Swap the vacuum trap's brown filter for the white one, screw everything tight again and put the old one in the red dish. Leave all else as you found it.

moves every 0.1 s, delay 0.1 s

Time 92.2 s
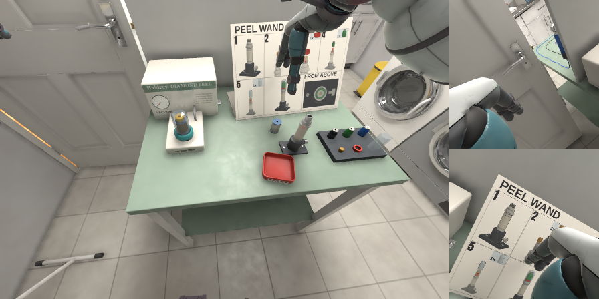C552 R543557364500600500504500600119t521486652i530630654m506630655e641542292 L364534350499600500497500400119t521513652i530370654m506370654e330550242

hold
B496498497
B485493491
B470488482
B457483474
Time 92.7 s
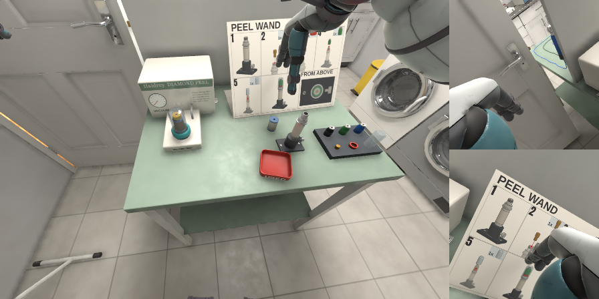C552 R543557364501600499504501600119t521486652i530630654m506630655e641542290 L364535350500600500497500400119t521513652i530370654m506370654e331550240

B449480470
B448479469
B453481472
B463484477
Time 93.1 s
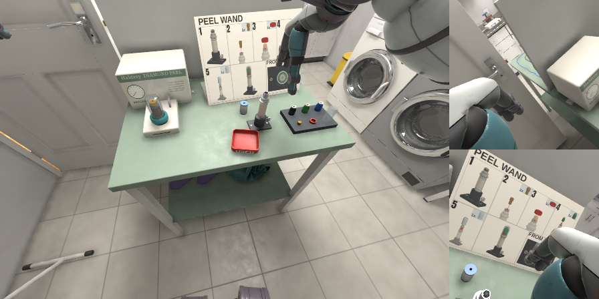C551 R543556364500600500504500600119t521486652i530630654m506630655e640542293 L364533350499600501497501400119t521514652i530370654m506370654e329550243

B477490485
B491496494
hold
hold
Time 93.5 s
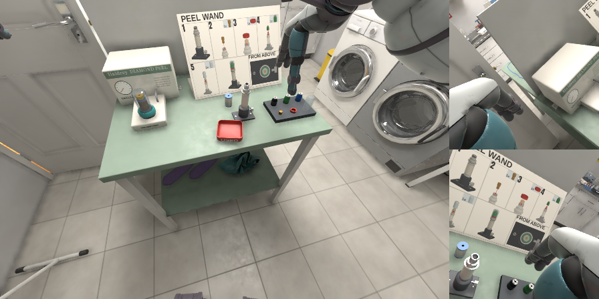C551 R543557364500600500504500600119t521486652i530630654m506630655e641542292 L364533350499600501497501400119t521514652i530370654m506370654e330550242

hold
hold
hold
hold
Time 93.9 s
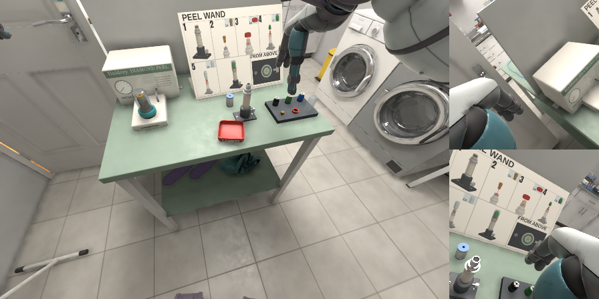C551 R543556364500600500504500600119t521486652i530630654m506630655e640542292 L364533350499600500497500400119t521514652i530370654m506370654e330550242

hold
hold
hold
L505501501500507500500t500498501i500502501m500502500
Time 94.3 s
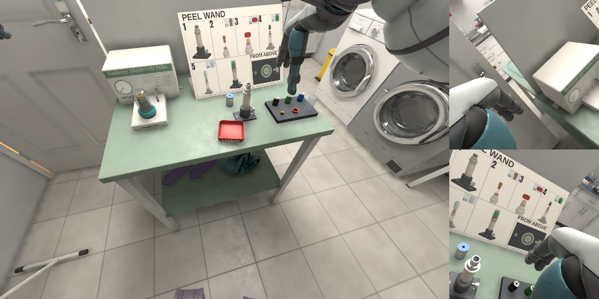C552 R543557364500600500504500600119t521486652i530630654m506630655e641542292 L364534350499600500497500400119t521513652i530370654m506370654e330550242

L511504503500516500500t500495501i500505501m500506500
L519508506500529500500t500492501i500508501m500509500
L526510509500540500500t500493501i500510500m500510500
L530512511500546500500t500494500i500504500m500505500
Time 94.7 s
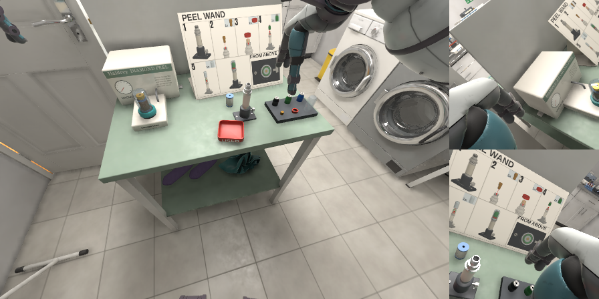C552 R543557364500600500504500600119t521486652i530630654m506630655e641542292 L371537353499600501458500409106t522506653i530380655m506379654e333555249

L533512511499549500500t500495500i500504500m500505500e517512542
L533512511499550499500t500498500i500499500m500501500e519506545
L532511511499549499500t500491501i500508500m500504500e520500545
L533512511499550499500t500499500i500501500m500501500e520492543
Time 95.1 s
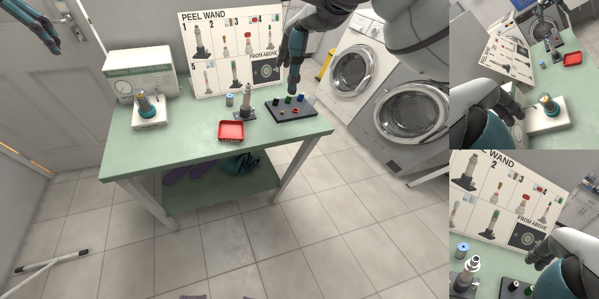C552 R543556364501600500504500600119t521486652i530630654m506630655e641542292 L385542357499600501408500460098t522501654i530383655m506382654e340558268

L534512511500550500500t500491501i500504501m500503500e518480540
L534512511500550500500t500503499i500498500m500501500e517471538
L533511510499549500500m500499500e518468536
L527509509499541500500m500499500e515464529
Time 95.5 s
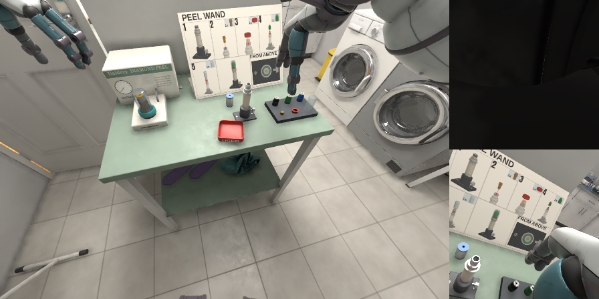C552 R543557364501600500504500600119t521486652i530630654m506630655e641542292 L400547361500600501406499533093t522499653i530385655m506384654e348548284

L521507507500531500500e509460518
L517506505500525500500e506458511
L516506504500524500500e508455511
L517506505500524500500e512454513
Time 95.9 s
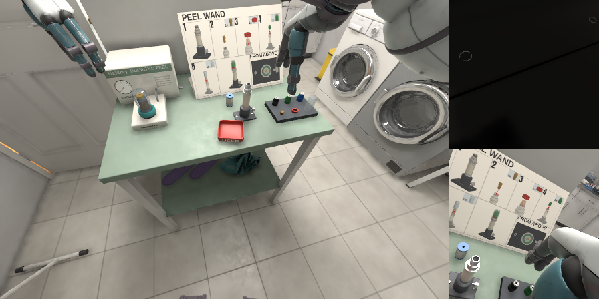C552 R543556364500600500504500600119t521486652i530630654m506630655e641542292 L408550364500600500428500569096t522501653i530384655m506384654e352530291

Re501498499 L518507506500525500500e515454513
L518507506500525500500e519453513
L518507506500526500500e523453514
L521507507501531500500e531450518
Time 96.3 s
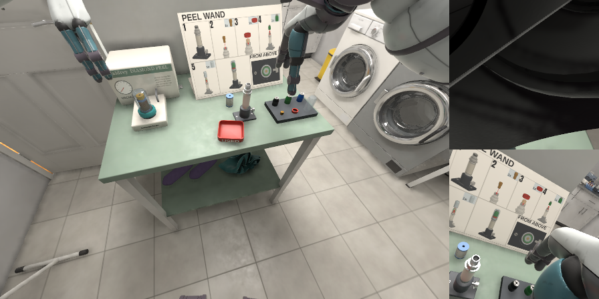C552 R543557364500600500504500600119t521486652i530630654m506630655e641542292 L416553367500600500459500591096t522501653i530384655m506384654e360510296

L524510507500536500500e538451520
L525509507500536501500e539456518
L523508507501532501500e535466515
L517506505501525501500e526480512
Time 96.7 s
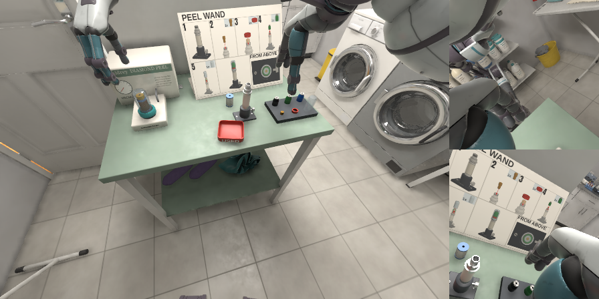C552 R543557364500600500504500600119t521486652i530630654m506630655e641542292 L425557370500600500510500600096t522501653i530384655m506384654e375492304

L510505503501517501500e516489507
L505503502500509500500e508494503
hold
L501500500
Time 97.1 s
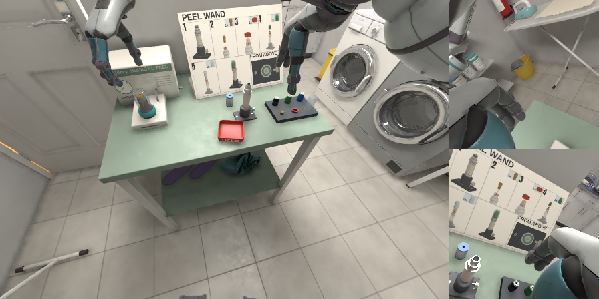C552 R543557364500600500504500600119t521486652i530630654m506630655e641542292 L429558371500600500526500597096t522501653i530384655m506384654e380489306

hold
Lt500498500i500499500
L500505501t500494500i500503500m500504500
L500512502t500491500i500506500m500507500
L500525502t500493500i500510500m500510500
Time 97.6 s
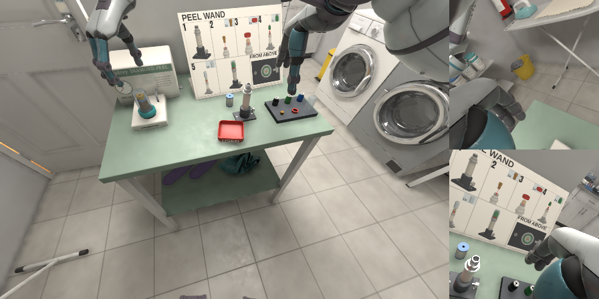C552 R543557364500600500504500600119t521486652i530630654m506630655e641542292 L429560371500600500526500597091t522497653i530385655m506385654e380490306

L500538503t500494500i500509500m500505500e500514506
L500547503t500495500i500504500m500505500e501517508
L500549502t500499500i500499500m500501500e500520508
L500545500501500500500t500490500i500505500m500505500e499520507
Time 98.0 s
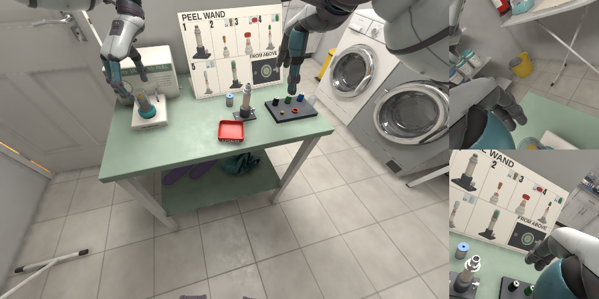C552 R543557364500600500504500600119t521486652i530630654m506630655e641542292 L429576372500600499526501597075t522490653i530394655m506393654e380498310

L500538500t500499500i500501500m500501500e500516506
L500527500t500493500i500504500m500502500e500511504
L500517500t500503500i500499500e500507502
L500510500e500504501
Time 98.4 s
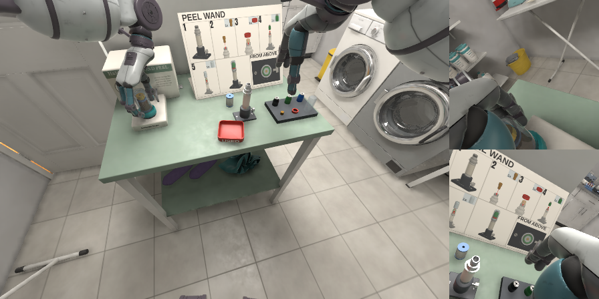C552 R543557364500600500504500600119t521486652i530630654m506630655e641542292 L429591372500600500526500597068t522485653i530397655m506396654e380504312

hold
hold
hold
Lt500499500
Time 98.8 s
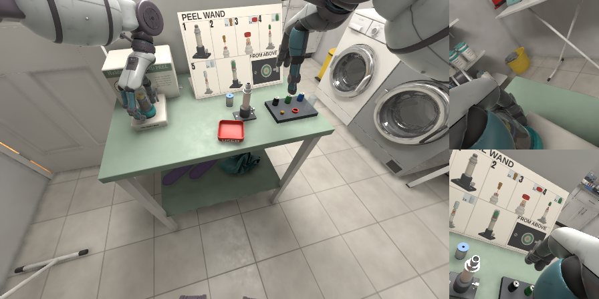C552 R543556364500600500504500600119t521486652i530630654m506630655e641542292 L429592372500600500526500597071t522488653i530396655m506396655e380503312

L500500500500499500500t500495500i500503500m500504500
Lt500492500i500507500m500507500
L500500500500499500500t500489500i500510500m500510500
Lt500496500i500511500m500505500
L500500500500499500500t500497500i500499500m500499500
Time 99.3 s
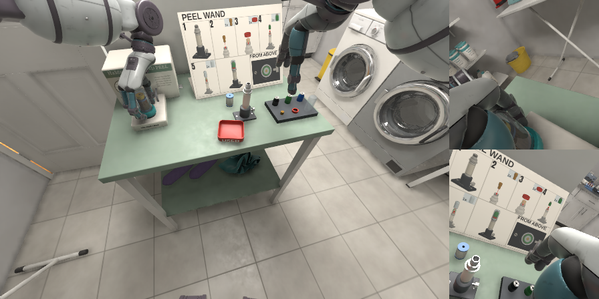C552 R543556364500600500504500600119t521486652i530630654m506630655e641542292 L429592372500600500525500597056t522479653i530402655m506402655e380503312

L500500501t500502500i500501499m500501499
L500500502500499500500t500492499i500506499m500504499
Lt501484498i500514498m500508499
Lt501478496i500517497m500510498
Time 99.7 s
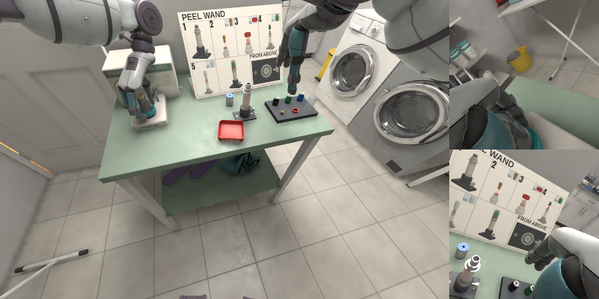C552 R543556364500600500504500600119t521486652i530630654m506630655e641542292 L429593372500600500524500597054t522477653i530403655m506402654e380504312

hold
Lt501479496i499517497m500511498
hold
L501499501500497500500
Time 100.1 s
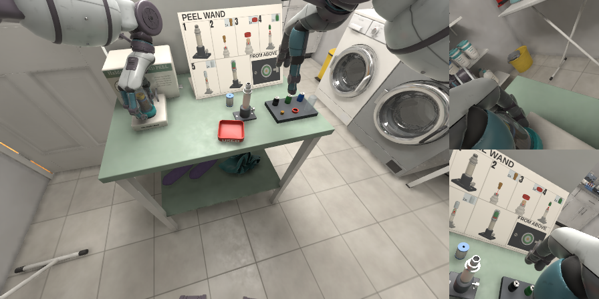C552 R543556364500600500504500600119t521486652i530630654m506630655e641542292 L429593372500600500523500597051t522475653i531405654m505403654e380504312

L500499500500483500500m501510498
L500500500500467500500e487505492
L500500500500455500500
L499499500500448499500e466518478
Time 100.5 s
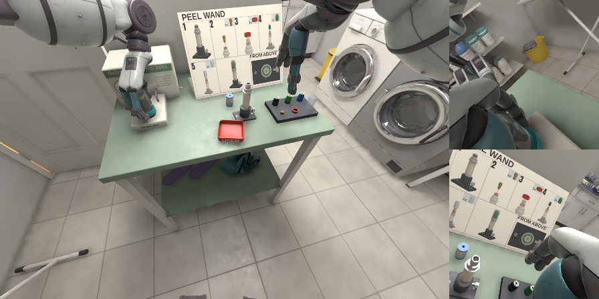C552 R543556364500600500504500600119t521486652i530630654m506630655e641542292 L428593371499600500491500600051t522475653i531405654m506403655e375506308

L499499499500445499500e456526469
L499499499500444499500
L500500499500444499500
L500500499501444499500e457514453
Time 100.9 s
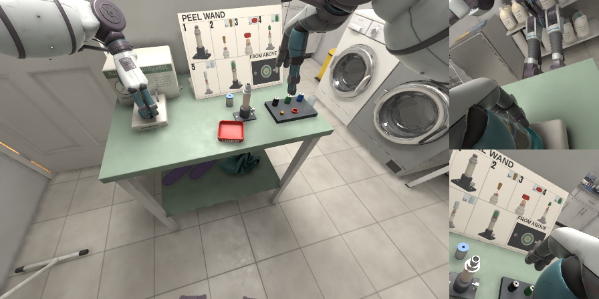C552 R543557364500600500504500600119t521486652i530630654m506630655e641542292 L428593370498600500422499562051t522475653i531405654m506403655e357514295

L500500499501446498500
L500500500501448498500e467505454
L500500500501454499500
L500500500501460499500e482495468
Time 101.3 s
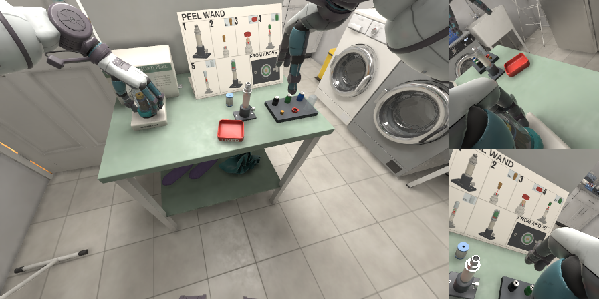C552 R543556364500600500504500600119t521486652i530630654m506630655e641542292 L429592369498600499401498490051t523476653i531405654m506404655e344516277

L500501500501463499500
L500501500501465499500
L499501500501468500500e491503483
L499502500501469500500e492511487
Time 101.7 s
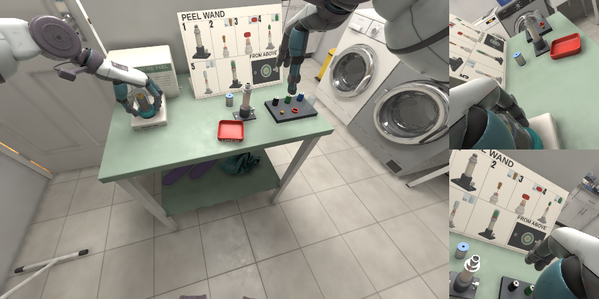C552 R543556364500600500504500600119t521486652i530630654m506630655e641542292 L429592369500600499419499441051t523476653i531405654m506404655e339514268

L499502500500469500500e492515489
L499502500500469500500t499479496e495518495
L499502500500469501500e497519500
L499502500501468501500e500516505
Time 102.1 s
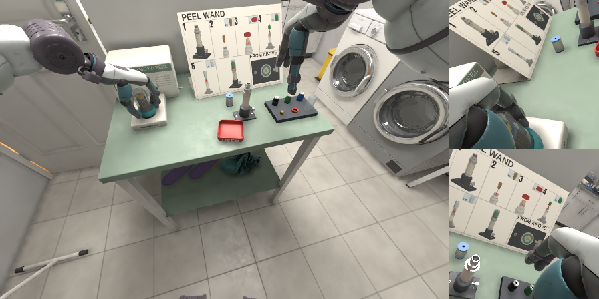C552 R543557364500600500504500600119t521486652i530630654m506630655e641542292 L430592369501600499453499412051t523476653i531405654m506404655e337521266

L499502501501466501500
L499502501500463501500
L499502501500460501500
L499502501500456502500e521492535
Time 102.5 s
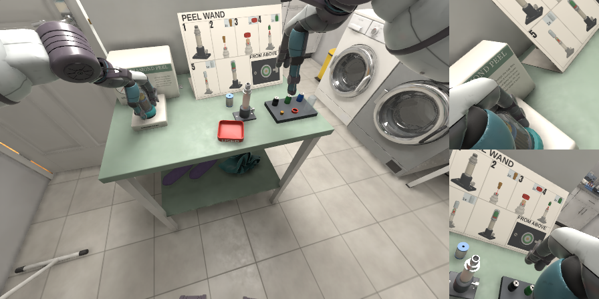C552 R543557364500600500504500600119t521486652i530630654m506630655e641542292 L431592370501600500502500400051t523476653i531405654m506404654e341523273

L499502501500451502500
L499502501499447502500e535491550
L498502501499445502500e541491552
L498502501499444502500e541491548
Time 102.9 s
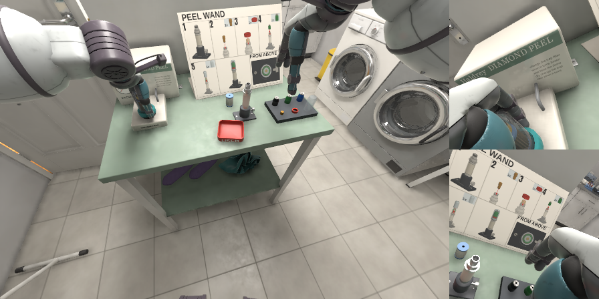C552 R543557364500600500504500600119t521486652i530630654m506630655e641542292 L431592371502600501568499427051t523476653i531405654m506404654e354519291

Re500501500 L499502501498445502500t499477495e545479543
L499501501498450502500e544467535
L499500500499459502500e536471525
L499500499499473502500
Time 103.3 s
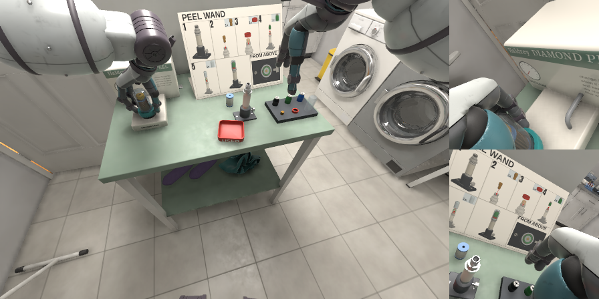C552 R543556364500600500504500600119t521486652i530630654m506630655e641542292 L430592372501600501600499495051t522477653i531406654m506405654e370508305

hold
L500501499499497501500
hold
L500500500500500500500
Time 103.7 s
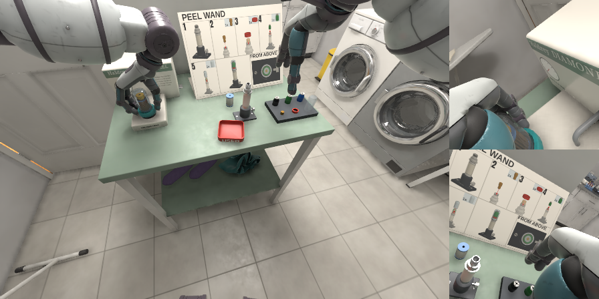C552 R543556364500600500504500600119t521486652i530630654m506630655e641542292 L430592372500600501599500512051t521477653i531406654m506404654e372508307

hold
hold
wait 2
L500500499t500487498i499508499m501505499
L500501499499501500500t500499500i500501500m500501500
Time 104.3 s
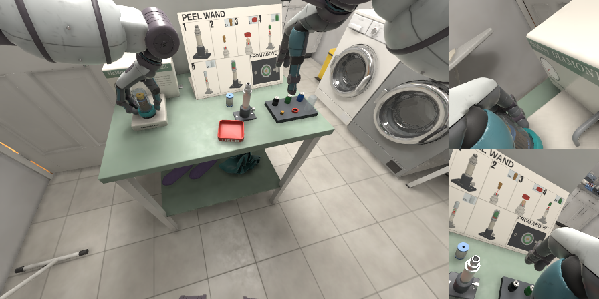C552 R543556364500600500504500600119t521486652i530630654m506630655e641542292 L430592372500600501599500512051t521477653i530406654m506404655e372508307

L501501499t500501500i500499500m500499500
L501501499500502500500
Lt499500500i500499500m500499500
L500500499500504500500t500501500m500499500
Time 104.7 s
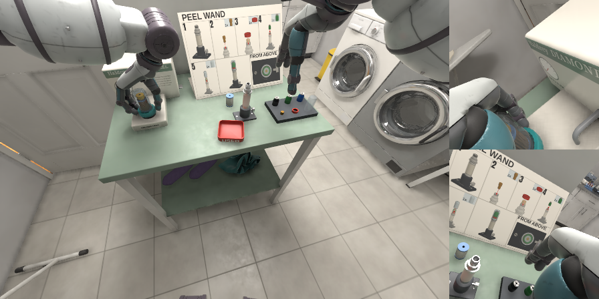C552 R543556364500600500504500600119t521486652i530630654m506630655e641542292 L430592372500600500600500510055t522479653i531404654m506403655e372508307

L500500499500517500500t500504500i500496500m500495500
L500501499500532500500t500508500i499494500m500494500e483495484
L501501498500544500500t500507500i499494500m500496500
L501499498501552499500t500504500i499498500m500499500e467497466
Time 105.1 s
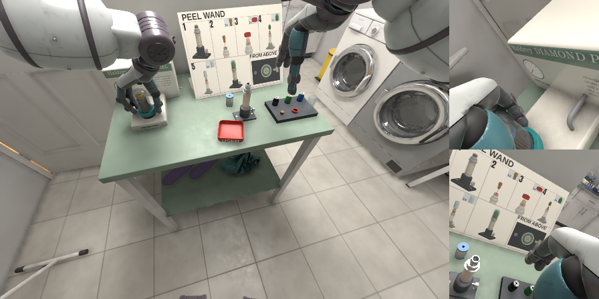C552 R543557364500600500504500600119t521486652i530630654m506630655e641542292 L431592371500600499595500468067t521485653i530398654m506397655e365507301

L500500498501555499500i500501500m500501500
L500499498501555499500t500499500e456510452
L499500498501553498500m500501500e460513451
L499499499501551498500
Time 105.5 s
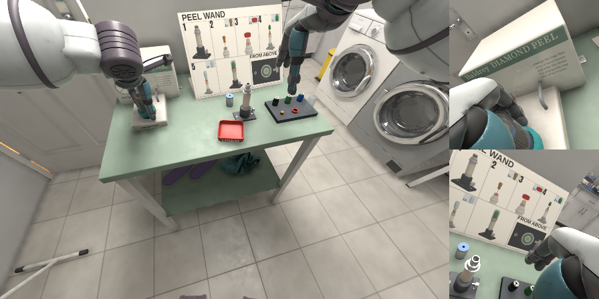C552 R543557364500600500504500600119t521486652i530630654m506630655e641542292 L431593370499600499543500410067t521485653i530399654m506398655e349510283

L499499499501547498500e470515457
L499499499501542498500
L499499499501538497500
L499499499500535497500e489505480
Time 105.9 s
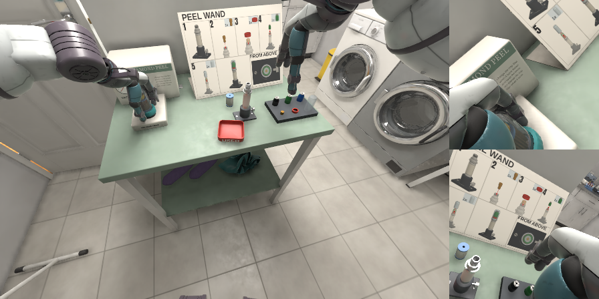C552 R543556364500600500504500600119t521486652i530630654m506630655e641542292 L431592370498600500481499402066t521485653i530399654m506398655e340515269

L499499500500533498500
L499499501500531498500e494512492
L499499501500530498500
L499499501500531498500e498518502
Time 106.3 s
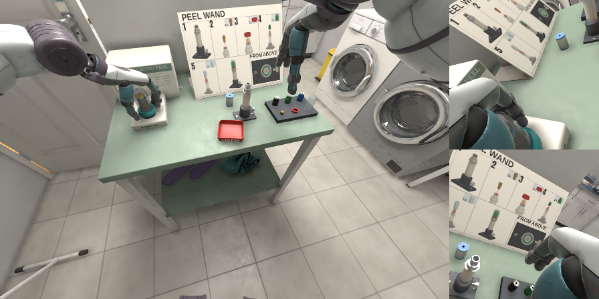C552 R543556364500600500504500600119t521486652i530630654m506630655e641542292 L430592369499600500438499421066t521485653i530399654m506398655e338518266

L499498501500531499500e500519507
L499500500500531499500
L499499500500533499500
L499498501500536499500
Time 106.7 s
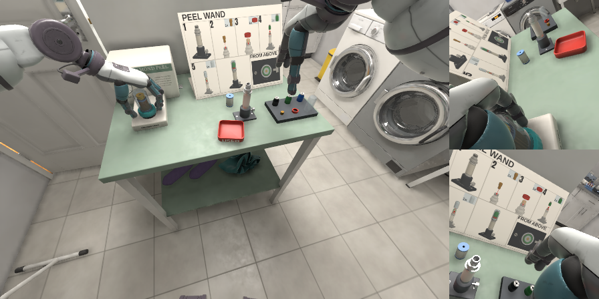C552 R543557364500600500504500600119t521486652i530630654m506630655e641542292 L430592369499600501409500458066t521485653i530399654m506398655e339524270

L499499501499539499500
L499500502499545499500
L499500502499550500500e527503542
L500499502499553500500
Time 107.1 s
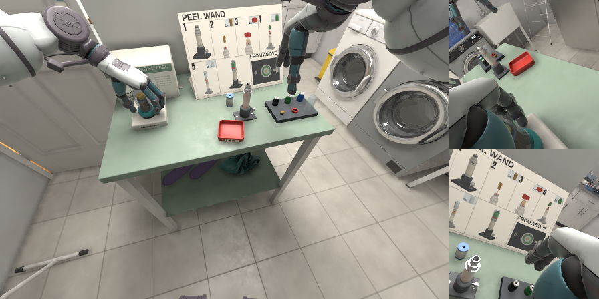C552 R543556364501600500504500600119t521486652i530630654m506630655e641542292 L429593369500600501402500521066t521485653i530399654m506398655e347528284

L500498503499554501500e537499547
L501500503499555501500e540492545
L501500502500555502500e539488540
L501499502500555502500e537491535
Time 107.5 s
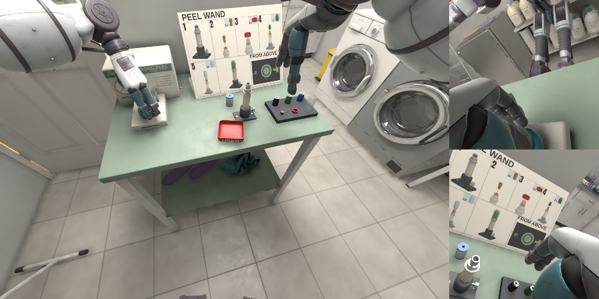C552 R543557364500600500504500600119t521486652i530630654m506630655e641542292 L429593370502600501448500585066t521485653i530399654m506398655e362526301

L500499502499555502500e534488529
L501499502500548502500e530476523
L501499501500538502500e523468514
L501498501500523502500
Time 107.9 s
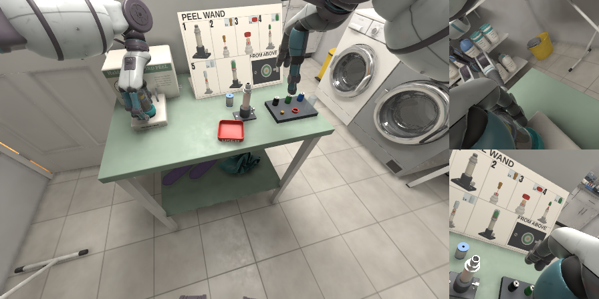C552 R543556364500600500504500600119t521486652i530630654m506630655e641542292 L429592371502600500515500599066t521485653i530399654m506398655e373517310

L500498501500509502500
hold
hold
Li500501500m500501500
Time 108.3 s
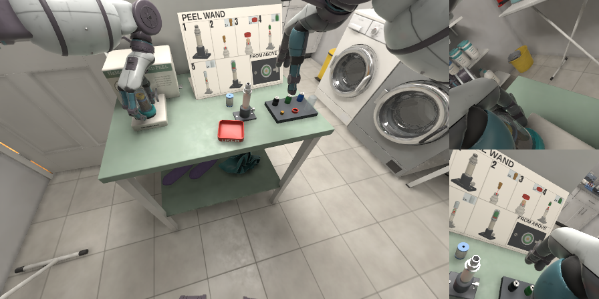C552 R543556364500600500504500600119t521486652i530630654m506630655e641542292 L429592371500600500523500597066t521485653i530399654m506398655e375516311

Lt500496500i500505500m500505500
L500500500500499500500
L500500500t500496500i500505500m500505500
L500500500500499500500t500496500i500505500m500505500
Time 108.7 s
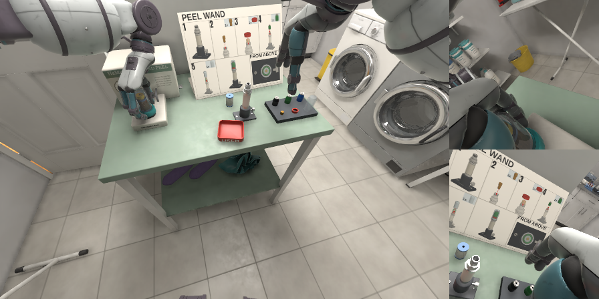C552 R543556364500600500504500600119t521486652i530630654m506630655e641542292 L429592371500600500522500598058t522482653i530403655m506403655e375516311

L500500500500496500500t500496500i500501500m500505500
L500500499500483500500t500496500i500499500m500501500e494502496
L500500499500467500500i500502499m500502499
L499500499500455500500t501490498i500507499m500504498e480505485
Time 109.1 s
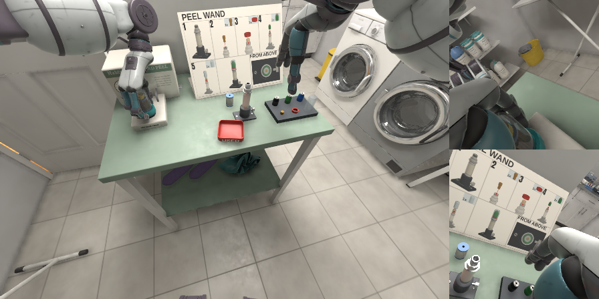C552 R543556364500600500504500600119t521486652i530630654m506630655e641542292 L429592370499600500497500600055t521480654i530404654m506405655e372516309

L499500499500448499500t502484497i500511498m500506498e473503478
L499499498500445499500t502483497i499512499
L500499498500445499500t502483498i499512499m501507499e462503464
L500499498500445499500
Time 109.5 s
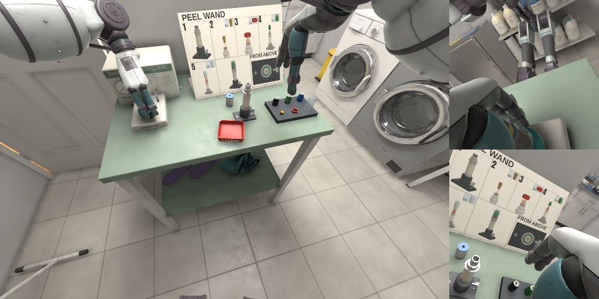C552 R543557364500600500504500600119t521486652i530630654m506630655e641542292 L429592370498600500427499569052t521478653i530406654m505407654e360518298

L501499498500445498500e462501454
L501499498501446498500t503482497
L501500498501449499500e469499455
L501500499501454499500
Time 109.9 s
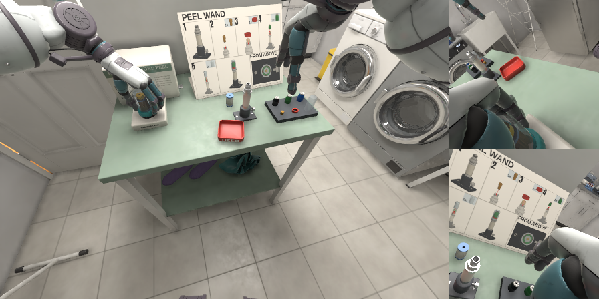C552 R543556364500600500504500600119t521486652i530630654m506630655e641542292 L430592370498600499400498497051t521479653i530407655m506407654e346518280

L501500499501460499500e482494468
L501501499501464499500
L501501499501467499500e490490478
L501501499501469500500
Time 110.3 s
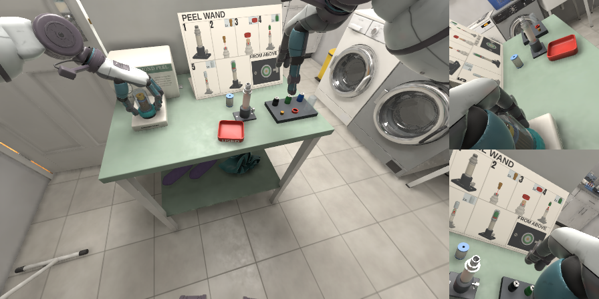C552 R543557364500600500504500600119t521486652i530630654m506630655e641542292 L430592370500600499417500445051t521479653i530406655m506407654e340514270

L501501499500470501500e494503489
L501501499500471501500e493513491
L501502499501470500500e496516496
L501502499501469501500e498518501
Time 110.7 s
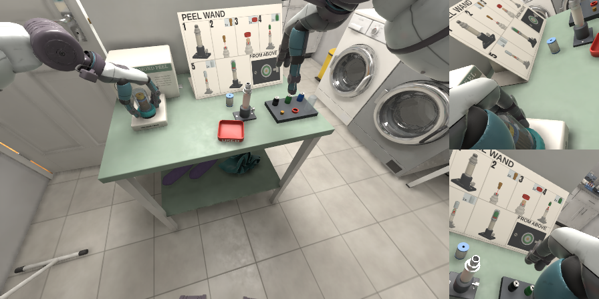C552 R543556364500600500504500600119t521486652i530630654m506630655e641542292 L430592370500600499448500415051t521479653i530406655m506407654e338517266

L501502500500468501500e500517506
L501502500500466501500
L501502500500463501500
L501502501500460501500
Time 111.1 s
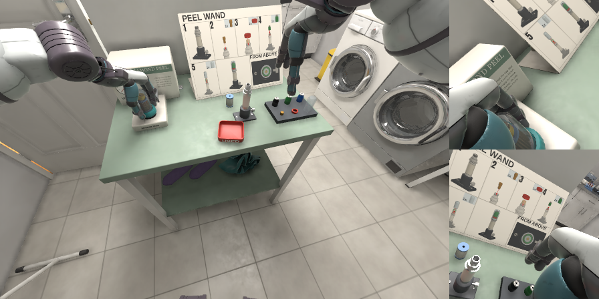C552 R543557364500600500504500600119t521486652i530630654m506630655e641542292 L430592371501600500496500400051t521478653i530406655m506407654e340522271

L501502501500456502500e522490536
L501502501499451502500
L501502502499448502500e536489550
L500501502499446502500
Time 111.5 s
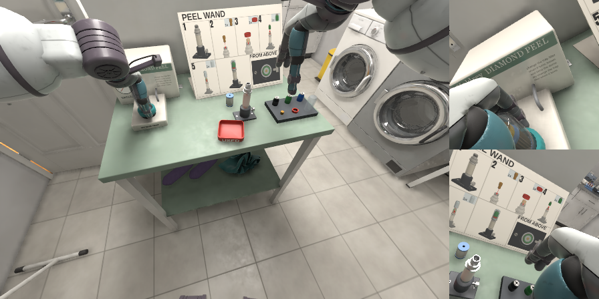C552 R543556364500600500504500600119t521486652i530630654m506630655e641542292 L430591371502600500561499421051t521479653i530407655m506407654e350518286

L500501501499445502500e541496549
L500501502498445502500e544485543
L500501502498451502500e543469535
L500500501499459502500e537466525
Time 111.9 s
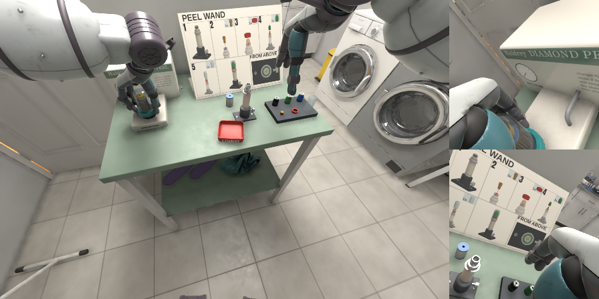C552 R543557364500600500504500600119t521486652i530630654m506630655e641542292 L430592371501600501599499487051t521479653i530407655m506407654e366512303

L500500501499473502500
L500500501499488501500
hold
hold
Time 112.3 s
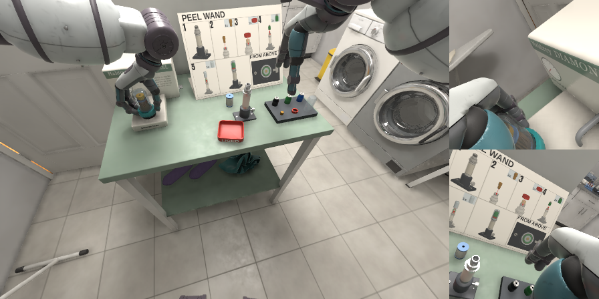C552 R543557364500600500504500600119t521486652i530630654m506630655e641542292 L430592371500600501599500511051t521479653i530406655m506407654e372508307

Lt504483497m500505499
Lt502492499i500505499m500502499
Lt499500500i500501500m501500500
L500501501500501500500t500501500i500499500m500499500
Lt500501500
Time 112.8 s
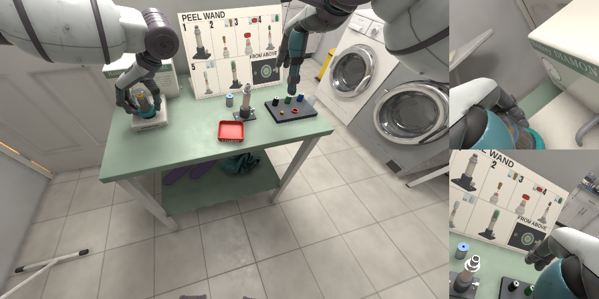C552 R543557364500600500504500600119t521486652i530630654m506630655e641542292 L430592371500600500599500511054t521480653i530406655m506406654e372508307

L500500501500501500500i500499500m500499500
L500500500500504500500t500501500i500498500m500498500e499496498
L500500500500518500500t500505500i500495500m500494500e493494492
L500500500500533500500t501507500i500494500m500493500
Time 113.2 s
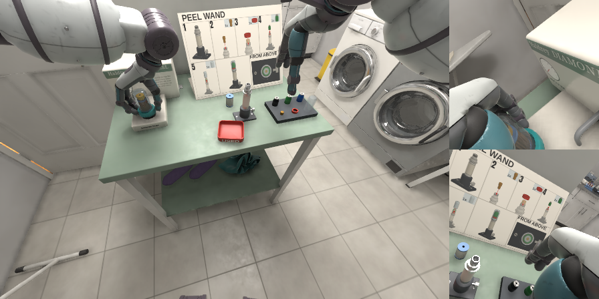C552 R543557364500600500504500600119t521486652i530630654m506630655e641542292 L430592371500600500600500505057t521481653i530404655m506404655e371506305

L500501499500544499500t501504500i500496500e473496474
L501500499500551499500m500498500
L501500498500555499500t500499500e457517459
L501500498501555499500m500501500
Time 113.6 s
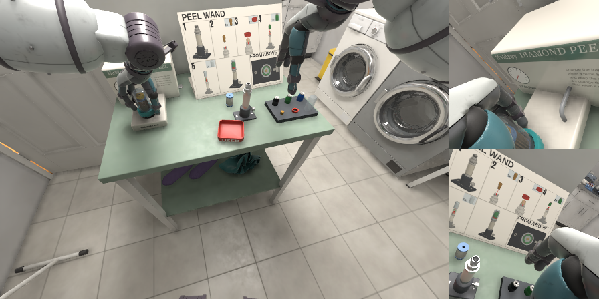C552 R543556364500600500504500600119t521486652i530630654m506630655e641542292 L430592371499600499581500441067t521486653i530399655m506398655e357507293

L499501498501553498500
L500500499501551498500e463517452
L500499499501547498500
L500499499501542498500e479509466
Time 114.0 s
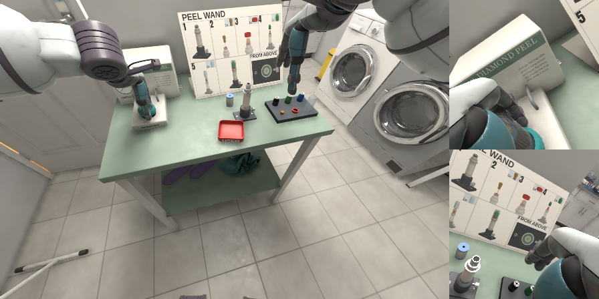C552 R543557364500600500504500600119t521486652i530630654m506630655e641542292 L431592371498600499517499401066t521485653i530399655m506399655e343515275

L499501499501538497500
L499500499500535497500
L499499499500533498500e493504487
L499499499500531498500
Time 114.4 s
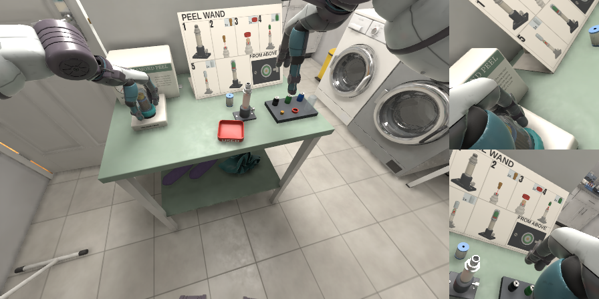C552 R543556364500600500504500600119t521486652i530630654m506630655e641542292 L430592370499600500463499407066t521485653i530399655m506399655e338517267

L499499500500530499500e498511499
L500499500500531499500
L500500500500532498500e501518508
Re499502501 L499500500499532498500e503523511
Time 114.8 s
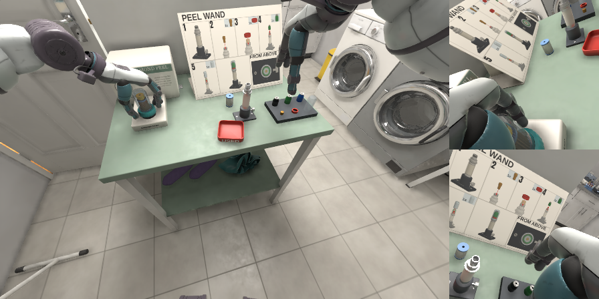C552 R543557364500600500504500600119t521486652i530630654m506630655e641542292 L430592370499600501425500433066t521485653i530399655m506399655e338522268

L498501500499534499500
L499499500499537499500
L500499500499540500500
L500500501499545500500e521504535
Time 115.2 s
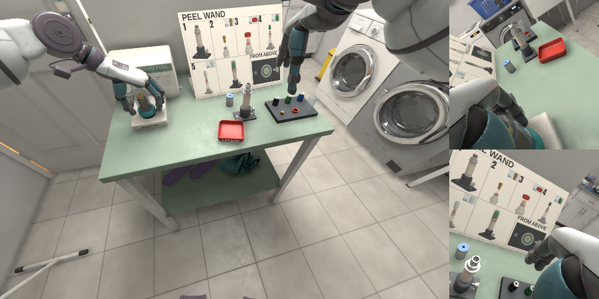C552 R543556364500600500504500600119t521486652i530630654m506630655e641542292 L429592370500600501402500479066t521485653i530399655m506399655e342528276

L500500501499550500500
L499500501499553500500e533501546
L499500502499555501500
L500500502499555501500e539492544
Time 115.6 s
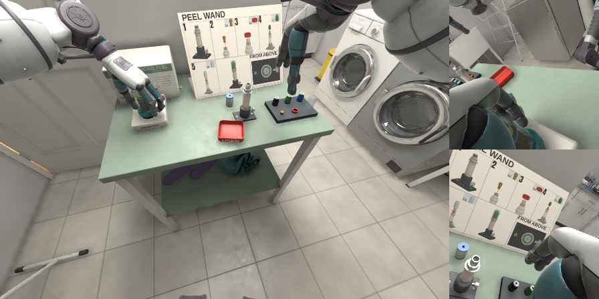C552 R543557364501600500504500600119t521486652i530630654m506630655e641542292 L429592370501600502414500551066t521485653i530399655m506399655e354529294

L501500501499555501500e539488540
L501499502499555502500
L501499502500554503500e535482530
L501500501500547502500e528468520
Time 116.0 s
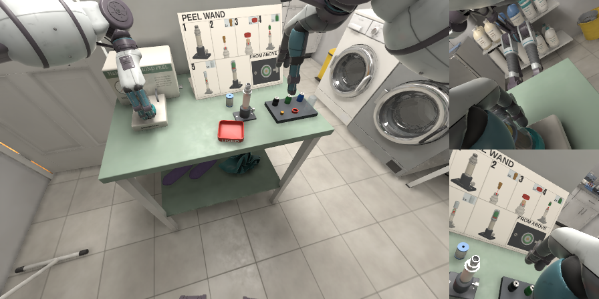C552 R543557364500600500504500600119t521486652i530630654m506630655e641542292 L429592371502600501478500597066t521485653i530399655m506399655e369525308

L501498501500537502500e522467513
L500498500499522502500
L499500500499509502500e507492504
L499501500
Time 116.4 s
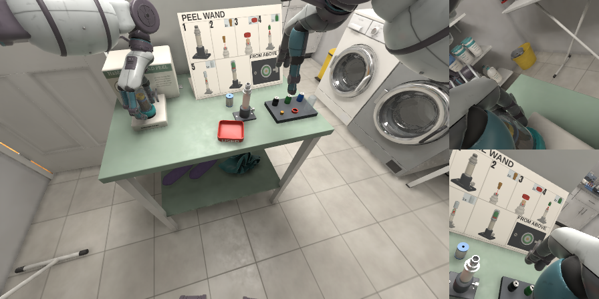C551 R543557364500600500504500600119t521486652i530630654m506630655e640542292 L429592371501600500523500597066t521485653i530399655m506399655e374516311

hold
Lt500498500i500501500m500502500
Lt500495500i500505500m500505500
L500500500500499500500m500505500
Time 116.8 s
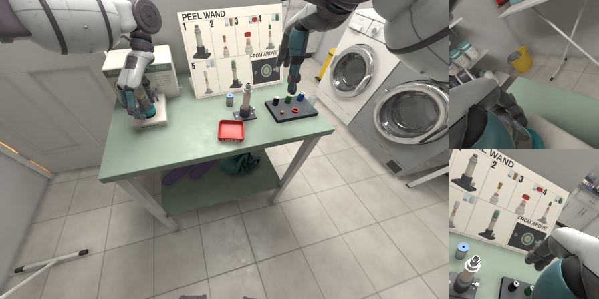C552 R543556364500600500504500600119t521486652i530630654m506630655e641542292 L429591371500600500524500597065t522485653i530399655m506400655e375515311

Lt500495500i500505500m500505500
L500501500500499500500t500496500i500505500m500505500
L500500500500499500500t500496500i500501500
L500500500500497500500t500499500i500502500m500501500
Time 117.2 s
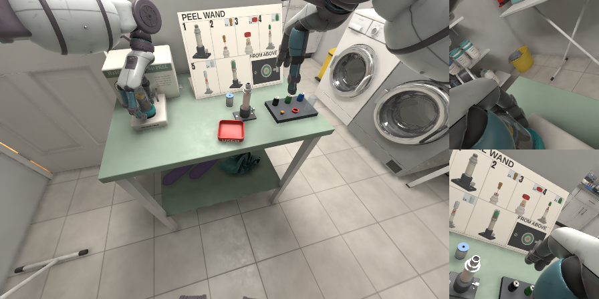C552 R543556364500600500504500600119t521486652i530630654m506630655e641542292 L429592371500600500522500597055t522480653i530405655m506405655e375515311

L500500500500484500500t500492499i499505499m500502499
L500500500500469500500t501485498i499510499m500505499e489503492
L499500499500456500500t501483497i499512498m500506498
L500499498500449500500t501482497i500513498m500508498e473504478
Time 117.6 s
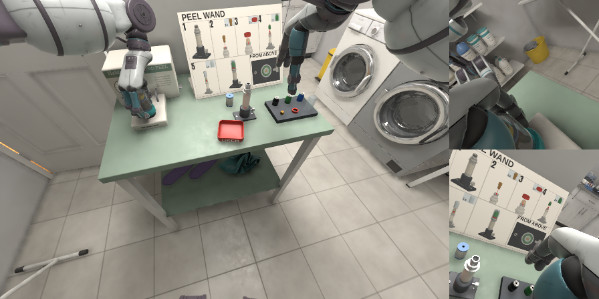C552 R543557364500600500504500600119t521486652i530630654m506630655e641542292 L429592371499600500491500600052t522478653i530405655m505405655e370517308

L500500498500445499500
L501499499500445499500e463503465
L501499498500445499500
L501500498501445499500e462500454
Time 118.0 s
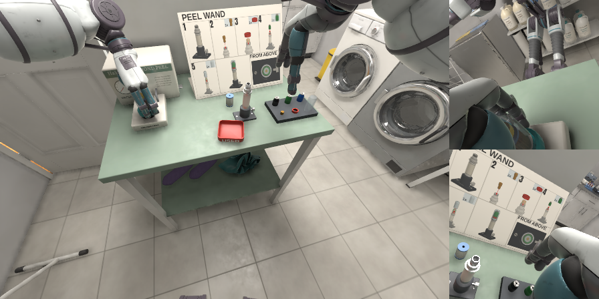C552 R543556364500600500504500600119t521486652i530630654m506630655e641542292 L429592370498600499422499562052t521478653i531406654m505407654e356518294

L501500499501446498500
L502500499501449498500e469498455
L502500499501454499500
L502500499501460499500e482494468
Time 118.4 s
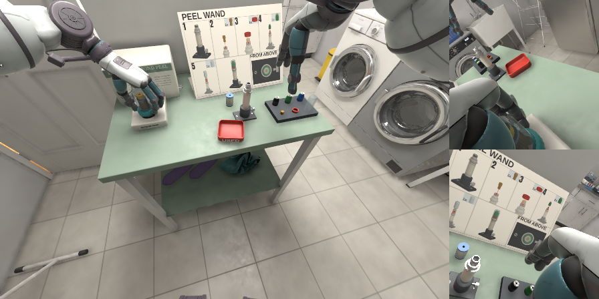C552 R543556364500600500504500600119t521486652i530630654m506630655e641542292 L430591370499600499401499490052t521479653i531407654m505407654e344517277

L502501500501463499500
L502501500501466500500
L501501499501469500500
L501502500501471500500e494499488
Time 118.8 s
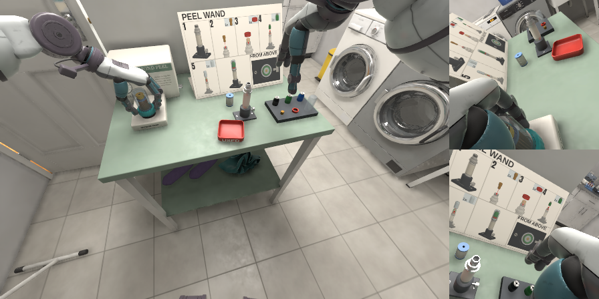C552 R543556364500600500504500600119t521486652i530630654m506630655e641542292 L430591370500600499420499441052t521479653i530407654m505407654e340514269

L501502500501471501500e495509493
L501502500501470501500e495514495
L501502500501469501500t503481497m501506499e497519500
L501502500501468501500e499519504
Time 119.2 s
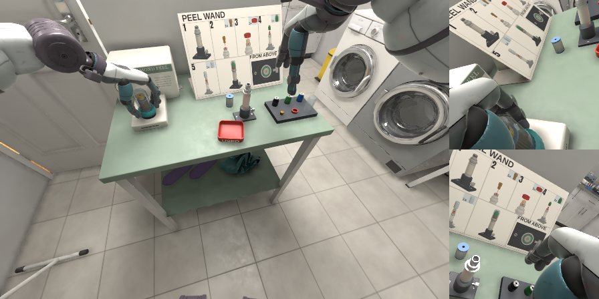C552 R543557364500600500504500600119t521486652i530630654m506630655e641542292 L430591370500600499452500412051t520479653i530407654m505407654e338519267

L500502501501466501500
L501502501500463501500
L501502501500460501500
L501502501500456502500e523491537
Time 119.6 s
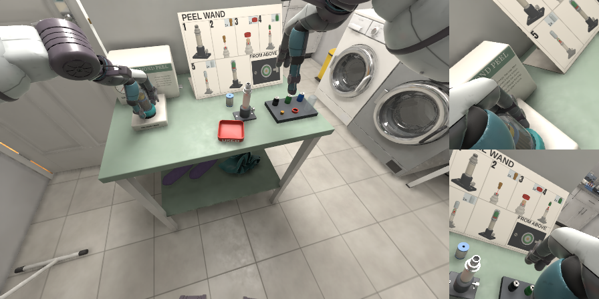C552 R543556364500600500504500600119t521486652i530630654m506630655e641542292 L431591371501600500503500400052t521479653i531407654m506407654e341521273

L500502501500451502500
L500502502499447502500e535489549
L500502502499446502500
L500501502499445503500e543494549
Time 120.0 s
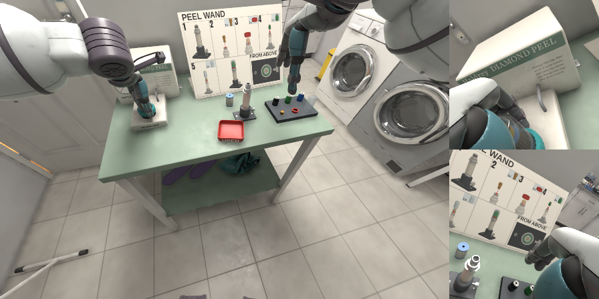C552 R543556364500600500504500600119t521486652i530630654m506630655e641542292 L430591371502600501569499428052t521479653i531407654m506407654e354517291

L500501501498445503500e545483544
L500501501498451502500e544468535
L500500501499460502500e537468525
L500500501499473502500
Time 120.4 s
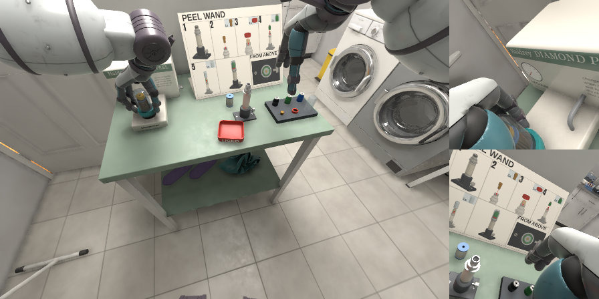C552 R543557364500600500504500600119t521486652i530630654m506630655e641542292 L430591371501600501600499495052t521479653i531407654m506407654e369508305

Le512494508
hold
hold
Lt504482497i499511498
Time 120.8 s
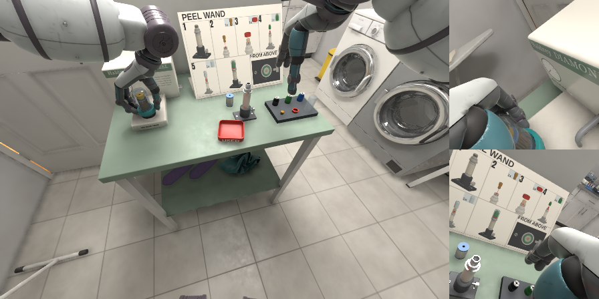C552 R543556364500600500504500600119t521486652i530630654m506630655e641542292 L430591371500600500599500511052t521479653i531407654m506407654e372506307

Lt502491499i499505499m500503499
Lt499500500i501500500m500501500
Lt499501500i500499500m500499500
L500501501500501500500t500501500
Lt500501500i500499500m500499500
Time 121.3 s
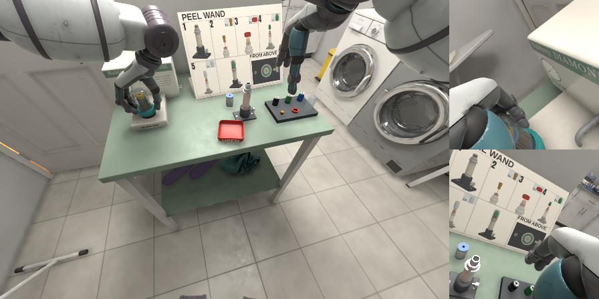C552 R543556364500600500504500600119t521486652i530630654m506630655e641542292 L430591372500600500599500511055t521480653i531405654m505405655e372506307

L500500500500504500500t500501500i500499500m500499500
L501500500500517500500t500505500i500495500m500494500
L501501499500533500500i500494500m501493500e483495484
L500501498500545499500t501504500i499495500m501493500
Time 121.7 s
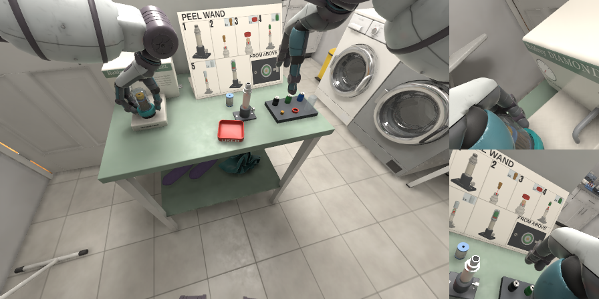C552 R543556364500600500504500600119t521486652i530630654m506630655e641542292 L430591372500600500600500493061t521483653i531402654m505401655e369505303

L501500498500552499500m500498500e464499465
L501500498501555499500m500501500e458514459
L501500498501555499500
L499500498501553498500
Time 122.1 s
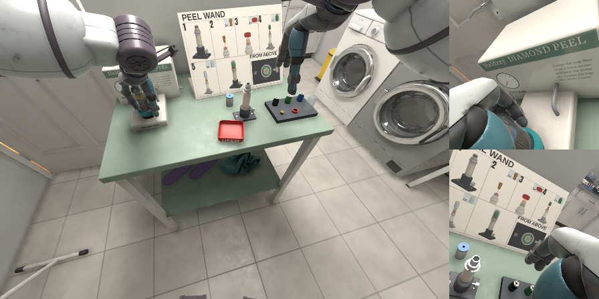C552 R543557364500600500504500600119t521486652i530630654m506630655e641542292 L431592371499600499567500426067t521486653i530399654m506398655e353509288

L499499499501551498500
L499499499501546498500e471514458
L500500498501542498500
L500499499500540497500
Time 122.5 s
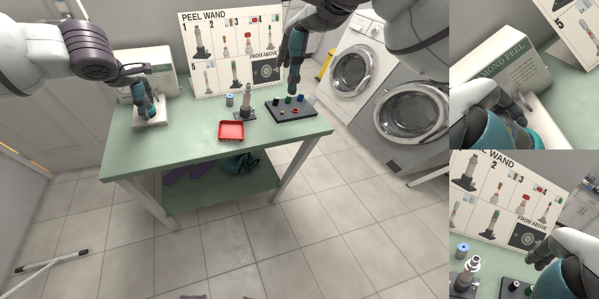C552 R543557364500600500504500600119t521486652i530630654m506630655e641542292 L431592371498600500501500400067t521486653i530399654m506399655e341516272

L499500499500536498500e489505480
L499499500500532498500
L499499500500531498500
L499499500500531498500e498512499
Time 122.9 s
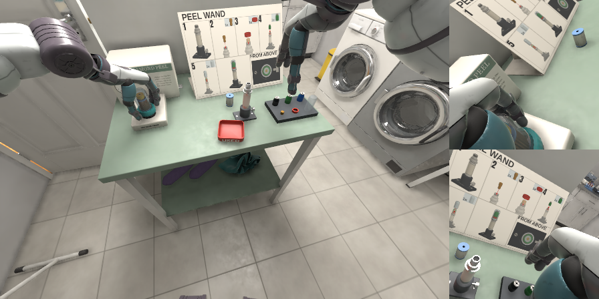C552 R543556364500600500504500600119t521486652i530630654m506630655e641542292 L431591370498600500451499413067t521486653i530399654m506399655e338517267

L499499500500531498500e498516501
Re500500500 L499499500499531498500e501519507
L499500500499531499500e504522511
L499499500499534499500
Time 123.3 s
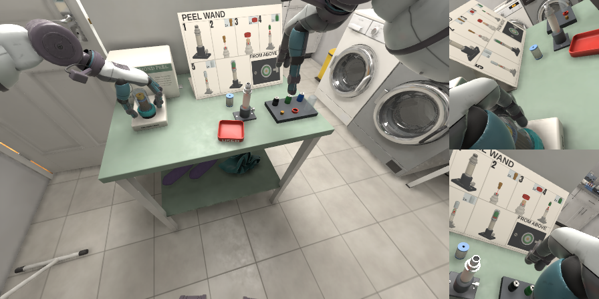C552 R543556364500600500504500600119t521486652i530630654m506630655e641542292 L430591370499600501418500443067t521486653i530399654m506399655e339525269

L499500500499538499500
L499499501499541499500
L499499501499545500500e523504538
L499499501499550500500
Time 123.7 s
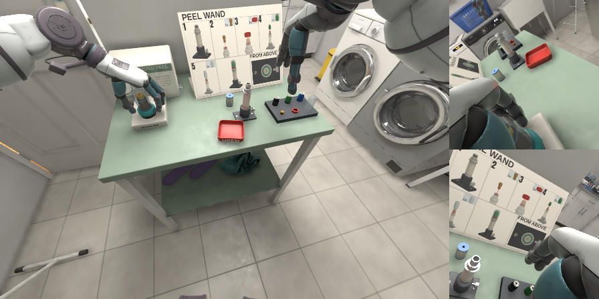C552 R543556364500600500504500600119t521486652i530630654m506630655e641542292 L429591370500600501400500497067t521486653i530399654m506399655e345528281

L500499501499553500500e534500547
L500501501499555501500
L500499502499555501500e539492544
L500499502499555501500e539488540
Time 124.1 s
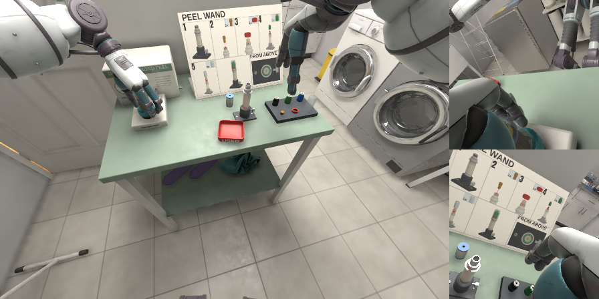C552 R543557364501600500504500600119t521486652i530630654m506630655e641542292 L429592370501600502427499569067t521486653i530399654m506399655e359528298

L501498502499555502500
L501499502499554503500e535480529
L501500501499546502500e529466520
L501498501500536502500e521467512
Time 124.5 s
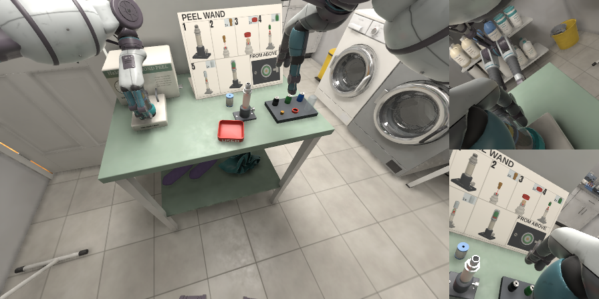C552 R543556364500600500504500600119t521486652i530630654m506630655e641542292 L429592371501600501498500600067t521486653i530399654m506399655e372520309

L501499500500521502500
L500500500
hold
hold
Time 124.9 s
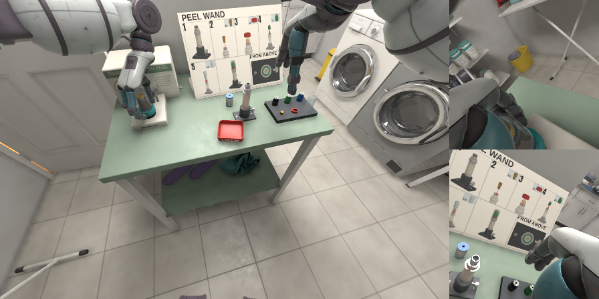C552 R543557364500600500504500600119t521486652i530630654m506630655e641542292 L429591371500600500523500597067t521486653i530399654m506399655e375516311

Lt500498500i500502500m500502500
L500499499500499500500t500495500i500505500m500505500
Lt500495500m500505500
L500500500500499500500t500495500i500505500m500505500e501496501
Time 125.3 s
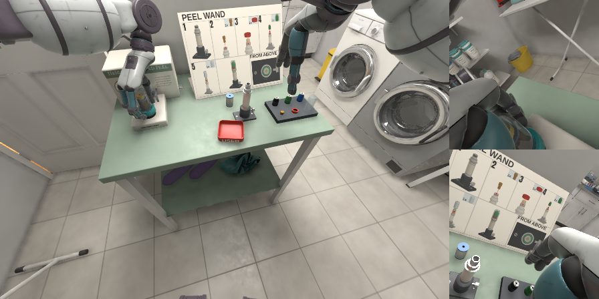C552 R543557364500600500504500600119t521486652i530630654m506630655e641542292 L429591371500600500522500597061t522483653i530402654m506402655e374516311

L500501500500499500500t500496500i500505500m500505500
L500500500500496500500t500496500i501500500
L500500500500483500500t500499500i500501500m500501500
L500500500500467500500t500492499i500505499m500503499e489505493
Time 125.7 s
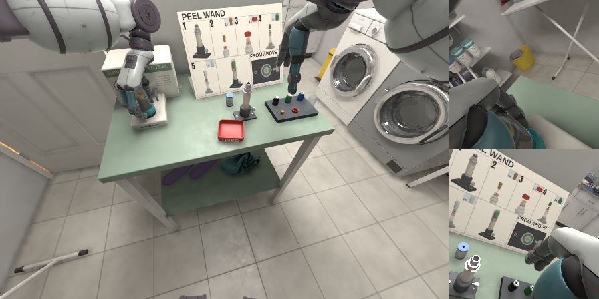C552 R543556364500600500504500600119t521486652i530630654m506630655e641542292 L429591371500600500517500599055t521480653i530404655m506405655e374515310

L499500499500455500500t501485498i499511499m500505498
Re499500500 L499500499500448499500t502483497i500512498m500506498e472505477
L500500498500445499500t502482497i500512498m500508498
L500499498500445499500e463502465
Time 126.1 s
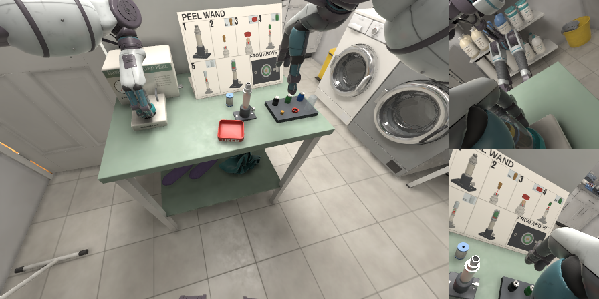C552 R543557364500600500504500600119t521486652i530630654m506630655e641543292 L429592370498600500451499587052t521478653i530405654m506405654e363518302

L500499498500445498500
L501500499501445498500i499511499e462501454
L501500499501446499500
L501500499501449499500e470498456
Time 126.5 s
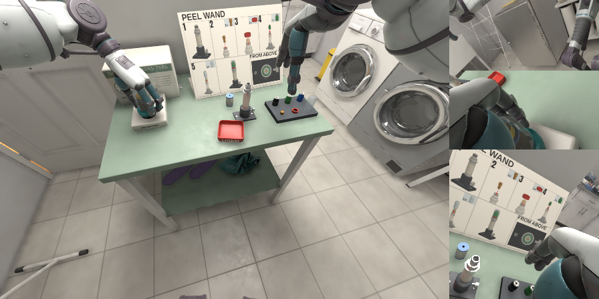C552 R543557364500600500504500600119t521486652i530630654m506630655e641543292 L429592370498600500403498525052t522479653i530406654m506406654e349518285

L501500499501454498500
L501500499501460498500e482495468
L501501499501464499500
L501501499501466500500
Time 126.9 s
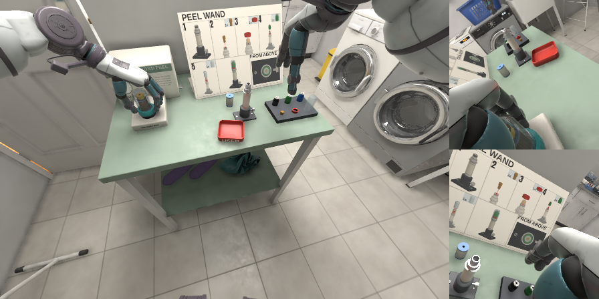C552 R543556364500600500504500600119t521486652i530630654m506630655e641543292 L430591370499600499408499461052t521479653i530406655m506406654e341515271

L501501500501469500500
L501502500501471500500e494500488
L501502499500471501500e495510493
L501502499500470501500e496517497
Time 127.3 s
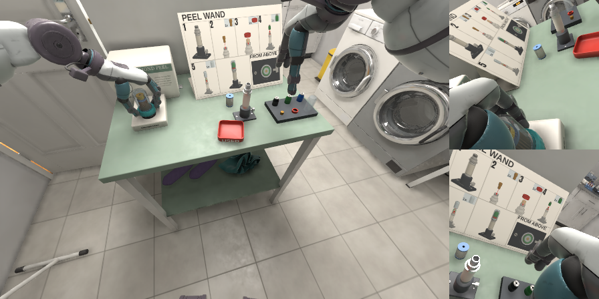C552 R543557364500600500504500600119t521486652i530630654m506630655e641543292 L430591370500600500434500424052t521479653i530407655m506406654e338516267

L501502500501468501500e497518500
L500502500501467501500e500516505
L500502501501465501500
L500502501500462501500
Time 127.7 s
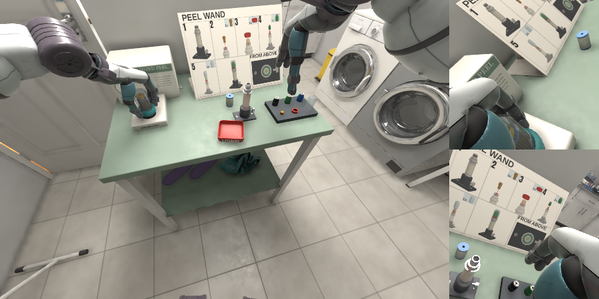C552 R543556364500600500504500600119t521486652i530630654m506630655e641543292 L430591370500600500476500403052t521478653i530406655m506406654e339521269

L500502501500460501500
L500502501500455502500e521491536
L500502501499450502500
L500502501499447502500e535489549
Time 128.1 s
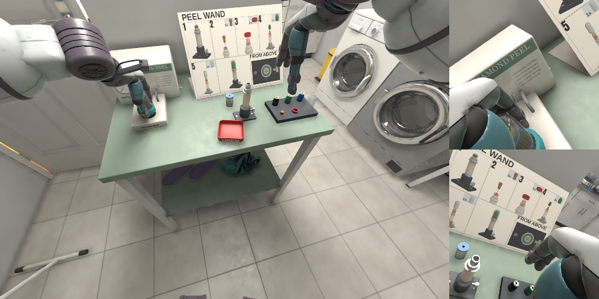C552 R543556364500600500504500600119t521486652i530630654m506630655e641543292 L430591371501600500538500407052t522479653i530407655m506406654e347519282

L500502501499446502500
L500501501499445503500e543490547
Re501498500 L500501501498445503500e545475544
L500500501498451502500e542468533
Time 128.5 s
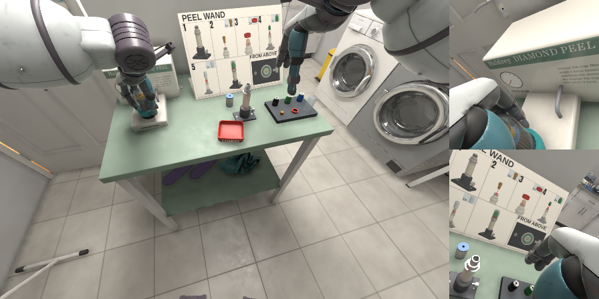C552 R543556364501600500504500600119t521486652i530630654m506630655e641542292 L430591371502600501593499463052t522479653i530407655m506406654e363513300

L500499500499460502500e534472523
L500498500499475502500
hold
L500500500499498500500
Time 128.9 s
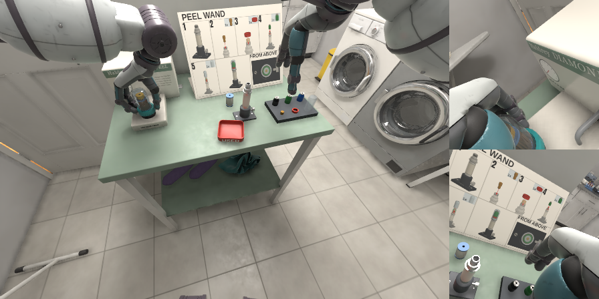C552 R543556364500600500504500600119t521486652i530630654m506630655e641542292 L430590371500600501599500511052t522479653i530406655m506406654e372506306

L500500500
Lt501484498i499510498m501506499
Lt501493499i500504499m500503499
Lt500501500i501500500m499500500
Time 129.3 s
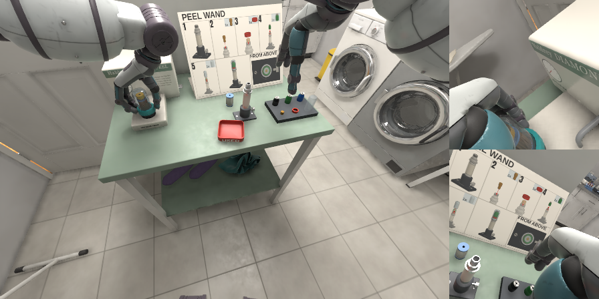C552 R543556364500600500504500600119t521486652i530630654m506630655e641542292 L430590371500600500599500512052t522479653i530406655m506406654e372506306

L500500500500499500500i500499500m500499500
Lt500501500
L500500500500499500500i500499500m501499500
Lt500501500i500498500m500498500
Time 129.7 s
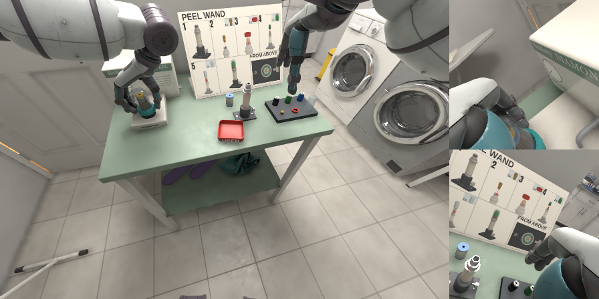C552 R543556364500600500504500600119t521486652i530630654m506630655e641542292 L430590371500600500599500512056t522481653i530405655m506405654e372506307

L500494500t500503500i500497500m500496500
L500486500m500497500e501491498
L500483500500501500500t500502500i500498500
L500485499
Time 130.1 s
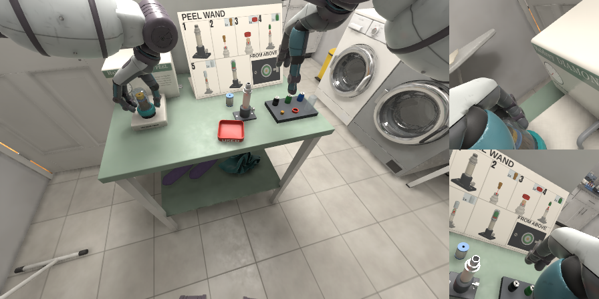C552 R543556364500600500504500600119t521486652i530630654m506630655e641542292 L430587371500600500599500513061t522483653i530402655m506401654e372504306

L500491500499501500500
L500496501t500499500
hold
hold
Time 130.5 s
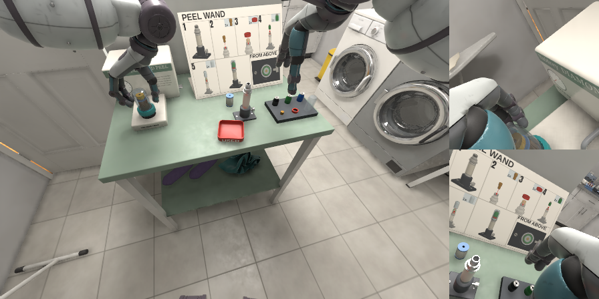C552 R543556364500600500504500600119t521486652i530630654m506630655e641542292 L430583371500600500599500512061t522483653i530401655m506401654e372503305

Li500501500m500501500
L500500500500501500500t499496500i500504500m500504500
Lt499492500i500508500m500508500
L500501500500501500500t500489500i500510500m500510500
Lt500489500i500511500m500511500
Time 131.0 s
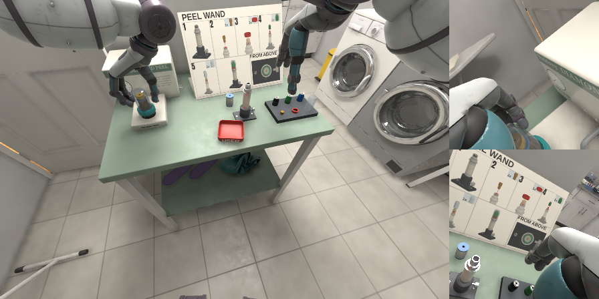C552 R543556364500600500504500600119t521486652i530630654m506630655e641542292 L430583372500600500599500511051t521478653i530407655m506407655e372503305

L500500500500501500500t500490500i500506500m500506500
Lt500501500i500501500m500505500
L500500500500501500500t500498499i500503499m500501499
Lt501492498i500507498m500503498
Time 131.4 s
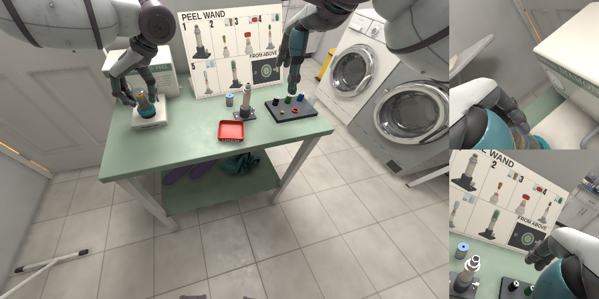C552 R543556364500600500504500600119t521486652i530630654m506630655e641542292 L430583372500600500600500509039t521473654i530413655m506413655e372503305

L500499500500502500500t501486497i500509498m500503498
L500492499500505500500
L500482499501509500500t501486497m500505499
L500467499501516500500i499509498e491484486
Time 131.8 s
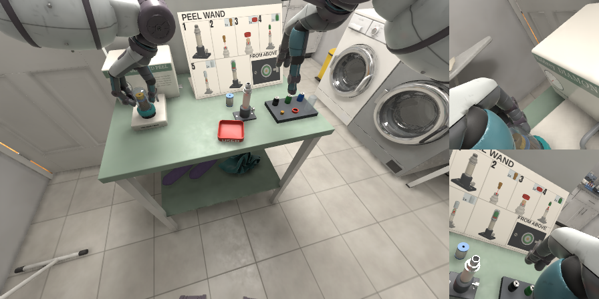C552 R543556364500600500504500600119t521486652i530630654m506630655e641542292 L430581371500600499600500504037t522471653i530414654m506414654e370502303

L501456499500523500500e488477480
L504452500500528500500e486479478
L507458500500531500500e485485478
L517473503500538499500e486492481
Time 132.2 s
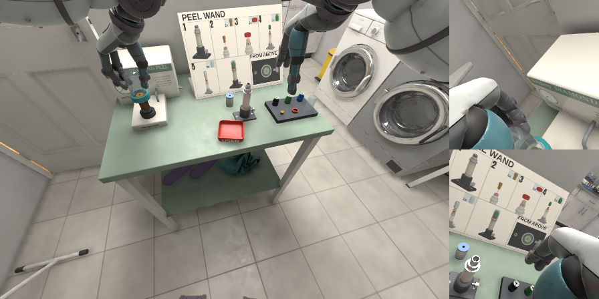C552 R543557364500600500504500600119t521486652i530630654m506630655e641542292 L431563372499600500595500468037t522471653i530414654m505414654e365494295

L527489506500545499500e483509486
L533498508500549499500e482520490
L534503509500550499500e483521491
L535506509501550498500e484518490
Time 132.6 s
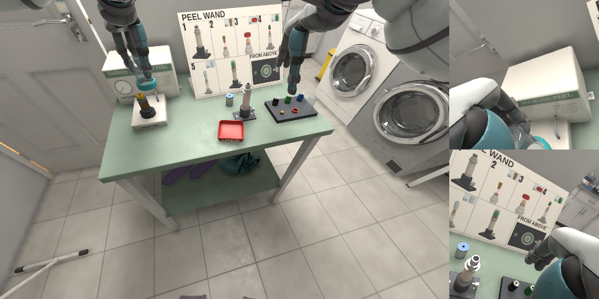C552 R543556364500600500504500600119t521486652i530630654m506630655e641542292 L443558374498600499555500416037t522471653i530414654m505414654e359498291

L535509507501551498500e486518491
L531516506500550497500e487522493
L527523507500548497500e490524497
L519536506500543497500e492525499
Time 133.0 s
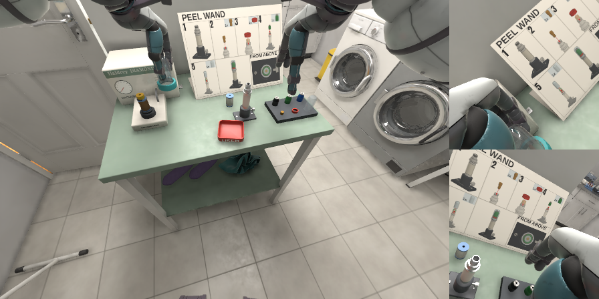C552 R543556364500600500504500600119t521486652i530630654m506630655e641542292 L457563377498600499483499401037t522471653i530414654m505414654e355506289

L511547504500537497500t500487498
L505551501500530497500
L501548500500523498500e495526501
L499539500499516498500e498518502
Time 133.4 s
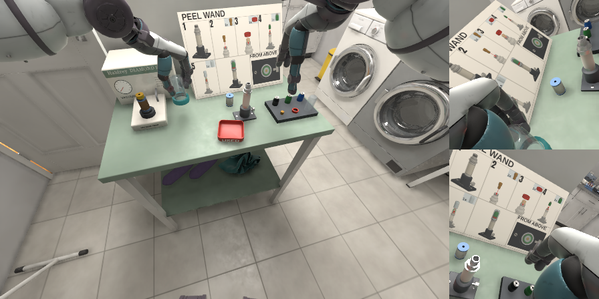C552 R543556364500600500504500600119t521486652i530630654m506630655e641541292 L461581378498600501437500423037t522471653i530414654m505414654e353516290

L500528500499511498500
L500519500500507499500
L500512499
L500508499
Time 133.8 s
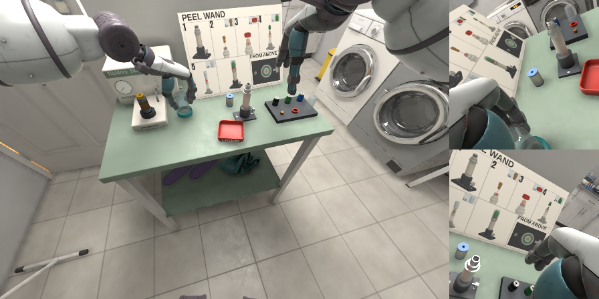C552 R543557364500600500504500600119t521486652i530630654m506630655e641542292 L461593378499600501426500433037t521471653i530414654m505414654e353521291

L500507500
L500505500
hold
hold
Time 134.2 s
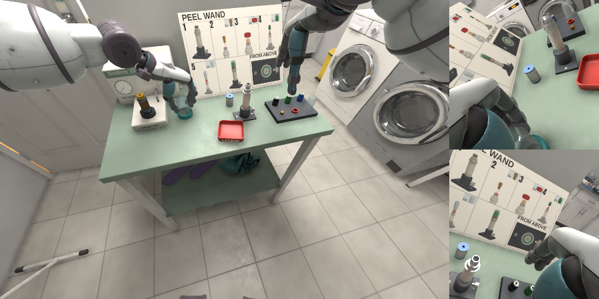C552 R543557364500600500504500600119t521486652i530630654m506630655e641542292 L461595378500600500426500433036t522471653i530416654m505413654e353522291

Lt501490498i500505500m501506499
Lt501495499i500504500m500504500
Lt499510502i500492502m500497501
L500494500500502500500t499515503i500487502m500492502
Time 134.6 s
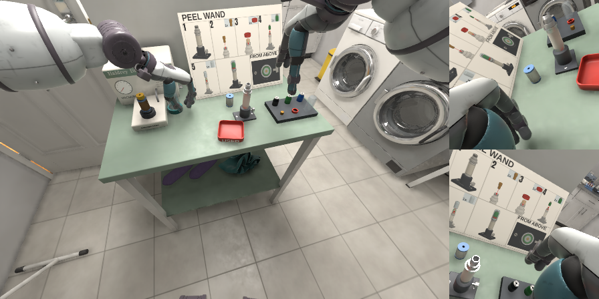C552 R543557364500600500504500600119t521486652i530630654m506630655e641542292 L461595378500600500426500433014t523457651i529425653m506421653e353522291

L500486500500506500500t499518502i500484501m500488501
L500471500499511500500t500514501i500487501m500488501e501491500
L500457500499516500500i500492500m500492500e502489502
L498451499500523500500e503492503
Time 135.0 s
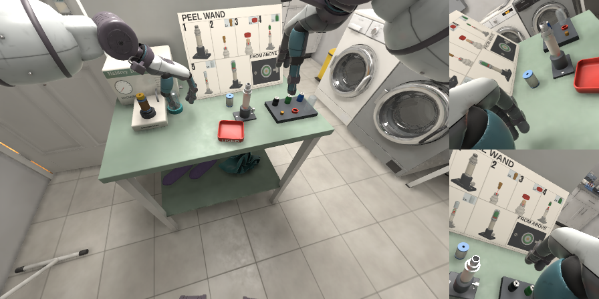C552 R543557364500600500504500600119t521486652i530630654m506630655e641542292 L461587378500600500419500442049t521476653i530407655m506407655e353520291

L494454498500531500500e506498508
L490463498499537499500e509500511
L485477497498542499500e514505517
L482487497499546500500e519506522
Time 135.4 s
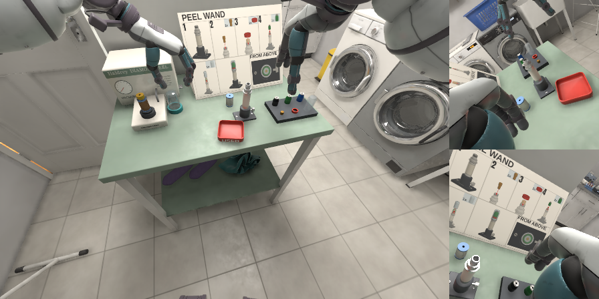C552 R543556364500600500504500600119t521486652i530630654m506630655e641542292 L458569377500600501401500485054t521479653i530405655m506405655e356519295

L479495496499549500500e522507524
L477498496499551501500e527506528
L476501496499552501500e529504528
L477503496499552502500e528499524
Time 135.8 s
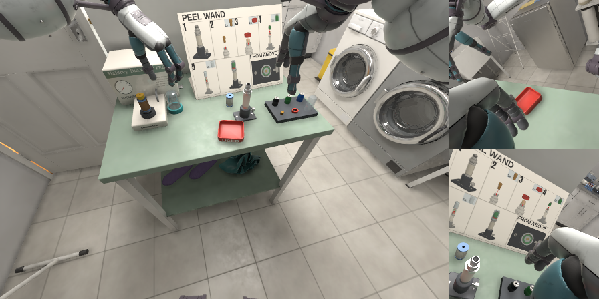C552 R543556364500600500504500600119t521486652i530630654m506630655e641542292 L448567375501600502416500555054t521479653i530405655m506405655e366522304

L477502495499551502500e526496521
L478503495499549502500e522488516
L480503496499543502500e517473510
L483502496499538503500e516456503
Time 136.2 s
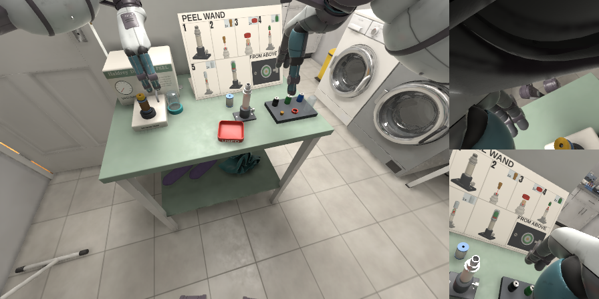C552 R543557364500600500504500600119t521486652i530630654m506630655e641542292 L438568373502600501475500597054t521479653i530405655m506405655e374517310

L484500496500535503500e515450499
L483500496500534502500e512454495
L485501496500530501500e508467495
L489501498500521501500e504481496
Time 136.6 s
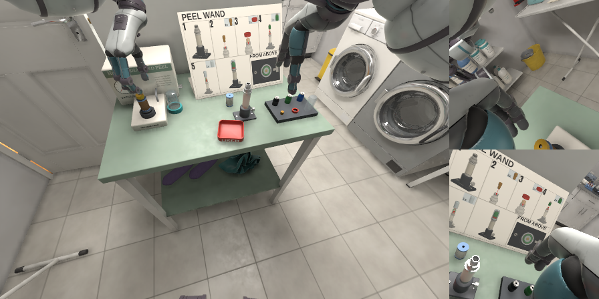C552 R543556364500600500504500600119t521486652i530630654m506630655e641542292 L431569372501600500526500597054t521479653i530405655m506405655e378499309

L494501500500512502500e503488497
L498501500
L500500500500502501500
hold
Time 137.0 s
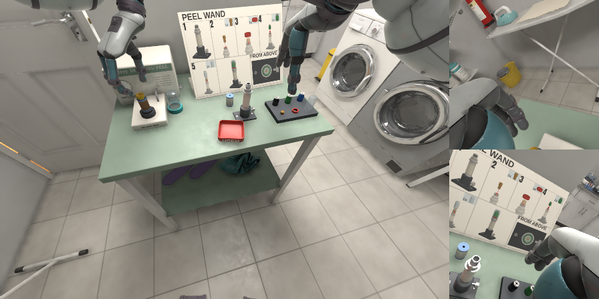C552 R543556364500600500504500600119t521486652i530630654m506630655e641542292 L429569371500600499540501591054t521479653i530405655m506405655e379496308

hold
L500506500t500495500i500503500m500504500
L500512500t500492500i500506500m500507500
L500518500501499500500t500489500i500510500m500510500
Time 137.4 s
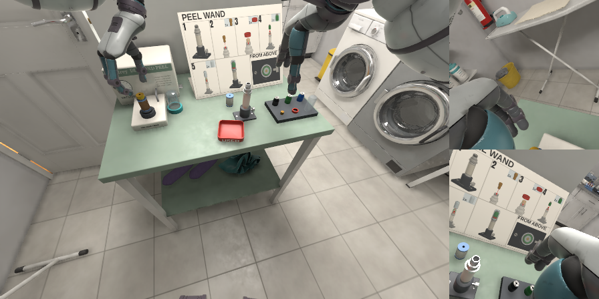C552 R543556364500600500504500600119t521486652i530630654m506630655e641542292 L429570371500600499541501591050t522477653i530406655m506407655e379498309

L500521501t500495500i500511500m500505500e499507502
L500518500t500496500i500505500m500506500
L500510500t500497500i500504500m500505500
L500505499t500500499i500501500m500501500
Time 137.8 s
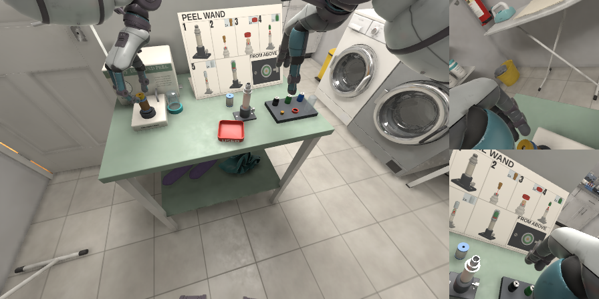C552 R543557364500600500504500600119t521486652i530630654m506630655e641542292 L429578371500600500540500592033t522469653i529416655m506415655e378501310

Lt500495499i500505499m500501499
L500500500t500498500i500501500m500501500
Lt500496499i500502499m500503499
Lt500501500i500499500m500501500
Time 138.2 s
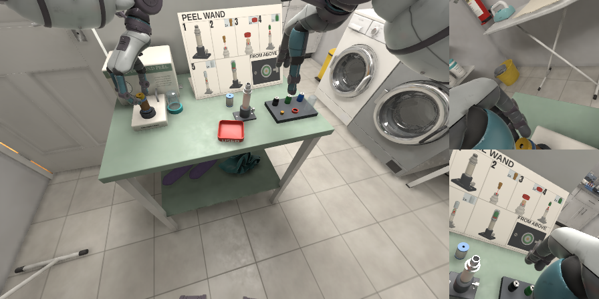C552 R543557364500600500504500600119t521486652i530630654m506630655e641542292 L429579371500600500540500592027t522465653i529419654m506418654e378501310

Lt500498500i500503500m500503500
Lm500504501
L500500500500499500500t500497501
Lt499497500i500504500m500504500
L500500500500499500500t499496500
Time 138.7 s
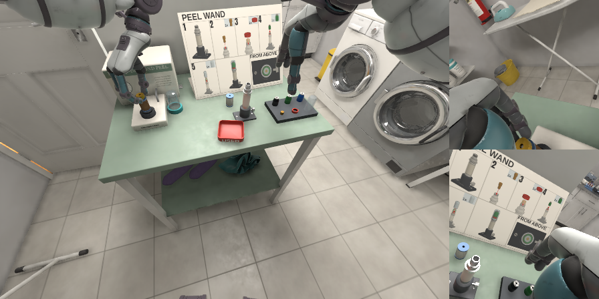C552 R543557364500600500504500600119t521486652i530630654m506630655e641542292 L429579371500600500540500592021t522463653i529422654m506422655e378501310

Lt500497499i500501500m500502499
L500500500500499500500t501492498i500504499m500503499
Lt502486496i500508497m500505498
L500500500500499500500t501485496i500509497m500505498
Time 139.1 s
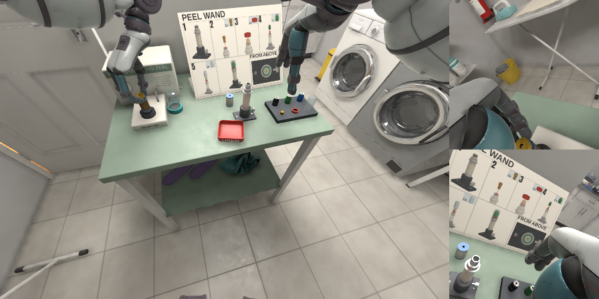C552 R543557364500600500504500600119t521486652i530630654m506630655e641542292 L429579371500600500538500592017t522461653i530424654m506424655e378501310

L500500500500496500500t501484496i500510497m500507498
L500500499500483500500t501484495e497501498
L500500499500468500500t501484495
L500500499500456499500t502483495m501507497e485506491
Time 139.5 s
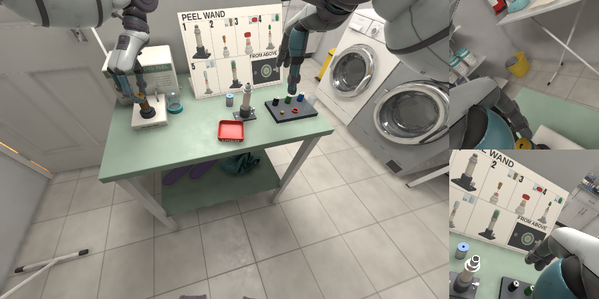C552 R543556364500600500504500600119t521486652i530630654m506630655e641542292 L429579371499600500514500599015t522460653i530425654m505424655e377502309

L500500498500449499500i499509497m501507497
L501499498500446499500
L501499498500446499500t501484495
L501500498500446499500e458521465
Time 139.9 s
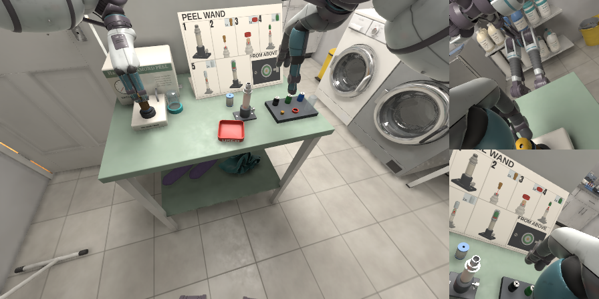C552 R543556364500600500504500600119t521486652i530630654m506630655e641542292 L429579370498600500440499580015t522460653i530425654m506425655e365506300

L501499498500446499500
L501499498501446499500t500485496i499508498m501505498
L502500499501447499500e464504453
L502500499501451499500
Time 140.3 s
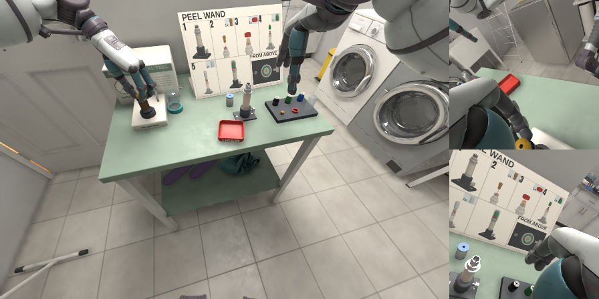C552 R543556364500600500504500600119t521486652i530630654m506630655e641542292 L429579370498600499401498513015t522461653i530426654m506425655e349511283

L502500499501455499500t501485496i500507498e477497462
L502501500501459499500t502487496i500505498
L502501500502464499500t502488497i500504498m500505498
L501501500502467500500t502489497i499503499m500504498
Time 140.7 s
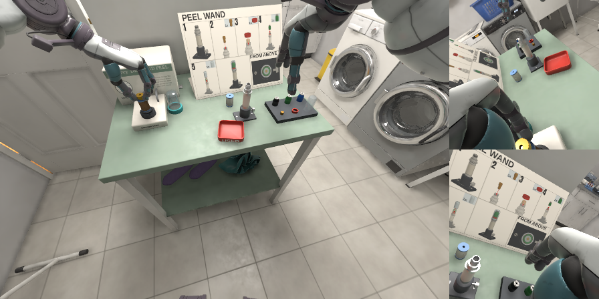C552 R543557364500600500504500600119t521486652i530630654m506630655e641542292 L430579370500600499412499453015t521461653i530426654m506425655e341510270

L501501500501468500500e491506484
L501501500501469501500t502487496i499505498m500505498e492513489
L501502501501469501500t502486496e494516494
L501502501501468501500t502486496i500506498m500506498e496516498
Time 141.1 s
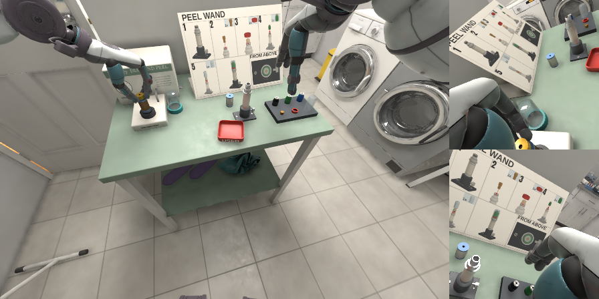C552 R543557364500600500504500600119t521486652i530630654m506630655e641542292 L430578370501600499442500418015t521461653i530426653m505425654e338513265

L500502501501466501500t503483495i500507498m501507498e499517504
L500502501500463502500t503483495i500508498e503518513
L500502502500461502500m501507497
L500502502500458502500
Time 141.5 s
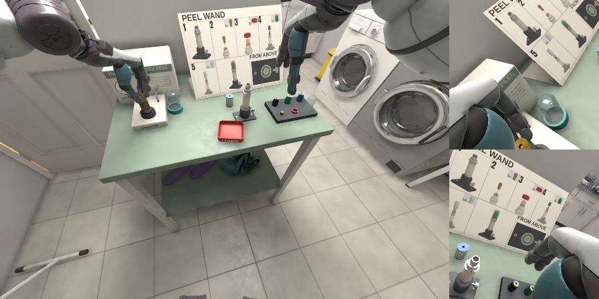C552 R543557364500600500504500600119t521486652i530630654m506630655e641542292 L431579371501600500493500400014t522460653i530426654m506424655e339520269

L500502502500455502500t502485495i499507497e519490533
L499502502500451502500
L499502502499448502500t501486496i499506498e534485547
L499501502499446503500t501484495i499508497
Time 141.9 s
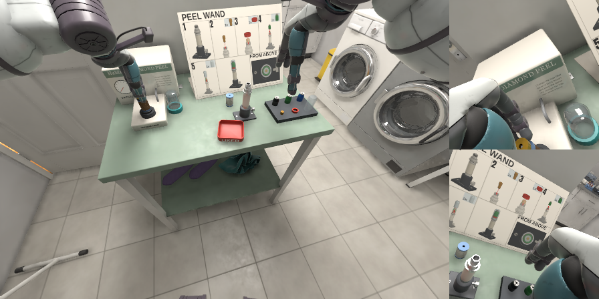C552 R543556364500600500504500600119t521486652i530630654m506630655e641542292 L431578371503600501560499420014t523460653i530426653m506424654e349514284

L499501501498446503500t501483495e542487548
L499501501498446503500e545473542
L499501500498446502500e545463534
L499500500499451502500i500508498e539469526
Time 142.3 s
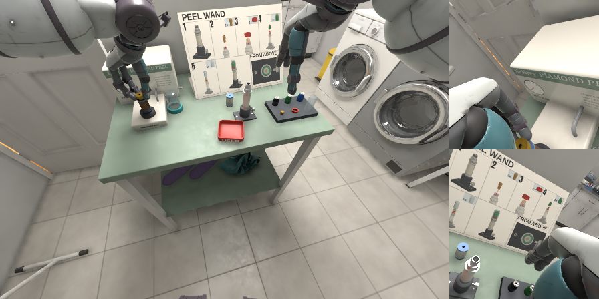C552 R543557364500600500504500600119t521486652i530630654m506630655e641542292 L430579372502600501599498487014t523460653i530426653m506424654e366505301

L499500500498460502500e532476519
L499500500498475502500e521483511
L499500499499489502500
hold
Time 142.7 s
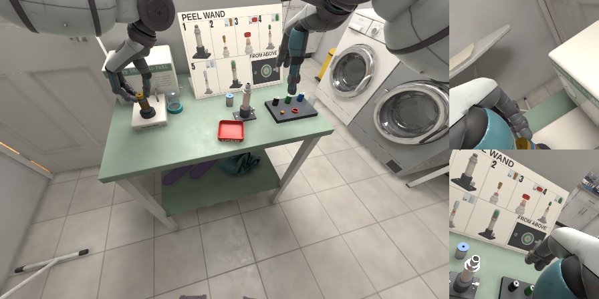C552 R543557364500600500504500600119t521486652i530630654m506630655e641542292 L430578372500600500596500528014t523459653i530425654m506424654e375498306

hold
L500500500500500500500
hold
hold
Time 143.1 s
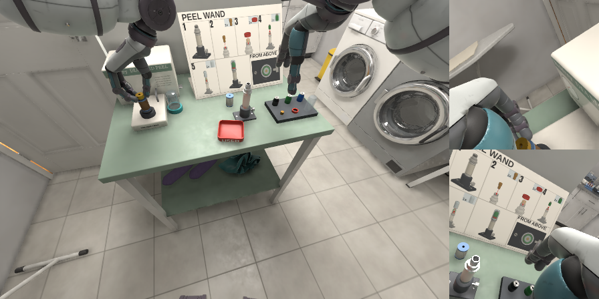C552 R543556364500600500504500600119t521486652i530630654m506630655e641542292 L430579372500600500596500528014t523459653i530426654m506424654e375498306

hold
Lt499484495i499509497m501508497
hold
hold
hold
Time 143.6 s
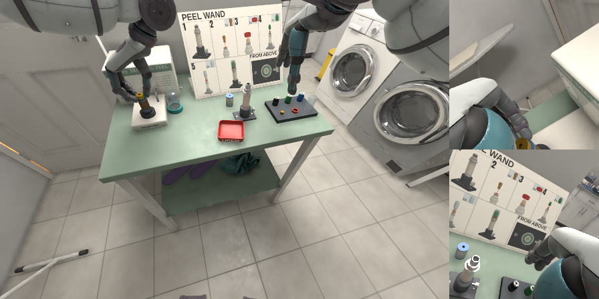C552 R543556364500600500504500600119t521486652i530630654m506630655e641542292 L430578372500600500596500528014t523459653i530426654m506424655e375498306

Lt500486495i500508497m500507497
L499500499500501500500t500493498i500504499m500503499
L499500499500502500500t500501500i500499500m500499500
hold
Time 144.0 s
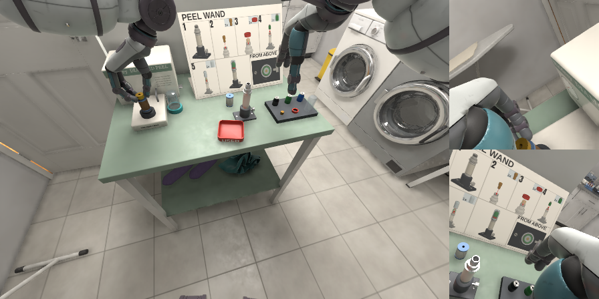C552 R543556364500600500504500600119t521486652i530630654m506630655e641542292 L430578372500600500596500527015t523461653i530425654m506424655e375498306

L500500500500501500500i500499500m500498500
L500500500500504500500t499500500i500499500
L500501500500517500500t500501500i500498500m500498500
L500501499500532499500t500503500i500496500m500496500e484496485
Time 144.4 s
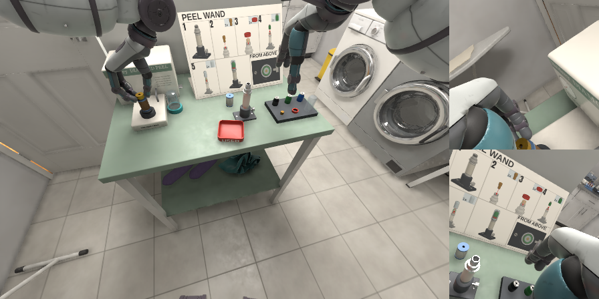C552 R543557364500600500504500600119t521486652i530630654m506630655e641542292 L430579372500600500599500516019t523462653i530423654m506422655e373498305

L501500499500544499500t500504500
L501500498500551499500i500498500e468500470
L501501498501554499500t499501500i500499500m500498500e458517464
L501501498501555499500i500499500m500499500e451537460
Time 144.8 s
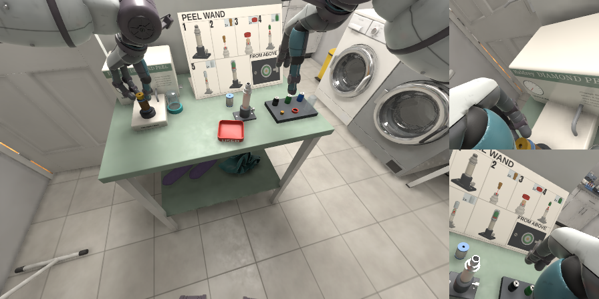C552 R543556364500600500504500600119t521486652i530630654m506630655e641542292 L430579371500600499585500447026t523466653i530420654m506418655e361499294

L499501499501555499500t499500500i500498501
L499500499501554498500
L500499498501551498500e464521453
L500499498501547498500
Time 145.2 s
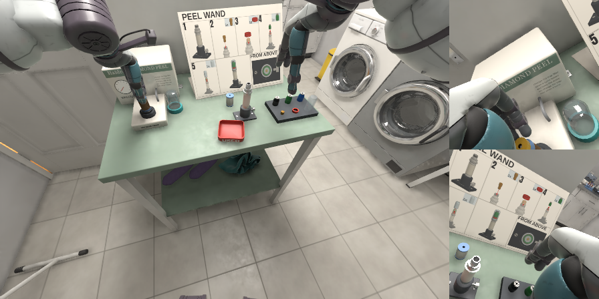C552 R543556364500600500504500600119t521486652i530630654m506630655e641542292 L431579371498600499523499403027t522466653i530418655m506418655e344512276

L499499499501542498500e480514468
L499500500501538497500
L499499500501536497500
L499499499500535498500e494506489
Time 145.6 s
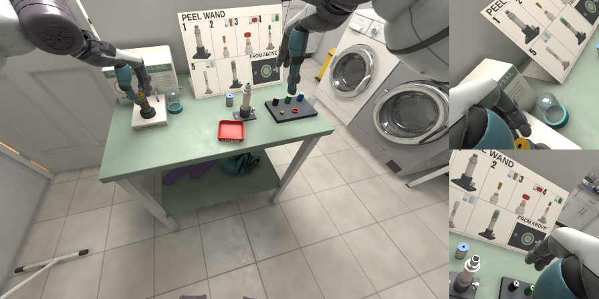C552 R543557364500600500504500600119t521486652i530630654m506630655e641542292 L431579370499600500465499406027t522466653i530418655m506418655e338517266

L499500499500535498500
L500499500500535498500e499513502
L499500500500535498500e501519508
L498501500499536499500
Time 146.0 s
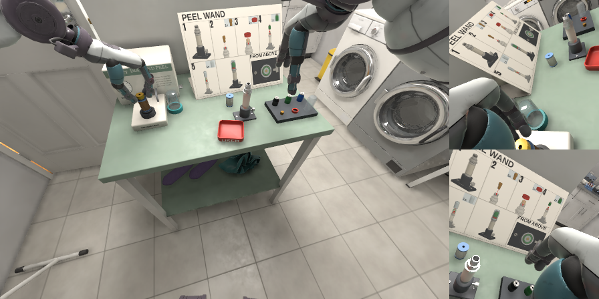C552 R543556364500600500504500600119t521486652i530630654m506630655e641542292 L430578370499600501424500436027t522466653i530418655m506418655e338521267

L499500500499537499500
L500499501499539499500
L499499501500543499500
L499500501499547499500
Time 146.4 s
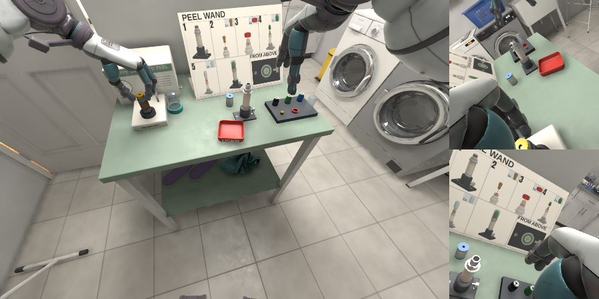C552 R543557364500600500504500600119t521486652i530630654m506630655e641542292 L429579370500600501401500488027t522466653i530418655m506418655e342525276

L499500501499550500500e528501543
L499500502499553500500
L500499502499555501500e538494547
L500500502499555501500e539489543
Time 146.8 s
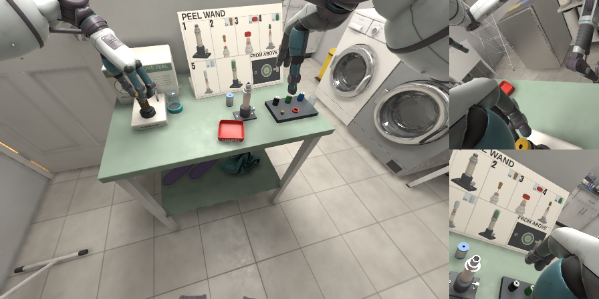C552 R543556364501600500504500600119t521486652i530630654m506630655e641542292 L429579370501600501420500561027t522466653i530418655m506418655e355525294

L500499502500555502500
L501501502500555502500e536487533
L502500502499555502500e535466527
L502499502499553502500e534450518
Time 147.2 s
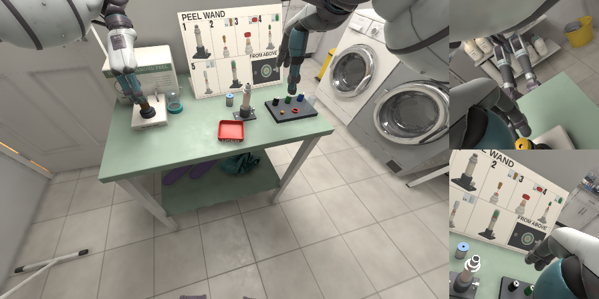C552 R543557364501600500504500600119t521486652i530630654m506630655e641542292 L429579371502600501489500599027t522466653i530418655m506418655e369518307

L501498501500545502500e525461511
L500499500500535502500e515479506
L499499500500520502500
hold
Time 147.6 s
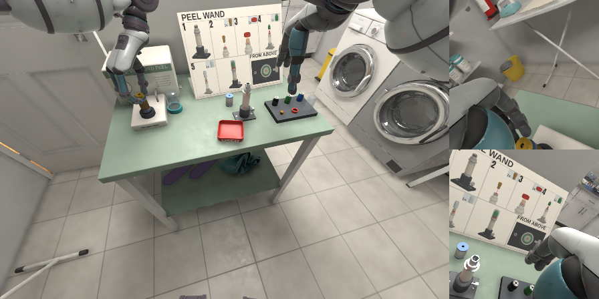C552 R543556364500600500504500600119t521486652i530630654m506630655e641542292 L429578371501600500540500592027t522466653i530418655m506418655e376507310

L500501500500501501500
hold
Lt500499500i500503500m500502500
Lt500496500i500506500m500505500
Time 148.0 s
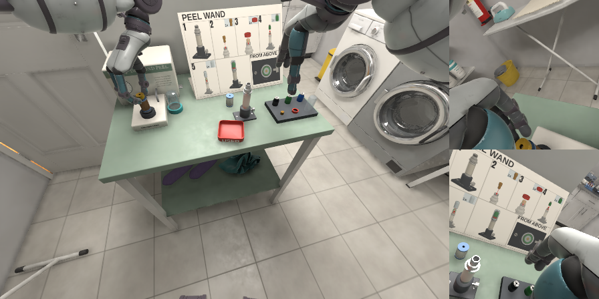C552 R543557364500600500504500600119t521486652i530630654m506630655e641542292 L429579371500600500541500591027t522466653i530419655m506418655e376507310

L500500500500499500500i500506500m500505500
Lt500496501m500505500
L500500500500499500500t499500500m500501500
Lt500497499i500504499m500500499
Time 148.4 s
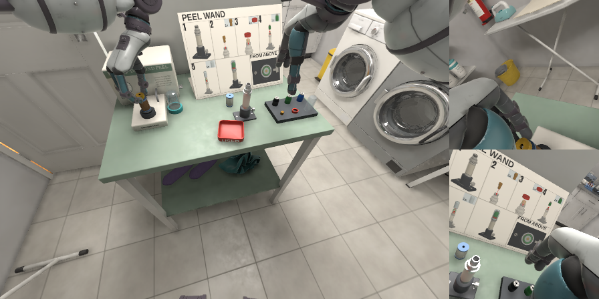C552 R543557364500600500504500600119t521486652i530630654m506630655e641542292 L429579371500600500540500592019t522463654i530424655m506423655e376507310

L500500500500499500500m500500499
Lt500494499i499505499m500502500
L500500500500496500500m500502500
L500500500500483500500e497499497
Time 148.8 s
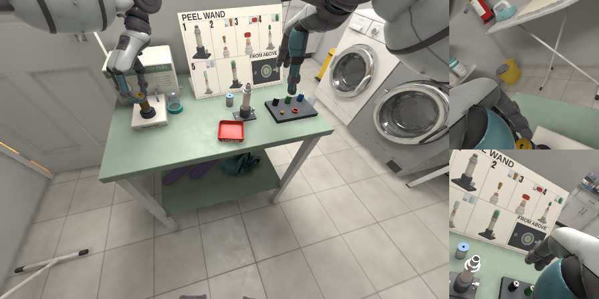C552 R543557364500600500504500600119t521486652i530630654m506630655e641542292 L429579371500600500537500593017t521462653i530425655m506424654e376507310

L500500499500468500500
L500500499500456500500t501494498i500505498m500502499e485506490
L500500498500449499500t501493498i500506498e476506482
L500500498500446499500t501492498e471506477
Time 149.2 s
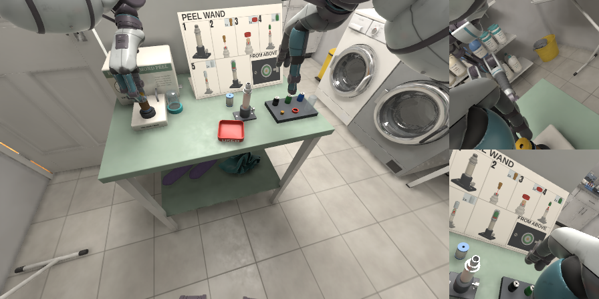C552 R543556364500600500504500600119t521486652i530630654m506630655e641542292 L429579370499600500478499597017t521462653i530425655m506424654e371508306

L501499498500446499500t501491498i500507498m500502499e467505471
L501499498500446498500t502489497m500503499e464504466
L502499498500446498500e460512460
L502500498501446499500
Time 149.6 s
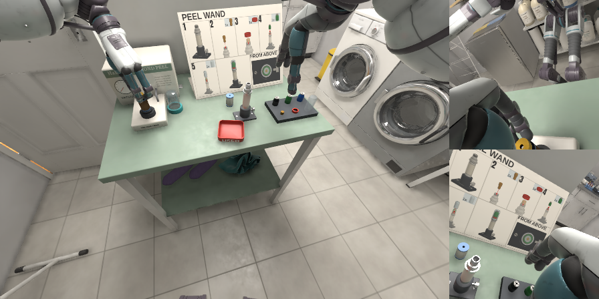C552 R543556364500600500504500600119t521486652i530630654m506630655e641542292 L429579370498600499414499551016t521462653i531426655m505426654e356511292

L502500498501447499500i499506498m501501500
L502499499501450498500e469502455
L502500500501454498500
L503500500502459499500
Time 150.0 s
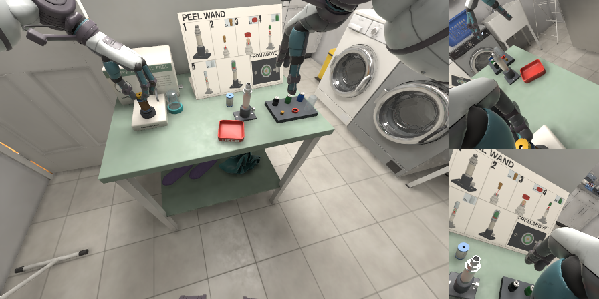C552 R543556364500600500504500600119t521486652i530630654m506630655e641542292 L430579370499600498402499479015t522462653i530427654m506425654e344512275

L502500500502464500500e488494475
L502500500501467500500
L502501500501468500500e491502483
L502501501501469500500i500504499m500503499e492513489
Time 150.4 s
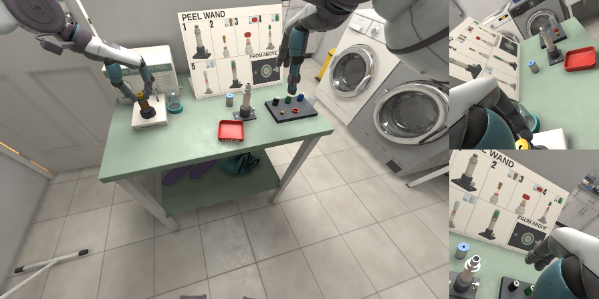C552 R543556364500600500504500600119t521486652i530630654m506630655e641542292 L430578370500600499425499434015t521462653i530428654m506425654e339511267

L501501501501469501500e494515494
L501501501501468501500e497515499
L501501501501466501500e499517504
L500501501501463501500e503516511
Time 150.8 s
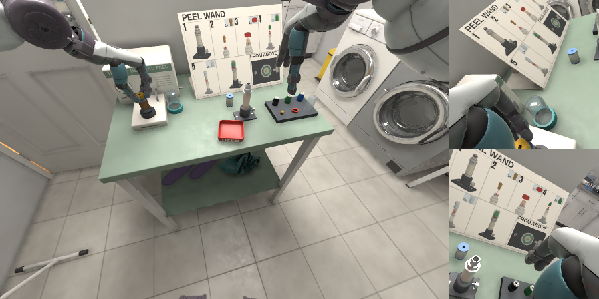C552 R543557364500600500504500600119t521486652i530630654m506630655e641542292 L431578370501600499464500407015t521461653i530428654m506424654e338517266

L500502502501461502500
L500502502500458502500
L500501502500455502500e522487535
L500501502500452502500
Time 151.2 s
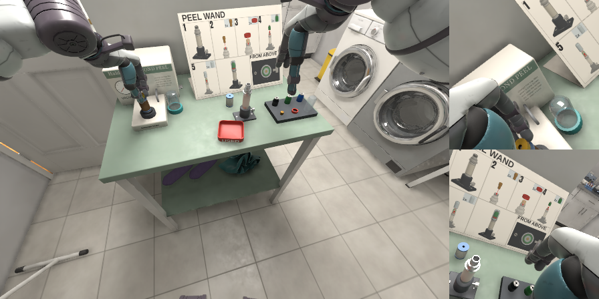C552 R543557364500600500504500600119t521486652i530630654m506630655e641542292 L431578371502600500525499403015t522461653i530427654m506424655e343517276

L499501502499448503500e534483547
L499501502499446503500
L499501501499446503500e541489547
L499501501498446502500e545473541
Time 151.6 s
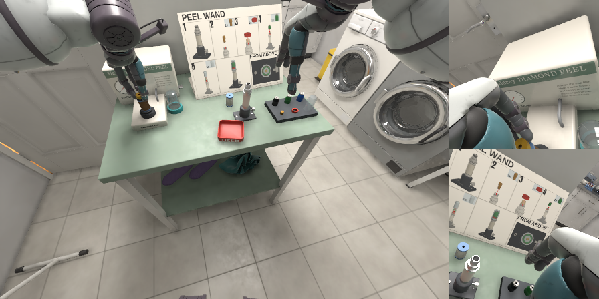C552 R543556364500600500504500600119t521486652i530630654m506630655e641542292 L430578372502600501586499449015t522461653i530427654m506424655e357512294

L499500500498446502500m500505498e546465535
L499499500498451503500e540470527
L499499500498460502500e532476519
L499499500499474502500e522481511
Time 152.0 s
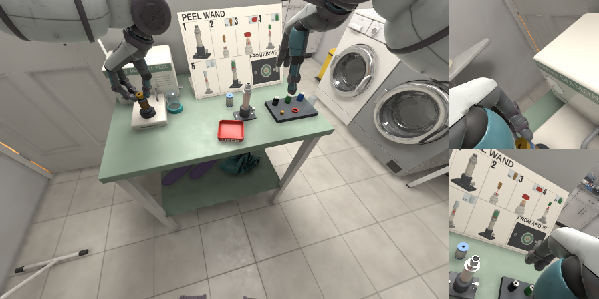C552 R543556364500600500504500600119t521486652i530630654m506630655e641542292 L430578372501600501598499518015t522460653i531427655m505424655e372499304

L500499499499489501500
hold
hold
Lt501494499i499504499m500503499
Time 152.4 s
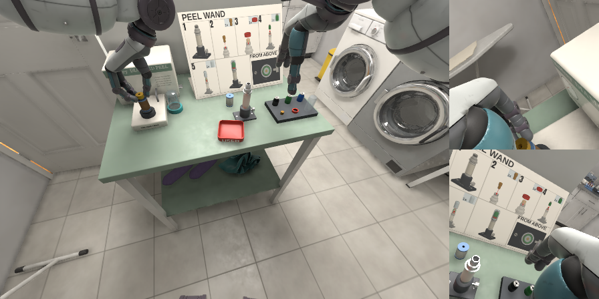C552 R543556364500600500504500600119t521486652i530630654m506630655e641542292 L430578372500600500596500528015t522460653i531426655m505424655e375497306

Lt500498500i500501500m500501500
L500500500500501500500t500501500i500499500m500499500
hold
L500500499500501500500t500501500i500499500m500499500
L500500500500504500500t500501500i500499500m500499500
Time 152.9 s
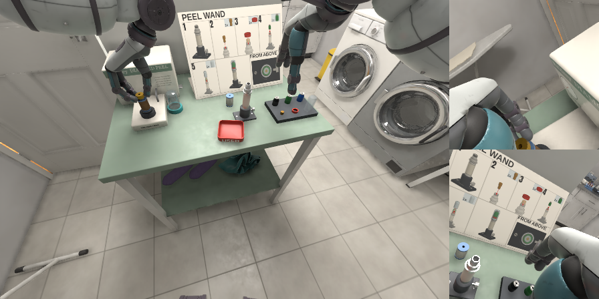C552 R543556364500600500504500600119t521486652i530630654m506630655e641542292 L430578372500600500596500527018t522462653i531425655m505423655e375497306

L500500500500517500500t500503500i500496500m500496500e494495493
L501500500500532500500t500504500i500495500m500496500
L501500499500544500500t500503500m500496500e476497478
L501500499500552500500i500496500
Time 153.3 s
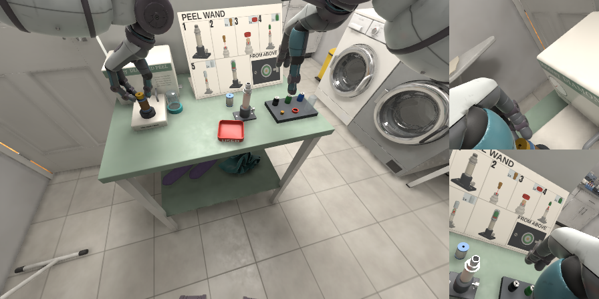C552 R543556364500600500504500600119t521486652i530630654m506630655e641542292 L430578372500600500600500494025t522465653i531421655m505419655e369496300

L502501498501555499500t499500500i499498500e457521465
L501501498501555498500e451537460
L500500498501554498500
L499500499501554498500
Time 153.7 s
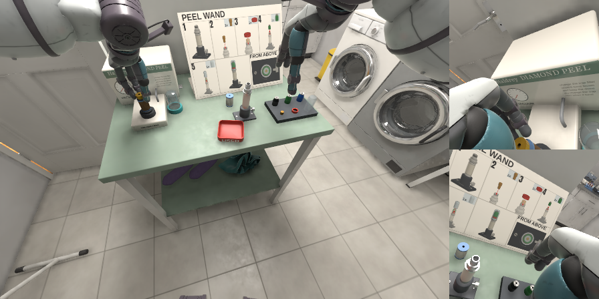C552 R543557364500600500504500600119t521486652i530630654m506630655e641542292 L431579371499600499565500424028t522466653i530418655m505417655e352506285

L500500498501550498500e466521455
L500499498501546498500
L500499499501542498500e479516468
L499499500501539497500
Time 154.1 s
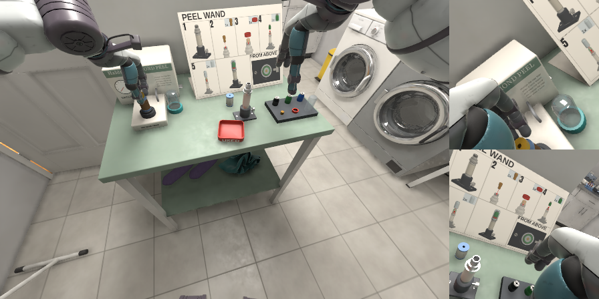C552 R543556364500600500504500600119t521486652i530630654m506630655e641542292 L431578370498600499499499400027t521466653i530418655m505417655e341513270

L499500499501536497500e490509482
L499500499500535498500
L499499499500535498500
L499499500500534498500e499515502
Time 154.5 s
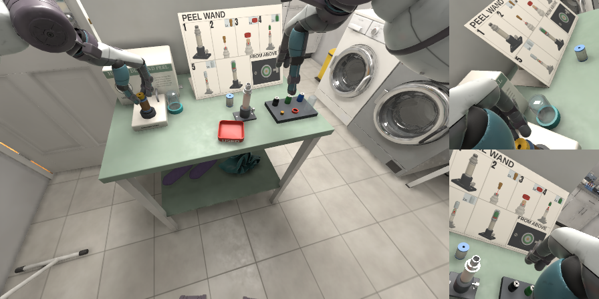C552 R543557364500600500504500600119t521486652i530630654m506630655e641542292 L431579370498600500448499415027t521466653i530418655m505417655e338517266

L499499500500534498500e501519508
L499500500499536499500
L499500500499538499500
L499500500499540499500
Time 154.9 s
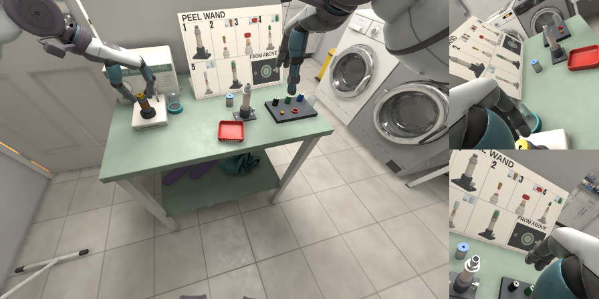C552 R543557364500600500504500600119t521486652i530630654m506630655e641542292 L430579370499600501412499452027t521466653i530418655m505417655e340523271

L499499501499543499500
L499499501499546499500e522502537
L499500501499550500500
L499499502500553500500e533500546
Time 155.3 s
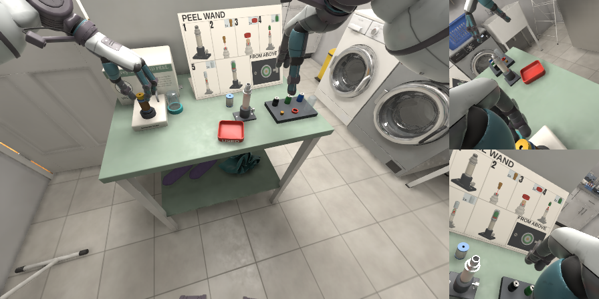C552 R543556364500600500504500600119t521486652i530630654m506630655e641542292 L429578370500600501401500515027t521466653i530418655m505417655e348525285

L500499502499555500500e538494547
L500500502499555501500e539490543
L500499502499555502500
L500500502500555502500e537486534
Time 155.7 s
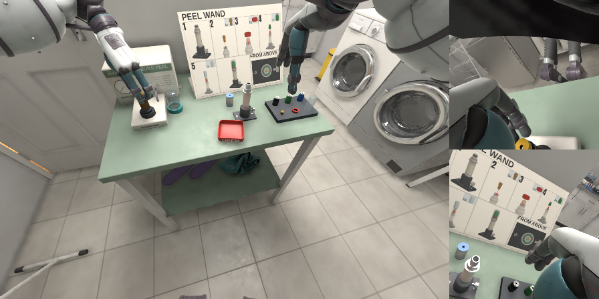C552 R543556364500600500504500600119t521486652i530630654m506630655e641542292 L429578370502600501442500582027t521466653i530418655m505417655e362523301

Re500501500 L502500503500554502500e536465526
L502499502500553502500e534450518
L501498501500546502500e526462512
L500498500500535502500
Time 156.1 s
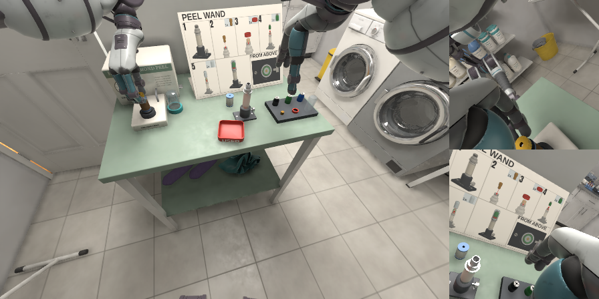C552 R543557364500600500504500600119t521486652i530630654m506630655e641542292 L429579371502600500517499599027t521466653i530418655m505417655e375508309

L499500500500520502500e507493503
hold
hold
hold
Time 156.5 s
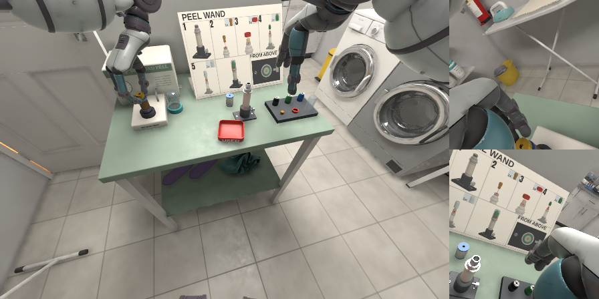C552 R543556364500600500504500600119t521486652i530630654m506630655e641542292 L429578371500600500541500591027t521466653i530418655m505417655e376506310

hold
hold
Lt500497500i500505499m501505499
L500500500500499500500t500496500i500506499m501506499
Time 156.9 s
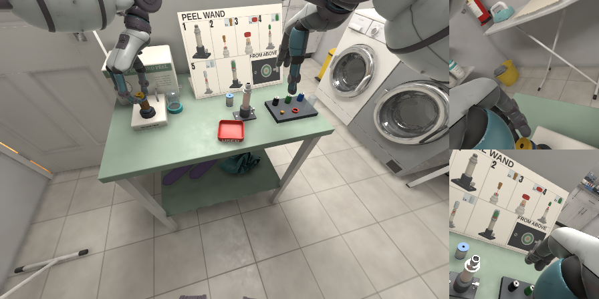C552 R543556364500600500504500600119t521486652i530630654m506630655e641542292 L429578371500600500541500591026t521465653i530419655m505418655e376506310

L500500500t500496500i500506500m500506500
L500500500500499500500t500496500m500504500
L500500500500499500500t500500499i500499500m500499500
L500500500500499500500t500497499i500502499m500500499
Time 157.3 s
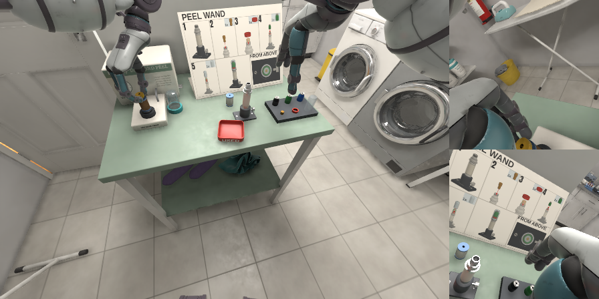C552 R543556364500600500504500600119t521486652i530630654m506630655e641542292 L429578371500600500539500592019t521462653i530423655m506423655e376506310

Lt501493498i500504498m500501499
L500500500500496500500t501492498i500505498m500502499
L500500500500483500500t501492498i500505498m500503499e497501498
L500500499500468500500
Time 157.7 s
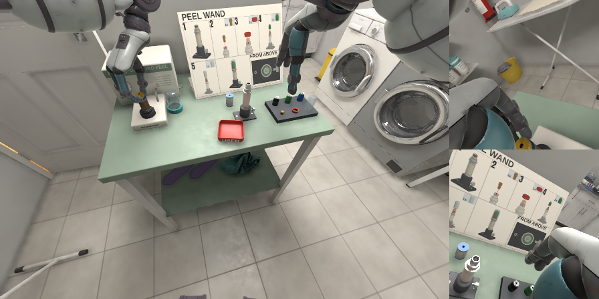C552 R543556364500600500504500600119t521486652i530630654m506630655e641542292 L429578371500600500529500596017t522461652i530423654m506424654e376506310

L500500499500456500500e485504489
L499499498500449499500t501492498i499506498
L500499498500446499500i499506499e471506477
L500499498500446498500e467503471
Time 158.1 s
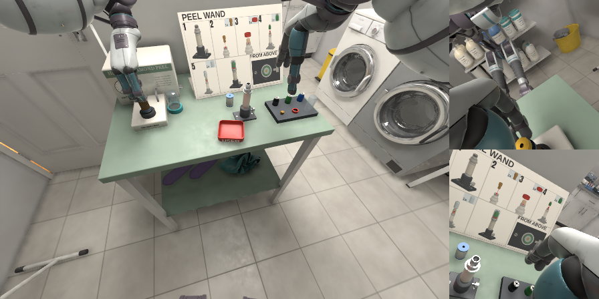C552 R543556364500600500504500600119t521486652i530630654m506630655e641542292 L429578370498600500459499591016t522461652i530424654m506424654e368509303

L501499498500446498500i500505499
L501499498500446499500
L502500498500446499500
L502500498501446498500
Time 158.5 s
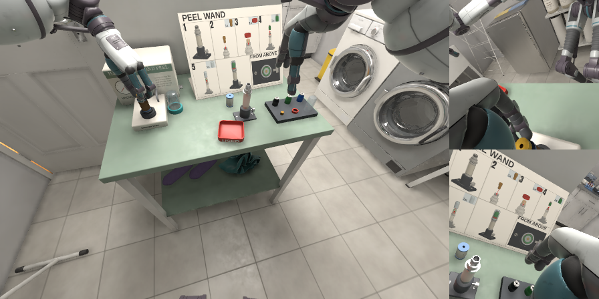C552 R543557364500600500504500600119t521486652i530630654m506630655e641542292 L429579370498600499406498533016t522461653i530425654m506425654e353511288

L502500499501450498500
L502500499501454499500e476499461
L502500500502459499500
L502500500502464499500
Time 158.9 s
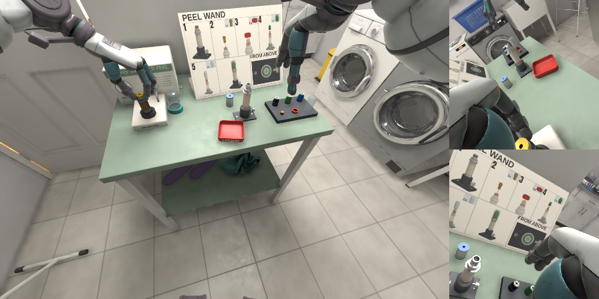C552 R543557364500600500504500600119t521486652i530630654m506630655e641542292 L430578370499600499406499465016t521461652i530425654m506424654e342511272

L502501500501467500500
L502501500501468500500e492501484
L502501500501469500500e493510489
L501501500501469501500e493515492
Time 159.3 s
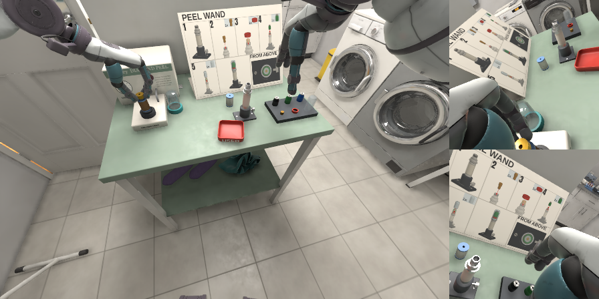C552 R543556364500600500504500600119t521486652i530630654m506630655e641542292 L430578370501600499433500426016t521461652i530426654m506424654e338512266

L501501501501468501500e497515499
L501501501501466501500e499517504
L500501501501463502500e503513511
L500502501501461502500
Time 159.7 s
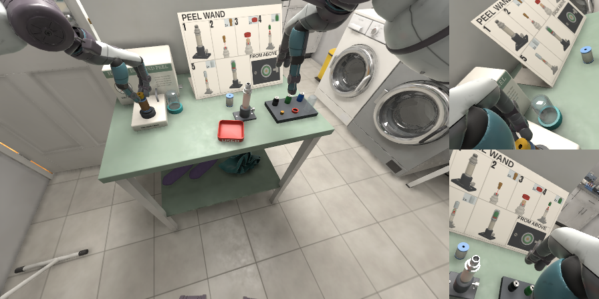C552 R543556364500600500504500600119t521486652i530630654m506630655e641542292 L431578370501600499478499402016t521461652i530425654m506424654e338519267

L501501501501458502500
L500501502500455502500
L500501502500452502500e528486542
L499501502499448502500
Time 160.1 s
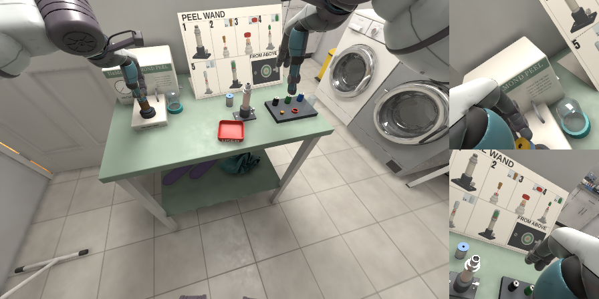C552 R543556364500600500504500600119t521486652i530630654m506630655e641542292 L431578371502600500542499409016t521460652i530425654m506423654e346515280

L499501502499446503500e540485550
L499501501499446503500e542484547
L500500501499446503500e546472542
L499500501498446503500e546468536
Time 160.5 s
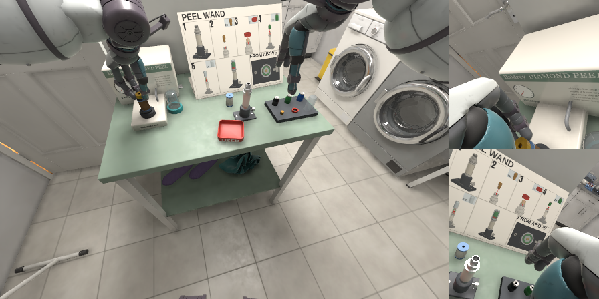C552 R543556364500600500504500600119t521486652i530630654m506630655e641542292 L430578371502600501595498467016t522460652i530425654m506423654e362508297

L499499500498451503500m500504499e540470527
L499499500498460502500e533474519
L499499500499474501500e522479510
L500499499499489501500
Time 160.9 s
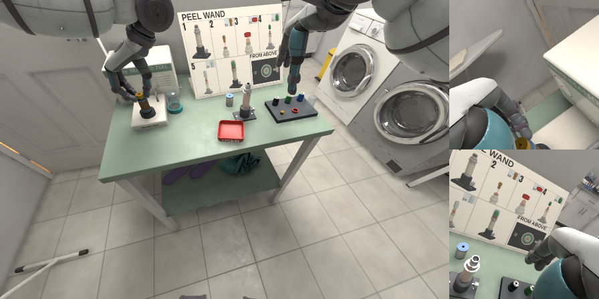C552 R543557364500600500504500600119t521486652i530630654m506630655e641542292 L430578372501600501597499526015t522460652i530425654m505424654e375497305

hold
hold
hold
hold
Lt500497499i500502499m500502499
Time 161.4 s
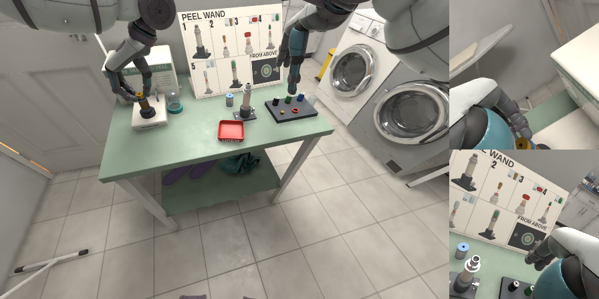C552 R543556364500600500504500600119t521486652i530630654m506630655e641542292 L430578372500600500596500528016t522460652i530424654m505424654e376496306

L500500499500501500500t500501500i500499500m500499500
hold
L500500500500501500500t500501500i500499500m500499500
L500500500i500499500m500499500
L500500500500504500500t500502500i500498500m500498500
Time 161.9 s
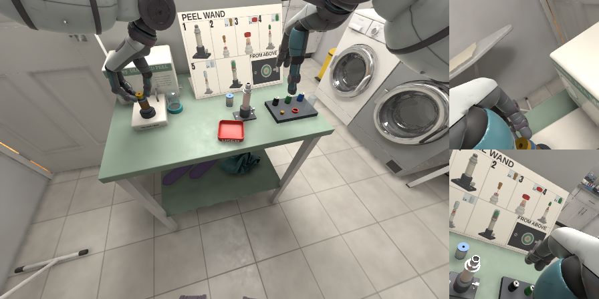C552 R543556364500600500504500600119t521486652i530630654m506630655e641542292 L430578372500600500596500526019t522462652i530423654m505423654e375496306

L500500500500517500500t500503500i500497500m500497500
L501500500500532500500m500498500e485496486
L501500499500544500500m500497500
L501500498501552499500t499501500i500498500
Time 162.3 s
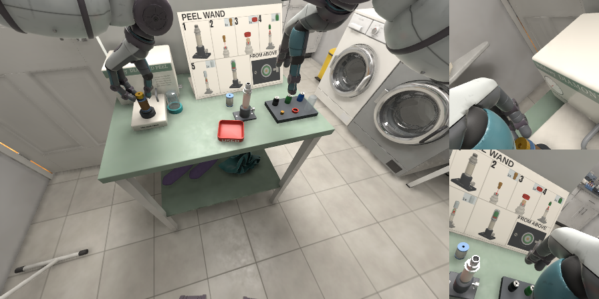C552 R543556364500600500504500600119t521486652i530630654m506630655e641542292 L430578372500600499599500485024t522465652i530420654m505420654e370495301

L501500498501555499500e455522464
L500500498501555499500t499501501e452534460
L499501499501554499500i499499501
L499500499501554498500m501500500
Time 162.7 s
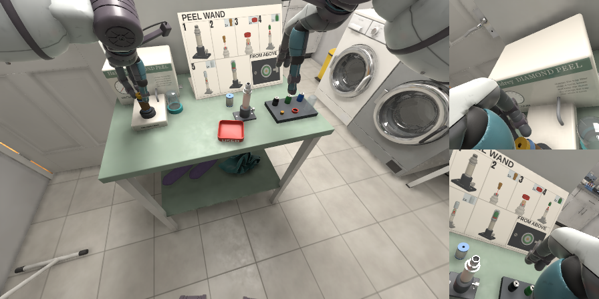C552 R543556364500600500504500600119t521486652i530630654m506630655e641542292 L431578371499600499557500418027t521466653i530418654m505418654e352506285

L500499498501550498500e465520454
L500499498501546498500
L500499499501543497500
L499500500501539497500e485514475
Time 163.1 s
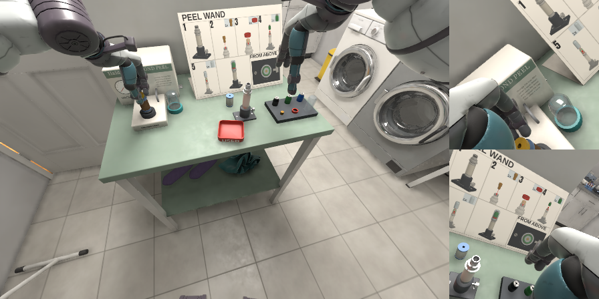C552 R543556364500600500504500600119t521486652i530630654m506630655e641542292 L431578370498600499491499400027t521466653i530418655m506418654e340514270

L498500500500536498500
L499499499500535498500
L500499499500535498500
L499499500500534498500
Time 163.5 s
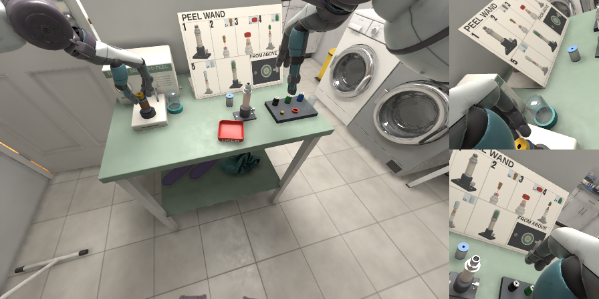C552 R543556364500600500504500600119t521486652i530630654m506630655e641542292 L431578370499600500442499418027t521466653i530418655m506418654e338517265

L499499500500534498500e501518508
L499499500500536498500
L499500500499538499500
L499499501499540499500
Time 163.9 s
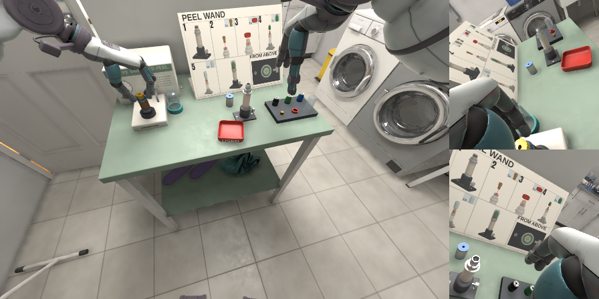C552 R543557364500600500504500600119t521486652i530630654m506630655e641542292 L430578370499600501409500458027t521466653i530418655m506418654e340523270

L499499501499543499500
L499500501499546500500e522502537
L499500501499550500500
L499499502499553500500e533498545
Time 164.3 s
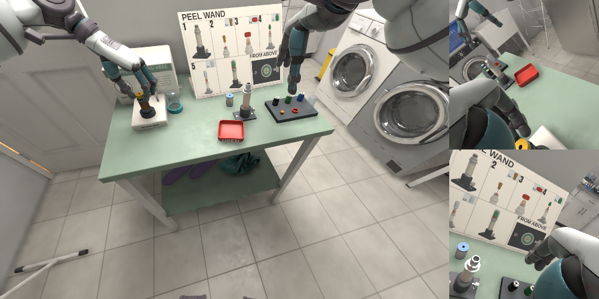C552 R543556364501600500504500600119t521486652i530630654m506630655e641542292 L429578369500600501403500524027t521466653i530418655m506418654e348524285

L500499502499555500500e537493545
L500499502500555501500e539488543
L500500502500555502500
L501499502499555502500e536486532
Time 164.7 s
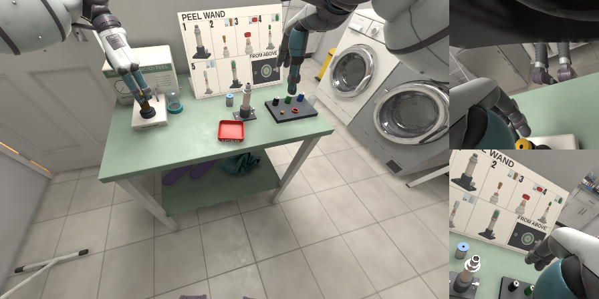C552 R543557364500600500504500600119t521486652i530630654m506630655e641542292 L429578370502600502451499587027t521466653i530418655m506418654e362523301

Re500500500 L501501502499555502500e536466527
L501499502500553502500e534450518
L501497501500545502500e525463511
L500498500500535502500e515480506
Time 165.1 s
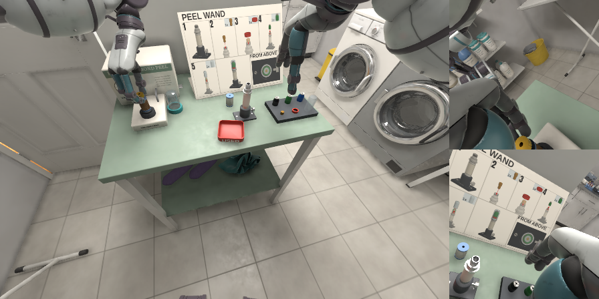C552 R543556364500600500504500600119t521486652i530630654m506630655e640542292 L429578371501600500524500597027t521466653i530418655m506418654e374508309

L499500501500520502500
hold
L500501500500501501500
hold
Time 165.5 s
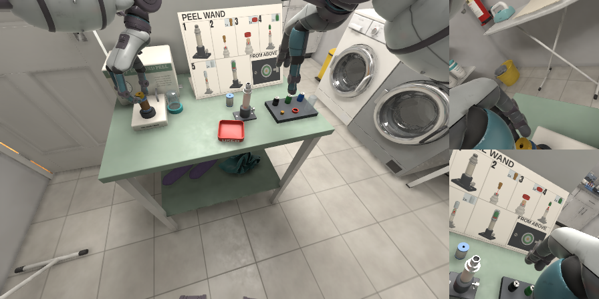C552 R543556364500600500504500600119t521486652i530630654m506630655e641542292 L429578371500600500541500591027t521466653i530418655m506418654e377506310

Lt500498500i500503500m500501500
Lt500495500i500507500m500505500
L500500500500499500500t500495500
Lt500495500m500505500
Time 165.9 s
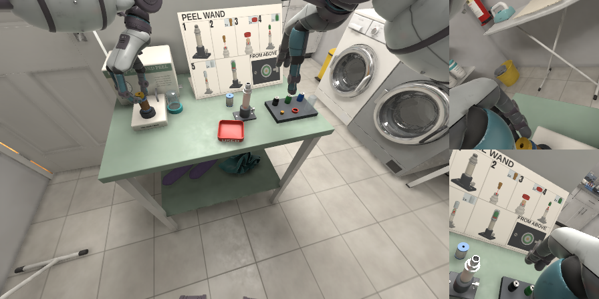C552 R543556364500600500504500600119t521486652i530630654m506630655e641542292 L429578371500600500540500592020t521463653i530422655m506422654e377506310

Lt500498499i500503499m500499500
L500500500500499500500t501495498i500505498m500499499
hold
L500500500500499500500
L500499500500496500500t500494499i500505499m500501500
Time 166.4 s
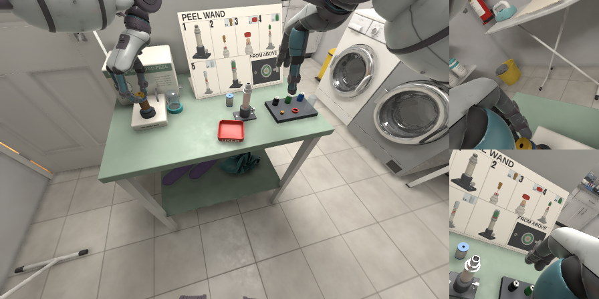C552 R543556364500600500504500600119t521486652i530630654m506630655e641542292 L429578371500600500539500592018t521462653i530424655m506422653e377506310

L500499500500483500500e497501498
L500499499500468500500t501494499
L500499498500456499500e484505489
L500500498500449499500t502493498i499506498m500501500e478503483
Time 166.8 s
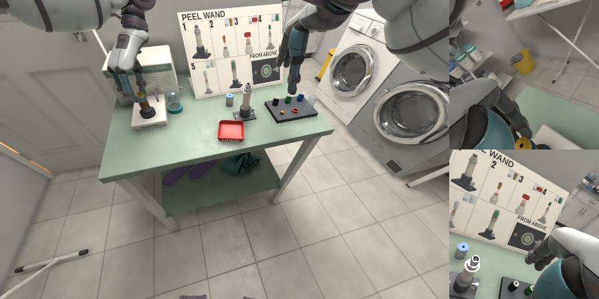C552 R543556364500600500504500600119t521486652i530630654m506630655e641542292 L429578371499600500507500600018t521461653i530424655m506423654e373507308

L500499498500446499500t501492498i499507498
L500499498500446499500t501490498m500502500e466507471
L501499498500446499500i500507498e463504464
L502499498500446499500e460511459
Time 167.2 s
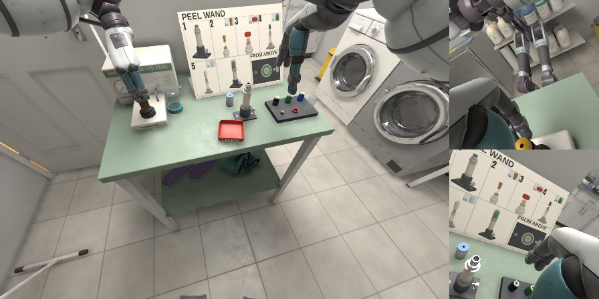C552 R543556364500600500504500600119t521486652i530630654m506630655e641542292 L429578370498600500433499575017t521461653i530424655m506424654e360509296

L502500498501446498500t501489497
L502500498501447498500t502488497
L502500498501450498500e470500456
L502500499501454499500
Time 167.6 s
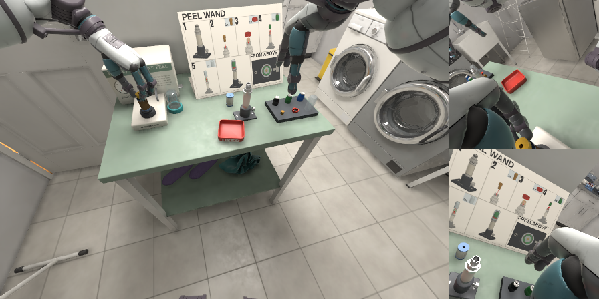C552 R543556364500600500504500600119t521486652i530630654m506630655e641542292 L430578370498600499400498505016t521461653i530426654m506424654e346512279

L503500500501459499500
L502500500502464499500e487496474
L502500500502467500500
L502500500501468500500e491502483
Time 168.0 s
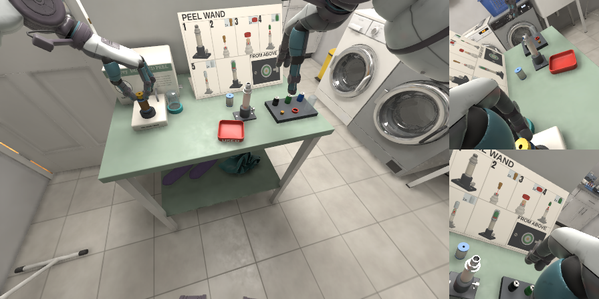C552 R543556364500600500504500600119t521486652i530630654m506630655e641542292 L430578370500600499415499448016t521461653i530426654m506424654e340509268

L502501500501469500500e492514489
L501501501501469501500e493517493
L501501501501468501500e497515499
L501501501501466501500m500503499e499516504
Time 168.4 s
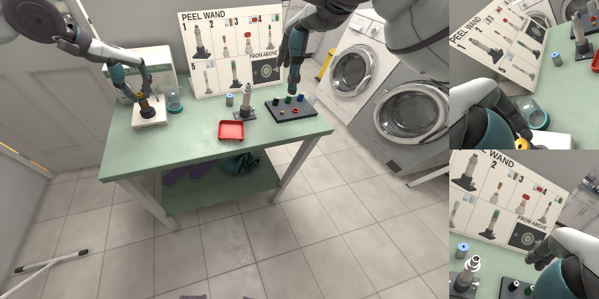C552 R543556364500600500504500600119t521486652i530630654m506630655e641542292 L430578370500600499447499415015t521461653i530426654m506423654e338515265

L501501501501463501500e503514511
L500501502501461502500
L500501502500458502500
L500501502500455502500
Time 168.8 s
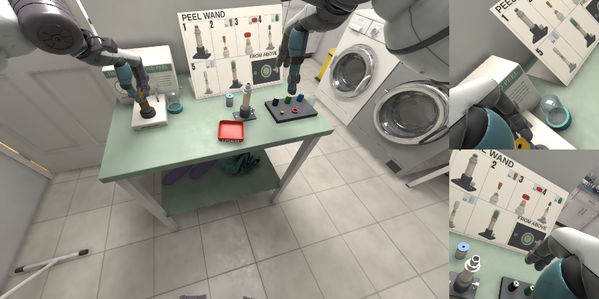C552 R543557364500600500504500600119t521486652i530630654m506630655e641542292 L431578370501600500500500400015t522460653i530426654m506423654e341518272

L500501501500452502500e528484541
L500501501500448503500
L499501501499446503500e540486550
L499501501499446503500e540487546
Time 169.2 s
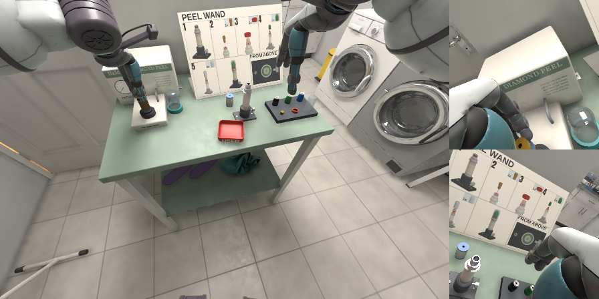C552 R543556364500600500504500600119t521486652i530630654m506630655e641542292 L431578371502600501567499426015t522460653i530426654m506423654e353512289

L499500501498446503500e544474541
L499500501498446502500e545468535
L499499500498451502500e540468526
L499499499498460502500e532479520
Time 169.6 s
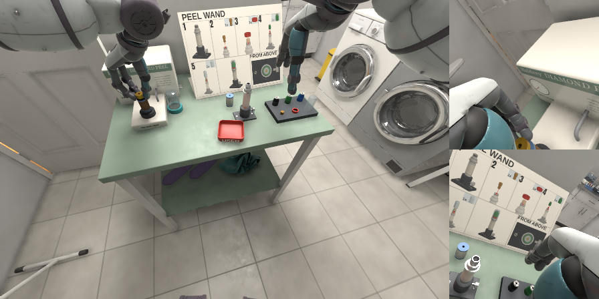C552 R543556364500600500504500600119t521486652i530630654m506630655e641542292 L430578372502600501600498496015t522460653i530426654m506423654e370501303

L499499499499474502500e520488512
L500499499499489501500
hold
hold
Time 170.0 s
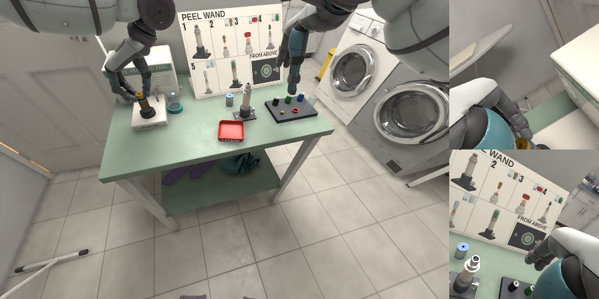C552 R543557364500600500504500600119t521486652i530630654m506630655e641542292 L430578372500600501596500528015t522460653i530425655m506423654e375498306

L500500500500500500500t501491498m500504498
hold
hold
hold
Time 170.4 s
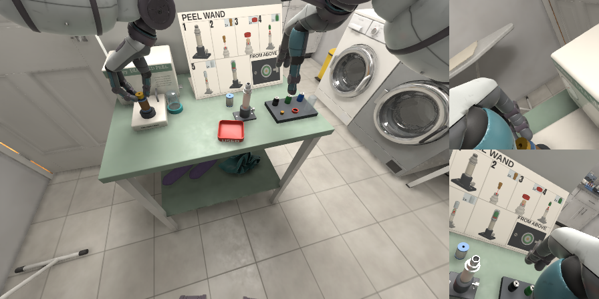C552 R543557364500600500504500600119t521486652i530630654m506630655e641542292 L430578372500600501596500528015t522460653i530425655m505423654e375498306

hold
Lt500495499i499503499m500502499
L500499499499501500500t500499500i500501500m500501500
Lt500501500i500499500m500499500
L500500499500501500500
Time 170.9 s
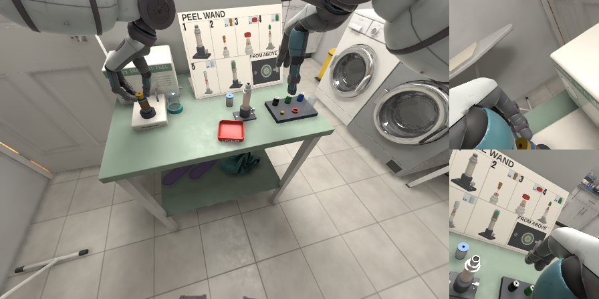C552 R543557364500600500504500600119t521486652i530630654m506630655e641542292 L430578372500600500596500527017t522461654i530424655m505423654e375498306

Lt500501500i500499500m500498500
L500500499500504500500i500499500m500498500
L501500500500517500500t500504500i500495500m500495500
L501500500500532500500t499505499i500494499m500496500e486494486
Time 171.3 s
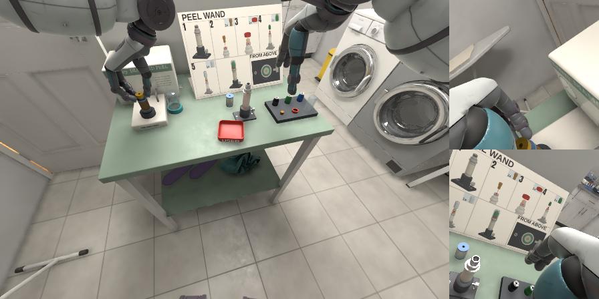C552 R543557364500600500504500600119t521486652i530630654m506630655e641542292 L430578372500600500599500516021t522462654i530422655m505420654e373498305

L500500499500545500500m500498500
L501500498501552500500t499502500i499498500e468500470
L501501498501554499500e458516464
L501500498501554499500
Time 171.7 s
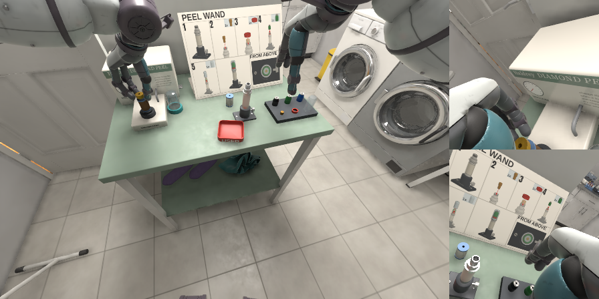C552 R543557364500600500504500600119t521486652i530630654m506630655e641542292 L431578371499600499585500447029t521467653i530417654m505418654e361499294

L499501499501555499500i500501500
L500500499501554498500e459523452
L500499498501550498500
L500499498501546498500e472518460
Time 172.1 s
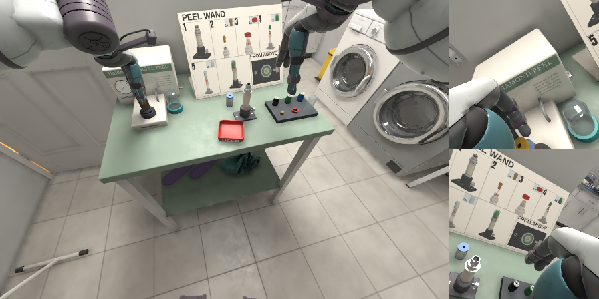C552 R543556364500600500504500600119t521486652i530630654m506630655e641542292 L431578371498600499523500403028t521467653i530418654m505418654e345509276

L499500499501543498500
L499499500501539497500
L499499500500536497500e489509482
L499499499500535498500e493509489
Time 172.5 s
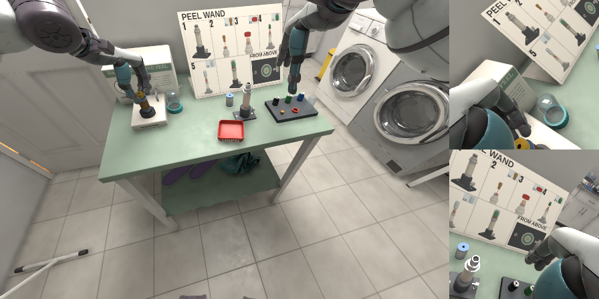C552 R543556364500600500504500600119t521486652i530630654m506630655e641542292 L431578370499600500465499406028t521467653i530418654m505418654e339514266

L499499500500535498500e496516497
L499500500500534498500e498523503
L499500500500534499500e501522509
L499500500500536499500
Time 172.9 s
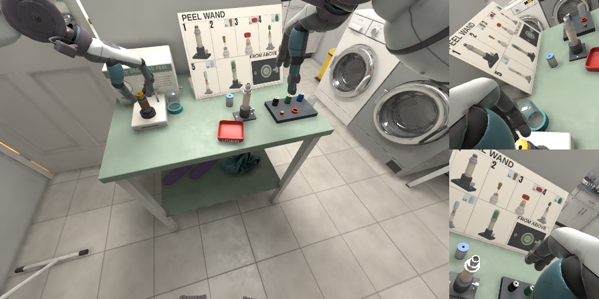C552 R543557364500600500504500600119t521486652i530630654m506630655e641542292 L430578370499600501424500435028t521467653i530418654m505418654e338522267

L499499500499538499500
L499499500499540499500
L499500501499543499500
L499500501499546500500e522503537
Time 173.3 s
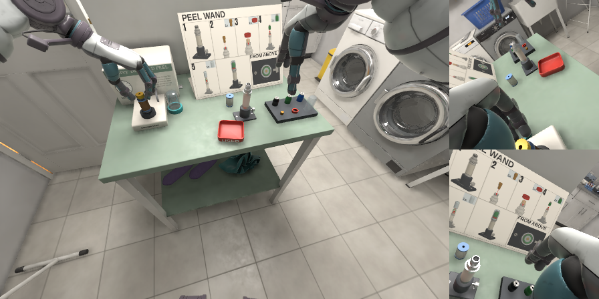C552 R543557364500600500504500600119t521486652i530630654m506630655e641542292 L429578370500600501401500488028t521467653i530418654m505418654e342525276

L500500501499550500500
L500499502499553500500e534499547
L500500502499555501500e538494547
L500499502499555501500e539489543
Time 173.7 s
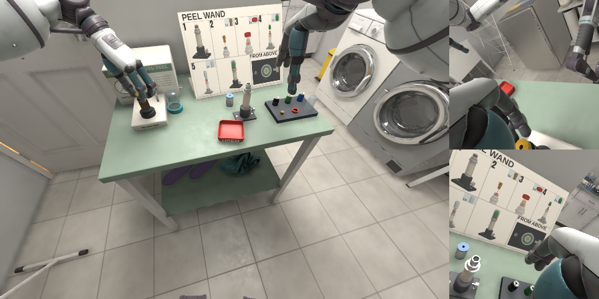C552 R543556364501600500504500600119t521486652i530630654m506630655e641542292 L429578370501600502420500560028t521467653i530418654m505418654e355525294

L500499502499555502500
L500500502500555502500e536486533
Re500500500 L501501502500555502500e535466526
L502499502500553502500e534451519
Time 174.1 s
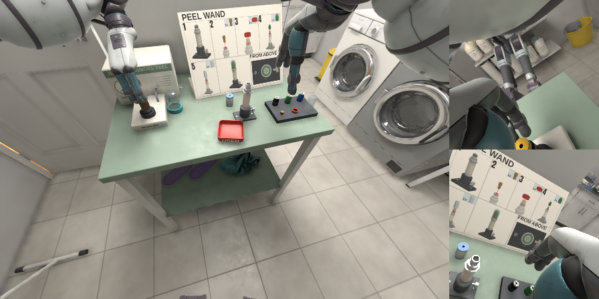C552 R543557364501600500504500600119t521486652i530630654m506630655e641542292 L429579371502600501489499599028t521467653i530418654m505418654e369517306

L502497501500545502500e528455512
L501498500500535502500e519469506
L499500500500520502500
hold
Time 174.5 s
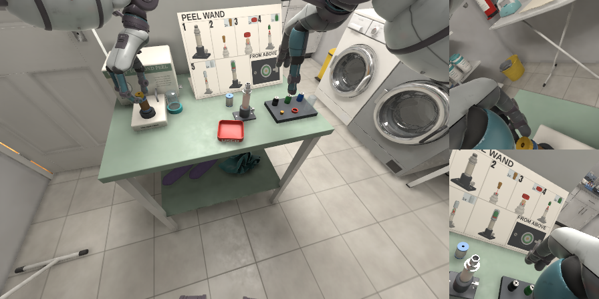C552 R543556364500600500504500600119t521486652i530630654m506630655e640542292 L429578371501600500540499592028t521467653i530418654m505418654e377504310

L499500501500501501500
hold
Lt500497500i500501500m500501500
Lt500494500i500505500m500504500
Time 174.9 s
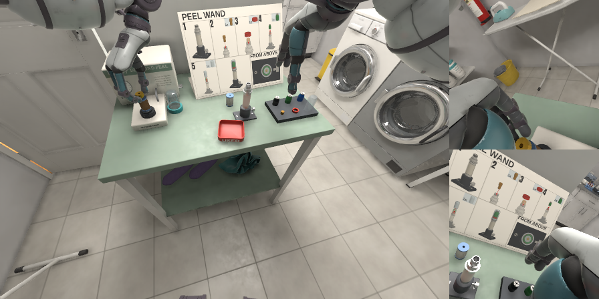C552 R543556364500600500504500600119t521486652i530630654m506630655e641542292 L429577371500600500541500591027t521466653i530418654m505418654e377504310

L500500500500499500500
Lt500495500i500505500m500505500
L500500500500499500500t500499499i500501500m501500500
Lt501496499i500502499m501500500
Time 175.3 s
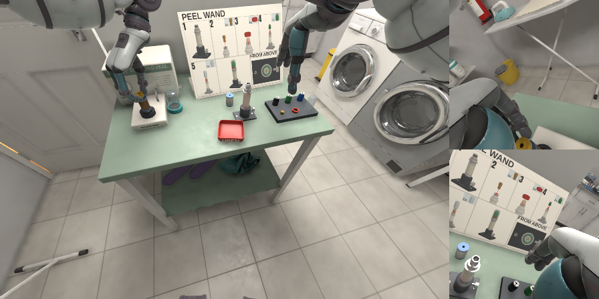C552 R543556364500600500504500600119t521486652i530630654m506630655e641542292 L429577371500600500540500592019t521462654i530422655m505423654e377504310

L500501500500499500500
Lt501494499i500503499m500501500
L500500499500496500500
L500500499500483500500t500495499e497500498
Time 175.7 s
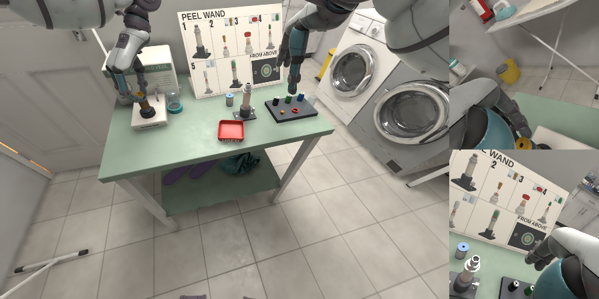C552 R543556364500600500504500600119t521486652i530630654m506630655e641542292 L429578371500600500537500593018t522461653i530422654m506422654e377504310

L499500499500468500500i500504499
L499500499500456500500t500493498m500501499e486505491
L499500498499449499500i500505499e478504483
L500499498500446499500t502491498
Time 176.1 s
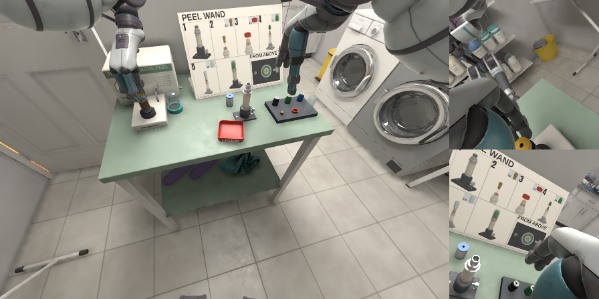C552 R543557364500600500504500600119t521486652i530630654m506630655e641542292 L429578371499600500478499598017t520461653i530423654m506423654e371505306

L501499498500446499500t502490498i499505499m500501500
L501499497500446499500t503489497
L501499497500445498500
L502500498501445498500i500505498
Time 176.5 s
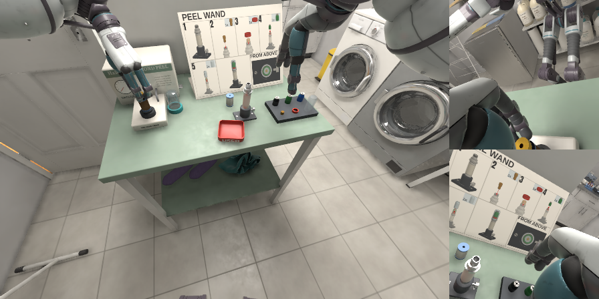C552 R543556364500600500504500600119t521486652i530630654m506630655e641542292 L429578370498600499414498551016t521460653i530424654m506423654e356510292

L503499498501446498500e464503453
L503499498501450499500
L503500499501454499500e477497462
L503500500501459499500
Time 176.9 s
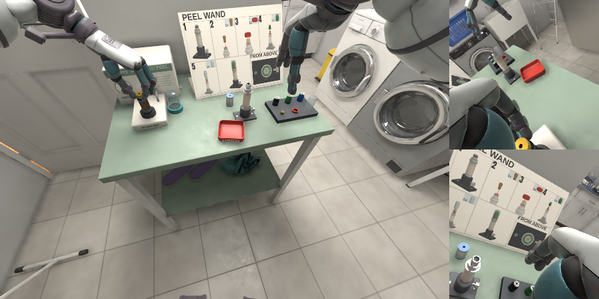C552 R543556364500600500504500600119t521486652i530630654m506630655e641542292 L429578370498600499402498479016t522460653i530425654m506424654e344509275

L503500500502464499500
L503501500502467499500
L503501500501468500500e491507485
L502501500501468500500e492514489
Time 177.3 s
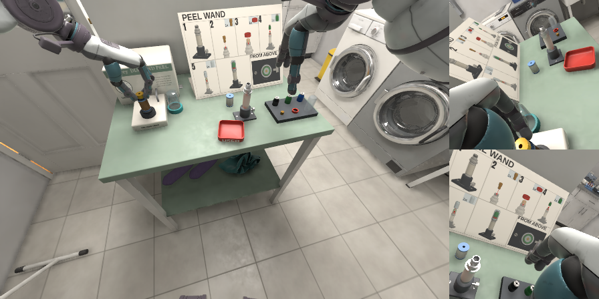C552 R543556364500600500504500600119t521486652i530630654m506630655e641542292 L430578370499600499425499434016t521460653i530425654m506423654e340509267

L502501501501468500500e493517493
L502501501501468501500e496517499
L501501501501467501500e499516504
L501502502501465501500e503515511
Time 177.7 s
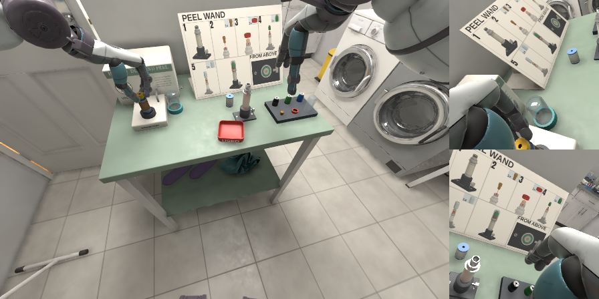C552 R543557364500600500504500600119t521486652i530630654m506630655e641542292 L431578370500600499464499407015t521460653i530425653m506423654e338517266

L501502502501463501500m500503499
L501502502500459502500
L501501502500455502500
L500501502500451502500
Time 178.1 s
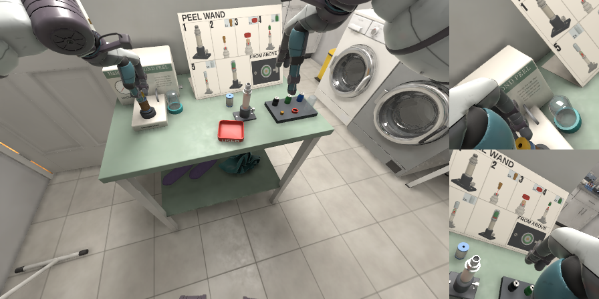C552 R543557364500600500504500600119t521486652i530630654m506630655e641542292 L431578371501600500523499403015t522459653i530425654m506423654e343517275

L499501502500448502500e533486546
L499501502500446502500
L499501502499446503500e540488547
L500500502498446503500t500491498e546472543
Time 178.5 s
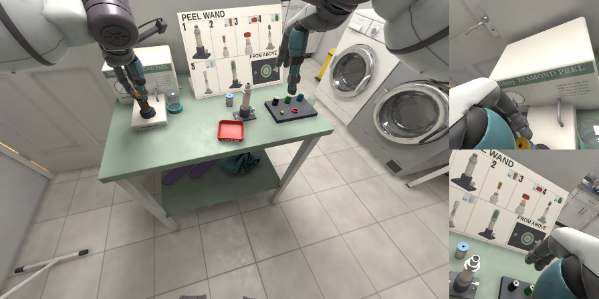C552 R543557364500600500504500600119t521486652i530630654m506630655e641542292 L430578371502600501585499447015t523459653i530425654m506423653e356512293

L500499501498446502500e547461535
L499498500499450502500e540467526
L499497500499459502500e532476519
L499497500499472502500e522481511
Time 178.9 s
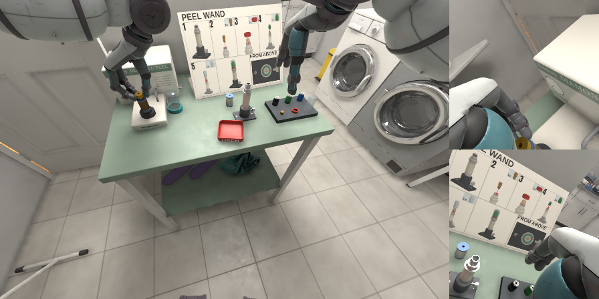C552 R543557364500600500504500600119t521486652i530630654m506630655e641542292 L430578371501600501599499517015t523459653i530424654m506423654e372499304

hold
L500499500499497501500
Lt499493498i499504499
hold
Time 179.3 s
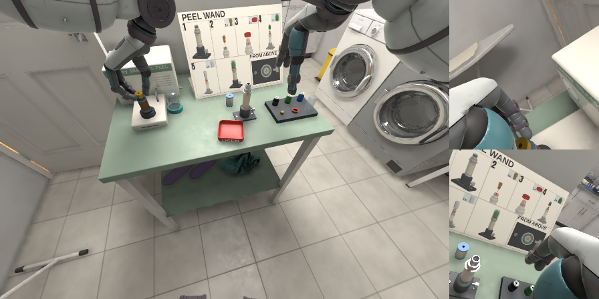C552 R543556364500600500504500600119t521486652i530630654m506630655e641542292 L430577372500600500596500528015t523459653i530424654m506423654e375497306

Rt500503501i500497501m500497500 L500496499t498495499i499502500m500502500
Rt500506501i500493501m500493500 L500488499
R495499500500498500500t500510501i500490501m500490500 L500480500500501500500t499494498i500503499m501502499
R486499500500495500500t500511501i500490500m500489500 L500474500500502500500e500486494
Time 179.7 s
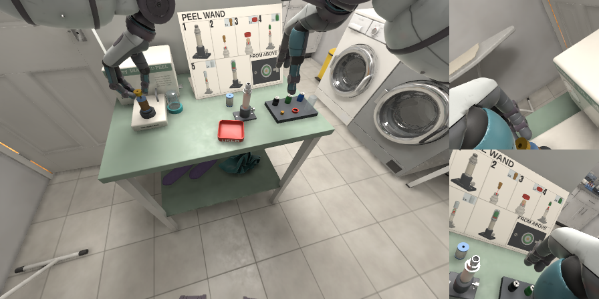C552 R543556364500600500503500600110t522493653i530622655m506624654e640542292 L430573372500600500596500527016t521459653i530424654m506422655e375495305

R472499500500491500500t500511500i500491500m500489500 L497472504500509500500e498486492
R457498501500486500500t500511500i500490500m500489500 L493471510500520500500t500495499e492487487
R446497502500483500500t500510500i500489500m500489500 L489477517500532499500t500494499e484491482
R442496501500481500500t500510500i500489500m500489500 L485486522500543499500t500493498i499504499e475497476
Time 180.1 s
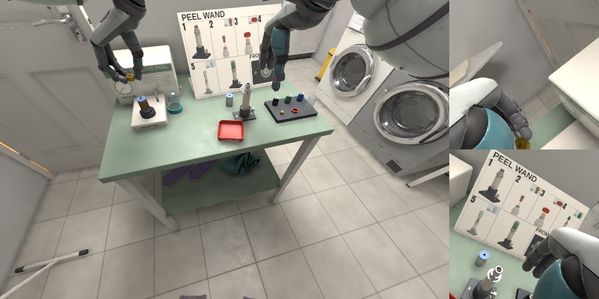C552 R526556365501600499484501599083t522506653i530609655m506610654e631542301 L427561376500600500600500500016t521460653i530424654m506422654e372490300

R441496501500480501500t500511500i500490500m500489500 L484495524500549499500t500492497m500504498e466511473
R442497501500481501500t500511500i500494500m500496500 L484500524501550499500t501491497e459532473
R442497501501481501500t500498500i500500499 L483502525502550499500i500505499e457541471
R442498502501481501500t500498500i500499500m500498500 L482504525502550499500m500504499e461534468
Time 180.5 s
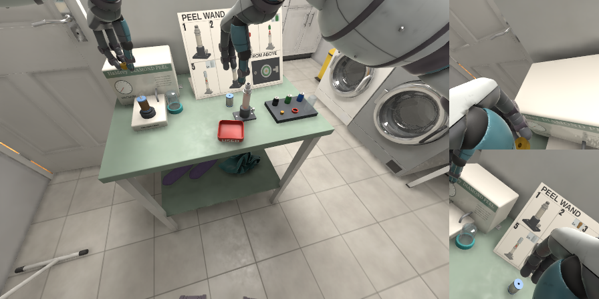C552 R501554365501600500456501590064t522517654i530600655m506602654e616542313 L421560386499600498574499433015t521459652i530424654m506422654e357499289

R445499502500482501500t500500499i500499500 L483503524502548498500t500492498e468526469
R449501501500484501500t501520498i500487499m500494499 L485502522502545498500e474520472
R452503502500486501500t500501500i500499500m500499500 L487502521502542498500e480519478
R456506503500488501500t500503500i500498500m500499500 L488501520502539498500e487516486
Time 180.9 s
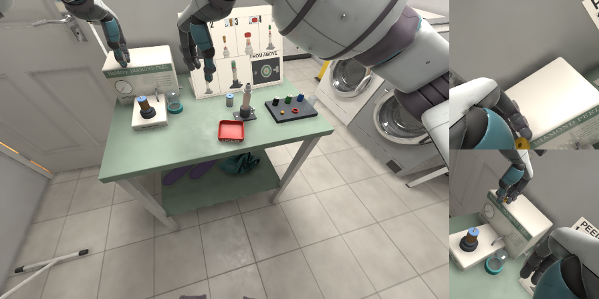C552 R478554366501600500436501577050t522525653i530593654m506597654e599542322 L415561396498600499516499401015t521459652i530424654m506422654e347508280

R460508503500489501500t499492501i500506501m500502501 L488502519501536497500e492515493
R462508502500490501500i500503500m500501500 L488502518501535497500e496512498
R462509502501490501500 L488501517501534498500e500512504
R462511503501491501500 L489501517501533498500e505513512
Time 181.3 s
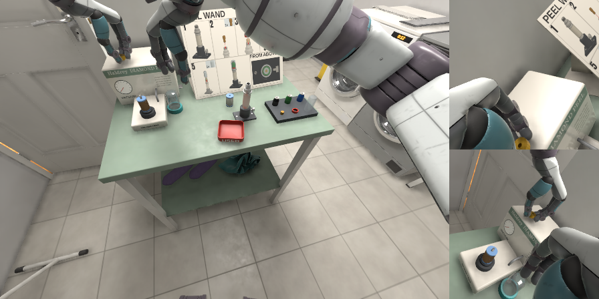C552 R461558367501600500424501565061t521518654i530599655m506599654e585544327 L410561403498600499465499407015t521459652i530424654m506422654e346512279

R460512504500491501500 L490502518501533498500e509512517
R453516504500490501500 L490502517501532498500e513510522
R450517504500489501500 L491502515501528499500
R454516503500490501500 L493502510500520500500
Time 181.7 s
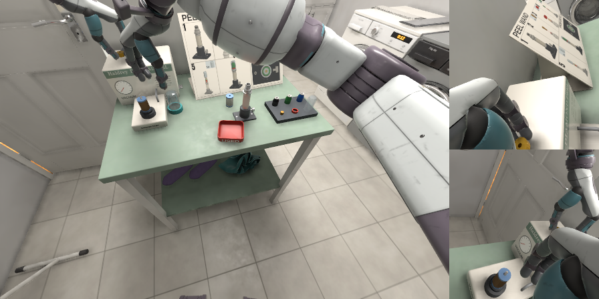C552 R442565369500600499415501553062t521517654i530599655m506599654e569547330 L406562410500600500427500432015t521459652i530424654m506422654e351517288

R463512502501492501500 L496501506500511500500
R476508501501495501500 L500499502500505500500
R487504501501497500500 Lt501494499i499503499
Lt500496499i499502499
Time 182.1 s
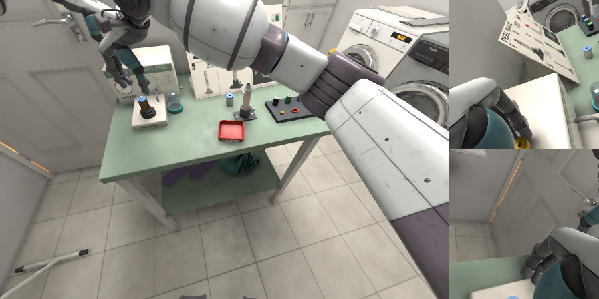C552 R430568370501600500411501545062t521517654i530599655m506599654e558549331 L405563412500600500420500440015t521459653i530424654m506422654e354519291

R499500500
Lt500495499m501503499
hold
R500503500t500504500i500497500m500497500
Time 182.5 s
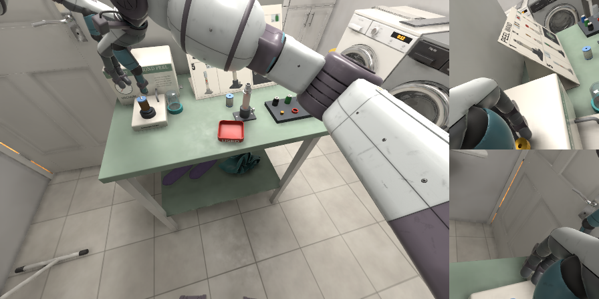C552 R430568370500600500411500545062t521517654i530599655m506599654e558549331 L405563412500600500420500440016t521460653i529424654m506423654e353519291

R501512502t500507500i500494500m500494500
R501523503t500510500i500491500m500491500
R501533503500500501500t500505500i500495500m500495500e506518497
R501534501t500504500i500495500m500495500
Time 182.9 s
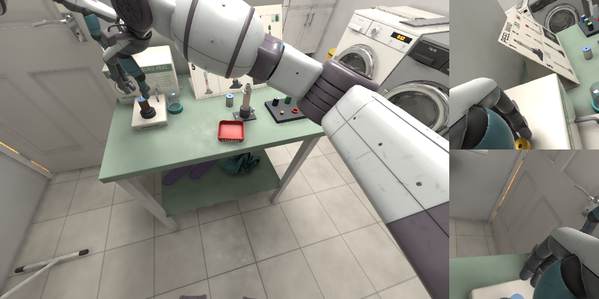C552 R430577370500600500411500545046t521526654i530591655m506591654e559554330 L405563412500600500420500440016t521460653i529424654m506423654e353518291

R501526500t500501499i500499500m500499500
R500514500t501515497i500490498m500495499
R500506500t500501500i500498500m500498500
Rt501506499i500495499m500497499
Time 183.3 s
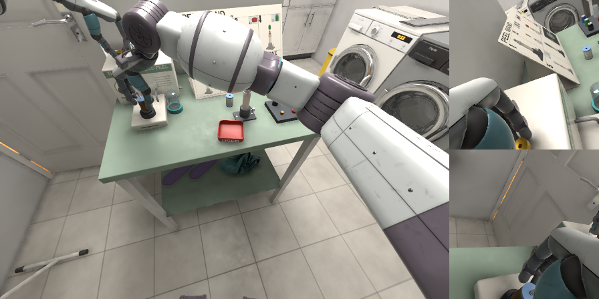C552 R430585371500600500411499545032t522534652i530585654m506587654e560558329 L405563412500600500420500440016t521460653i529424654m506423654e353518291

Rt500495501i500502501m500500501
hold
Rt499499501i500500501m500499501
Rt500504500i500496500m500495500
Rt500509500i500492500m500491500
R500500500500499500500t500510500i500490500m500489500
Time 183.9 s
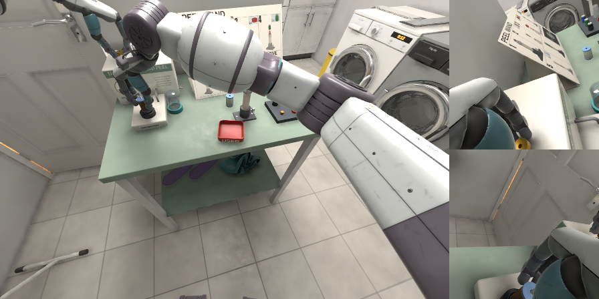C552 R430585371500600500411499545028t522534653i530583654m506583655e560558329 L405563412500600500420500440016t521460653i529424654m506423654e353518291

Rt500502500i500499500m500499500
Rt500505498i500498499m500500499
R500500500500499500500t501511497i500496498m500499498
Rt501512496i500494498m500497498
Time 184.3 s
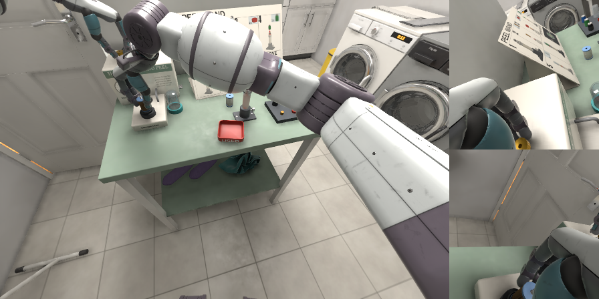C552 R430585370500600500410500544023t522537653i530579654m506580654e560558329 L405563412500600500420500440016t521460653i529424654m506423654e353518291

Rt501513497i500492498m500495498
hold
R499500500500499500500
Rt500509498i500495499m500497500
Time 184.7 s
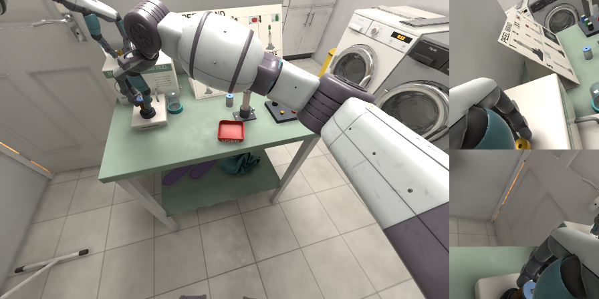C552 R430585371500600500410499543021t522537653i530578654m506579654e560558329 L405563412500600500420500440016t521460653i529424654m506423654e353518291

hold
Rt501511497i499494498m500497499
Rt501513497
R500497501i499493498
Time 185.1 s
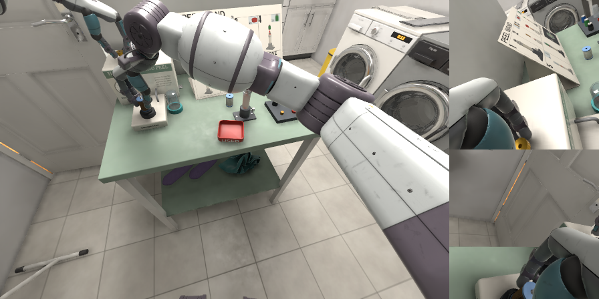C552 R430585370500600500410499543022t522537653i530578654m505579654e560558329 L405563412500600500420500440016t521460653i529424654m506423654e353518291

R500487501i500493498
R500474500
R500458500e495474505
R503449500e498469505
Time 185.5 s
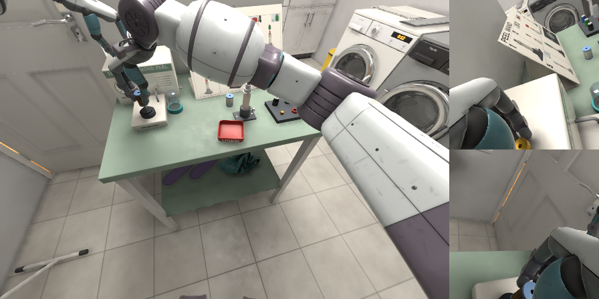C552 R430575371500600500410499543021t522538653i530579654m505579654e559553330 L405563412500600500420500440016t521460653i529424654m506423654e353518291

R512449497500501500500e505471504
R525462494t500509498i500495499m501497499e518481501
R542480491499502500500e536493497
R554494488499503500500t501510497i500494498
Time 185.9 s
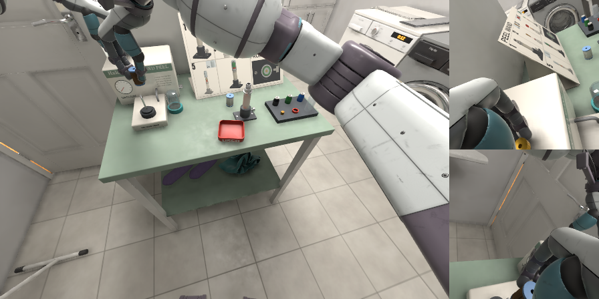C552 R440558368500600500410499544022t521538653i530579654m506580654e568544331 L405562412500600500420500440016t521460653i529424654m506423654e354518291

R558501487500504499500t501512497i499492498m500496499
R558502487500504499500
R557503487499503499500e553506483
R557503487499503500500e553505480 L499500500
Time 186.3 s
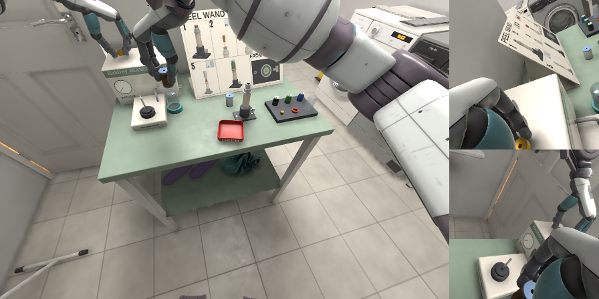C552 R465559362500600501413499549021t521538653i530579654m506580655e590548325 L405562412500600500420500440016t521460653i529424654m506423654e353518291

R557502486499503500500e552505478
R557505486499503499500e549506476
R557509487499503499500e549507472
R554516488499503499500e548510469
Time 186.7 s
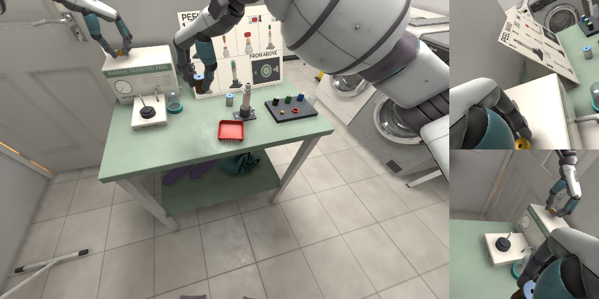C552 R489560356499600501415499553021t521538653i529579654m506580655e613551314 L405562412500600500420500440016t521460653i529424654m506423654e353518291

R547528489499503499500e543515468
R536538491e534520470
R522542495e522521477
R510538497e512518485
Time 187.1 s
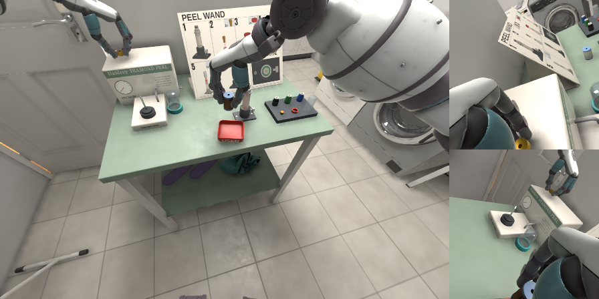C552 R504575353500600501417499556021t521538653i529579654m506580655e627558302 L405562412500600500420500440016t521460653i529424654m506423654e353518291

R504527499499501499500
R501515500
R500506500500500500500
hold
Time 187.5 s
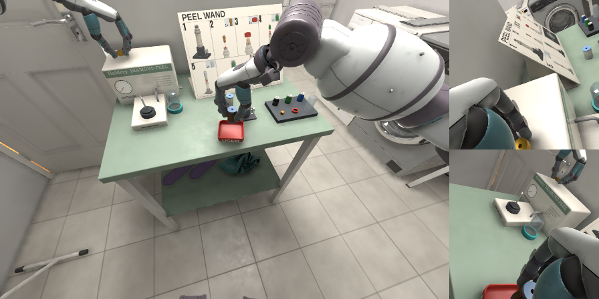C552 R506583352500600500417500556021t521538653i529579654m506580655e629562299 L405562412500600500420500440016t521460653i529424654m506423654e353518291

hold
R499507501
R498516501
R499525501
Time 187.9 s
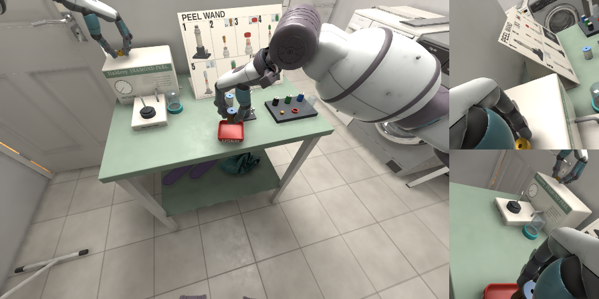C552 R505586353500600500417500556021t521538653i529579654m506580655e629564299 L405562412500600500420500440016t521460653i529424654m506423654e354518291

R499528501 Lt501494498i500501500m500503498
R500523500
R500515500
hold
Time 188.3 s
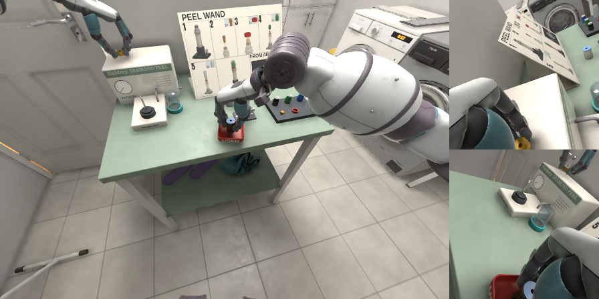C552 R505595353500600500417500556021t521538653i529579654m506580655e629569297 L405562412500600500420500440016t522459653i530423654m506422653e353518291

R500502500
hold
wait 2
R500501500
hold
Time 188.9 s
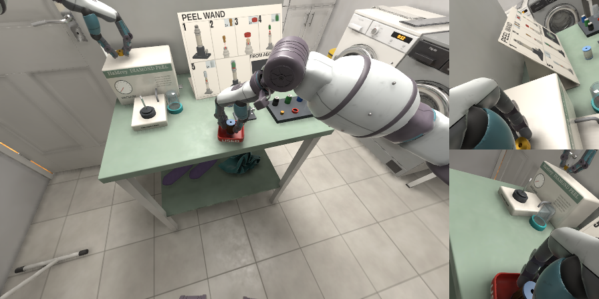C552 R505596353500600500417500556021t521538653i529579654m506580655e629569296 L405562412500600500420500440016t522459653i530423654m506422653e353518291

R500502500
R500502500
R500503500
R500503500
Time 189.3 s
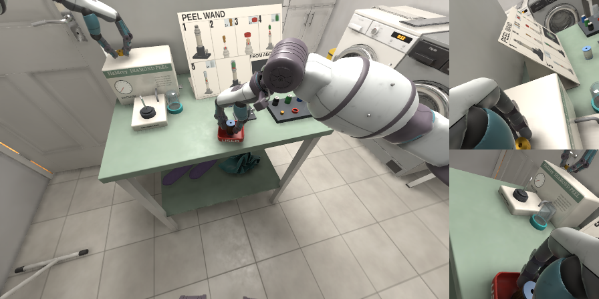C552 R505597353500600500417500556021t521538653i529579654m506580655e629570296 L405562412500600500420500440016t522459653i530423654m506422653e353518291

hold
R500500500
Lt499495499i500503499
hold
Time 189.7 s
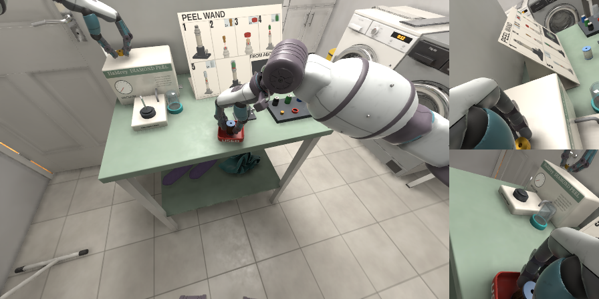C552 R505597353500600500417500556021t521538653i529579654m506580655e629570296 L405563412500600500420500440016t522459653i530423654m506422653e353518291

hold
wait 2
Rt501508498i500495499m500497499
R500500500500499500500t500502500i500499500m500499500
Rt500499500i500501500m500501500
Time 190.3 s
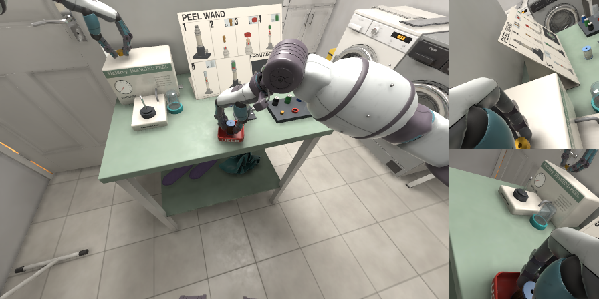C552 R505597353500600500417500556022t522538653i530579655m505580655e629570296 L405562412500600500420500440016t521460653i530424654m506423653e353518291

R500500500500499500500
Rt500499500i500501500m500501500
R500499500i500501500m500501500
R500492500t500497500i500504500m500504500
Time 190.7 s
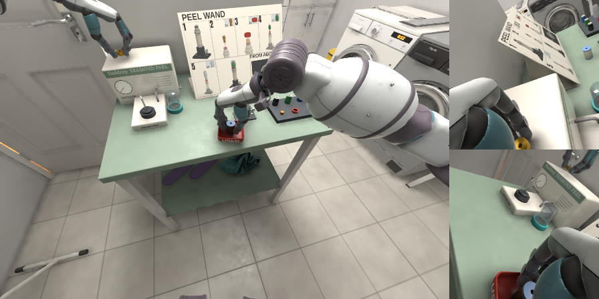C552 R505597353500600500416500555025t521536653i530581655m505581655e629570296 L405562412500600500420500440016t521460653i530424654m506423653e353518291

R500481500t500492500i500508500m500508500
R500466501t500489500i500510500m500510500
R500453502500499500500t500488500i500511500m500511500
R500448506500497500500
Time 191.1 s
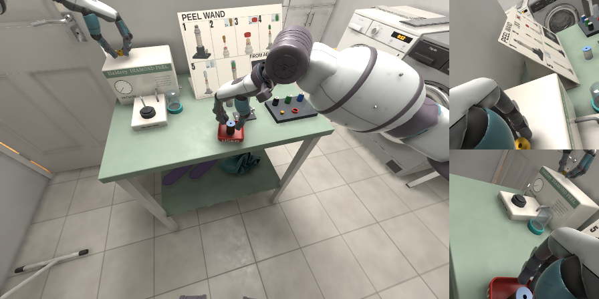C552 R505586353500600500416500555043t521527653i530589655m505590655e628564299 L405562412500600500420500440016t521460653i530424654m506423653e353518291

R500448511500494500500e492472515
R501452521499488500500
R501458532499481500500
R500472542499474500500
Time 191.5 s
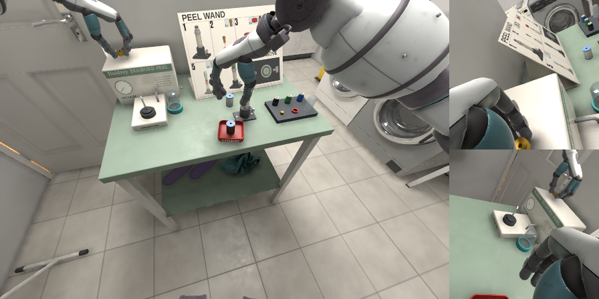C552 R505565360500600500410500543054t521521653i530595655m505596655e622554307 L405563412500600500420500440016t521460653i530424654m506423653e353519291

R501485550500470500500
R501501553500468500500
R500512552501468500500
R500527544501473499500
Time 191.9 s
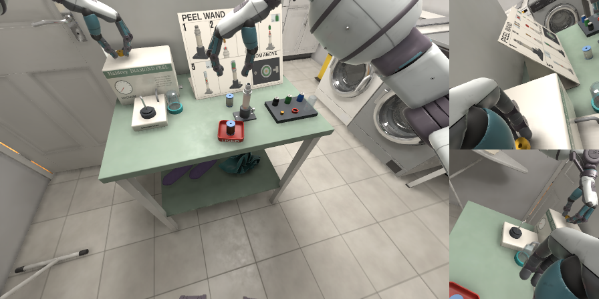C552 R506560381499600499400499499054t521521653i530595655m505596655e604553318 L405563412500600500420500440016t521460653i530424654m506423653e353518291

R499538533501480499500
R500542519501488499500e482510506
R501537509501495499500
R501527503
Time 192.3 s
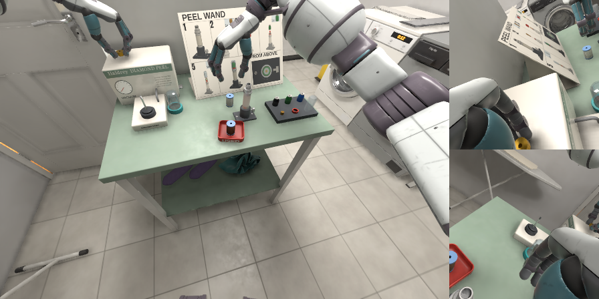C552 R506575393499600499404499473054t521521653i530595655m505596655e595557321 L405563412500600500420500440016t521460653i530424654m506423653e354518291

R500517500
R500508499
hold
hold
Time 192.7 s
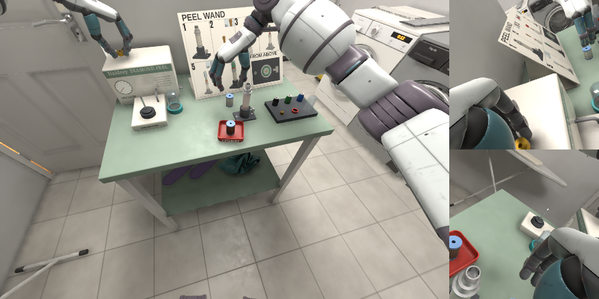C552 R506582393499600500404499473054t521521653i530595655m505596655e595559321 L405563412500600500420500440016t521460653i530424654m506423653e354518291

R500500500500499500500
hold
hold
R499506501t500503500i500498500m500498500
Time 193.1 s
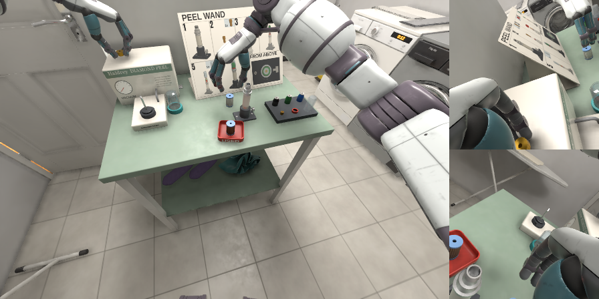C552 R506582393499600500404499472054t521521653i530595655m505596655e595559321 L405563412500600500420500440016t521460653i530424654m506423653e353518291

R498513502t500507500i500495500m500494500
R498525502t500506500i500495500
R498533502i500495500m500495500
R499533501t500503499m500499499e502513496
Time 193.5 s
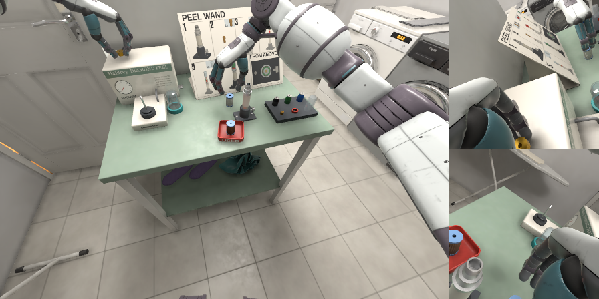C552 R505589394500600500404500472044t521527653i530591655m505590655e594564320 L405563412500600500420500440016t521460653i530424654m506423653e354519291

R500527500t500501500m500498500
R500518500t500503500i500498500m500498500
R500511499t500499500i500499500m500499500
R500505499t500499500
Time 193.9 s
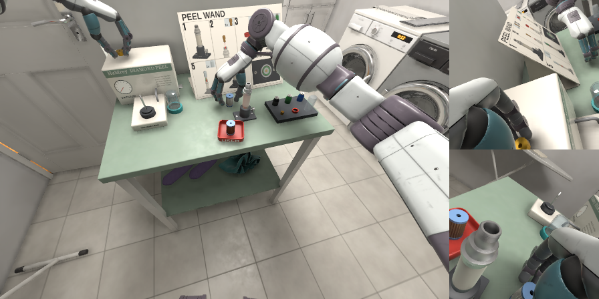C552 R505599394500600500404500472039t521529653i530588655m505588655e594567319 L405562412500600500420500440016t521460653i530424654m506423653e353518291

R500502500i500501500
hold
hold
R500500500500501500500t500501500i500498500m500499500
Rt500505500i500494500m500495500
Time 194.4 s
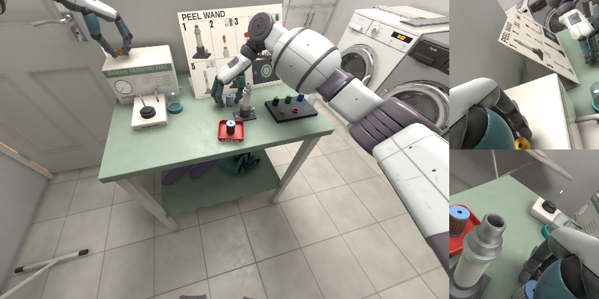C552 R505600394500600500404500472040t521528653i530588655m505588654e594568319 L405562412500600500420500440016t521460653i530424654m506423653e353518291

R500500500500501500500t500508500i500491500m500492500
R500500500500501500500t500511500i500489500m500489500
R500500500500501500500t500510500i500494500m500494500
R500500500500501500500t500498500i500499500m500495500
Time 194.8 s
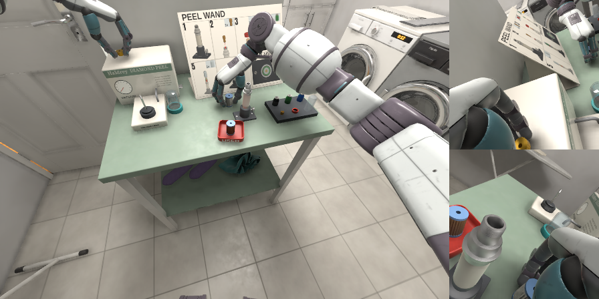C552 R505600394500600500403500474024t521536653i530579655m505579654e595568319 L405562412500600500420500440016t521460653i530424654m506423653e353518291

R500500500500501500500t500502499i500496499m500499500
R500501500500501500500t501509497i500491497m501497498
Rt502516496i500489497m501497498
R500498500500501500500
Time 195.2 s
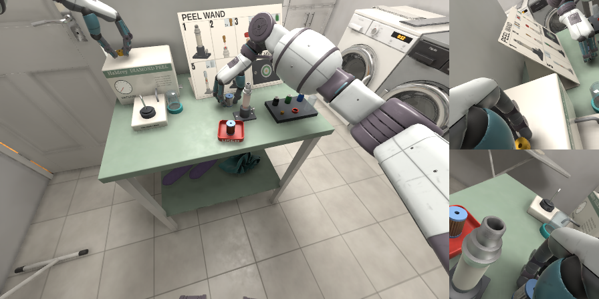C552 R505600394500600500403500475022t521535653i530578655m506577654e595568318 L405562412500600500420500440016t521460653i530424654m506423653e353518291

R500491500t501515496m500497499
R500480500500500500500i499490497m500496499
R500465499500499500500t501515496i499489497
R499452499500498500500e497475508
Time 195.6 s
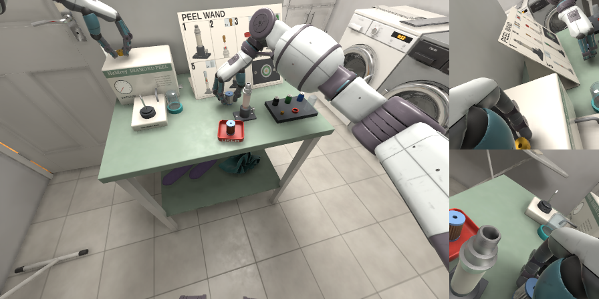C552 R505594394500600500403500476021t521537653i530578655m506578654e595565319 L405562412500600500420500440016t521460653i530424654m506423653e353518291

R496446499t502515496e495470509
R490447497500501500500e493472509
R477456493500506499500t502516496i500488496
R464466489500510499500
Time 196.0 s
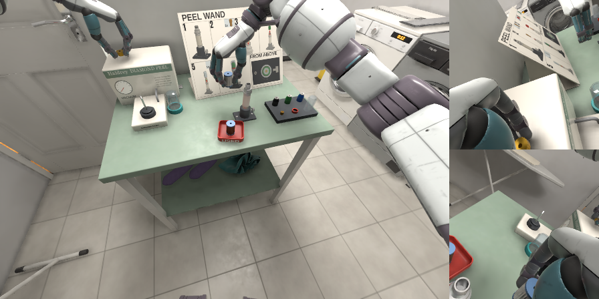C552 R502572393500600500403500476021t521537653i530578655m506578654e592553323 L405563412500600500420500440016t521460653i530424654m506423653e353519291

R453480486500512500500
R449491484500513501500e485497506
R447497483500514501500e486498505
R447499483500515501500
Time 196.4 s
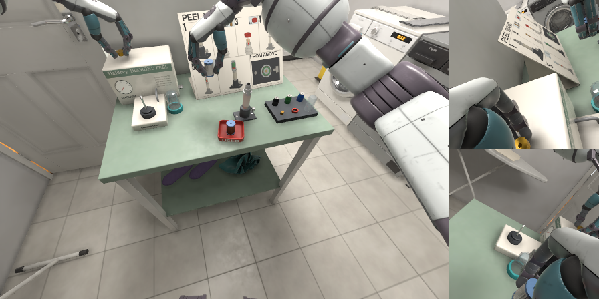C552 R482565387501600500400501494021t521536653i530577655m506578654e586551326 L405563412500600500420500440016t521460653i530424654m506423653e354518291

R447500483500515501500
R446500483501515501500
R446499483501515501500e475494506
R446500483500515501500e473492506
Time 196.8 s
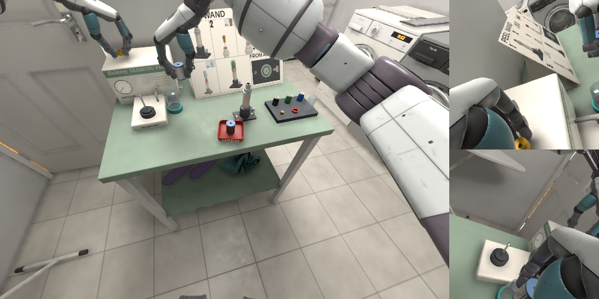C552 R459564380501600500401501517021t521536653i530577655m506578654e575549329 L405562412500600500420500440016t521460653i530424654m506423653e353518291

R447499483500515501500
R448502483501514501500
R457507486501512501500
R468514489501509500500
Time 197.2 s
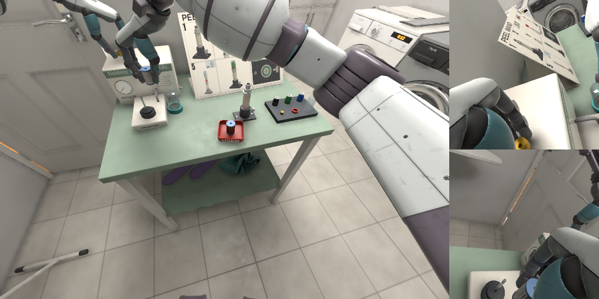C552 R436565373500600499407500537021t521536653i530577655m506578654e562547331 L405563412500600500420500440016t521460653i530424654m506423653e354518291

R483516495501505500500
R494514499
R500508500e502502500
R500503500500500501500
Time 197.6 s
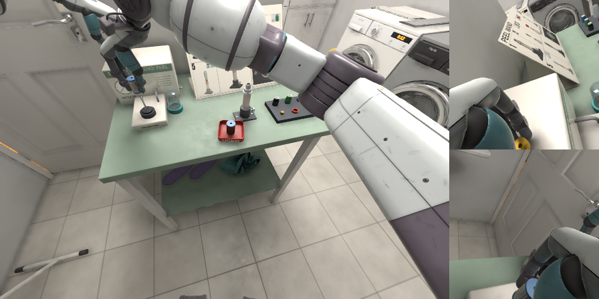C552 R430571371501600500410500543021t521536653i530577655m506578654e559549331 L405563412500600500420500440016t521460653i530424654m506423653e354518291

hold
hold
R500501500
R500502500
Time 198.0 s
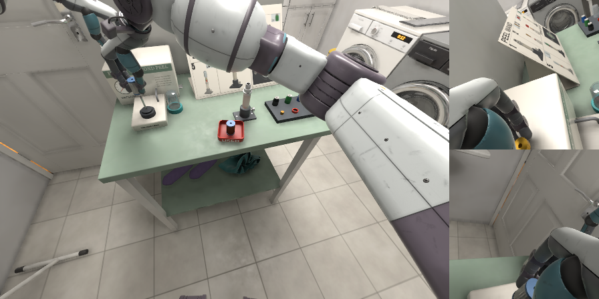C552 R430571371500600500410500543021t521536653i530577655m506578654e559549331 L405562412500600500420500440016t521460653i530424654m506423653e354518291

R500503500
R500503500
R500504500
R500504499
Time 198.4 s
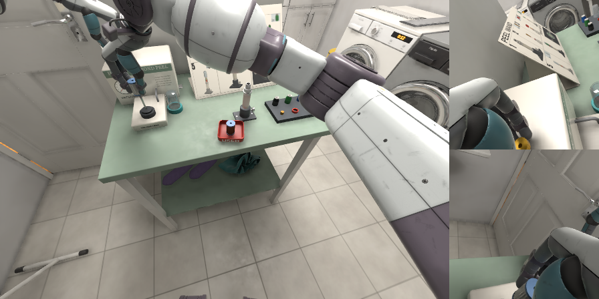C552 R430572371500600500410500543021t521536653i530577655m506578654e559549331 L405562412500600500420500440016t521460653i530424654m506423653e353518291

R500503499t503516496m500495498
R500503500 Lt501495499m500502500
R500503500
R500503500
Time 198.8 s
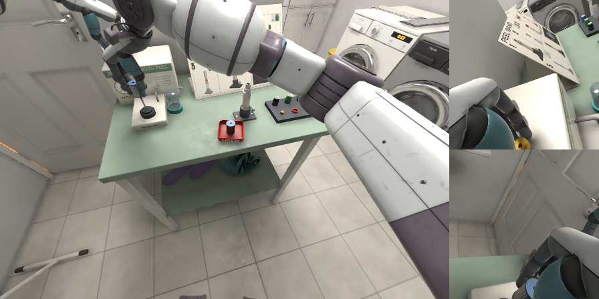C552 R430574371500600500410500543021t522536653i530577655m506577654e559550331 L405562412500600500420500440016t521460653i530424654m506422654e353518291

R500503500
R500504500
R500504500
R500503500
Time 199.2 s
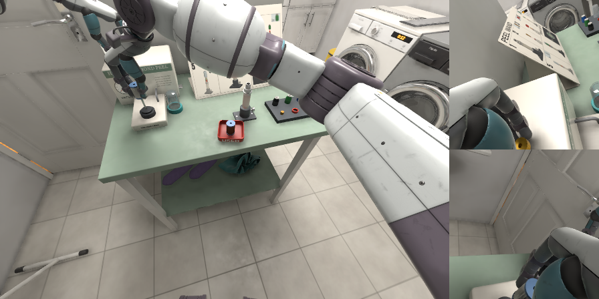C552 R430575371500600500410500543021t522536653i530577655m506577654e559551330 L405562412500600500420500440016t522460653i530424654m506422654e353518291

R500503500
R500504500
R500505500
R500506500
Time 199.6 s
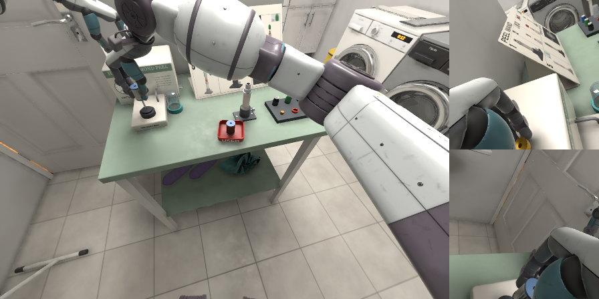C552 R430577371500600500410500543021t522536653i530577655m506577654e560552330 L405562412500600500420500440016t522460653i530424654m506422654e353518291

R500506500
R500506500
R500505500
R500505500
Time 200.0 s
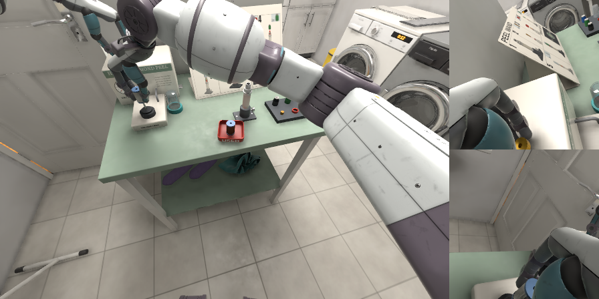C552 R430579371500600500410500543021t522536653i530577655m506577654e560554330 L405562412500600500420500440016t522460653i530424654m506422654e353518291

R500505500
R500506500
R500506500
R500506500
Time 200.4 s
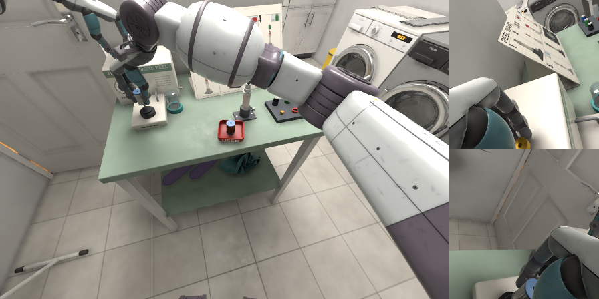C552 R430582371500600500410500543021t522536653i530577655m506577654e560555330 L405562412500600500420500440016t522460653i530424654m506422654e353518291

R500505500
R500505500 Lt500495499m500503499
R500506500
R500506500
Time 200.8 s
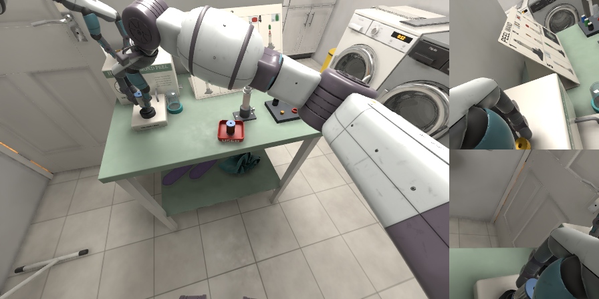C552 R430584371500600500410500543021t522536653i530577655m506577654e560557330 L405562412500600500420500440016t522460653i530424654m506422654e353518291

R500506500
R500505500
R500505500
R499505500
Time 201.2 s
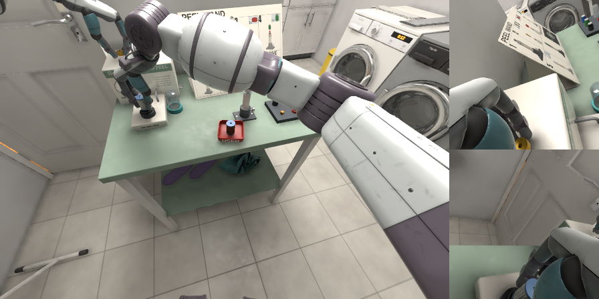C552 R430586371500600500410500543021t522536653i530577655m506577654e560558329 L405562412500600500420500440016t522460653i530424654m505423654e353518291

R499505500e501499500
R500503500
R500502500
hold
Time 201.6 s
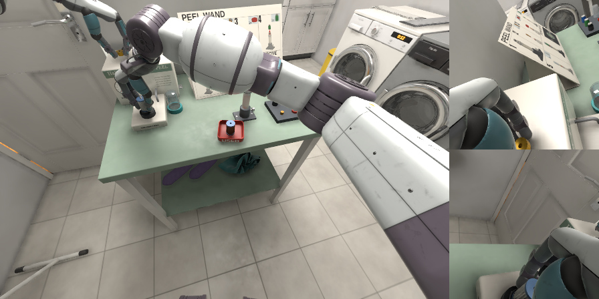C552 R430588371500600500410500543021t522536653i530577655m506577654e561558329 L405562412500600500420500440016t522460653i530424654m505423654e353518291

hold
R500500500
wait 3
R500500500
hold
Lt499495499
hold
Rt501512497i499493498m500498499
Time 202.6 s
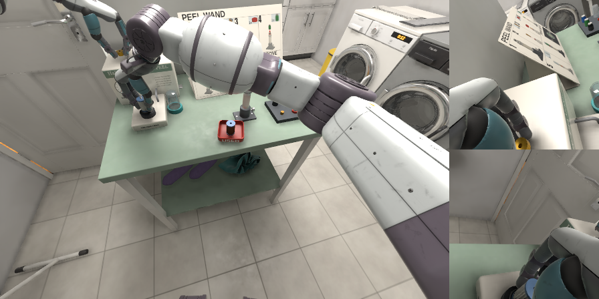C552 R430588371500600500410500543021t522536653i530577655m506577654e561558329 L405562412500600500420500440016t521460653i530424654m505423654e353518291

R500502500t500503500i500498500m500499500
R500502500500499500500t500499500i500501500m500501500
R500502500
Rt500499500m500501500
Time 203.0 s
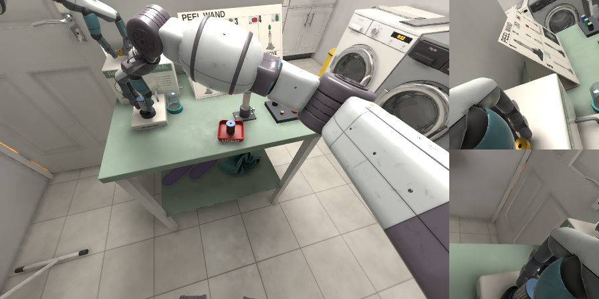C552 R430588371500600500409500542024t522534653i530579655m505578654e561558329 L405562412500600500420500440016t521460653i530424654m505423654e353518291

R500502500500499500500i500501500m500501500
R500498500t500497500i500503500m500504500
R500490500t500493500i500509500m500508500
R500478500t500491499i500511499m500511500
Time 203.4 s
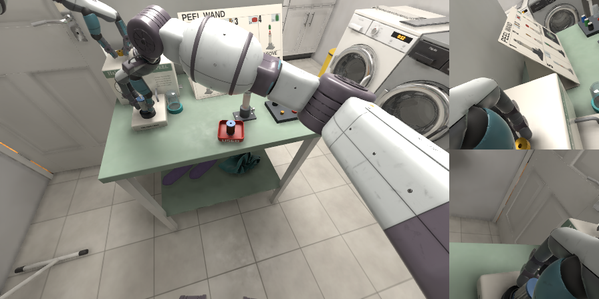C552 R430587371500600500409500541031t522531654i530582655m505582654e560557329 L405562412500600500420500440016t521460653i530424654m505423654e353518291

R501462500t500490500i500512500m500512501
R503451499t500490500i500511500m500512500e498471505
R511446499500502500500t500492500i500508500m500509500e505467504
R520450498500505500500 L501500499500498500500
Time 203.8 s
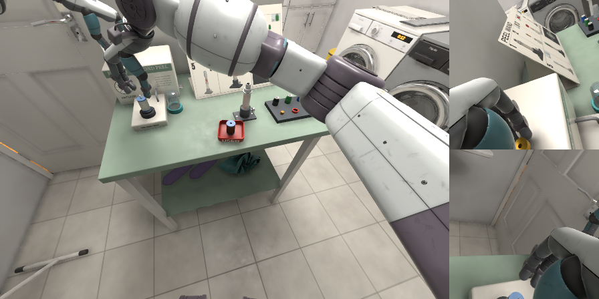C552 R432568371500600500409500542057t521519653i530596655m505596654e561547331 L405563412500600500420500440016t521460653i530424654m505423654e354518291

R534459497500507500500t500498500 L503499496500493500500
R543470496499509499500 L506499492500485500500
R545481497499510499500 L508499487500476500500
R541491497500509500500e538494493 L510499483500471500500t500493498i500503499m501504498
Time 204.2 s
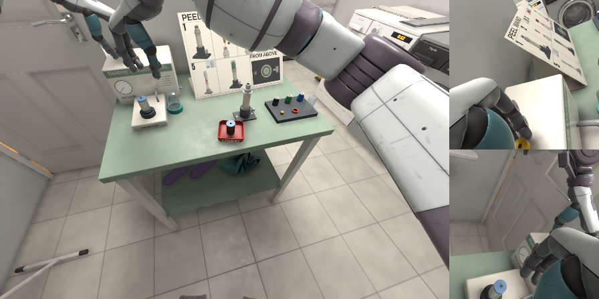C552 R448554369500600500415500553061t521517653i530598654m505598654e574541330 L407563409500600500434499425016t521460653i530424654m505422654e349517285

R540497497500508500500 L510498482500468500500t500492497i500504499
R539498497499508499500 L511498482500467500500e491486482
R538500497499508499500 L512498482500467500500t500492498e494495489
R539500497500508499500 L512499482500466501500e496504495
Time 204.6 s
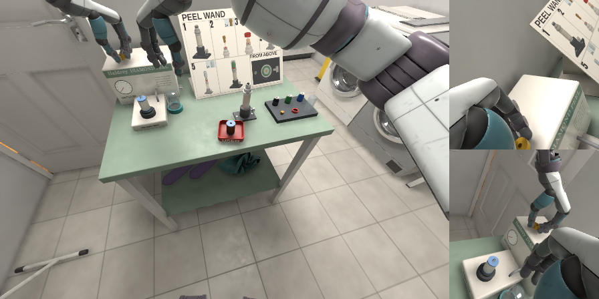C552 R465552368500600500423499563061t521517653i530598654m505598654e589540326 L412561401500600500477500403015t521459653i530424654m506422654e345513278

R541500497500509500500 L512500481500464501500
R543499496499509500500 L512498480500463501500
R547500496499510499500 L514497478499460501500
R551499496500511499500e540497480 L516498476498455501500e520483524
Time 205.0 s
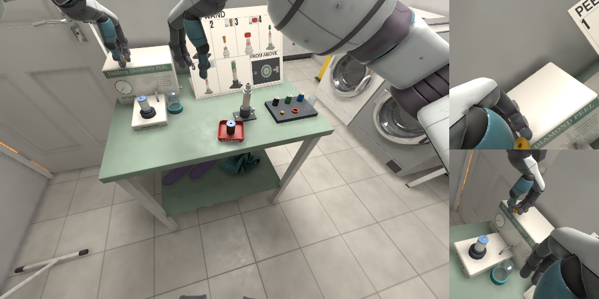C552 R484552366500600500432499573061t521517653i530598654m505598654e605541319 L417561392501600501531501405015t521459653i530424654m506422654e347513280

R555499496500511499500e543497476 L517498474498452501500e526480530
R557498496499512500500e543498474 L518497474498451502500e531481536
R556498495499512500500e541499472 L518498474498451502500e535484537
R556500495499512499500e540499470 L517500474498451502500e538481535
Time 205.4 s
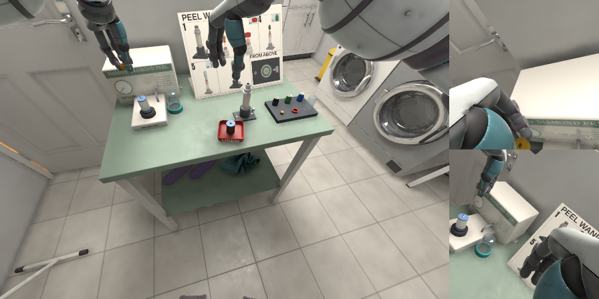C552 R507552364499600500446499584061t521517653i530598654m505598654e623541308 L424560381502600502586499449015t521459653i530424654m506422654e357505292

R556500496500512499500e538498468 L516507476497452502500e540470530
R556499495500512499500e536498467 L514516479497454502500e540468525
R552499495500511499500e532498468 L510523486497462502500e533475519
R545499496499510499500e526498472 L504528493497474501500e522492515
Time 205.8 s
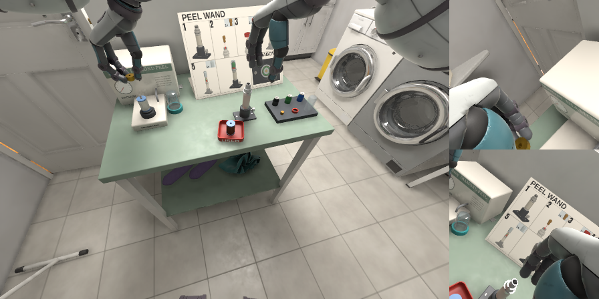C552 R531551362500600501462499592061t521517653i530598654m505598654e639540294 L429566372500600502599500511015t521459653i530424654m506422654e371494302

R532499498499507499500e519498479 L501525498497484500500e512504512
R520500499500505499500 L499519499498491500500e506507508
R510499500 L500509500499496500500
R504499499 Lt501495499i499502500m500503499
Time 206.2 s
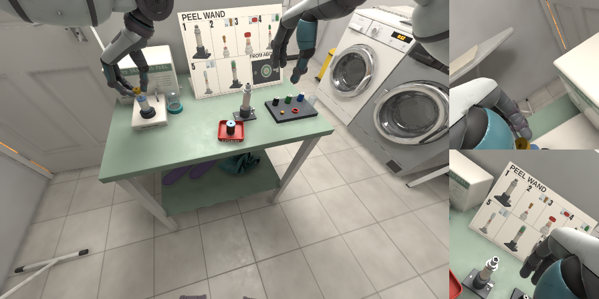C552 R542551361500600500469500595061t521517653i530598654m505598654e645540287 L430574372500600500596500527015t521459653i530424654m506422654e375496305

hold
L500500500
hold
L500501500
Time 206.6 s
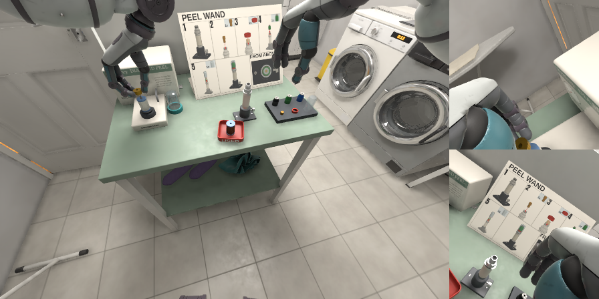C552 R542551361500600500469500595061t521517653i530598654m505598654e645540287 L430574372500600500596500527016t522460653i529424655m506422654e375496305

L500502500
L500503500
L500503500
L500502500
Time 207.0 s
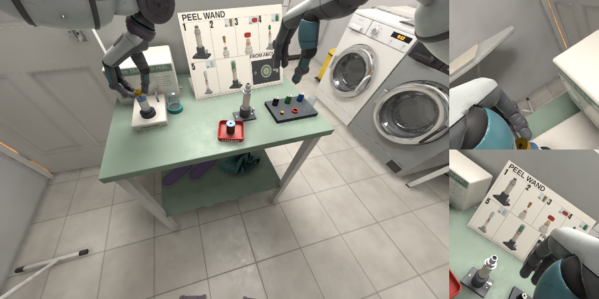C552 R542551361500600500469500595061t521517653i530598654m505598654e645540287 L430575372500600500596500527016t522460653i529424655m506422654e375497306

L500502500
L500502500
L500503500
L500503500
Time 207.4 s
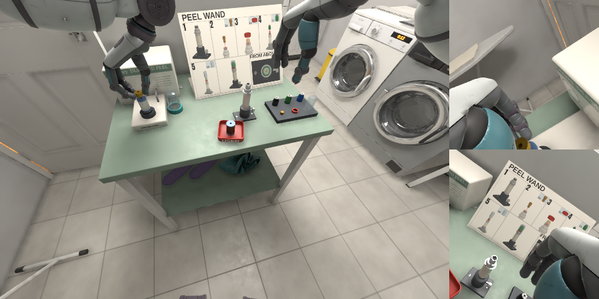C552 R542551361500600500469500595061t521517653i530598654m505598654e645540287 L430576372500600500596500527016t522459653i529424655m506422654e375497306

L500500500
Lt499494499i500503499
hold
Lt499494498
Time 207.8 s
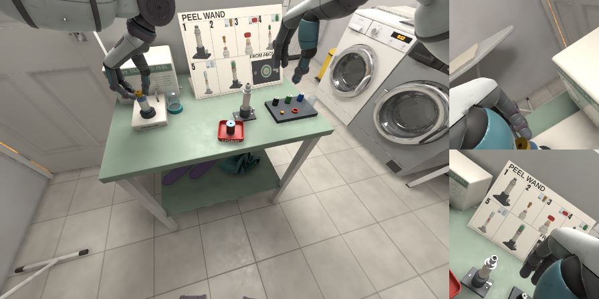C552 R542551361500600500469500595061t521517653i530598654m505598654e645540287 L430576372500600500596500527016t521460653i530424654m506422654e375497306

hold
hold
Lt500495499
Li500502499
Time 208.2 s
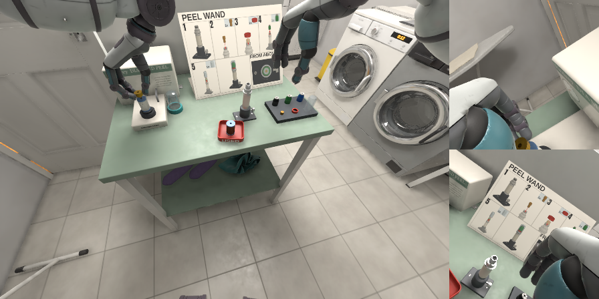C552 R542551361500600500469500595061t521517653i530598654m505598654e645540287 L430576372500600500596500527016t521460653i530424654m506422654e375497306

L500501501
hold
L499501501
L499501500
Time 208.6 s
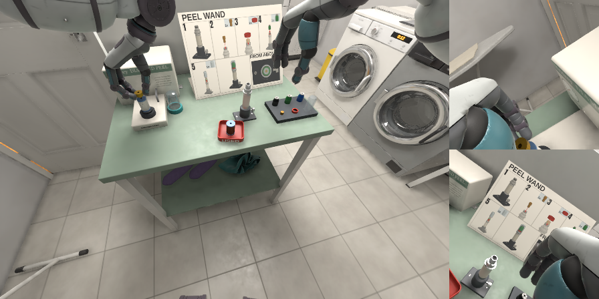C552 R542551361500600500469500595061t521517653i530598654m505598654e645540287 L430577372500600500596500527016t521460653i530424654m506422654e375497306

L499501499
hold
L500501499
L501501499t500493498
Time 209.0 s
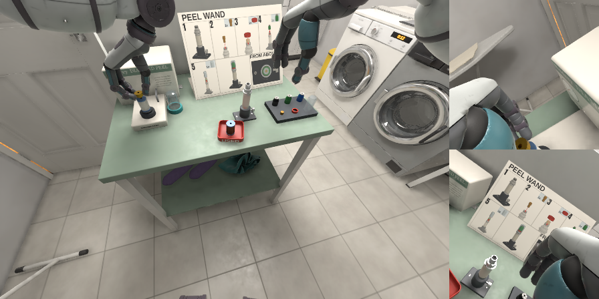C552 R542551361500600500469500595061t521517653i530598654m505598654e645540287 L430577372500600500596500527016t521460653i530424654m506423654e375498306

L501501499t500492498i500503500m500503499
L501501500t500491497i500504499
L501501501t500493498
Lt500492497m501504498
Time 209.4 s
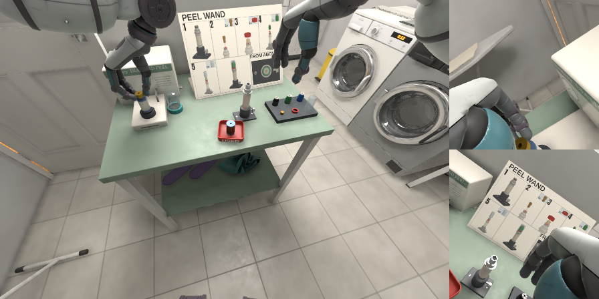C552 R542551361500600500469500595061t521517653i530598654m505598654e645540287 L430577372500600500596500527015t521459653i530424654m506423654e375498306

L500501501t500496499i499502500m501503499
L499501501t500495499
L498501501i499502499
L499501500
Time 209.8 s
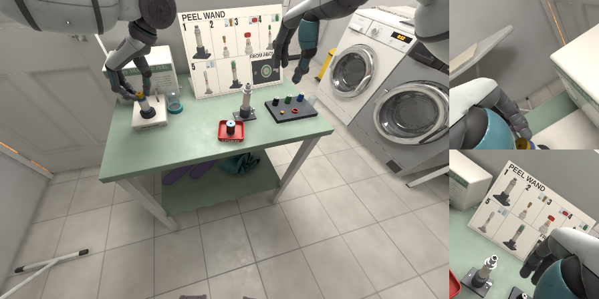C552 R542551361500600500469500595061t521517653i530598654m505598654e645540287 L430578372500600500596500527016t521460653i529424655m506422654e375498306

hold
L500501500t501493498
Lt501494499
hold
L500500500
hold
L500501500500510500500
L501501499500526500500
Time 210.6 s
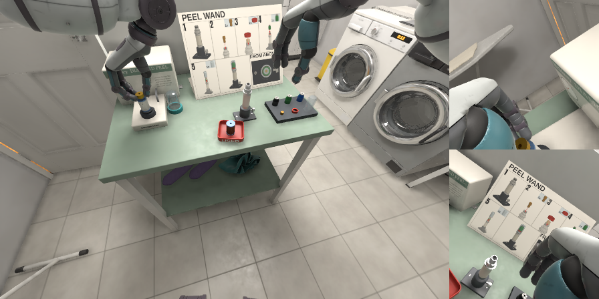C552 R542551361500600500469500595061t521517653i530598654m505598654e645540287 L430578372500600500597500526016t521460653i529424654m506422654e374498306

L501501499500541499500e480495481
L501501499500550499500t500493498
L502501498501555499500t499492497i500504499m500504498
L502502498501556499500t499491497e455522461
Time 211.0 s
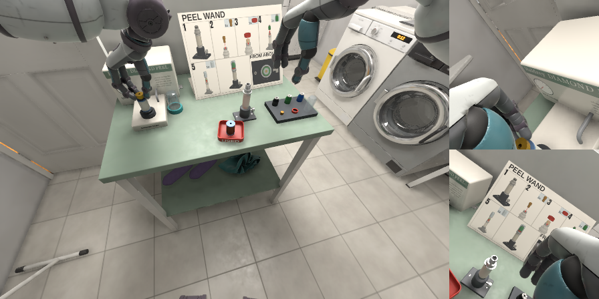C552 R542551361500600500469500595061t521517653i530598654m505598654e645540287 L431578372500600499593500464016t522459653i529424654m506422654e363498296

L501502498501555499500
L500502498501554498500t499493498e457522452
L500501497501552498500t499492498
L500501497501548498500
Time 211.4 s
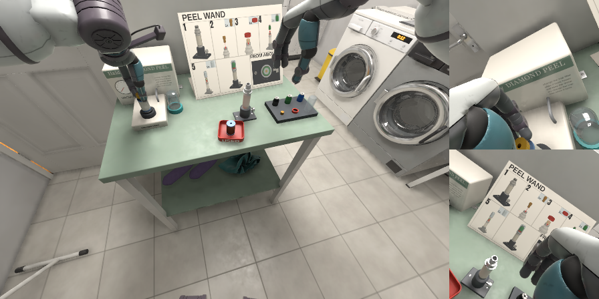C552 R542551361500600501469500595061t521517653i530598654m505598654e645540287 L431578371499600499539500408015t522459653i529425654m506423653e346507278

L500501498500545498500e475518464
L500501498500541498500
L499501498500537497500
L499501498500535497500
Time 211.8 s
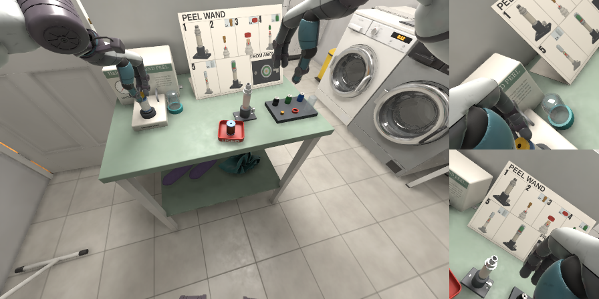C552 R542551361500600500469500595061t521517653i530598654m505598654e645540287 L431578370498600500476499403015t521459653i529425654m506422653e339514267

L499501499500535498500
L500501499500534498500e497516499
L500500499500534498500e499521505
L499500499499535499500e502521511
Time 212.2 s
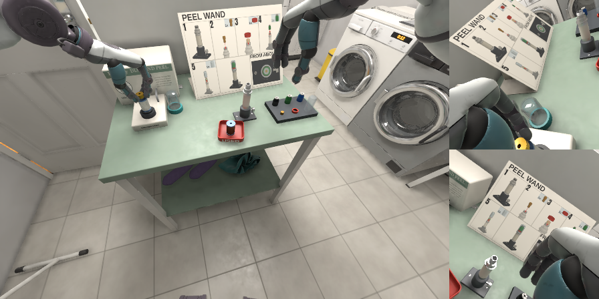C552 R542551361500600500469500595061t521517653i530598654m505598654e645540287 L430578369499600501432500427015t521459653i529425654m506422653e337520266

L499500499499537499500
L499500499499538499500
L499500500499541499500
L498499501500545500500e520502535
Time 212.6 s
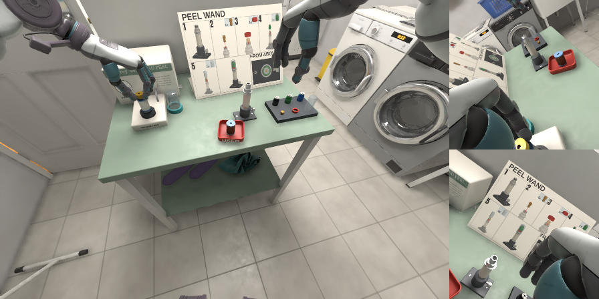C552 R542551361500600501469500595061t521517653i530598654m505598654e645540287 L429578369500600501404500473015t521459653i529426654m506422653e341525274

L498499501500548500500
L499499502499552501500e531500545
L499500503499555501500e537497549
L499499503499556501500e539491546
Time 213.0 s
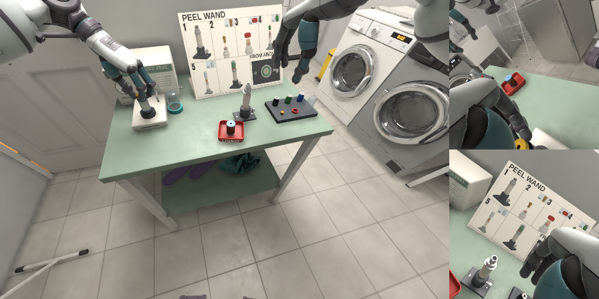C552 R542551361501600500469500595061t521517653i530598654m505598654e645540287 L429578369501600501410500545015t522459653i529426654m506422653e353526291

L500499503499555502500e539489541
L501499503500555503500e539488538
L502499503500556503500e537473530
L502499503500556502500e537454523
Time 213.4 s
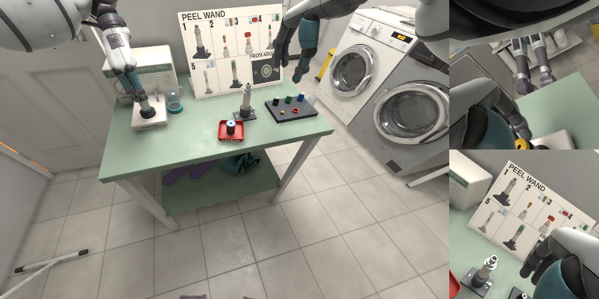C552 R542551361501600500469500595061t521517653i530598654m505598654e645539287 L428578370502600501472500596015t523459653i529426654m506423653e368519306

L502499503500552502500e532451515
L502499502501544503500e523463508
L502499501501532503500t496491497m500504499e514478504
L501499500500516502500
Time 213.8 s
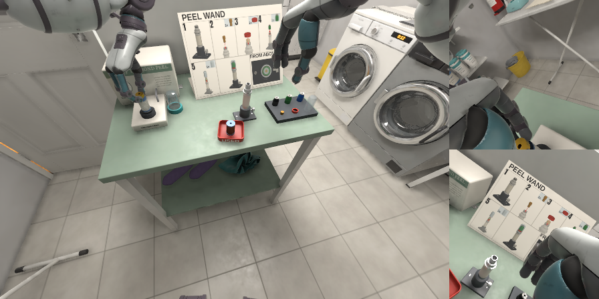C552 R542551361500600500469500595061t521517653i530598654m505598654e645540287 L428578372502600500541499591015t523459653i529425654m506423653e377504310

hold
hold
hold
L500499500500500500500
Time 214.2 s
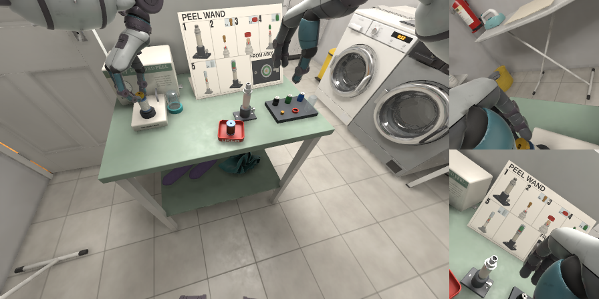C552 R542551361500600500469500595061t521517653i530598654m505598654e645540287 L429578372501600499548500588015t523459653i529425654m506422654e378504310

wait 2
L501499499
Lt497495499i500502500m500504499
L501500499501499501500t499498500i500501500m500501500
Lt500501500i500499500m500499500
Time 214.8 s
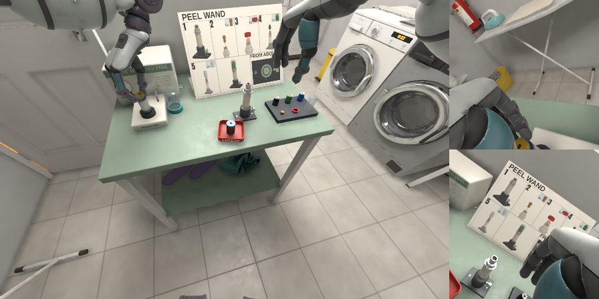C552 R542551361500600500469500595061t521517653i530598654m505598654e645540287 L429578372501600499548500588015t522459653i530425654m506422654e377504310

L501500499501499501500
Li500499500m500499500
L500500500501498501500t499501500i500499500m500498500
L499499500500494501500t499503500i500497500m500496500
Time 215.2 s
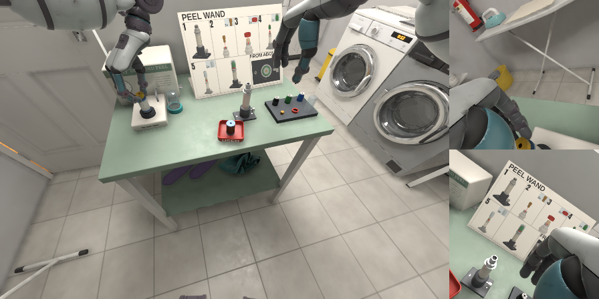C552 R542551361500600500469500595061t521517653i530598654m505598654e645540287 L429578371500600500547500588019t523461653i530423654m506421654e377504310

L499499499500480500500i500497500m500497500
L499500498500465500500m500499500e492503495
L498500498500454500500t500501500m500501500
L499499498500447500500t499502500i500499500m500501500e479505485
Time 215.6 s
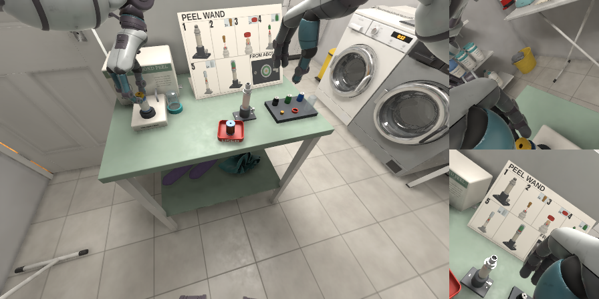C552 R542551361500600500469500595061t521517653i530598654m505598654e645540287 L429578371500600501503499600024t522464653i530420654m506418654e374505308

L498500497499444499500i500499500
L499499497499443499500i500499500m500499500e465504469
L500499498500443499500i500499500e460514465
L501498498500444499500t500501500
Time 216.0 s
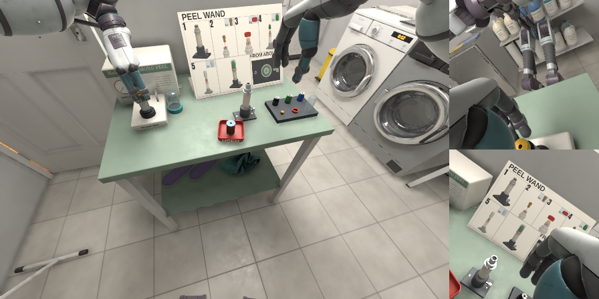C552 R542551361500600500469500595061t521517653i530598654m505598654e645540287 L429578370498600500428499570026t522465653i530419654m506418654e361509297

L501499498500444499500e459509453
L501499498501444498500
L502499498501448498500e469501455
L502500499501453498500
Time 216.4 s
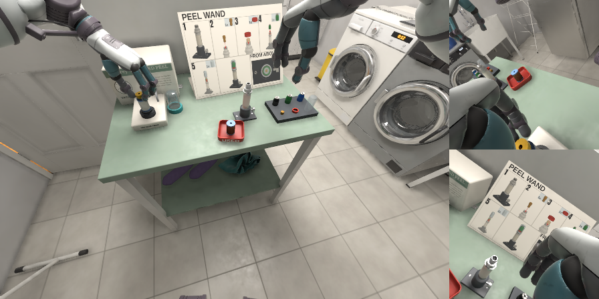C552 R542551361500600500469500595061t521517653i530598654m505598654e645540287 L429578369499600499400499497027t522466653i530419654m506418654e346511278

L502499500501458499500e482494466
L501500500501463499500
L501500500501466499500e489500478
L501500500501468500500e490509484
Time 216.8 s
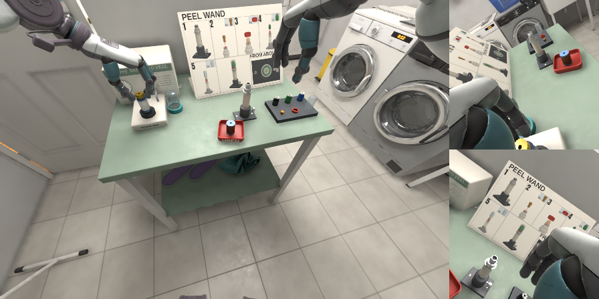C552 R542551361500600500469500595061t521517653i530598654m505598654e645540287 L430578369500600499418499443027t522466653i530419654m506418654e340509267

L501500500501468500500e492514489
L501500501501468500500e494514493
L501500501501468501500e496515498
L500500501501466501500e499514503
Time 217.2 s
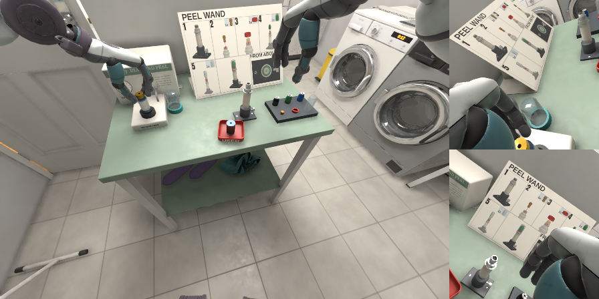C552 R542551361500600500469500595061t521517653i530598654m505598654e645540287 L431578370501600499452499412027t522466653i530419654m506418654e338515265

L500500501501463501500e502516510
L501500502501461501500
L501500502501458502500
L500499502501455502500
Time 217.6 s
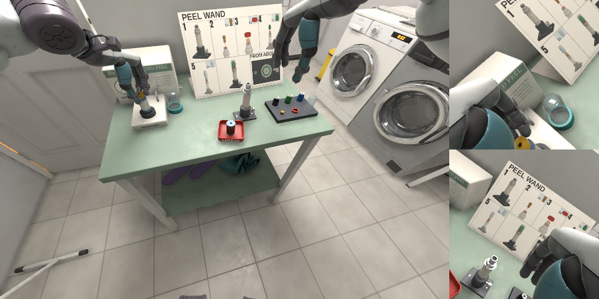C552 R542551361501600500469500595061t521517653i530598654m505598654e645540287 L431578370501600499507499400027t522466653i530419654m506418654e341518271

L500499502500452502500
L500499502500448502500e532485546
L500499502500445502500
L500498502499444503500e543485549
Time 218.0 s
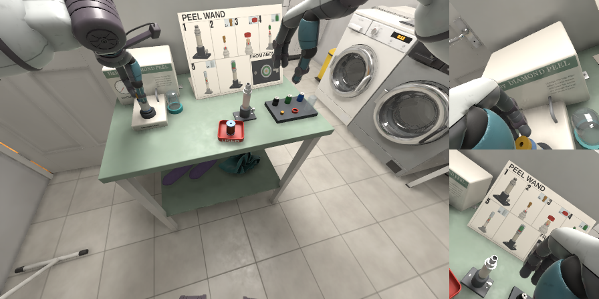C552 R542551361501600500469500595061t521517653i530598654m505598654e645540287 L430578371503600501574498432027t522466653i530419654m506418654e352514289

L500499502498444503500e548469544
L500498502499444503500e549458536
L500496501499447503500e542467528
L499497500499455502500e535476521
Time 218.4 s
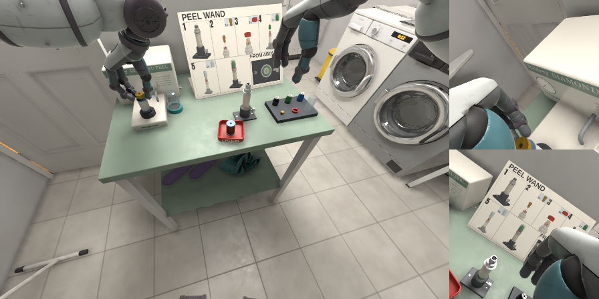C552 R542551361500600500469500595061t521517653i530598654m505598654e645540287 L430578371502600501600498507027t522466653i530419654m506418654e370501303

L498498501499467502500e523485513
L499498501499483501500
L500499500
hold
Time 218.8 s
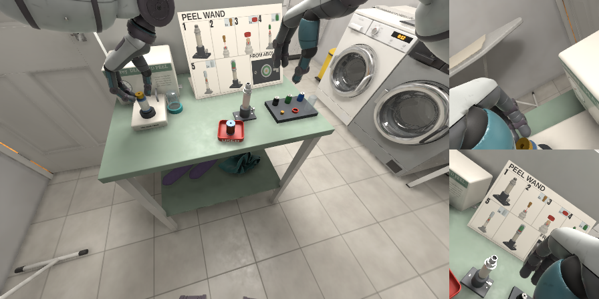C552 R542551361500600500469500595061t521517653i530598654m505598654e645540287 L430577371501600500593499536027t522466653i530419654m506418654e375497306

hold
L500500500500501501500t500497500i500502500m500502500
Lt500495500i500504500m500504500
L500500500500501500500t500495500
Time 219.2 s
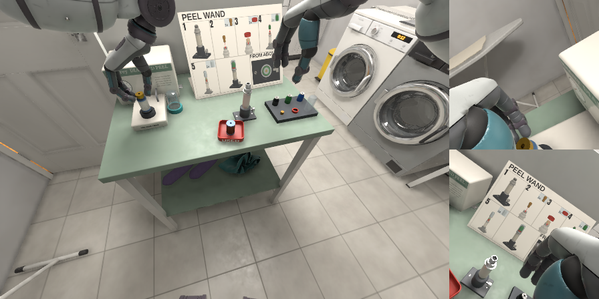C552 R542551361500600500469500595061t521517653i530598654m505598654e645540287 L430577371500600500593500536024t522464653i530420654m506420654e376497306

Lt500495500i500504500m500504500
L500500500500501500500t500499499i500499500m500499500
Lt500496499i500501500m500499500
L500500500500501500500t500493498i500504499m500500499
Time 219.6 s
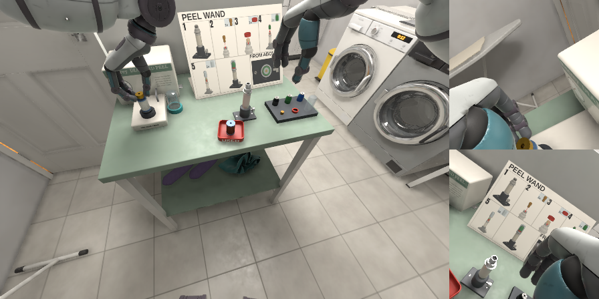C552 R542551361500600500469500595061t521517653i530598654m505598654e645540287 L430577371500600500594500534020t522462653i530421654m506421654e376497306

L499500500500504500500t500491498
L499500500500518500500t500491498i500505499m500503500e494495493
L500500500500533500500t501490497i500505498
L500500499500546500500m500502500e476496478
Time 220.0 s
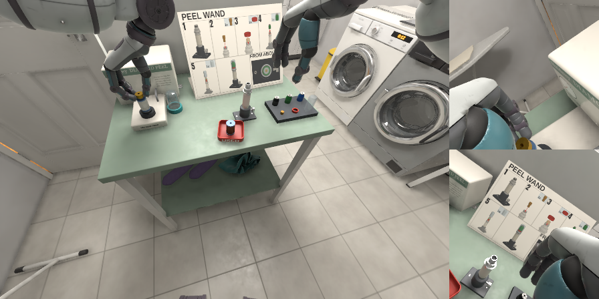C552 R542551361500600500469500595061t521517653i530598654m505598654e645539287 L430577371500600500600500509016t522460653i530423654m506423654e373496303

L499500498501553499500i500506498m500502499
L499501498501556499500e456515463
L499501498501556499500t499491498
L499501498501555499500
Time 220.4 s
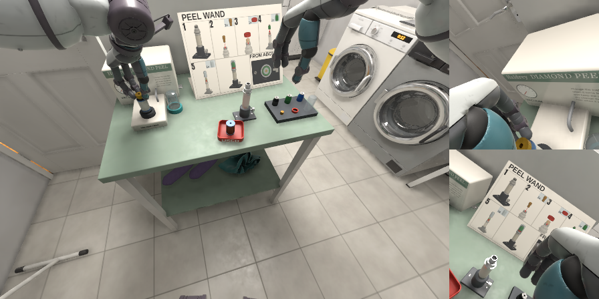C552 R542551361500600500469500595061t521517653i530598654m505598654e645540287 L431577371499600499576500435015t523460653i530424654m505424653e357500290

L499500498501554498500e457523451
L498501499501551498500
L498501499501548498500e470522459
L498501499501544498500
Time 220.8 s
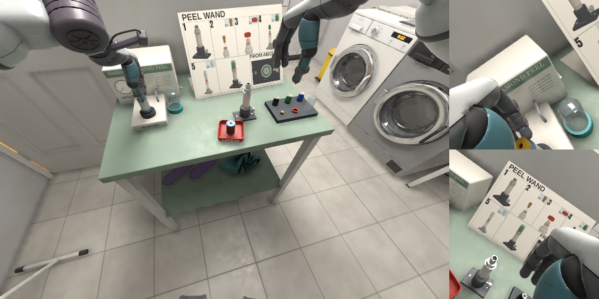C552 R542551361500600501469500595061t521517653i530598654m505598654e645540287 L431577370498600499511499401015t523460653i530424654m505424653e343509273

L498500500501539498500e484514474
L499500500501535498500
L499500500500534498500
L499500500500534498500e495517495
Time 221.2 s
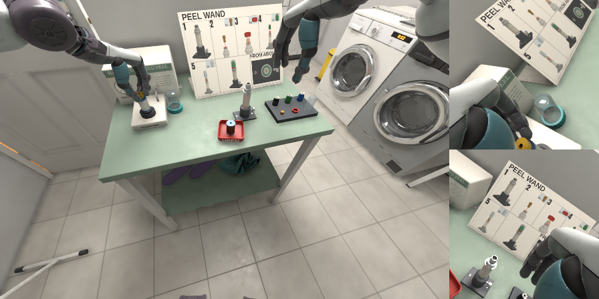C552 R542551361500600501469500595061t521517653i530598654m505598654e645540287 L430577370499600500458499409015t522459653i530424654m505423653e338514265

L499500501500535498500e497521501
L499500501500535498500e499520505
L499500501500536499500e503517512
L500499501500538499500
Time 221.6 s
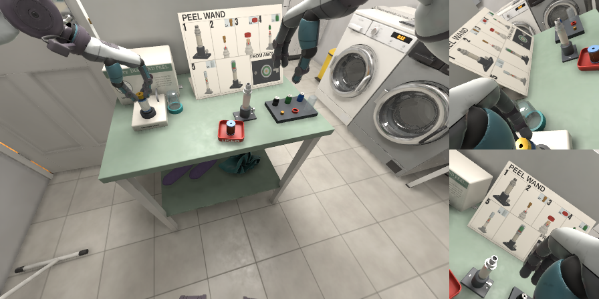C552 R542551361500600500469500595061t521517653i530598654m505598654e645540287 L430578370499600501419500442015t522460653i530425654m505423654e338522267

L500499501499539499500
L500499501499543499500
L500499501499547499500e522503538
L500499501499551500500t499491497i499503499m501503499
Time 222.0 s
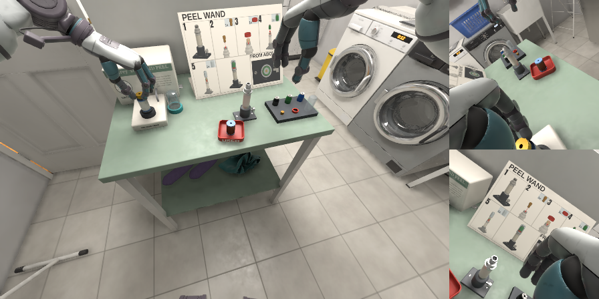C552 R542551361501600500469500595061t521517653i530598654m505598654e645540287 L429578370500600501400500501015t522460653i530425654m505423654e344525279

L501499502500554500500e534498548
L501499502500556500500e537495547
L501498502499556501500e540490545
L502499502499556502500e540491541
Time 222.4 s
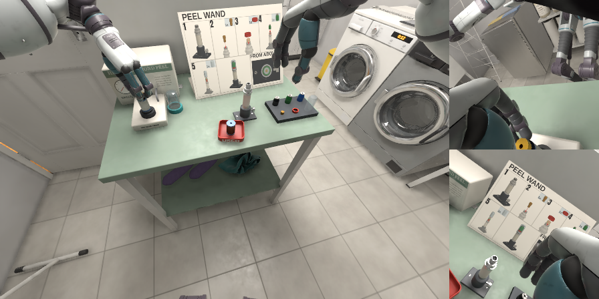C552 R542551361501600500469500595061t521517653i530598654m505598654e645540287 L429578370501600501431500573016t522460653i530424654m506423654e358523297

L502499502500557502500e538486535
Re500501500 L503499501500557502500e536467527
L503499501500556502500e535450519
L503498500500550502500e527460512
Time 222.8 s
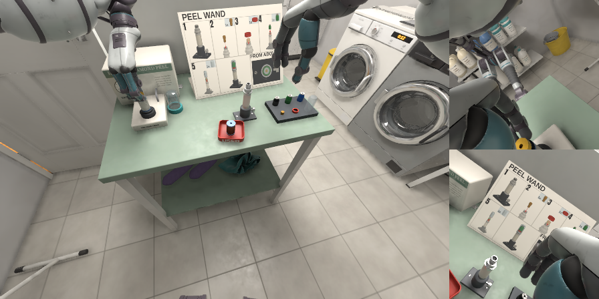C552 R542551361501600500469500595061t521517653i530598654m505598654e645540287 L429578371502600501508499600016t523460653i530424654m506423654e373511308

L502498499500542502500e518474507
L501499499500528502500
L502499499500513501500
hold
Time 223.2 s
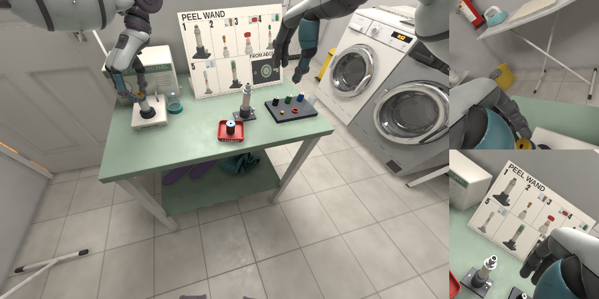C552 R542551361500600500469500595061t521517653i530598654m505598654e645540287 L429578371500600500548500588016t523460653i530424654m506424654e377505310

hold
L500500500t496491497
hold
hold
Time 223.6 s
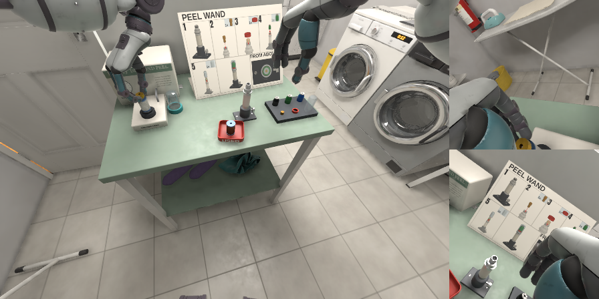C552 R542551361500600500469500595061t521517653i530598654m505598654e645540287 L429578371500600500549500587016t522460653i530424654m506423654e377505310

L501499499
hold
L500500500
hold
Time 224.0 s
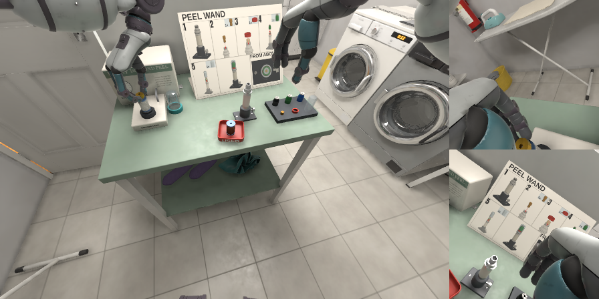C552 R542551361500600500469500595061t521517653i530598654m505598654e645540287 L429578371500600500549500587016t521460652i530424654m506423654e377505310

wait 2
L501499498t499494499i500502500m500503499
L501499498500499500500t500499500i500501500m500501500
L501499498t500500499i500499500m500499500e501497500
L501499498500499500500t500500499e501497500
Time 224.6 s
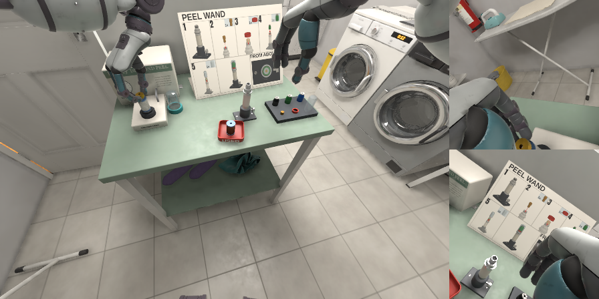C552 R542551361500600500469500595061t521517653i530598654m505598654e645540287 L429578371500600500548500588017t522461653i530424654m506423654e377505310

L501499499500499500500t499500500i500498500m500498500e501497500
L501499499500496500500t499500500m500498500
L500500499500482500500t499501500i500498500m500498500
L499500499500466500500i500498500e493504496
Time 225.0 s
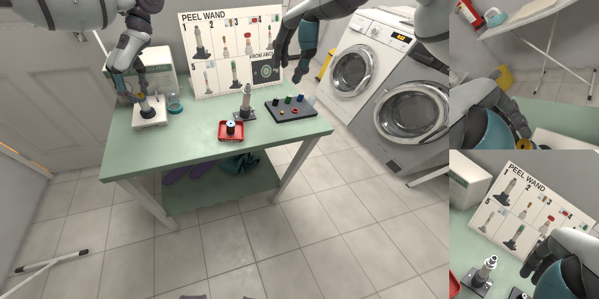C552 R542551361500600500469500595061t521517653i530598654m505598654e645540287 L429578371500600500543500590021t522463653i530422654m506421654e377505310

L499500500500454500500m500499500
L499499500500448499500i500500499e480506486
L499500499500445499500i500501500
L500499498500443499500e466505471
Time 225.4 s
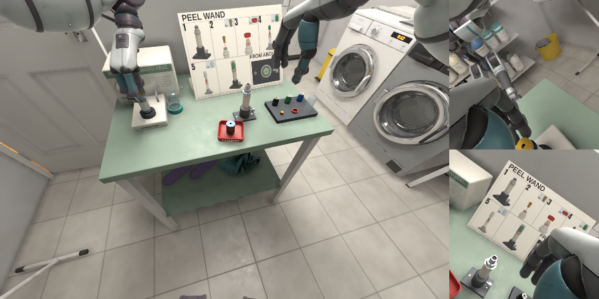C552 R542551361500600500469500595061t521517653i530598654m505598654e645540287 L429578371499600500475499597023t521464653i530421654m506420654e369507304

L500500498500443499500t500501500i500499500m500499500
L500499498500444498500i500499500e458515460
L500500498500444498500
L500500499501444498500e462505452
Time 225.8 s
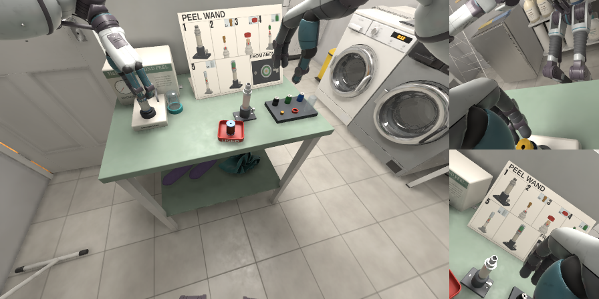C552 R542551361500600500469500595061t521517653i530598654m505598654e645540287 L429578370498600500412498547025t521465653i530420654m506419654e353511289

L500500499501448498500
L501499499501452498500i500499500
L501500499501457499500t500501500e480495464
L501500500501463499500i500499501
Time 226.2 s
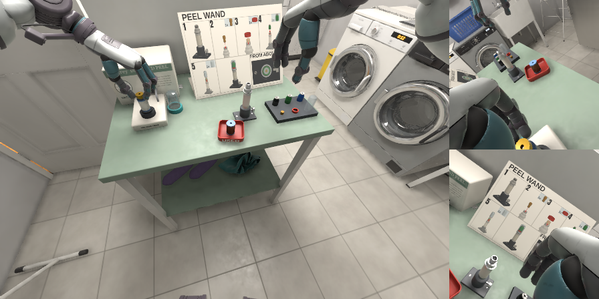C552 R542551361500600500469500595061t521517653i530598654m505598654e645540287 L430578370499600499403499474025t521465653i530419654m506419654e343510273

L501500500501467499500m500499501
L501501499501468500500e490504482
L501501500501468500500e492511488
L500501500501468500500e493513491
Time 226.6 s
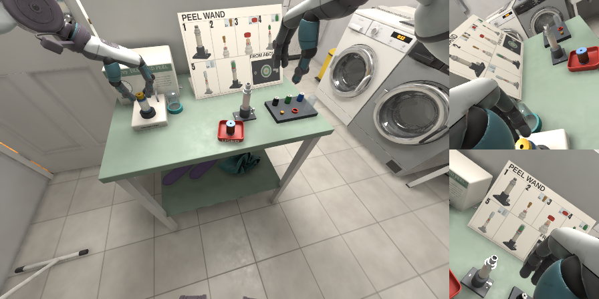C552 R542551361500600500469500595061t521517653i530598654m505598654e645540287 L430578370500600499427499431027t521466653i530419655m506418655e339511266

L500500501501468501500e495514496
L501500501501468501500e498515502
L501501501501465501500i500499500e501516508
L500500501501463501500e504515514
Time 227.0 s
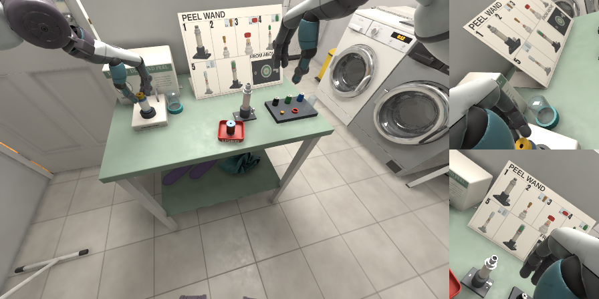C552 R542551361500600500469500595061t521517653i530598654m505598654e645540287 L430578370501600499467499406027t521466653i530419655m506418655e338517266

L500500501501461502500
L500500501501457502500
L501500501500453502500
L501499502500449502500e530488545
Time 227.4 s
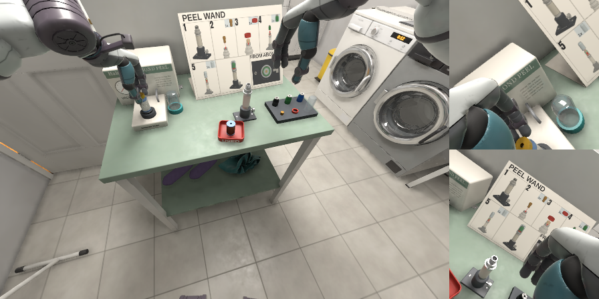C552 R542551361501600500469500595061t521517653i530598654m505598654e645540287 L430578371501600500527499404027t521466653i530418655m506418655e344517278

L501500502500446502500e537485549
L500500501499444503500
L500499501499444503500e546476546
L501500501499444503500e548460538
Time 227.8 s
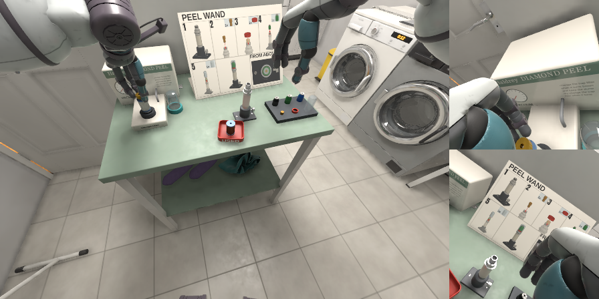C552 R542551361501600500469500595061t521517653i530598654m505598654e645540287 L430578371502600500588498452027t521466653i530418655m506418655e360511296

L500497501499445503500e545460530
L499497500499453502500e537471522
L499498501499463501500e526483515
L499499500498479501500
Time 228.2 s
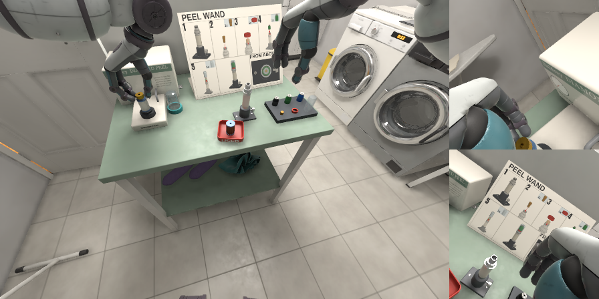C552 R542551361500600500469500595061t521517653i530598654m505598654e645540287 L430578371501600501597499524027t521466653i530418655m506418655e374498305

L499499500499492501500
hold
hold
L501500500499501500500i500503500m500502500
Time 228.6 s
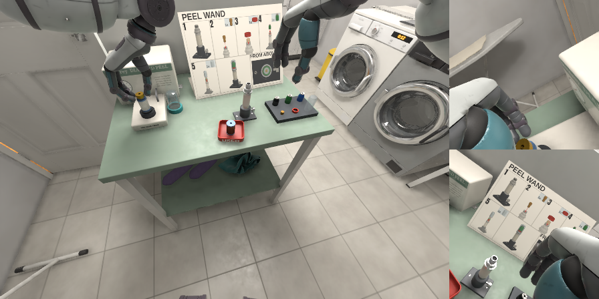C552 R542551361500600500469500595061t521517653i530598654m505598654e645540287 L429577371500600501593500536027t521466653i530418655m506418655e375498306

Lt501497501i500506500m500506500
L500501500500501500500i500506500
Lt500496501i500505500m500505500
L500500500500501500500t500498500i500502500m500501500
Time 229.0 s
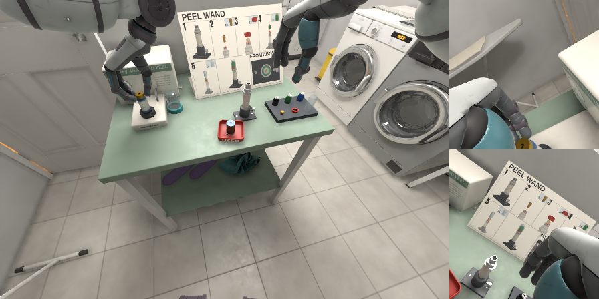C552 R542551361500600500469500595061t521517653i530598654m505598654e645540287 L430578371500600500594500535020t521463654i530423655m506423655e375498306

Lt500496499i500503499m500501499
L500500500500501500500i500504498
L500500500500504500500
L500500500500518500500t500494499i500506499m500503500
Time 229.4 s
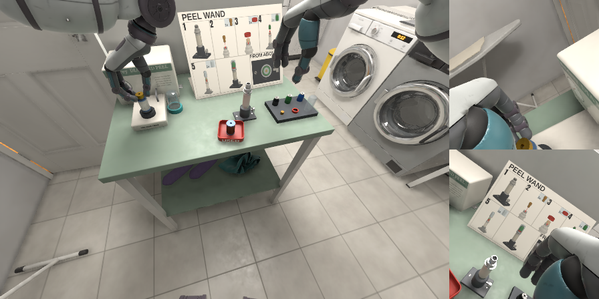C552 R542551361500600500469500595061t521517653i530598654m505598654e645540287 L430578371500600500594500533018t521462653i530424655m506424654e375498306

L500500500500534500500e485495486
L501500499501546500500t500494498
L501501499501553499500t501493498m500502499e468498470
L501501499500556499500e459511464
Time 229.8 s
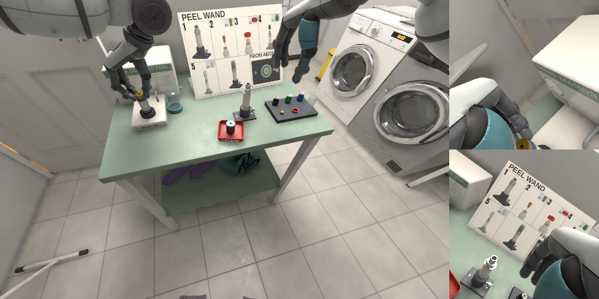C552 R542551361500600500469500595061t521517653i530598654m505598654e645540287 L430578371499600500598500481016t522462653i530425655m506425655e366497298

L501501498500556499500t500494499
L500501498501555498500t500493498i499506498
L500501498501554498500t500492498m500503499
L500501498501551498500e464523455
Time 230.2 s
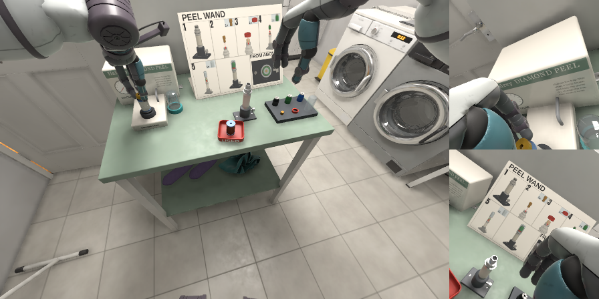C552 R542551361500600500469500595061t521517653i530598654m505598654e645540287 L431578371499600499553500415016t522462653i530425655m506425654e349506281

L500501498501547498500
L500501498501544498500t500491498i500507498
L499501499500540497500e483514473
L499500499500537497500t499492498
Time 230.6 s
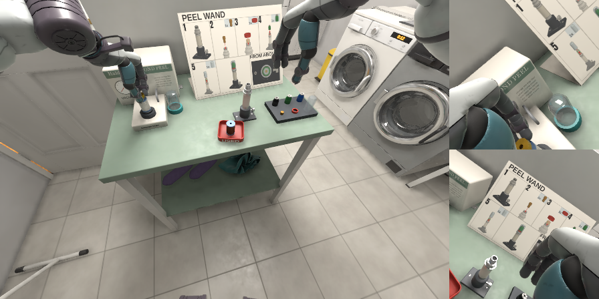C552 R542551361500600500469500595061t521517653i530598654m505598654e645540287 L431578370498600500488500401016t522461653i530425655m505425655e340513268

L499500499500535498500t499493498i500506498e492514488
L499500499500534498500
L499500500500534498500t499494498i500505498e498517501
L499500500500535498500m501504498e500522507
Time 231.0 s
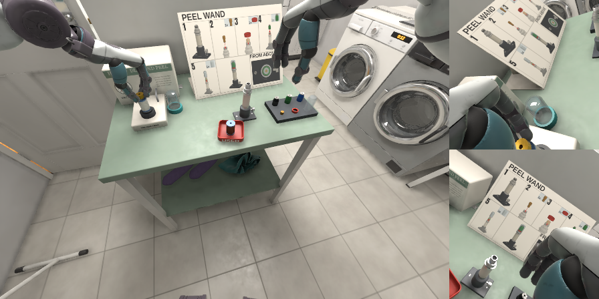C552 R542551361500600500469500595061t521517653i530598654m505598654e645540287 L430578370499600500440500420015t522461653i530426655m505425655e338518265

L499500500499536499500t499492498
L499499500499538499500t500490498i499505499m501504498
L499499500499540499500i499506499m501505498
L499499500499543499500
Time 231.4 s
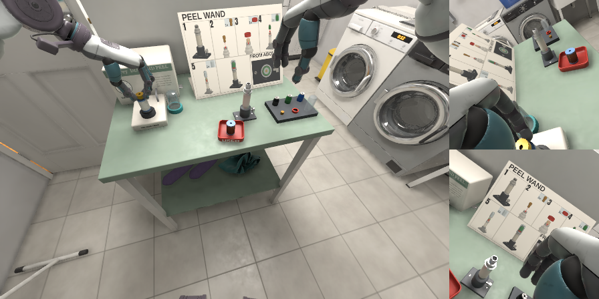C552 R542551361500600500469500595061t521517653i530598654m505598654e645540287 L430578370499600501407500462015t522461653i530426655m506424655e340523272

L499499501499547499500t499492498i500506498
L499499501499551500500t499493498i500504498m500504498e528501543
L500499501499554500500t499495499i500503499
L500499502499556500500t499496499m500503499e538494547
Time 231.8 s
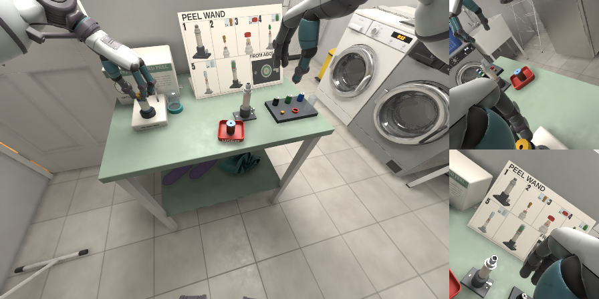C552 R542551361501600500469500595061t521517653i530598654m505598654e645540287 L429578370500600501405500532015t522461653i530426655m506424655e351526289

L500499502499556501500m500504498e540491545
L501498502500556502500m500503499e539492540
L501499502500557502500t498496499i500503499e538485535
Re500501500 L502499502499557501500i500502499e537465527
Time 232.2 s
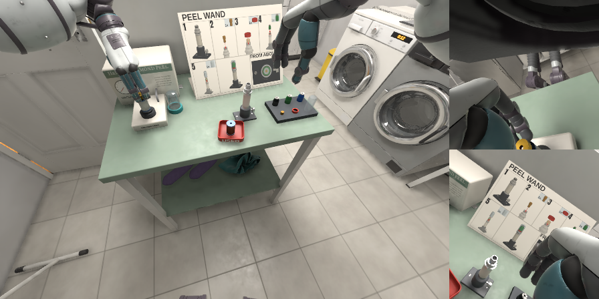C552 R542551361501600500469500595061t521517653i530598654m505598654e645540287 L429578370501600501459500591016t522462654i530426655m505425654e366522304

L502499502499556502500e535451519
L502499501500549502500e526459511
L502499500500540502500t498495498i499504499e517474506
L501499500500526501500t498494498e510484503
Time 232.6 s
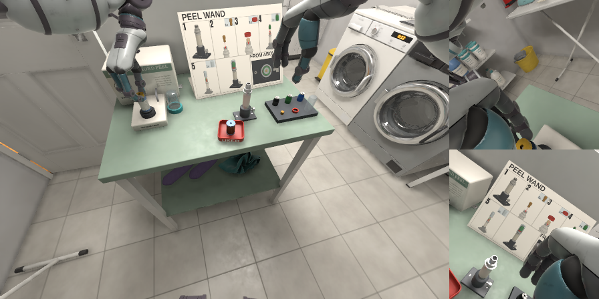C552 R542551361500600500469500595061t521517653i530598654m505598654e645540287 L429578371501600500534500594016t522462654i530425655m505425654e376506310

L501499500500511501500t498493498
Lt498491498i500506499m501503499
Lt498489497i500507498m501504498
Lt498491498i500506498
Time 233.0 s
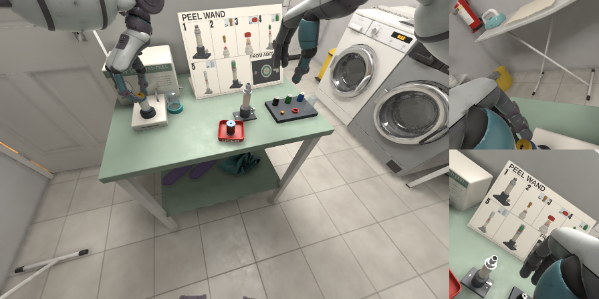C552 R542551361500600500469500595061t521517653i530598654m505598654e645540287 L429578371500600500548500588015t522461653i530426655m506425654e377504310

Lt499496499i499502499m500502499
Lt500501500i500499500m499500500
Li500499500m499499500
L501500500500499500500t500501500i500499500m500499500
L501500500t500501500i500499500m500499500
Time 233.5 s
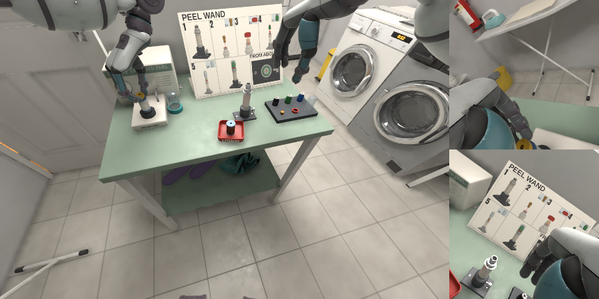C552 R542551361500600500469500595061t521517653i530598654m505598654e645540287 L429578371500600500548500588019t522463653i530424655m505424654e377504310

L500500500500498500500t500502500i499498500m500498500
L500500499500487500500t500505500i499494500m500494500
L500500499500471500500t500504500i499493499e494503496
L499500499500457500500t500501500i500495499
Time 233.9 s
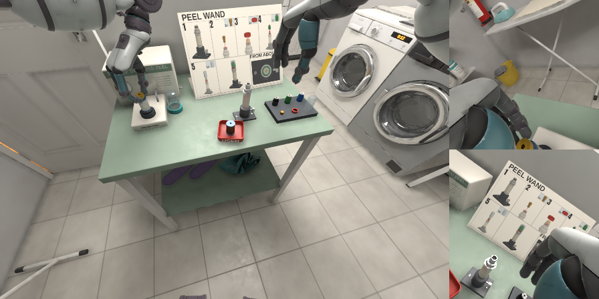C552 R542551361500600500469500595061t521517653i530598654m505598654e645540287 L429578371499600500529500596027t522467653i529419655m505419654e376505310

L499499499500448500500i500499500e481506487
L499500499500445499500e475504481
L500499499500444499500
L500500498500443499500
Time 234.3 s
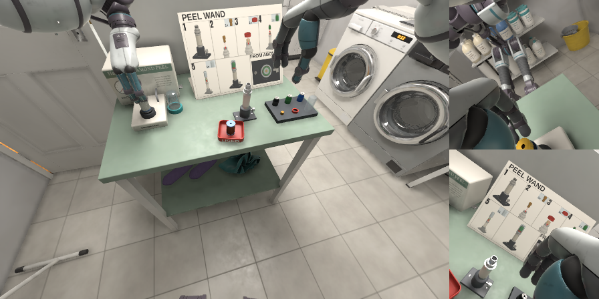C552 R542551361500600500469500595061t521517653i530598654m505598654e645540287 L429578370498600500452499588028t522466653i529417655m505418654e367507302

L500500498500443498500t499500500
L499500498500444498500
L500499499500444498500e461505452
L501499499501447499500
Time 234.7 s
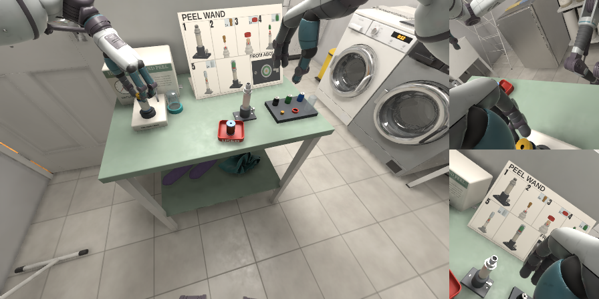C552 R542551361500600500469500595061t521517653i530598654m505598654e645540287 L429578370498600499403498523028t521466653i529418655m505418654e351511285

L502499499501451499500e473498458
L502500499501455498500
L501500499501461498500
L500501499501466499500e489494476
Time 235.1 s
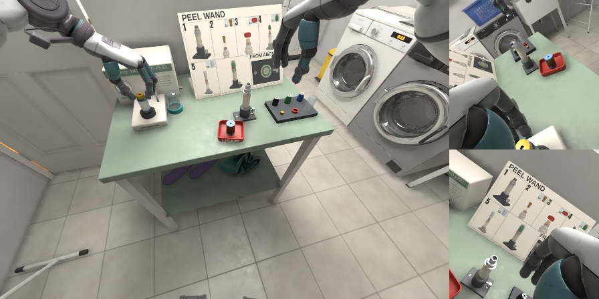C552 R542551361500600500469500595061t521517653i530598654m505598654e645540287 L430578370499600498409499458028t521466653i529418655m505418654e342510271

L501501500501468500500e491497481
L501500500501468500500e491507485
L501500500501469501500e492513490
L500501500501469501500e495516496
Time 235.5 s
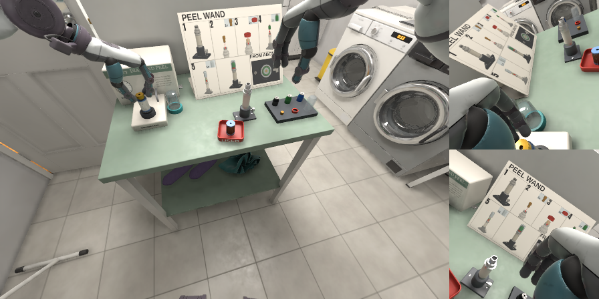C552 R542551361500600500469500595061t521517653i530598654m505598654e645540287 L430578370500600498438499422028t521466653i529418655m505418654e339511265

L500501501501468501500e496515499
L500501501501465501500e500515506
L500500501501463501500e503515512
L501500501501462501500e509509520
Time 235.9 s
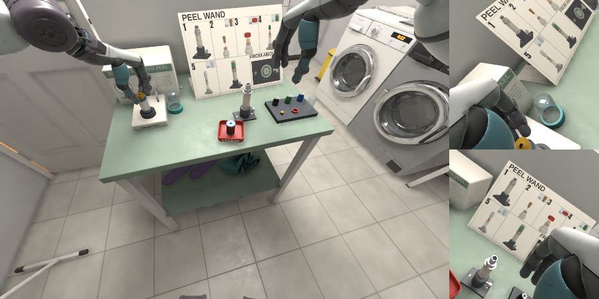C552 R542551361500600500469500595061t521517653i530598654m505598654e645540287 L430578370501600499483499401028t521466653i529418655m505418654e339517268

L501500501501458502500
L501500501500455502500
L500500502500451502500
L500500502500447503500e536485549
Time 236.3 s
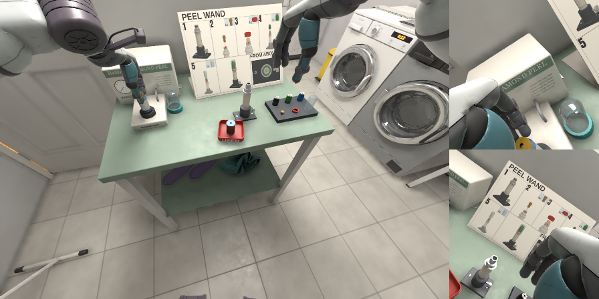C552 R542551361500600500469500595061t521517653i530598654m505598654e645540287 L430578371502600499547499412028t521466653i529418655m505418654e346516281

L500500502500444503500
L501499501499444503500e544480547
L501500500498444502500e547466540
L500498501499444503500e547460533
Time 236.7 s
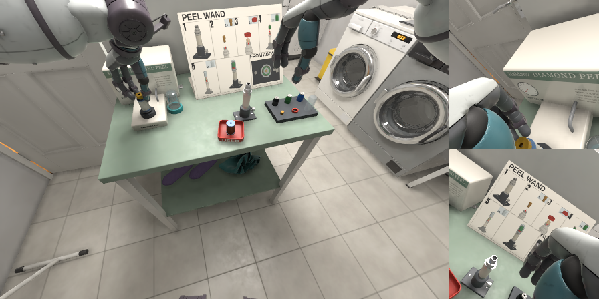C552 R542551361501600500469500595061t521517653i530598654m505598654e645540287 L430578371502600500597498475028t521466653i529418655m505418654e363507299

L499498500499450503500e542464525
L499497501498459502500e531478518
L499498501499474501500
L499500500499489501500
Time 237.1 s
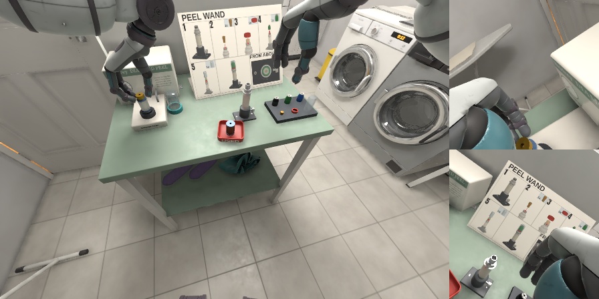C552 R542551361500600500469500595061t521517653i530598654m505598654e645540287 L430578371501600501594499534028t521466653i529418655m505418654e375498306

hold
hold
Lt500498500i500502500
L500500500500501500500t500495500i500505500m500504500
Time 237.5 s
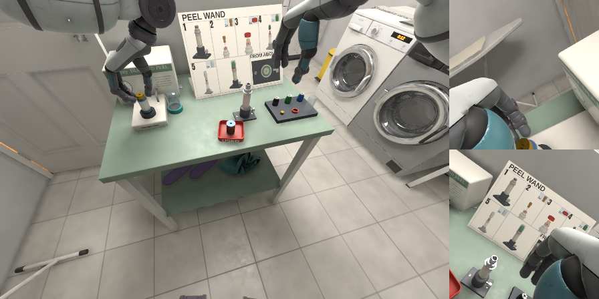C552 R542551361500600500469500595061t521517653i530598654m505598654e645540287 L430578371500600500593500536028t521466653i529418655m505418654e376498307

Lt500494500i500506500m500505500
L500500500500501500500t500494500i500506500
L500500500t500499499i500502499m501500500
L500500500500501500500t501495498i500503498m500500499
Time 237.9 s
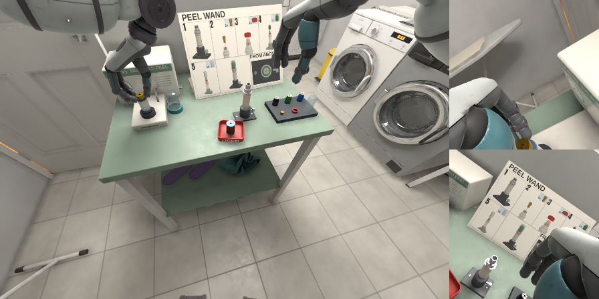C552 R542551361500600500469500595061t521517653i530598654m505598654e645540287 L430578371500600500594500534019t521462654i529423655m506422654e376498307

Lt501491497i500506498m500501499
L500500500500504500500t501489497
L500500500500518500500e495495494
L500500500500534500500i500507498m500501500
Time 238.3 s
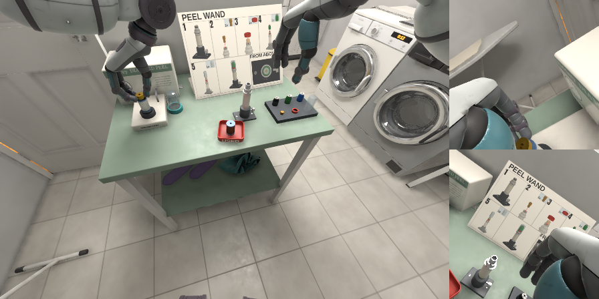C552 R542551361500600500469500595061t521517653i530598654m505598654e645540287 L430578371500600500597500523016t521460653i530423655m506423653e375497305

L500500499500546500500e477494478
L500500498500553499500m500502500
L500500498501556499500e457516464
L499501498501556499500
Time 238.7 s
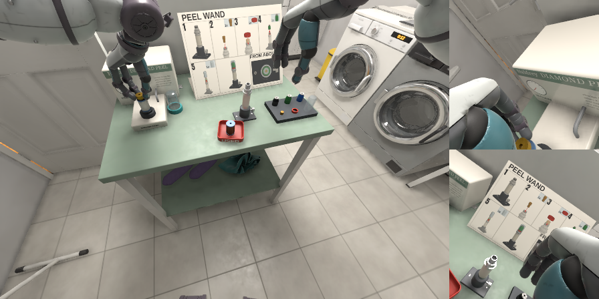C552 R542551361500600500469500595061t521517653i530598654m505598654e645540287 L430578371499600499587500451015t523460652i530425654m505423654e362499295

L499501498501555498500
L499501498501554498500e457523451
L499501498501551498500
L499501498501547498500e471518459
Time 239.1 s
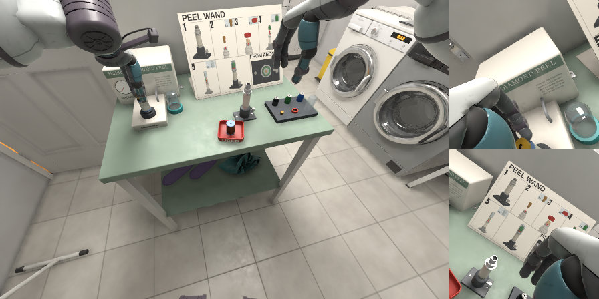C552 R542551361500600500469500595061t521517653i530598654m505598654e645540287 L431578371498600499527500404015t523460653i530425654m505424654e346508277

L498501499500543498500t498492498m501502499
L498500499500539498500
L498500500500536497500
L499500500500535497500
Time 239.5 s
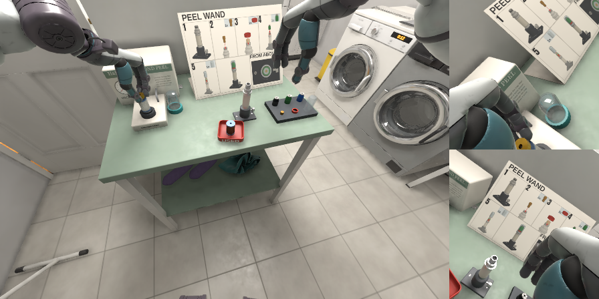C552 R542551361500600500469500595061t521517653i530598654m505598654e645540287 L431578370498600499469499405015t522460653i530425654m506423654e339513267

L499500500500534498500
L499500500500534498500e498516501
L499499500500534498500e499522505
L499499500500536498500e502521511
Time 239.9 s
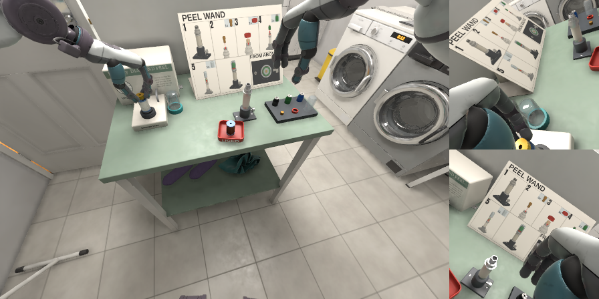C552 R542551361500600501469500595061t521517653i530598654m505598654e645540287 L430578370499600500427499432015t522460653i530426654m506423654e338520266

L499499501500538499500
L500499501500539499500
L500499501499543499500
L500499501499547499500e522504538
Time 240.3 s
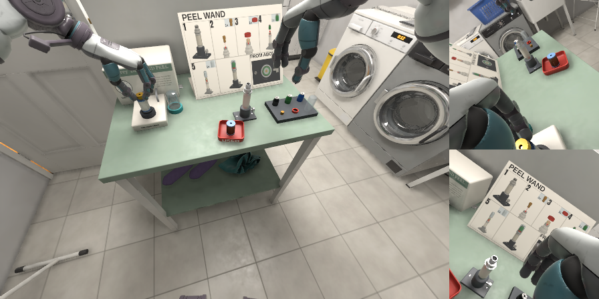C552 R542551361501600501469500595061t521517653i530598654m505598654e645540287 L430578370499600501401500483015t522460653i530426654m506423654e342525275

L500499502499551500500i500503499m500504498
L500498502499554500500e533498546
L500499502499556500500e537494546
L501499502499556501500e540490545
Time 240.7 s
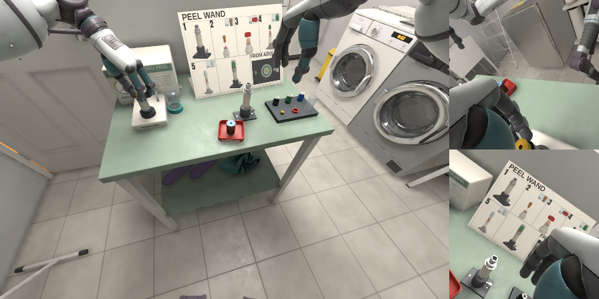C552 R542551361501600500469500595061t521517653i530598654m505598654e645540287 L429578370501600501418500557015t522460653i530426654m506423654e354525293

L502499502499556501500e540491541
L502499502500557501500e538485535
Re501499499 L503499502500557501500e537468527
L503498502500556502500e535454520
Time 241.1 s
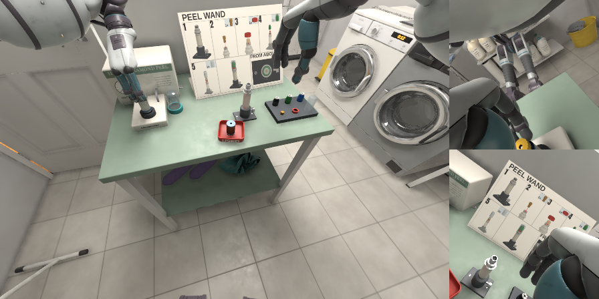C552 R542551361501600500469500595061t521517653i530598654m505598654e645540287 L429579371502600501487500599015t523460653i530425654m506424653e369517306

L503498501500550502500e528460513
L503499500500542502500t497492498e519472507
L502499499500528502500
L502499499500513501500
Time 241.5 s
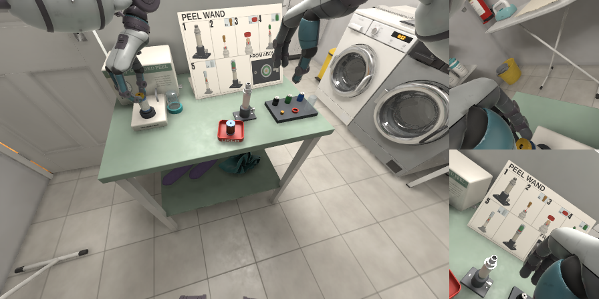C552 R542551361500600500469500595061t521517653i530598654m505598654e645540287 L429578371500600500546500589015t523460653i530425654m506424653e377505310

hold
hold
L501500500
Lt496492497
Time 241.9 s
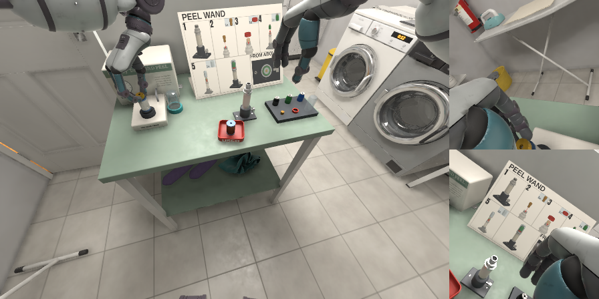C552 R542551361500600500469500595061t521517653i530598654m505598654e645540287 L429578371500600500549500587015t523460653i530425654m506423653e377505310

hold
L501499499
hold
Lt498496499i500502499m500502499
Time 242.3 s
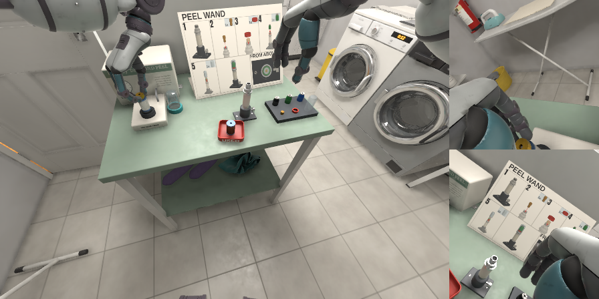C552 R542551361500600500469500595061t521517653i530598654m505598654e645540287 L429578371500600500549500587015t522460653i530425654m506423653e377505310

L501499498500499500500t500499500i500501500m500501500
L502499498t500501500i500499500m500499500
L502499499500499500500
Lt499500500i500499500m500498500e502495500
L500499499500499500500t499501500i500499500m500498500
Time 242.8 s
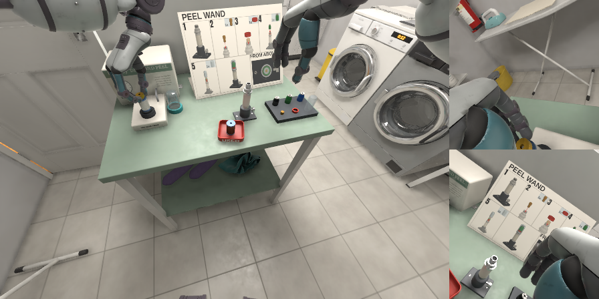C552 R542551361500600500469500595061t521517653i530598654m505598654e645540287 L429578371500600500548500588019t523462653i530423654m506422653e377504310

L500499499500491500500t499502500i500497500m500497500
L500501499500475500500m500499500
L500501500500461500500t500502499m500499500e491507495
L499500500500451500500t500501500e485503489
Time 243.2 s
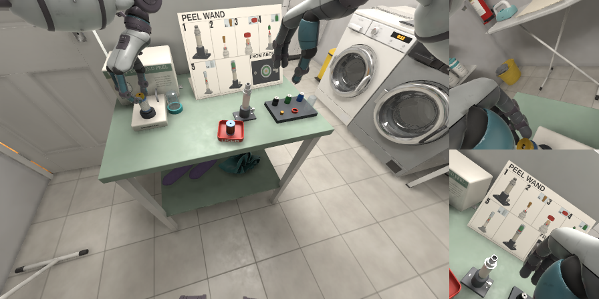C552 R542551361500600500469500595061t521517653i530598654m505598654e645540287 L429578371499600500525500597023t522464653i531421654m506420653e375506309

L499499499500446499500i500499500m500499500
L499498498500444499500i499498500e470504476
L499500498499443499500t500501500m500499501
L500499499500443499500m500499501e459514463
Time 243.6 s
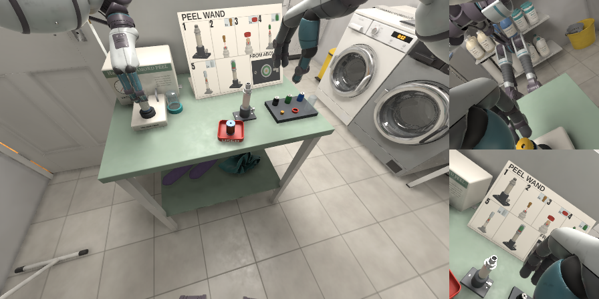C552 R542551361500600500469500595061t521517653i530598654m505598654e645540287 L429578370498600500448499586025t522465653i530419654m506419654e364507300

L500500498500444498500
L500500498501444498500e459509453
L501499499501446499500
L501499499501450499500e471498456
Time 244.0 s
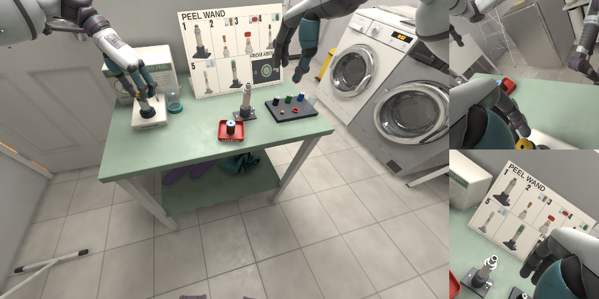C552 R542551361500600500469500595061t521517653i530598654m505598654e645540287 L429578370498600499402498520027t522466653i530419654m506418654e349511282

L501500499501454498500
L501500499502459499500
L501500500501464499500e488494475
L501500500501467499500
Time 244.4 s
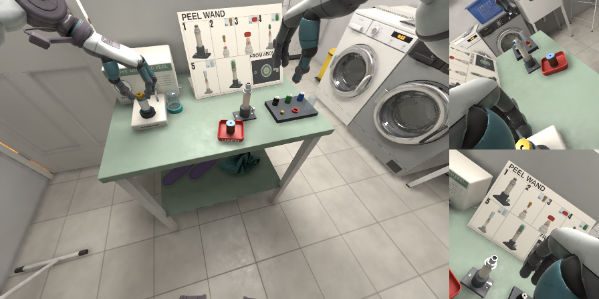C552 R542551361500600500469500595061t521517653i530598654m505598654e645540287 L430578370499600499410498456027t522466653i530419654m506418654e341509269

L501500500501469500500e490505483
L501501499501469501500e491516489
L500501500501468501500e493516493
L500501501501468501500e496514498
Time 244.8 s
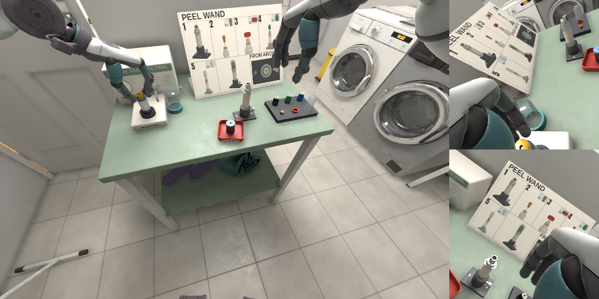C552 R542551361500600500469500595061t521517653i530598654m505598654e645540287 L430578370500600498440498420027t522466653i530419654m506418654e338512265

L501500501501467501500e499514504
L501500500501465501500e502516510
L500500501501463501500e506514517
L500501501501459502500
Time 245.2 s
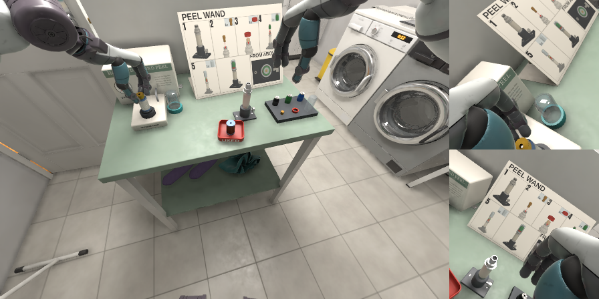C552 R542551361500600500469500595061t521517653i530598654m505598654e645539287 L430578370501600499485499401027t522466653i530419654m506418654e339518269

L500500501501455502500e520490533
L501500501501452502500
L501499502500448502500
L500499501499445503500e540486551
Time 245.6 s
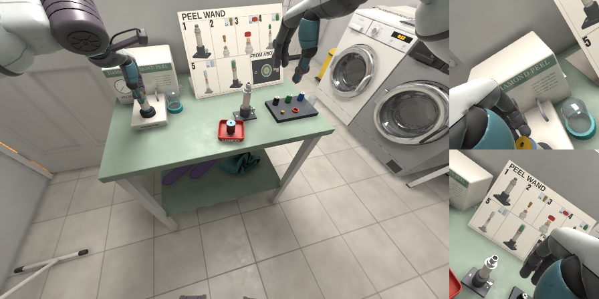C552 R542550361500600500469500595061t521517653i530598654m505598654e645539287 L430578370502600500551499414027t522466653i530419654m506418654e349515284

L500499501499444503500e544481549
L501499501499444503500e547469543
L501499501499444503500e548462536
L500498500499448503500e543464527
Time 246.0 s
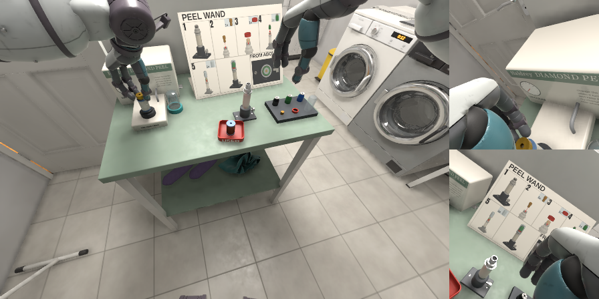C552 R542551361501600500469500595061t521517653i530598654m505598654e645540287 L430579371502600500598498479027t522466653i530418654m506418654e366504301

L500497500498456502500e534473519
L499498501499469502500
L499499500499485501500
hold
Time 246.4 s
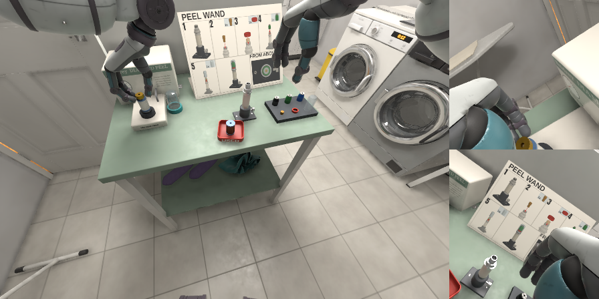C552 R542551361500600500469500595061t521517653i530598654m505598654e645540287 L430578371500600501594500535027t522466653i530418654m506418654e375498306

L500499500
hold
Lt500498500i500502500m500503500
Lt500496500i500504500m500505500
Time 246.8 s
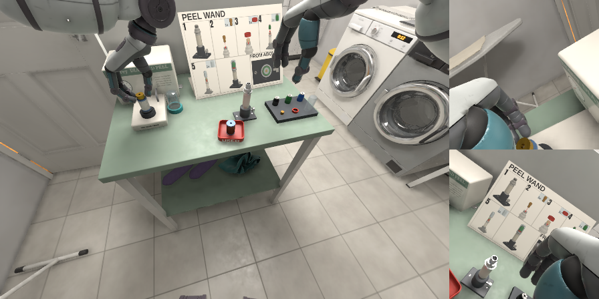C552 R542551361500600500469500595061t521517653i530598654m505598654e645540287 L430578371500600500594500535027t522466653i530419654m506418654e376498307

Lm500505500
L500500500500501500500t499497500i500504500m500505500
Lt499502500i500504500
L500500500500501500500t500496499i500503499m500501499
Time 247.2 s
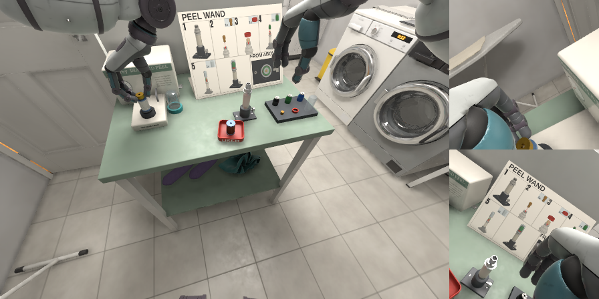C552 R542551361500600500469500595061t521517653i530598654m505598654e645540287 L430578371500600500594500535019t522463653i530422655m506424655e376498306

Lt501490497i500505498m500502498
L500500500500501500500i500505498
L500500500500509500500t501490498i500506498m500502499
L500500500500524500500t501489498i500508498m500503500e491493490
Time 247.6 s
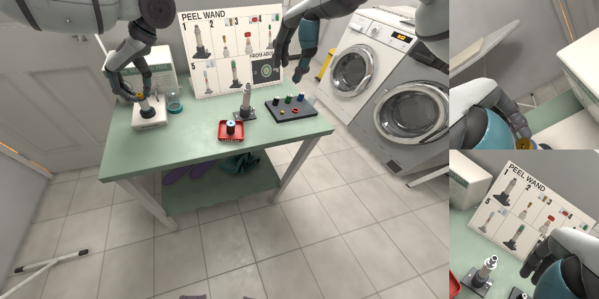C552 R542551361500600500469500595061t521517653i530598654m505598654e645540287 L430578371500600500595500532016t522461652i530423654m506426653e375498306

L500500499500539500500
L500500499501549500500t501488497i500509498m501504499e473497475
L500501499501554499500t501486496i499510497m501504498
L500501499500556499500t501484495i499511496m501505498e455519462
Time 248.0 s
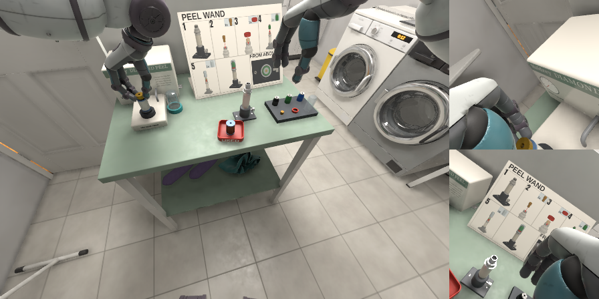C552 R542551361500600500469500595061t521517653i530598654m505598654e645540287 L430578371499600499596501472015t522460653i530424654m506426654e365497296

L499501500500556499500t501483495
L499502500501554498500
L500501499501552497500e460522452
L500501499500549497500
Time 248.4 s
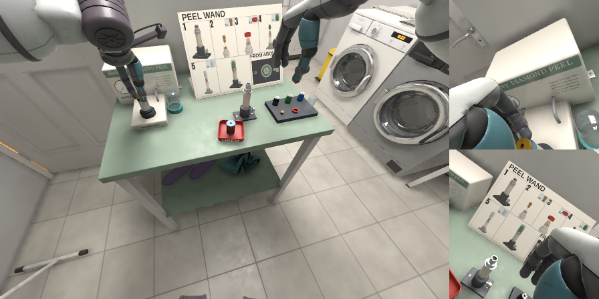C552 R542551361500600500469500595061t521517653i530598654m505598654e645540287 L430578371498600499546500411015t522461653i529424654m506426654e347506279

L500501499500546498500e473518462
L500501500501542498500
L500501500501537497500
L500501500500534497500
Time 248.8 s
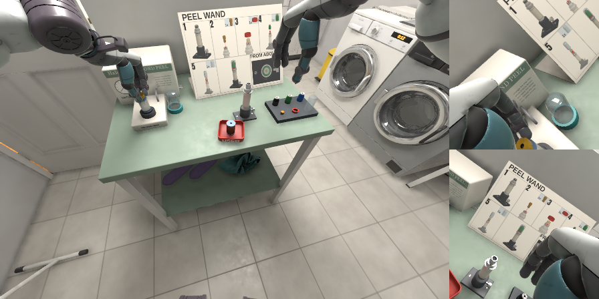C552 R542551361500600500469500595061t521517653i530598654m505598654e645540287 L430578370497600500482499402015t522460653i529424654m506425654e339513267

L500501500499534498500
L500500500499534498500
L500500500499534498500e499519504
L500500500500535498500e501525510
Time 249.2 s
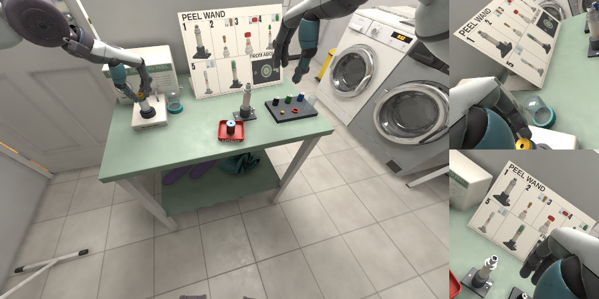C552 R542551361500600500469500595061t521517653i530598654m505598654e645540287 L430578370499600500437499422015t522460653i529424654m506425654e338518266

L500500500500536499500
L500500500499538499500t500483495i500510497m500506497
L501499500499540499500
L501499501499544500500
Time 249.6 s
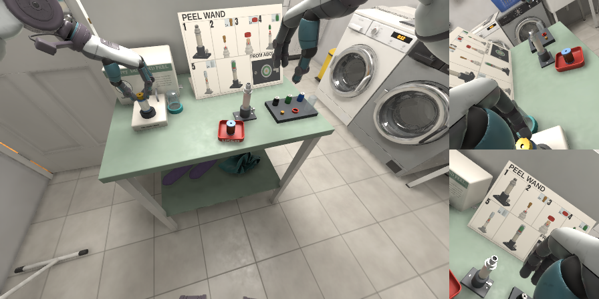C552 R542551361501600500469500595061t521517653i530598654m505598654e645540287 L429578370500600501406500466015t522460653i530424654m506426654e341524273

L500499501499548500500e525502541
L500499501499552500500
L501499501499555501500e536497548
L501499501499556501500e539492547
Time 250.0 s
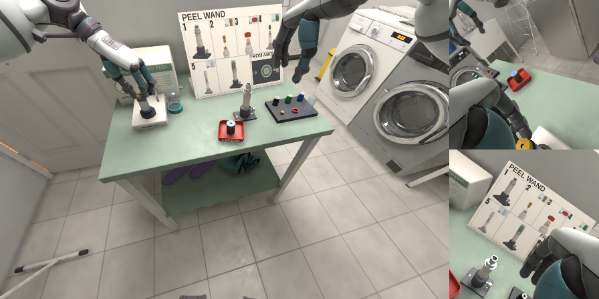C552 R542551361501600500469500595061t521517653i530598654m505598654e645540287 L429579370501600501407500537015t522460653i530424654m505426654e352525290

L501499501499557502500e541489544
L501499501499557502500
Re501499499 L502499501499556502500e538480532
Re500500500 L502500501500556503500t497484494e536458524
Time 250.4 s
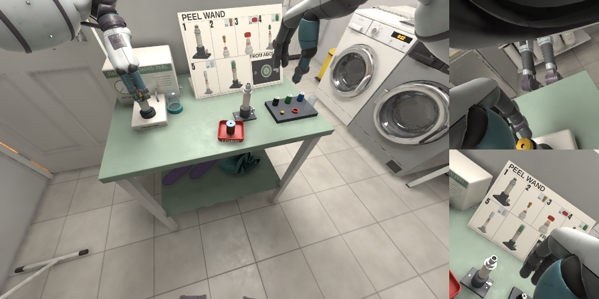C552 R542551361501600500469500595061t521517653i530598654m505598654e645540287 L429579371502600501465500594015t524460653i530424654m505427653e367521306

L501499500500555503500e532452516
L500499500500547503500e523465509
L499499500500537502500t496487496m501500500e514477504
L498499500500522502500t496486496i500514496
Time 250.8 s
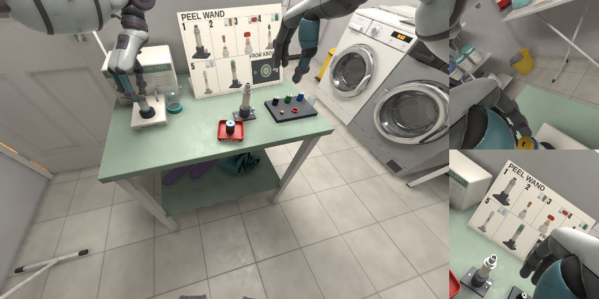C552 R542551361500600500469500595061t521517653i530598654m505598654e645539287 L430578371501600500537500593013t524459652i530422655m506430652e376505310

Lt496485495m501500500
L499499500m500502499
Li499512496m500503499
Lt497487496i499509497m500502499
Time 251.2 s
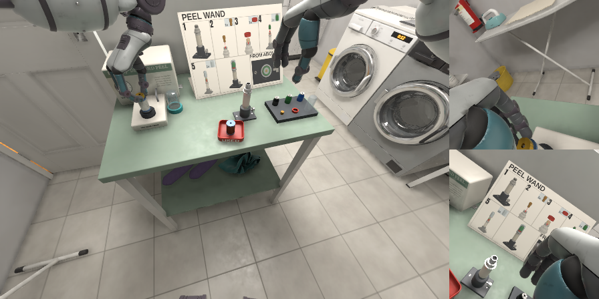C552 R542551361500600500469500595061t521517653i530598654m505598654e645539287 L430578371500600499548501588014t523460653i531423654m506427653e377505310

Lt499496499i500503499m501501500
Lt500501500i501500500m501500500
L500500500500499500500i500499500m500499500
Lt500501500m500499500
L500500500500499500500i500499500m500499500
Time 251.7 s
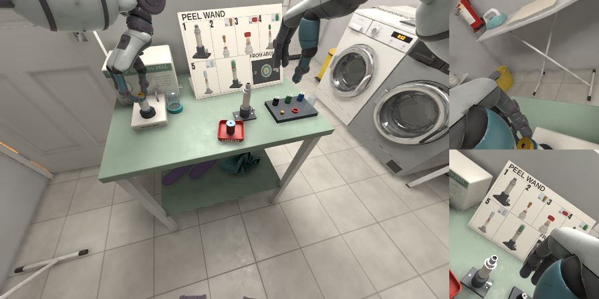C552 R542551361500600500469500595061t521517653i530598654m505598654e645539287 L430578371500600499547501588018t523462653i530421655m506426653e377505310

L500499500500498500500t500503500i500497500m500497500
L500493500500493500500t499507500i500493500m500490500e500494498
L500487500500484500500t499511500i500490500m500484500e499493497
L502480501500470500500t499512500i500489500m500485501e497495496
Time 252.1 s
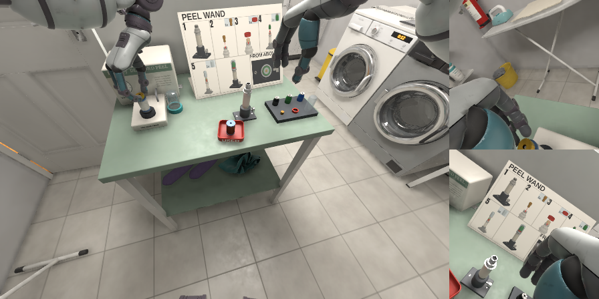C552 R542551361500600500469500595061t521517653i530598654m505598654e645539287 L430575371499600500536500593032t522469653i530415655m506417653e377503310

L504478503500457500500t499512500i500489500m500487501e493498494
L507481506500450500500t499511500i499489500m500490501e489499491
L509489508500447500500t500511500i499490500m500490500e485500488
L511496508500446499500t500507500m500493500e480502485
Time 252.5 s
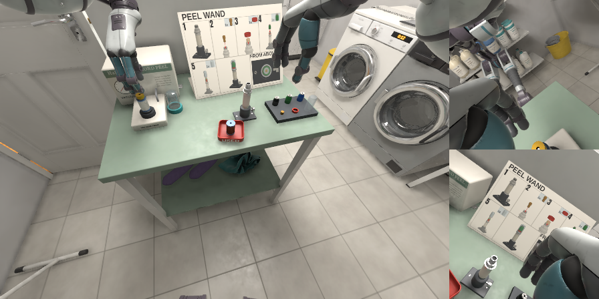C552 R542551361500600500469500595061t521517653i530598654m505598654e645539287 L432568373498600500468499595061t521483653i530401655m506402654e374502306

L512499509500446499500e472512480
L513502509500446499500e467521477
L513504510501446499500e466519473
L513505510501446498500e467509468
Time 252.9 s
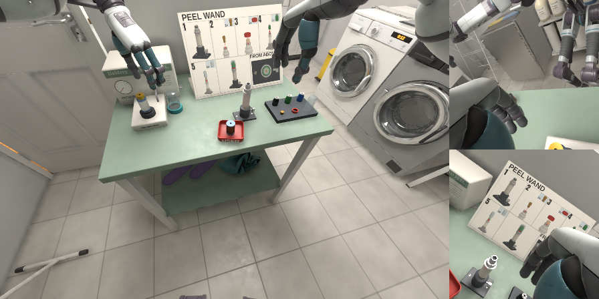C552 R542551361500600500469500595061t521517653i530598654m505598654e645540287 L438569377497600499409498542067t521486653i529398655m506398654e362507298

L514504509502447498500e471499467
L513503508502451499500e478492471
L512503507502456499500e485489477
L510504507502461499500e491485482
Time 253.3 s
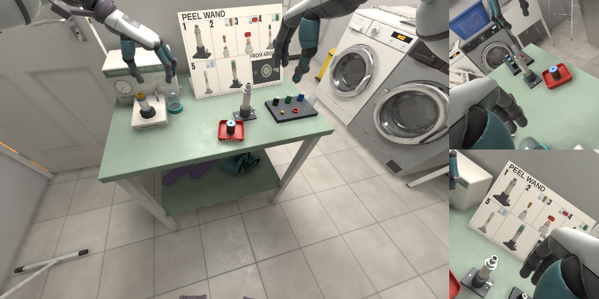C552 R542551361500600500469500595061t521517653i530598654m505598654e645540287 L443570381498600498404498472068t521486653i529398655m506398654e354504287

L509504506502466499500e496481486
L508503505502470499500e500480490
L508503505502472499500
L507503505501472500500e504486498
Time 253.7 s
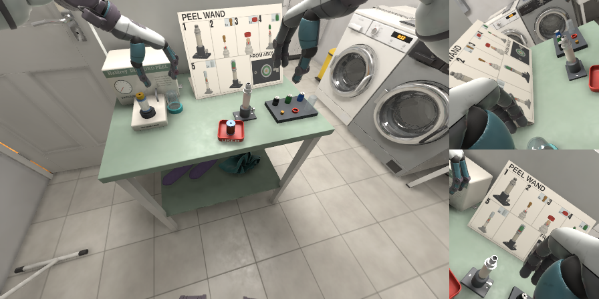C552 R542551361500600500469500595061t521517653i530598654m505598654e645540287 L447571384500600499427499431068t521486653i529398655m506398654e354496283

L507503505501472501500e503498503
L507503505501472501500e502508507
L506503505501476501500e502512509
L505502504502483501500e502511508
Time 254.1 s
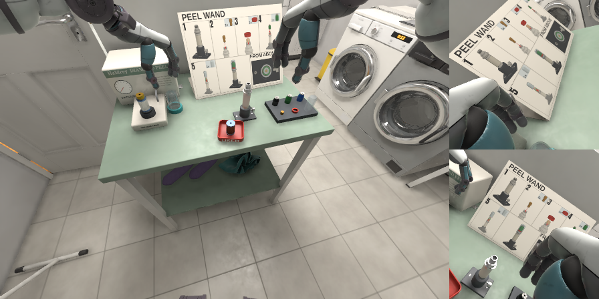C552 R542551361500600500469500595061t521517653i530598654m505598654e645539287 L450572386500600499459499409068t521486653i529398655m506398654e355497285

L503501502502491501500e501507505
L501500500501497500500
hold
L500501500500500500500
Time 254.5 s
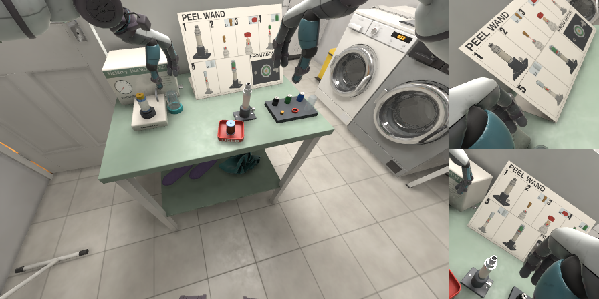C552 R542551361500600500469500595061t521517653i530598654m505598654e645540287 L450573386500600500467500406068t521486653i529398655m506398654e355499287

Lt500497500i500501500m500501500
L501506500t500493500i500504500m500504500e499508502
L501513499i500505500m500505500e497519504
L501527499t500495500i500505500m500505500e495531506
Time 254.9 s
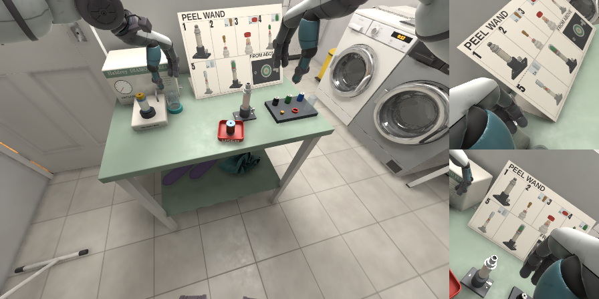C552 R542551361500600500469500595061t521517653i530598654m505598654e645539287 L451575386500600500467500406059t521481653i529401655m506401654e354503287

L500537500i500505500m500505500e496530506
L500540500t500497500i500503500m500501500
L500534500t500501500i500501500
L500524500t500499500i500502500m500501500
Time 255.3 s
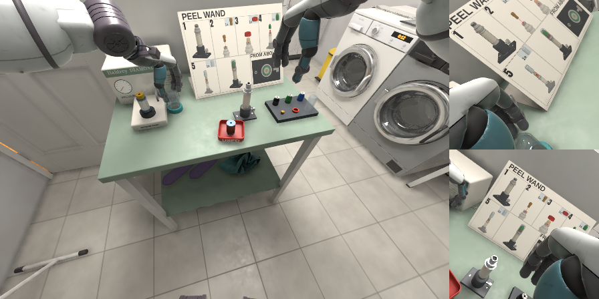C552 R542551361500600500469500595061t521517653i530598654m505598654e645539287 L451590386500600500467500406053t521478653i529405655m506404654e353513289

L500515500t500493499i500506499m500504499
L500507500t500499500i501500500m500502500
Lt500501500
hold
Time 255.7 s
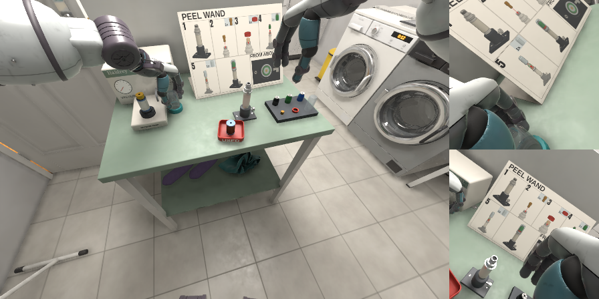C552 R542551361500600500469500595061t521517653i530598654m505598654e645539287 L451594386500600500467500406049t521476653i530407655m506406654e353515290

L500500500i500499500
Lt500500501i500501500m500501500
Lt500496500i500505500m500504500
L500500500500499500500t500492500i500508500m500507500
Lt500489500i500511500m500510500
L500500500500499500500t500498500i500501500m499500500
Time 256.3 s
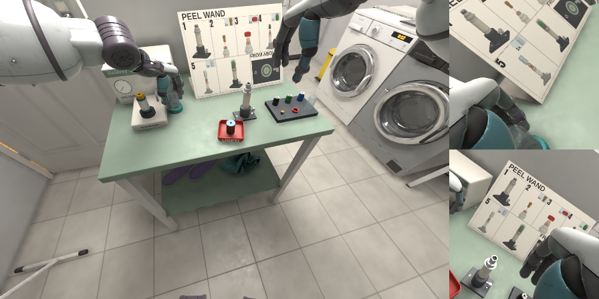C552 R542551361500600500469500595061t521517653i530598654m505598654e645539287 L451594386500600500468500405041t521473653i530412655m506411654e353515290

Lt501494499i499503499m500500499
L500500500500499500500t501488497i499506498m500501499
Lt501487497i499508498m500503499
L500499500500499500500t501487497i500510498m500505499
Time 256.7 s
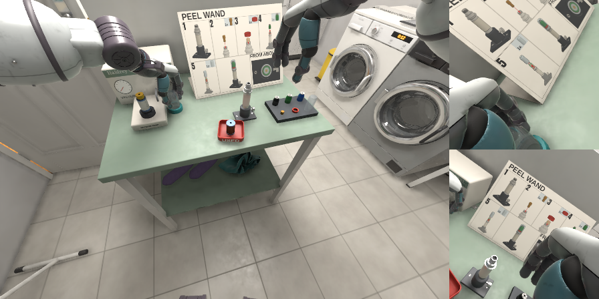C552 R542551361500600500469500595061t521517653i530598654m505598654e645539287 L451594386500600500469500405038t521470653i530412655m506412654e354515290

L500493500500496500500
L500484500500493501500e503490501
L501470499500487501500e504484501
L501456499500481500500e506478501
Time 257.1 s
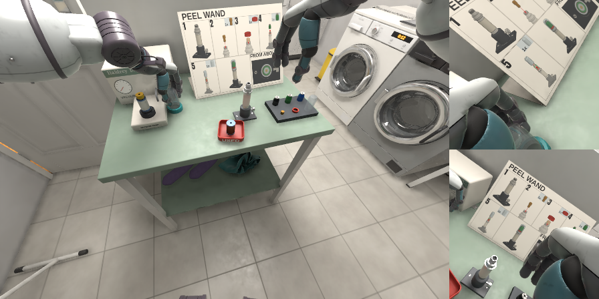C552 R542551361500600500469500595061t521517653i530598654m505598654e645539287 L451590386500600500477500403037t521470653i530413655m505412654e355512290

L500447499500475500500e511473504
L497445497500471501500e515470506
L492449493500463501500e518467507
L485456489499455501500e520474511
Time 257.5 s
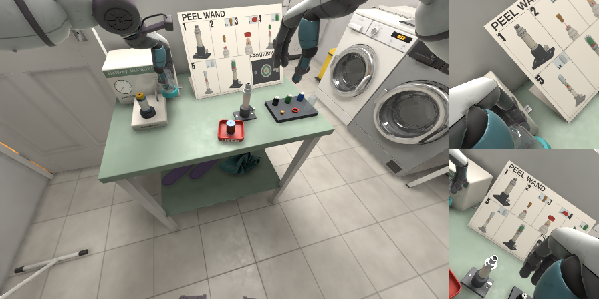C552 R542551361500600500469500595061t521517653i530598654m505598654e645539287 L450568385501600501516500401037t521470653i530413655m505413654e359500292

L479469484499450502500e520488516
L474483481499449502500e518493515
L471493480499448502500e517489512
L470497480498449502500e517486510
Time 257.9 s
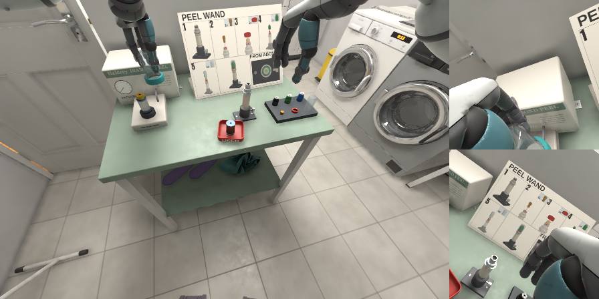C552 R542551361500600500469500595061t521517653i530598654m505598654e645539287 L440557378502600501578499437037t521470653i530413655m505413654e365495296

L475503482498454502500e515493511
L482510487498461502500e512502512
L489518493498471502500e510508513
L495522498498481502500e509508512
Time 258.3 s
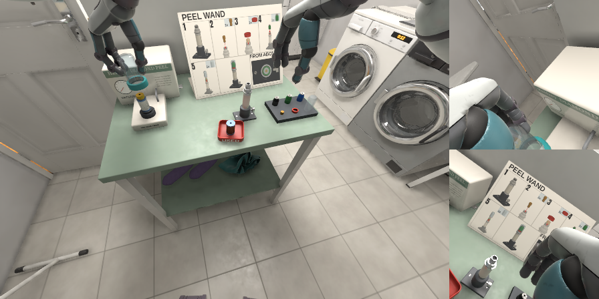C552 R542551361500600500469500595061t521517653i530598654m505598654e645539287 L431559372501600501600499495037t521470653i530413655m505412654e369495300

L499525500499489501500e508507510
L500526500499493501500e506504507
L499528499e503503504
L499528500e503506505
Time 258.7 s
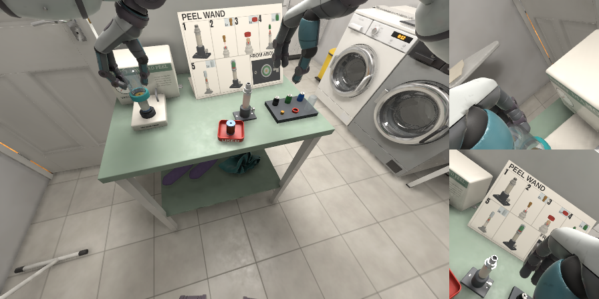C552 R542551361500600500469500595061t521517653i530598654m505598654e645539287 L430570371500600500599500511037t521470653i530413655m505413654e372497303

L500524500
L500516500
L500508500
L500503499
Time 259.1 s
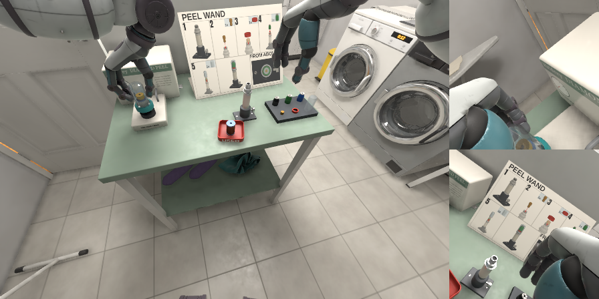C552 R542551361500600500469500595061t521517653i530598654m505598654e645540287 L430579371499600500599501511037t521470653i530413655m505413654e372501305

hold
hold
hold
L501500501
hold
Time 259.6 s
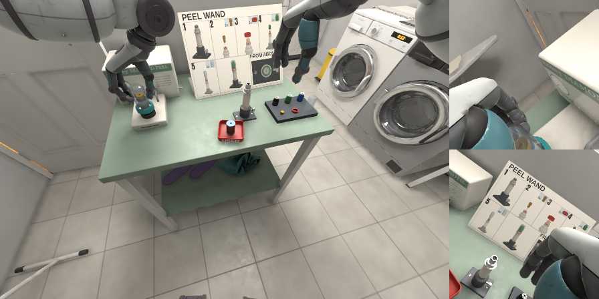C552 R542551361500600500469500595061t521517653i530598654m505598654e645540287 L430579371499600500599501511037t521470653i530413655m505413654e372501305

L500502500
L500504500
L500505500
L500505500
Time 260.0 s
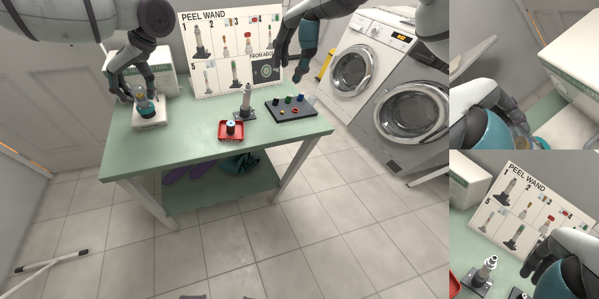C552 R542551361500600500469500595061t521517653i530598654m505598654e645540287 L430581371499600500599501511037t521470653i530413655m505413654e372501305

L500505500
L500504500
L500504500
L500505500
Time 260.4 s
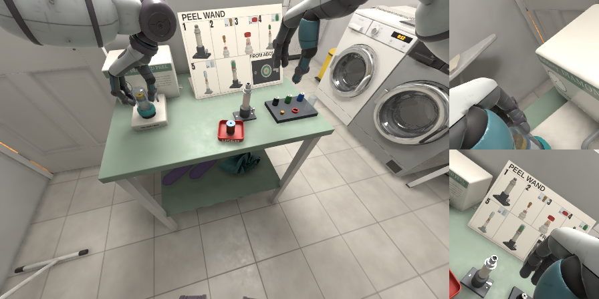C552 R542551361500600500469500595061t521517653i530598654m505598654e645540287 L430582371499600500599501511037t521470653i530413655m505412654e372502306

L500505500
L500505500
L500500500
hold
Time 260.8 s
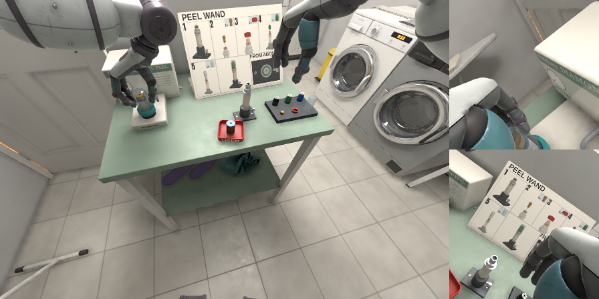C552 R542551361500600500469500595061t521517653i530598654m505598654e645540287 L430584372499600500599501511037t521470653i530413655m505413654e372503306

hold
hold
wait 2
Lt500492499i500506499m500503500
L500500500500499500500t500498500i500501500m500501500
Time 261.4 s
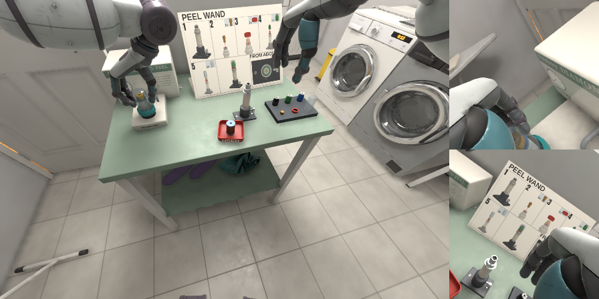C552 R542551361500600500469500595061t521517653i530598654m505598654e645540287 L430584371499600500599501511037t521470653i530413655m505412654e372503306

Lt500501500i500499500m500499500
L500501500500499500500
L500501500500499500500t500501500i500499500m500499500
L500500500500499500500i500499500m500499500
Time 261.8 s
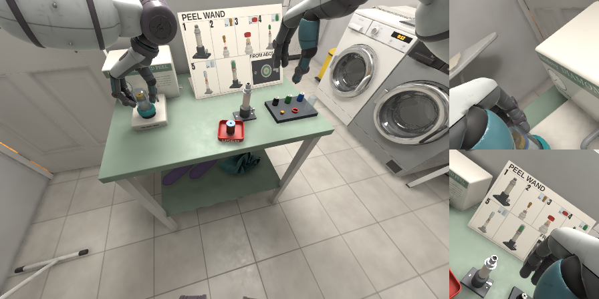C552 R542551361500600500469500595061t521517653i530598654m505598654e645540287 L430584371499600500599501513040t521472653i530411655m505411654e372503306

L500500500500499500500t500503500i500496500m500496500
Lt500508500i500492500m500492500
L500500500500499500500t500511500i500490500m500490500
L500500500t500512500i500490500m500490500
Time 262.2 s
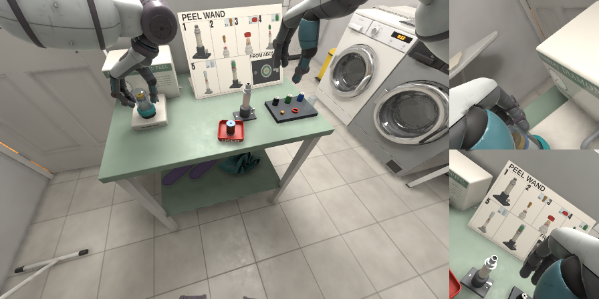C552 R542551361500600500469500595061t521517653i530598654m505598654e645540287 L430584371499600500599501514054t521479653i530404655m505404654e372503306

L500505500
L500510500
L499516501500502499500
L499519501m501499500
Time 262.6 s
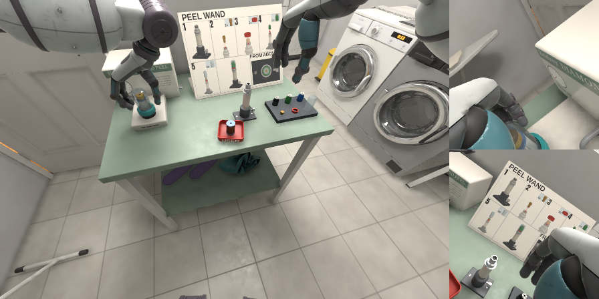C552 R542551361500600500469500595061t521517653i530598654m505598654e645540287 L430587372500600500599500513068t521487653i530398655m505398654e372505306

L499516500501502500500
L500509500501501500500
L500504500
hold
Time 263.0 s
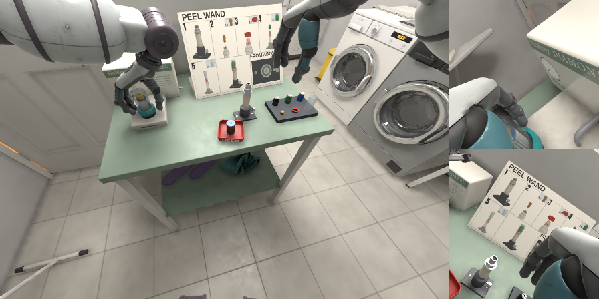C552 R542551361500600500469500595061t521517653i530598654m505598654e645540287 L430592372500600500599500512069t521487653i530398655m506397654e372508307

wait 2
Lt501496500i499503500m500503500
L501500500500501500500t501492500i499507500m500507500
Lt500489500i500510500m500510500
L500500500500501500500t500495500i500505500m500505500
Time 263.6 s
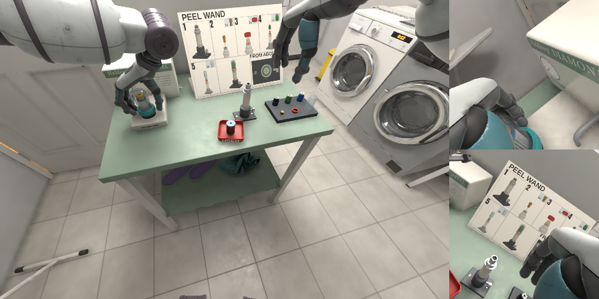C552 R542551361500600500469500595061t521517653i530598654m505598654e645540287 L430592372500600500599500511060t522482653i530402655m506401654e372508307

L500500500500501500500t500497500i500501500m500505500
L500500500500504500500t500496500i500504500m500501500e499496498
L500500500500518500500t501489499i500508499m500503499e493493492
L501500499500534500500t501483498i500512498m500505499
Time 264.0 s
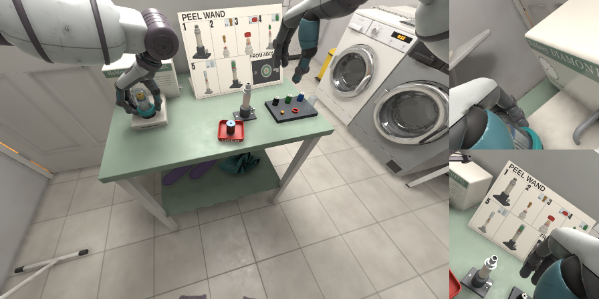C552 R542551361500600500469500595061t521517653i530598654m505598654e645539287 L430592372500600500600500505054t522479653i530405655m506405655e371506305

L501500499500547499500e472496473
L501501499501553499500t501482497i500513498m500507499
L500501498501556499500e459505457
L500501498501557499500
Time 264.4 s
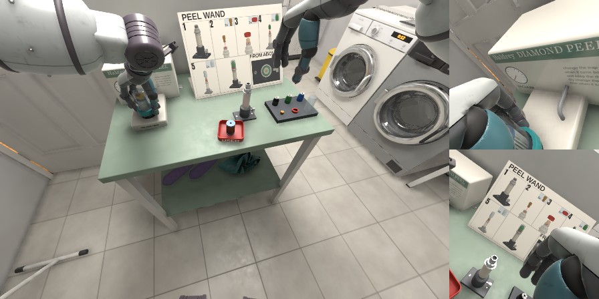C552 R542551361500600500469500595061t521517653i530598654m505598654e645540287 L431592371500600499579500439052t522478653i530407655m506405654e357506292

L500501498501554499500t500482497e458514450
L500501498501551498500
L499501498501546498500e472514459
L499501499501540498500
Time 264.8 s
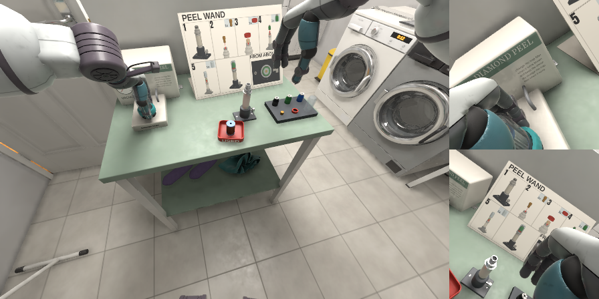C552 R542551361500600500469500595061t521517653i530598654m505598654e645540287 L431593371499600499513500401051t522478653i530407655m506406655e343512274

L499501499500536498500
L499500499500534498500e490508483
L499500500500532498500
L499500500500530498500e495514494
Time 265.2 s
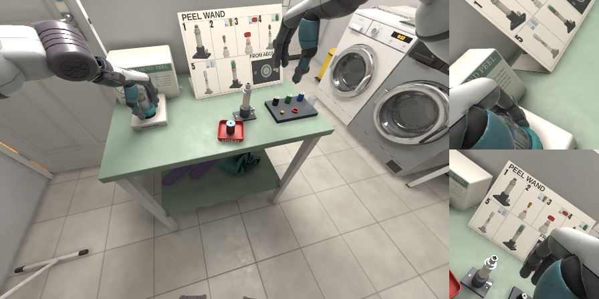C552 R542551361500600500469500595061t521517653i530598654m505598654e645540287 L431593370499600500461500408051t522478653i530407655m506406655e339515267

L499500500500530498500e496519497
L498500500500531498500e498519501
Re499501501 L499500500499531499500e501520507
L499499500499531499500
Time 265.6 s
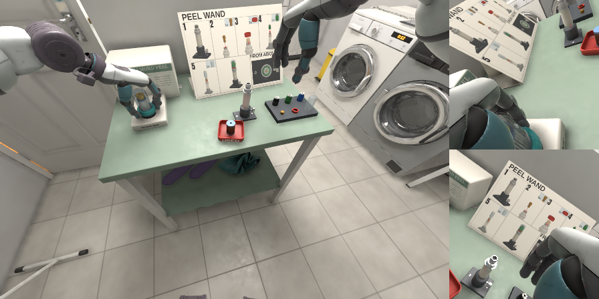C552 R542551361500600500469500595061t521517653i530598654m505598654e645539287 L430592370499600501425500434051t522478653i530407655m506406655e338522268

L499499500499533499500
L499499501500536499500
L499499501500540499500t500483497i499512498e516503529
L499499501499545499500
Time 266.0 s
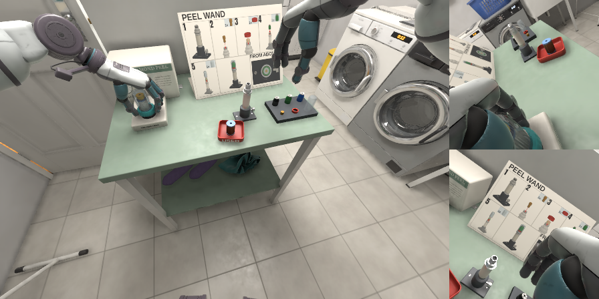C552 R542551361500600500469500595061t521517653i530598654m505598654e645540287 L430593369500600502402500479051t522478653i530407655m506406655e342526276

L499499502499551500500e529501544
L499498502499555500500t500484497i499511498
L500498502499557501500e538498547
L500499503499557501500e542492547
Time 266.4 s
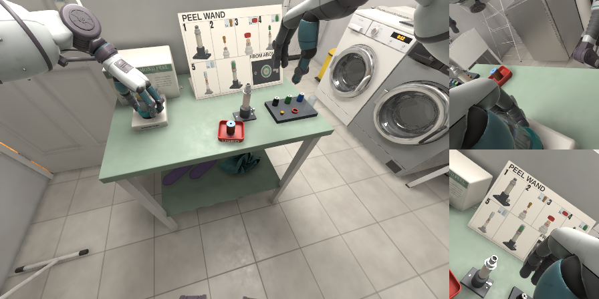C552 R542551361501600500469500595061t521517653i530598654m505598654e645540287 L429594370501600502415500553052t522478653i530407655m506406655e355527294

L500498503499557501500t500483497i500512498e540489540
L501498503500557502500
L501499503500557502500t499483497i500513498m501507498e533492528
L502498503500553502500e528483521
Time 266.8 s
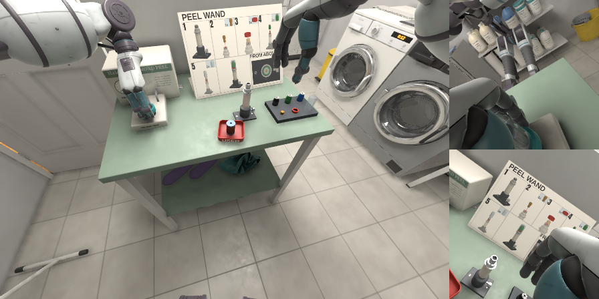C552 R542551361501600500469500595061t521517653i530598654m505598654e645540287 L428593370502600501483499599051t522478653i530406655m506405655e369524308

L503498502500544502500e523471514
L502498501500531502500e517470509
L502498501500515502500
hold
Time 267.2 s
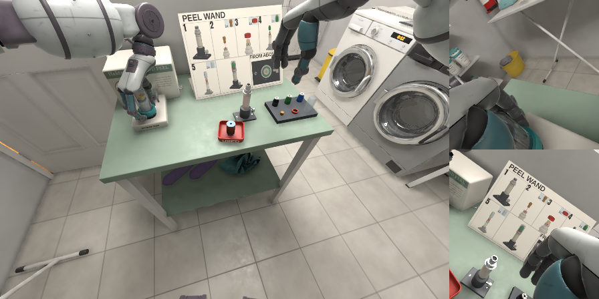C552 R542552361500600500469500595061t521517653i530598654m505598654e645540287 L429594371501600500539500592051t522478653i530406655m506405655e376515312

L501498500
hold
Lt500490499i499507499m500504499
Lt500499500i500501500m500501500
Lt500501500i500499500m500499500
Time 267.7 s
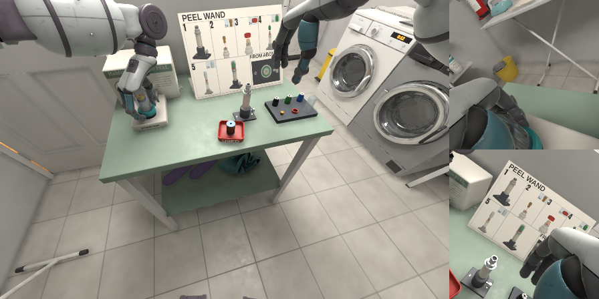C552 R542552361500600500469500595061t521517653i530598654m505598654e645540287 L429594371500600500539500592053t522479653i530406655m506405655e376515312

L501499500500499500500
L501499500t500501500i500499500m500499500
L501500500500499500500m500499500
L500500500500491500500t500504500i500496500m500496500
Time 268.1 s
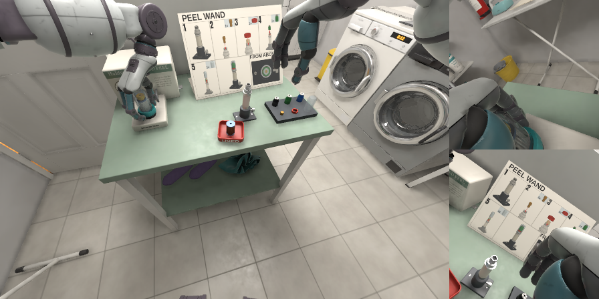C552 R542552361500600500469500595061t521517653i530598654m505598654e645540287 L429593371500600500538500592056t522480653i530404655m506403655e376515312

L500500499500475500500t500506500i500493500m500493500e494502497
L499500499500460500500t500505500i499494499m500496499
L499500499500450500500i500498500e480507486
L499499498500445499500e472505478
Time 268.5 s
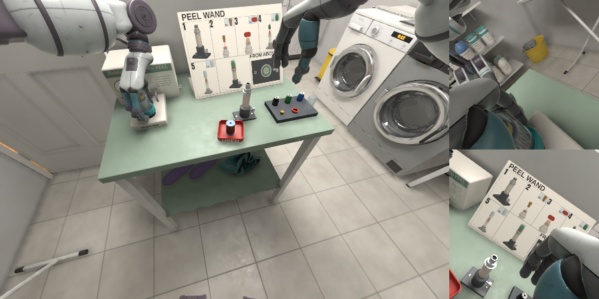C552 R542551361500600500469500595061t521517653i530598654m505598654e645540287 L429593371499600501487499599067t522485653i530398655m506398654e371516308

L499499497499443498500i500501500e466504471
L500499498499443498500
Re500499500 L500500498500443499500e460504459
L500500499500443499500t499500500e460501453
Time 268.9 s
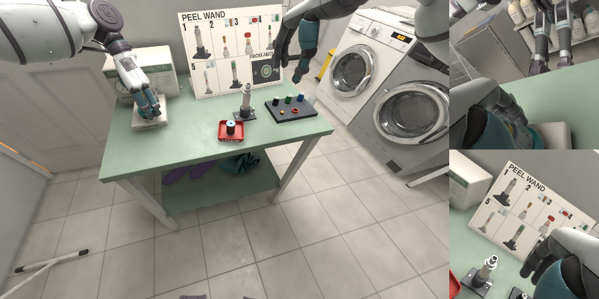C552 R542551361500600500469500595061t521517653i530598654m505598654e645540287 L429593370498600500417498556067t522486653i530399655m506398654e357518295

L500499499501444498500e463498452
L501500498501448498500
L501499498501454498500
L501500499501460498500e481496467
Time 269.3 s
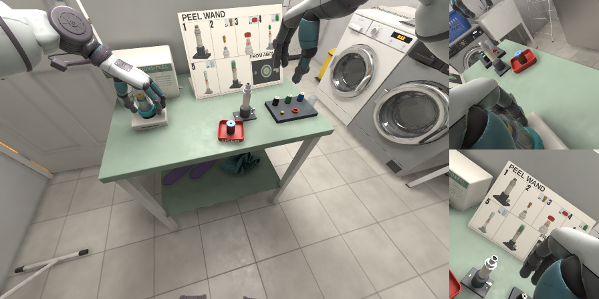C552 R542551361500600500469500595061t521517653i530598654m505598654e645540287 L430593370499600499401499483067t521486653i530399655m506398654e344517278

L501500500501463499500
L501500500501467499500
L501500500501470499500
L501501500501471500500e492504486
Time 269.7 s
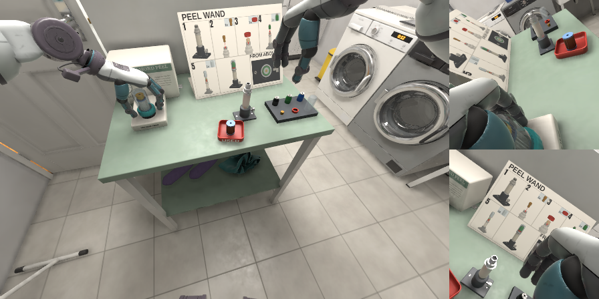C552 R542551361500600500469500595061t521517653i530598654m505598654e645540287 L430593370500600499421500438067t521486653i530399655m506398654e340513269

L501501500501470501500e493515491
L500501501501470501500e494518494
Re500501500 L500500501501470500500e496518497
L500500500501470500500e498520502
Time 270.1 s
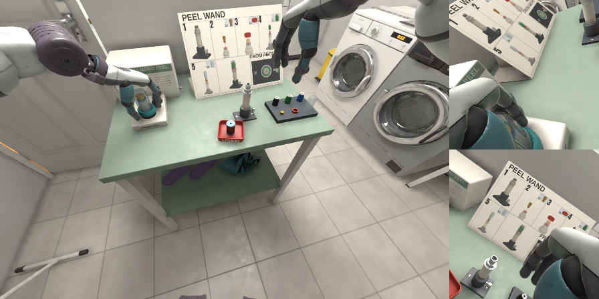C552 R542551361500600500469500595061t521517653i530598654m505598654e645540287 L431593370501600499455499411067t521486653i530399655m506398654e338520267

Re500499500 L500500501501467501500e502518508
L500500501501462501500
L500500501500458501500
L500499502500454502500
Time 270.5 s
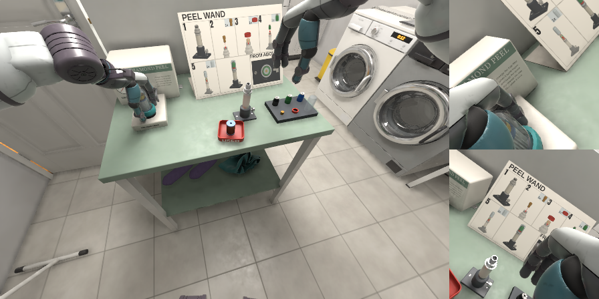C552 R542551361501600500469500595061t521517653i530598654m505598654e645540287 L430593370502600500508499400067t521486653i530399655m506398654e340524272

L500500502500451502500e528491544
L501500502500448502500
L500499501499446503500e539487551
L500500501499445503500e543488550
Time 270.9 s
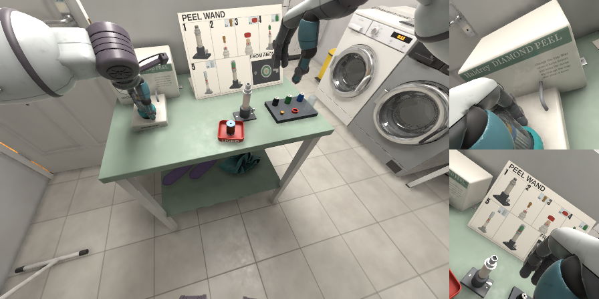C552 R542551361501600500469500595061t521517653i530598654m505598654e645540287 L430593371503600500575498433067t521486653i530399655m506398654e353521291

Re500502500 L500499502499444503500e545475544
L500499501498449502500e545461536
L500497500498458502500e536465525
L499497500499472502500e525479516
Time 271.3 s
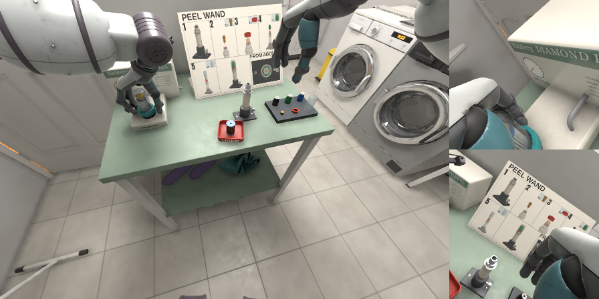C552 R542551361500600500469500595061t521517653i530598654m505598654e645540287 L430593371502600501600498501067t521486653i530399655m506398654e369510305

L499499500499488502500
hold
hold
hold
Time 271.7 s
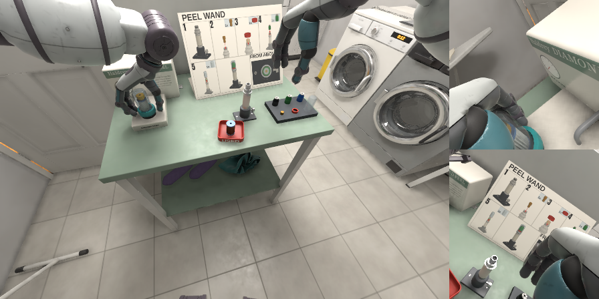C552 R542551361500600500469500595061t521517653i530598654m505598654e645540287 L430593371500600500599500511067t521486653i530399655m506398654e372507307

Lt500496500i500504500m500503500
Lt500495500i500505500m500507500
L500500500500501500500i500505500m500510500
Lt500496500i500505500m500504500
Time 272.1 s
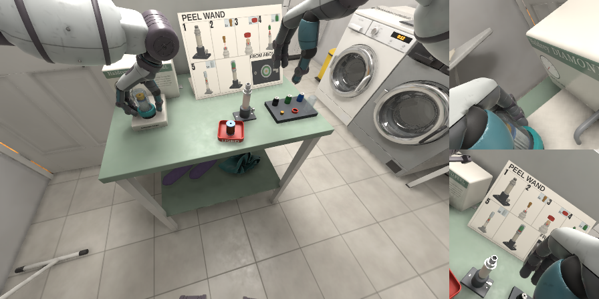C552 R542551361500600500469500595061t521517653i530598654m505598654e645540287 L430593371500600500599500511058t521482653i530403655m506404654e372507307

L500500500500501500500t500496500i500505500m500499500
L500500500500504500500t500496500
L500500500500518500500t500498500i500502500m500502500
L500500500500534500500t500491499i500507499m500505500e482496483
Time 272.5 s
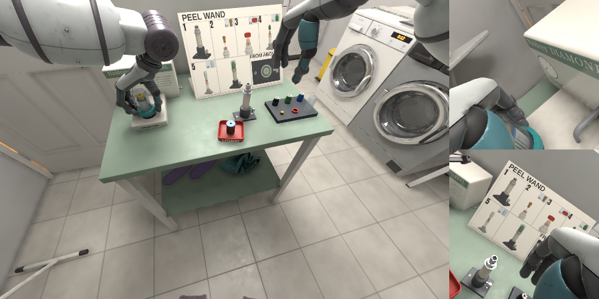C552 R542551361500600500469500595061t521517653i530598654m505598654e645540287 L430593371500600500600500499055t521480653i530405655m506404654e370507305

L500501499501546499500t501485498i500511498m500507499e473494473
L501501498501554499500t501483497i500511498
L500501498501557499500t501481497i500512498m500507499e458506456
L500501498501557499500
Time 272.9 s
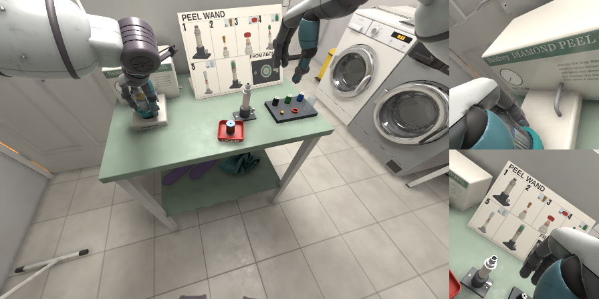C552 R542551361500600500469500595061t521517653i530598654m505598654e645540287 L430593371500600499572500431052t522478653i530407654m506406654e357507292

L500501498501554499500t500482497e460514451
L499501498501551498500
L499501499501546498500e472515459
Re501497499 L499501499501540498500
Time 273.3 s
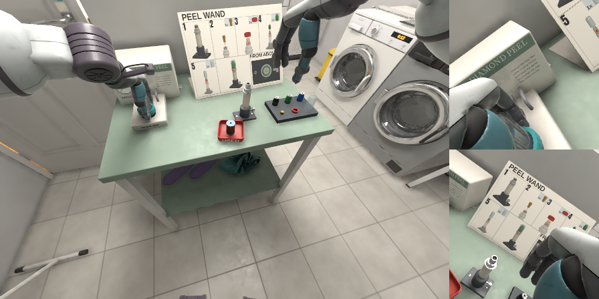C552 R542550361500600501469500595061t521517653i530598654m505598654e645540287 L431592370499600500506500400051t522478653i530407654m506406655e343511274

L499500499500537498500
L499500499500535498500
L499500500500532498500
L499500500500530498500e495514494
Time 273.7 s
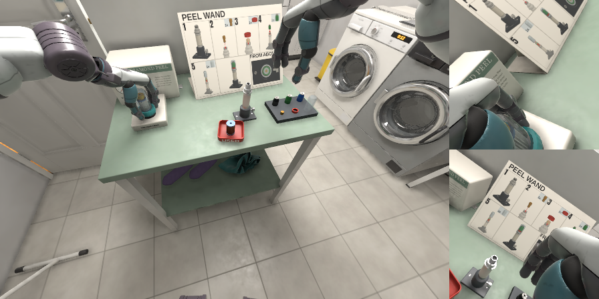C552 R542551361500600500469500595061t521517653i530598654m505598654e645539287 L430593370499600500456500410051t522478653i530407654m506406655e339515267

L499500500500530498500e496521498
L499500500500531499500
Re500500500 L499499500499531499500e501519507
L499499500499532499500
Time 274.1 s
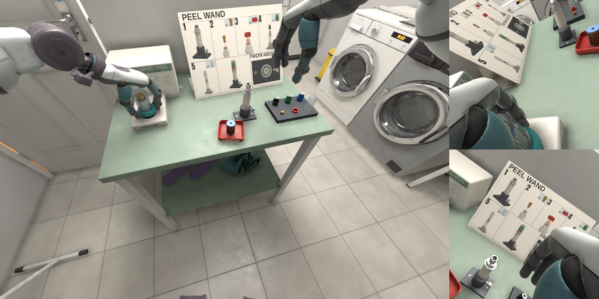C552 R542551361500600501469500595061t521517653i530598654m505598654e645539287 L430593370499600501421500438051t522478653i530407655m506406655e338522268

L499499500499533499500
L499499500500536499500
L499499501500540499500t499483497m501507498e516504529
L499499501499545500500
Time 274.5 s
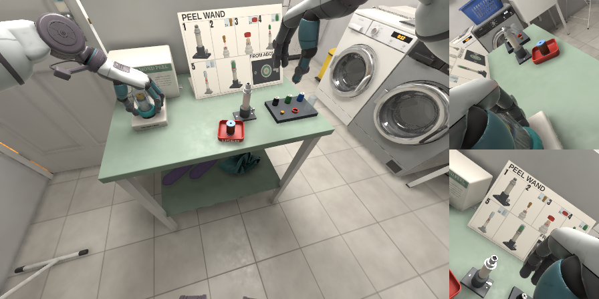C552 R542551361501600500469500595061t521517653i530598654m505598654e645539287 L429593370500600501401500487051t522478653i530407655m506406655e342526276

L499498501499551500500e529501544
L499498502499555500500
L500498503500557500500e538498547
L500498502500558501500e542491547
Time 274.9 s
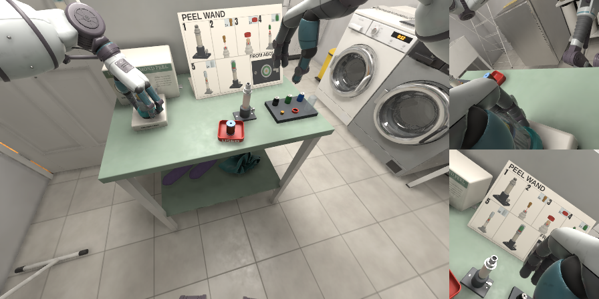C552 R542551361501600500469500595061t521517653i530598654m505598654e645539287 L429594370501600501421500561052t521478653i531407655m506405655e355527294

L501498503499557502500e542488542
L501498503499557502500
L501498502500557502500e532492527
L502498502500553502500e527483520
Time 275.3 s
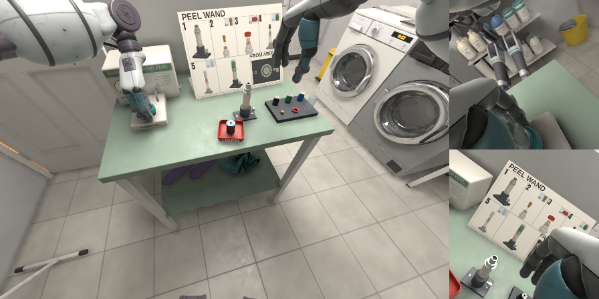C552 R542551361501600500469500595061t521517653i530598654m505598654e645539287 L429594370502600501493499600052t521478653i531407655m506405655e369524308

L502498502500544502500e524470515
L502498501500531502500e517470509
L502498501500516501500
hold
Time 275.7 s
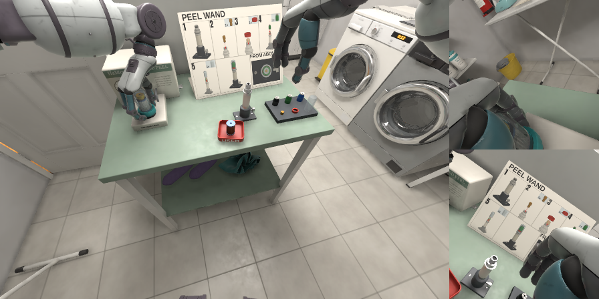C552 R542551361500600500469500595061t521517653i530598654m505598654e645539287 L429594371501600500539500592052t522478653i531407655m506405655e376515312

hold
hold
Lt500491499i499507499m500505499
L501498500500499500500t500499500i500501500m500501500
Lt500501500i500499500m500499500
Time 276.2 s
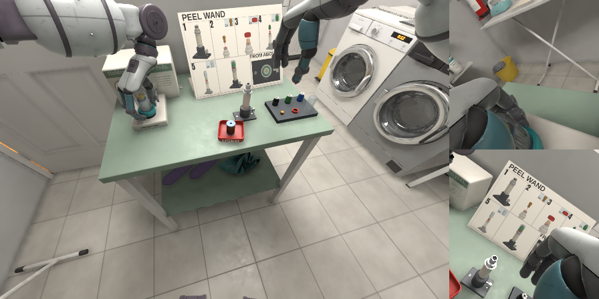C552 R542551361500600500469500595061t521517653i530598654m505598654e645540287 L429594371500600500539500592053t521479653i531406655m506405655e376515312

L501499500500499500500
Lt500501500i500499500m500499500
L501499500500496500500m500499500
L501499500500482500500t500505500i500496500m500496500e497499499
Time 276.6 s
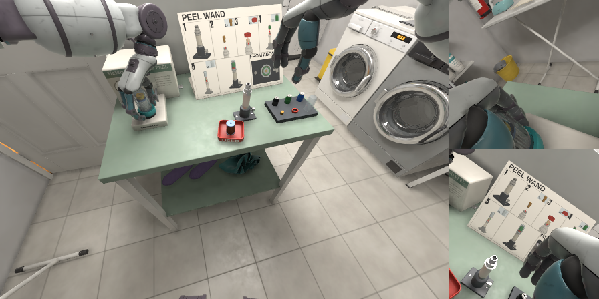C552 R542551361500600500469500595061t521517653i530598654m505598654e645540287 L429593371500600500537500593056t521480653i531404655m506403655e376515312

L500500500500466500500t500506500i499494500m500494500
L499500499500453500500t500505500i499494500m500496500e483507489
L498500499500446500500t500502500i499497500e475505481
L498500498499443499500
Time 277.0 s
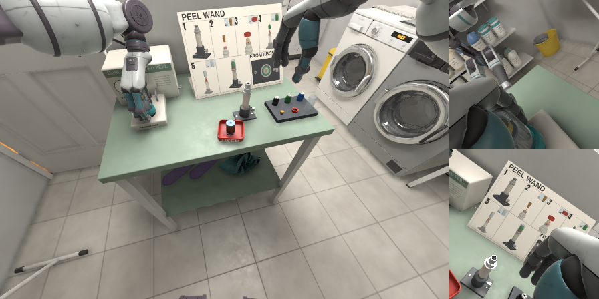C552 R542551361500600500469500595061t521517653i530598654m505598654e645539287 L429593370499600501475499597067t521485653i530398655m506398655e370516307

L499499498500443498500i500501500e463505468
L500500498500443499500
L500499499500443499500e461502456
L500500499500444498500e462500453
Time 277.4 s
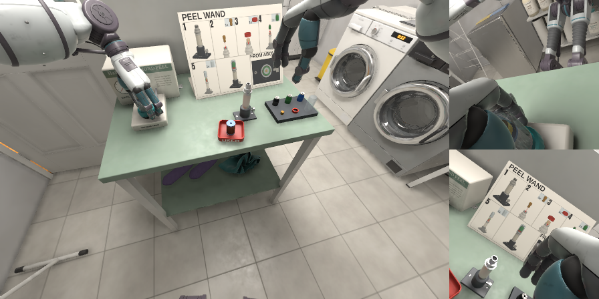C552 R542551361500600500469500595061t521517653i530598654m505598654e645540287 L429594370498600500411498545067t521485653i530398655m506398655e355518292

L500499499501446498500
L500500498501451498500e472498458
L501500499501457498500
L501500499501461499500
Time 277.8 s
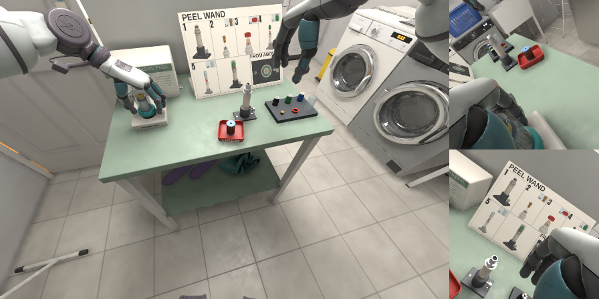C552 R542551361500600500469500595061t521517653i530598654m505598654e645540287 L430593370499600499403499475067t521485653i530398655m506398655e344516276

L501500499501466499500e489491477
L501500500501469499500
L501500500501470500500e492501485
L500501500501471500500e491514487
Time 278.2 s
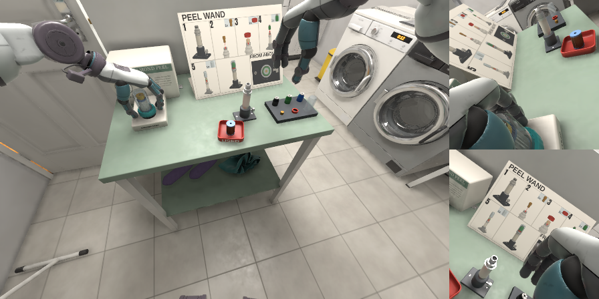C552 R542551361500600500469500595061t521517653i530598654m505598654e645540287 L430593370500600499426499433067t521485653i530398655m506398655e340514269

L500501500501471500500e492518490
L500501500501470501500e495519496
L500500500501470501500e497519500
Re500500500 L500500501501468501500e500520505
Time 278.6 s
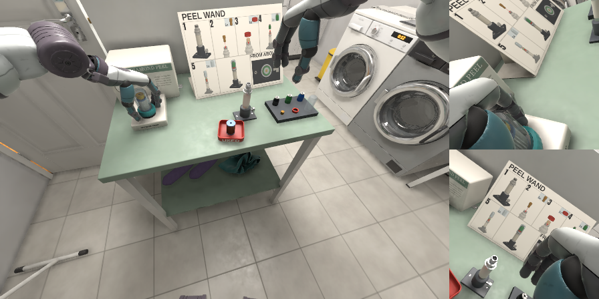C552 R542551361500600500469500595061t521517653i530598654m505598654e645539287 L430593370501600499461499408067t521485653i530398655m506398655e338521267

L500501501501464501500
L500501501501460501500
L501499502500456502500
L501499501500452502500
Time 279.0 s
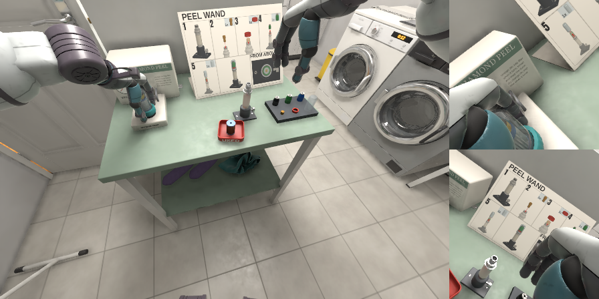C552 R542551361501600500469500595061t521517653i530598654m505598654e645539287 L430593370501600499518499402067t521485653i530398655m506398655e342524275

L501500501500449502500e530492546
Re501500499 L500500502500447502500e537486550
L500499502499445503500e542487551
Re500502500 L500499501499444503500e544484547
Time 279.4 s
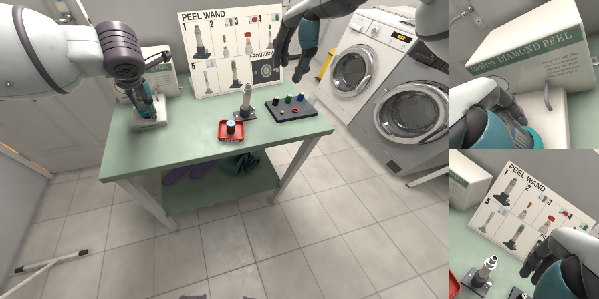C552 R542551361501600500469500595061t521517653i530598654m505598654e645539287 L430593371502600501582498443067t521485653i530398655m506398655e355520294

L500499501499447503500e545468539
L500498501499454502500e541463530
L499498500498465502500e530474520
L499498500498482502500
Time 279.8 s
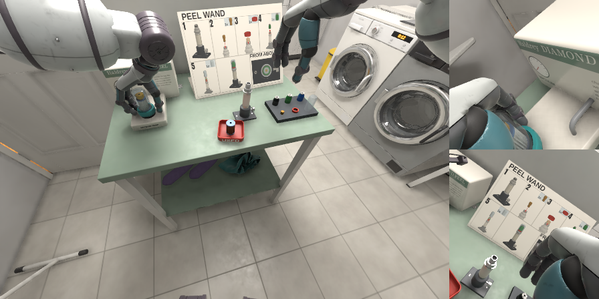C552 R542551361500600500469500595061t521517653i530598654m505598654e645540287 L430593371501600501600499506067t521485653i530398655m506398655e370509306

L499499500499494501500
hold
hold
Lt500498500i500502500m500503500
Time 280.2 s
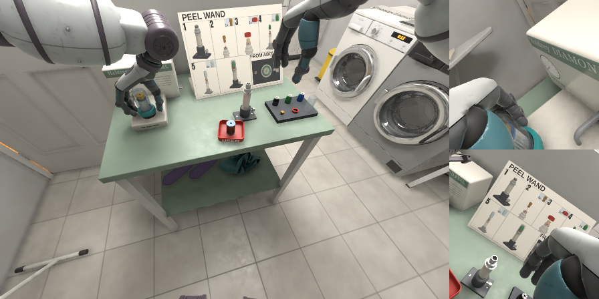C552 R542551361500600500469500595061t521517653i530598654m505598654e645540287 L430593371501600500599499512067t521485653i530398655m506398655e372508307

L500500500500501501500t500495500i500505500m500505500
Lm500506500
L500500500500501500500t500496500i500505500m500506500
Lt500496500i500506500m500506500
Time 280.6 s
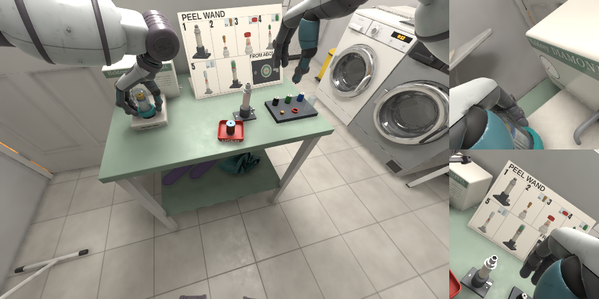C552 R542551361500600500469500595061t521517653i530598654m505598654e645540287 L430593371500600500599500511057t521481653i530403655m506404655e372508307

L500500500500504500500t500496500e499496498
L501501500500518500500t500498499i500502499m500502499e492495492
L501501500500534500500t500491499i500505499m500503499
L500501499500547499500t501485498i500510498m500506498e472496473
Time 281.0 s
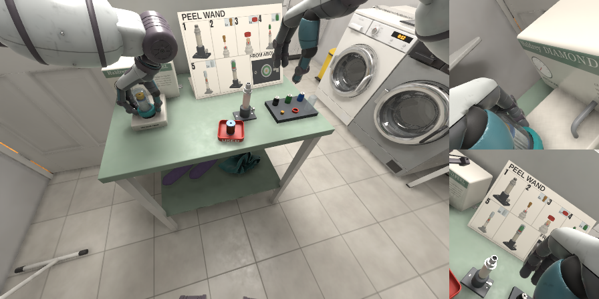C552 R542551361500600500469500595061t521517653i530598654m505598654e645540287 L430593371500600500599500484054t522480653i530406654m506406655e368507303

L500501499500554499500t501483497i500511498
L501500499501556499500t501482497i500512498m500508498e459504457
L500501498501556498500e457509451
L500501498501554498500
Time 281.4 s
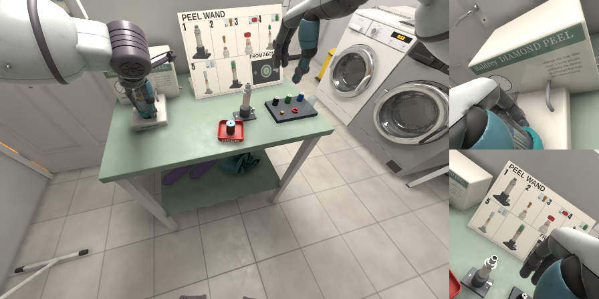C552 R542551361500600500469500595061t521517653i530598654m505598654e645540287 L430593371499600499557500418051t522479653i530407654m505407654e353507287

L500500498501551498500e465515453
L499500499501546498500
L500501499500540498500
L499500499500537498500e485510476
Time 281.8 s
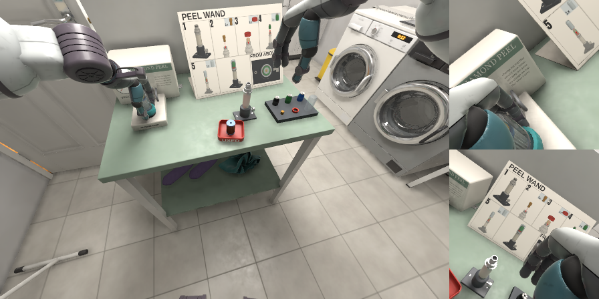C552 R542551361500600500469500595061t521517653i530598654m505598654e645540287 L431593370498600500492499400051t522479653i530407654m505407654e342513272

L499500499500534498500
L499500499500532498500
L499500499500530498500e495512493
L499500500499530498500e496520498
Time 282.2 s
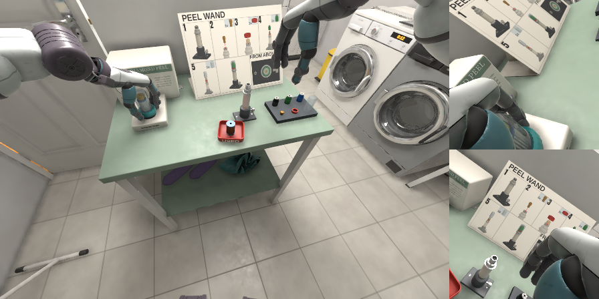C552 R542551361500600500469500595061t521517653i530598654m505598654e645540287 L430593370499600501446500416051t522479653i530407654m505407654e338516267

L499500500499530498500t499482498
Re500500500 L499499500499530499500e501518507
L500499500500531499500
L499499500499532499500
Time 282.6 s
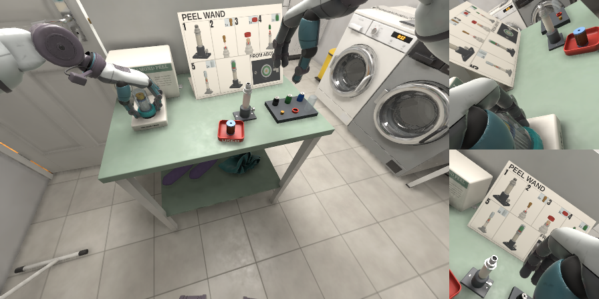C552 R542551361500600500469500595061t521517653i530598654m505598654e645540287 L430593370499600501415500448051t522479653i531407654m505407654e339524269

L499499500499535499500
L499499500499539499500e516504529
L499499501499544499500
L499499501499550500500t500484497i499511498e528503543
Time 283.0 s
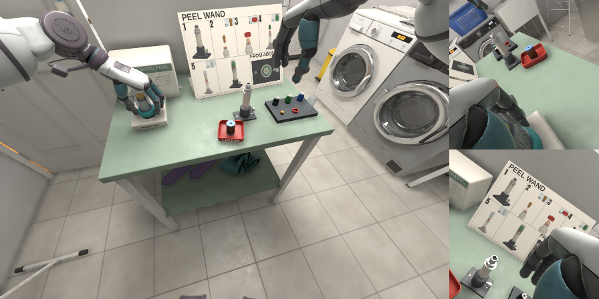C552 R542551361501600500469500595061t521517653i530598654m505598654e645540287 L429594370500600501400500502051t521478653i531407654m505407655e345527280

L499499502499555500500e534502547
L500498502499557500500e538499547
L500498502499557501500e540492544
L500499502499557501500e541489541
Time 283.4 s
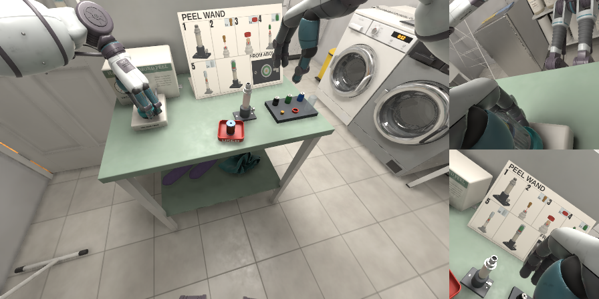C552 R542551361501600500469500595061t521517653i530598654m505598654e645540287 L429594370501600501434500575051t522478653i530407654m505407655e359526298

L500498502499557502500
L501498503500557502500e533491528
L501499502500553502500e528486522
Re500501500 L502498502500545502500e523473515
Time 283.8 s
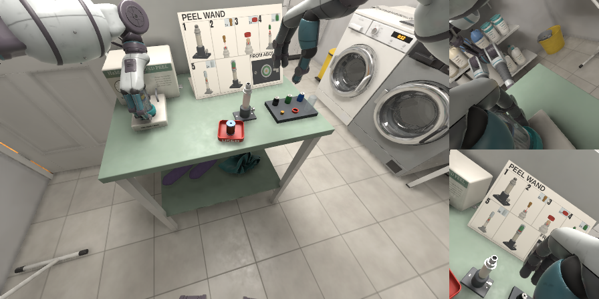C552 R542551361501600500469500595061t521517653i530598654m505598654e645540287 L429594371502600501510499599051t522478653i530406654m505406655e372522309

L502498501500533502500e518469510
L501498501500517502500
L501498501t498483497i499512498m501508498
hold
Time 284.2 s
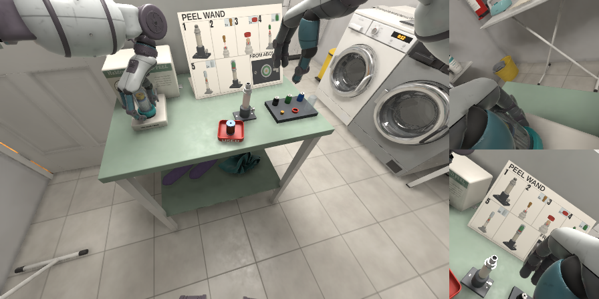C552 R542551361500600500469500595061t521517653i530598654m505598654e645540287 L429594371501600500540500592051t522478653i530406654m505407654e376515312

hold
Lt499490499i500507499m501505499
L501498500500499501500t500498500i500501500m500501500
Lt501500500i500499500m500499500
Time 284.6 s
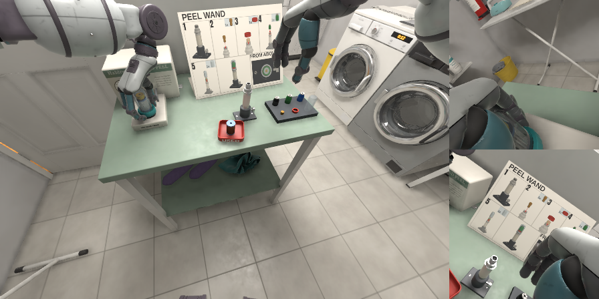C552 R542551361500600500469500595061t521517653i530598654m505598654e645540287 L429594371500600500540500592052t521479653i530406654m506406655e376515312

L501499501500499500500t501500500
L501499500500499500500t500501500i500499500m500499500
L500499500500496500500
L500499500500482500500t500504500i500497500m500497500e497499499
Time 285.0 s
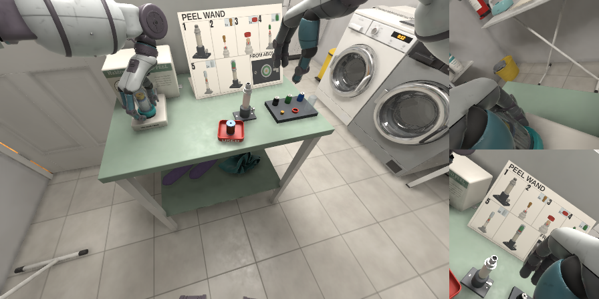C552 R542551361500600500469500595061t521517653i530598654m505598654e645540287 L429593371500600500537500593056t522480653i530404655m506404655e376515312

L500500499500465500500t500506500i499494500m500494500
L500500499500453500500t500505500i499493500e483505488
L499501499499446500500i500497500
L499500499499443500500e469505474
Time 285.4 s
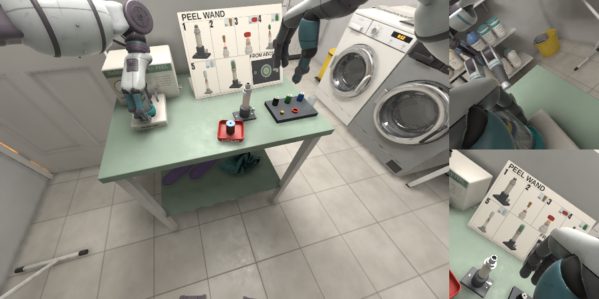C552 R542551361500600500469500595061t521517653i530598654m505598654e645540287 L429594371499600500475499597067t522485653i530397655m506398655e370517307

L498500498500443499500i500502500
L499499498500443499500e460503461
L500500498500443498500
Re501500500 L500499499501444498500e462500453
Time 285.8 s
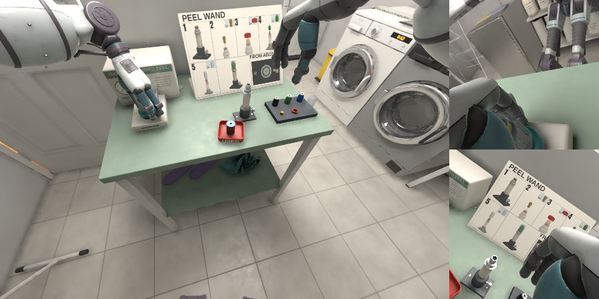C552 R542552361500600500469500595061t521517653i530598654m505598654e645541287 L429594370498600500411498546067t522486653i530399655m506398655e355519293

L500500499501445499500
L501500499501451498500e473496459
L501500499501458498500
L500500499501462499500
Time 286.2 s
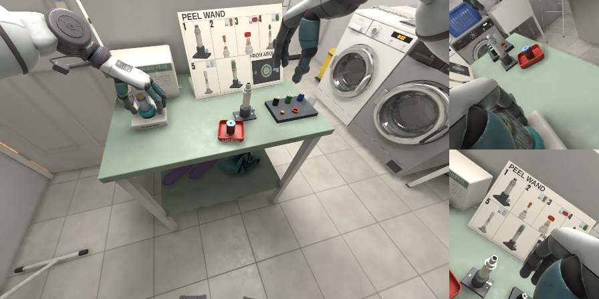C552 R542551361500600500469500595061t521517653i530598654m505598654e645540287 L430593370499600499403498475067t522486653i530399655m506398655e344515276

L500500499501465499500e489491477
L501500500501468499500
L501500500501470500500e491502484
L500501499501471500500e492513488
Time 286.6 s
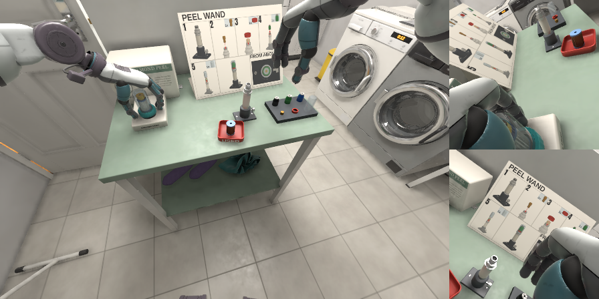C552 R542551361500600500469500595061t521517653i530598654m505598654e645540287 L430594370500600499426499433067t522486653i530399655m506398655e340513269

L500501500501471500500e492518490
L500501500501470501500e495519496
L500501500501470501500e497521501
Re500497499 L500499501501468501500e500520505
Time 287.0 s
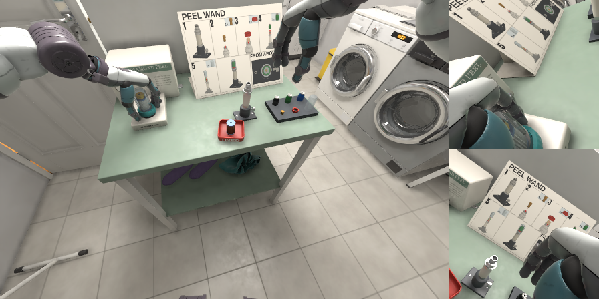C552 R542551361500600500469500595061t521517653i530598654m505598654e645540287 L430594370500600499461499408067t522486653i530399655m506398655e338521267

L500501501500464501500
L500502501500460501500
L500500502501456501500
L501500501501451502500e525494541
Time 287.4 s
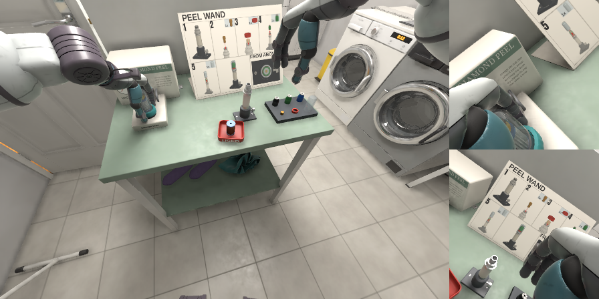C552 R542551361500600500469500595061t521517653i530598654m505598654e645540287 L430594371502600499518499402067t522486653i530399655m506398655e342524275

L500499501500448503500
L500499501500447503500e538488551
L500500501499446502500e541487549
L500499501499445502500e544483547
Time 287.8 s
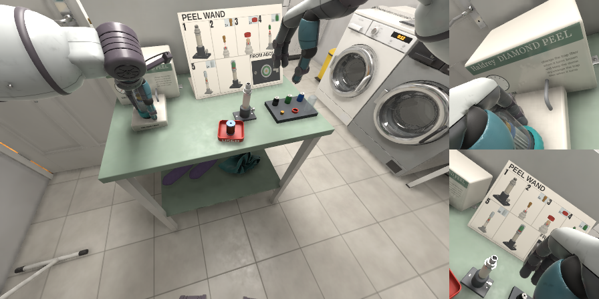C552 R542551361501600500469500595061t521517653i530598654m505598654e645540287 L430594371502600500582498443067t522486653i530399655m506398655e355520293

L501499501499446503500e547468541
L500499500499454503500e542463531
L500497500499465503500e531471520
L499499500498481502500m500501500
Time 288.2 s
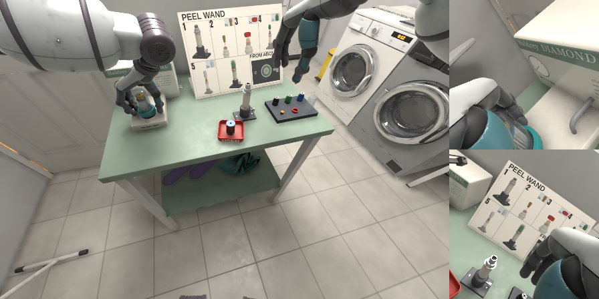C552 R542551361500600500469500595061t521517653i530598654m505598654e645540287 L430593371501600501600499506067t522486653i530399655m506398655e370508306

hold
hold
hold
Lt500497500i500502500m500503500
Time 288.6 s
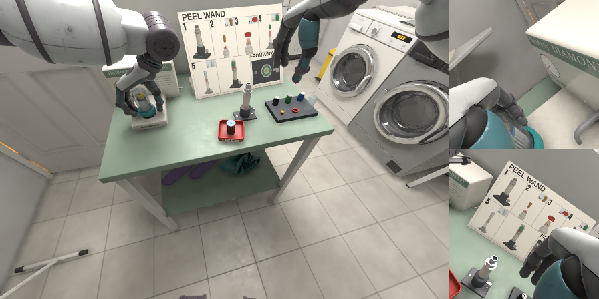C552 R542551361500600500469500595061t521517653i530598654m505598654e645540287 L430593371500600500599500511066t522486653i530399655m506399655e372508307

L500500500500501500500t500494500i500506500m500506500
Lt500491500i500509500
L500500500500501500500t499496500i500505500m500506500
Lt499501500i500501500m500502500
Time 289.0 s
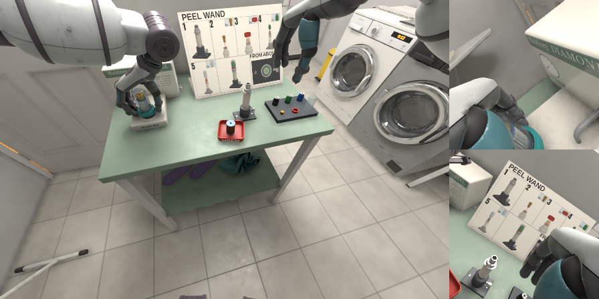C552 R542551361500600500469500595061t521517653i530598654m505598654e645540287 L430593371500600500599500510055t522481653i530405655m506405655e372508307

L500500500500504500500t500493499i500505499m500503499
L500500500500517500500t501483497i500511498m500505498e492495492
L500500500501532499500t502476496i500516498m500507498
L500500499501544499500e473495474
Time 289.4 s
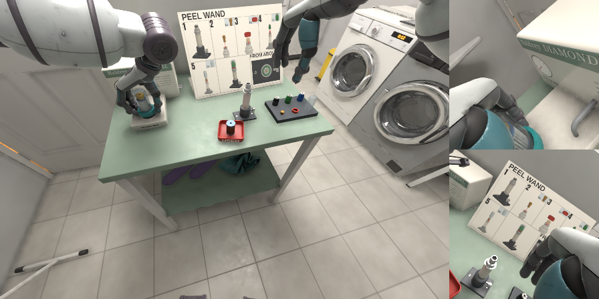C552 R542551361500600500469500595061t521517653i530598654m505598654e645540287 L430594371500600500599500485052t521479653i530406654m505406654e368506303

L500500499500551499500t502476496i500517497m501509498
L500501499500553499500e458516460
L500501499501554499500
L500501499501553498500
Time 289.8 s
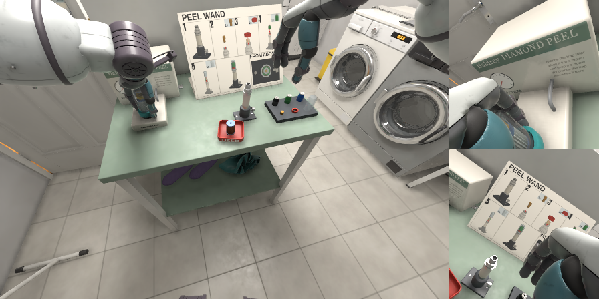C552 R542551361500600500469500595061t521517653i530598654m505598654e645540287 L430593371499600499561500420052t522479653i530407655m506407654e353510288

L500501499500552498500e464515452
L500501499500547498500
L500501499500543497500e478511465
L499501499500540497500
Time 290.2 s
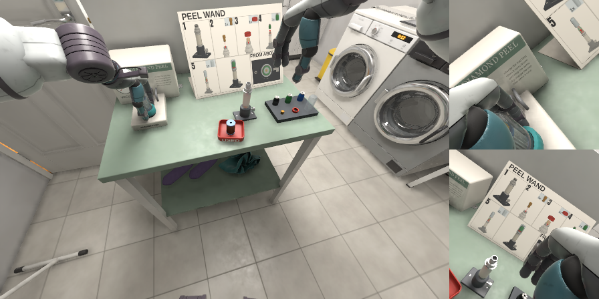C552 R542550361500600501469500595061t521517653i530598654m505598654e645539287 L430593370498600499494499400052t522479653i530407655m506407654e341515272

L499501499500536498500
L500501499500532498500e494504489
L500500499499530498500
L499500500499530498500
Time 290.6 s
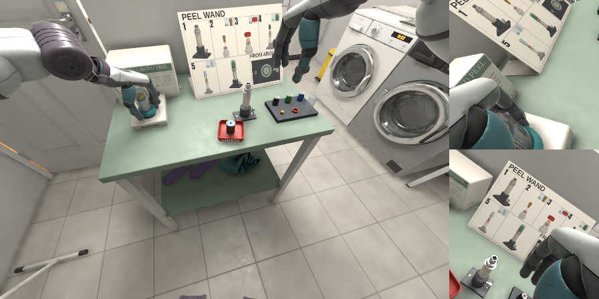C552 R542551361500600500469500595061t521517653i530598654m505598654e645540287 L430594370499600500447500415052t522479653i530406655m506407654e338518267

L500500500499530498500
L500499500500530499500
L500499500500531499500
L500499500499534499500
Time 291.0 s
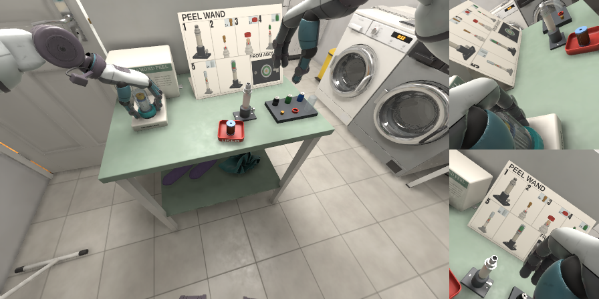C552 R542551361500600500469500595061t521517653i530598654m505598654e645540287 L430594370499600501415500447052t522479653i530407655m506407654e339521269

L500499500499536499500
L500499500500539500500e516504529
L499499500500544500500
L499498500499549500500e527502541
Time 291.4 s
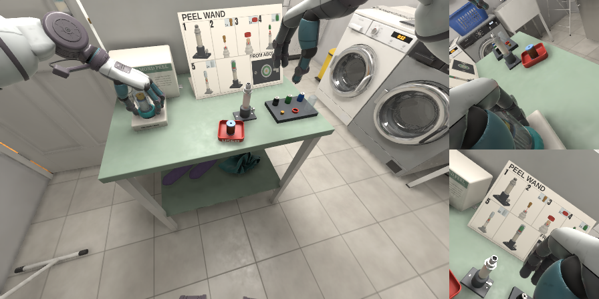C552 R542551361501600500469500595061t521517653i530598654m505598654e645540287 L429594370500600501400500502052t522479653i530406655m506407654e345524280

L500498501499553500500e533499545
L500498501500554501500
L500498501500554501500e538497543
L500498501499553502500
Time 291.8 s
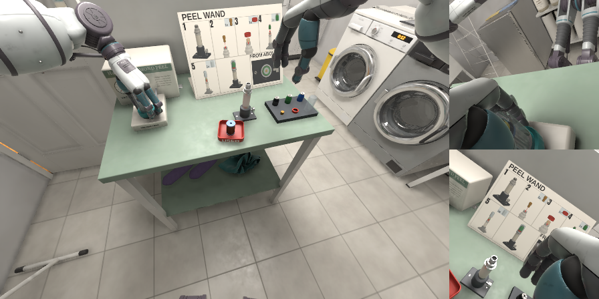C552 R542551361501600500469500595061t521517653i530598654m505598654e645540287 L429594370502600501431500572050t528478654i530407655m505408654e359524298

L500499502499545502500t494477495m501506499e532494530
L499499501499534502500
L499499501500520502500t488478495
Lt486479495m501508498
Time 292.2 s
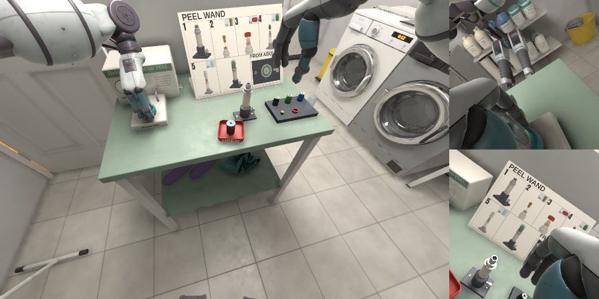C552 R542551361501600500469500595061t521517653i530598654m505598654e645540287 L429594370502600500472501596048t532476653i530407654m505407655e367523306

L502499502500503502500t485481496i500514498
Lt484482496m502507498
L500500500500500500500t483483496i500513498
Lt482483496
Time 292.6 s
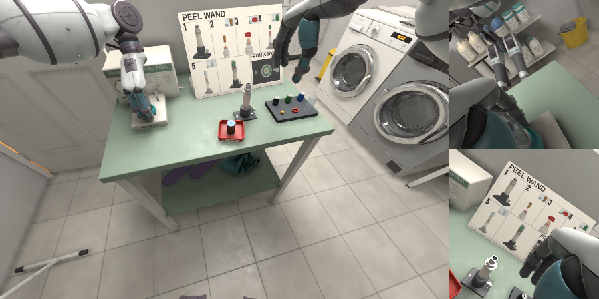C552 R542551361500600500469500595061t521517653i530598654m505598654e645540287 L429594370502600499472501596049t531476653i530407655m505407655e367523306

hold
L502500501
Lt491486497i500510498m501506498
L503500502501503501500t495495499i500504499m501503499
L504499502501504502500t500501500i500499500m499500500
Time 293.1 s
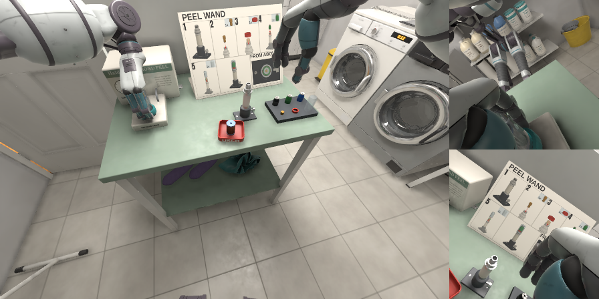C552 R542551361500600500469500595061t521517653i530598654m505598654e645540287 L429594370502600499472501596050t531477653i530407654m505406655e367523306

Lm500499500
L502499502500501502500
Lt499500500i499500500m500498500
L500500501501499501500t499502500i500499500m500497500
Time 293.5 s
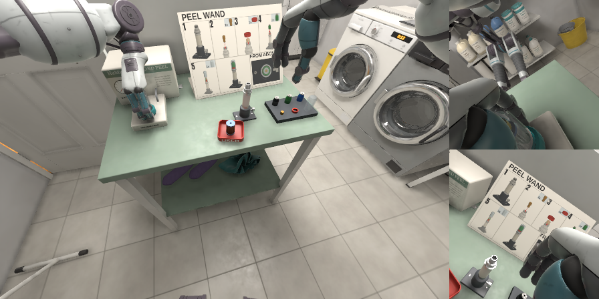C552 R542551361500600500469500595061t521517653i530598654m505598654e645540287 L429594370500600499473501596054t531479653i530405655m505405655e368523307

Lt497506500i500495500m500494500
L500499500t493510500i500491500m500492500
L500492500t493510500i500488500m501490500
L499483500t495510500i500489500m501489500
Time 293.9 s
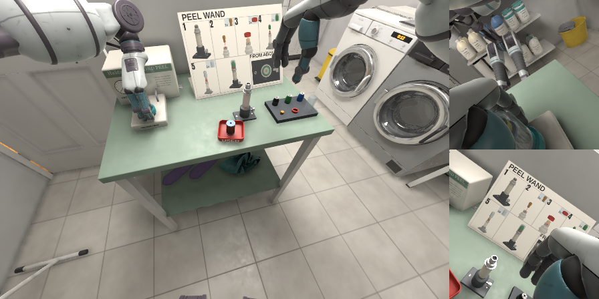C552 R542551361500600500469500595061t521517653i530598654m505598654e645540287 L429593371500600500473500596071t525488653i530396655m505397655e368522306

L499467500t497510500i500490500m501489500e500485498
L500455500500501500500t498511500i500491500m500489500e502479499
L501447500i500493500m500492500e503479499
L499447499499500500500t499505500e502479497
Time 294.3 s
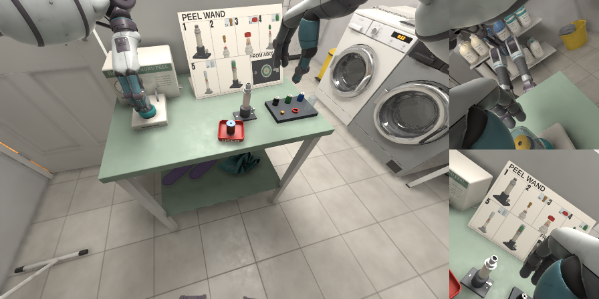C552 R542551361500600500469500595061t521517653i530598654m505598654e645540287 L429575371500600501473499596096t522500653i530384655m506383655e368515306

L493449495499491500500e493481489
L485456489499479500500e481485479
L476469482500466500500e465494464
L469480478500456500500e453501448
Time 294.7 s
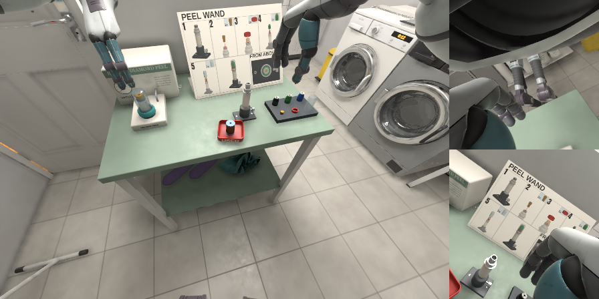C552 R542551361500600500469500595061t521517653i530598654m505598654e645540287 L424556367499600501447499585100t521502654i530382655m506382655e360509296

L466490476499451500500e450507439
L468493477499452499500e453510435
L473495480500459499500e461518442
L479496484500467499500e471520453
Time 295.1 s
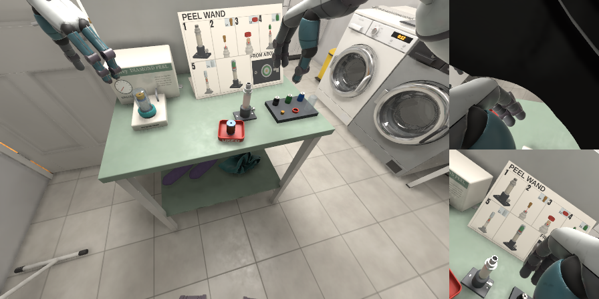C552 R542551361500600501469500595061t521517653i530598654m505598654e645540287 L411552357499600500406499533100t521502654i530382655m506382655e342513272

L485498489500477499500e481516467
L491499494500486499500e489509479
L496500497500494499500
L499500499500498499500
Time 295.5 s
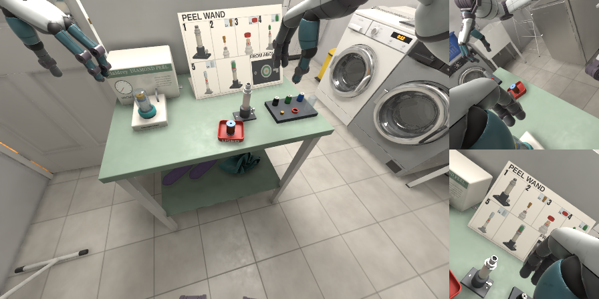C552 R542551361500600500469500595061t521517653i530598654m505598654e645540287 L406552354499600500400499510100t521502654i530382655m506382655e336517262

hold
hold
hold
hold
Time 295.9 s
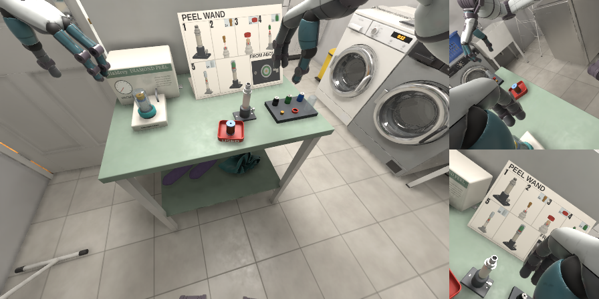C552 R542551361500600500469500595061t521517653i530598654m505598654e645540287 L406551354500600500400500509100t521502654i530382655m506382655e336517262

hold
hold
hold
hold
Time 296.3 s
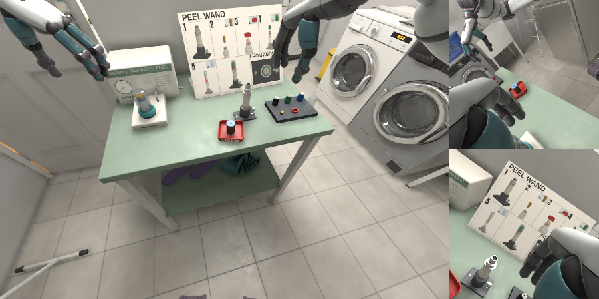C552 R542551361500600500469500595061t521517653i530598654m505598654e645540287 L406551354500600500400500510100t521502654i530382655m506382655e336517262

done
